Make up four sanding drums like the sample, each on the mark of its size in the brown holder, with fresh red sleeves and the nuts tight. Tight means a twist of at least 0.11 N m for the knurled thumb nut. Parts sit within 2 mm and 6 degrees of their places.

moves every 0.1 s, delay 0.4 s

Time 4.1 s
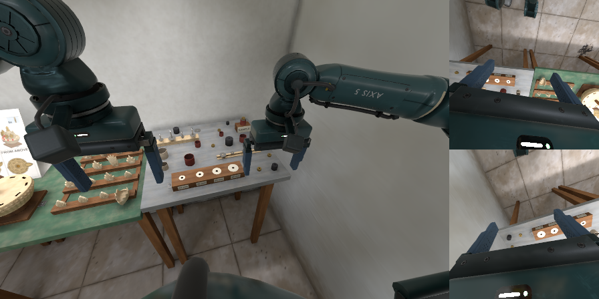C539 R525572320499600500401499485110e597527304 L453554297501600500401501485110e383515273 E491539

hold
B503500499
B512501498
B525502497
B538503495
B548504493
B556505491
B562505491
B565505490
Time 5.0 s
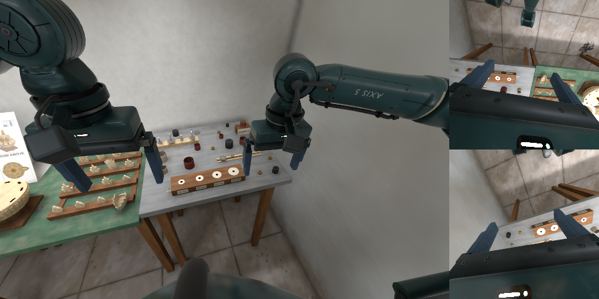C539 R525572320499600500401499485110e597527304 L453554297501600501401501485110e383515273 E491539

B564505490
B562505491
B558505492
B551505492
B541504493
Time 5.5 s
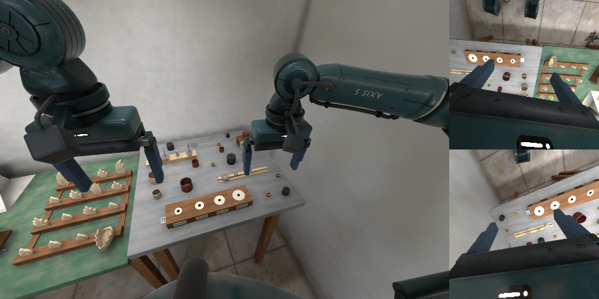C539 R525572320499600500401499485110e597527304 L453554297501600500401501485110e383515273 E491539

B530502495
B518501498
hold
hold
hold
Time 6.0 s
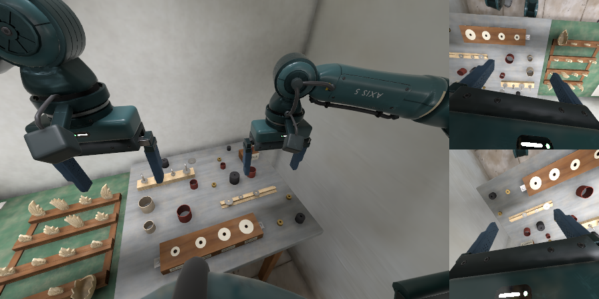C540 R525572320500600499401500485110e597527303 L454554297501600500401501485110e383515272 E491539

hold
hold
hold
hold
hold
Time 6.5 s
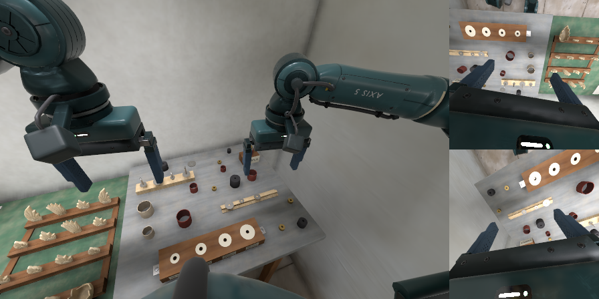C539 R525572320499600500401499485110e597527304 L453554297501600500401501485110e383515273 E491539

E508509
E522524
E533535
E529530
hold
hold
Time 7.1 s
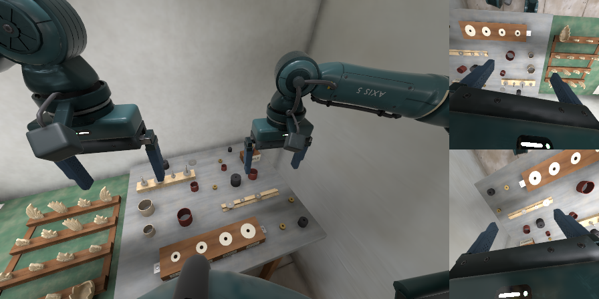C541 R528571320499600500401499488110e599526301 L455553299501600500401501487110e384514277 E493541

hold
hold
hold
hold
hold
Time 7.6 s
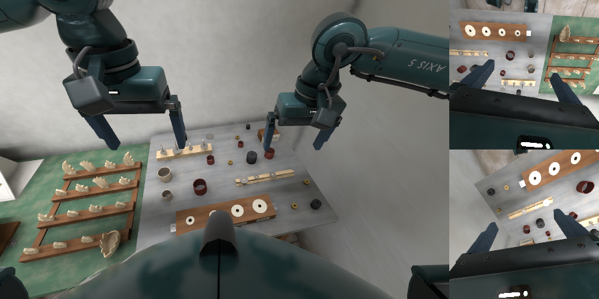C547 R537569318499600500400499498110e606524292 L463551304501600500400501498110e390512289 E499547

E500489
E500471
E500458
E500463
hold
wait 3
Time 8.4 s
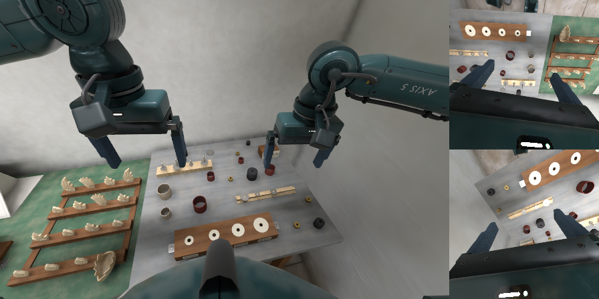C540 R537572316499600500400499498110e606527290 L463554302501600500400501498110e390515287 E499539

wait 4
L502501502501500499500
L505503506502500497500
L508505509503500496500
L510506512505499494500
L513507515507499493500
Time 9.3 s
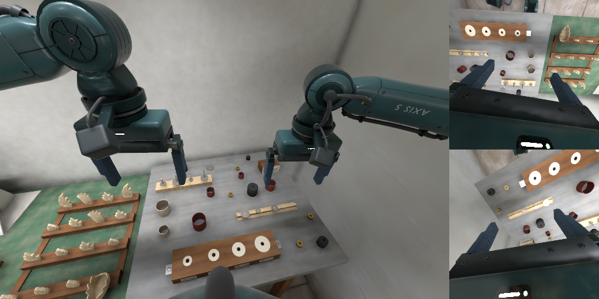C538 R537572315499600500400499498110e606528290 L463555302501600501400501497110e390516287 E499537

L516508519508500491500e498504500
L519508522509500489500e498505500
L520507525511500488500e498509501
L522507527512501487500e498509501
L523505529514503486500e498511501
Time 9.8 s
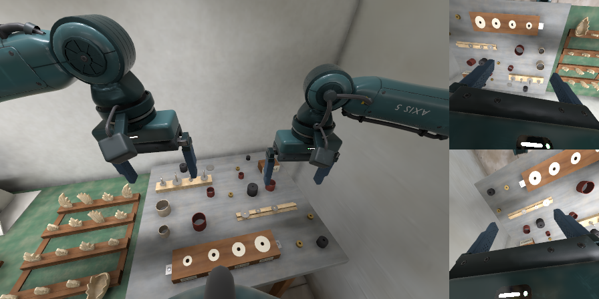C538 R537572315499600500400499498110e606528290 L469558309513599511401513498110e389518288 E499537

L525503530516504485500e498512501
L527500530517505484500e497513501
L527497529518506484500e496512500
L527493526520508484500e497513500
L527489523522510484500e497515500
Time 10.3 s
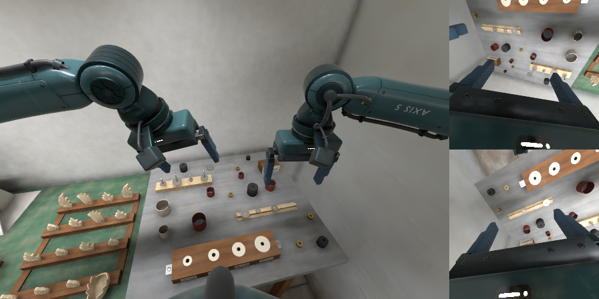C538 R537572315499600500400499498110e606528290 L480561322533590529406533505110e389522288 E499537

L528483519524512484500e497514500
L526478514527514484500e496511498
L525473508530517486500e496510498
L522470501532519488500e496511498
L520468495534520491500e498507499
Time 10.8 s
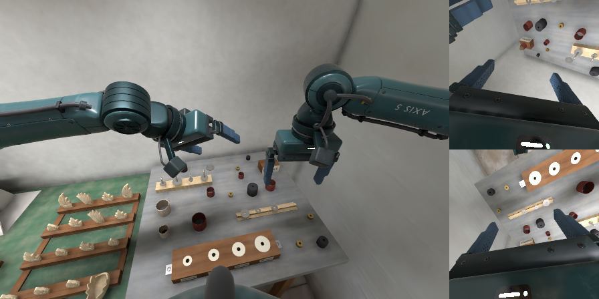C538 R537572315499600500400499498110e606528290 L494558336562562549421552533110e388529289 E499537

L516469488535520494500e499504499
L513472482536521497500e499501499
L510479477537522501500
L507486474538522504500
L504496472537522507500e499498499
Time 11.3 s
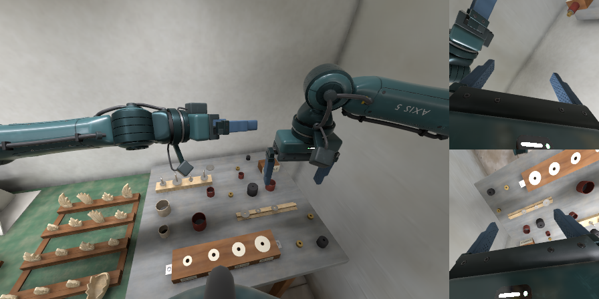C538 R537572315499600500400499498110e606528290 L507541336589513544454527585110e386533288 E499537

L500507472535523510500e499497499
L496518474534522514500e499497499
L491528477533522517500e499496499
L485536483530521519500e500493499
L479541489528520522500e500493499
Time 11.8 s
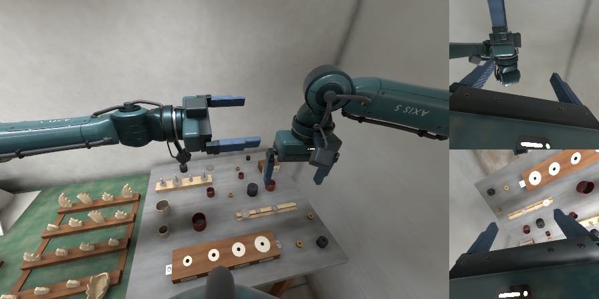C538 R537573315499600500400499498110e606528290 L510536323600504508494462592110e386532288 E499537

L474544496526518524500e499496499
L468545502524516525500e501496500
L463543508521514526500e500494499
L459540513519513527500e500493499
L456535518517511527500e501494500
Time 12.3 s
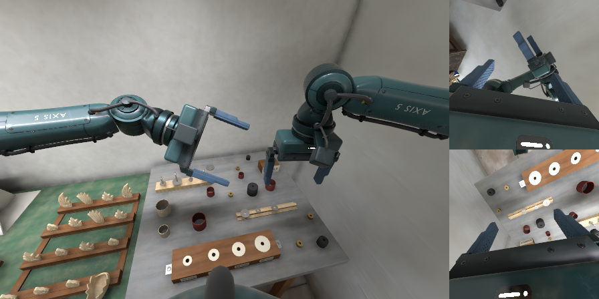C538 R537572315499600500400499498110e606528290 L503553315591538484540428557110e386530287 E499537

L455529520515509526500e501495500
L454524521514507525500e500495499
L456519521512505523500e500496499
L458513520510504522500e502497501
L461509519508503520500e500498500
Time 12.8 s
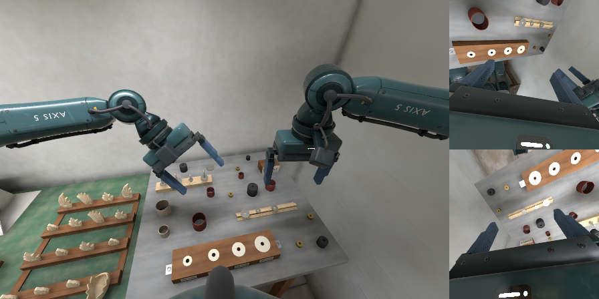C538 R537573315499600500400499498110e606528290 L479576322555583489584447516110e386528287 E499537

L465505517507502518500e500498500
L468503515506501516500
L473500512506500513500
L478499510505500511500
L484499507503500508500e500500500
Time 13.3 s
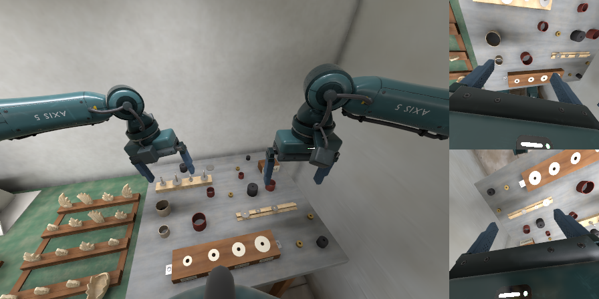C538 R537573315499600500400499498110e606528290 L457582333519598503598481503110e386526287 E499537

L490499505502500505500
L494500502501500503500
hold
L500500500
hold
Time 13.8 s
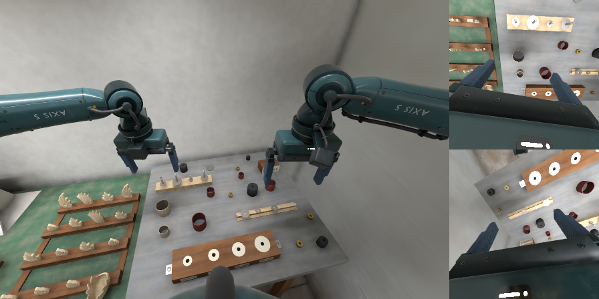C538 R537573315499600500400499498110e606528290 L447582338501600510600498502110e386525286 E499537

hold
R500500500500523500500 L505509507499500500460
R500500500500546500500 L510519514498499500460
R500500501500556500500 L514529521497499500460
R500500500500557500500e500492498 L516533525497499500460
R500500500500558500500 L518536528497500500460
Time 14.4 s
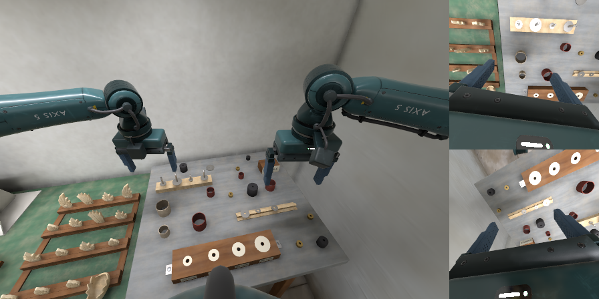C538 R537573315499600500400499502110e606528290 L446582338500599510600500502109e386525286 E499537

R500500500500557500500 L519536529497500500460
R500500500500556500500 L520533530497499499460
R500500500500557500500e501494498 L520529530497499499500
R500500500500557500500 L517521526
R500500500501556500500 L513514520499500500500
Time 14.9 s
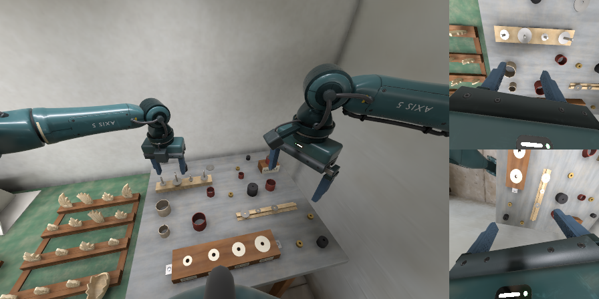C538 R537572315500600500450500586110e606525289 L454598351499600504600500503064e397532297 E499537

R500500500501556500500e500493498 L507506511
R500498502501553501460 L503502504
R498489510503537502460
R496481521505519502460
R493484537508511502460
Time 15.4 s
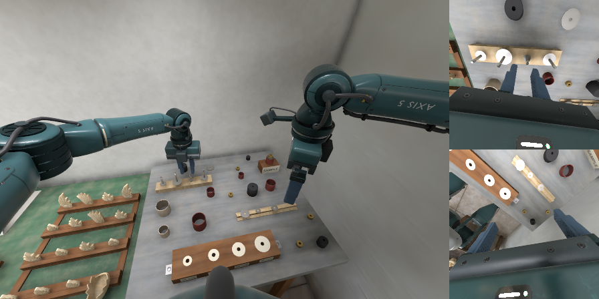C538 R537573315500600500549500587110e606523289 L463611363500600499600500504028e415541306 E499537

R491495549511511502460
R491508554511511502460e485501513
R491517554511511503463e484505514
R491521555511510503500e482510516
R491522555510510502500e479510517
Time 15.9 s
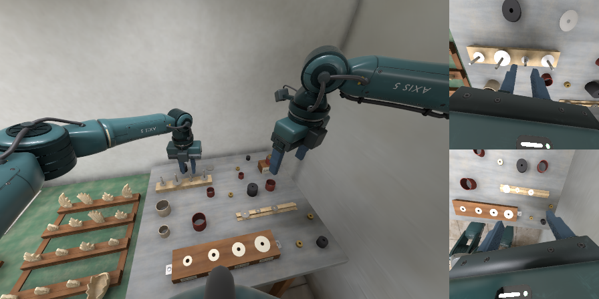C538 R535567327497600509586497551078e603519290 L463611364500600500600500504028e417541306 E499537

R491522554510510502500
R490522554511510502500
R491523553511510503500
R491524552511510503500
R492529550511511503500
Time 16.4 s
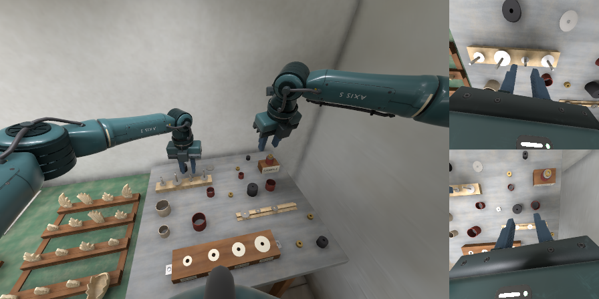C538 R529576359497596529595494530036e591523300 L463611364500600500600500504028e417541306 E499537

R492534546512511502500
R494541538512511502500
R495547530512511503500
R497551520511510503500
R498551513511510502500
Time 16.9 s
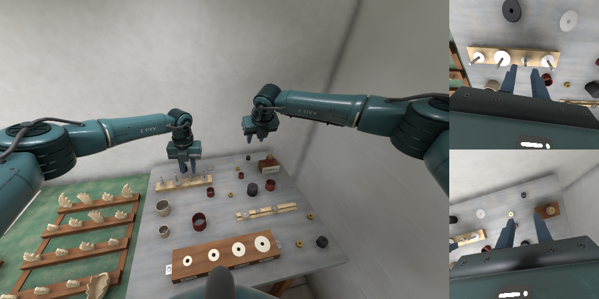C538 R525590386501588547599494509036e576533308 L463611364500600500600500504028e417541306 E499537

R499543508509508502500
R499533505507505502500
R500518503504503501500
R500507500501501500500
hold
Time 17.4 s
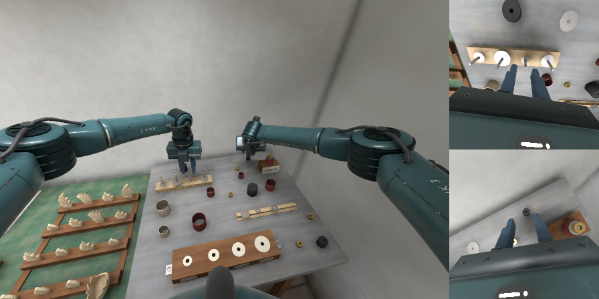C538 R524615397507579561599499489036e566549310 L463611364500600500600500504028e417541306 E499537

hold
R503508506 L501509501
R505515513 L502518501
R504518515 L501522500
R503514513 L500519500
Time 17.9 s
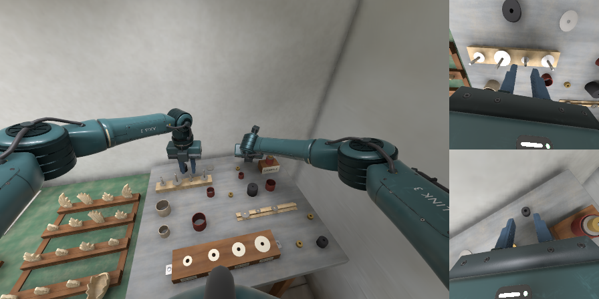C538 R524620398509577564599500487036e564552310 L463611364500600500600500504028e417541306 E499537

R502509508 L500513500
R501505504 L501506501
hold
L500501500
R500500500500500500480 L500500500500500500472
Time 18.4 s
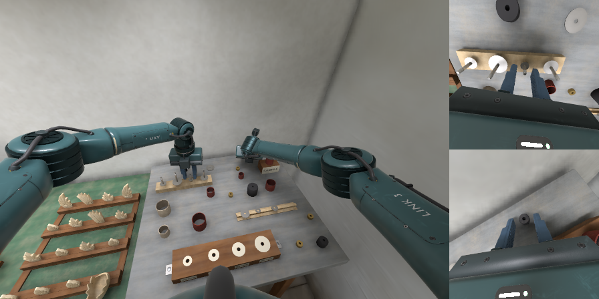C538 R526627404508577564599500487036e557558309 L464620364500600499600500504028e419546306 E499537

hold
L500500500
hold
hold
hold
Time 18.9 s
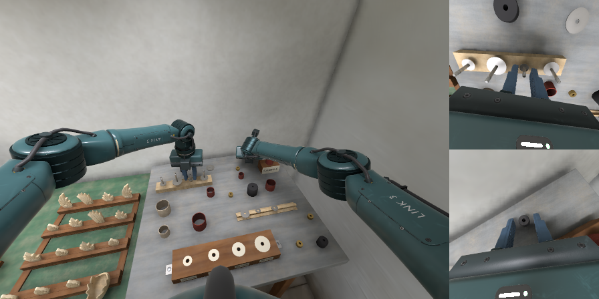C538 R526627404508577564599500487028e556559309 L464620364500600499600500504015e419547306 E499537

R500500500500500500496 L500498500
L500488500
L500477500
L500471499
L501471494
L503477477
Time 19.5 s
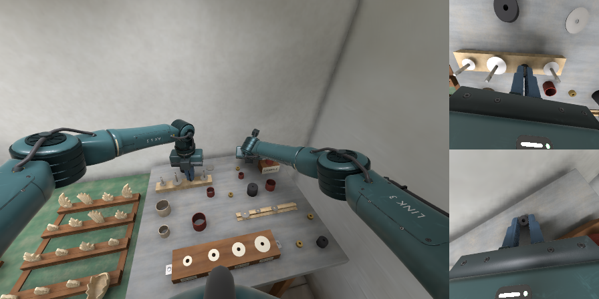C538 R526627404508577564599500487019e556559309 L464618364500600500600500504005e419546306 E499537

L505485459
L506494448
L507500445e476491489
L508503444
L508503443
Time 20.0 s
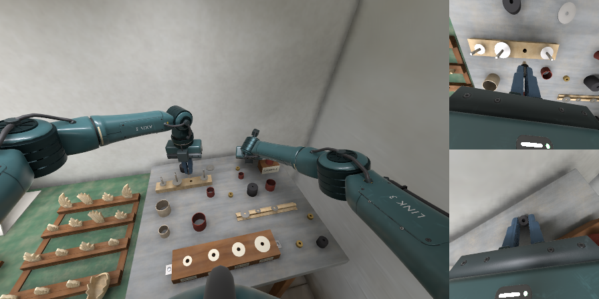C538 R526627404508577564599500487019e556558309 L464606358500600500600500504005e414539305 E499537

L507504443
L507504443
L508504443
L507504444e497499498
L507506445e502500501
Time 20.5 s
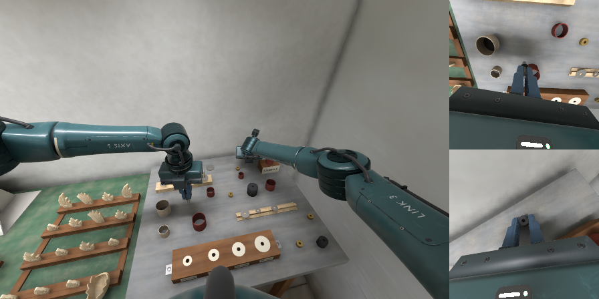C538 R526627404508577564599500487019e556558309 L468606326500600500600500504005e400535298 E499537

L507507448e504504503
Re499498501 L506507456e507506503
L504507468e507505505
L502504483
R500501500
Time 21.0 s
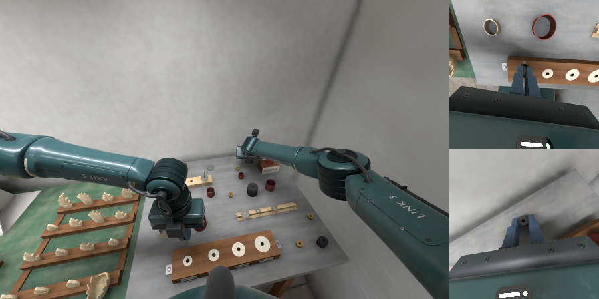C538 R526627404508577564599500487019e556558309 L472609299500600500600500504005e398535298 E499537

hold
hold
L499502506
L499503511
L499503511
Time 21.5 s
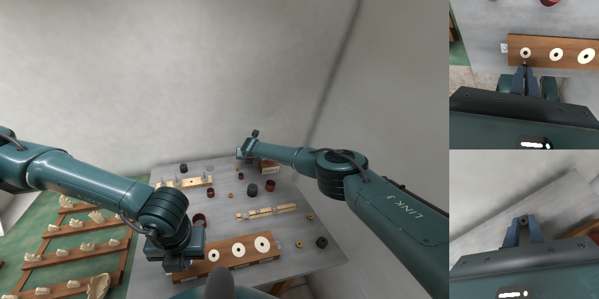C538 R526628404508577564599500487019e555559309 L473612288500600500600500504005e401538299 E499537

L499503508
L499503504
L500504501
L500504500
L500504500
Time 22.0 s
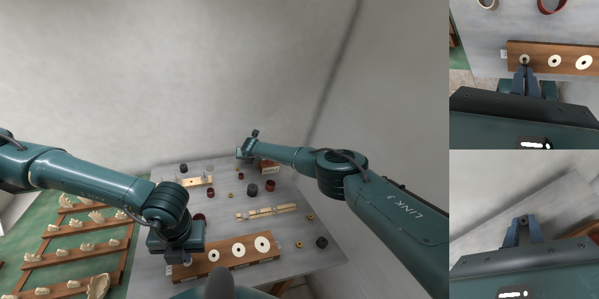C538 R526628404508577564599500487019e555558309 L473613292500600500600500504005e400538299 E499537

L500504501
L500504500
L501503500
hold
L500500500
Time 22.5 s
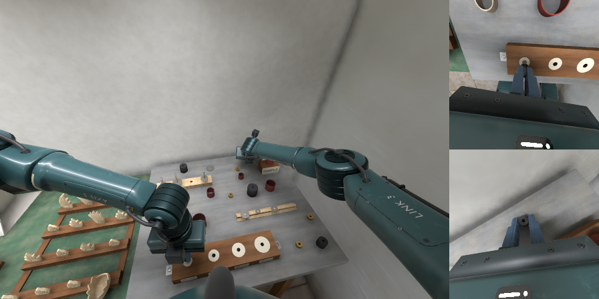C538 R526628404508577564599500487019e555558309 L472616293500600500600500504005e400540299 E499537

hold
R500498500 L500501500
R500489500 L500508500
R499479498500499500500 L500514500
R494476489500493500500 L500513500
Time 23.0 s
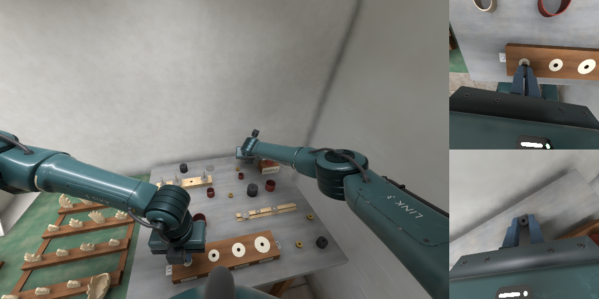C538 R526628404508577564599500487019e555558309 L472616292500600500600500504005e400540299 E499537

R489478477500487500500 L500508500500500500513
R485484465500483500500
R482490458500482500500
R479494454499481500500 L500500500
R479495453499481500500 L500498500
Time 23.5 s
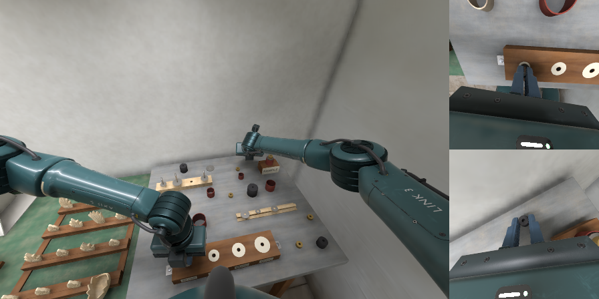C538 R524620401504576564600500493019e561553310 L472621292500600500600500504006e401543299 E499537

R479496452499481500500e524492492 L500490500
R479496452500481500500e520491493 L500480500500500500510
R479496452500481500500e516493494 L500474500e496483499
R479496452499481500500e515493494 L499473504501500500500e497481498
R479496452499481500500e511494495 L494476517503501500500e491482494
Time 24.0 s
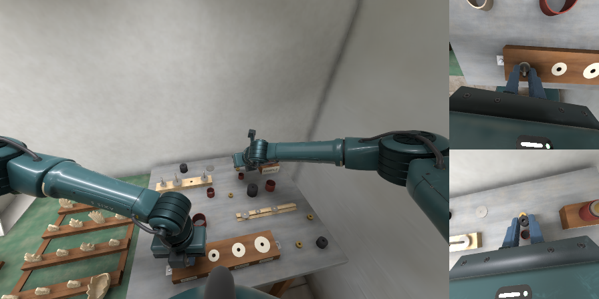C538 R513614375481576562596500529019e582545306 L472620293500600500600500504018e400542299 E499537

R479496451499481500500e509495496 L489481532505503500500e487486491
R479496451500481500500e508495498 L485488543507504500500e486491490
R480496451500481500500e504495498 L484494547508503500500e485495490
R480496450500481500500e502496500 L483496550508503499500e489497491
R480495451499481500500e499496501 L482498551507504500500
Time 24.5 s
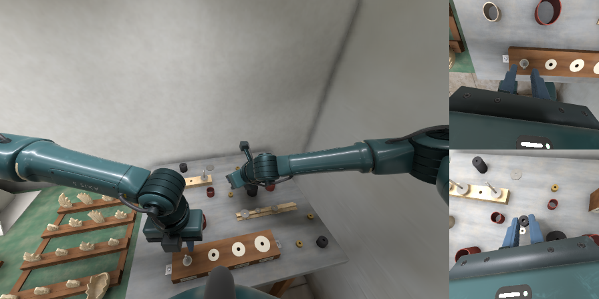C538 R502611350461577552580500560019e589541303 L470606300500600504600500502028e396533296 E499537

R480496451499481500500e496495502 L482498550507504500500
R480496450499481500500e493496504 L482498550508504500500
R481497451500481500500e492497505 L483498549508503499500
R481498450500481500500e489496506 L483500550508503499500
R482500452500482500500e485499507 L483502548508503500500
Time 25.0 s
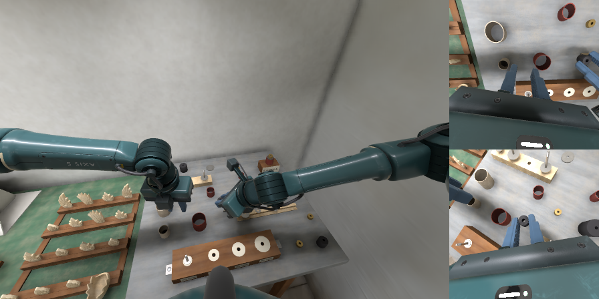C538 R491609323446577535555500584019e590539302 L461604326502599517600499495028e391532292 E499537

R482502454499482500500e483502508 L484504546507503500500
R485503462499485500500e484502507 L487504538506503500500
R490505471500489500500e487504506 L491506527505502500500
R495504485500494500500 L495504514503501500500
R498501495
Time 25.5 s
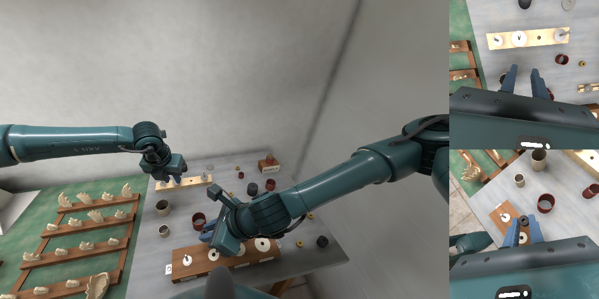C538 R483608300438577518527499596019e585538305 L453603349504596529599499489028e390533291 E499537

hold
hold
hold
hold
R492500502 L501510504
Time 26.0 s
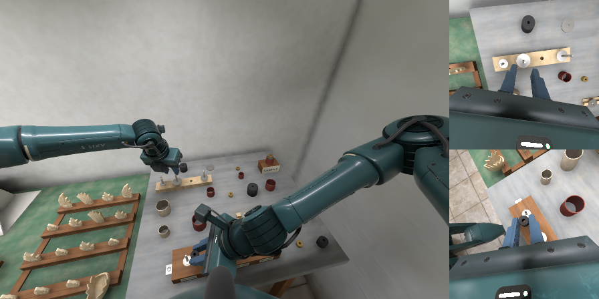C538 R479609290436577509513500599019e579539307 L450605359504594533599500487028e391535293 E499537

R484500504 L501519508
R483501505 L501523509
R488501504 L501519508
R494501502 L501512505
R498503501 L500506503500500500472
R500504500
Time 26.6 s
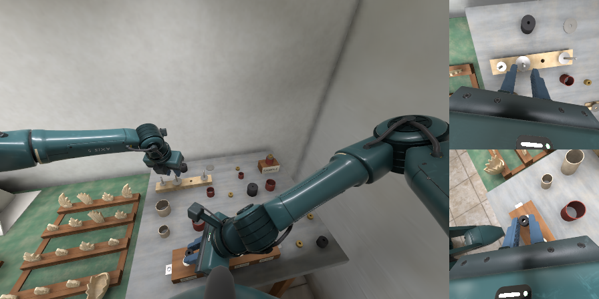C538 R474609291437577509513500599019e574540308 L450611361504594533599500487028e393538294 E499537

R500505500
R500505500e498503500
R500504500e498502500
R500502500
hold
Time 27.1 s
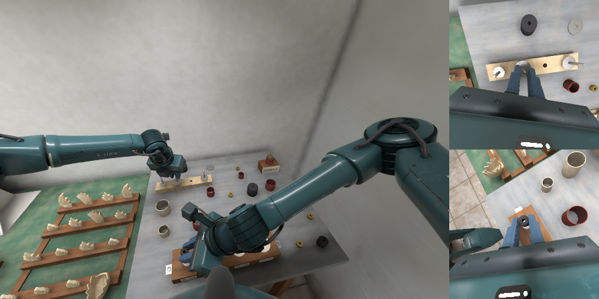C538 R472611292436577509513500599019e573541309 L450615363504594533599500487010e395540295 E499537

hold
R501506500
R501512500
R500514500
R500514500e499509500
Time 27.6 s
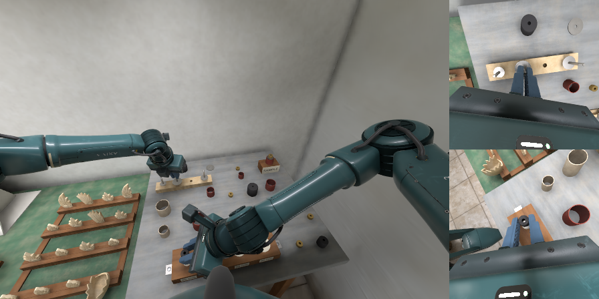C538 R472612292436577509514500599019e572542309 L450615363504594533599500487005e395540295 E499537

R500510499
R500506499500500500511
hold
hold
hold
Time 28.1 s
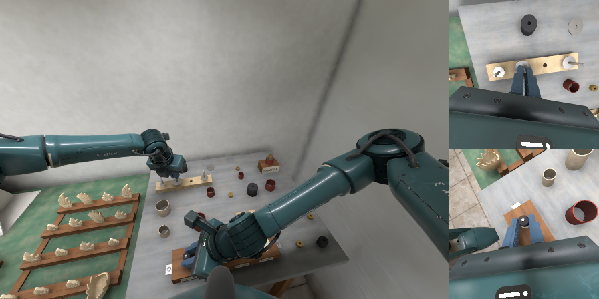C538 R472618292436577509513500599019e572547309 L450615363504594533599500487005e395540295 E499537

R500498500
R500489500
R500478501500500500510
R501471503500501500500e501473501
R504472508499503499500e503469500 Le500500501
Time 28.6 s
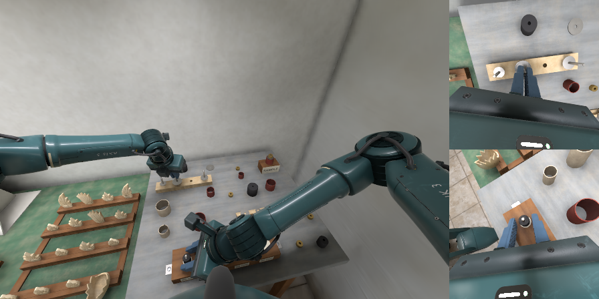C538 R472619292437577509514500599030e572548309 L450615363504594533599500487005e395540295 E499537

R512480523498507497500e509468497
R520491539498510495500e512473494 L501498500
R525501548497512494500e514476494 L501489501
R528507551497512494500e511481494 L500478501
R528509551498512494500e509486495 L500471500
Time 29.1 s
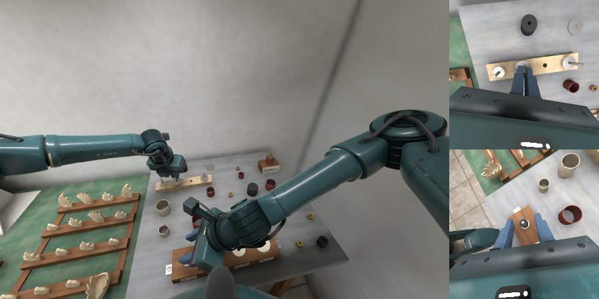C538 R475607296439578511519501598040e574534309 L450615363505594533599500487005e395540295 E499537

R528510551498512494500e505489496 L503472496
R526509550497512494500e502491498 L516477486
R527509549497512494500e499498500 L529484475
R528509550497512494500e499503501 L538492468
R528510550498512494500e498507502 L541498465
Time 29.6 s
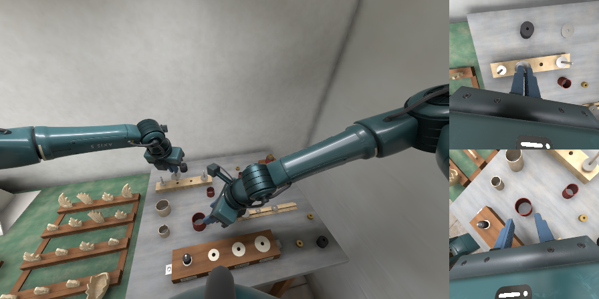C538 R487609320449584518538503592040e579526306 L450605363504594533599500487005e394536295 E499537

R527510549498512495500e497510503 L541502464
R527510548497512495500 L541503463
R526510548497512494500 L540503463
R525511545498512494500 L541502464
R521510537499510495500 L541502464e533498514
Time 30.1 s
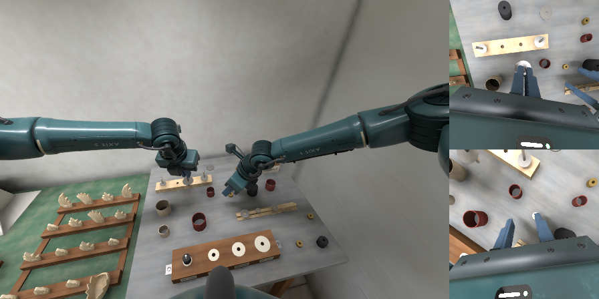C538 R503615349464590524559503581040e579527306 L470600346504594534599500487005e399532298 E499537

R515508527499507497500 L541502465e535497513
R508505515 L541502464
L540502464
L541503464
R500499500 L541504465
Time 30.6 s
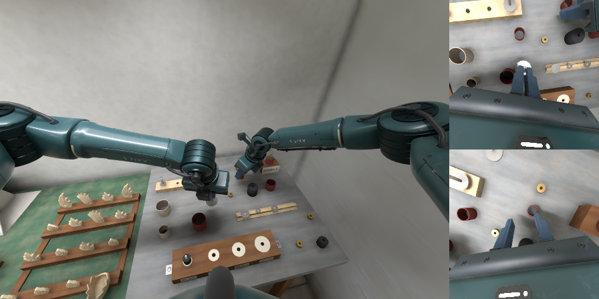C538 R515620370476594525573501568040e574535309 L491602326504594534599500487005e416531305 E499537

L540505465
L537506467
L532507472
L523507480
L512504490
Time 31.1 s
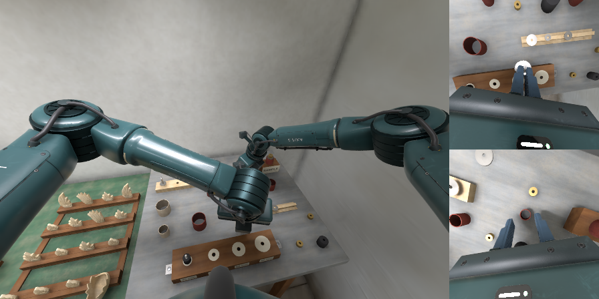C538 R515620372477594525574500568040e573536309 L513603307504594533599500487005e440534309 E499537

R500500500
hold
L500500500
R500501500 L500500501
R499507503 L501501507
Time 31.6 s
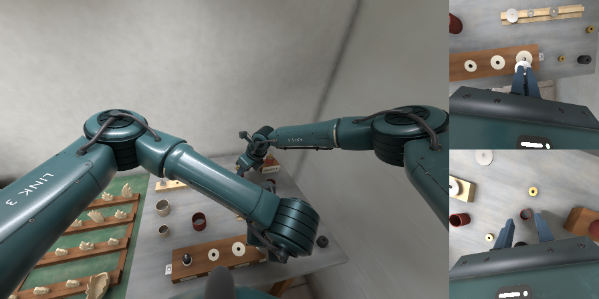C538 R515620372477594525574500568040e573536309 L523606298504594533599500487005e453537308 E499537

R498514505 L502502513
R496517505 L502503513
R496515504 L501502510
R497510503 L501502505
R499504502500501500480 L500504501
L500505500
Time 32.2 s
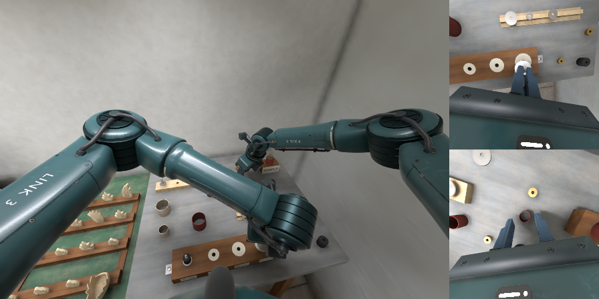C538 R515624373477594525574500568040e571539309 L524606301504594533599500487005e452537308 E499537

L500504500
R500500500 L500504500
L500504500
L500503500
R500500500500500500497
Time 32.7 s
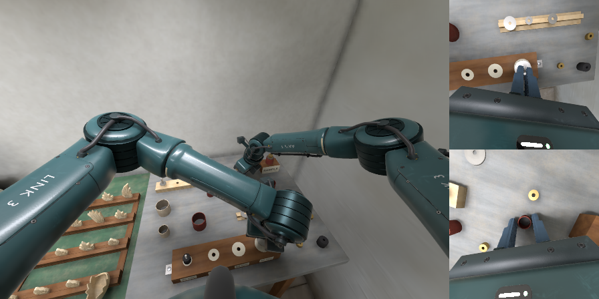C538 R514627374477594525574500567026e569542310 L524608303505594533599500487005e452538308 E499537

hold
hold
hold
hold
L500508500e503499500
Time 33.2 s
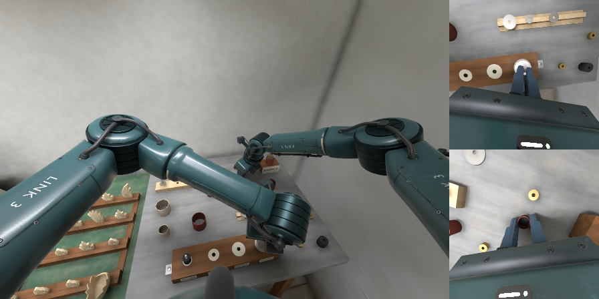C538 R514627374477594525574500567023e569542310 L524610303505594533599500487005e452539308 E499537

L500515500e504504499
L500513500
L500507500500500500513
L500503500
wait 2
L500498500
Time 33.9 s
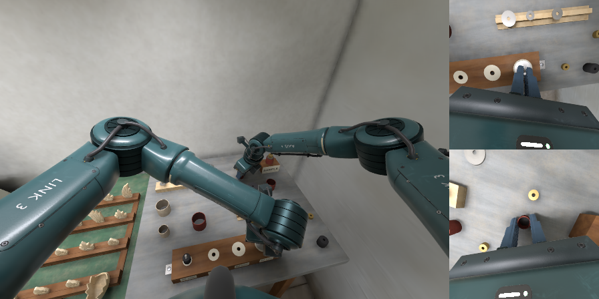C538 R514627374477594525574500567023e569542310 L524614303504594533599500487005e453540308 E499537

L500488500
L499478500500500500510
L498472501
L494471504
L480477512500499500500
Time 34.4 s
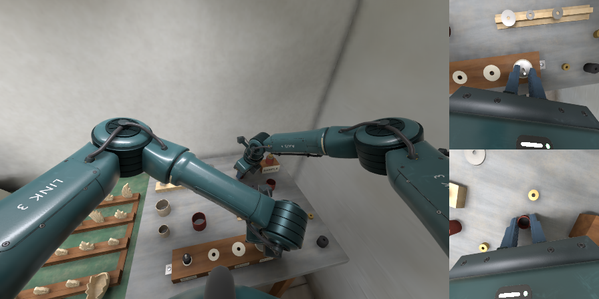C538 R514627374477594525574500567023e569542310 L524614303504594533599500487018e453541308 E499537

L464486522500497500500
L455495527500497500500
L453501528500497500500
L452503529500497500500
R500498500 L451504529500497500500e452498491
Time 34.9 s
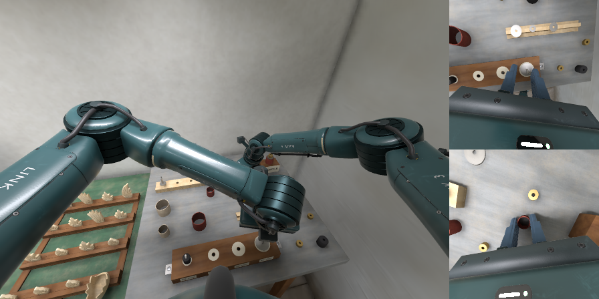C538 R514627374477594525574500567023e569542310 L518601307504594534599500488028e447533309 E499537

R500489500 L451504528e454498488
R499479497 L452504528500498500500e455499485
R493476485 L452504528500497500500e459501483
R487477471 L451503529500497501500e463499482
R481482460 L452503529500497501500
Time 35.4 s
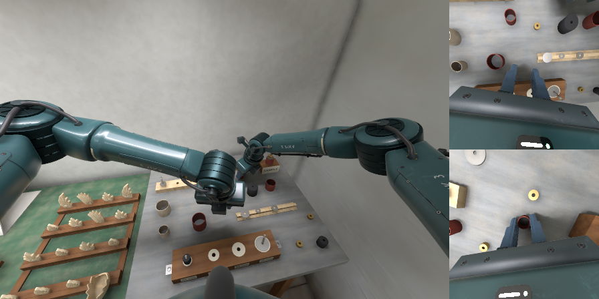C538 R514627374477594525574500567023e569541310 L490603324503594534600500493028e415533305 E499537

R479489454 L453503529500497500500
R478493452500500500500e501482497 L452504528500497500500
R478493451e499487498 L451505528500497500500
R478493451e494487499 L453506528501497500500
R477493452e488487500 L456507527501497500500
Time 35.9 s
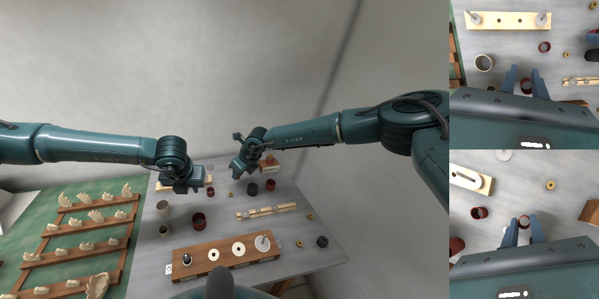C538 R507615358477594525574500567023e573527308 L465603340501594534600500498028e396532296 E499537

R477493452e485487500 L464508522
R478493452e483488500 L473508516500499500500
R477494450500500501500 L485504509500499501500
R477494451
R477494451
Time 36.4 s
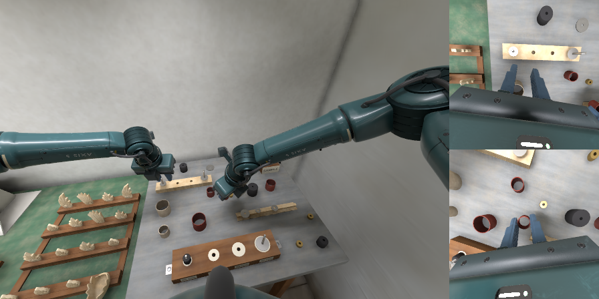C538 R496612335477594526574500567023e570521308 L443607353499594534600499503028e387534289 E499537

R477495450e468496501
R477498451e465499501
R478501453e465503501
R483504461499500501500e470507500 L500501500
R488504472
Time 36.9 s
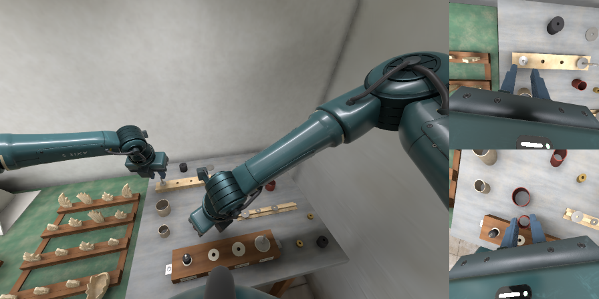C538 R484608309477594526574500567023e559517308 L437608356498594534600500504028e385535287 E499537

R493503485 L500500500
hold
hold
hold
R497501506 L499509504
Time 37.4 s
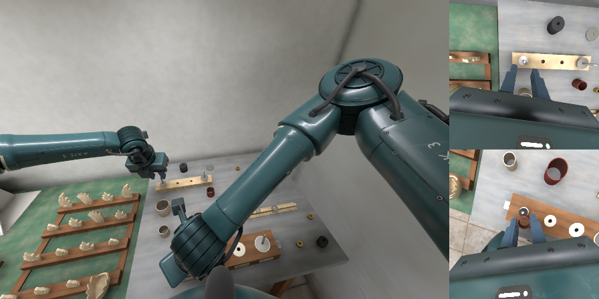C538 R475610288477594526574500567023e541520308 L437608356498594534600500504028e385536287 E499537

R495501511 L499518508
R495501511 L499523510
R497502507 L500519509
R498508504 L500513505
R499513501 L500506503500500500472
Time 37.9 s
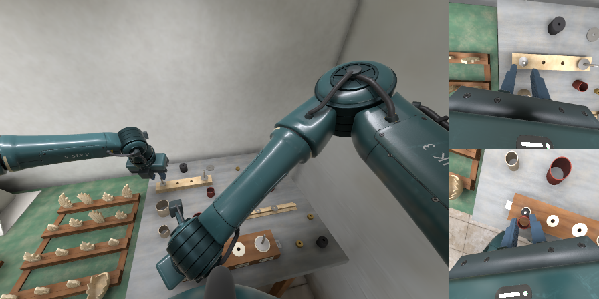C538 R474610291477594525574500567023e542520308 L437612358498594534600500504028e386537289 E499537

R500512500
R500507500 L500501500
R500505500
R500504500
R500503500
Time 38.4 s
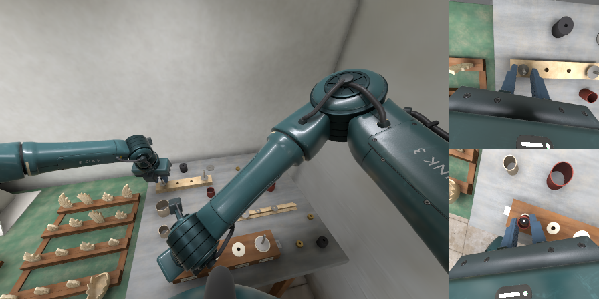C538 R473614292477594525574500567023e541523309 L437618360498594534600500504022e388540290 E499537

hold
hold
hold
R500507500
R500513500e495506500
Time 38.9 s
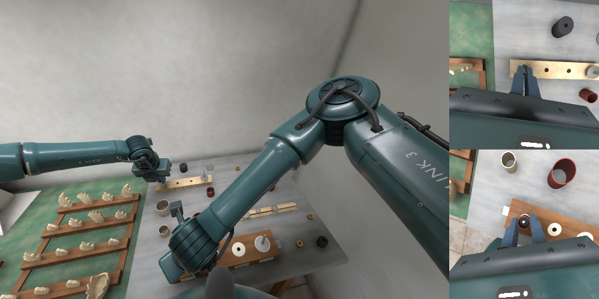C538 R473616293477594525574500567023e540525309 L437618360498594534600500504005e388540290 E499537

R500512500
R500507500500500500511
hold
hold
hold
R500498500
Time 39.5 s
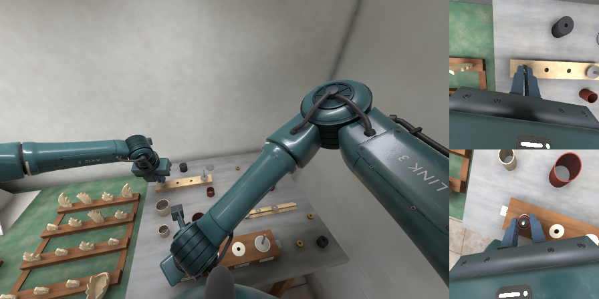C538 R473620293477594525574500567023e539527309 L437618360498594534600500504005e388540290 E499537

R500488500
R500478500
R501472501500499499500
R504472502500497499500 L500498500
R513479510499492497500 L500489500
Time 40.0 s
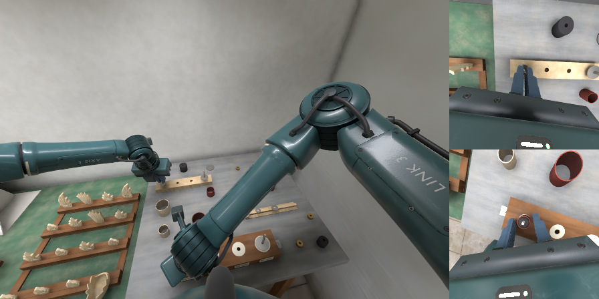C538 R473619292477594525574500567034e539526309 L437618360498594534600500504005e388540290 E499537

R524490518498487494500e530482498 L500478501
R533501525497484493500e535488498 L501471500
R537508528497482493500e538496499 L503470496
R539512529497482493500e537501499 L514477483
R541513530497482492500e533504498 L525485469
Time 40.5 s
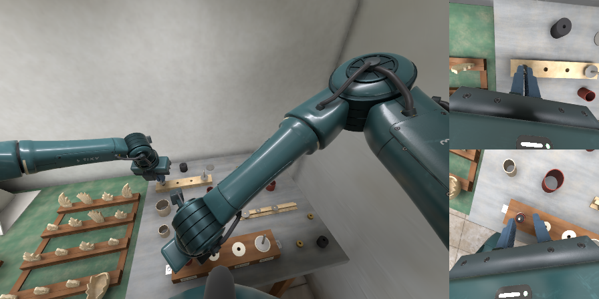C538 R477607295478595523568499573034e546518308 L437615360499594534600500504005e388540290 E499537

R541513530497482492500e530505497 L531494460
R541514530497481492500 L533499457
R540514529498481492500 L534502457e506497506
R540513529498482493500e525516497 L534503457e511498509
R540513529497483493500e526522497 L534503457e515499512
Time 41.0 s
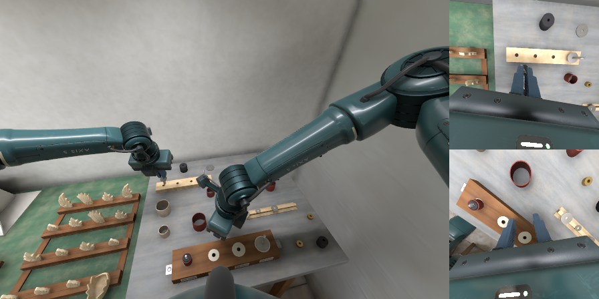C538 R499613311486598510539497592034e567516307 L446603349498594534600500504005e386533288 E499537

R538513527497483493500e520520497 L534503457e519501516
R532511523498485494500 L534503457e525502518
R523509517499489495500 L533503457e527504519
R512505509499494497500 L534503457e534504521
R504502503 L534504457
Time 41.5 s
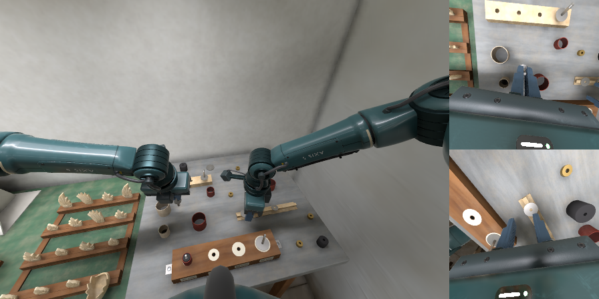C538 R518619325495600502510499599034e579523305 L462604328498594534600500504005e391532292 E499537

L533506458
R500500500 L531507460
L525507468e541511512
L519506476e531508508
L510504486e519506503
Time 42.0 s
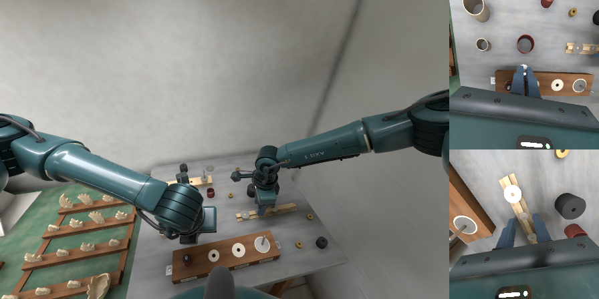C538 R526624331500600499496501600034e582527305 L480607305498594534600500504005e407536302 E499537

Le506501501
L500500500500500499500
hold
R500501500 L500500502
R499505499 L500502507
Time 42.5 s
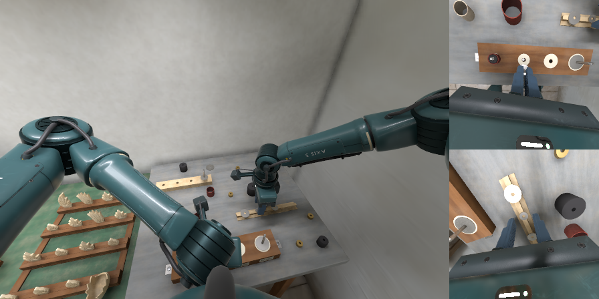C538 R526622331500600500496500600034e582527305 L490609292498594534600500504005e426540308 E499537

R499509499e502511501 L499503512
R499511500e503515501 L499503512
R500510500e501511501 L499502509
R500507500e499506501 L500502505
R499503500500500500479e501504500 L500503502
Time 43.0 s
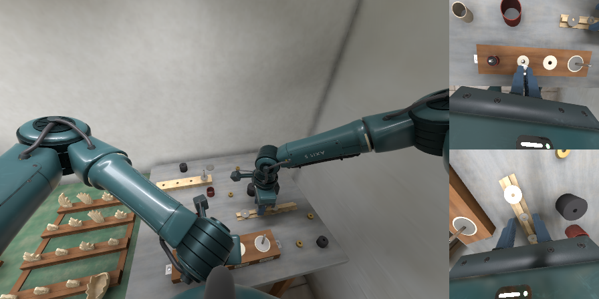C538 R526623331500600500496500600034e582527305 L490609294499594534600500504005e425540308 E499537

R500501500 L500504500
L500505500
L500505500
L500504500
L500503500
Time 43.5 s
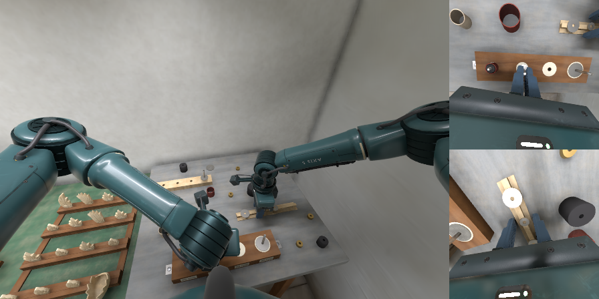C538 R525627331500600500496500600029e582532306 L490611297499594534600500504005e423540308 E499537

R500500500500500500495
hold
hold
hold
hold
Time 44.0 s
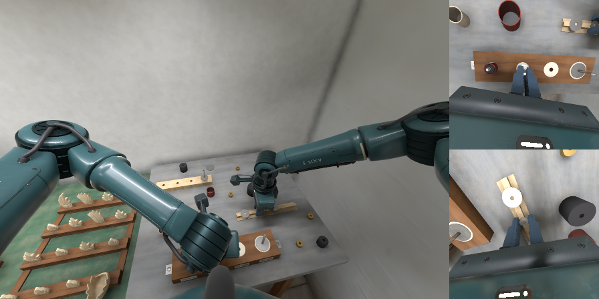C538 R526627331500600500496500600017e583533305 L490613297499594534600500504005e423542308 E499537

L500508500
L500515500
L501514500
L501508500500500500513
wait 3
L499498500
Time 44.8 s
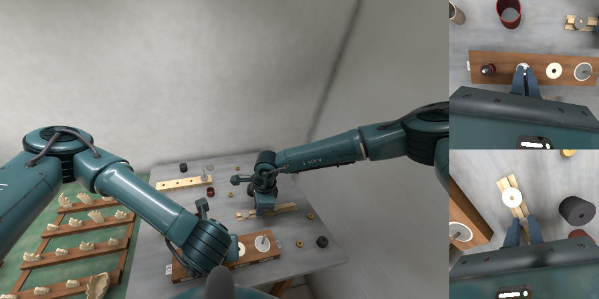C538 R526627331500600500496500600017e583533305 L490618297499594534600500504005e424545308 E499537

L499489500
L500480501500501500510
L499474507500504500500
L497472515500508500500
L494476527500512500500e474475493
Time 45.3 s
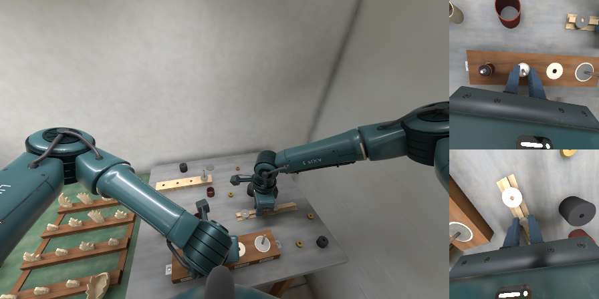C538 R526627331500600500496500600017e583533305 L490618297499594534600500504018e424545308 E499537

L492483538500516500500
L490492545500517500500
L489497549500517500500
L488500549500517500500
L488500549501517500500
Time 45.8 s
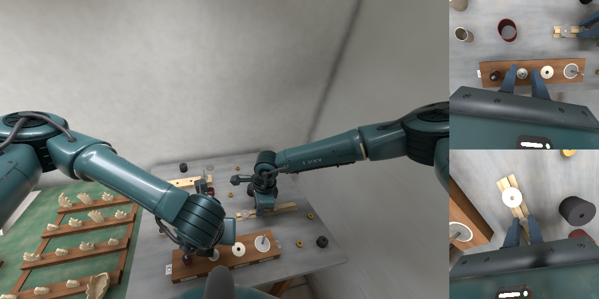C538 R526628331500600500496500600017e582533306 L488606303503594534600500493028e417536306 E499537

L488501549501517499500
R499498500 L489501548500517499500e493501496
R496490497500503500500 L488502550500517500500e498502499
R492480493500506500500 L489502548501517500500
R482476485501510500500 L489504547501517500500
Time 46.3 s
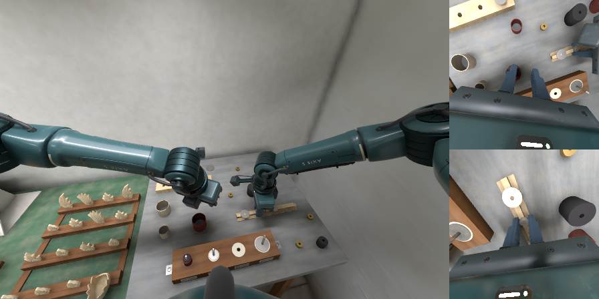C538 R526628331500600500496500600017e582533306 L483604329513594531593500463028e403533300 E499537

R472478477500514500500 L489506544501516500500
R465480472500517500500 L491507535501513500500
R463481469500518501500 L493506526501509500500
R463482468500517501500e471484504 L497503514501505500500
R463483468500517500500e468486504 L499501505
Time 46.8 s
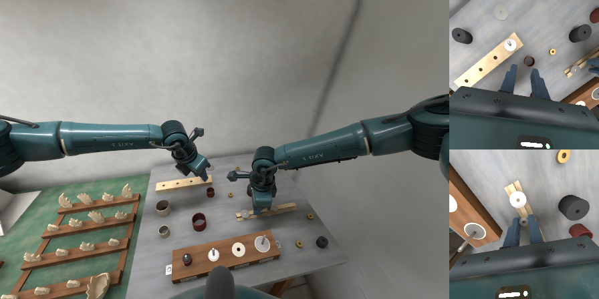C538 R521621328500600500505500600017e582529305 L477605355522594526577499437028e403536300 E499537

R462485469500517500500e467490504
R462487469500518501500e467492503
R463493469499518501500e463492501
R465498469499517501500e461497500
R466505471500517501500
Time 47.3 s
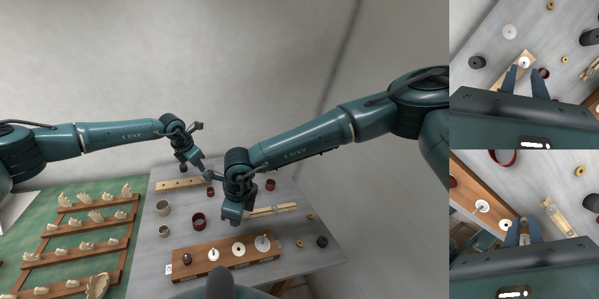C538 R501609310500600500538499592017e564520308 L474606366526594523567499426028e406540302 E499537

R468510473500516501500
R474513478500513501500
R481512484500510500500
R490507491500506500500
R497503497
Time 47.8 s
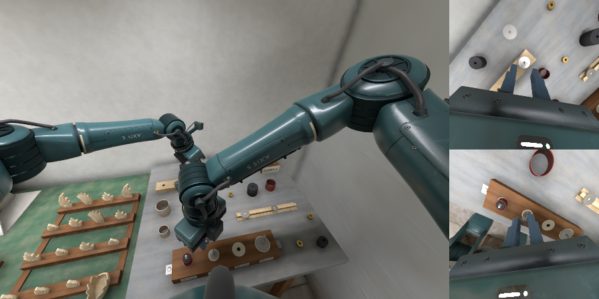C538 R484608296500600500563500578017e548518309 L474607366526594523568500426028e406540302 E499537

hold
hold
R497500504 L503510501
R494501508 L506519503
R494501509 L507522504
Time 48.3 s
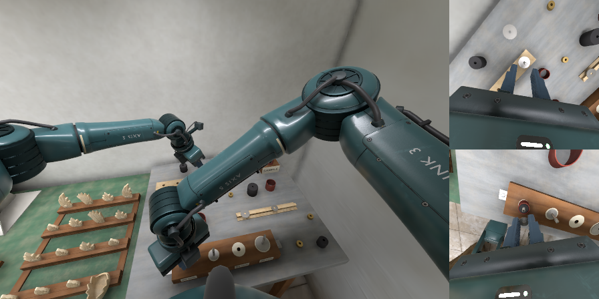C538 R475613289500600500574500567017e537522308 L474607366526594523568500426028e406540302 E499537

R496501507 L506519505
R498502504 L504512503
R499504501 L502507501500500500472
R500504500
R500504500
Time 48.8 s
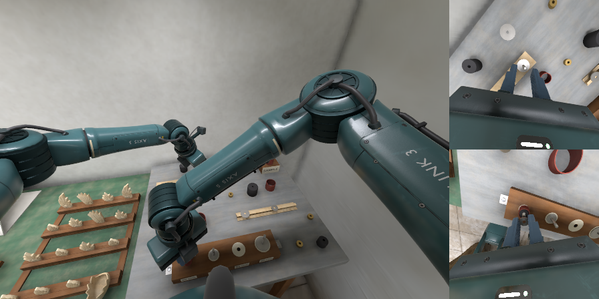C538 R473613292500600500574500567017e536523308 L476614367526594523568500426028e410545303 E499537

R500505500
R500505500
hold
hold
R500500500
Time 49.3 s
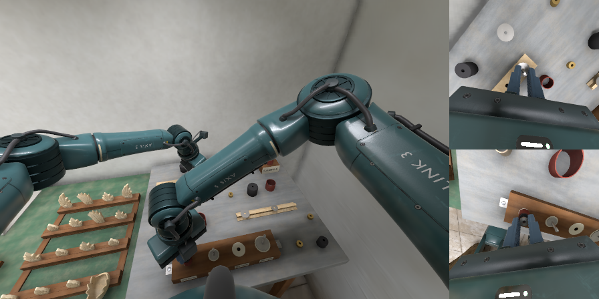C538 R473615292500600500574500567017e536524308 L477617368526594523568500426009e411546304 E499537

hold
hold
R500503500
R500505500
hold
R500502500500500500511
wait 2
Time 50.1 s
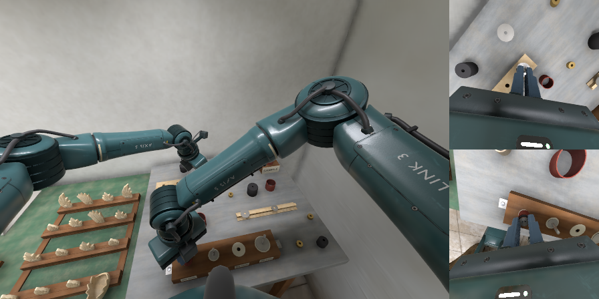C538 R473617292500600500574500567017e535525308 L477617368526594523568500426005e411546304 E499537

hold
R500499499
R500489500
R501479502500499500528
R508475510501496502500
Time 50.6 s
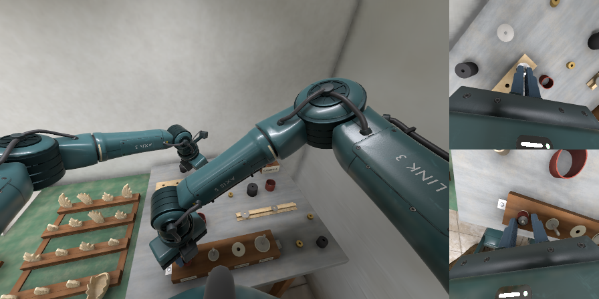C538 R473617292500600500574500567028e535526308 L477617368526594523568500426005e411546304 E499537

R517478519502493503500
R526488530502489505500
R532498538503487505500
R536504542503487505500
R536506542503487505500 L500498500
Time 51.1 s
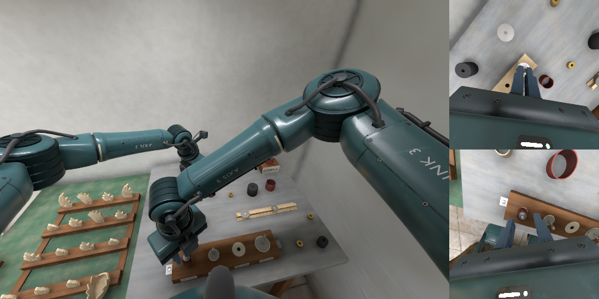C538 R475609295498600501571501570047e543520308 L477616368526594523568500426005e411546304 E499537

R536506541503487506500 L500488500
R536506540503487506500e542509493 L500478500
R537506541503487505500 L500471499
R536506540503487505500 L502472494
R536507540503487505500 L508477479
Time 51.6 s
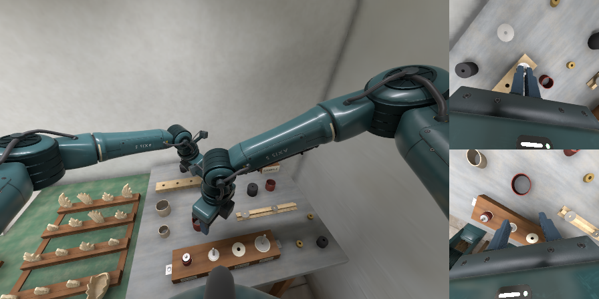C538 R491608313488599504555503583056e564522309 L477616368526594523568500426005e411545304 E499537

R535507540503487506500 L515486462e489484495
R535508539503487506500 L518494452e490486495
R533509537503488505500 L519500449e493490496
R527509530503490504500 L519503447e497495498
R520507522502492503500 L519503447e501496500
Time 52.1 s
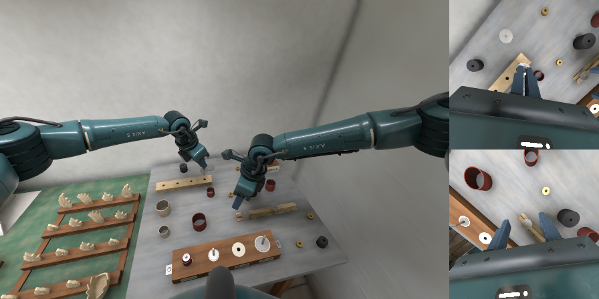C538 R511612336475597505532503595056e588531303 L479603362526594523568500426005e406537302 E499537

R511504512 L519503447e505496502
L519504447e507497503
R500500500501500500500 L519504447e511499505
L519504448e516502507
L520505450e522505509
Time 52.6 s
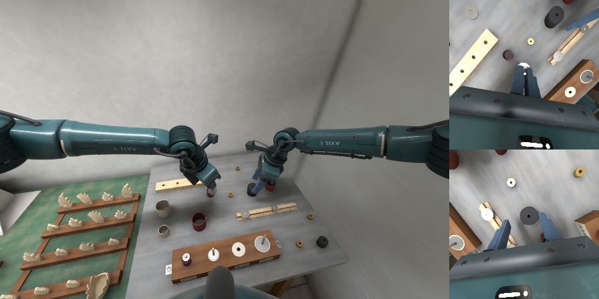C538 R525615351467594504515501599056e593538301 L488603337525594524568500426005e404533301 E499537

L518507451e525506510
L515507460
L511507470499500500500
L506505484
hold
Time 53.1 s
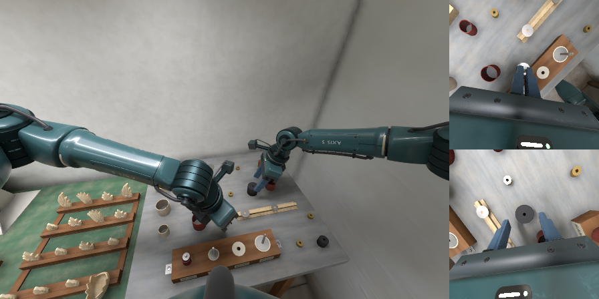C538 R526615352466594505514500599056e593538300 L498604310525594524568500426005e412532304 E499537

L500500500
hold
R499501501 L501500501
R497508502 L505501505
R494515502 L509503509
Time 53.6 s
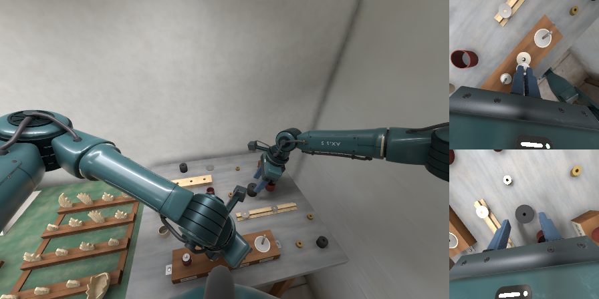C538 R526616352466594505514500599056e593538300 L503608296525594523568500426005e420537307 E499537

R493517501 L510503510
R493515501 L507502508
R496510501 L504502504
R498505500500500500480 L501503501
L500504499
L500505499
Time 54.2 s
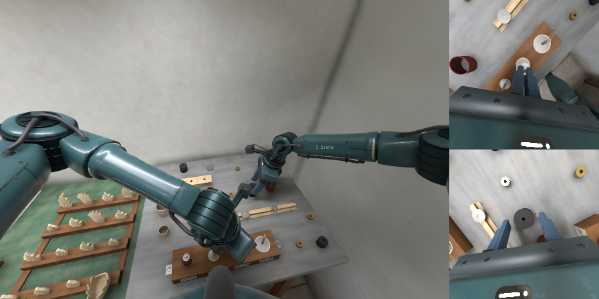C538 R523622353466594505514500599056e590542302 L506609300525594523568500426005e422537307 E499537

L500505500
L500504501
L500503500
hold
hold
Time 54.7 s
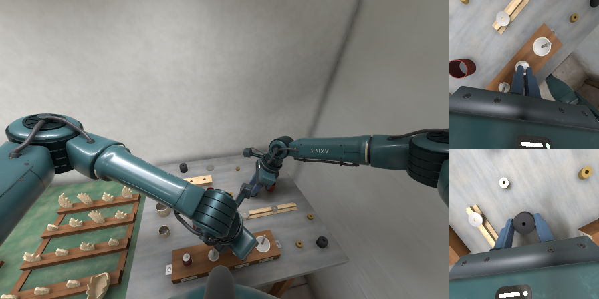C538 R523624353466594505514500599039e589543303 L507611300525594523568500426005e423539308 E499537

R501489494 L500508500
R502477486 L500515500e503508500
R504469473 L500513500e503507500
R507469462 L500507500500500500513e502504500
R508471455 L500503500e501502500
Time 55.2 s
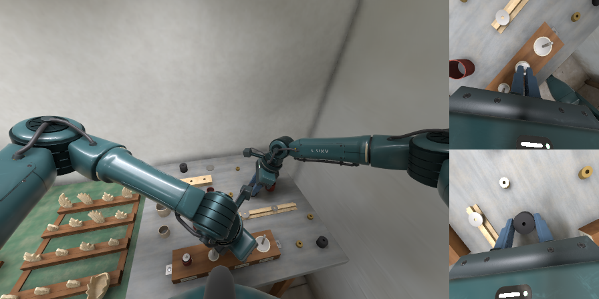C538 R523624353466594505514500599039e589543303 L507612300525594523568500426005e423540308 E499537

R508471453
R508474451
R508478450e523485475 L500498500
R508485449 L500489500
R508493449 L500479500500500500540
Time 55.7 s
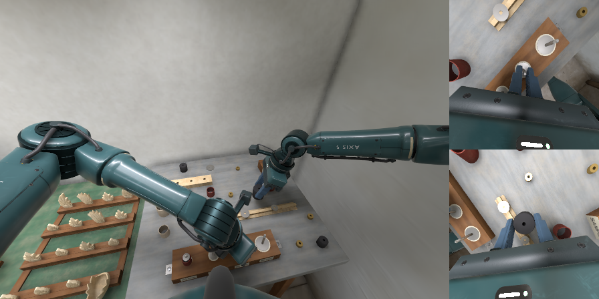C538 R525609337466594505514500599039e601532295 L507617300525594523568500426014e424542308 E499537

R507502456 L499472501500500500540
R505507469500500500500 L495473503500500500533
R503506483 L482483512
L468496520e463492488
Re499498501 L459508525e456498483
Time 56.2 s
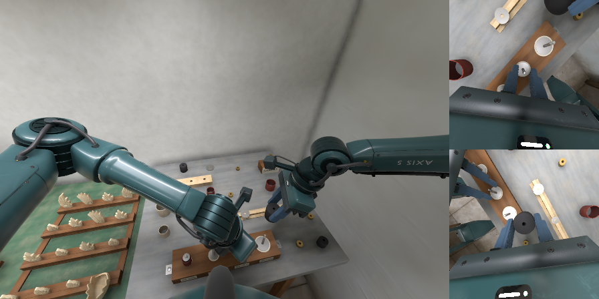C538 R529600310466594505514500599039e614527281 L507612300525594523568499426027e423539308 E499537

L457515526e458502482
L459519526
L461519524
L467515521
L475511515
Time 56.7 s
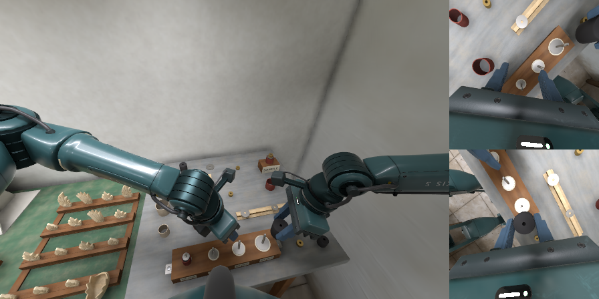C538 R530601302466594505514500599039e617528277 L495606308525594523568499426060e409533303 E499537

L486506508
R500500500
hold
hold
hold
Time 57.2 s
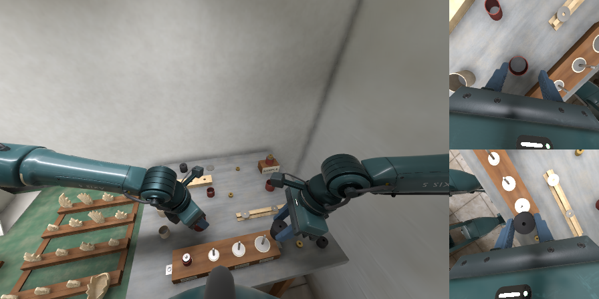C538 R530602302466594505514500599039e616528278 L476615320525594522567499426060e392538293 E499537

R490500500 L501508503
R480500499 L503517505
R479500500 L503520505
R484500500 L503517503
R492501500 L503511501e504505503
R498503500 L501505501500500500480e503500502
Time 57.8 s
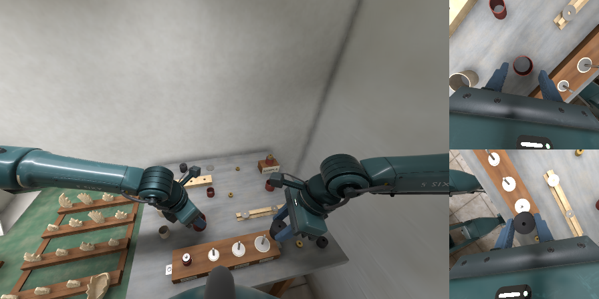C537 R527602302466594505514500599039e613528282 L476618321525594523568500426060e393540295 E499537

R500504500
R500504500
R500505500
R501504500
R501503500
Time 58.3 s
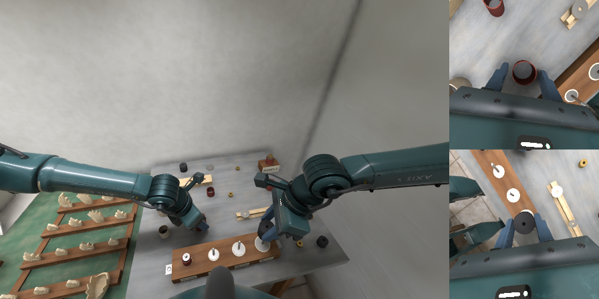C538 R522603302466594505514500599039e610527286 L477624322525594522568499426055e395542296 E499537

R500502500
hold
hold
R500510499
R500520499e497507505
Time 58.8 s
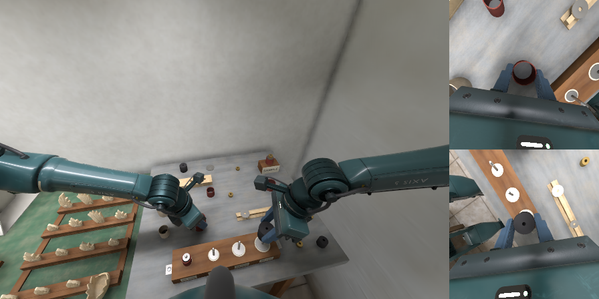C538 R522605302466594505514500599039e610528286 L477624322525594522568499426043e395542296 E499537

R500524500e496509506
R500522500e497511505
R500516500e499509503
R500509500500500500511e499504502
Re499501501
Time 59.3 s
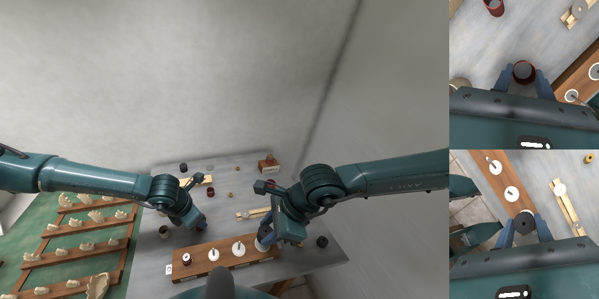C538 R522610302466594505514500599039e608531288 L477624322525594522568499426043e395542296 E499537

hold
hold
hold
hold
R500498500 L500498500
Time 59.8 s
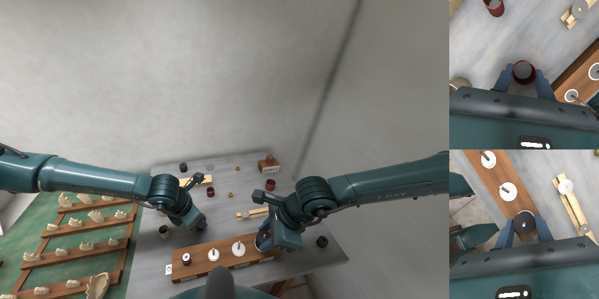C538 R522616302466594505514500599039e608533289 L477623322525594522568499426043e395542296 E499537

R500488500 L501488500
R500477500500500500492 L504477499
R501471500 L515470493
R505472501500498500500 L527468486e518482511
R522483502500492500500 L537470480
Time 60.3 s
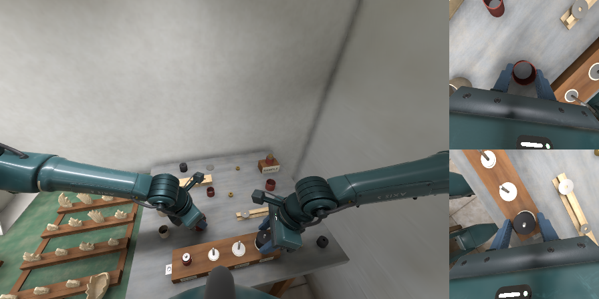C538 R522616302466594505514500599050e608533289 L477623322525594522568499426043e395542296 E499537

R540496503500487500500 L542471478
R551509504499485500500 L545474476
R553517505499484500500e523511464 L546478475e545488516
R552521504499484499500e517513468 L547486476e549492515
R552521504500484499500e516516471 L546494476e552497511
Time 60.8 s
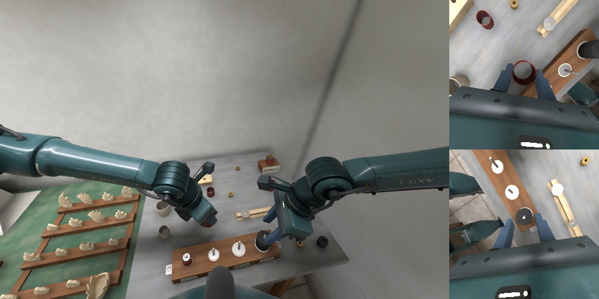C538 R528603302466594502506500600042e617529278 L490607316525594522568499426043e406533301 E499537

R552521504500485499500 L538502480
R549519504500486499500 L528507485
R541515504500487500500 L515506492
R531511503500490500500
R517506502500495499500
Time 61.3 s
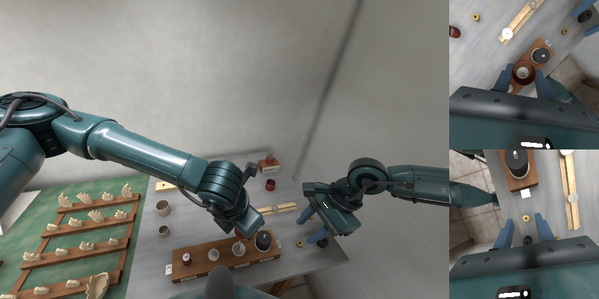C538 R555612305466594492478500598042e626537261 L514599302525594522568499426043e431530308 E499537

hold
hold
R500500500
R499501500 L501501501
R495508499 L506501506501500500500
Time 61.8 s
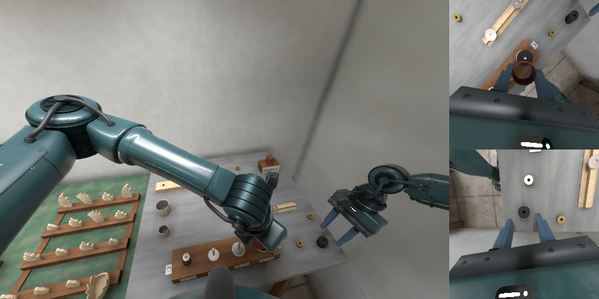C538 R572619306468594487462500593042e627538257 L519601299525594522568499426043e435531309 E499537

R491515498 L512502510
R490517497 L512502510
R491515496 L509502507
R494510497 L505507504
R497505499500500500480 L502513502
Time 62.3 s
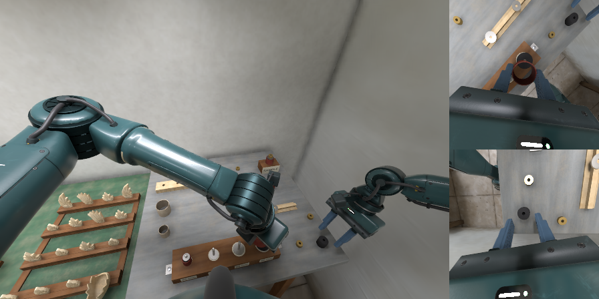C538 R570622306468594487462500593042e627539259 L522601302525594523568500426043e437532309 E499537

R499502500 L500512500
L500508499
L500505499
L500504500
hold
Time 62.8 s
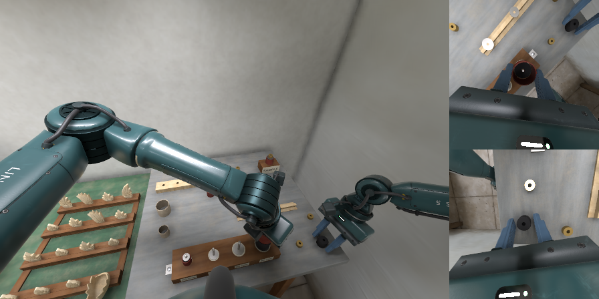C538 R567626305469594487463500593031e626540261 L524605304525594523568500426043e439534309 E499537

L500501500
hold
hold
L500508500
L500516500
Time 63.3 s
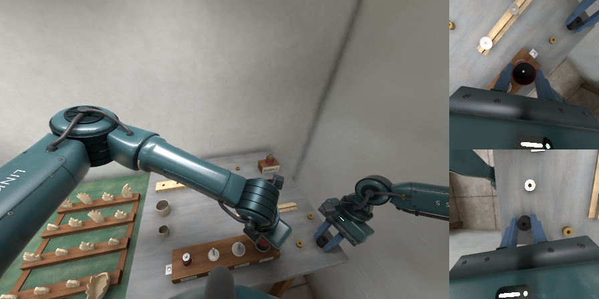C538 R567626305469594487463500593025e626540261 L524607304525594523568500426043e440536309 E499537

L500519500
L500518500
L500513500
L500508499500500500511
hold
L500502500
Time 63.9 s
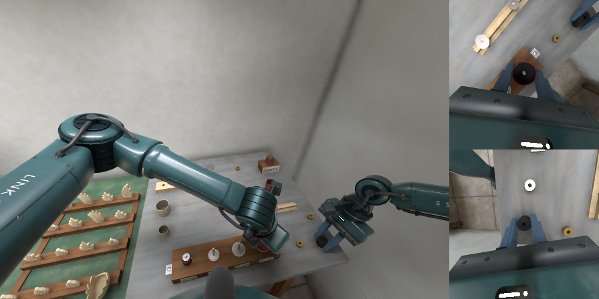C538 R567626305469594487463500593025e626540261 L525614304525594523568500426043e440539309 E499537

hold
L499498500
L499489500e499489501
L500478501
L501472501
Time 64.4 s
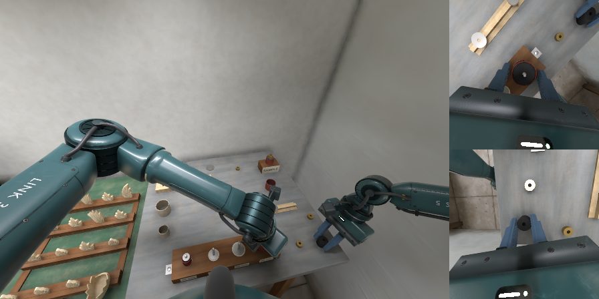C538 R567626305469594487463500593025e626540261 L525617304525594523567500426054e441542309 E499537

R499498500 L498472502500499500495
R493489499500502500500 L489477512500494500500
R484478498500505500500 L478483524500489500500
R470473496500509500500 L469493534499486500500
R458473494500512500500e496491510 L465502539499485500500
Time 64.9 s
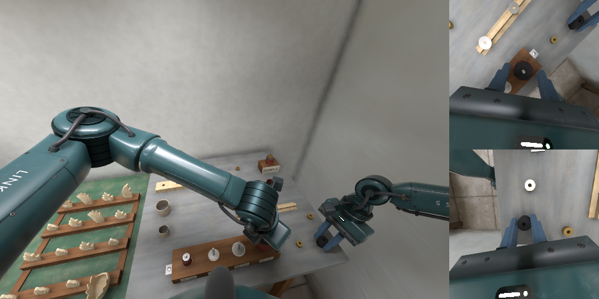C538 R567626305469594487463500593025e626540261 L524606304525594523568500427054e439534309 E499537

R451474494501513501500e492488519 L463508540500485500500
R449475493500513501500 L463509540500485501500
R448476493500513501500 L463508540500485501500
R448477492500513501500 L463508541500485500500
R448477492501513501500e474485537 L463508540501486500500e481502494
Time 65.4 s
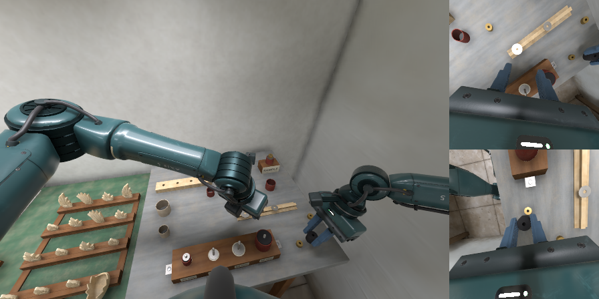C538 R550613302467594493479500598025e624536265 L508603322519594528584499445049e424533308 E499537

R447478492501514501500e467482540 L462509540501486500500
R446486492500514501500e459485543 L463508540500485500500
R445495491500515501500e449492545 L463509540500485501500
R446506491500515501500e444501543 L463509540500485501500
R450514492500514501500e444509537 L463508540500485500500
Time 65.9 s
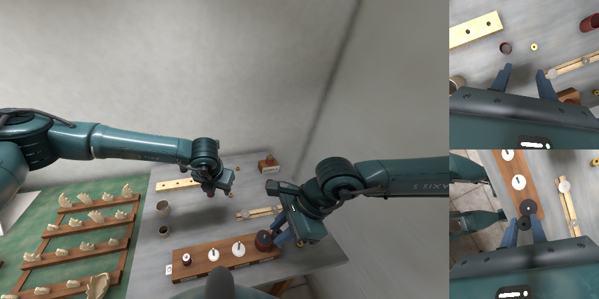C538 R523601298466594501502499600025e611529284 L489607343511594532595499470049e413535305 E499537

R461518494500512501500e453516526 L463508540501485500500
R472517495500509501500e466516517 L462509540501485501500
R486511498500505501500e484509508 L464510538500485501500
R496504500e494504502 L467509536500486500500
Re501501500 L472510530501489500500
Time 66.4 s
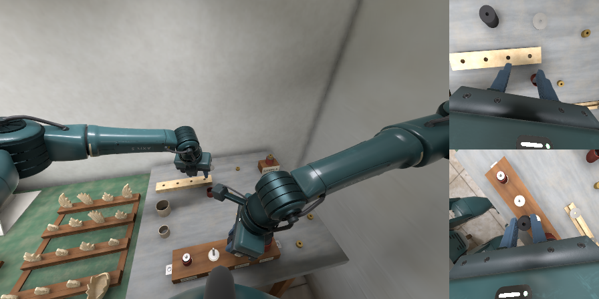C538 R498604294467594508524500597025e588528302 L471612363502594533600499495049e410538303 E499537

L479508522501492500500
L489504512501495500500
hold
R500500500
hold
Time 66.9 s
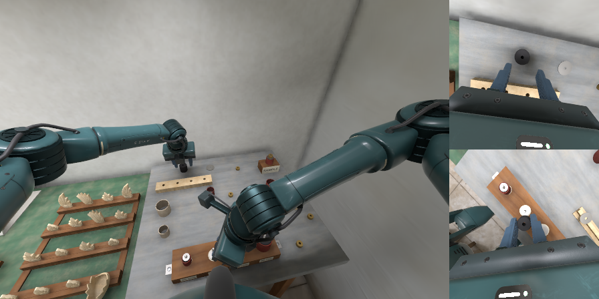C538 R493608293467594511531500595025e579532307 L452617382494594533598500520049e414544305 E499537

R499500501 L500501500
R495500502 L500508503
R490500504 L501515507
R489501505 L500518508
R492501504 L500515507
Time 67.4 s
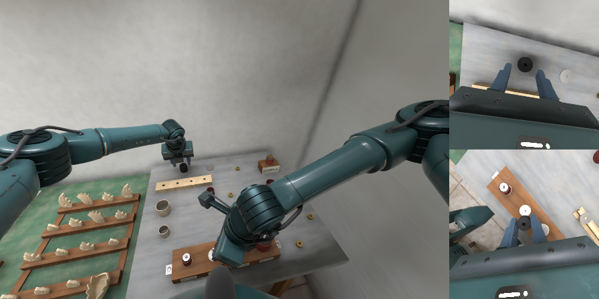C538 R493608294468594511531500595025e579532307 L452617383493594533598499522049e414544305 E499537

R496502502 L499510504
R498503501 L500505502500500500480
R500504500
R500505499
R500505500
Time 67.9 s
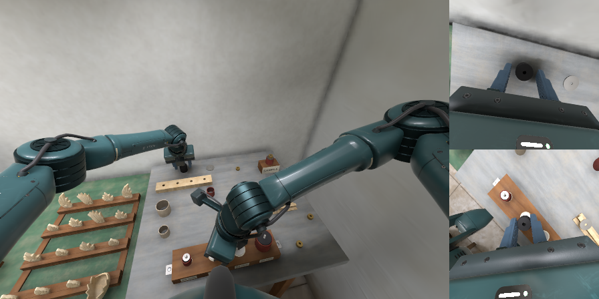C538 R489608296468594511531500595025e575533308 L452625386493594533598499522049e419550306 E499537

R500504500
hold
R500501500
hold
hold
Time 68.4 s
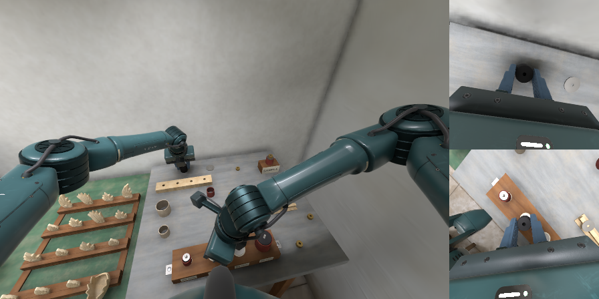C538 R489610296468594511531500595025e574535308 L452625386493594533598499522032e420550306 E499537

R500507500
R500514500
R500518499
R500517500
R500512500
R500507500500500500511
hold
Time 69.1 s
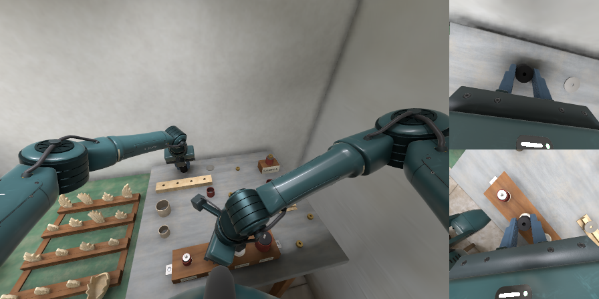C538 R489614296468594511531500595025e574537309 L452625386493594533598499522032e420550306 E499537

hold
hold
R500498500e499494501
R500489500
R500479500500500500517 L500498499
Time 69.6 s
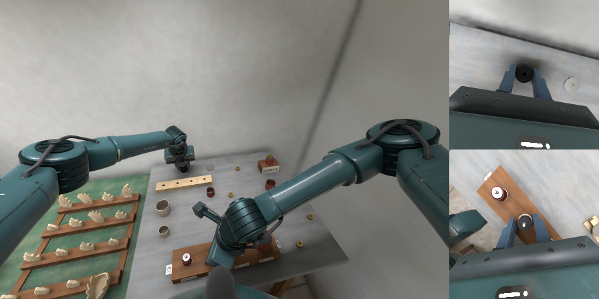C538 R489619296468594511531500595036e574542309 L452625386493594533598499522032e420550306 E499537

R501472501 L503488495500501500500
R503472503 L507479489
R513478515 L514474477500501500500
R524487527 L521476466500502500500
R532496536e534492485 L526481460500503500500
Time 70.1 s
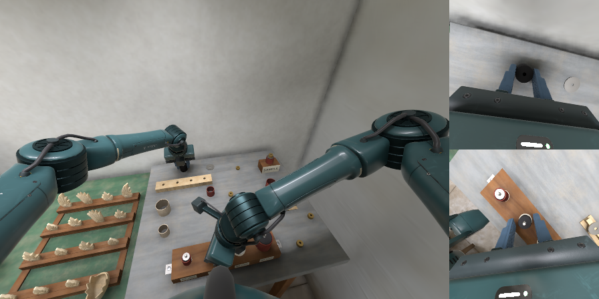C538 R489612295467594511531500595041e574535308 L452624386493594533598500521032e418548306 E499537

R535503540 L527486456499503500500
R535507541500500499500 L527490455
R536509540 L527492455499502500500
R536508541 L528490455499502500500
R536508540 L528490455499502500500e504488501
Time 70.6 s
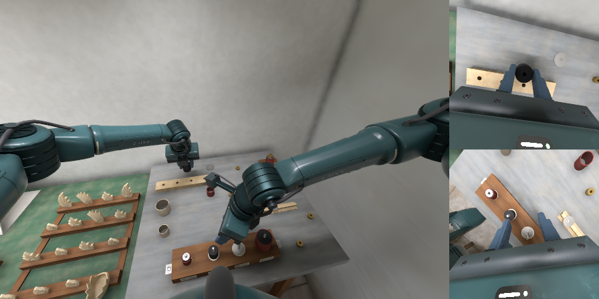C538 R498605305467594511531500595053e586530304 L460613373494594534598499518032e411540304 E499537

R535508540 L529490455500503500500
R535509540 L528490455
R535509540 L528489455499502500500
R535509539 L528490455499502500500
R535509539500500499500 L528491455499503500500
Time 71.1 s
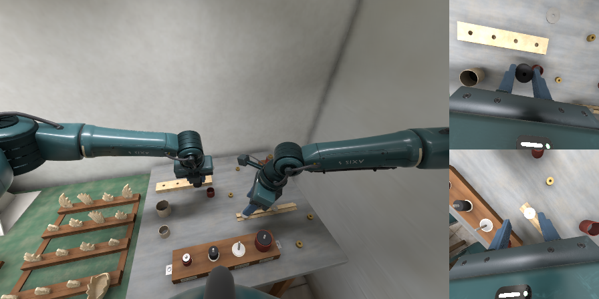C538 R518609329467594511531500595053e601534295 L476607347496594534599500514032e410533304 E499537

R532510536 L528491456
R525509530500500500500e495506504 L527493455500502500500e531493506
R519509521 L527496455500503500500
R511504513 L527501456499503500500
L526505459499502500500
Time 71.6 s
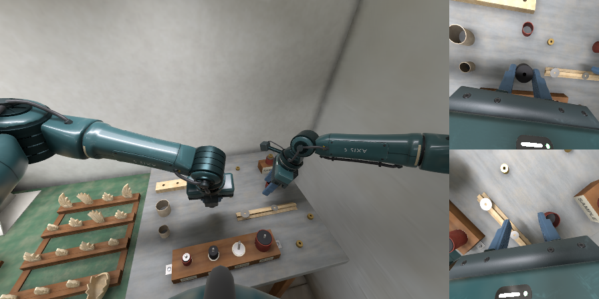C538 R537614350467594511531500595053e602539294 L490602322497594534600500509032e420531307 E499537

L520509467500502500500
L515510475
L508507487
hold
L500500500
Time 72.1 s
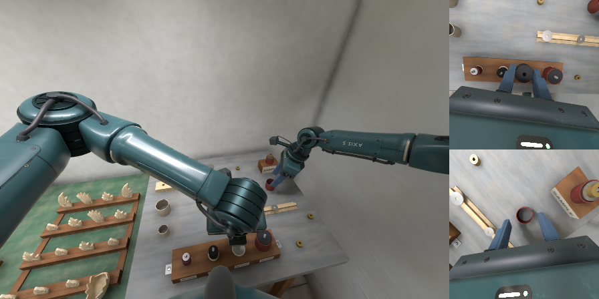C538 R543616358467594510531500595053e601540295 L504602299498594534600500505032e439531309 E499537

hold
R500502500 L500500501
R498508501 L499501508
R496515502 L499502514
R495517503 L499502514
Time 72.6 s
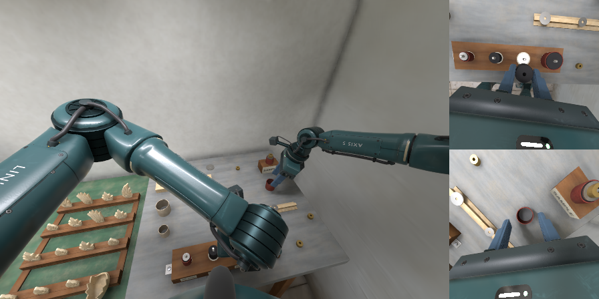C538 R543616358467594511531500595053e601540295 L507604295499594534600500504032e443533309 E499537

R495516502 L499501511
R496510501 L499502506
R499505500500500500480 L500503502
R500502500 L500504500
L500504499
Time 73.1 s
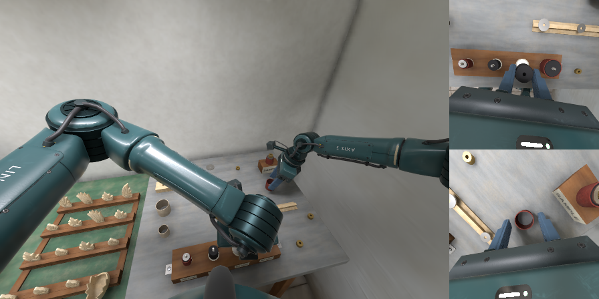C538 R541623359467594511531500595053e598544297 L507605300499594534600500504032e440533309 E499537

L500505499
L501505500
hold
L500501500
hold
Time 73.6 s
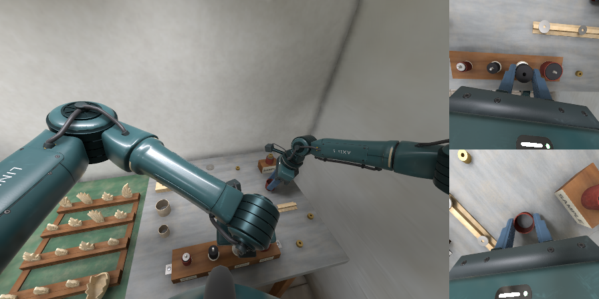C538 R541624359467594511531500595036e598545297 L507607300499594534600500504032e440534309 E499537

hold
L500508500
L500517500
L500521499e503510501
L500519499e503508500
L500514500
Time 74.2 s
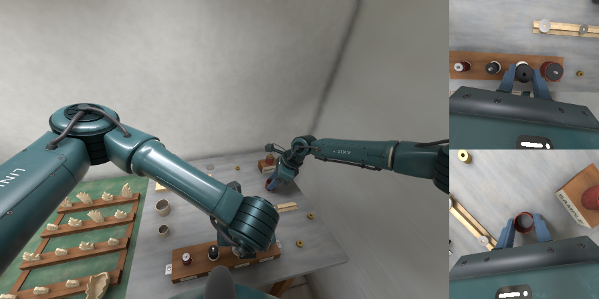C538 R541624359467594511531500595036e598545297 L507608301499594534600500504032e440535309 E499537

L500508500500501500511
hold
hold
hold
L500498500
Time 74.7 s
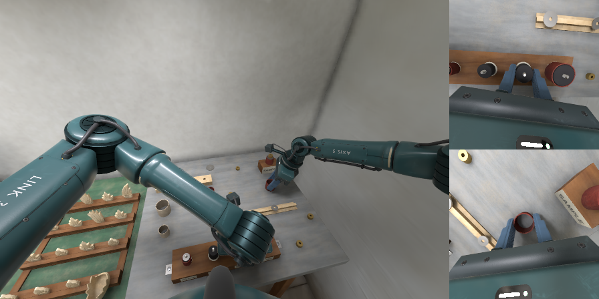C538 R541625359467594510531500595036e598545297 L507617301499594534600500504032e442540309 E499537

L500489500
L500480500
L500474501
R499498499 L499474503500500500503
R498489496500499500500 L493478514
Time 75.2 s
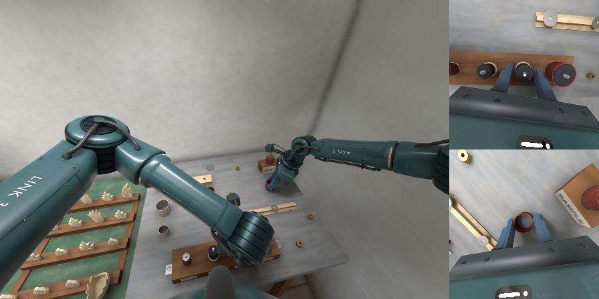C538 R541625359467594511531500595036e598545297 L507617300499594534600500504043e442540309 E499537

R496478490 L487486527
R490471480500498500500 L483498538
R485470469500497500500 L481508543e472500498
R482473462500497500500 L479514545e475503497
R481477459500497500500 L479516544500500500500e479505497
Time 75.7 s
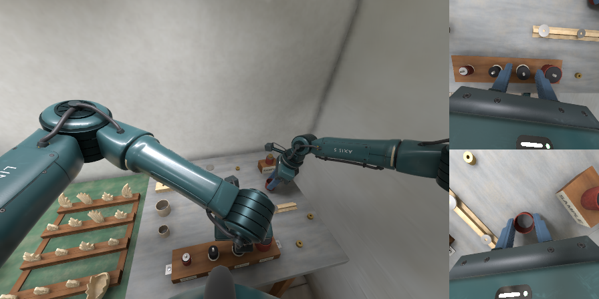C538 R540622358467594510530500595036e598544297 L505605304499594534600500504046e438533309 E499537

R480480457499496500500 L479516545
R479479457499496500500 L479515545
R479482457499497500500 L480516543
R479482456500497500500 L481515542
R479488455500496500500 L485512533
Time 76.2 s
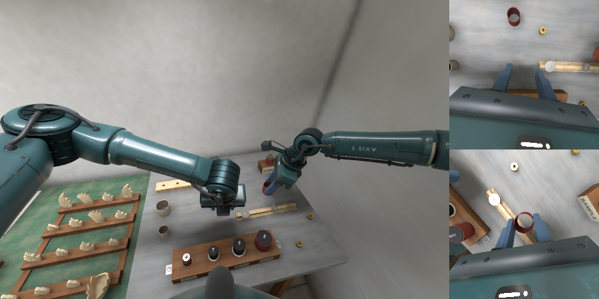C538 R531607337467594509524499597036e606534290 L493612330499594534600500504046e422536307 E499537

R478493453499496501500e495491502 L488509525
R478502454499496501500e492495506 L493505514
R480509458500497500500
R484512467500497500500
R488512476
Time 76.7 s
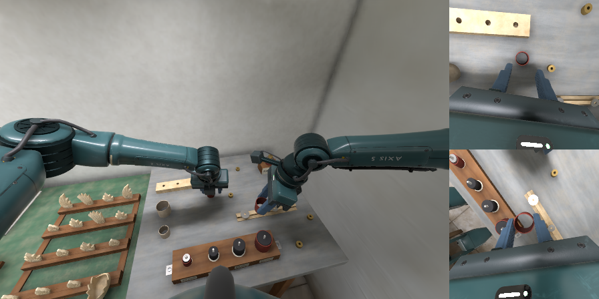C538 R520600313466594507518499598036e607528289 L484618349499594534600500504046e418540306 E499537

R494508487499499501500
hold
hold
hold
R491501501 L500508502
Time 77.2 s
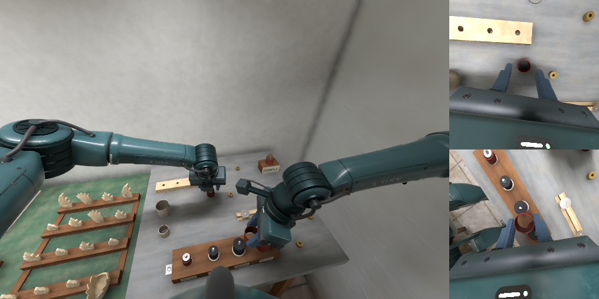C538 R512604298466594505514500599036e602529294 L484618351499594534600500504046e418540306 E499537

R483501502 L500516505e505506501
R482501502 L500519506
R487502502 L500516505
R494508501 L500511502
R499512500 L500505502500500500480
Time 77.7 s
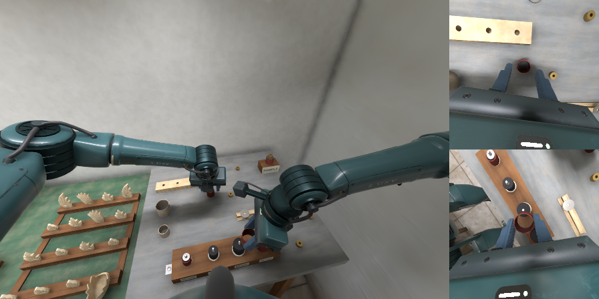C538 R510604298466594504514500599036e601530295 L484620351499594534600500504046e418541307 E499537

R500511500 L500502501
R500508500
R500505500
R500504500
R500503500
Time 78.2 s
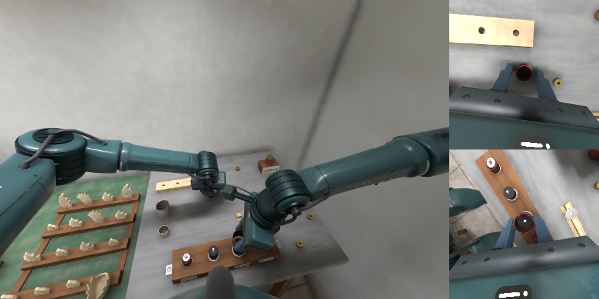C538 R506609299466594504514500599036e595533299 L484627353499594534600500504035e421545307 E499537

hold
L500500500
hold
R500501500
R500507500e497499502
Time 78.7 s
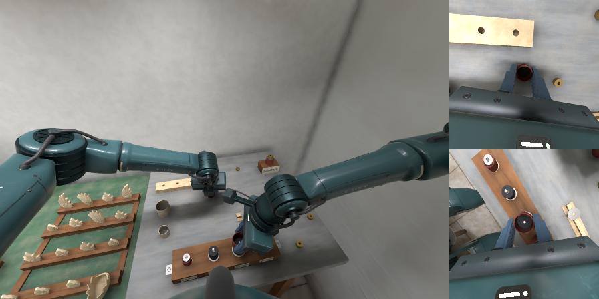C538 R506611299466594504514500599036e594535300 L484627353499594534600500504029e421545307 E499537

R500513500e498505502
R500515500e497508502
R500515499e497509502
R500511500e498508501
R500507500500500500511
hold
R500501500
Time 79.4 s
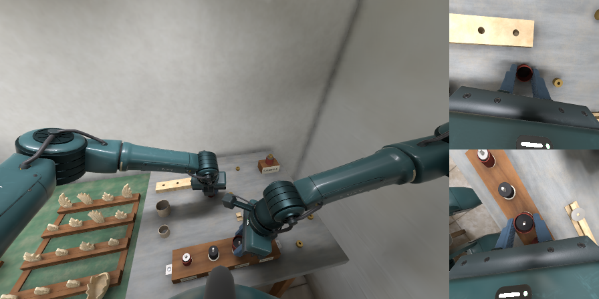C538 R506616299466594504514500599036e593536300 L484627353499594534600500504029e421545307 E499537

hold
R500498500
R500490500
R501480501500500500493
R503473503500500499500
R505469505500500497500
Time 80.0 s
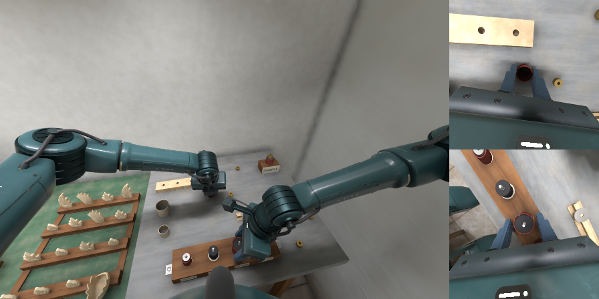C538 R506618298466594504514500599047e593538301 L484626353499594534600500504029e421545307 E499537

R512466512500500495500
R519467520499500493500e508472490
R527481528498500490500
R531499532498500489500 L500498499
R531518532498500490500 L501489495
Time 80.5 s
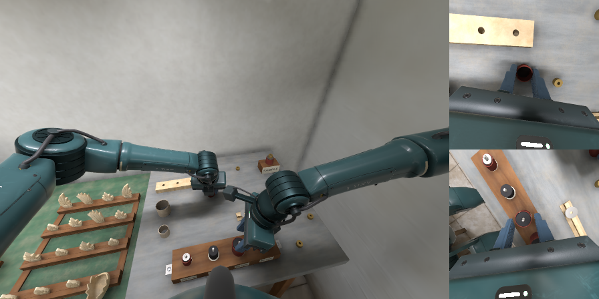C538 R507605300468595505514500599040e596529298 L484626353499594534600500504029e421545307 E499537

R530530530499500492500 L502477488
R528534527500500492500 L503471474
R528533528500500492500 L504471462
R528530528499500493500 L504475454e491480497
R527527528499500493500 L505479451
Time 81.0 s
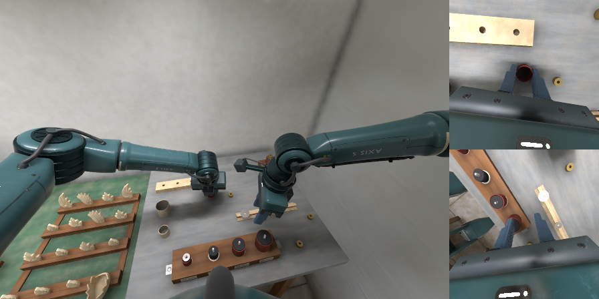C538 R522604315484599502514501599040e598527296 L484624352499594534600500504029e419542307 E499537

R523520524500500494500 L505482449
R518513519500500496500e496502503 L505483448
R510507510500500498500 L506485447
L506489447
L506495447e517497505
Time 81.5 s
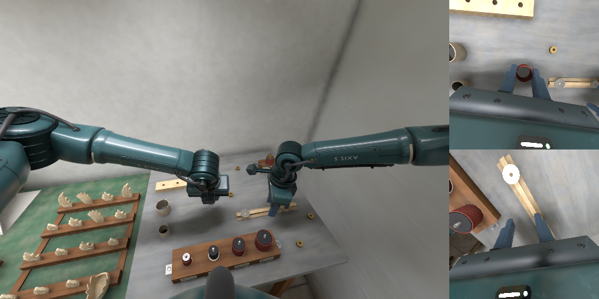C538 R535618329496600500514501599040e597532298 L486611332499594534600500504029e415534305 E499537

L505501450e522500506
L504507459
L503509470
L502506484
hold
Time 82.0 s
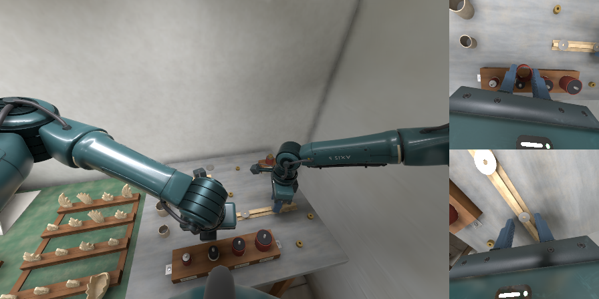C538 R540622334500600500514500599040e596533299 L489604305499594534600499504029e420531306 E499537

L500501499
hold
R500501500 L500500501
R501505500 L500501508
R501509500 L499503514
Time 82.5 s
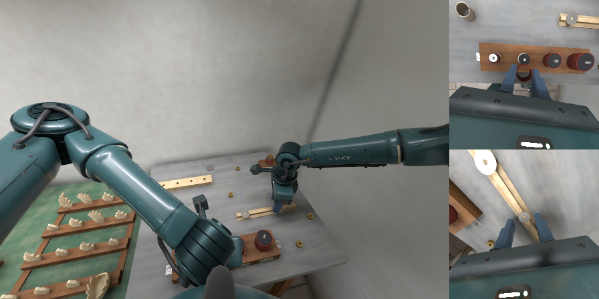C538 R540622334500600500514500599040e596534299 L490607291499594534600500504029e428534308 E499537

R501511500 L498503515
R500510500 L499503511
R500507499 L500508506
R500504500500500500479 L500513501
L500512499
R500500500 L500507500
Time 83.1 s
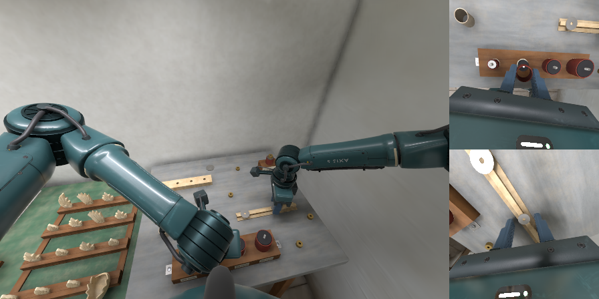C538 R540626334500600500514500599040e595536299 L490608296499594534600500504029e425534308 E499537

L500505500
L500504500
L500503500
R500500500500500500495
hold
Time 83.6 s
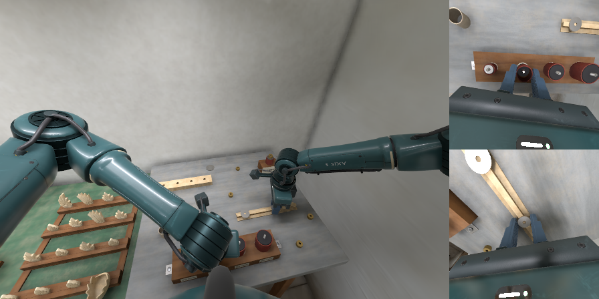C538 R540627334500600500514500599023e595536299 L490613297499594534600500504029e425538308 E499537

hold
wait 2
L500510500e503503501
L500518499
L500516499
L500508500500500500511
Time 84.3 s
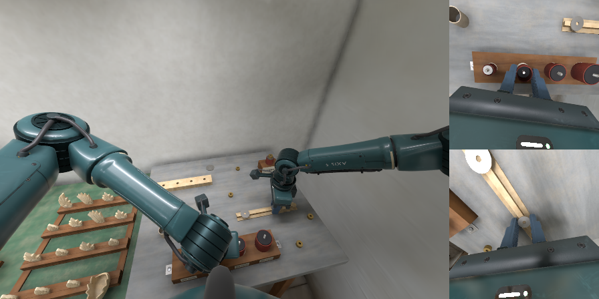C538 R540627334500600500514500599023e595536299 L490614297499594534600500504029e425538308 E499537

L500503500
L500502500
hold
L500498500
L500489500
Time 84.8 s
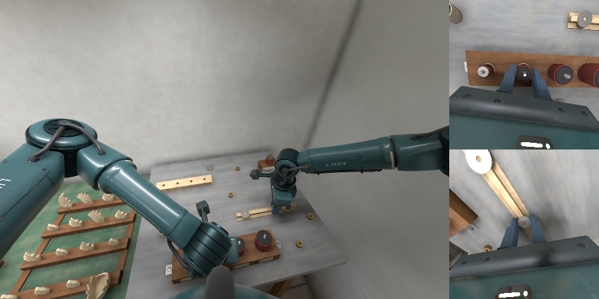C538 R540627334500600500514500599023e595536299 L490620297499594534600500504040e426541308 E499537

L500478501
L500473501
L500472503500500500514
L498477516501502500500e490481496
L497483531502504500500e481482495
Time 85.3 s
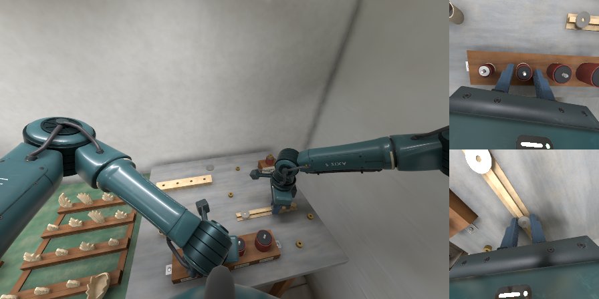C538 R540627334500600500514500599023e595536299 L490616297499594534600500504040e425539308 E499537

L496494544503505499500e478491494
L495503551503505499500e480499494
L494509553503505500500e485502496
R500498500 L494510554503506500500e489504497
R497489497500503500500 L494510553503506499500e492505498
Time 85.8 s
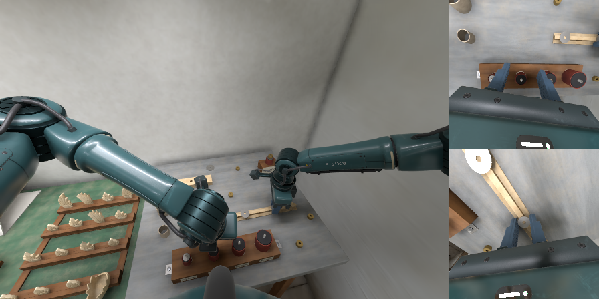C538 R540627334500600500514500599023e595536299 L489605309501593536600499499054e418530306 E499537

R491480492500506500500 L494511552503506499500
R481474484501511500500 L494510553504506499500
R473474476500515500500 L495511552503505500500
R467474472500516500500 L495511553503505500500
R465476470500516500500 L495511552503506499500e509510503
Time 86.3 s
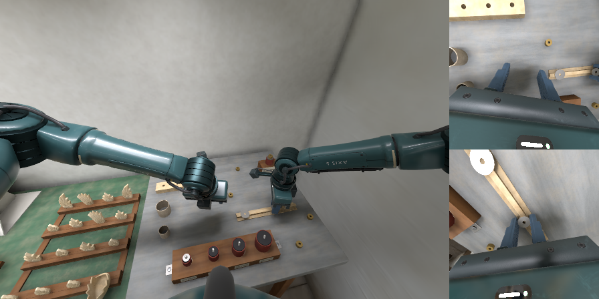C538 R538623332500600500518500598023e595534299 L486611337506591540599499489054e413534304 E499537

R465478469500517500500 L494512553504506499500
R465478469499517501500e478484508 L495513552504506499500
R464480468499517501500 L496515551503506499500
R464485468500517501500 L496517547503505500500
R464493468500518500500 L497516539503504500500
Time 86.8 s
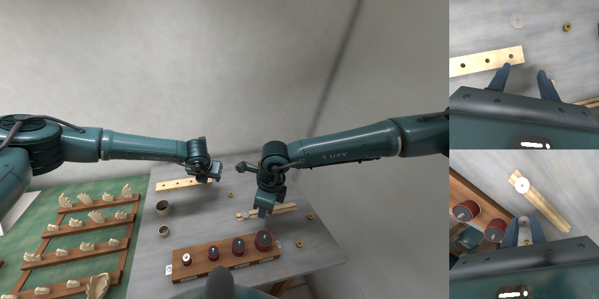C538 R524611319500600501542499591023e591528301 L483615363510589544598499479054e415537305 E499537

R465501469500518500500 L499513527502503499500
R466509470500518501500 L500508515
R469515472500517501500 L501504505501501500500
R475518477499514501500 L501501500
R482516484500510501500
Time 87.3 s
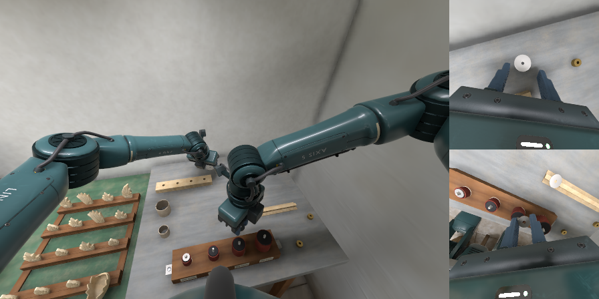C538 R503604301501600500571499570023e572522307 L480623388515587547595499470054e427550307 E499537

R490509492500505501500
R497503497
hold
hold
R498500507e497497499 L502504502
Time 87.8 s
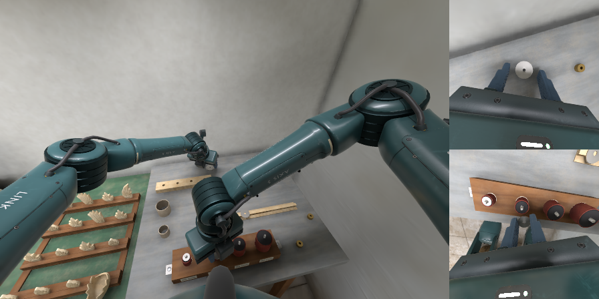C538 R492611291500600500584500554023e558526310 L480624389515587547595500469054e428551307 E499537

R496501512 L503508504
R496501513 L503509505
R497502509 L502508505
R498502505 L502506503
R499503501 L501504501
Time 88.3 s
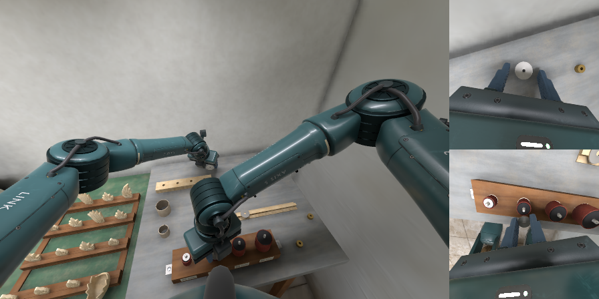C538 R491611292500600500585500553023e557526310 L481625390515587547595500469054e428551308 E499537

R500504500 L500504501
R500505500 L500504500500500500477
R500505501 L500505500
R500505501
hold
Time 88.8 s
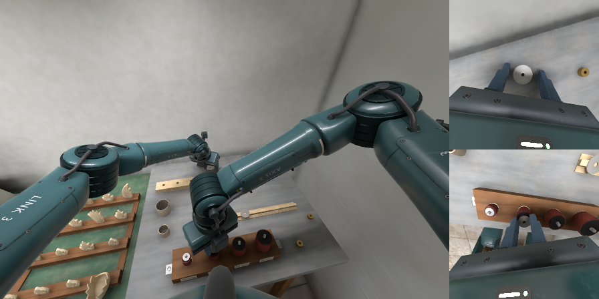C537 R490612296500600500585500553023e556527311 L482628392516587547595499469054e432554308 E499537

hold
hold
R500503501 L501505500500500500494
R500505501
hold
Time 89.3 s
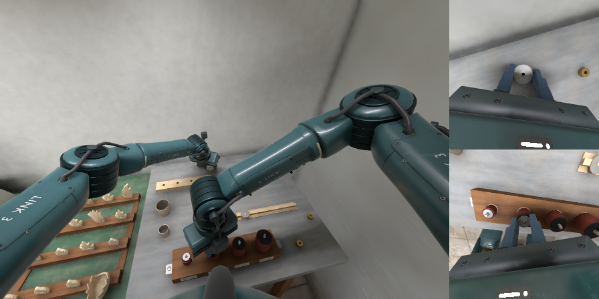C537 R490614296500600500585500553023e556528311 L481628392516587548595499469036e432554308 E499537

R500502500500500500511
hold
hold
hold
R500498501
R500489501
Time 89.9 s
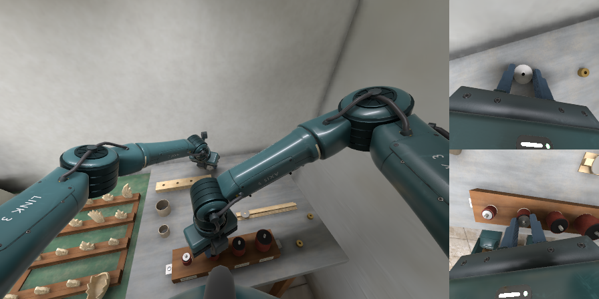C537 R490615296500600500585500553032e555529311 L482628392516586548595499470036e432554308 E499537

R502478501
R508469504500496500500
R516466508500492499500 L501503500
R529469513499487499500 L501494500
R540477517499484499500 L502483497
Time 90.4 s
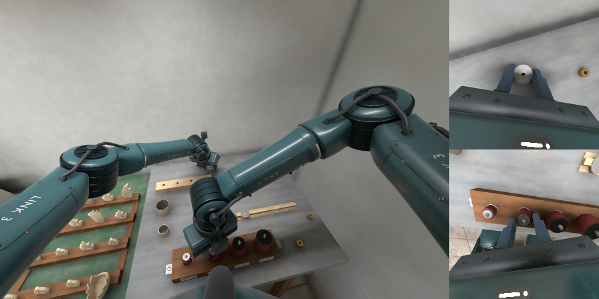C537 R490614296500600500585500553034e556528311 L482628392516586548595499470036e432554308 E499537

R547492519500484500500 L506474487
R549506519500485500500 L511473474
R550515520500485499500e547508483 L516479463
R550518520500486499500e542509481 L520484456499500500500
R550519519500486499500e540511479 L522487452e492478499
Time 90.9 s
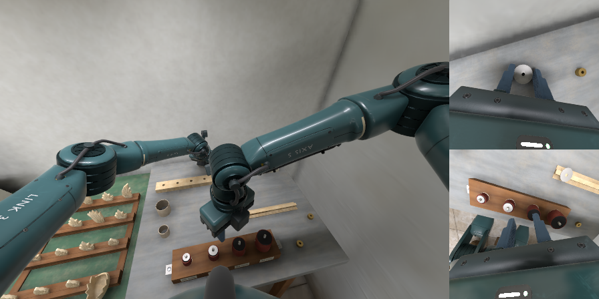C538 R502598300500600500574500567034e571519307 L482625391516587548595499469036e431552307 E499537

R550519519500486499500e536512478 L521488452
R550518520500486499500 L521489452
R549518520500486499500 L521489452
R548519519500486499500 L522488453
R548520518500486499500 L522489453
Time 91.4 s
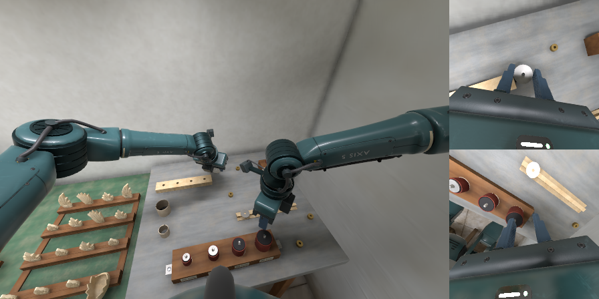C538 R527605310499600500554500584034e596524297 L491614372516586548595500469036e422540307 E499537

R547521518500487499500 L522489453e514490502
R544521517500487500500 L521488454e517489502
R536518514500489500500 L521489453e521491502
R526514510500492499500 L522490453
R514507505500495499500 L522492453
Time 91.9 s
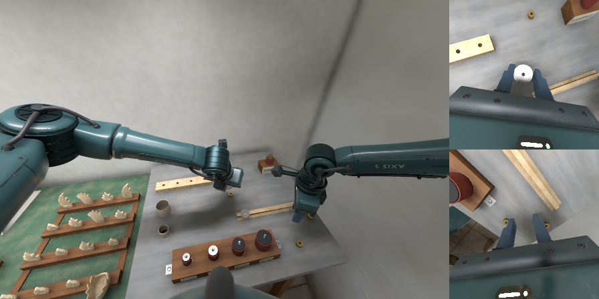C538 R556616321500600500528500596034e613532283 L503608344516587548595500469036e425533308 E499537

L521495453
L521500454e535502500
R499500500 L520505457e535504499
L516509464
L511510474
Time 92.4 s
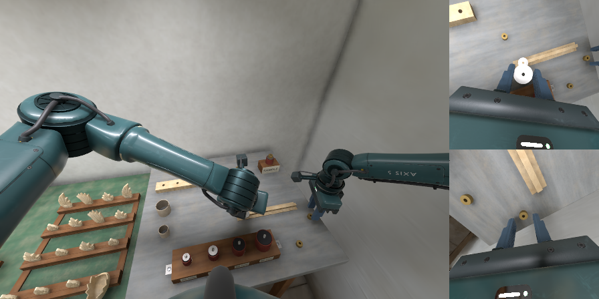C538 R570623327500600500513500599034e616535280 L514603318516587548595500470036e438530309 E499537

L506506486
hold
hold
hold
R499507499 L502501507
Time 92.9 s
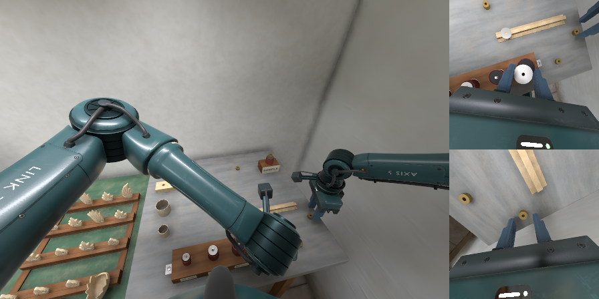C538 R569623327500600500513500599034e616534280 L523606300516587547595500470036e452533308 E499537

R499513499 L504502513
R499514499 L504502514
R499512500 L503501511
R499508500 L502501506
R500504500500500500476 L501503502
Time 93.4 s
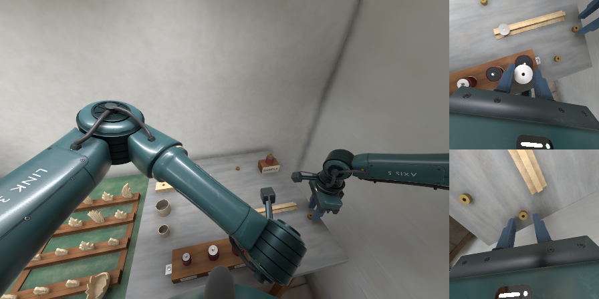C538 R569625327500600500513500599034e615536281 L523606301516587547595500469036e451534308 E499537

R500502500 L500504500
L500505499
L500505500
L500504500
L500503500
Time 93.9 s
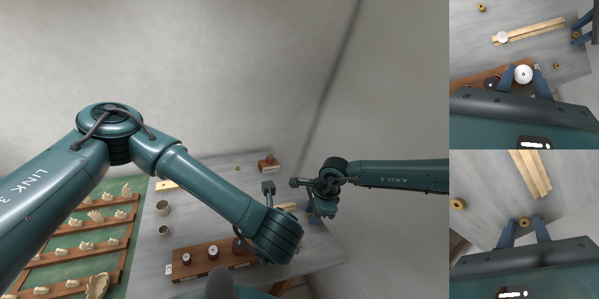C538 R569629327500600500513500599030e614537282 L524607305516587547595500469036e451534308 E499537

hold
hold
hold
L500503500
L500506500
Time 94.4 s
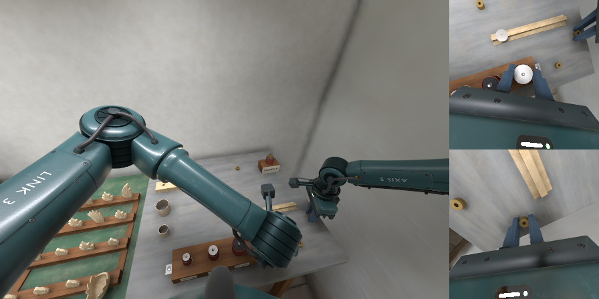C538 R569629327500600500513500599018e614537282 L524609305516587547595500469036e451536308 E499537

L500506500
L500502500500500500512
hold
hold
hold
L500498501
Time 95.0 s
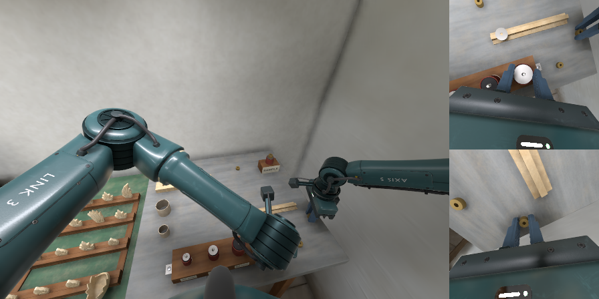C538 R569629327500600500513500599018e614537282 L524611305516587547595500470036e451537308 E499537

L500489502499501501500
L499480504498503502500
L497476508494506503500e487480500
L496479513491510505500e481483501
L495487517490512506500e481491501
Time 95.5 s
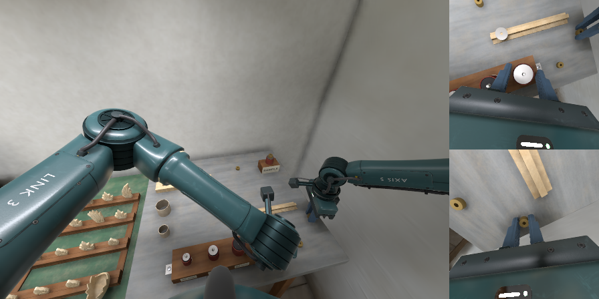C538 R569629327500600500513500599018e614537282 L524610305515587547595500469048e451536308 E499537

L493499519489512507500e485500501
L492512521489512507500e490506501
L492521522489512506500e493513501
L491527523490513506500e497519502
Re501500499 L491529524490513507500
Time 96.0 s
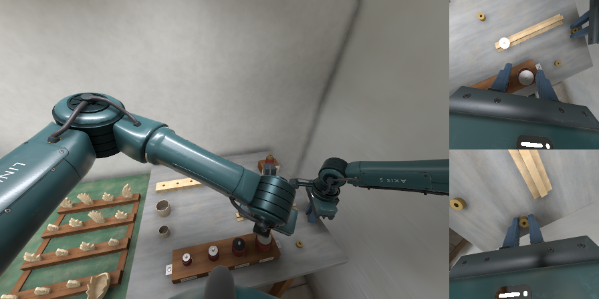C538 R569630327500600500513500599018e614537282 L522601311514593533589503455048e443530309 E499537

L491529523490512507500
L492527520490511506500
L493520518492510505500
L494516514494508504500
L497509507
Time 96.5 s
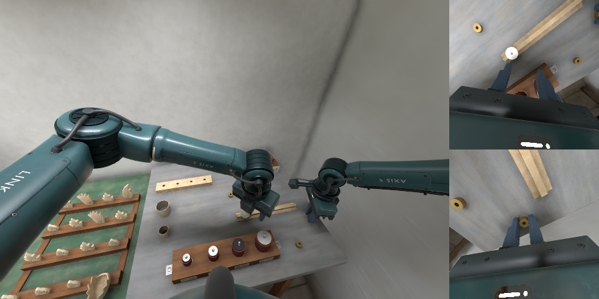C538 R569630327500600500513500599018e615538282 L518614323507599511577502436048e442540309 E499537

hold
L500500501
hold
L500500501
L500505499
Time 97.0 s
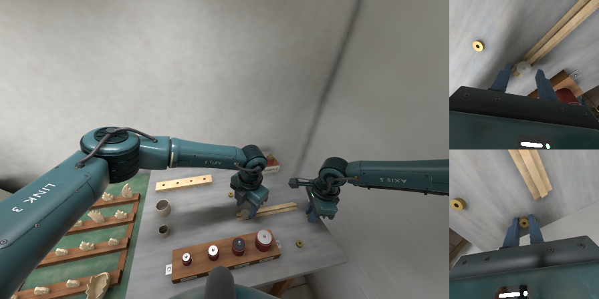C538 R569630327500600500513500599018e615538282 L515622330500600499567499426048e446546309 E499537

L500510498
L500511498
L499510499
L499507499
L500504500
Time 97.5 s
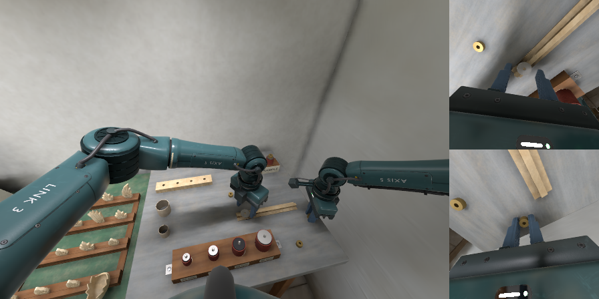C538 R569630327500600500513500599018e615538282 L515622330500600500568499426048e446546309 E499537

hold
hold
L500500500500500500478
hold
hold
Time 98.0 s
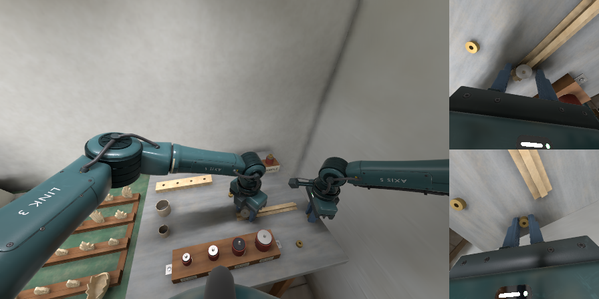C538 R569630327500600500513500599018e615538282 L515627330500600500568499426048e446548308 E499537

hold
hold
hold
L500498499500500500494
L498488495500498500500
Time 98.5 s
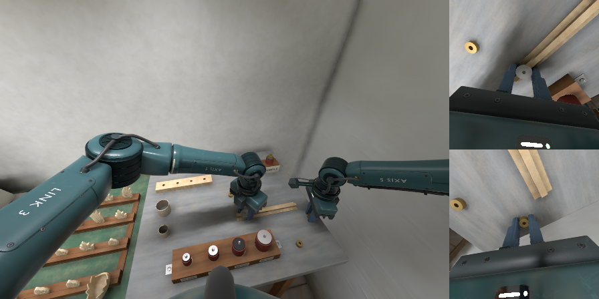C538 R569630327500600500513500599018e615538282 L515627329500600500568499426031e446548308 E499537

L497476489500496500500
L494467479500493500500
L491463469499491501500
L489464462499489501500
L488469458499488500500
L486482454499487500500
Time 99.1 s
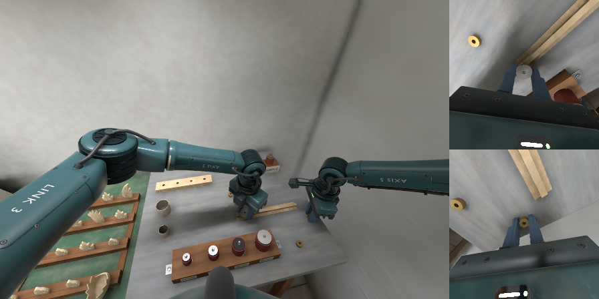C538 R569630327500600500513500599018e615538282 L514620326501600500570500429030e442543309 E499537

L486496453499487501500e489490499
L489507461499490501500e497495499
L492511472499493500500e498500500
L496509485499496500500e500504500
Le501502500
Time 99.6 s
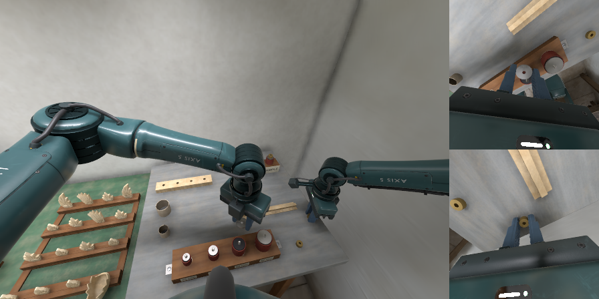C538 R569630327500600500513500599018e615538282 L507606305501600500584499446030e433533309 E499537

L500501499
hold
L500500501
L503501507
L506502513
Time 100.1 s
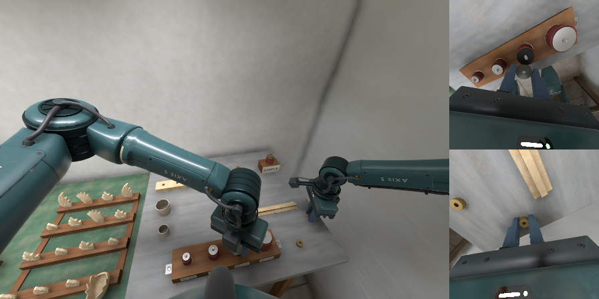C538 R569629327500600500513500599018e615537281 L504609295500600499589499454030e433532309 E499537

L506502513
L505502510
L503502506501500500500
L501503503
L500504500
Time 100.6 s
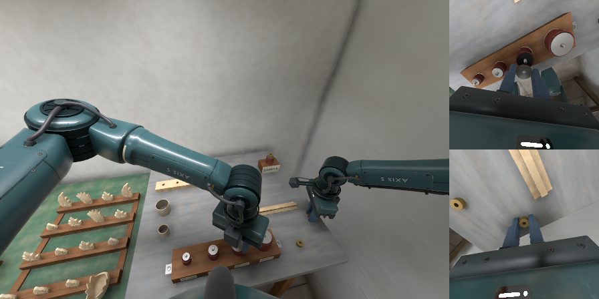C538 R569629327500600500513500599018e615537281 L506609298500600499589499453030e434533309 E499537

L500505500
L500505500
L500504500
L500503500
hold
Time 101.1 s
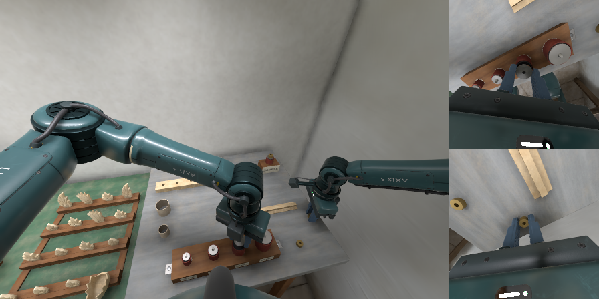C538 R569629327500600500513500599018e615537281 L507610300500600500589500453030e435534309 E499537

hold
hold
L500502500
L500504500
L500504500
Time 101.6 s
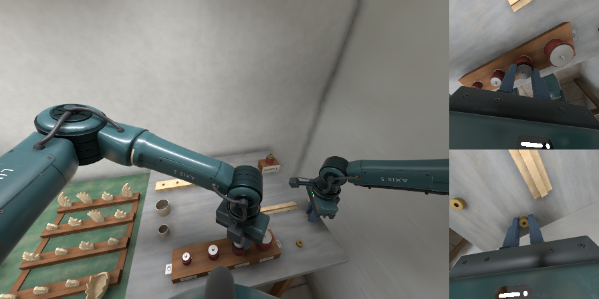C538 R569629327500600500513500599018e615537281 L507612300500600500588500453030e435535309 E499537

L500502500500500500511
hold
hold
hold
L500498500
L500489500
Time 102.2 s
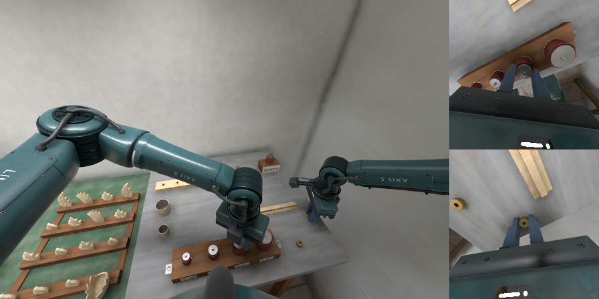C538 R569629327500600500513500599018e615537281 L507613300500600500588500453040e435536309 E499537

L500479502500499500494
L497475510500495500500
R500499500 L491476519500490500500
R500489500 L485482531500486500500
R497477499 L481489541500483500500
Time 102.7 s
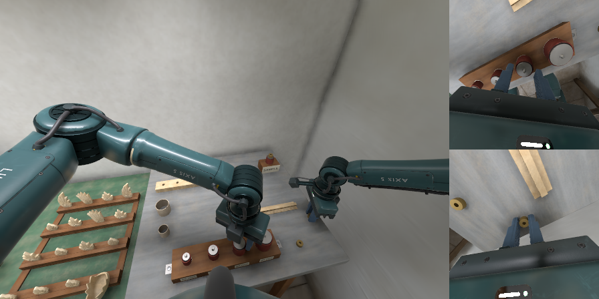C538 R569629327500600500513500599018e615537281 L507610300500600500589500454041e435535309 E499537

R487468496500496500500e502485497 L479494547499482500500
R474467491500491500500e497484503 L478497548500482500500
R462472487500488500500e490485511 L477499549500481501500
R454479482500487500500 L477500548500481501500
R450483481500488500500 L478501547500482500500
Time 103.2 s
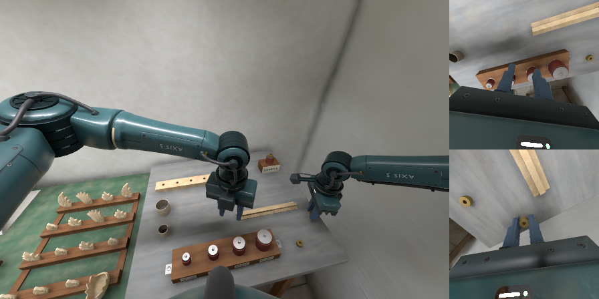C538 R568623326500600500513500599018e616536280 L500601315501600500597499475035e427530308 E499537

R448485480500488501500 L479503544501483500500
R449487481499488501500 L483505536501486501500
R449487480499487501500e467489526 L488506527501490501500
R448487479500487501500 L494504515501495500500
R448488480500488500500
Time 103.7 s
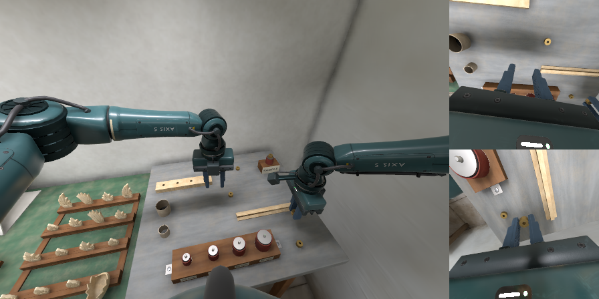C538 R546610318501600501491499600018e610530286 L488601341501600499600499509035e422532307 E499537

R447492479500488500500 L499500500
R447497480500487501500 L500500500500500500500
R450505480500487501500e450502518
R453512481499487501500e449505515
R461515484500489501500e458510511
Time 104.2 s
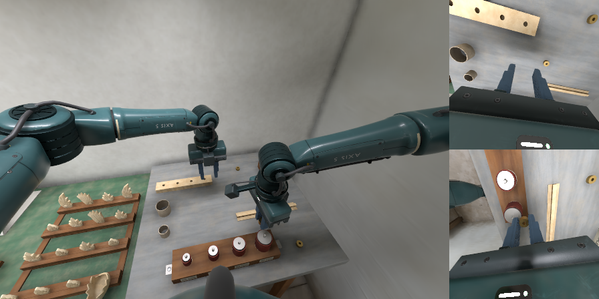C538 R516604306501600500466500594018e586525303 L484603350500600500598500521035e423534307 E499537

R473514490500493501500
R486509494500496500500
hold
R500500500
hold
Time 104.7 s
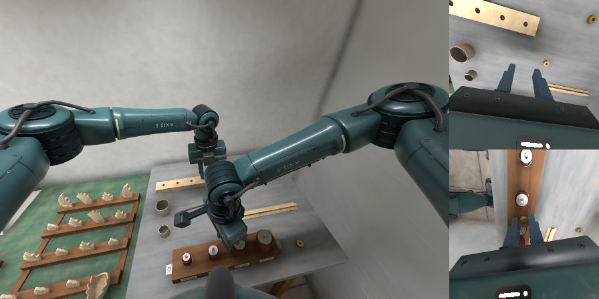C538 R495608298500600500448500586018e565527310 L484602350500600500598500521035e423534307 E499537

hold
hold
R496501498
R491501496
R490501495
R493501496
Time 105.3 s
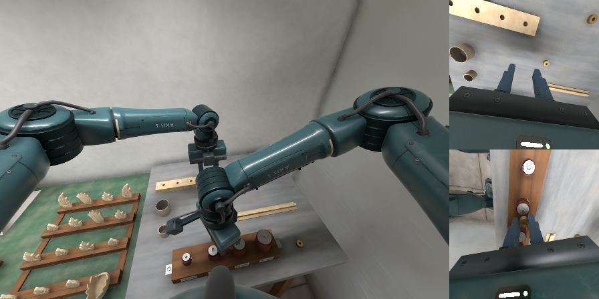C538 R493610297500600500447500585018e561529310 L484602350500600500598500521035e423534307 E499537

R497503498500500501500
R499504500
R500504500
R500504500
R500505500
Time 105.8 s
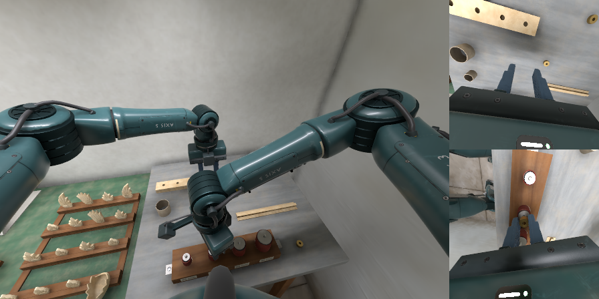C538 R490611295500600500447500585018e557530311 L484602350500600500598500521035e423534307 E499537

R500506500
hold
hold
hold
R500502500
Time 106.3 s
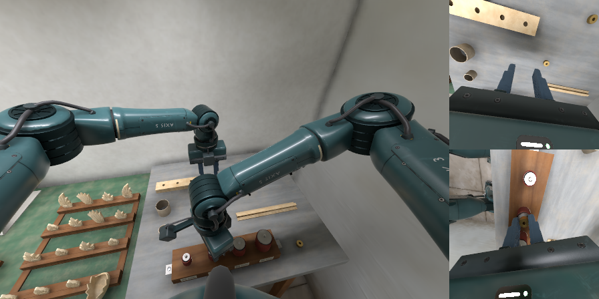C538 R490613295500600500447500585018e557531311 L484602350500600500598500521035e423534307 E499537

R500503500500504500500
R500503500500522500500
R500503500500542500500
R500503500500553501500e499502500
R500503500500555501500
R500503500500555501500
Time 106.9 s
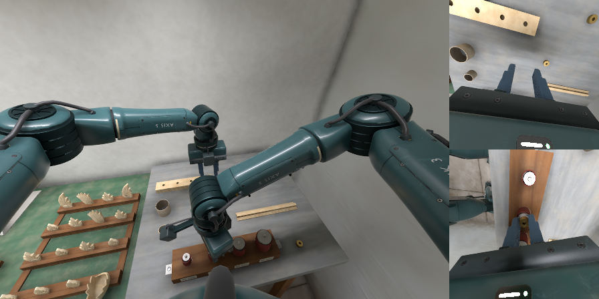C538 R490614295500600500451500587018e557532311 L484602350500600500598500521035e423534307 E499537

R500503500500555501500
R500503499500555501500e500502500
R500503499500555500500
R499503499499556500500
R499503499499556501500
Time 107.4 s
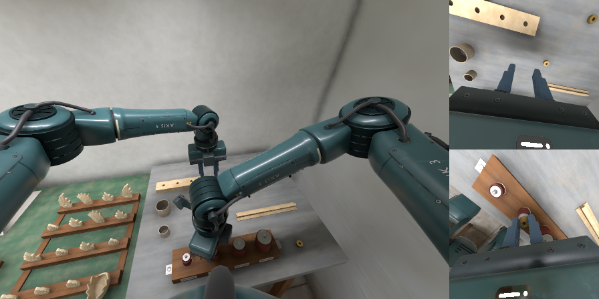C538 R490614295500600500552500586018e557533311 L484603350500600500598500521035e423534307 E499537

R500503499500555501500
R500503499500555501500e500504500
R499503499499555501500
R499503499499555501500
R499503499500555501500e500504500
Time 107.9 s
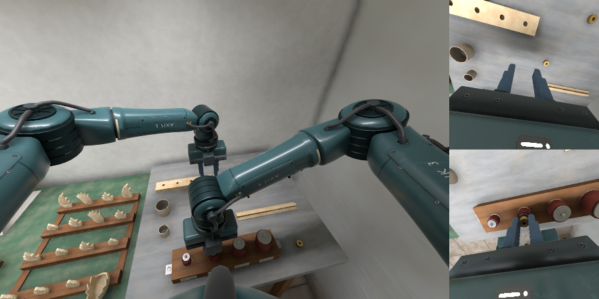C538 R490614296500600500599500513018e557534311 L484602350500600500598500521035e423534307 E499537

R499503499500551501500
R499502499500533501500
hold
hold
hold
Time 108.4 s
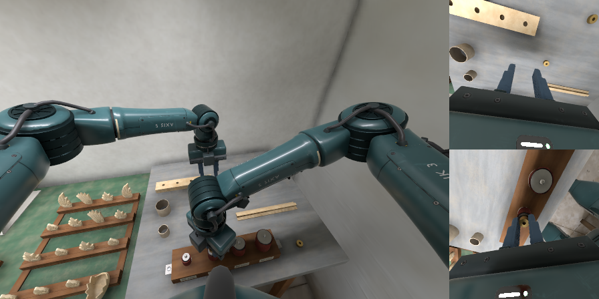C538 R490613295501600501558500419018e558535311 L484602350500600500598500521035e423534307 E499537

R500502500499500501510
R500501500499497501509
R500500500500477500500
R500499500500456500500
R500500500500445499500
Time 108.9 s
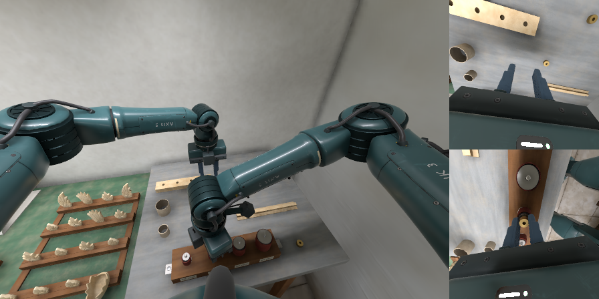C538 R490613295500600500549500413022e558535311 L484602350500600500598500521035e423534307 E499537

R500500500500444499500e497494500
R500500500500444499500
R500500500500443500500
R500500500500443500500
R500500500500443500500
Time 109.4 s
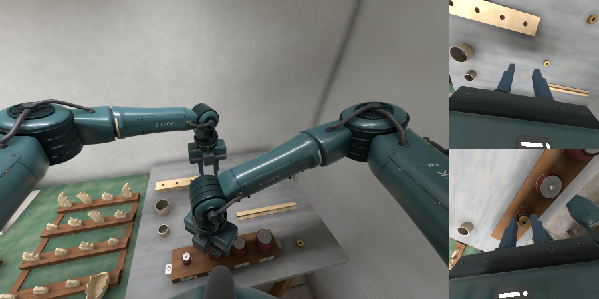C538 R490613295500600500591500458027e558535311 L484602350500600500598500521035e423534307 E499537

R500500500500443500500
R500500500500444499500
R500500500500444499500
R500500500500443500500e497495499
R500500500500444500500
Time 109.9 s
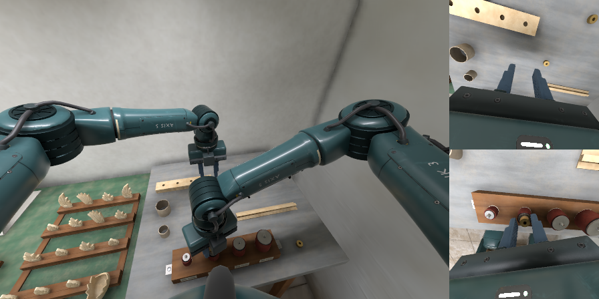C538 R490614295500600500582500558027e558534311 L484603350500600500598500521035e423534307 E499537

R500500500500443500500
R500499500500443500500
R500500500500443499500
R500500500500443499500
R500500500500443500500
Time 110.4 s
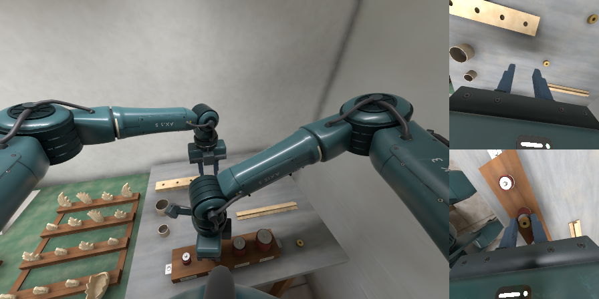C538 R490613295500600500482500598027e557531311 L484602350500600500598500521035e423533307 E499537

R500500500500443500500e499496500
R500500500500444499500
R500500501500443499500
R500501500500443499500
R500500500500444500500
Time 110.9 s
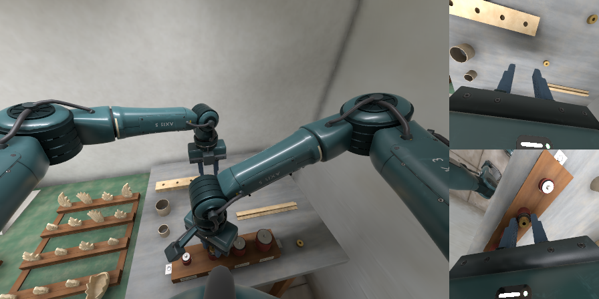C538 R490613295500600500410500544027e557531311 L484602350500600500598500521035e423534307 E499537

R500500500500443500500
R500500500500443499500
R500500500500447499500
R500500500500466500500
R500500500500487500500
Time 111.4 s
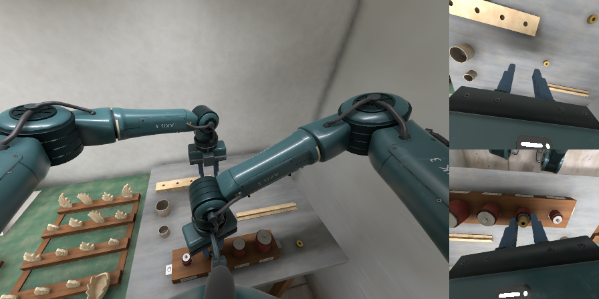C538 R490614295500600500417500445027e556531311 L484603350500600500598500521035e423534307 E499537

hold
R500500500500500500483
hold
hold
hold
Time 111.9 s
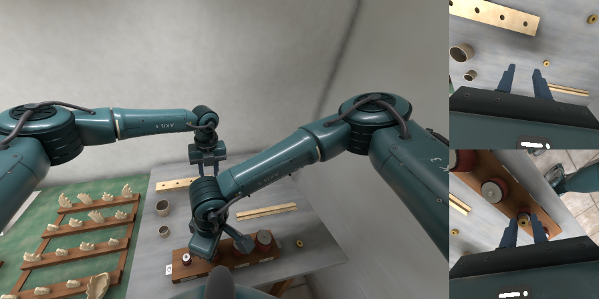C538 R490614295500600500464500407027e556531311 L484603350500600500598500521035e423534307 E499537

R500500500500504500500
R500500500500524500500e500498500
R500500500500544500500
R500500500500554500500
R500500500500556501500e501500500
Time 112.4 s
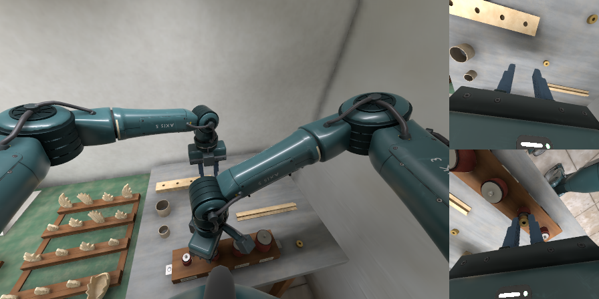C538 R490614295500600500464500407018e556531311 L484603350500600500598500521035e423534307 E499537

R500500499500556501500
R500500499500556500500
R500500499499557500500
R500500499499556501500e501500500
R499500499500556501500
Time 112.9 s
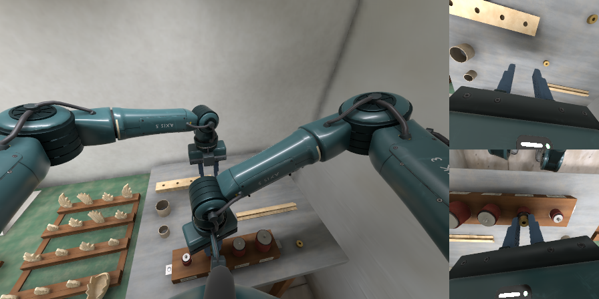C538 R490614295500600500403500474018e556531311 L484603350500600500598500521035e423534307 E499537

R499500499500556501500
R499500499500556501500
R499500499500557501500e500502500
R499500499500556501500
R499500500500557501500
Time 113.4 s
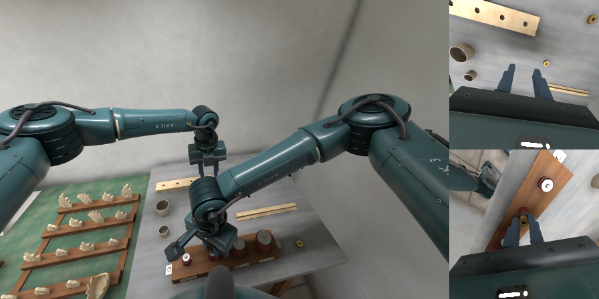C538 R490614295501600500422500563018e556532311 L484603350500600500598500521035e423534307 E499537

R499500500500557501500e500502500
R499500500500557501500
R499500500500556501500
R499500500500557502500e502502500
R499500500500557502500
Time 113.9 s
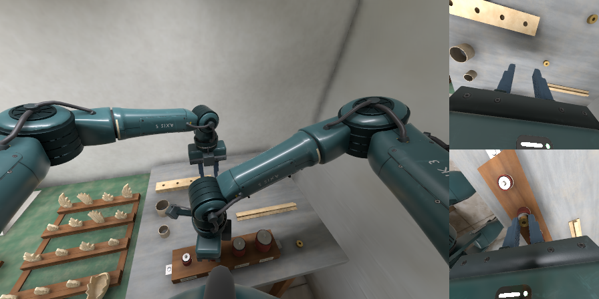C538 R490614295501600500515500599018e557533311 L484603350500600500598500521035e423534307 E499537

R499500500500556501500
R499500500500556501500
R499500500500557501500e500501500
R499500500500558501500
R499500500500557501500
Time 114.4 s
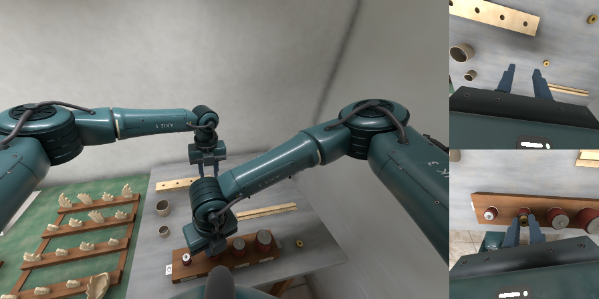C538 R490614295500600500596500528018e558534311 L484603350500600500598500521035e423534307 E499537

R499500500500557501500
R499500500500553501500e501503500
R499499500500534501500
R500499500500512501500
hold
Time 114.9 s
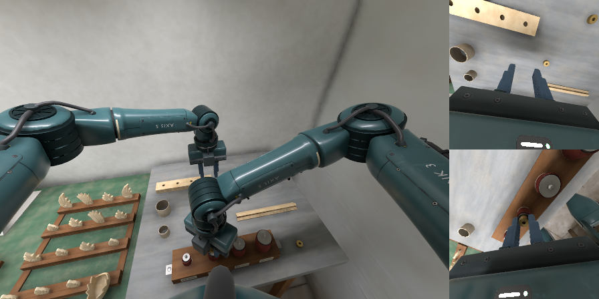C538 R490614295501600500579500439018e558535311 L484603350500600500598500521035e423534307 E499537

hold
hold
hold
hold
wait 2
R500499499500477500510
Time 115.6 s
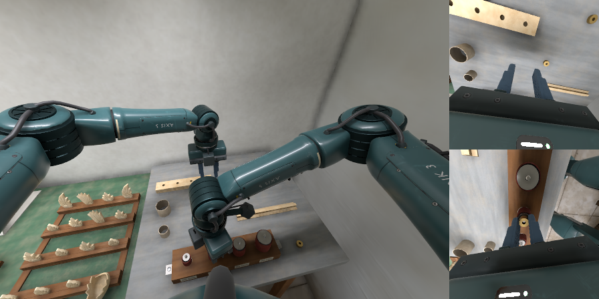C538 R490614295500600500549500413018e558536311 L484603350500600500598500521035e423534307 E499537

R500499500500454500509
R500499500500445500500
R500500500500444499500
R500500500500443499500
R500500500500443499500e498494500
R500500500500444500500
R500500500500443500500
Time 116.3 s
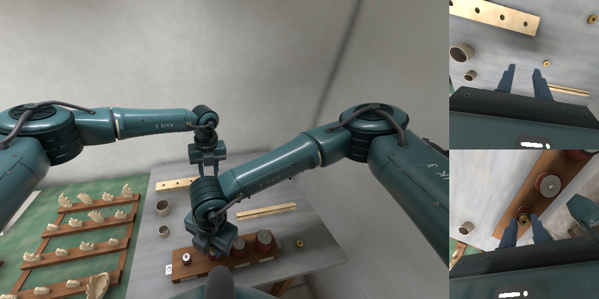C538 R490614295500600500595500468027e558535311 L484603350500600500598500521035e423534307 E499537

R500500500500443500500
R500500500500444500500
R500500500500444499500
R500500500500444499500
R500500500500443500500e497495499
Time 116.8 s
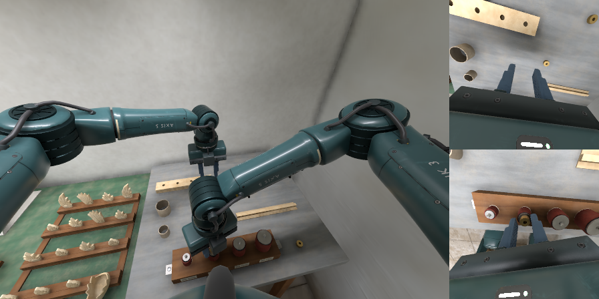C538 R490614295500600500582500558027e558534311 L484603350500600500598500521035e423534307 E499537

R500500500500443500500
R500500500500444500500
R500500500500444500500
R500500500500444499500
R500500500500444499500
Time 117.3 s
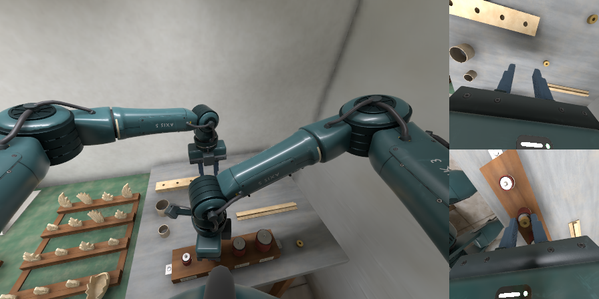C538 R490613295500600500492500600027e557532311 L484602350500600500598500521035e423533307 E499537

R499500500500443500500
R500500500500443500500e500496500
R500500500500444499500
R500500500500444499500
R500501500500443499500
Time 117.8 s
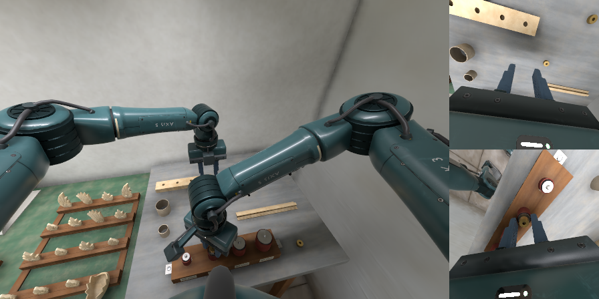C538 R490613295500600500410500544027e557531311 L484602350500600500598500521035e423534307 E499537

R501500500500443500500
R500500500500443500500
R500500500500447499500
R500500500500467499500
R500500500500487500500
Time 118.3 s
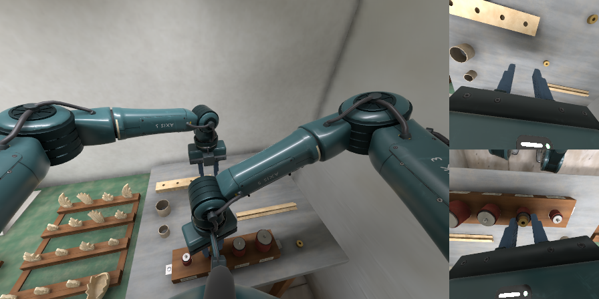C538 R490614295500600500416500445027e556531311 L484602350500600500598500521035e423534307 E499537

hold
R500500500500500500483
hold
hold
hold
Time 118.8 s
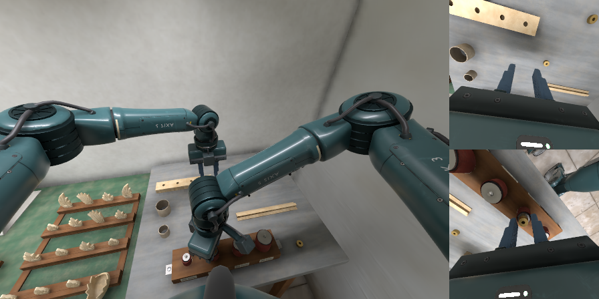C538 R490614295500600500464500407027e556531311 L484602350500600500598500521035e423534307 E499537

R500499499500504500500
R500499499500523500500e500497500
R500500499500544501500
R500500499500554501500
R500500499499556501500e501500500
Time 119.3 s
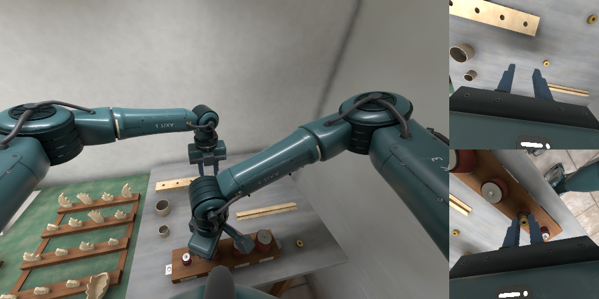C538 R490614295500600500461500408018e556531311 L484602350500600500598500521035e423534307 E499537

R500499499499557501500
R500499499499557500500
R499499499499557500500
R499499499500557501500
R499499499500556501500e500500500
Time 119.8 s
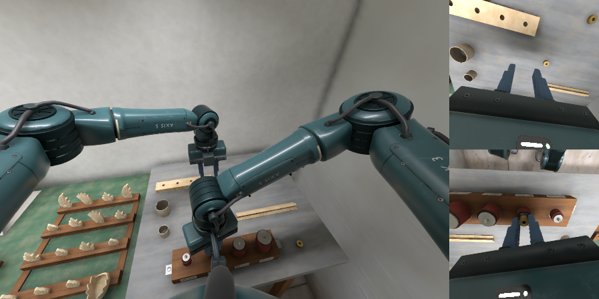C538 R490614295500600500403500476018e557530311 L484603350500600500598500521035e423534307 E499537

R499499499500556501500
R499499499500556501500
R499499499500557501500
R499499499499556502500e502499500
R499499499499556502500
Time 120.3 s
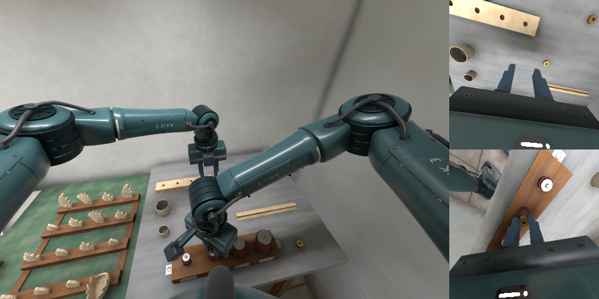C538 R490614295501600500429500571018e556532311 L484603350500600500598500521035e423534307 E499537

R499499499500557501500
R499500499500557500500
R499499499500556501500
R499499500500556501500e501501500
R499499500499557501500
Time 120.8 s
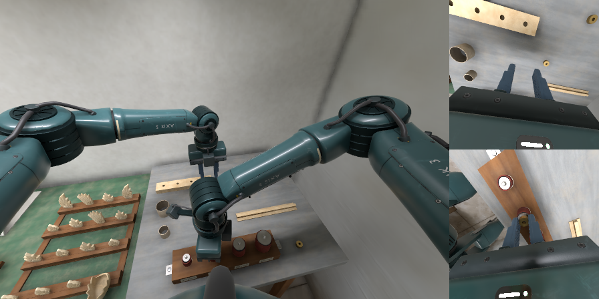C538 R490614295500600500526500597018e557533311 L484603350500600500598500521035e423534307 E499537

R499499500499557501500
R499500499500557501500
R499500499500557501500e500501500
R499500500500557501500
R499500500500556501500
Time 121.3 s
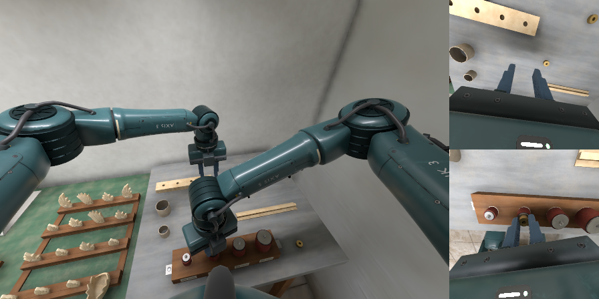C538 R490614295500600500596500528018e558534311 L484603350500600500598500521035e423534307 E499537

R499499500500557501500
R499499500500553501500e501501500
R499499500500534501500
R500499500500513501500
hold
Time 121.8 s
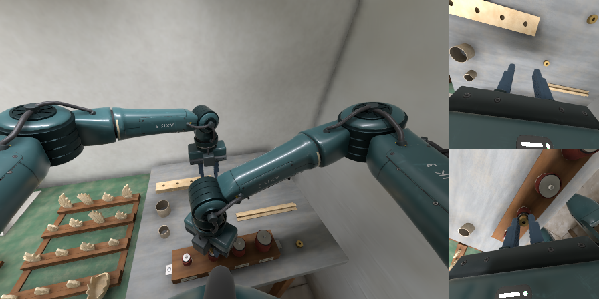C538 R490614295500600500579500439018e558535311 L484603350500600500598500521035e423534307 E499537

hold
R499499499500477500510
R499499500500454500509
R500500500500445499500
R501501500500446499500
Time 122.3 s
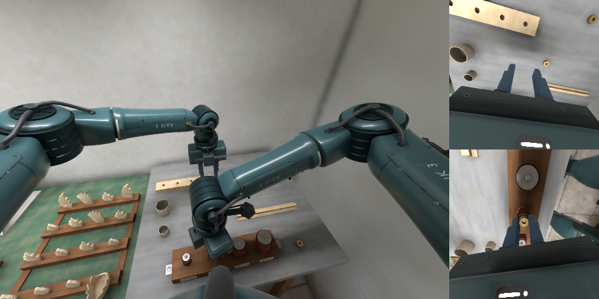C538 R490614295500600500548500412018e558535311 L484603350500600500598500521035e423534307 E499537

R501500500500446500500
R500500500500445500500
R500500500500445500500e499494500
R500500500500444500500
R500500500500445500500
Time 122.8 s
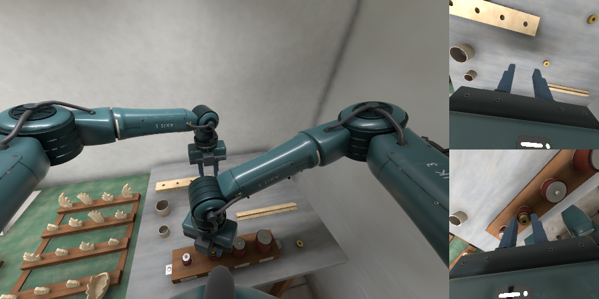C538 R490614295500600500597500476027e558535311 L484603350500600500598500521035e423534307 E499537

R500501500501445499500
R500500500501445499500
R500500500500445499500
R500500500499445500500
R500500500500445500500
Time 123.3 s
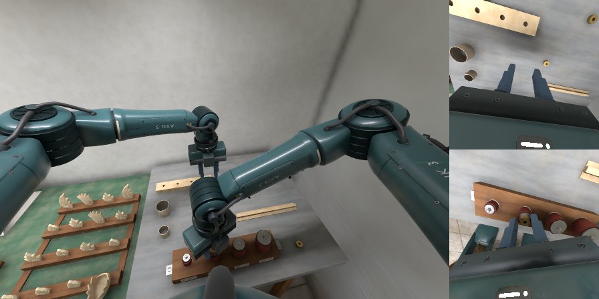C538 R490614295500600500572500570027e557534311 L484603350500600500598500521035e423534307 E499537

R500500500500445500500
R500500500500445499500
R500500500500444499500
R500500500500445500500
R500500500500446500500
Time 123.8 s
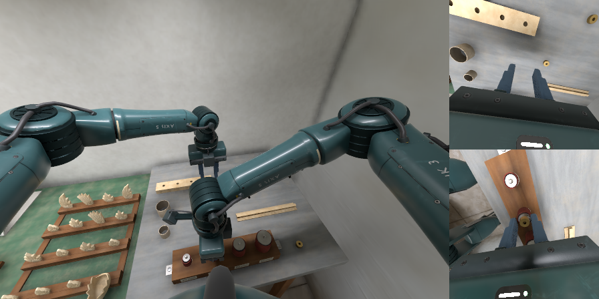C538 R490614295500600500470500595027e557533311 L484603350500600500598500521035e423534307 E499537

R500499500500445499500
R500499500500444499500
R500500500500444500500
R500500500500445500500
R500500500500445499500
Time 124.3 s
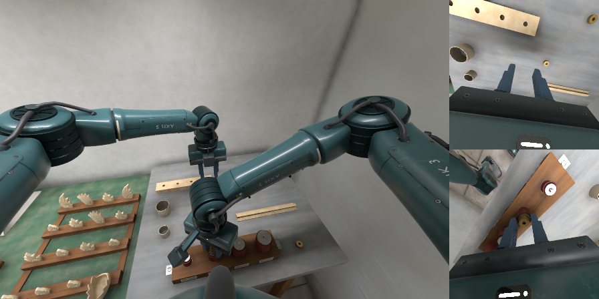C538 R490614295500600500406500535027e557533311 L484603350500600500598500521035e423534307 E499537

R500500500500445499500
R500500500500448499500
R500500500500468500500
R500500500500488500500
Re498495499
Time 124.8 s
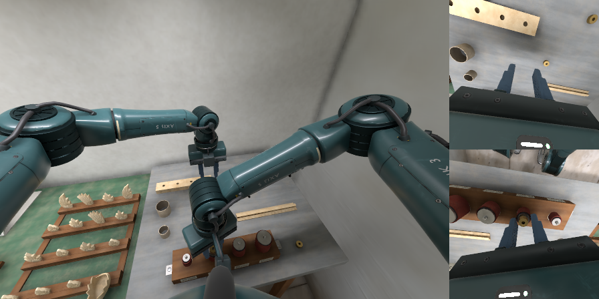C538 R490614295500600500428500431027e557532311 L484603350500600500598500521035e423534307 E499537

R500500500500500500483
R500500500
hold
hold
R500501500500504500500
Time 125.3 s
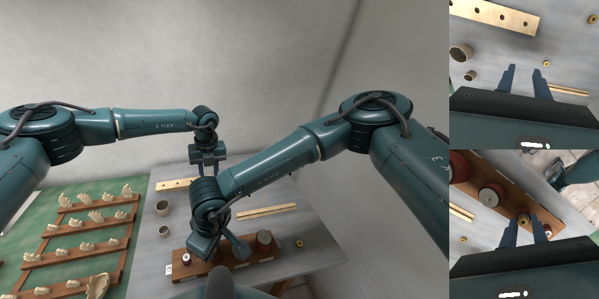C538 R490613295500600500451500413027e556529311 L484602350500600500598500521035e423534307 E499537

R500501500500523500500
R500501500500543500500
R500501500500552500500
R500501500500555501500
R500500499500556501500
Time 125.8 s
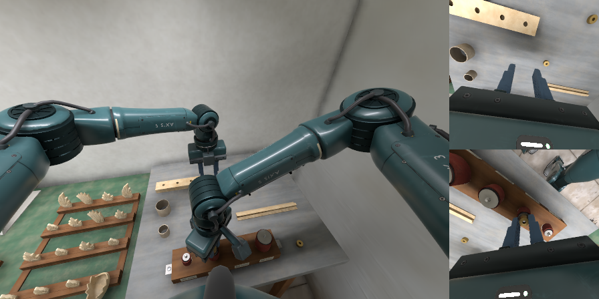C538 R490613295500600500439500420018e556530311 L484602350500600500598500521035e423534307 E499537

R500500499500556501500e500500500
R500500499499555500500
R500500499499554500500
R500500500500554501500
R500500500500555501500e501499500
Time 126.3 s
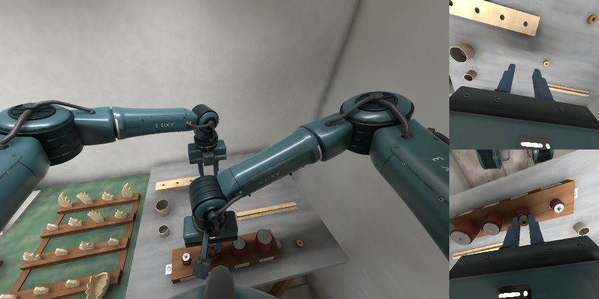C538 R490613295500600501400500497018e557531311 L484602350500600500598500521035e423534307 E499537

R499500499500555501500
R499500499500555500500
R499500499499555500500
R500500499499555501500
R500500499500554501500e501501500
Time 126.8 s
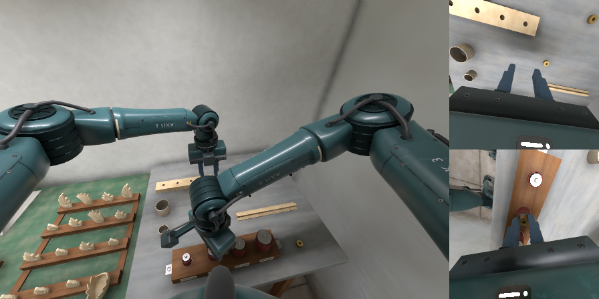C538 R490614295500600500444500583018e557531311 L484602350500600500598500521035e423534307 E499537

R499500499500555501500
R499500499499556501500
R499500499499555501500
R499500499499555501500e500501500
R499500499500555501500
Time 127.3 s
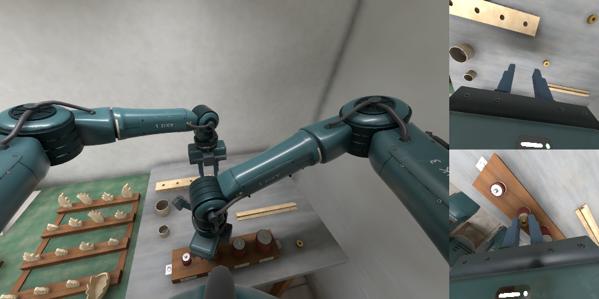C538 R490613295500600501550499587018e557532311 L484602350500600500598500521035e423534307 E499537

R499500499500555501500
R499500500499555501500
R499500500499556501500e501502500
R499500500500556501500
R499500499500555501500
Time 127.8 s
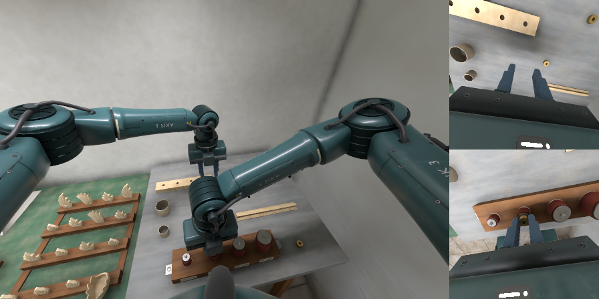C538 R490614295500600501600500505018e557534311 L484602350500600500598500521035e423534307 E499537

R499500499500551501500
R500500500500533501500
hold
hold
hold
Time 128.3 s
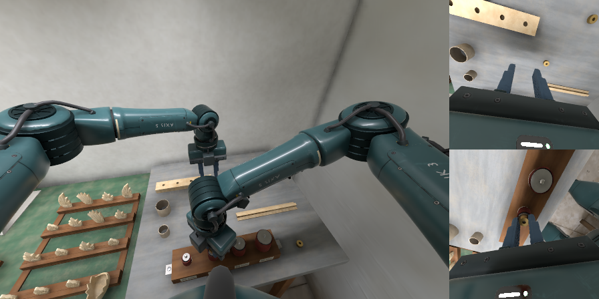C538 R490613295500600500565500424018e558535311 L484602350500600500598500521035e423534307 E499537

R499500499500478500510
R499500499500455499509e497496500
R500500500500445499500
R500500501500445499500
R501499501500444500500 L500500500
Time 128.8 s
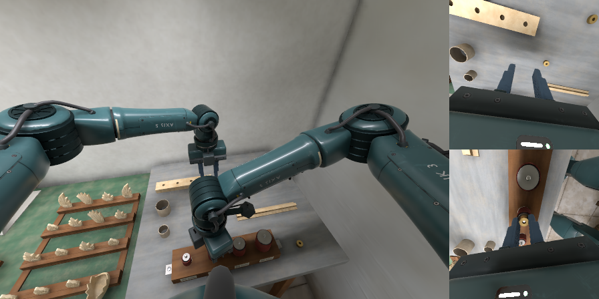C538 R490613295500600500552500414018e558536311 L484602350500600500598500521035e423534307 E499537

R500500500500444500500e500495500
R500500500500445500500
R500500500500445499500
R501500500500445499500
R500500500500444499500
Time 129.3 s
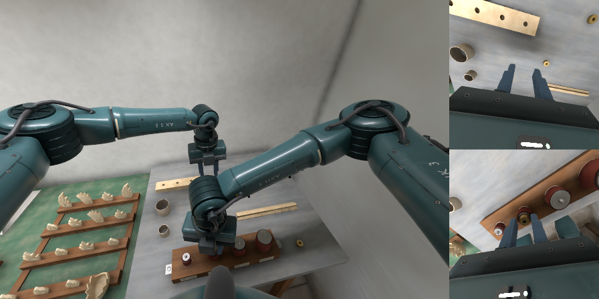C538 R490613295500600500600500497027e558534311 L484602350500600500598500521035e423534307 E499537

R500500500500445500500
R500500500500445500500
R500500500500445500500
R500500500500444499500
R500500500500444499500e499495500
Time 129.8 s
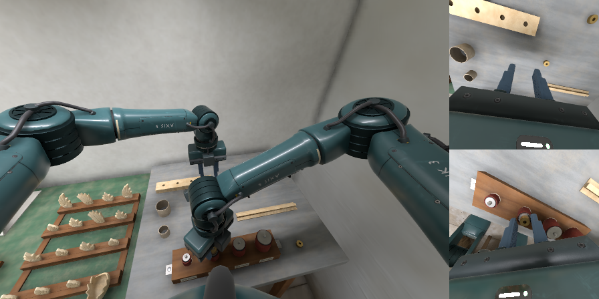C538 R490614295500600500546500589027e557533311 L484603350500600500598500521035e423534307 E499537

R500500500500444500500
R499500500500445500500
R500500500500445499500
R500500500500445499500
R500500500500444500500
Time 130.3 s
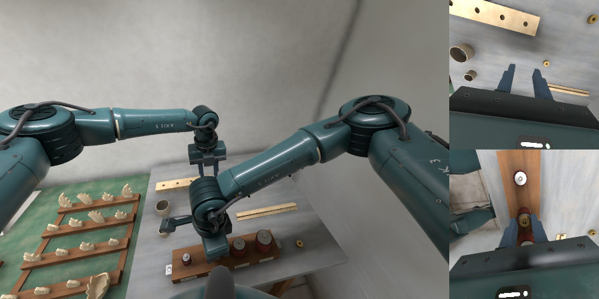C538 R490614295500600500458500591027e557532311 L484603350500600500598500521035e423534307 E499537

R500500500500444500500
R500500500500444499500
R500500500500445499500
R500500500500445500500e498496499
R500500500500444500500
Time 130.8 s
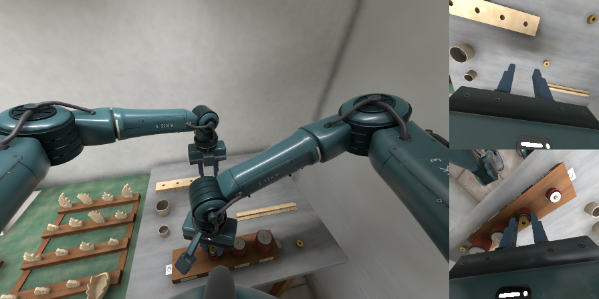C538 R490614295500600500400500502027e557532311 L484603350500600500598500521035e423534307 E499537

R500500500500448499483
R500500500500468499500
R500501500500492500500
R500502500500521500500
R500502500500543501500
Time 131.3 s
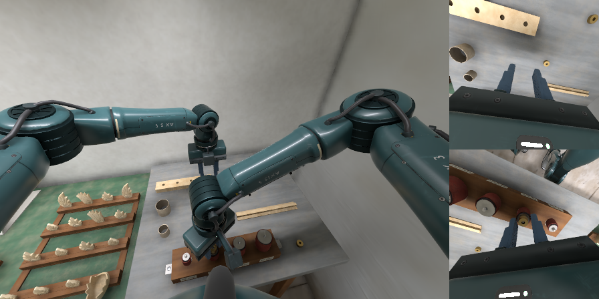C538 R490613295500600500437500422026e556530311 L484602350500600500598500521035e423534307 E499537

R500502500500554501500
R500502499500556501500e499501500
R500502499499557500500
R500502499499556501500
R500502499500557501500
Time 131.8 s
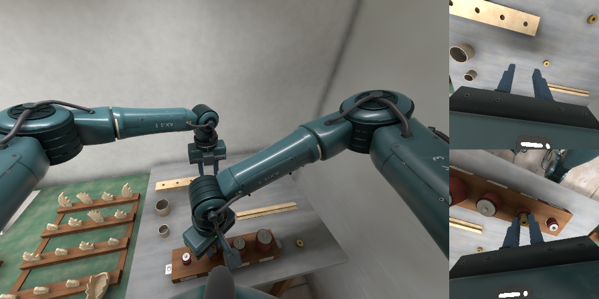C538 R490613295500600500416500445018e557531311 L484602350500600500598500521035e423534307 E499537

R499502499500556501500e499501500
R499501499499556501500
R499501499499557501500
R500501500500557501500
R500501500500557501500
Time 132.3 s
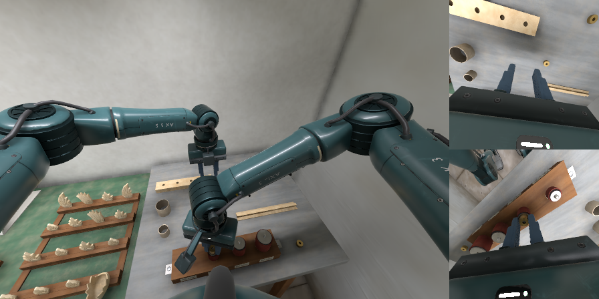C538 R490613295500600501406500533018e557531311 L484602350500600500598500521035e423534307 E499537

R500501500500556501500e499502500
R500501499500556500500
R499501499499555500500
R499501499499556501500
R500501499500555501500e500502500
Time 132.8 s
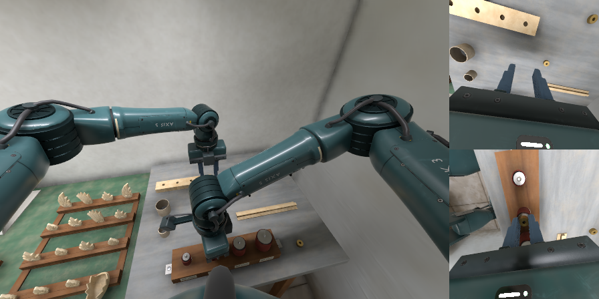C538 R490613295500600500480500598018e557532311 L484602350500600500598500521035e423534307 E499537

R500501499500556501500
R500501499500556501500
R499501499499555501500e500504500
R499501499499555501500
R499501499499555501500
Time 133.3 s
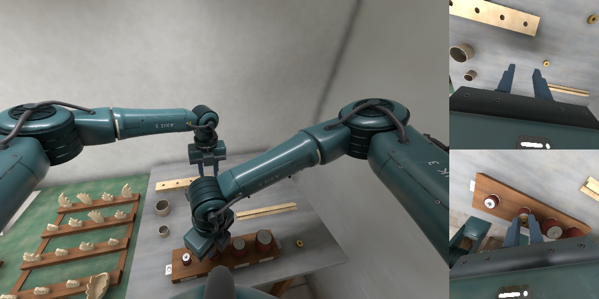C538 R490614295500600501572499569018e557534311 L484603350500600500598500521035e423534307 E499537

R499501499500556501500e500502500
R499501499500556501500
R499501500500555501500
R499501500499551501500
R499501500499533501500
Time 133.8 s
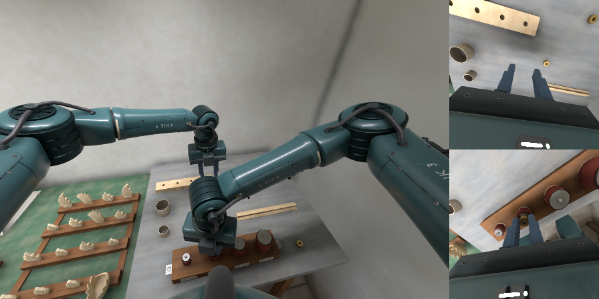C538 R490614295500600500593500464018e558535311 L484602350500600500598500521035e423534307 E499537

R500501499500512501500
hold
hold
R499501500499478500510
R499501500500456499509
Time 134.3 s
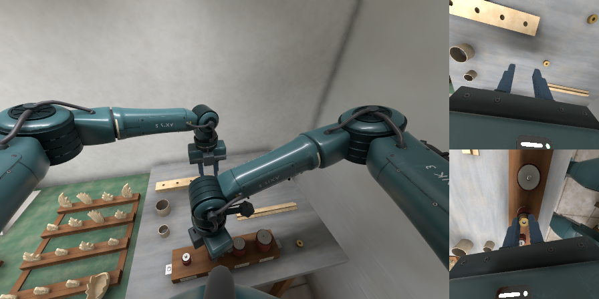C538 R490614295500600500549500413018e559537311 L484602350500600500598500521035e423534307 E499537

R500501500500446499500e497494500
R500500500500447500500
R500500500500446500500
R500500500500447500500
R500499500500447499500
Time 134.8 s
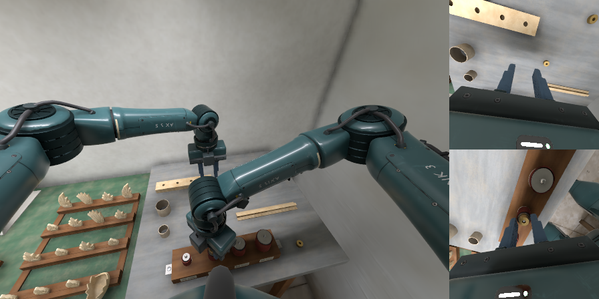C538 R490614295500600500584500446027e558536311 L484602350500600500598500521035e423534307 E499537

R500500500500447499500
R500500500500447500500
R500500500500447500500e500495500
R500500501500447500500
R500500500500447499500
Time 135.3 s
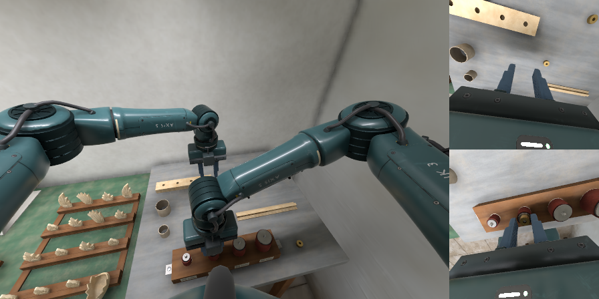C538 R490614295500600500591500541027e557534311 L484602350500600500598500521035e423534307 E499537

R500500500500446499500
R500500500500446500500
R500500500500446500500
R500500500500448500500
R500500500500447499500
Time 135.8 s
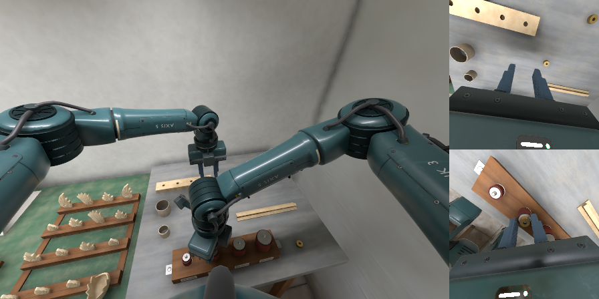C538 R490614295500600500518500598027e557533311 L484603350500600500598500521035e423534307 E499537

R500500500500447499500
R500500500500446500500e497495499
R500500500500446500500
R500500500500446499500
R500500500500447499500
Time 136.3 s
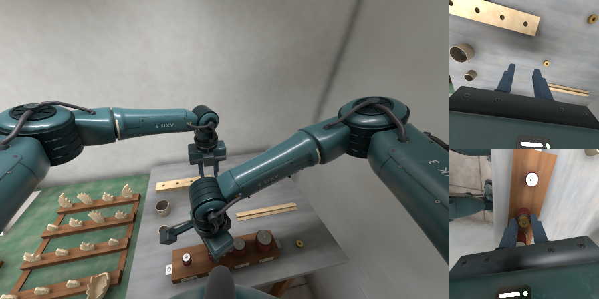C538 R490614295500600500429500570027e557533311 L484603350500600500598500521035e423534307 E499537

R500500500500448500500
R500500500500447500500
R500500500500447499500
R500500500500446499500
R500500500500447499500
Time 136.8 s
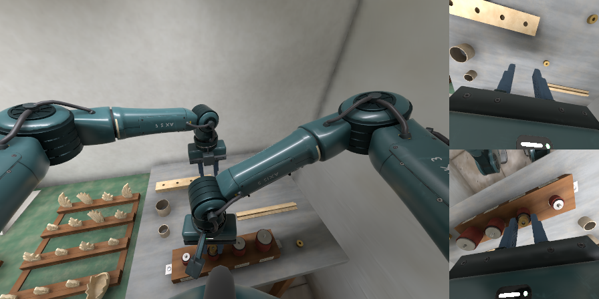C538 R490614295500600500401500489027e556531311 L484602350500600500598500521035e423534307 E499537

R500500500500448500500
R500500500500448500500e500496500
R500500500500451499500
R500500500500468499500
R500500500500488500500
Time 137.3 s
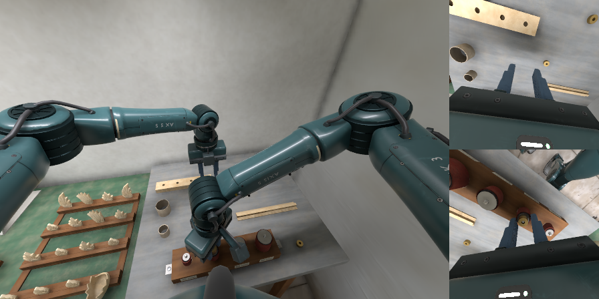C538 R490614295500600500453500412027e556531311 L484602350500600500598500521035e423534307 E499537

hold
R500500500500500500483
hold
hold
hold
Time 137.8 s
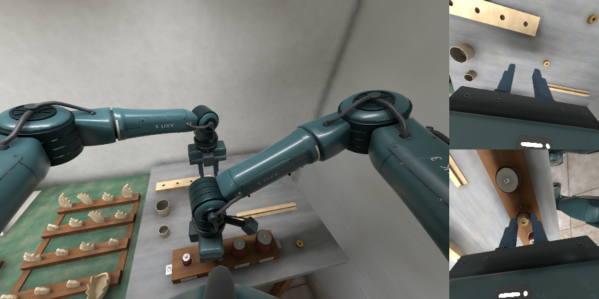C538 R490614295500600500509500400027e556530311 L484603350500600500598500521035e423534307 E499537

hold
R500502500
R500503500500504500500
R500504500500522500500
R500504500500542501500
R500504499500552501500
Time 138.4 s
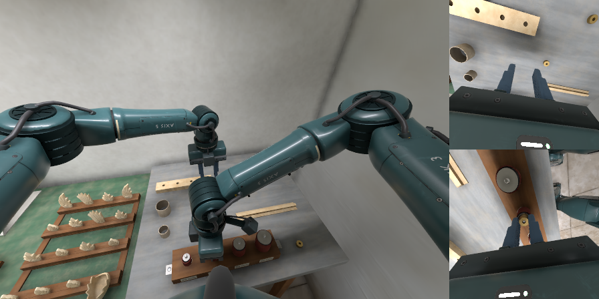C538 R490614295500600500509500400018e556530311 L484603350500600500598500521035e423534307 E499537

R500503499500554501500e500502500
R500503499500553500500
R500503499499554501500
R500503499499554501500
R500503498499554501500e499503500
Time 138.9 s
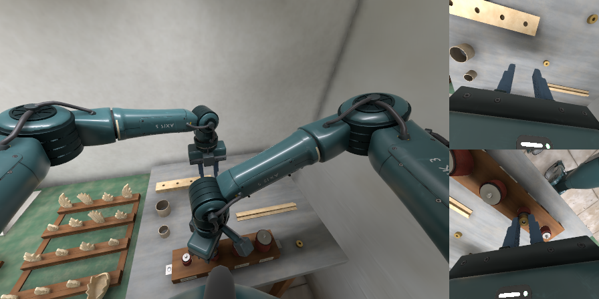C538 R490614296500600500451500413018e556531311 L484603350500600500598500521035e423534307 E499537

R500503498500554501500
R499503498500554501500
R499503498499554501500
R499503499499554501500
R499503499499553501500e499503500
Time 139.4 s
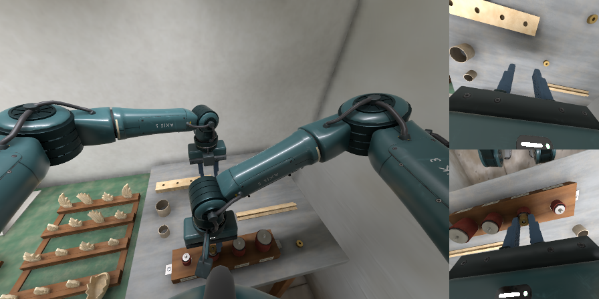C538 R490614296500600500400500492018e556532311 L484602350500600500598500521035e423534307 E499537

R499503499500553501500
R499503499500554501500
R499503499500554501500
R499503499500554501500
R499503499500554501500e500503500
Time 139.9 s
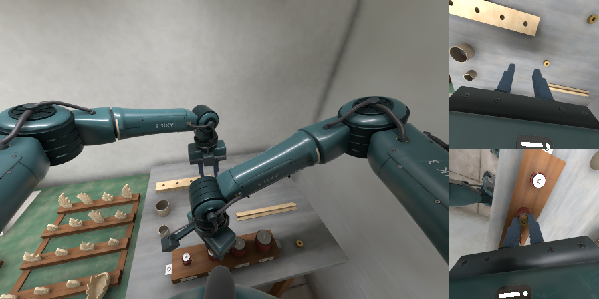C538 R490614296501600500446500584018e557533311 L484603350500600500598500521035e423534307 E499537

R499503499500554501500
R499503499500554501500
R499503499500554501500
R499503499500555501500e500504500
R499503499499555501500
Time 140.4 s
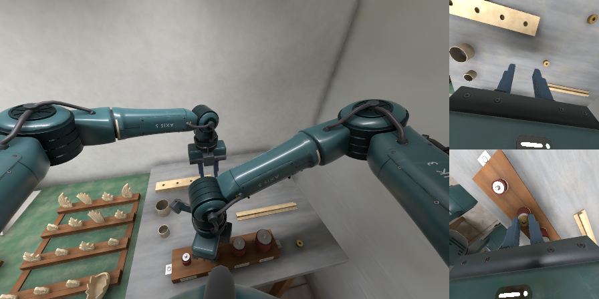C538 R490614295501600500531499595018e557534311 L484602350500600500598500521035e423534307 E499537

R499502499499554501500
R499502499500555501500
R499501499500554501500
R499501500500555501500e500504500
R499501500500551501500
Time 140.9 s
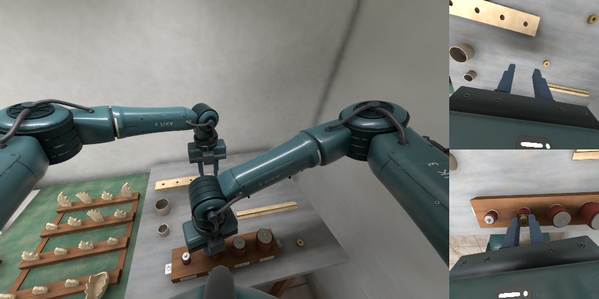C538 R490613295500600500598500518018e558535311 L484601350500600500598500521035e423533307 E499537

R499501500500532500500
hold
hold
R500501499500500501500
hold
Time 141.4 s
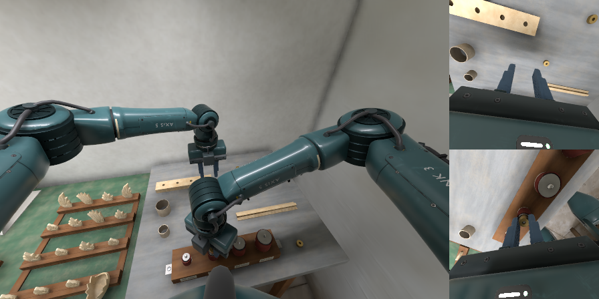C538 R490614295500600500578500438018e558538311 L484602350500600500598500521035e423534307 E499537

hold
R499500500500499500508
R499499500500496500500
R499499500500479500500
R500499500500460500500
R500499500500450500500
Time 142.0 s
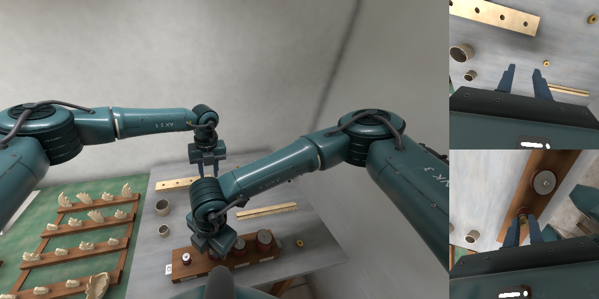C538 R490614295500600500576500436018e559538311 L484602350500600500598500521035e423534307 E499537

R500499501500452500510e499492500
R499500500500470500500
R500500500500488500500
hold
R500500500500496500500
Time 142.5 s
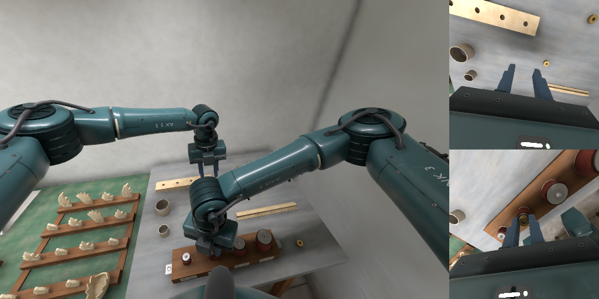C538 R490614295500600500599500487023e558536311 L484602350500600500598500521035e423534307 E499537

R500500500500477500500
R500500500501457500500
R500500500501446500500
R500500500500443499500
R500500500500443499500
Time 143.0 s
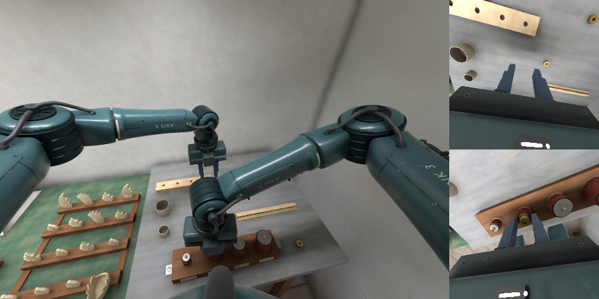C538 R490615295500600500599500512029e558536311 L484603350500600500598500521035e423534307 E499537

R501499500500447499506
R505490500500464500500
R512481502500482500500
R526478505500488500500
R539482507500487500500
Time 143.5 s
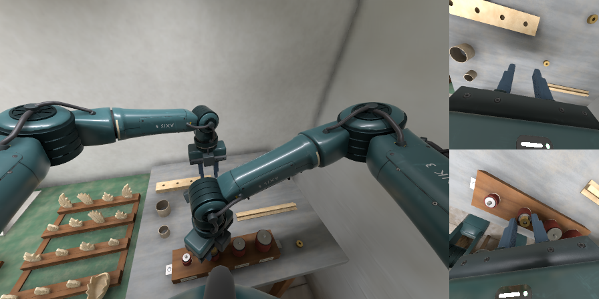C538 R490615295500600500553500585029e558535311 L484603350500600500598500521035e423534307 E499537

R546486507500485499500
R550489508500484499500
R551493508499484499500e553492478
R551497508499484499500e552494474
R550504507500483499500
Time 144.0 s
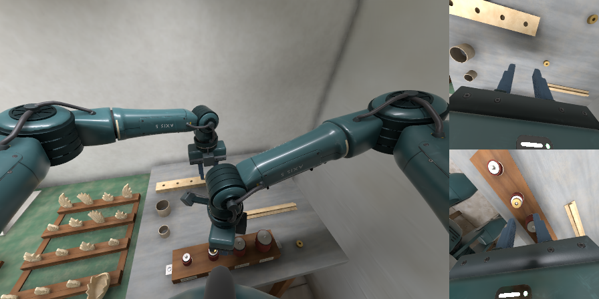C538 R500607297499600500512500599035e570529309 L484603350500600500598500521035e423534307 E499537

R548511507500483499500
R545520507500483499500
R543527507500483499500
R538532505500483499500
R533533504500485499500
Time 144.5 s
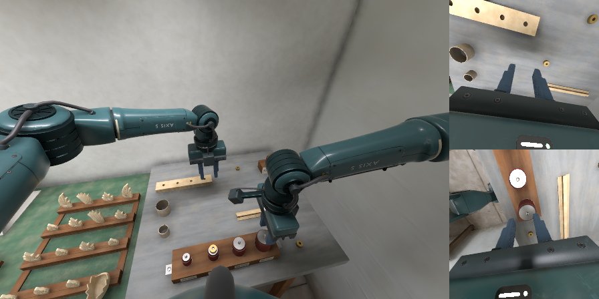C538 R526603300500600500482500598035e597526297 L484602350500600500598500521035e423534307 E499537

R526528503500488499500
R519521503500491499500e507506492
R511512502e502502497
R503504501500499500500
R500500500
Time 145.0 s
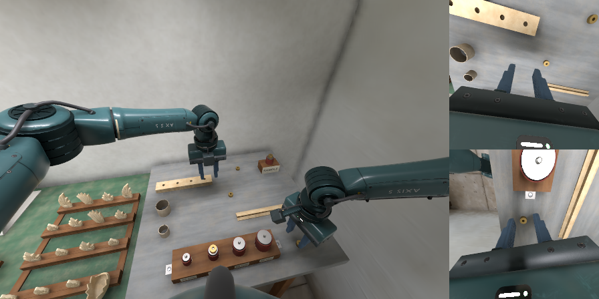C538 R548619303500600500452500588035e614535282 L484602350500600500598500521035e423534307 E499537

hold
hold
R499506500
R499511500
R500513500
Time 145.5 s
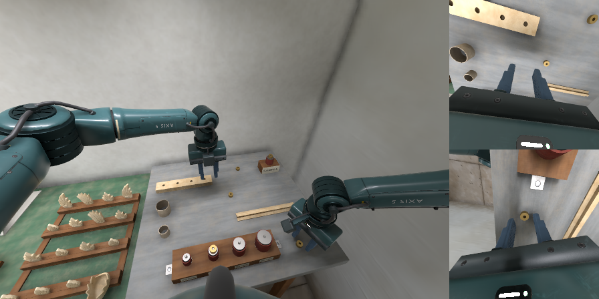C538 R552624304500600500447500585035e615536281 L484603350500600500598500521035e423534307 E499537

R500512500
R500508500
R500504500
hold
hold
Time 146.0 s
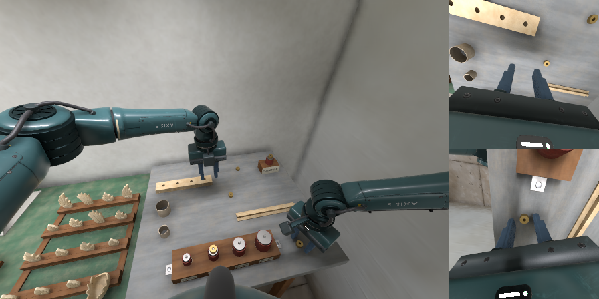C538 R552627304500600500447500585035e614538282 L484603350500600500598500521035e423534307 E499537

R500500500500500500475
hold
hold
hold
hold
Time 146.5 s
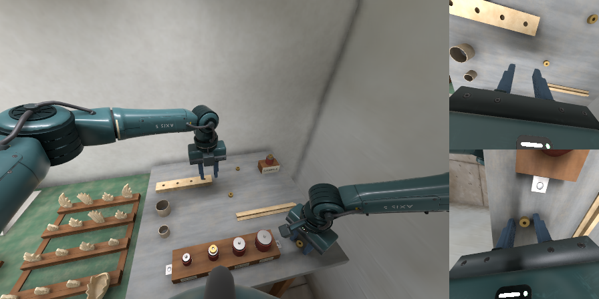C538 R552630304500600500447500585035e614539283 L484603350500600500598500521035e423534307 E499537

hold
R500498500
R499489500
R497477500
R487468500
R475464499
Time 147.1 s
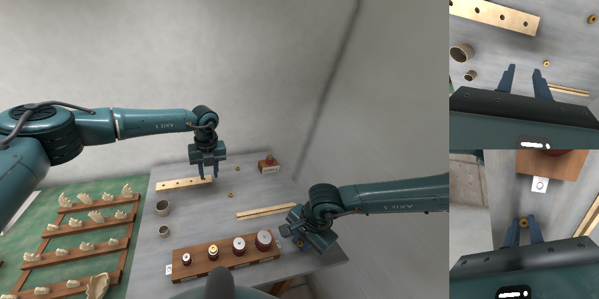C538 R552630304500600500447500585018e614539283 L484603350500600500598500521035e423534307 E499537

R465462498
R460463496
R455467496
R451476495500500501500
R449491496e454494531
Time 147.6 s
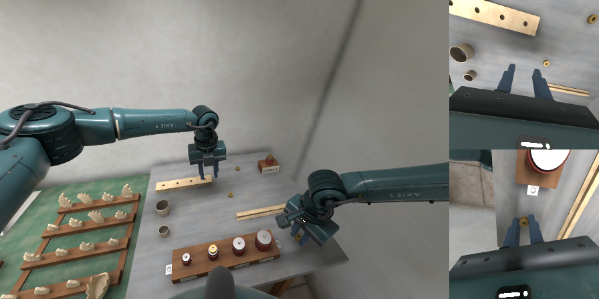C538 R546617304500600500447500585018e612534284 L484603350500600500598500521035e423534307 E499537

R450505495e453499529
R460514496
R472516497
R486511499
hold
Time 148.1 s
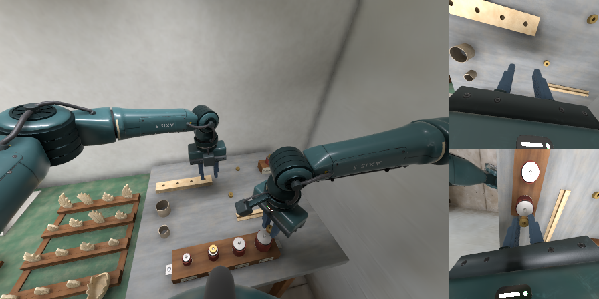C538 R521603302501600500447500585018e589527302 L484603350500600500598500521035e423534307 E499537

hold
hold
hold
R500500500
hold
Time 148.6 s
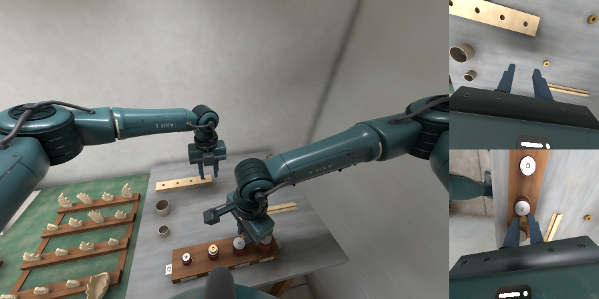C538 R510608301500600500447500585018e580530306 L484602350500600500598500521035e423534307 E499537

R500501500
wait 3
R496500497
R491500494
R490500494
R493500496
R497502498
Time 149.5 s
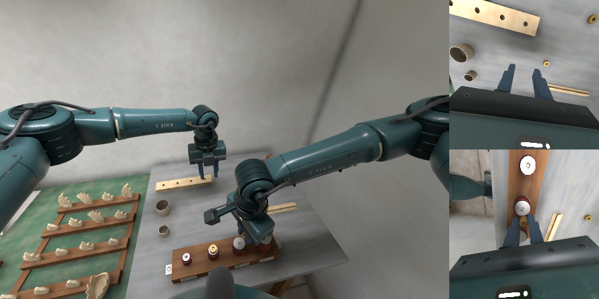C538 R510609301500600500447500585018e580530306 L484602350500600500598500521035e423534307 E499537

R499504499
R500505500
R500505500
R500505500
R500505500
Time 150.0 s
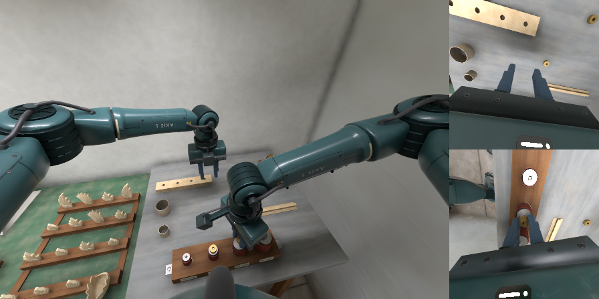C538 R507609299500600500447500585018e576531308 L484602350500600500598500521035e423534307 E499537

R500503500
hold
hold
hold
R500501500500504501500
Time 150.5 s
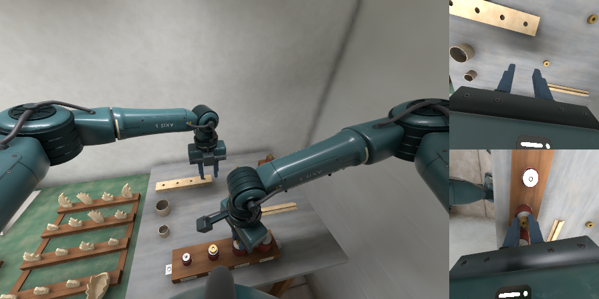C538 R507612299500600500447500585018e576533308 L484602350500600500598500521035e423534307 E499537

R500501500500523501500
R500501500500543501500e501501500
R499501500500553500500
R499501500500556500500
R500501500500557501500
R500501500500557501500e503506499
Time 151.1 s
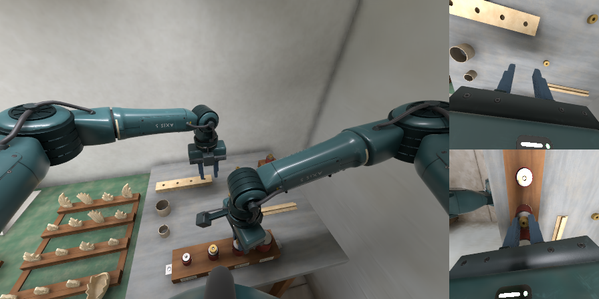C538 R507612299500600500476500597018e576533308 L484603350500600500598500521035e423534307 E499537

R500501500500556501500
R500501500500556501500
R500501499500556501500e501502500
R500501499500555500500
R499501499500556500500
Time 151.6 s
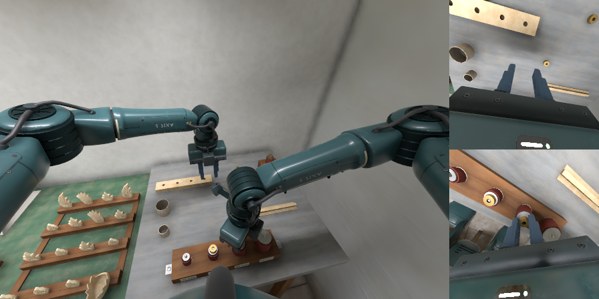C538 R507611299500600500564500577018e577534308 L484602350500600500598500521035e423533307 E499537

R500501500500557500500
R500501500500557501500e502506500
R500501500500557501500
R500501499500556501500
R499501499500552501500e500504500
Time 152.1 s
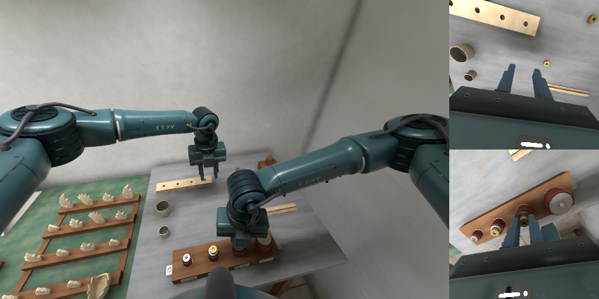C538 R507613299500600500599500486018e578539308 L484604350500600500598500521035e423535307 E499537

R499501499500534500500
hold
hold
hold
R500501500499478500510
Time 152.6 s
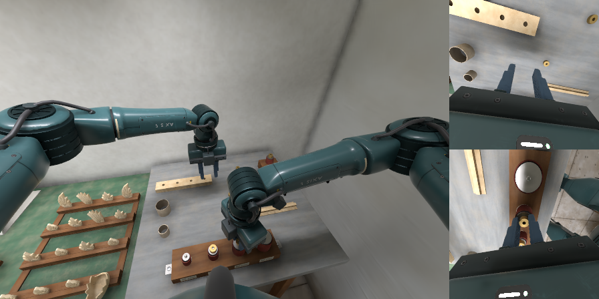C538 R507611299500600500544500410018e579539307 L484602350500600500598500521035e423533307 E499537

R500501500499456500509
R500500500500447500500
R500499500500447500500
R500499500500447500500e498494500
R500500500500446500500
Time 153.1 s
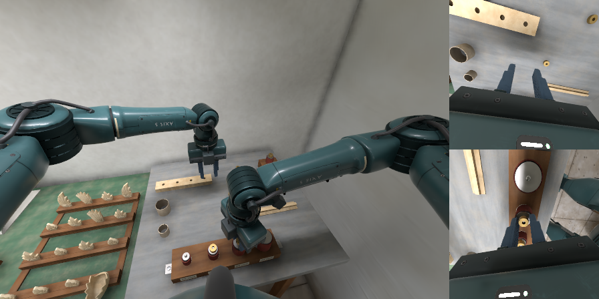C538 R507611299500600500565500424027e578539307 L484601350500600500598500521035e423533307 E499537

R500500500500447500500
R500500500500447499500e498493501
R500500500500447499500
R499500500500446500500
R500501500500446500500
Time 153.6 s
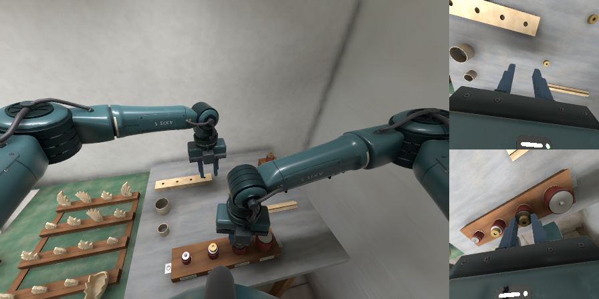C538 R507610298500600500599500513027e578536307 L484600350500600500598500521035e423533307 E499537

R501500500500447500500
R500500500500447500500e500494500
R500500501500446499500
R500500500500447499500
R500500500500447500500
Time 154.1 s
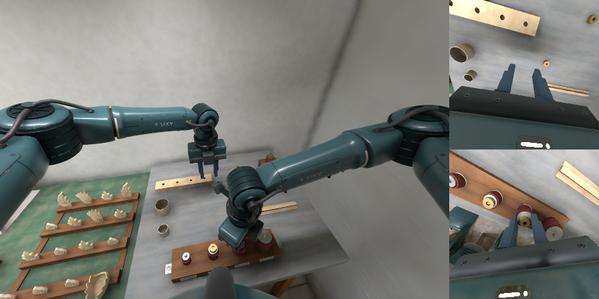C538 R507611298500600500545500589027e577535308 L484601350500600500598500521035e423533307 E499537

R500500500500447500500
R500500500500446499500
R500500500500446499500
R500500500500447499500e497493500
R500500500500447500500
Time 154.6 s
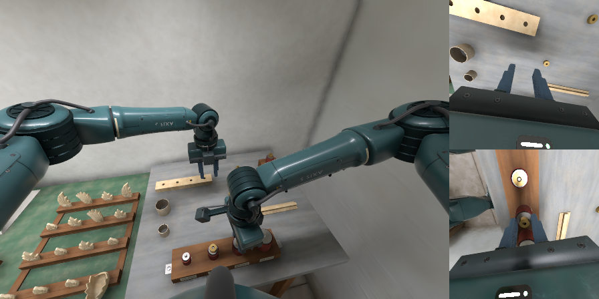C538 R507611299500600500451500587027e577533308 L484601350500600500598500521035e423533307 E499537

R500499500499446500500
R500500500500447499500
R500500500500447499500
R500500500500447499500
R500500501500446499500
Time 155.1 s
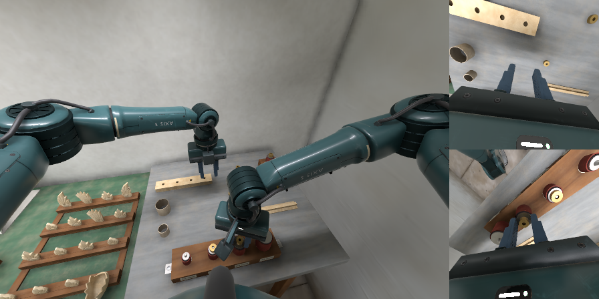C538 R507611298500600500400500507027e576530308 L484601350500600500598500521035e423533307 E499537

R500500500500447500500e498495500
R500500500500451500500
R500500500500468500500
hold
R500500500500498500500
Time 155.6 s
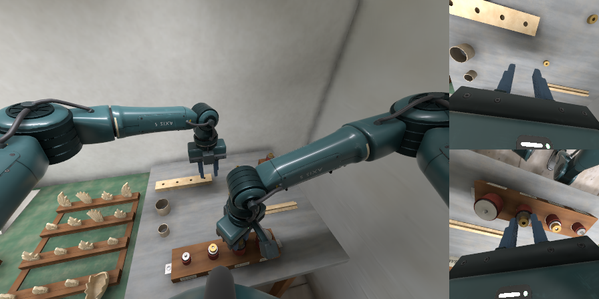C538 R507611299500600500438500422027e575529308 L484601350500600500598500521035e423533307 E499537

R500500500500500500483
hold
R500499500
hold
R500499500500504500500
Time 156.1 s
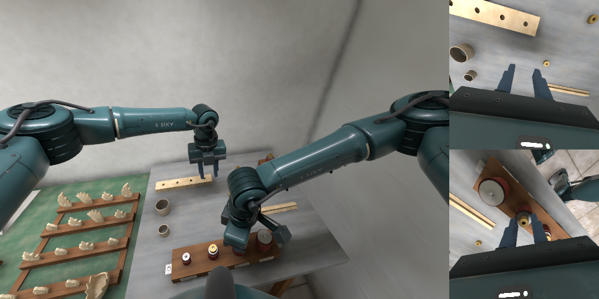C538 R507611299500600500463500407027e575529308 L484602350500600500598500521035e423534307 E499537

R500499500500522500500
R500500500500541500500
R500500500500551500500e499501500
R500500500500553500500
R500500499500554501500
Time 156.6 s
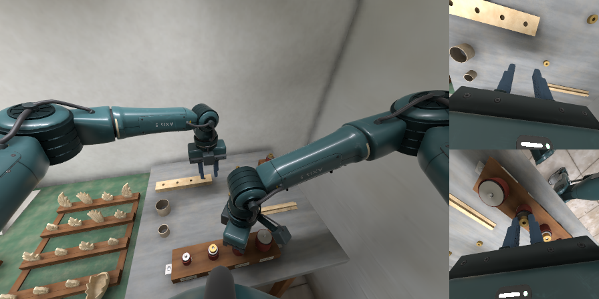C538 R507611299500600500450500413018e575529308 L484602350500600500598500521035e423534307 E499537

R500500499500553501500
R500499499500553501500e501500500
R500499499500553500500
R500499499500554500500
R500500499500553501500
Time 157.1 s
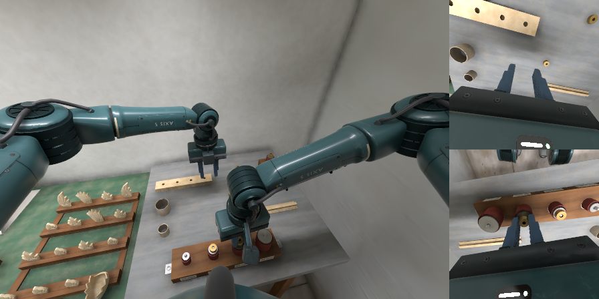C538 R507611299500600500402500482018e576530308 L484601350500600500598500521035e423533307 E499537

R500499500500554501500e502503500
R499499500500554501500
R499499500500553501500e501500500
R499500500500554501500
R499499500500554501500
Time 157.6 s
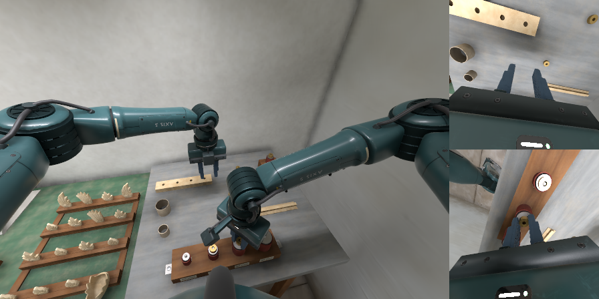C538 R507612299500600500437500578018e576533308 L484602350500600500598500521035e423534307 E499537

R499499500500553501500
R500499500500554501500e501503499
R500499500501553501500
R500499500501553501500
R499499500500553501500e501502500
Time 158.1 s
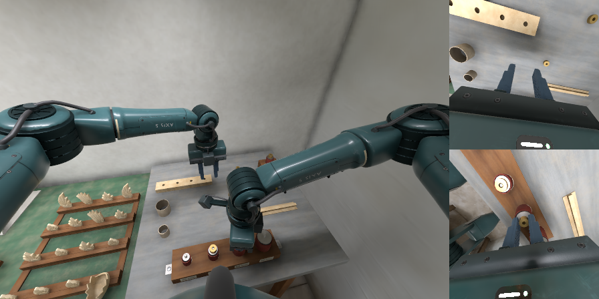C538 R507612299500600500530500595018e577535308 L484602350500600500598500521035e423534307 E499537

R499499500500553500500
R499499500500553500500
R500500500500553501500e501504499
R500499500500554501500
R500499500500554501500
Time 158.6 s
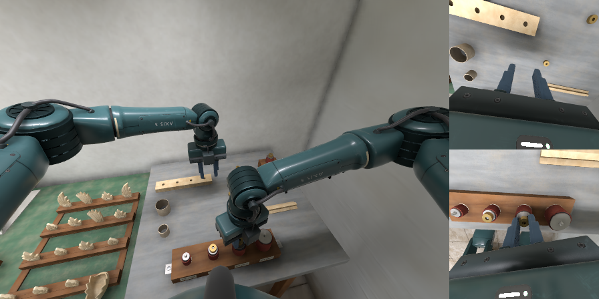C538 R507611299500600500596500529018e577536308 L484602350500600500598500521035e423533307 E499537

R500499500500554500500
R500500500500554500500e500503501
R500500500500549500500
R500500499500531500500
hold
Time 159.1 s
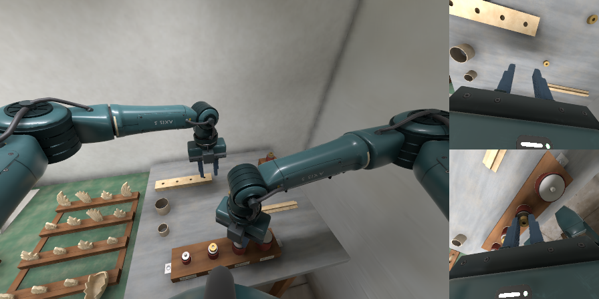C538 R507610299500600500583500444018e578536307 L484600350500600500598500521035e423533307 E499537

R500500499500502500500
hold
hold
R500499500500500500510
R500498500500496500509
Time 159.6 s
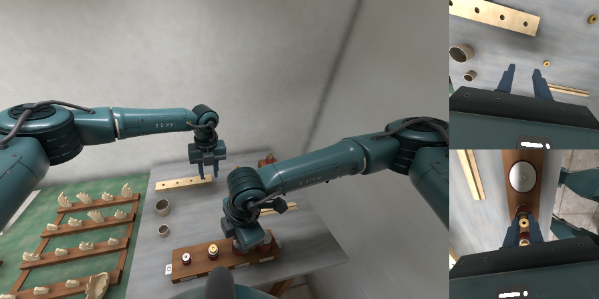C538 R507612299500600500539500408018e578540307 L484602350500600499598500521035e423534307 E499537

R500498500500477500500
R500500500500456500500
R500500500500446500500e499493500
R500500500500443499500
R500500500500442499500
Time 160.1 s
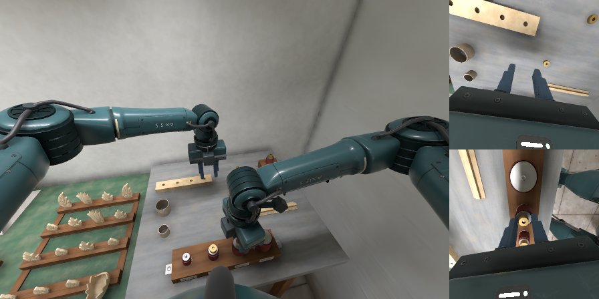C538 R507611299500600500545500410027e578540307 L484602350500600500598500521035e423534307 E499537

R500500500500443500500
R500500500500444500500
R500500500500443499500e498492501
R500500500500443499500
R500500500500444500500
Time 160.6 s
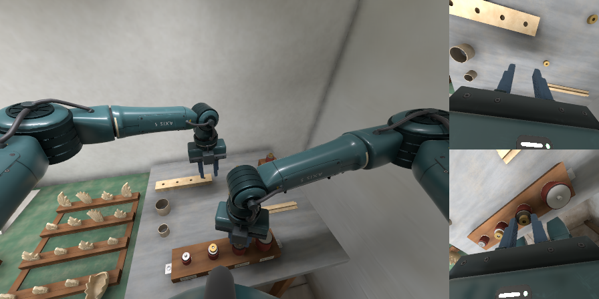C538 R507610298500600500600500499027e578536307 L484601350500600500598500521035e423533307 E499537

R500500500500444500500
R500499501500443500500
R500500500500443499500
R500500500500444499500
R500500500500443499500
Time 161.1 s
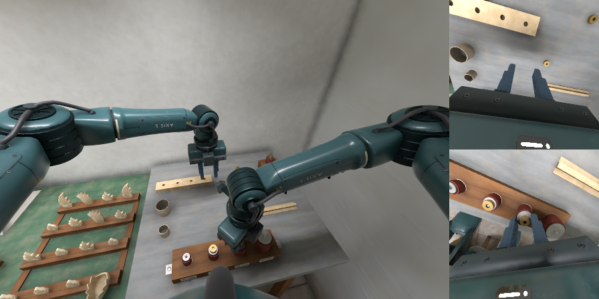C538 R507612298500600500560500580027e577535308 L484602350500600500598500521035e423534307 E499537

R500500500500443500500
R500500500499444500500
R500500500500443499500e498494500
R500500500500443499500
R500500500500443499500
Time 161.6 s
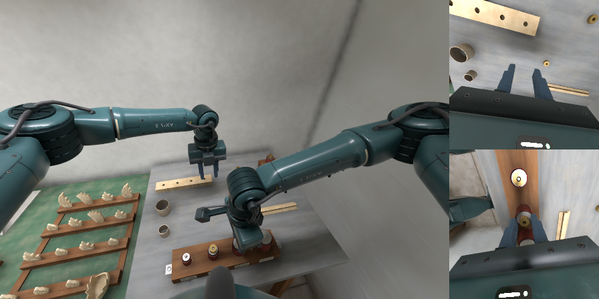C538 R507611298500600500451500587027e577533308 L484602350500600500598500521035e423534307 E499537

R500500500500443500500
R500500500500443500500
R500500500500443499500
R500500500500443499500e497495500
R500500500500443499500
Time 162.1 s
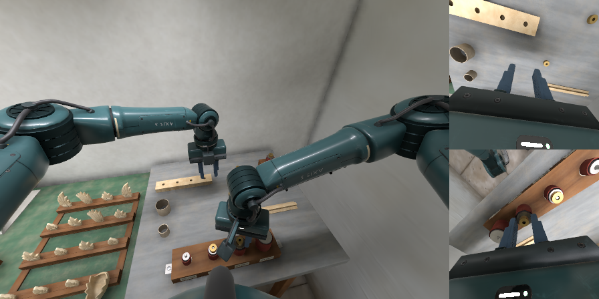C538 R507611298500600500400500502027e576531308 L484601350500600500598500521035e423533307 E499537

R500500500500447499500
R500500500500467499500
hold
hold
R500500500500500500483
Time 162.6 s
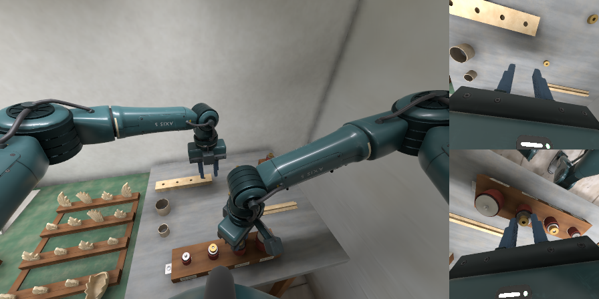C538 R507610298500600500446500416027e575529308 L484601350500600500598500521035e423533307 E499537

hold
hold
hold
R500500500499504500500
R500500500500523501500
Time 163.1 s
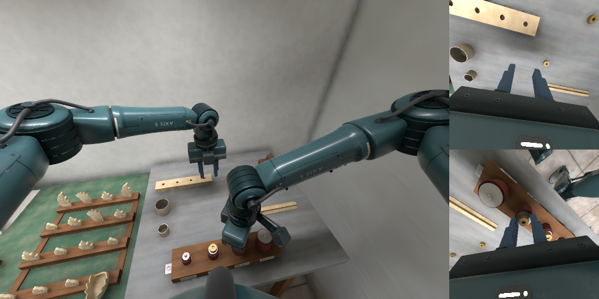C538 R507610299500600500457501410021e575529308 L484601350500600500598500521035e423533307 E499537

R500500499500545501500e501500500
R500500499500555501500
R500500499500556501500
R500500500500557501500
R500500500500557501500e501502500
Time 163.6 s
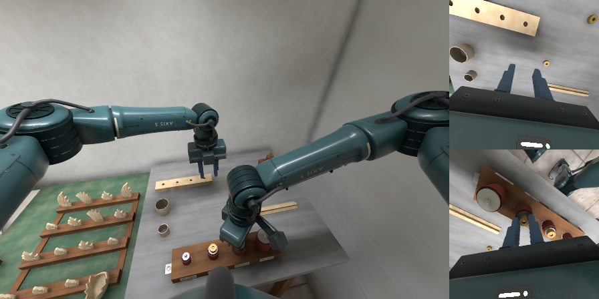C538 R507610299500600500437500422018e576529308 L484601350500600500598500521035e423533307 E499537

R499500500500557501500
R499500499500557501500
R499500500500557501500e501502500
R500500500500557501500
R499500500500557501500
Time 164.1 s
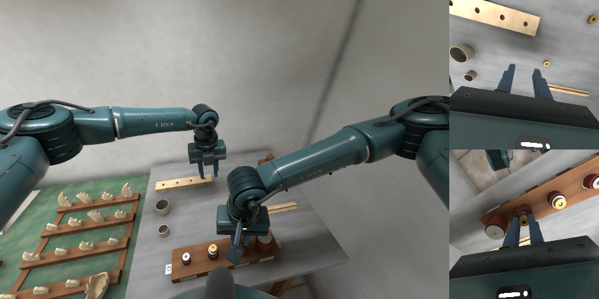C538 R507611299500600500403500525018e576531308 L484602350500600500598500521035e423534307 E499537

R499500500501557501500e502501500
R499500500501556501500
R500500500500557501500
R500500500500557501500
R500500500500557501500e502502499
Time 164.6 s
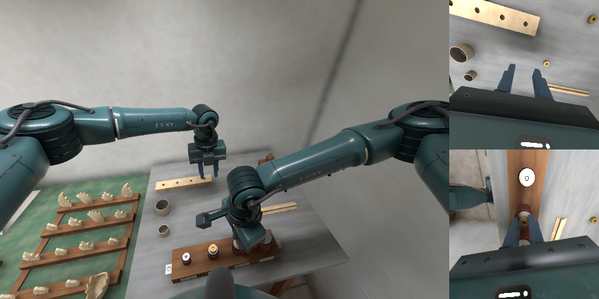C538 R507611299500600500473500596018e576533308 L484602350500600500598500521035e423534307 E499537

R499500500501557500500
R499500500500557500500
R500500500500557501500
R500500500501557501500
R500500500500557500500e500502501
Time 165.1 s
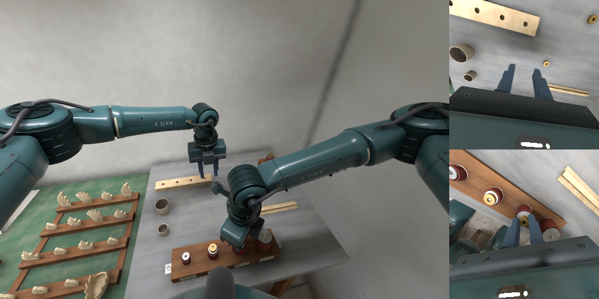C538 R507610299500600500562500579018e577533307 L484601350500600500598500521035e423533307 E499537

R499500500500557500500
R500500499500557500500
R500500499500557501500e501504499
R500500500500558501500
R500500500500553501500
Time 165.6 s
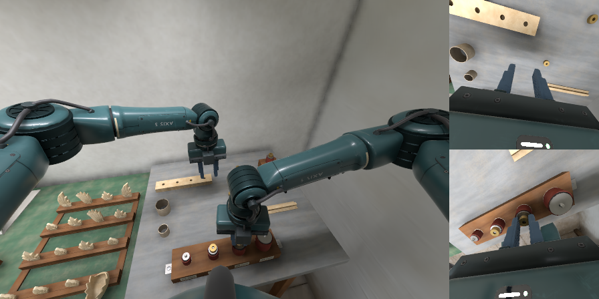C538 R507612299500600500599500486018e578537307 L484602350500600499598500521035e423534307 E499537

R500499500500533500500
R500499500500513500500
hold
hold
hold
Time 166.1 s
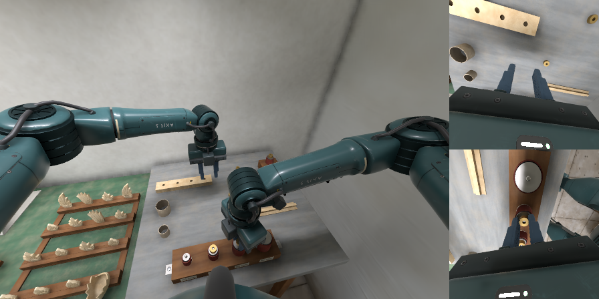C538 R507612299500600500541500409018e579540307 L484602350500600500598500521035e423534307 E499537

hold
R499499499
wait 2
R500499499500477500510
R500499499499454500509
R500499500499445500500e499493500 Le501500500
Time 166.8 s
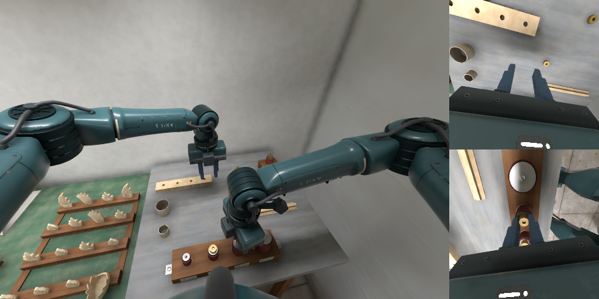C538 R507612299500600500539500408018e578540307 L484602350500600500598500521035e423534307 E499537

R500500501500444500500
R500500500500443500500
R500500500500444499500
R500500500500443499500e498493501
R500500500500444500500 Le499502500
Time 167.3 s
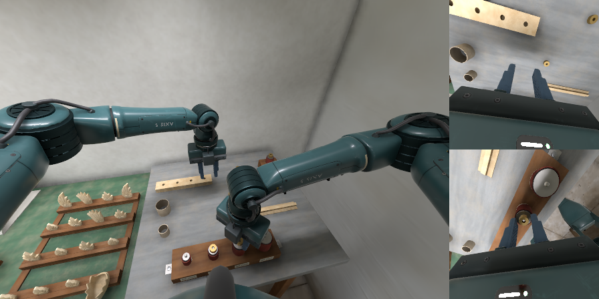C538 R507610298500600500591500458027e578536307 L484601350500600500598500521035e423532307 E499537

R500500500500443500500
R500501500500443500500
R500500500500444500500
R501500500500444499500
R501499500500444499500e498494500
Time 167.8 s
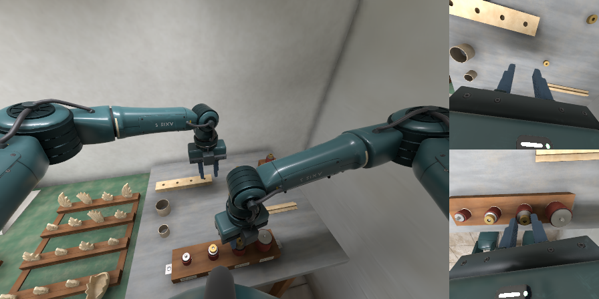C538 R507611298500600500588500548027e577535308 L484602350501600500598500521035e423533307 E499537

R500500500500444500500
R499500500500443500500
R500500500500444499500
R500500500500444499500
R500500500500443499500e497494500
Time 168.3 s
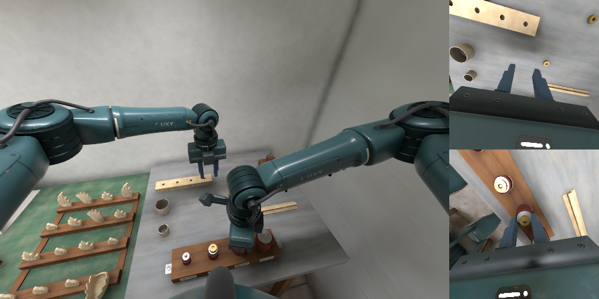C538 R507610298500600500504500600027e577533308 L484601350500600500598500521035e423533307 E499537

R500500500500443500500
R500500500499443500500
R500500500499445499500
R500500500500443499500
R500500500500444500500e498495500
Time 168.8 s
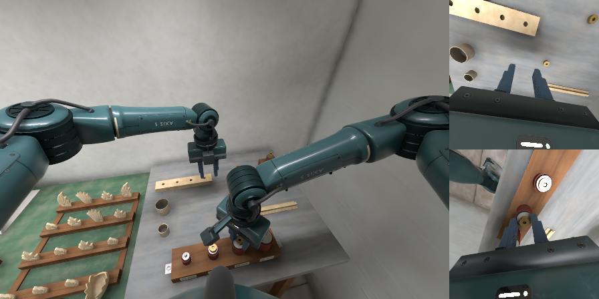C538 R507610298500600501416500554027e576531308 L484601350500600500598500521035e423533307 E499537

R500500500500444500500
R500500501500443499500
R500500500500448499483
R500500500500466500500
R500501500500491500500
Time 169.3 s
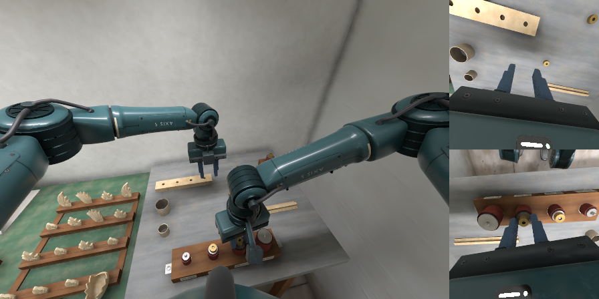C538 R507611298500600500416500446027e576530308 L484601350500600500598500521035e423533307 E499537

R500502500500521500500
R500502500500544500500e498502500
R500502500500555501500
R500502500500557501500
R500502500500558501500
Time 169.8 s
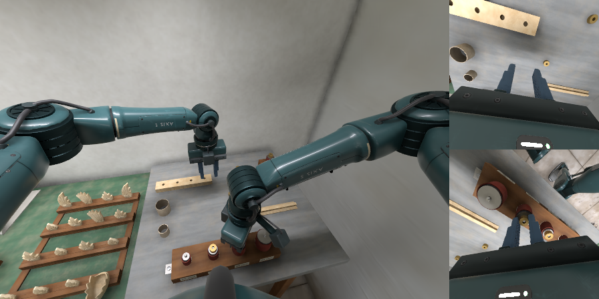C538 R507611299500600500442500419018e575530308 L484602350500600500598500521035e423533307 E499537

R500502499500558500500e500502501
R500502499500558500500
R500502499500558501500
R500502499500558501500e501504500
R500501499499557501500
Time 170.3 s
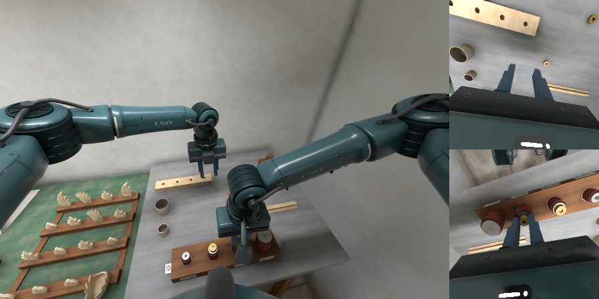C538 R507610299500600500400500507018e576531308 L484601350500600500598500521035e423533307 E499537

R500501499499556501500
R500501499500557501500
R500501499500557500500e499502500
R500501499500558500500
R500501499500557501500
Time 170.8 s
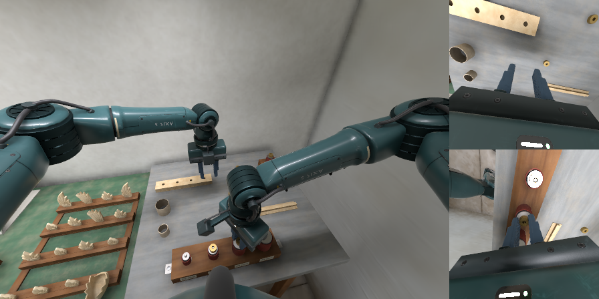C538 R507610298500600500455500590018e577533308 L484601350500600500598500521035e423533307 E499537

R500501499500557501500
R500501499499556501500e501505500
R499501499499557501500
R499501499500557501500
R499501499500556501500e501504500
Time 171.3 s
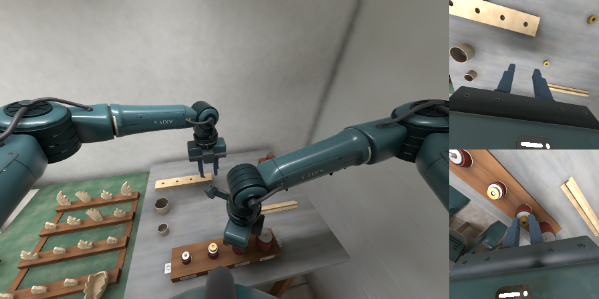C538 R507609299500600501555499584018e577533307 L484600350500600500598500521035e422533307 E499537

R499501499500556501500
R499501500500556501500
R500501500500557501500e502506500
R500501500500556501500
R499501499500557501500e502505500
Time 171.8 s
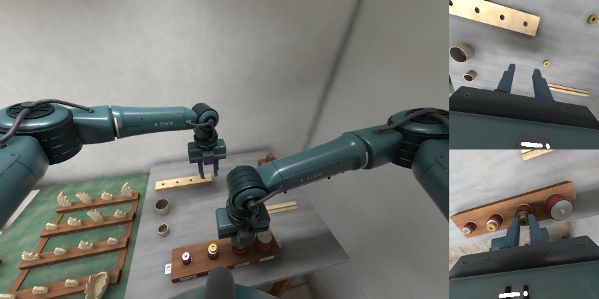C538 R507611298500600501600500506018e577536308 L484601350500600500598500521035e423533307 E499537

R499501499500553501500
R499501500500533501500
hold
R500501500500502500500
hold
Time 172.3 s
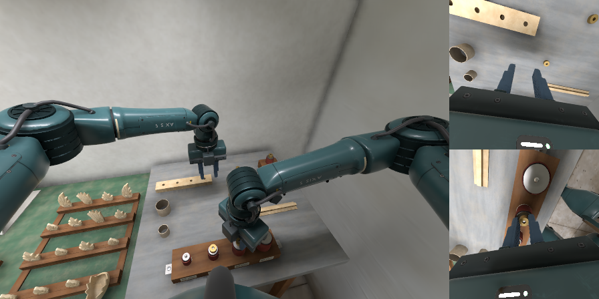C538 R507611299500600501556500417018e578539307 L484602350500600500598500521035e423533307 E499537

hold
R500501499500476500510
R500501500499453500509e499495501
R500501500499444500500
R500500500500444500500
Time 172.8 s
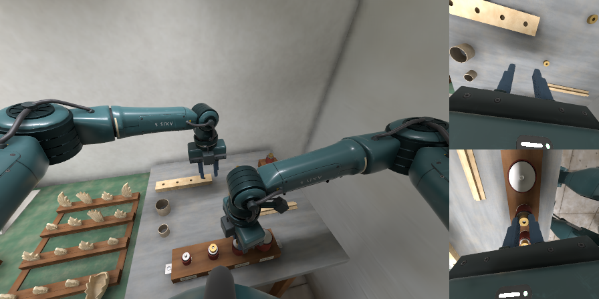C538 R507611299500600500538500408018e578540307 L484601350500600500598500521035e423533307 E499537

R500500500501444500500
R499499500500444500500
R500499500500443499500e497492501
R500500500500444499500
R500500500500445500500
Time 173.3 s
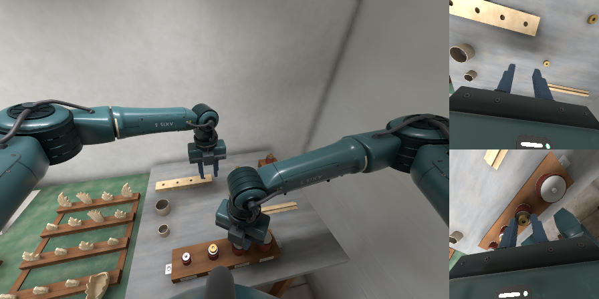C538 R507611298500600500594500467027e578539307 L484602350500600500598500521035e423534307 E499537

R500501501500445500500
R500500501500444500500
R500500500500443499500
R500500500500443499500
R500500500500444500500e499493500
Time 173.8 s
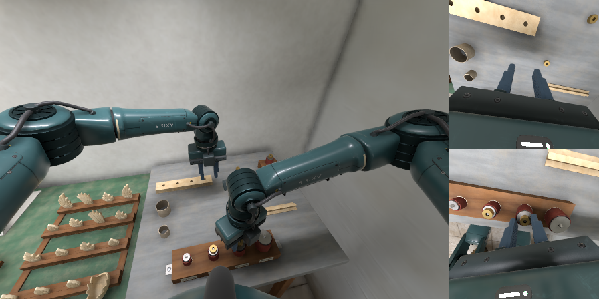C538 R507612298500600500577500564027e577537308 L484603350500600500598500521035e423534307 E499537

R500500500500444500500
R500500500500444499500
R500500500500443499500
R500500500500443500500
R500500500499444500500
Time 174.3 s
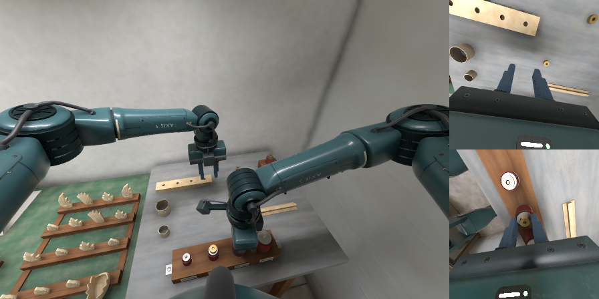C538 R507612298500600500475500597027e576534308 L484603350500600500598500521035e423534307 E499537

R500500500500444499500
R500500500500445499500
R500500500500444499500
R500500500500443500500
R500500500500443500500
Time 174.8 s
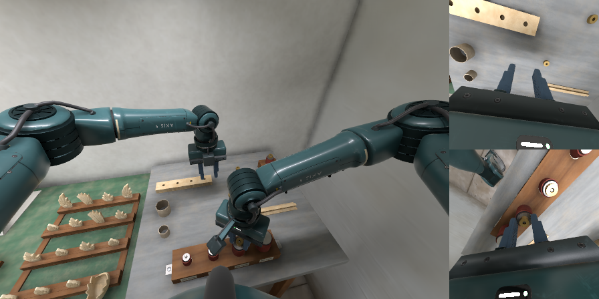C538 R507612298500600500404500527027e576533308 L484603350500600500598500521035e423534307 E499537

R500500500500444499500
R500500500500447499483
R500501500500466499500
hold
R500502500
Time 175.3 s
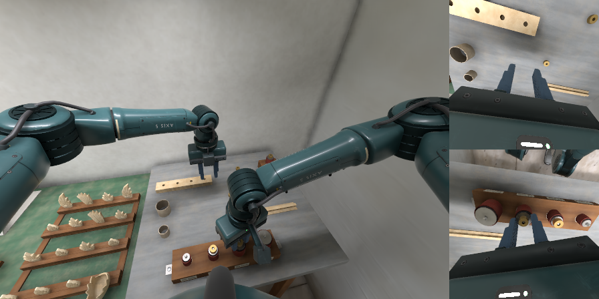C538 R507612298500600500427500432027e576531308 L484603350500600500598500521035e423534307 E499537

R500503500500504500500
R500503500500523500500e500500500
R500503499500544501500
R500503499500554501500
R500503499499557501500e501504500
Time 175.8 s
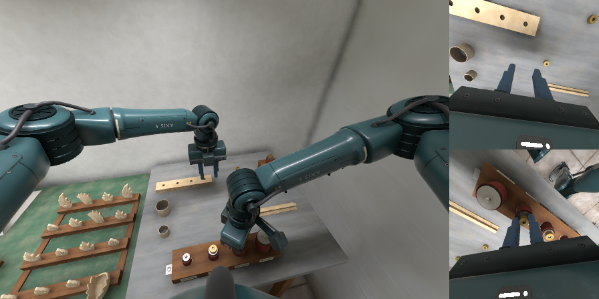C538 R507612299500600501449501414018e575531308 L484603350500600500598500521035e423534307 E499537

R500503499499558501500
R500503499500557501500
R500503499500556501500
R500503499500557501500e500506500
R499503499500558501500
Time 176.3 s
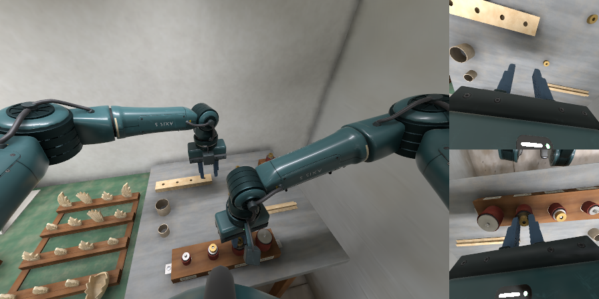C538 R507611299500600500401500489018e576531308 L484601350500600500598500521035e423533307 E499537

R499503499500558501500
R500503499500557501500e500505500
R500503499500557501500
R499503499500557501500
R499503499500557501500e501506500
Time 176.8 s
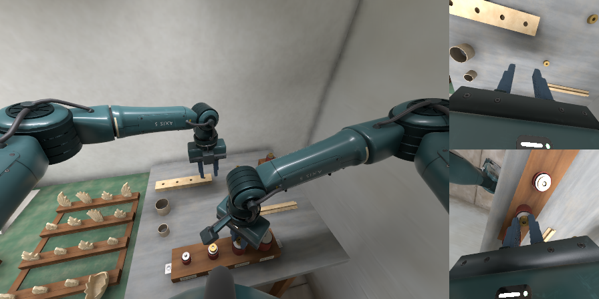C538 R507611299501600501431500572018e576532308 L484601350500600500598500521035e423533307 E499537

R500503499500558501500
R500502499500558501500
R500502499500556501500
R500502499500557501500e501505500
R499502499500558501500
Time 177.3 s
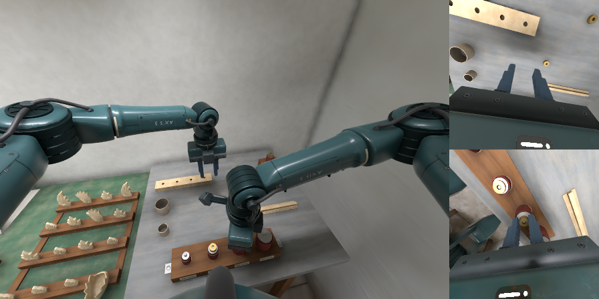C538 R507610299501600500537499593018e577534308 L484600350500600500598500521035e423533307 E499537

R499502499500557501500
R499502499499556501500e502506500
R500502499499556501500
R499502499500557501500
R499502499500557501500e501505500
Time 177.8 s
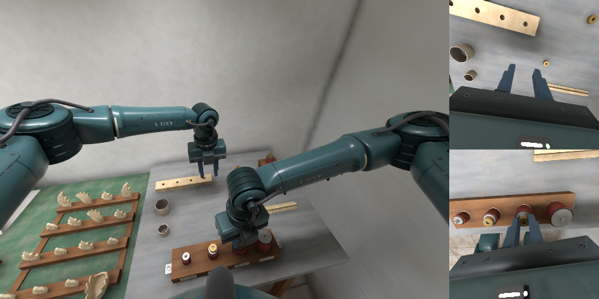C538 R507611299501600501597499526018e578537308 L484601350500600500598500521035e423533307 E499537

R499502499500557501500
R500502499500553501500
R500502499500533501500
R500502499499513500500
hold
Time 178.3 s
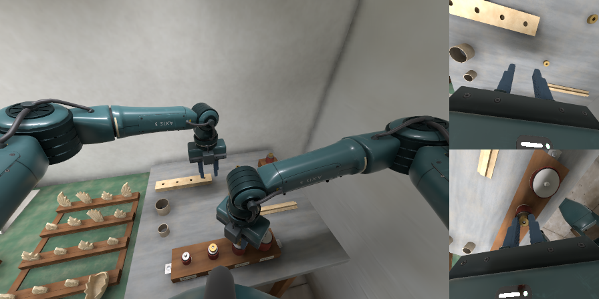C538 R507610299500600500565500424018e578539307 L484600350500600500598500521035e423533307 E499537

hold
R500501499500500501510
R500499499500496501509
R500499499500477500500
R500499501500456499500
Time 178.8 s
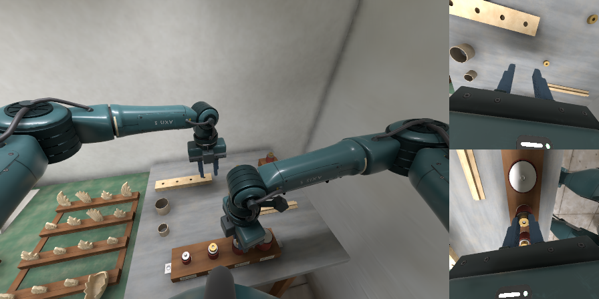C538 R507610299500600500539500408018e579541307 L484600350500600500598500521035e423533307 E499537

R500500500500445499500
R499500500500444500500
R499500500500443500500e498494501
R500500500500444499500
R500500500500443499500
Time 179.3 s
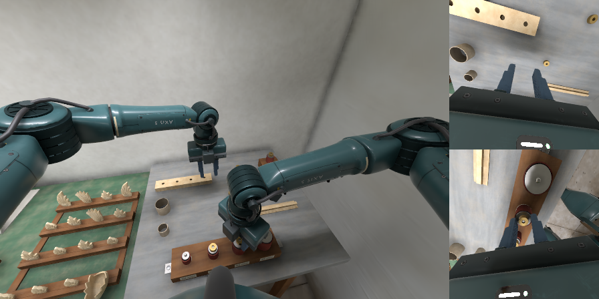C538 R507610298500600500574500433027e579540307 L484600350500600500598500521035e423533307 E499537

R500500500500443500500
R500500501500444500500
R500500500500444499500
R500500500500443499500
R500500500500443500500e500492500
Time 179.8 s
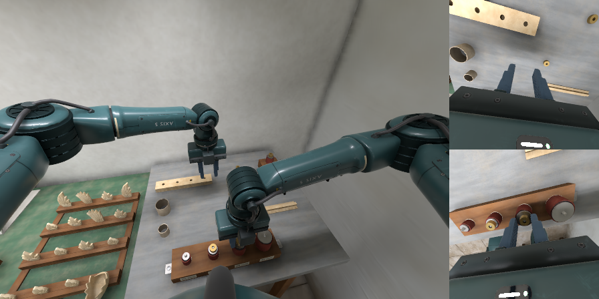C538 R507611298500600500595500531027e578538307 L484601350500600500598500521035e423533307 E499537

R501500500500444500500
R500500500500443499500
R500500500500443499500
R500500500500443499500
R500500500500444499500
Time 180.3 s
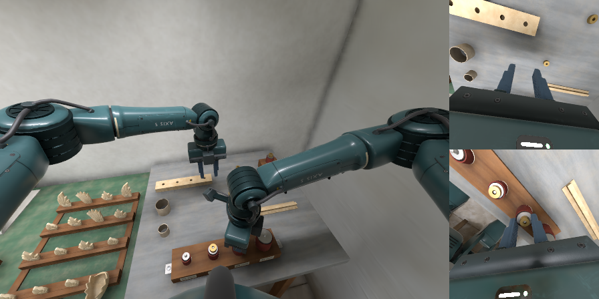C538 R507611298500600500512500599027e577535308 L484601350500600500598500521035e423533307 E499537

R500500500499444500500
R500500500499443500500
R500500500500444499500
R500500500500443499500
R500500500500443500500
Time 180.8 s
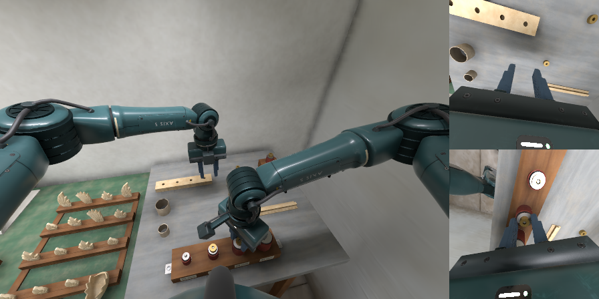C538 R507611298500600500427500568027e577534308 L484601350500600500598500521035e423533307 E499537

R500500500500443500500e499494499
R500500500500443499500
R500500500500444499500
R500499500500443500500
R500500500500443499500
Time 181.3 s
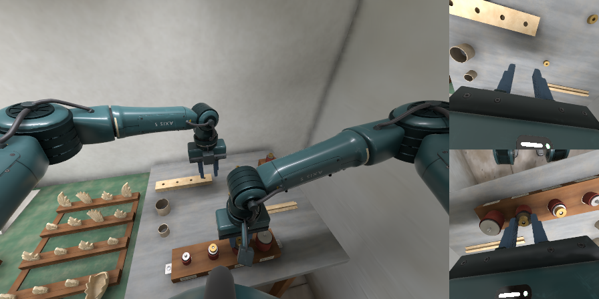C538 R507610298500600500408500461027e576531308 L484600350500600500598500521035e423533307 E499537

R500500500500448499500e498496501
R500500500500467500500
R500501500500487500500
hold
R500500500500500500483
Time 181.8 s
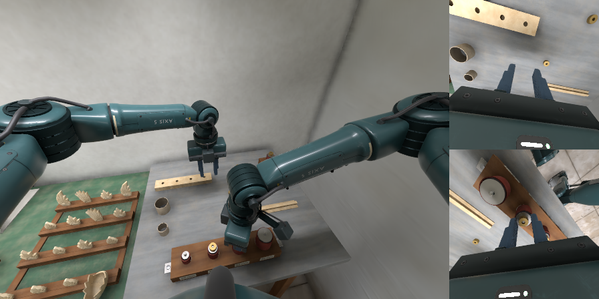C538 R507609298500600500476500403027e576530307 L484600350500600500598500521035e422532307 E499537

hold
hold
R500500500
hold
R500502500
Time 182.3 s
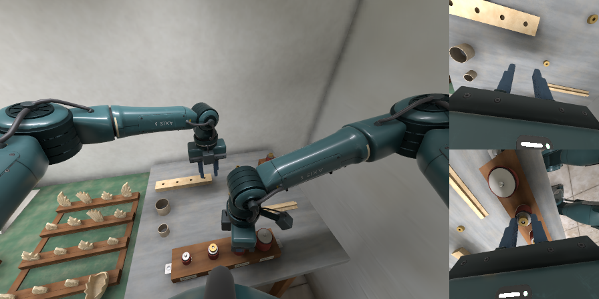C538 R507611298500600500496500400018e576530308 L484601350500600500598500521035e423533307 E499537

R500503500500504500500
R500504500500523500500
R500503500500544500500
R500503499500555500500e499503500
R500503499500558501500
R500503499500558501500
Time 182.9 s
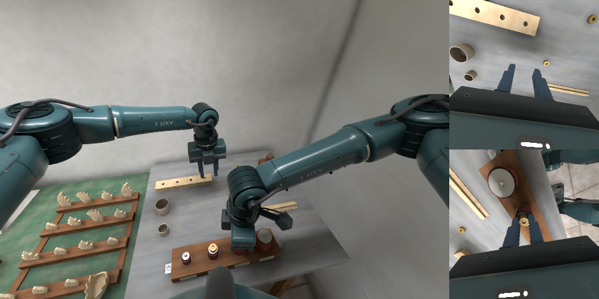C538 R507611299500600500483500401018e576531308 L484601350500600500598500521035e423533307 E499537

R500503499499558501500
R500503499499558501500e500504500
R500503499500557501500
R499503499500557501500
R499503499500558501500
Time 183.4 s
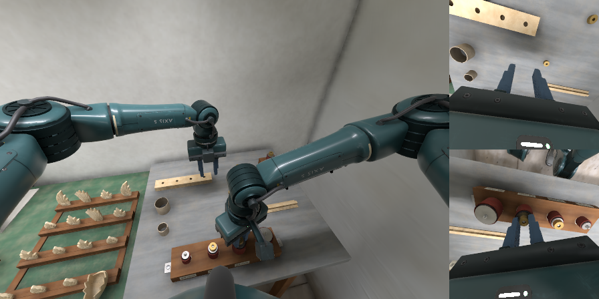C538 R507609299500600500407500463018e576531308 L484599350500600500598500521035e422532307 E499537

R499503499500557501500
R499503499500557501500e501504501
R499503499500558502500
R499503499500558502500
R499503499500558501500e502506499
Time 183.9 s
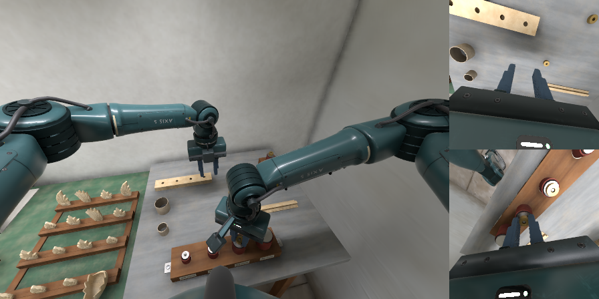C538 R507609299501600501415500553018e577532308 L484599350500600500598500521035e422532307 E499537

R499503499499558501500
R499503499500557501500
R499503499500557501500e501505501
R500502499500558501500
R500502499500558501500
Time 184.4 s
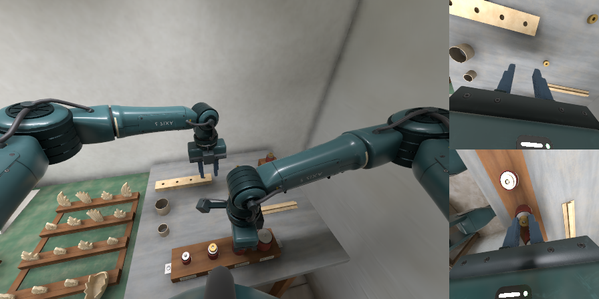C538 R507610299501600500504499600018e577535308 L484600350500600500598500521035e423532307 E499537

R500502498500558501500e501506500
R499502498499558501500
R499501499499557501500
R499501499499558501500e500504500
R499501500500559500500
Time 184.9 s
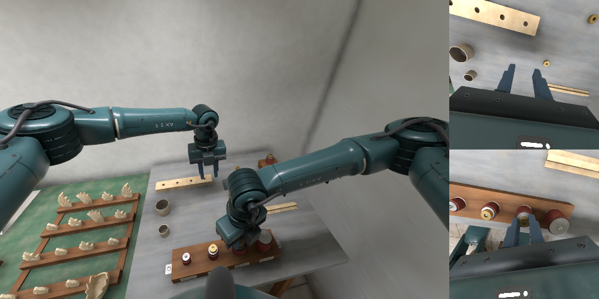C538 R507612299500600501588500547019e578540307 L484602350500600500598500521035e423534307 E499537

R499501500500554500500
R500501500500535501500
R500501500500514501500
hold
hold
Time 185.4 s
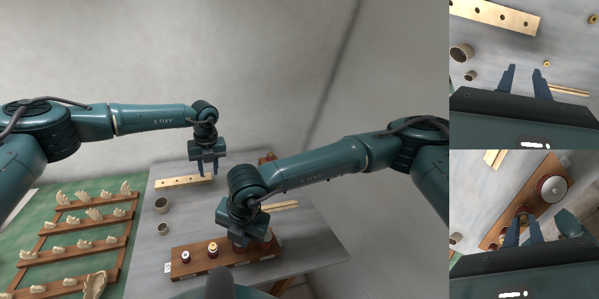C538 R507610298501600500580500440018e579540307 L484599350500600500598500521035e423532307 E499537

R500500500500500500508 L507509500e507501502
R500499500500496500500 L514518500
R500499500500479500500 L521527501
R500499500500460499500 L524532501
R500499500500451499500 L527532501
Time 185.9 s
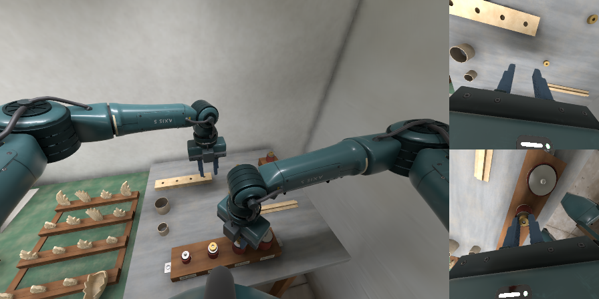C538 R507611298500600500572500431018e579541307 L485601350501600500598500521035e424533307 E499537

R500499500500453500511 L528529501
R500499500500470500500 L525523501
R500500500500489500500 L520515501
R500500500500498500500 L511507501
R500499500500499500506
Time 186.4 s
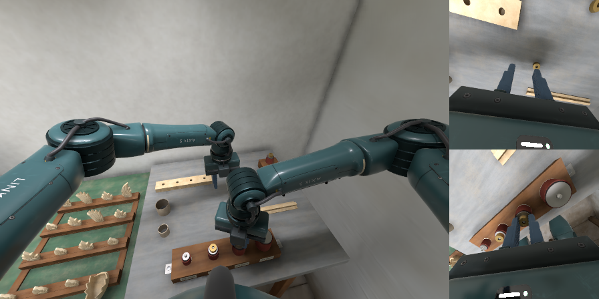C538 R507612298500600500599500489027e578540307 L498618350500600499598500521035e438544309 E499537

R501492502502498501500
R502485505504495502500
R505483509506491502500
R507485513509488503500
R509487515510486504500e520487491
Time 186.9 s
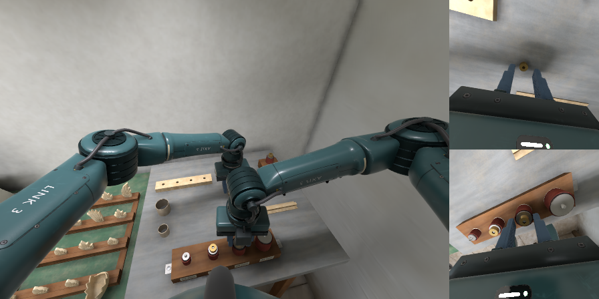C538 R507610299500600501600500501035e579539307 L503622351500600499598500521035e444547309 E499537

R511489517510486504500
R512490519510486503500
R511492518509486503500
R511493518510485503500
R512494518510486503500
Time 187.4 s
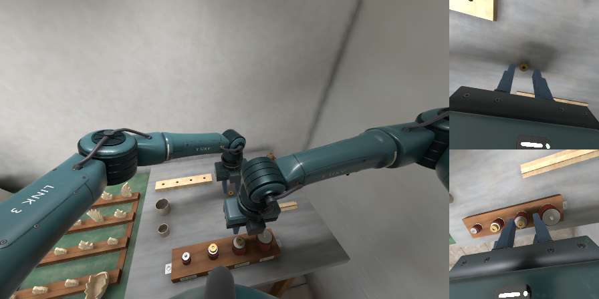C538 R510603304493599514598504520035e585534304 L503622351500600500598500521035e444547309 E499537

R512496519510486504500
R512498518509486504500
R511501517509486503500
R510502516509487503500
R509502513508489503500
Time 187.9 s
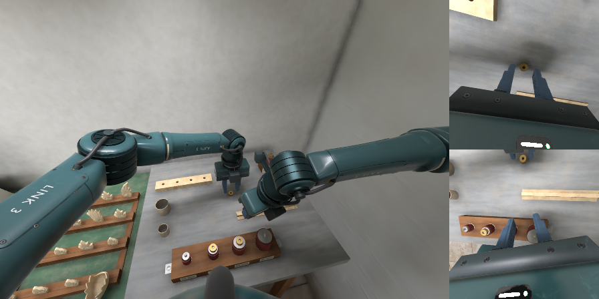C538 R517599315479593529587504548035e601533295 L503622351501600500598500521035e444547309 E499537

R507502510506492502500
R504502506503496501500
R501501502
R500500500500500500500
hold
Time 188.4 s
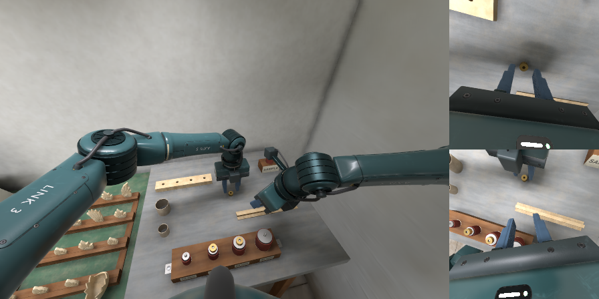C538 R521599322468587537575500566035e609535288 L503622351501600500598500521035e444547309 E499537

hold
hold
hold
R499501501
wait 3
L500506500
L500512499
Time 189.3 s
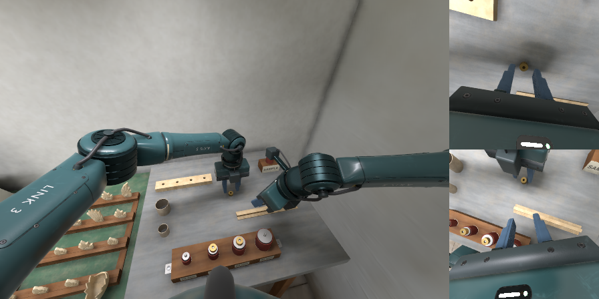C538 R522600323467587537574500567035e610536286 L503622351501600500598500521035e444547309 E499537

L500514499
L500512500
L500508500
L500504500
L500501500
hold
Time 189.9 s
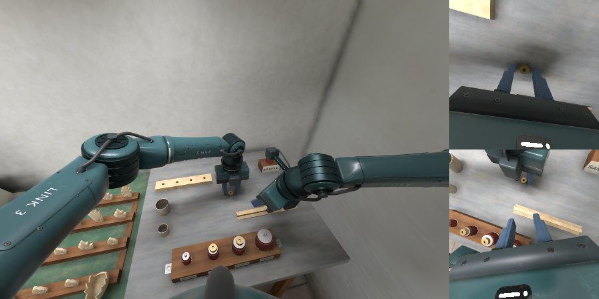C538 R522600323467587537574500567035e610536286 L503626350500600499598500521035e444549308 E499537

L500500500500500500474
hold
hold
hold
hold
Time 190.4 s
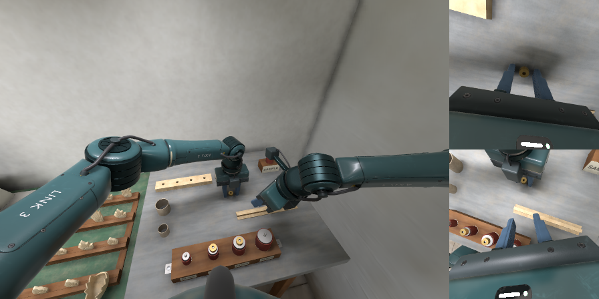C538 R522600323467587537574500567035e610536286 L503628350500600500598500521035e445550308 E499537

hold
L500499500
L500489500
L499478497
L494473485500498500500
L487474472500497500500
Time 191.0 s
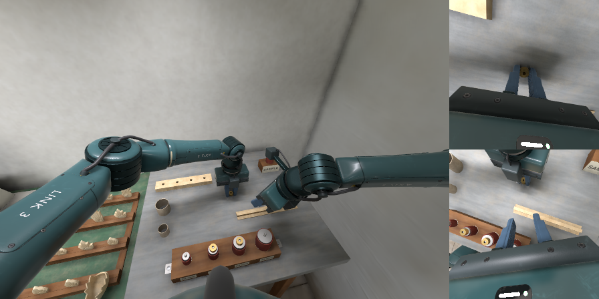C538 R522600323467587537574500567035e610536286 L503628350500600500598500521018e445550308 E499537

L481479462500497500500
L479483456499496500500e463478497
L479485453499496500500
L479486453499496500500
R500501499 L478488452499496501500
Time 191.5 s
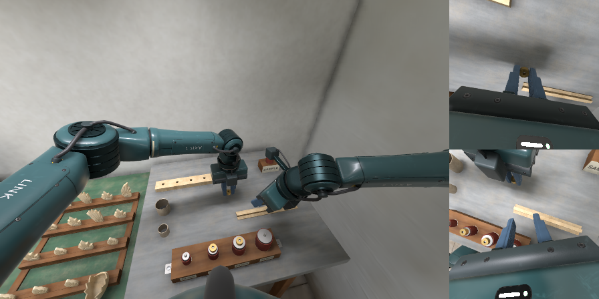C538 R522600323466587537574500567035e610536286 L499616340501600501597499524018e432541309 E499537

L477487451499496501500
L478490451499497500500
L478493452499497500500
L478499453499496500500
L480504455499496501500e483498493
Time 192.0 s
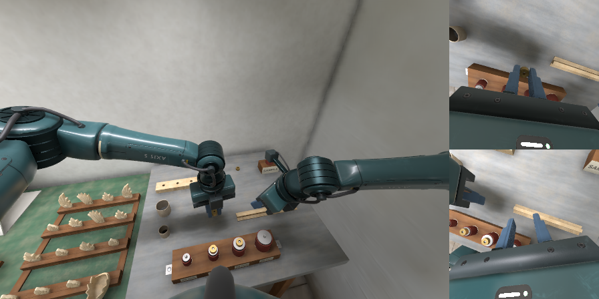C538 R522602323467587537574500567035e610537287 L487610315500600501595499531018e415533305 E499537

L484507463499497500500e490502494
L488508473499498500500e493504496
L493506486e497504498
hold
L500501499
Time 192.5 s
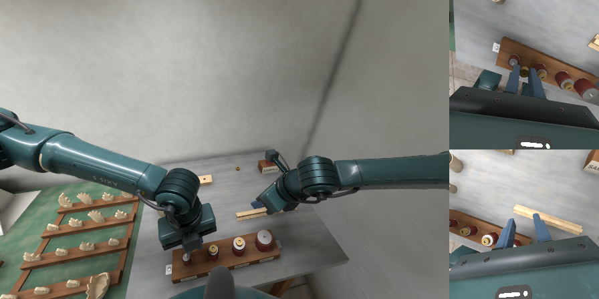C538 R522601323467587537574500567035e610537287 L477609293500600500593500537018e406531301 E499537

hold
L500500501
L498501506
L495502511
L495503512
L496502509
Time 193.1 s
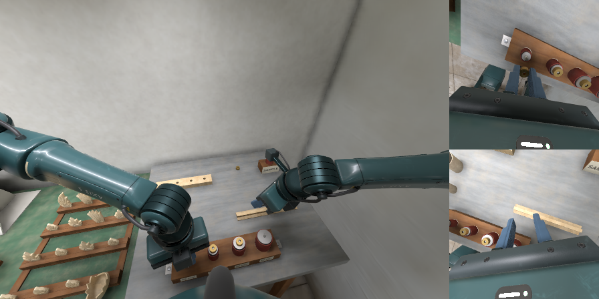C538 R522601323467587537574500567035e610536286 L474611288501600500593500538018e403532300 E499537

L498503505
L499504502
L500504500
L500504500
L500505500
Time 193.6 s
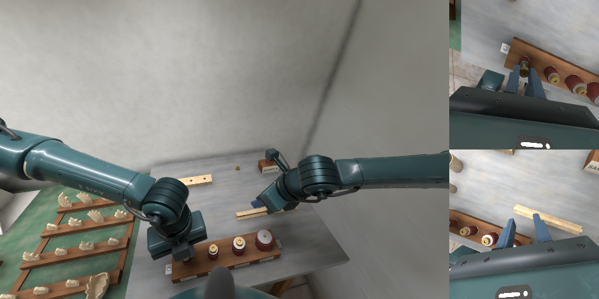C538 R522601323467587537574500567035e610536286 L472612293501600499593500538018e401533299 E499537

L500506500
hold
hold
R498504511
R496509524
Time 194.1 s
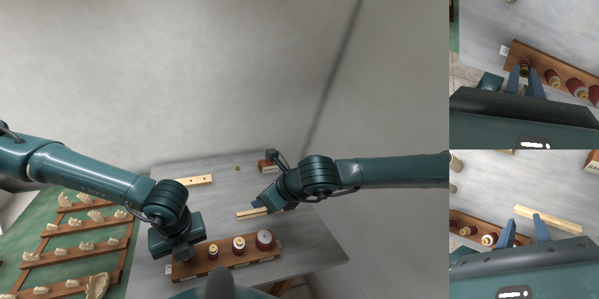C538 R522601323467587537574500567035e610536286 L472614293501600500593500538018e401534299 E499537

R494513535
R493515541e482503517
R492516545e479502519
R492517546
R493517546
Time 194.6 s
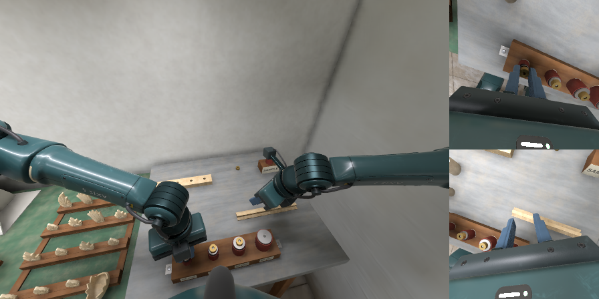C538 R521603328467587537574500567035e609537288 L472615293500600500593500538018e401535299 E499537

R492516547
R492516547500500500500
R492516546
R492516545
R493516542
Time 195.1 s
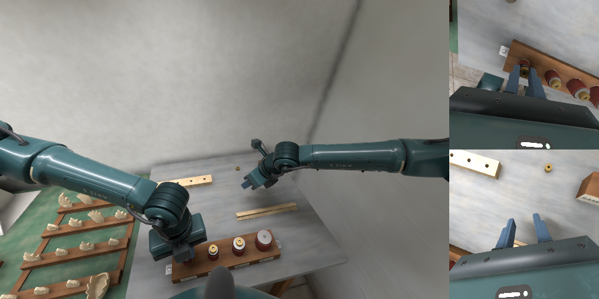C538 R517612354467587537574500567035e594542300 L472615293500600500593500538018e401535299 E499537

R494513535
R496509526
R498504514
R499501505500500500500
R500500501
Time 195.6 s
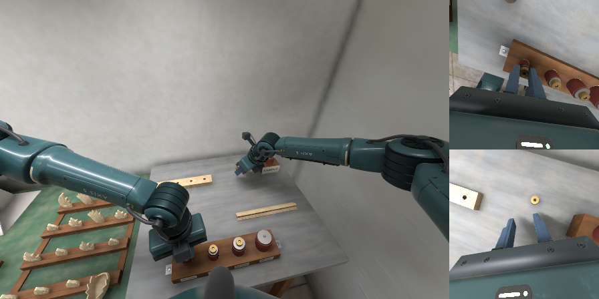C538 R513620376467587537574500567035e581549306 L472615293500600500593500538018e401535299 E499537

hold
hold
hold
R501505505
R501510510
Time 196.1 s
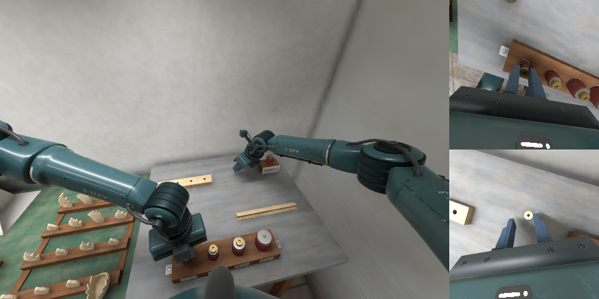C538 R512623383466587537574500567035e574553307 L472615293500600500593500538018e401535299 E499537

R498512509
R496511505
R497507503
R499504503
hold
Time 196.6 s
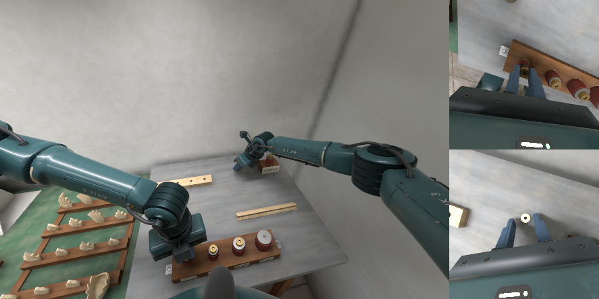C538 R512626386466587537574500567035e571555308 L472615293500600500593500538018e401535299 E499537

hold
hold
R500500500500500500474
hold
hold
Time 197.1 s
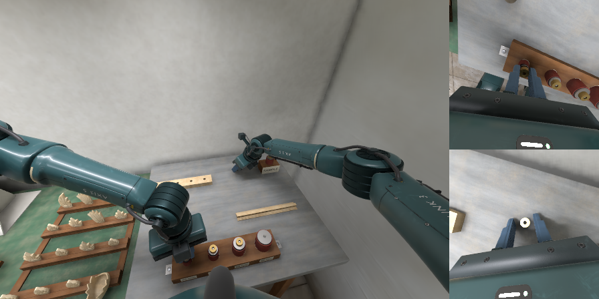C538 R511628387466587537574500567035e568557308 L472615293500600500593500538018e401535299 E499537

hold
hold
hold
R501494498500498500500
R501484493500495500500
R502477485500490500500
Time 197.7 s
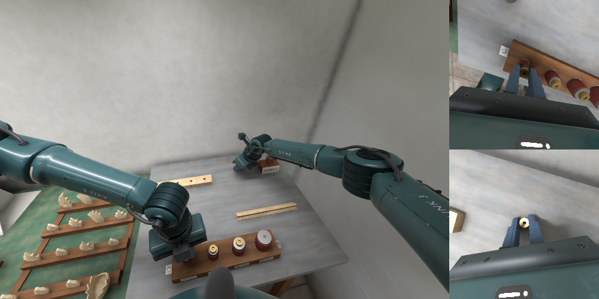C538 R511628387466587537574500567018e568557308 L472615293500600500593500538018e401535299 E499537

R505476474500485500500
R507479465500482500500
R507484459499482500500e535487488
R507487456499481500500
R508490455499481500500
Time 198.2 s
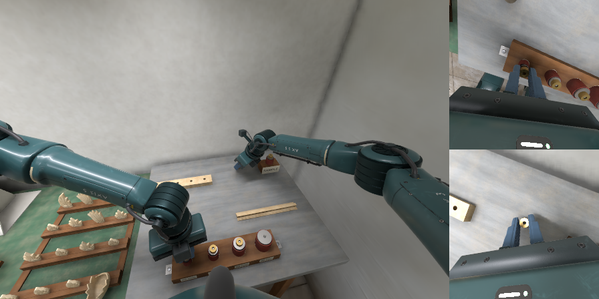C538 R512621382463587534567500574018e573554307 L472615293501600500593500538018e401535299 E499537

R509491454499481500500
R509491453499481500500
R509490453499481500500
R509490453499481500500
R509491452499481500500
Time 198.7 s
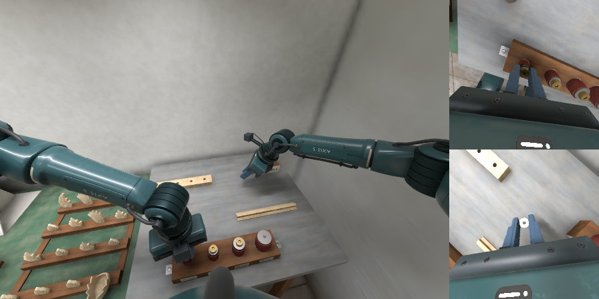C538 R516613360454587520539499592018e592548301 L472616293500600500593500538018e401535299 E499537

R509491453499481500500
R509492453499481500500e517494484
R510493453499481500500
R510495454499481500500
R510498455499481500500
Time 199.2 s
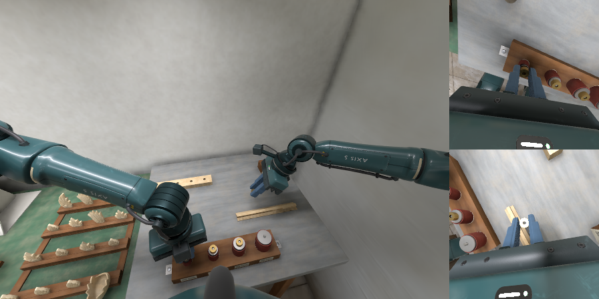C538 R521607332450587502502499600018e607546289 L472615293500600500593500538018e401535299 E499537

R508501460499484500500
R507504468499487500500
R505504480499491500500
R502502491
hold
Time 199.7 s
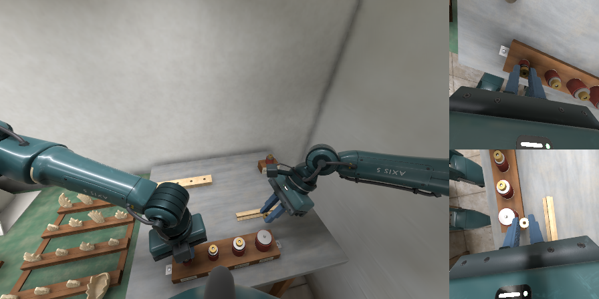C538 R525605311452587486472500596018e614545282 L472616293500600500593500538018e401535299 E499537

R500500500
hold
R497500499
R491500497
R489500496
R490500496
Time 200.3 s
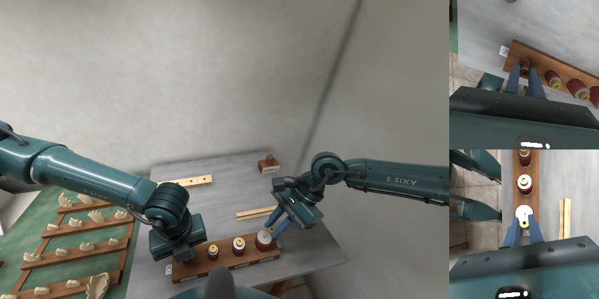C538 R527606303454586481462500592018e616545279 L472616293501600500593500538018e401535299 E499537

R493501497
R497502499
R500504500
R500505500
R500505500e500497501
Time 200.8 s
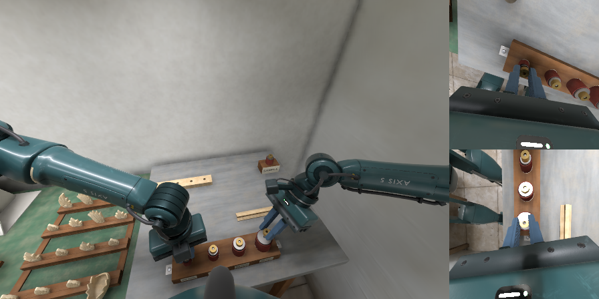C538 R522606302454587481462500593018e614546282 L472616293500600500593500538018e401535299 E499537

R500505500e500498501
R500504500
R500503500
hold
hold
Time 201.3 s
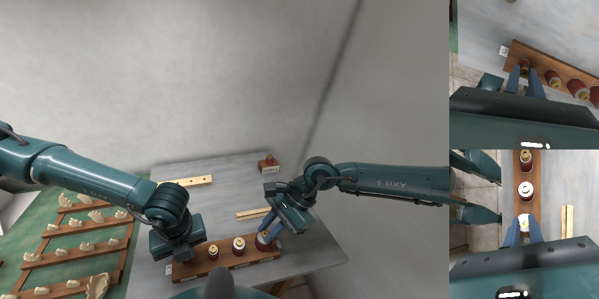C538 R522609302454586481462500593018e614546282 L472615293500600500593500538018e401535299 E499537

R500502500500500500512
hold
hold
hold
R500500500501500498500
R500500500503500494500
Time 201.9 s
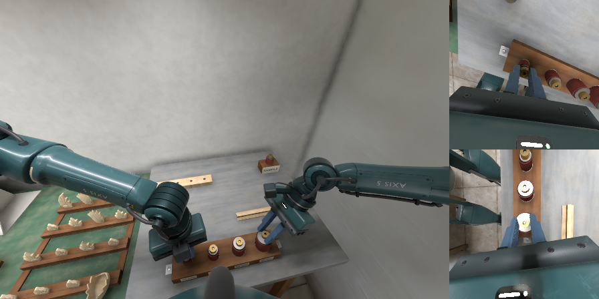C538 R522609302453586481462500593030e614546282 L472615293500600500593500538018e401535299 E499537

R500500500504500490500
R500500500505500486500
R500500501507500484500
R501500501507500484500
R501500501507500484500
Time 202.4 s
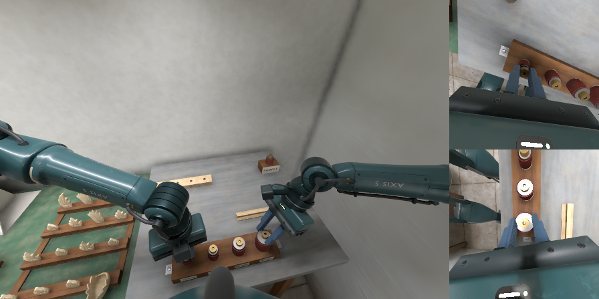C538 R522609302459589483462500593030e613545283 L472615293500600500593500538018e401535299 E499537

R501500501507500484500
R500499500506500486500
R500499500504500489500
R500499500503500493500
hold
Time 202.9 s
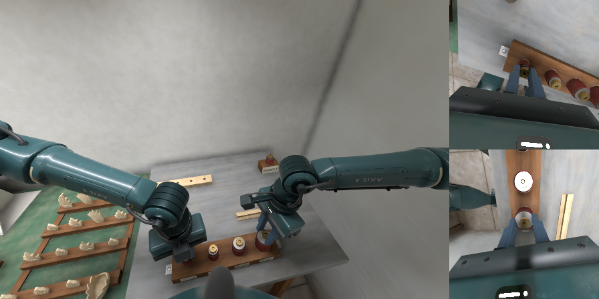C538 R523610302489599496462500592030e601540295 L472615293500600500593500538018e401535299 E499537

hold
hold
R502502501
R503504501500500500480 L500501500
R503503501
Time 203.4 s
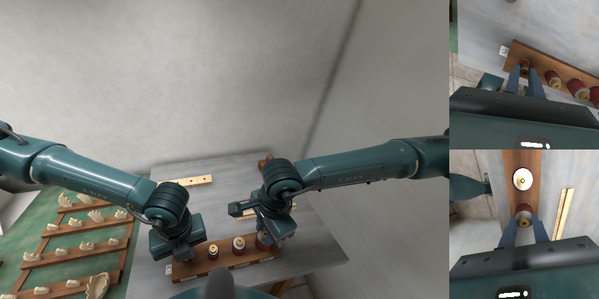C538 R523609302500600500462500593030e595538299 L472615293500600500593500538018e401535299 E499537

hold
hold
hold
R500501500
R500502500500502500500 L500502500500503500500
R500502500500514500500 L500502500500521500500
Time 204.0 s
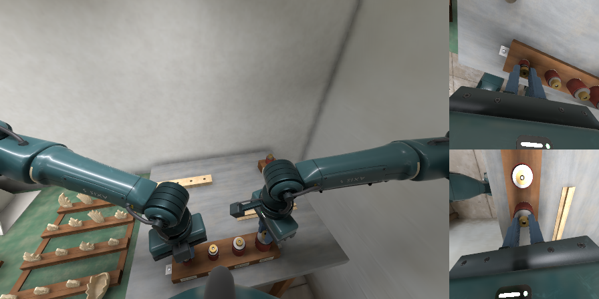C538 R524610302500600500462500593018e596538299 L472615293501600500593500538018e401535299 E499537

R500502500500527500500e500500500 L500502500500541500500e505493502
R500502500500534500500 L500501500500551500500
R500502500500534500500 L500501500500553499500
R500502500500534501500 L500501500500553499500
R500502500500535501500 L501501500500554499500e503494501
R500502500500535500500 L501501500500553499500
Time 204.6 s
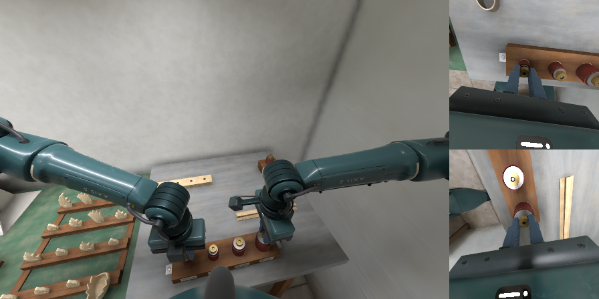C538 R524611302500600500494500600018e596539299 L472615293500600500599500490018e402533300 E499537

R500502500500536500500e500501500 L501501500500554499500e504492501
R500502500500535500500 L501501500500554499500
R500502500500534500500 L501501499500553499500
R500502500501535500500 L501501499499552499500e503494501
R500501500501536501500 L501501499499553499500
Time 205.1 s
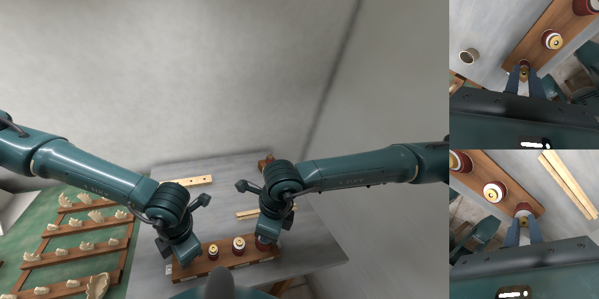C538 R524611302500600500548500588018e596541299 L472615293500600500556500417018e404530300 E499537

R500501501500535501500 L501501499499553499500
R500501501500535500500 L501501499500553499500e501494500
R500501500500535500500e500502500 L500501499500553499500
R500501500501534500500 L501501499499553499500
R500501500500535500500 L501501499499553499500
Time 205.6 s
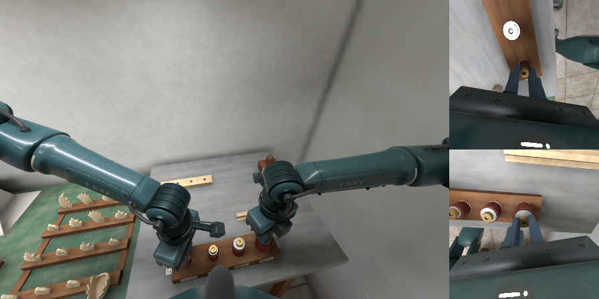C538 R524611302500600500591500542018e597542298 L472616293500600500463500407018e406527301 E499537

R500501500500535500500 L501501500500553499500e503495500
R501501500500534500500 L500501500500552499500
R501501500500534501500e500501499 L501501500500553499500
R500501500500534500500 L501501499500553499500
R500501500500535500500 L501501499500553499500e504494501
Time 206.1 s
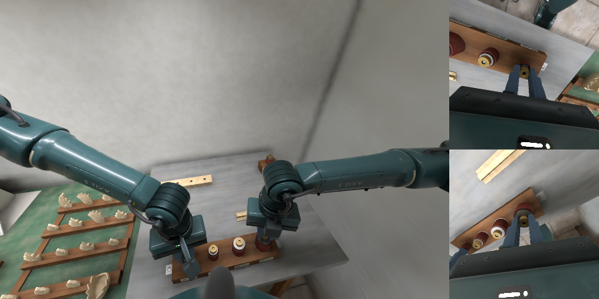C538 R524611302500600500596500474018e597544298 L472615293500600500401500487018e407523301 E499537

R500501500500535500500 L501501499500554499500
R500501500500535500500 L501501500500554499500
R500501500500534500500 L501501500500553499500
R501501500501532500500 L501501500499549499500
R501501500501520500500 L501501499499531499500e502496500
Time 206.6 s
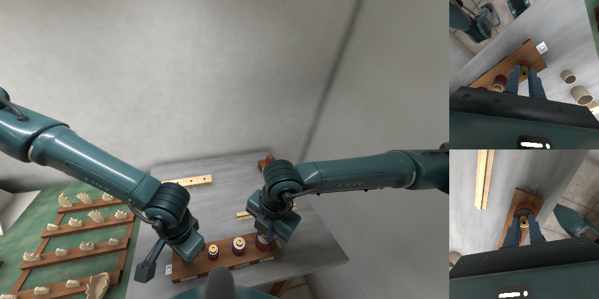C538 R524611302500600500567500426018e597545298 L472616293500600500426500568018e409521301 E499537

R500501500500508500500 L501501499500513499500
hold
hold
R500500500500499500510 L500500499499499500510
R500499500500495500509 L500499499499499500509
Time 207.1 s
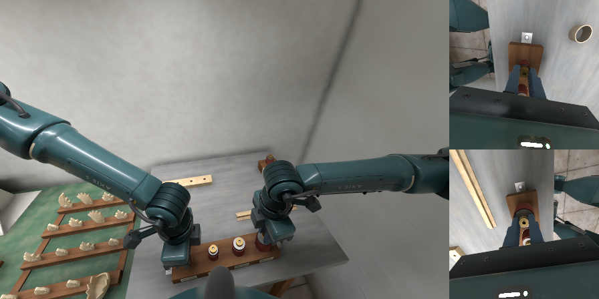C538 R524611302500600500523500403018e597547297 L472616293500600500495500600018e410519301 E499537

R500499500500477500500
R500499500500456500500e500493501
R500500500500446500500
R500500500500445500500
R500500500500444500500
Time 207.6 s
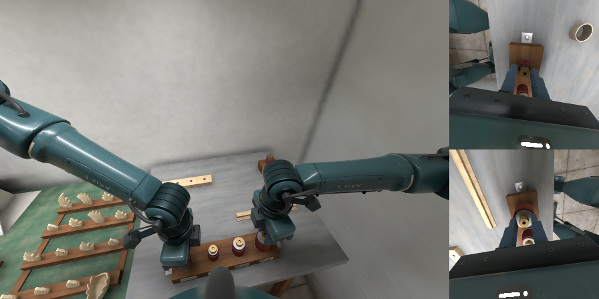C538 R524611302500600500536500407027e597547297 L472615293500600499495501600027e410518301 E499537

R500500500500444500500e499492501 L500500501500496500500
R500500500500444499500 L500500501500478500500
R500500500500444499500 L500501500500458500500
R500500501499444500500 L500501499500447501500
R500500501499444500500 L501500500500445501500e499503501
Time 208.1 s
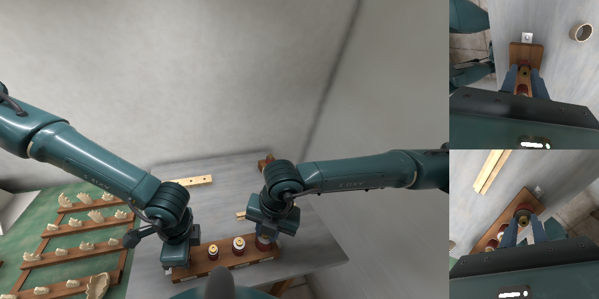C538 R524610302500600500596500471027e597545298 L472615293500600499494501600027e410518301 E499537

R500500500500444500500 L501500501500445501500
R500500499500444500500 L500500500500445500500
R500500500500443500500e499493501 L499500500500444500500e496504499
R500500501500444499500 L500500500500445501500
R500500500500445499500 L500500500499445501500
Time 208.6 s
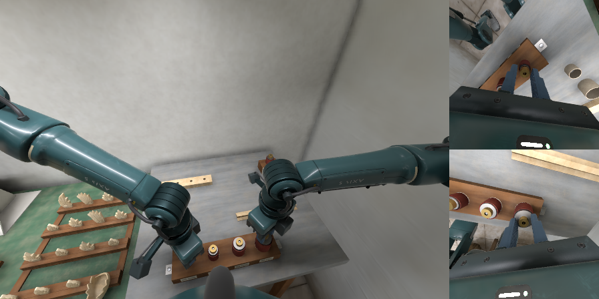C538 R524611302500600500575500567027e597542298 L473615293500600500423500564027e409521301 E499537

R500500500500445500500 L500500500499446500500e496505499
R500500500499444500500 L500500500500446500500
R501500500499444499500 L500500500500445501500
R500500500500445499500 L500500500500445501500
R500500500500444500500e498493501 L500500500500445501500e498504500
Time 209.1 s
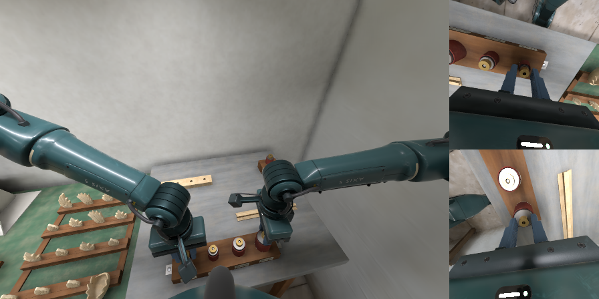C538 R524611302500600500472500596027e596539299 L472616293500600499409500460027e407524301 E499537

R500500500500444500500 L500500499500446500500
R500500500500445500500 L500500500500445500500
R500500500500445499500 L500501500500445501500e498506500
R500500500500444499500 L500501500499445501500
R500500500499444499500 L500500500500445501500
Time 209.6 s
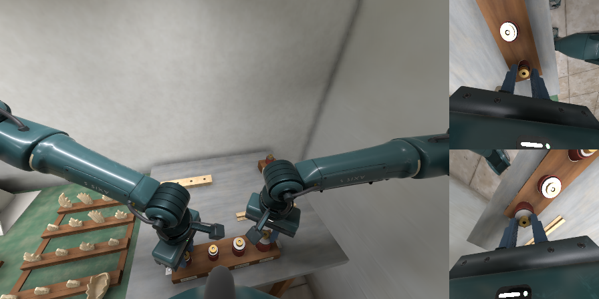C538 R524611302500600500406500535027e596537299 L472615293500600500476500403027e405526300 E499537

R500500500499447499500 L500500500500444501500e497504500
R500500500500467500500 L500500500500445500500
R500500500500488500500 L500500500500449500500
R500500500500498500500 L500500500500468501500
hold
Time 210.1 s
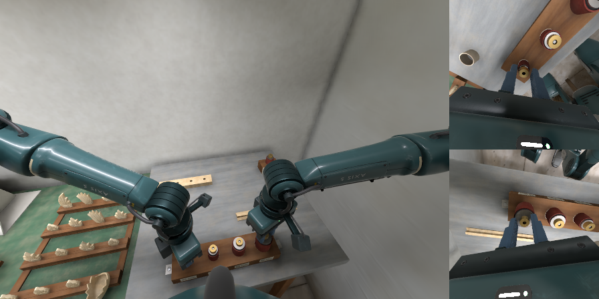C538 R524610302500600500427500432027e595534299 L472615293500600500577500436027e404530300 E499537

L500500500500498500500
R500500500500501500483 L500500500500500500483
hold
hold
hold
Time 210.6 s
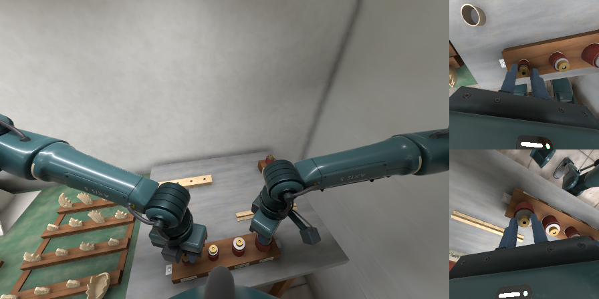C538 R524611302500600500435500424027e595534299 L472616293500600500598500479027e403532300 E499537

L500500500500504500500
L500500500500523499500e503494500
R501501500500503500500 L500500500500543499500
R501500500500522500500 L500500500500553499500
R500500500500544500500e501502500 L501500500500555499500
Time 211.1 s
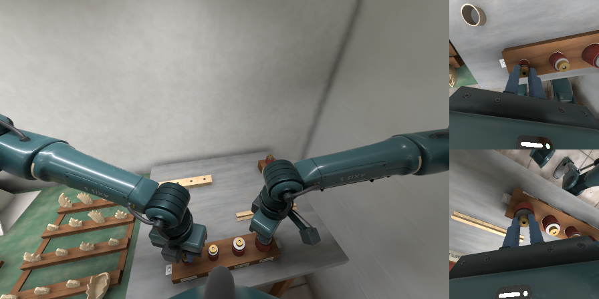C538 R524611302500600500435500424018e595534299 L472616293500600500598500479018e403532300 E499537

R500501500500555500500 L501500500500556499500
R500501500500556500500e500501500 L501500500500555499500e504492501
R500500500501556501500 L501500500500555499500
R500500500501556501500 L501500500500556499500
R500500500500556501500 L501500499500556498500e502493500
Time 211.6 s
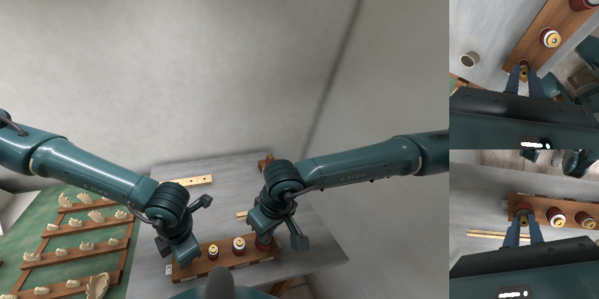C538 R524610302500600500405500467018e595535299 L472615293500600499542500409018e404529300 E499537

R500500501500556501500 L501500499500556498500
R500500500501556501500 L501500499500555499500
R500500500501556500500e501503499 L501500499500556499500e501499500
R500500500501556500500 L501500499500556499500e503493500
R500500500501557501500 L501500499500556499500
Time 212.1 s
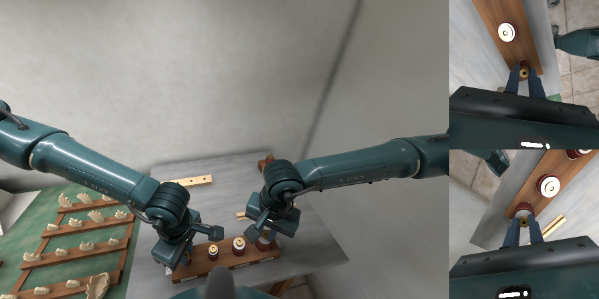C538 R524611302500600499417500556018e596537299 L472616293500600500453500412018e406526300 E499537

R500500500501557501500e502504499 L501500500500556499500
R500500501500556501500 L501500500500555499500
R500500501500556500500 L501500499500555499500
R500500500501556500500e501504499 L501500499500556499500e503494500
R500500500501556500500 L501500499500556499500
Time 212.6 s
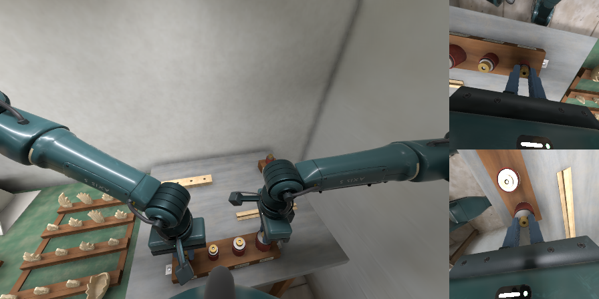C538 R524610302500600500516500599018e596540298 L472616293500600500400500504018e408522301 E499537

R501500500501557500500 L501500499499556499500
R501500500501556500500e502504499 L501500499499555499500
R501500500501557500500 L500500499500552499500
R500500500500557500500 L500500499500534499500e501496499
R500500500500556500500e500503500
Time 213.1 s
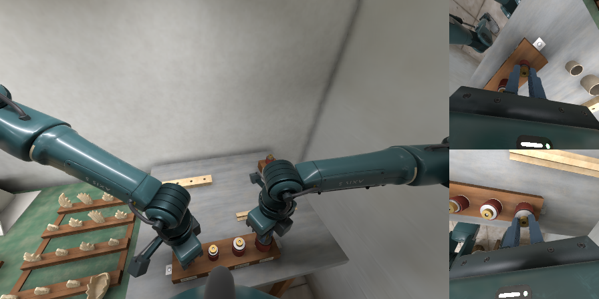C538 R524611302500600500593500537018e597543298 L472616293499600500451500587018e410520301 E499537

R500500500500556500500
R500500500500556500500
R500500500501556500500
R500500500501552500500e502504499
R500500500500533500500
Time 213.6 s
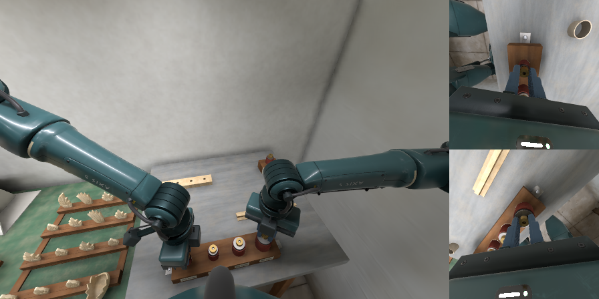C538 R524610302500600500579500439018e597545298 L472616293500600500499500600018e410518301 E499537

R500500500500513500500
hold
hold
R500500500500476500510 L501499499499500499510
R500500500500454500509 L501499499499500499509
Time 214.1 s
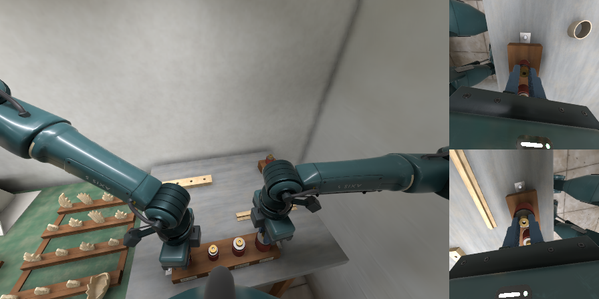C538 R524611302500600500521500402018e597547297 L472616293500600500499500600018e411518301 E499537

R500500500500444500500e500493501 L500500500500500500500
R500500500500443500500
R500499500500444500500
R500499500500443500500 L500500500500496500500
R500500500500444500500e499492501 L500500500500477500500
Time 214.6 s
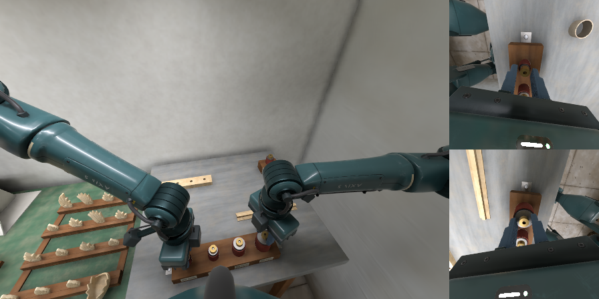C538 R524611302500600500567500426027e597546298 L473616293500600500499500600027e410518301 E499537

R500500500500444499500 L500500500500457501500
R500500500500443499500 L500500500500447501500
R501500500499444500500 L500500501500445500500e497503500
R501500500499444500500 L500500501500444500500
R500500501500444500500 L500500500499444501500
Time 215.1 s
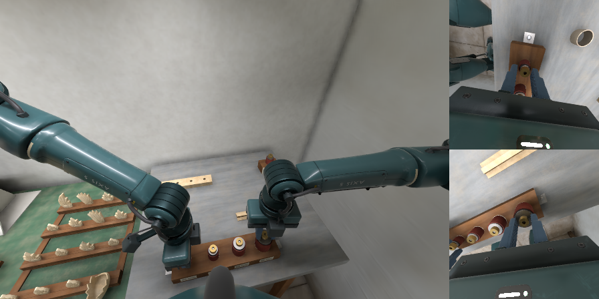C538 R524610302500600500600500510027e597543298 L472615293500600500477500597027e410519301 E499537

R500500500500443499500 L500500500499444501500e497505500
R500500500500443499500 L500500500500444500500
R500500500500444500500e498492501 L500500500500445500500
R500500500500444500500 L500500499500444501500
R500500500500444500500 L500500500500444501500e498504500
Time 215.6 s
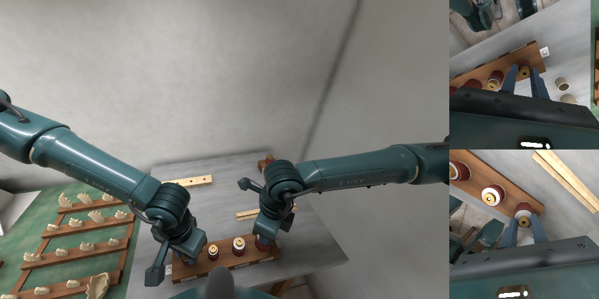C538 R524611302500600500533500595027e596540298 L472616293500600499402500522027e408522301 E499537

R500500500499444499500 L500500500500445501500
R500500500499443499500 L500500501500445500500
R500500500500444500500 L500500500500445500500e496505499
R500500500500443500500 L500500500499444501500
R500500500500444499500e499495501 L500500500499445501500
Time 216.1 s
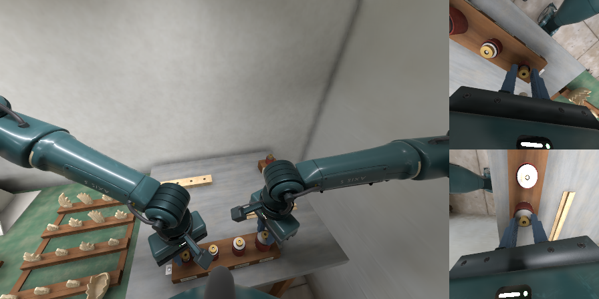C538 R524610302500600500435500576027e596537299 L472615293500600500431500428027e406525301 E499537

R500500500500444499500 L500500500500444501500
R500500500499444499500 L500500500500444501500e497505500
R500500500499443499500 L500500500500444501500
R500500500500448500500 L500500500500445500500e496504499
R500500500500467500500 L500500500500444500500
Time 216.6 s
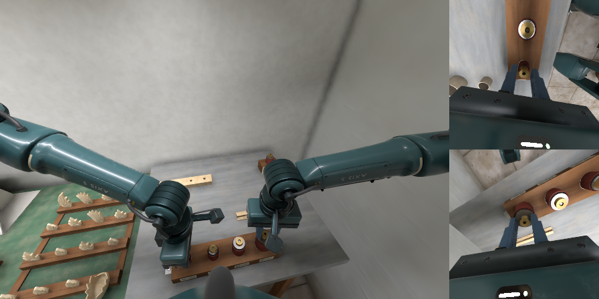C538 R524610302500600500401500484027e595535299 L472615293500600499525499403027e404528300 E499537

R500500500500488500500 L500500500500448501500
L500501500500467501500
L500500500500488500500
hold
R500500500500500500483 L500500500500500500483
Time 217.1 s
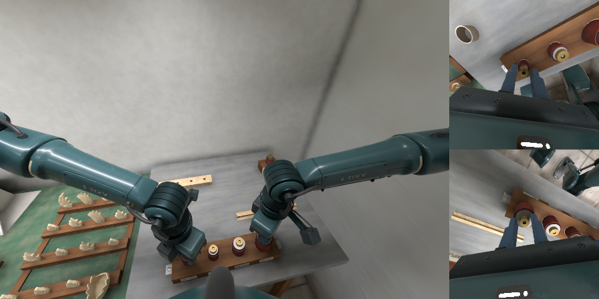C538 R524611302500600500436500423027e595534299 L472615293500600499595499470027e403532300 E499537

hold
hold
hold
L500501500500504500500
L500501500500523500500e503495501
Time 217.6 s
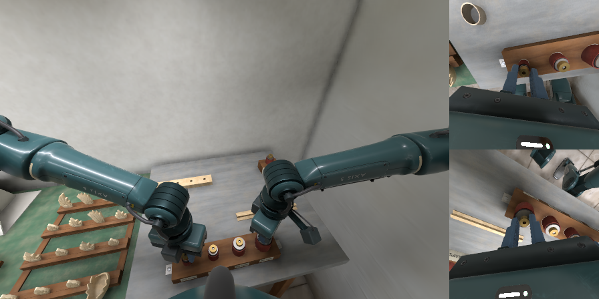C538 R524611302500600500436500423019e595534299 L472615293500600500598499480020e402532300 E499537

R500501501500504500500 L500501500500544500500
R501501501500523500500 L500500500500554499500
R501501500500544500500e499501501 L500500500500556499500e502493500
R500501500500554500500 L501500500500556499500
R500501500501556500500 L501500500501556499500e505492501
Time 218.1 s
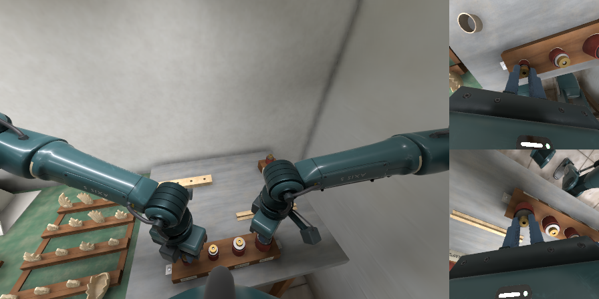C538 R524611302500600500436500423018e595534299 L472615293500600500591500459018e403531300 E499537

R500501501501557501500 L501500500500556499500
R501501501501556501500 L501500500500555499500
R501501501500556501500e502504499 L501500500500556499500e502494500
R500501501500557500500 L501500499500557499500
R500501500501557500500 L501500499500557499500e504493500
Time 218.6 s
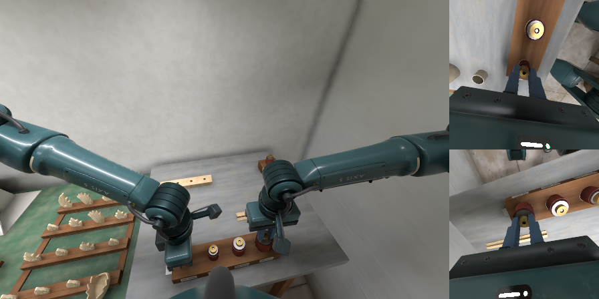C538 R524611302500600500400500506018e595536299 L472616293500600500502500400018e405527301 E499537

R500501500501556501500 L501500499500555499500
R501500501501556501500e503504499 L501500499500555499500
R501500501501557501500 L501500499500556499500
R500500501501556500500 L501500500499556499500
R500500500501556500500e500503501 L501500500499556499500e502494500
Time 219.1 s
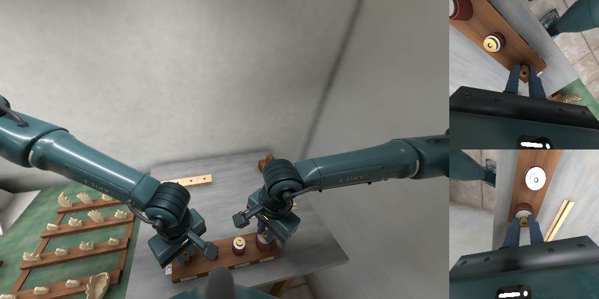C538 R524610302500600500445500584018e596537299 L472615293500600500422500438018e407524301 E499537

R500500500501556500500 L501500499500556499500
R501500500501557500500 L501500499500556498500
R501500500500556501500e502506498 L501500499500555499500
R501500500501556501500 L501500499500555499500e503494500
R500500500501556500500 L501500499500556499500
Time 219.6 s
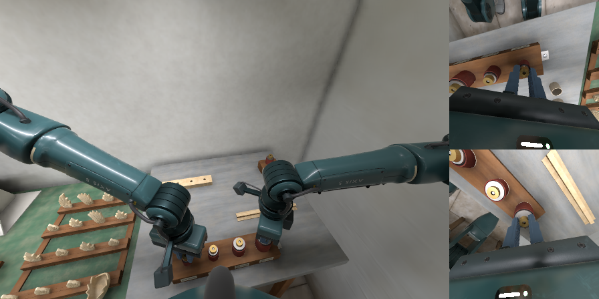C538 R524611302500600500545500589018e596541298 L472616293500600500406500535018e408522301 E499537

R500500500500557500500 L500500499499553499500
R500500500500556500500e500504500 L500500499499533499500
R500500500500556500500
R500500500500557500500
R500500500500556500500e501506499
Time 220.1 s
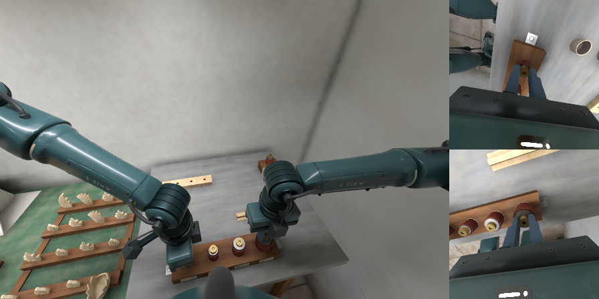C538 R524611302500600500600500497018e597544298 L472616293500600500489500599018e410519301 E499537

R500500500501557500500 L501500499500500500500
R500500500501552500500e502504499
R500500500501534501500
hold
R500500500500502500500
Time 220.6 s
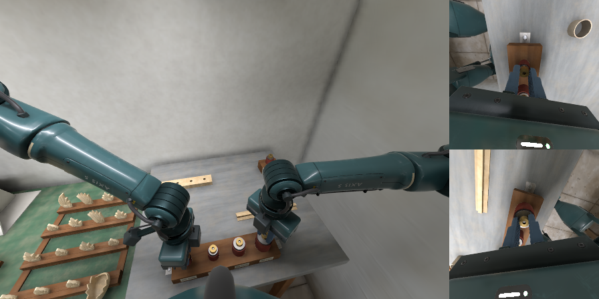C538 R524611302500600499558499418018e597546297 L472616293500600500500500600018e410519301 E499537

hold
hold
R500500500500477500510 L500500499499500499510
R500500500500454500509 L500500499499500499509
R500500500500445500500e500493501 L500500500500499500500
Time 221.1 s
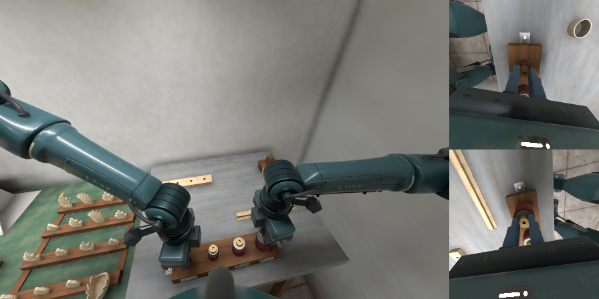C538 R524611302500600500521500402018e598547297 L472616293500600500500500600018e410519301 E499537

R500500500500444500500
R500500500500443500500
R500500500500443499500 L500500501500497500500
R500500500500444500500e499492502 L500500500500477500500e500499500
R500500500500443500500 L500500500500456501500
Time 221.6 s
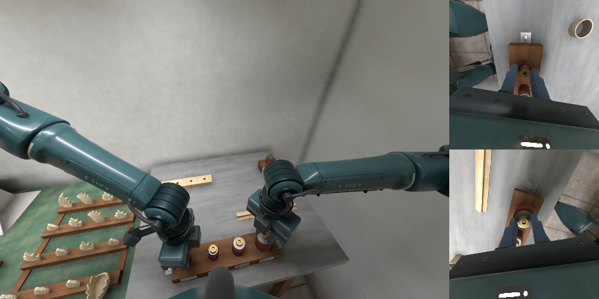C538 R524611302500600500581500441027e597545298 L472616293500600500500500600027e410519301 E499537

R501500500500443500500 L500500500500446501500
R500500500500444499500 L500500500500444500500e496505500
R500500500500443499500 L500500500500444500500
R500500500500443500500 L500500500499443500500e497504499
R500500500499444500500 L500500500499444501500
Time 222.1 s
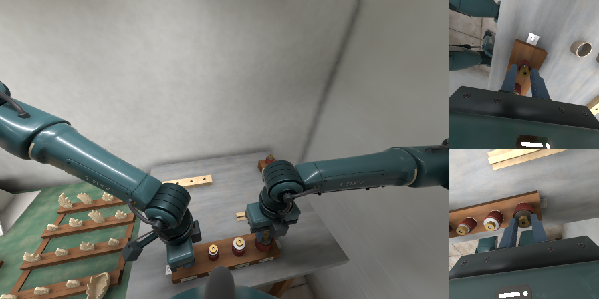C538 R524611302500600500592500540027e597542298 L472616293500600500450500587027e410520301 E499537

R500499500500444499500e498492502 L500499500500444501500
R500500501500443499500 L500500500500444501500
R500500500499443500500 L500500500500443500500
R500500500499443500500 L500500501500443500500e496505499
R500500500500443500500 L500500500500444501500
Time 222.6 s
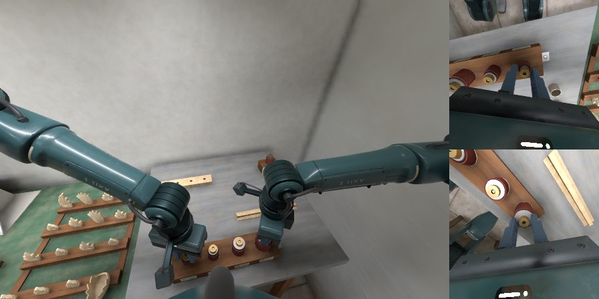C538 R524611302500600500512500599027e596539299 L472615293500600500400500502027e408522301 E499537

R500500500500444499500 L500500500499445501500
R500500500500444499500e498494502 L500500500500444500500e495505499
R500500500500443500500 L500501500500443500500
R500500500499443500500 L500500500500444501500
R500500500500443499500 L500500500500444501500e498505500
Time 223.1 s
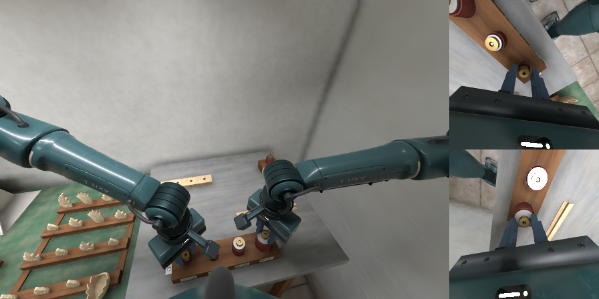C538 R524611302500600500420500561027e596537299 L472615293500600499447500415027e406525301 E499537

R500500500500443499500 L500500500500443501500
R500500500500443499500 L500500499499443500500
R500500501499448500500e497494501 L500500500500444500500e497505499
R500500500500467500500 L500500500500445501500
L500500500500448501500
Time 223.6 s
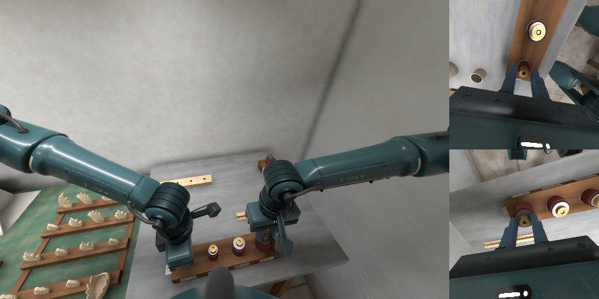C538 R524611302500600500408500462027e595535299 L473615293500600500546500411027e404528300 E499537

R500500500500498500500 L500500500500466501500
L500500500500488500500
hold
R500500500500500500483 L500501500500500500483
hold
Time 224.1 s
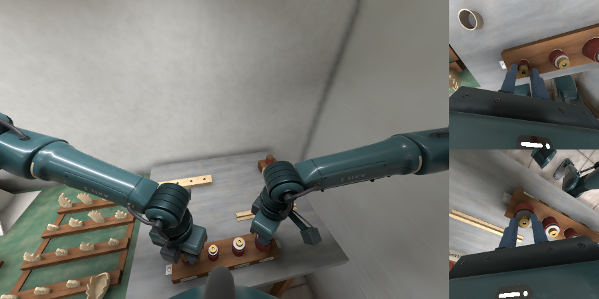C538 R524611302500600500437500422027e595534299 L472616293500600500598500479027e403532300 E499537

R500501500
R501501500
L500500500500504500500
L500500500500523500500
R501501500500504500500 L500500500500544499500e503493500
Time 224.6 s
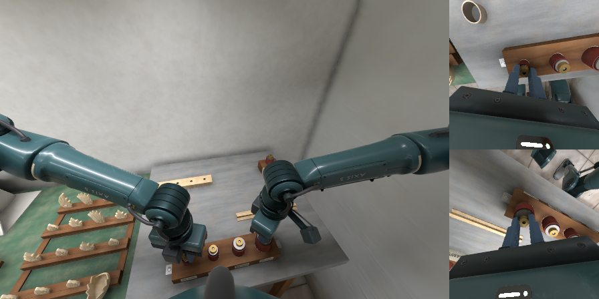C538 R524611302500600500438500422018e595534299 L472616293500600500599500483018e403532300 E499537

R501501500500523500500 L500500500500554499500
R500501500500544500500 L501500500500556499500
R500501500500555500500e500503501 L501500500500556499500e504492501
R500501500500558500500 L501500500500557499500
R500501500500557501500 L501500500500556499500
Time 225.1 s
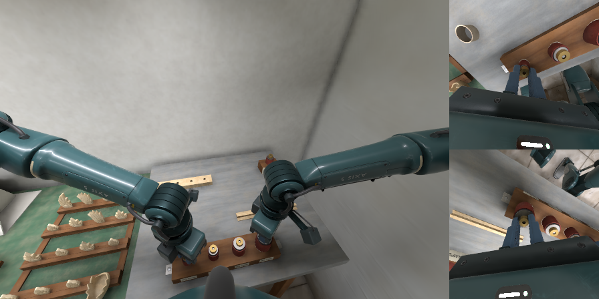C538 R524610302499600500428500431018e595534299 L472615293500600500576500435018e404530300 E499537

R500501500500556501500 L501500500500555499500e503494500
R500501500501557501500e503502499 L501500499500556499500
R500501500501556501500 L501500499500556499500
R500501500500556501500 L501500499500557499500
R500500500500556500500 L501500499499556499500e503494500
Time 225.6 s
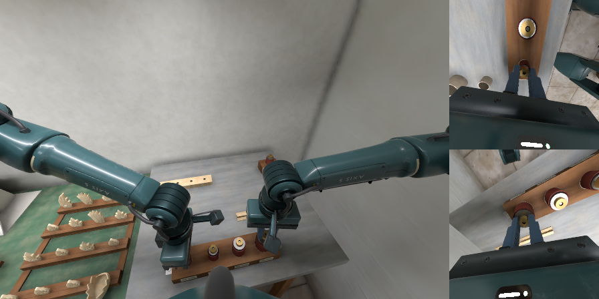C538 R524611302500600500403500526018e595537299 L472616293500600500484500401018e406526301 E499537

R500500500500557500500 L501500499499556499500
R500500500501557501500e500503500 L501500499500556499500
R500500500501557501500 L501500499500557499500
R500500500501556500500 L501500499500556499500e503493500
R500500500501557500500 L501500499500556499500
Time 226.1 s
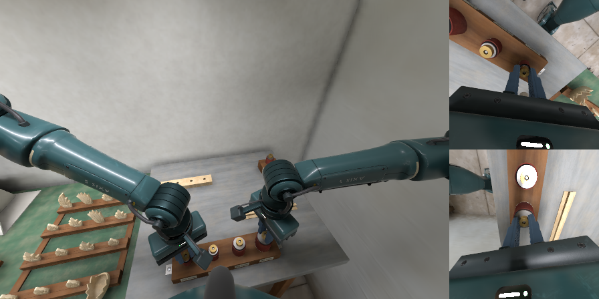C538 R524611302500600499463501593018e596538299 L472615293500600500412500453018e407524301 E499537

R500500500501557500500e500504500 L501500499500556499500
R500500501501557501500 L500500499499557499500
R500500501501557501500 L500500499499557499500e503494500
R500500500500557500500 L501500499500556499500
R500500500500557500500 L501500499500552499500
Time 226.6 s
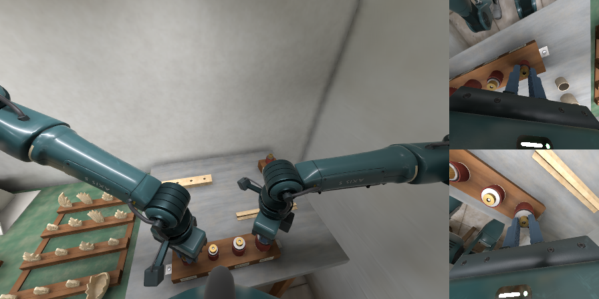C538 R524611302500600500569500572018e596541298 L472616293500600500420500560018e409520301 E499537

R500500500500557500500e502505499 L500500499500534499500
R500500500501556501500
R500500500501557500500e500503500
R500500500500556500500 L500500499499500500500
R500500500500556501500
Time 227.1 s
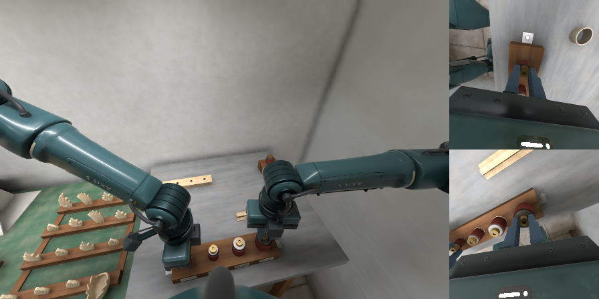C538 R524611302500600500597500476018e597545298 L472616293500600500498500600018e411518301 E499537

R501500500500553501500e501503498
R500500500500534500500
hold
R500500500501502500500
hold
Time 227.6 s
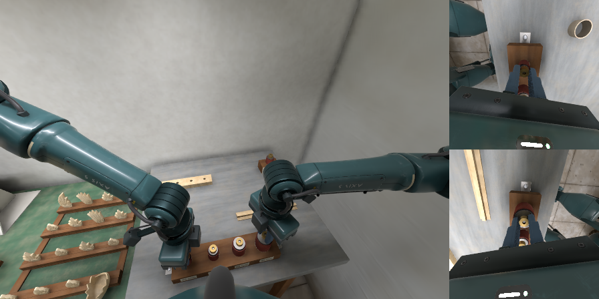C538 R524611302500600500539500408018e597547297 L472616293500600500500500600018e410518301 E499537

R501500500500500500500
hold
hold
R500500500500478500510 L500500499500500500510
R500500500500457499509 L500500499500500500509
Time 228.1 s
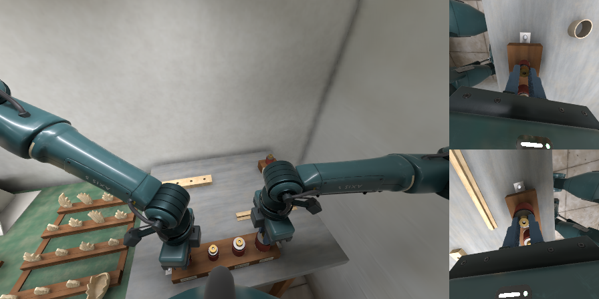C538 R524611302500600500520500402018e597547297 L472616293500600500500500600018e410518301 E499537

R500500500500448499500
R500500500500447500500
R500500500500447500500
R501500500500448500500e499492501
R500500500500446500500
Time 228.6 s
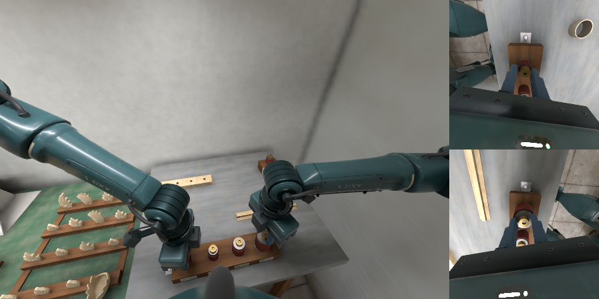C538 R524611302500600500564500423027e597546298 L472616293500600500500500600027e410518301 E499537

R500499500500447500500 L500499501500496500500
R500500500500447499500 L500499501500477500500
R500500500500447499500 L500500500499456501500e499502500
R500500500500447500500 L500501499499446501500
R500500500500447500500e499493501 L500500500500444501500e499503501
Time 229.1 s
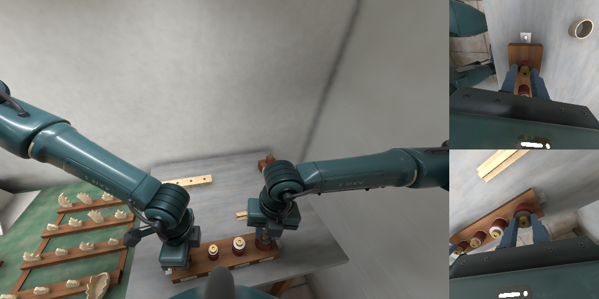C538 R524611302500600500600500510027e597543298 L472616293500600500498500600027e410518301 E499537

R500500500500447500500 L500500500500443501500
R500500501500448499500 L500500500500443500500
R500500500499448499500 L500500500500444500500e496505499
R500500500499447500500 L500500500500443501500
R500500500500447500500 L500500500500444501500
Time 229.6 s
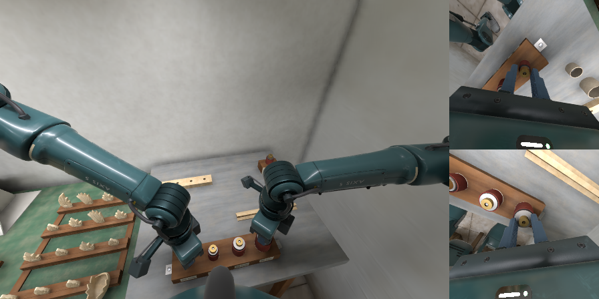C538 R524611302500600500556500583027e597542298 L472616293500600500425500566027e409520301 E499537

R500500500500447500500e499493501 L500500500500444500500e496505499
R500500500500447499500 L500500500500444500500
R500500500500447499500 L500500500499443501500
R500500500499447500500 L500500500499443501500e497506500
R500500500499448500500 L500500500500444501500
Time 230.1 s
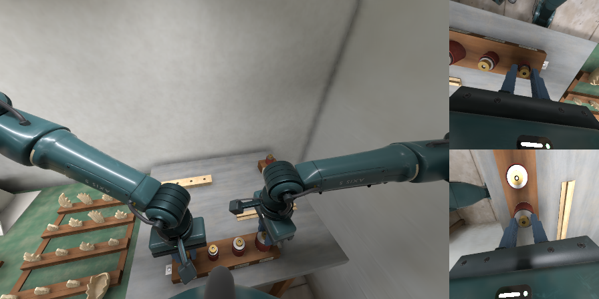C538 R524611302500600500454500589027e596538299 L472616293500600500409500459027e407523301 E499537

R500500500500448499500 L500500500500444500500
R500500500500447499500 L500501500500444500500e496506499
R500499500500447499500 L500500500500444501500
R500500500500448500500 L500500500500444501500
R500500500499447500500e499494500 L500500500500443501500e497505500
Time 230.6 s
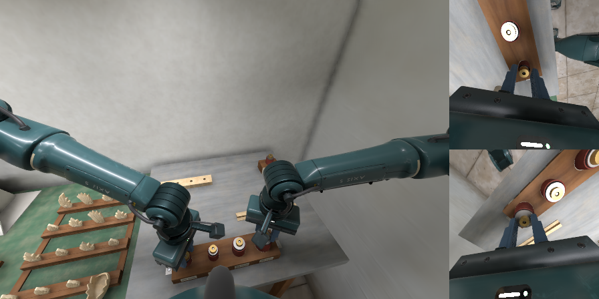C538 R524611302500600500403500523027e596536299 L472616293500600499479499402027e406526301 E499537

R500500501499450499500 L500500500500443501500
R500500501500468499500 L500500500500443501500
R500500500500488500500 L500501500500447500500e498506499
R500500499 L500500500500467500500
L500500500500488500500
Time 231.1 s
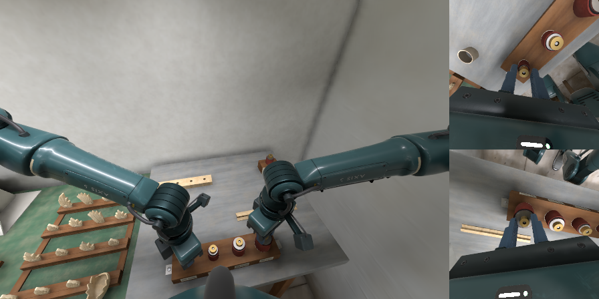C538 R524611302500600500432500426027e595534299 L472616293500600500580500440027e404530300 E499537

L500500500
R500500500500500500483 L500500500500500500483
hold
hold
hold
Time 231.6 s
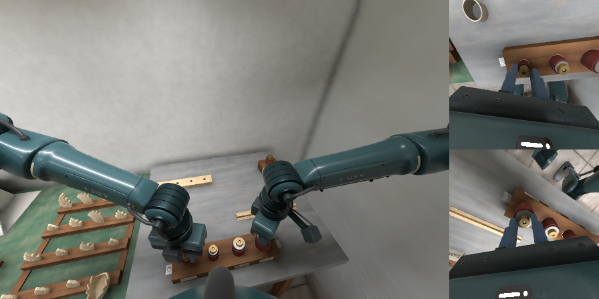C538 R524611302500600500441500420027e595534299 L472616293500600500599499487027e403532300 E499537

hold
R500501500
R500502500 L500500500500504500500
L500500500500523500500
R501502501500504500500 L500500500500544500500
R501502501500522500500 L500500500500554499500
R500502500500541500500 L501500500500556499500e505491501
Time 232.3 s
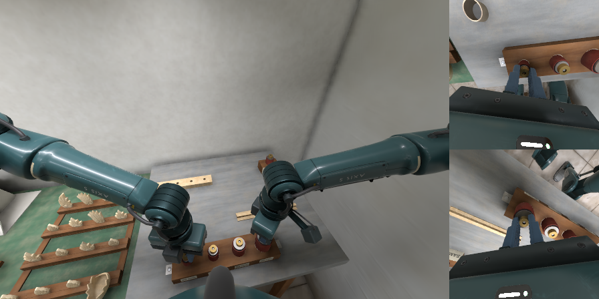C538 R524611302500600500441500419018e595534299 L472616293500600500599500487018e403532300 E499537

R500502500501551500500e502503500 L501500500500557499500
R501502501501554501500 L501500500500557499500
R501502501500554501500 L501500500500556499500
R501502501500553501500e501504499 L501500500500556499500
R500502500501553500500 L501500500500557499500
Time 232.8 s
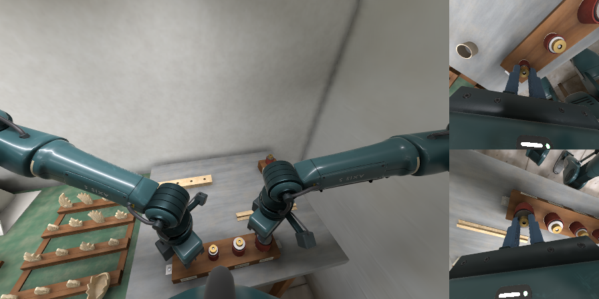C538 R524611302501600500414500449018e595535300 L472616293500600500556500417018e405528301 E499537

R500502500501554500500 L501500499500557499500e503491501
R500502500500554501500 L501500499500557499500
R501502501500554501500 L501500499500557499500
R501502500500553500500e502505500 L501500499500556499500
R501502500501553500500 L501500499499557499500
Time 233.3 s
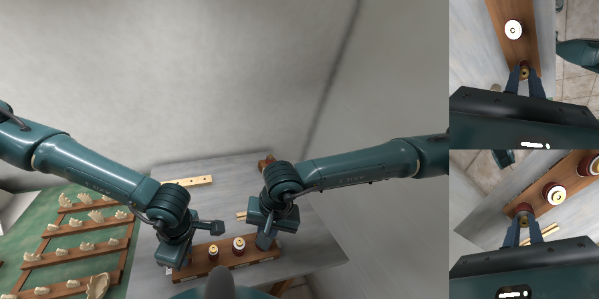C538 R524611302500600500409500542018e595537299 L472616293500600500457500410018e407525301 E499537

R501502500501553500500 L501500499499557499500e503493500
R501502500501554500500 L501499499500556499500
R500502500500554500500e501504500 L501499499500556499500
R500502500500554501500 L501499499500557499500
R501502500501553501500 L501499499499556499500e502494500
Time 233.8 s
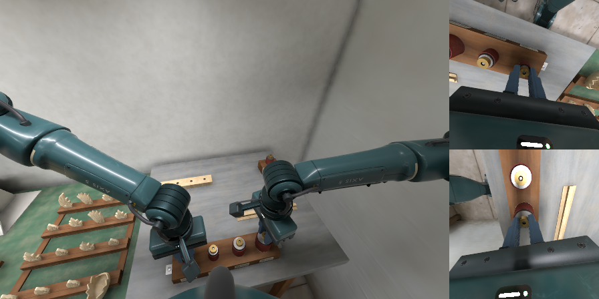C538 R524611302500600500483500599018e596540299 L472616293500600500400500492018e408522301 E499537

R501502500501553500500 L501499499499556499500
R501502500500554500500 L501499499500557499500
R501502500500553500500e500505499 L500500499500552499500e502494499
R501502500500554500500 L500500499500534499500
R500502500500554500500
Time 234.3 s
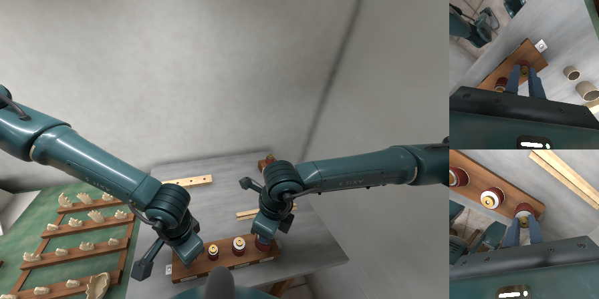C538 R524611302500600500565500576018e597542298 L472616293500600500434500575018e410520301 E499537

R500502500500553500500
R500502500501553500500e499504500
R500502500501554500500
R500501500500554500500 L500499500499500500500
R500501500500553501500
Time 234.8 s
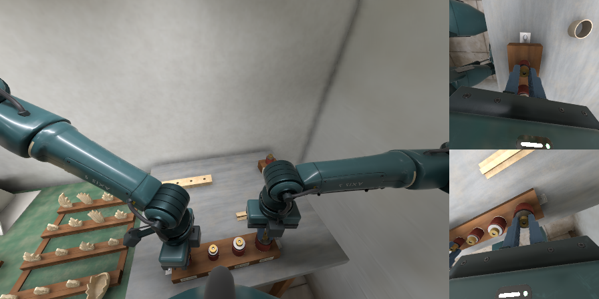C538 R524611302500600500599500488018e597545298 L472616293500600500500500600018e411518301 E499537

R500501500500550501500e501506498
R500501500500532500500
hold
L500500499
hold
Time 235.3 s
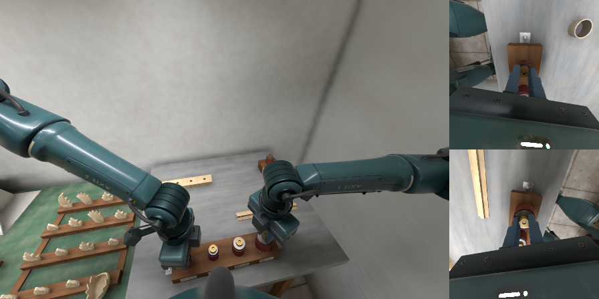C538 R524611302500600500547500412018e597548297 L472616293500600500500500600018e411518301 E499537

R500501500500500500510 L500500499500500500510
R500500500500500500509 L500499499500500500509
R500499500500496500500
R500499500500478500500
R500499500500458500500
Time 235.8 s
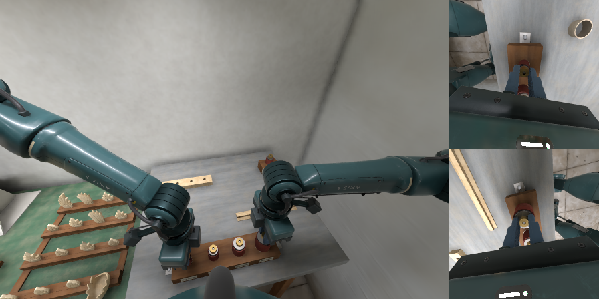C538 R524611302500600500520500402018e597549297 L472616293500600500500500600018e411518301 E499537

R500500500500448500500e501492501
R500500500500446500500
R500500500500447500500
R500500500500446500500 L500500500500496500500
R500500500500447500500 L500500500500478500500
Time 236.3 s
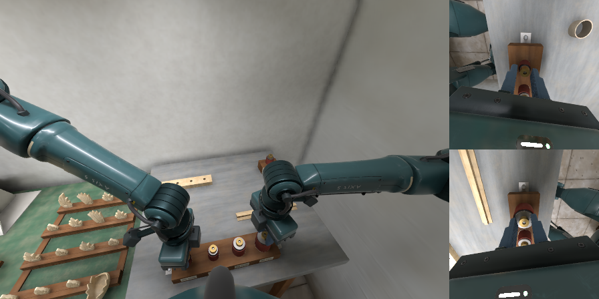C538 R524611302500600500548500413027e597548297 L472616293500600500500500600027e411518301 E499537

R500500500500447500500e499492501 L500500500500459500500
R500500500500446499500 L500500500499449501500
R500500500500447499500 L500500500499447501500e498504500
R500500500500447500500 L500500500500447501500
R500500500500446500500 L500500500500447501500
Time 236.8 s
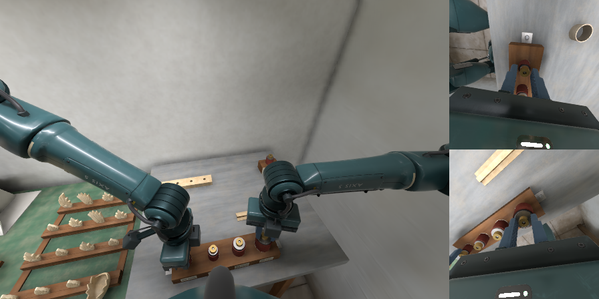C538 R524611302500600500600500502027e597544298 L472616293500600500478500598027e410519301 E499537

R500500500500447500500 L500500500500447500500e497504499
R500500500499447499500e497493502 L500500501500447500500
R500500500499447499500 L500500500500447501500
R500500501500447500500 L500500500499447501500
R500500500500446500500 L500500500500446500500e497505500
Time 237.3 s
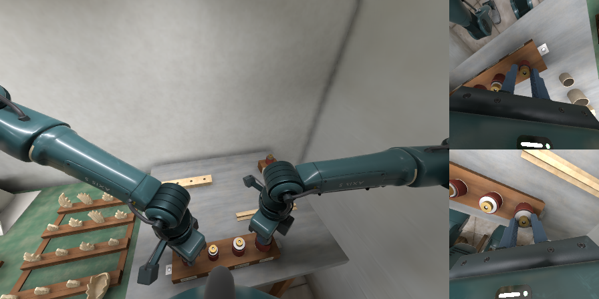C538 R524611302500600500553500585027e597542298 L472616293500600500407500537027e408521301 E499537

R500500500500446500500 L500500500500447500500
R500500500500446499500 L500501499500447501500
R501500500500447499500 L500501500499447501500e498505500
R500500500499447499500 L500500501500446501500
R500500500499447500500e497492501 L500499500500446500500
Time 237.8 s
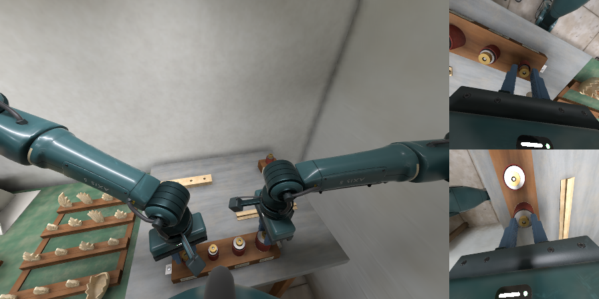C538 R524611302500600500459500591027e596539299 L472615293500600500418500443027e407524301 E499537

R500500500500447500500 L500500499500447500500
R500499500500446500500 L500500500500447501500e498505500
R500500500500446499500 L500500501500446501500
R500500501500446499500 L500500500500446501500
R500500500500447499500 L500501499500447500500e498504500
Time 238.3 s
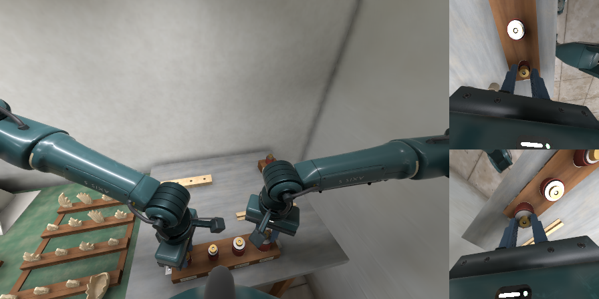C538 R524611302500600500404500527027e595537299 L472615293500600500491500400027e405526300 E499537

R500500500499450500500 L500500500500447500500
R500500500499468500500 L500500500500447501500
R500500500500488500500 L500500500499450501500
R500500500 L500500500500468500500
L500500500500488500500
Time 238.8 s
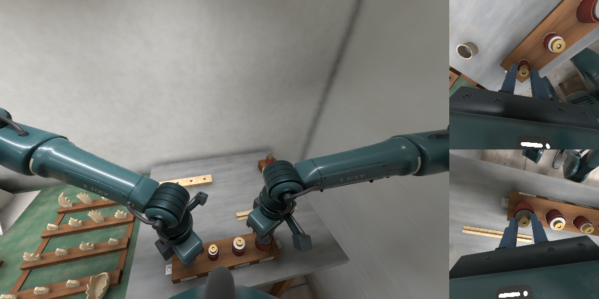C538 R524611302500600500431500428027e595534299 L472616293501600500584499445027e404530300 E499537

hold
R500500500500500500483 L500500500500501500483
hold
R500500500 L500500500500500500500
hold
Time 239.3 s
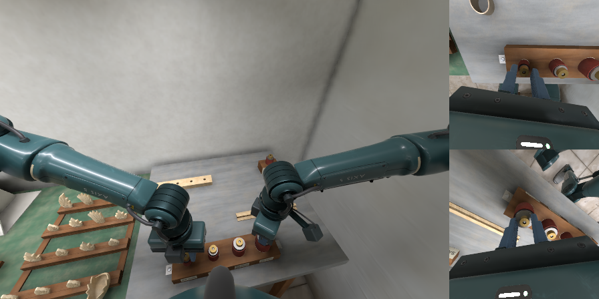C538 R524611302500600500446500416027e595534299 L472616293500600500600500500027e402533300 E499537

hold
R500502500 L500502500
R500504500 L500503500500504500500
L500504500500522500500e503497501
R501504501500504500500 L500504500500541500500e505493502
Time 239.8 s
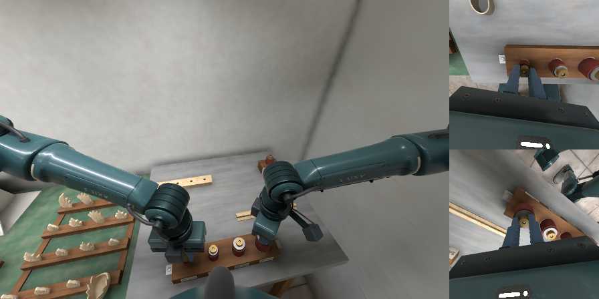C538 R524611302500600500446500416018e595534299 L472616293500600500600500500018e402533300 E499537

R501504501500522500500 L500504500500551499500e505494501
R501504501500542500500 L501504500500554499500e504494502
R500504501500552500500 L501503500500554499500
R500504501500554501500 L501503500499555499500
R501504501500554501500e500505499 L501503500499554499500
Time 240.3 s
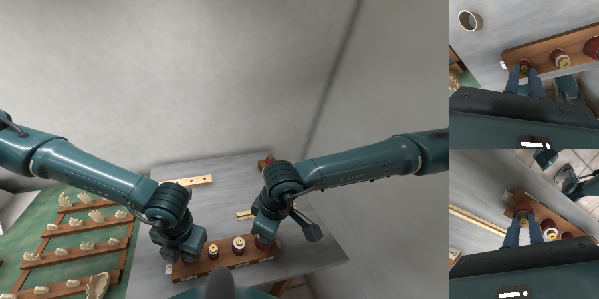C537 R524611302500600500436500423018e595535300 L472616293500600500588500452018e404530300 E499537

R501504501500555501500 L501503500500554499500e505494501
R501504501500555500500 L501503499500554499500
R501504501501554500500 L501503499500554499500
R501503500501554500500 L501503499499555499500
R501503500500554500500e501506499 L501503499499554499500e505494501
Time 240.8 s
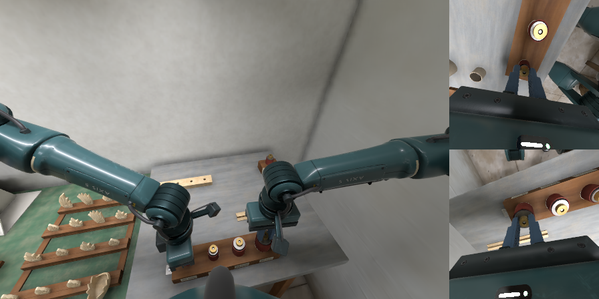C537 R524611302500600500400500499018e595536299 L472616294500600500519500402018e405527301 E499537

R501503500500554501500 L501503499500554499500
R501503500500554501500 L501503499500554499500
R501503500500554500500e499505500 L501503499500554499500
R501503500500554500500 L500503500500554499500
R501503500500554500500 L500502500500554499500e506494500
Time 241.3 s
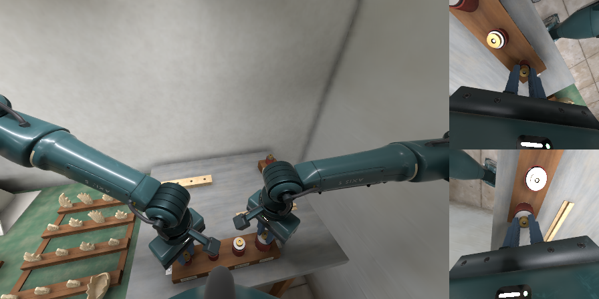C538 R524611302500600500444500583018e596539299 L472616293500600500429500429018e407524301 E499537

R501503500500555500500 L501502500500555500500
R501503500500555500500 L501502500500555500500
R501503500501554500500e501506499 L501501500500555499500
R501503500501554500500 L501501500500555499500
R501503500500555500500e500505498 L501501500500555499500e505494500
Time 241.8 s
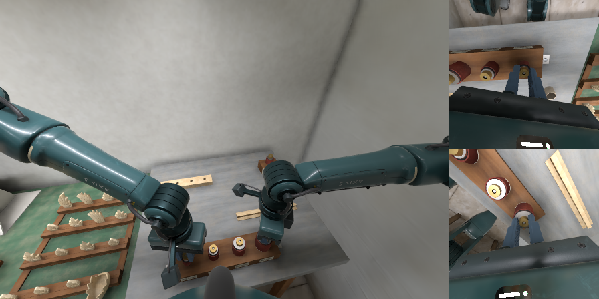C538 R524611302500600500547500588018e597542298 L472616293500600500404500528019e409520301 E499537

R501503500500555500500 L501501500500555499500
R501503500500555500500 L501501500500551499500
R500503500500555500500e502506499 L501501499500532499500
R500502500500555500500 L501501499500512499500
R500502500500555500500
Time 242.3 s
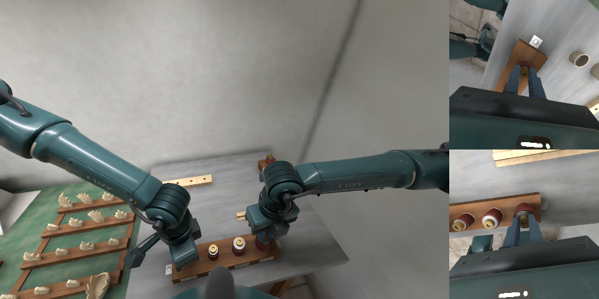C538 R524611302500600500599500511018e597545298 L472616293500600500470500596018e411518301 E499537

R500502500500555501500e502506498
R500502499500555501500
R500501499500551500500
R500501499500533500500
hold
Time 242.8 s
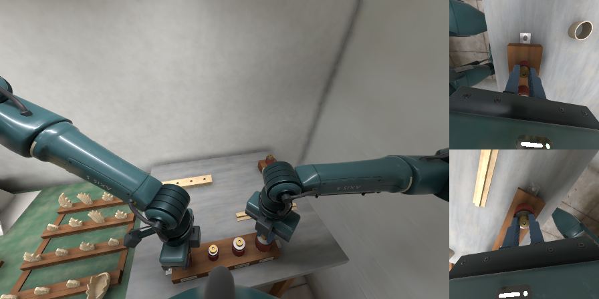C538 R524612302500600500564500423018e598548297 L472617293500600500498500600018e411517301 E499537

hold
R499501500500501500500
hold
hold
R499501500500500500508 L501500499499501500508
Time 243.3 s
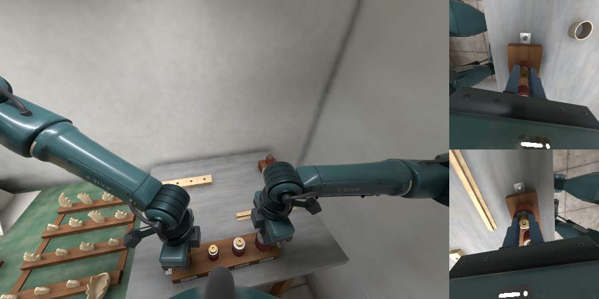C538 R524612302500600500520500402018e598550296 L472617293500600500498500600018e411517301 E499537

R499500500500496500500 L501500499499497500500
R499500500500479500500 L501500499500479500500
R500500500500460500500e500493501 L501500499500460500500e498502500
R500500500500450500500 L501500500499451500500
R500500499500453500511 L501500500499453500511
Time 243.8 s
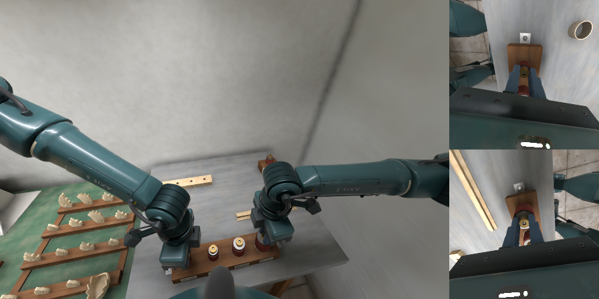C538 R524612302501600500520500402018e598550297 L472617293500600500499500600018e412517301 E499537

R500500499500470500500 L501500499500470500500
L500500499500488500500
L500500500500498500500
R500499501500500500531 L499499501500500500531
R502490501500498500500 L498491500500498500500
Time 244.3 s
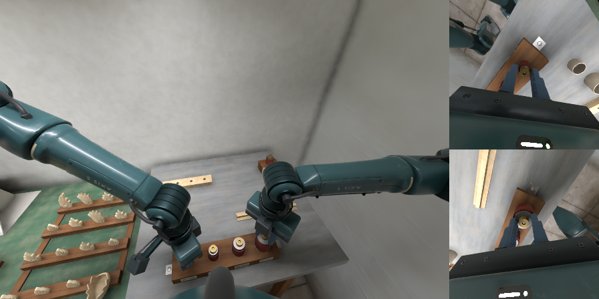C538 R524612302500600500580500441029e597548297 L473616293500600500432500574029e410520301 E499537

R505479501500495500500 L496481500500495500500e492485492
R509470500500491500500 L493474500500491500500e487480487
R512465500500487500540 L490470500500487500540
R513463500500484500540 L488468500500484500540
R512464501500484500540e511478490 L487468500500484500540
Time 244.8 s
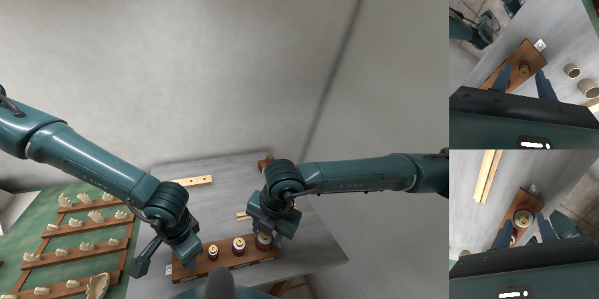C538 R525607302500600500583500445056e599545296 L472612293500600500428500570056e408517299 E499537

R513470501500484499532 L486472499499485501532
R515478501500485499500 L485477499499485501500
R515490500499488500500 L486485500500488500500
R512498500499491500500 L487492500500491500500
R507502500 L492497500
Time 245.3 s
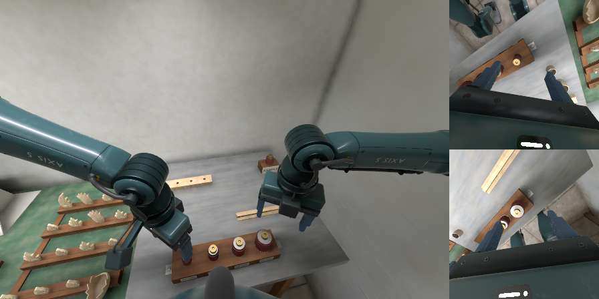C538 R531590302500600501594501467092e604537293 L466597293501600500414501550091e399509291 E499537

hold
hold
hold
hold
L499500500500499500500
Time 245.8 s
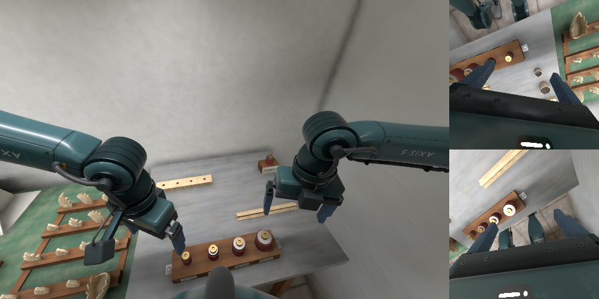C538 R536587302500600500599500483110e609535288 L460591293501600500407501536110e391506283 E499537

hold
L500500500
hold
hold
hold
hold
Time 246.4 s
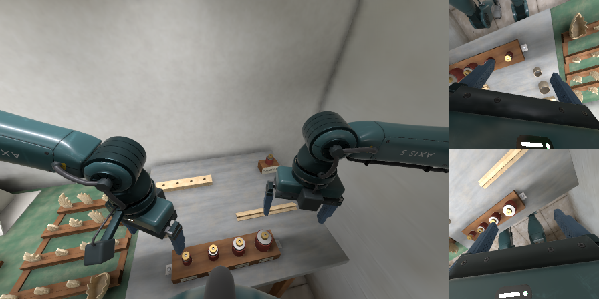C538 R536587302500600500599500483110e609535288 L460591293500600500406501535110e391506283 E499537

hold
hold
hold
hold
hold
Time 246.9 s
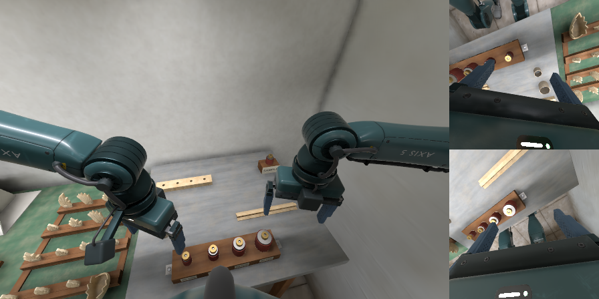C538 R536587302500600500599500483110e609535288 L460591293500600500406501535110e391506283 E499537

hold
hold
hold
hold
hold
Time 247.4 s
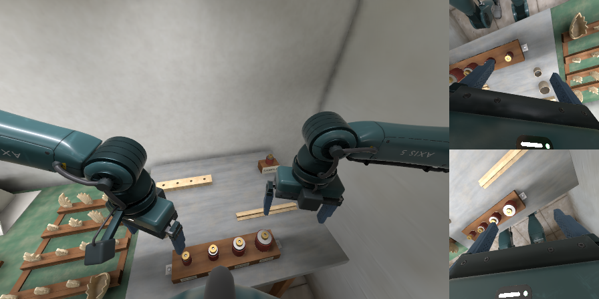C538 R536587302500600500599500483110e609535288 L460591293500600500406501535110e391506283 E499537

done
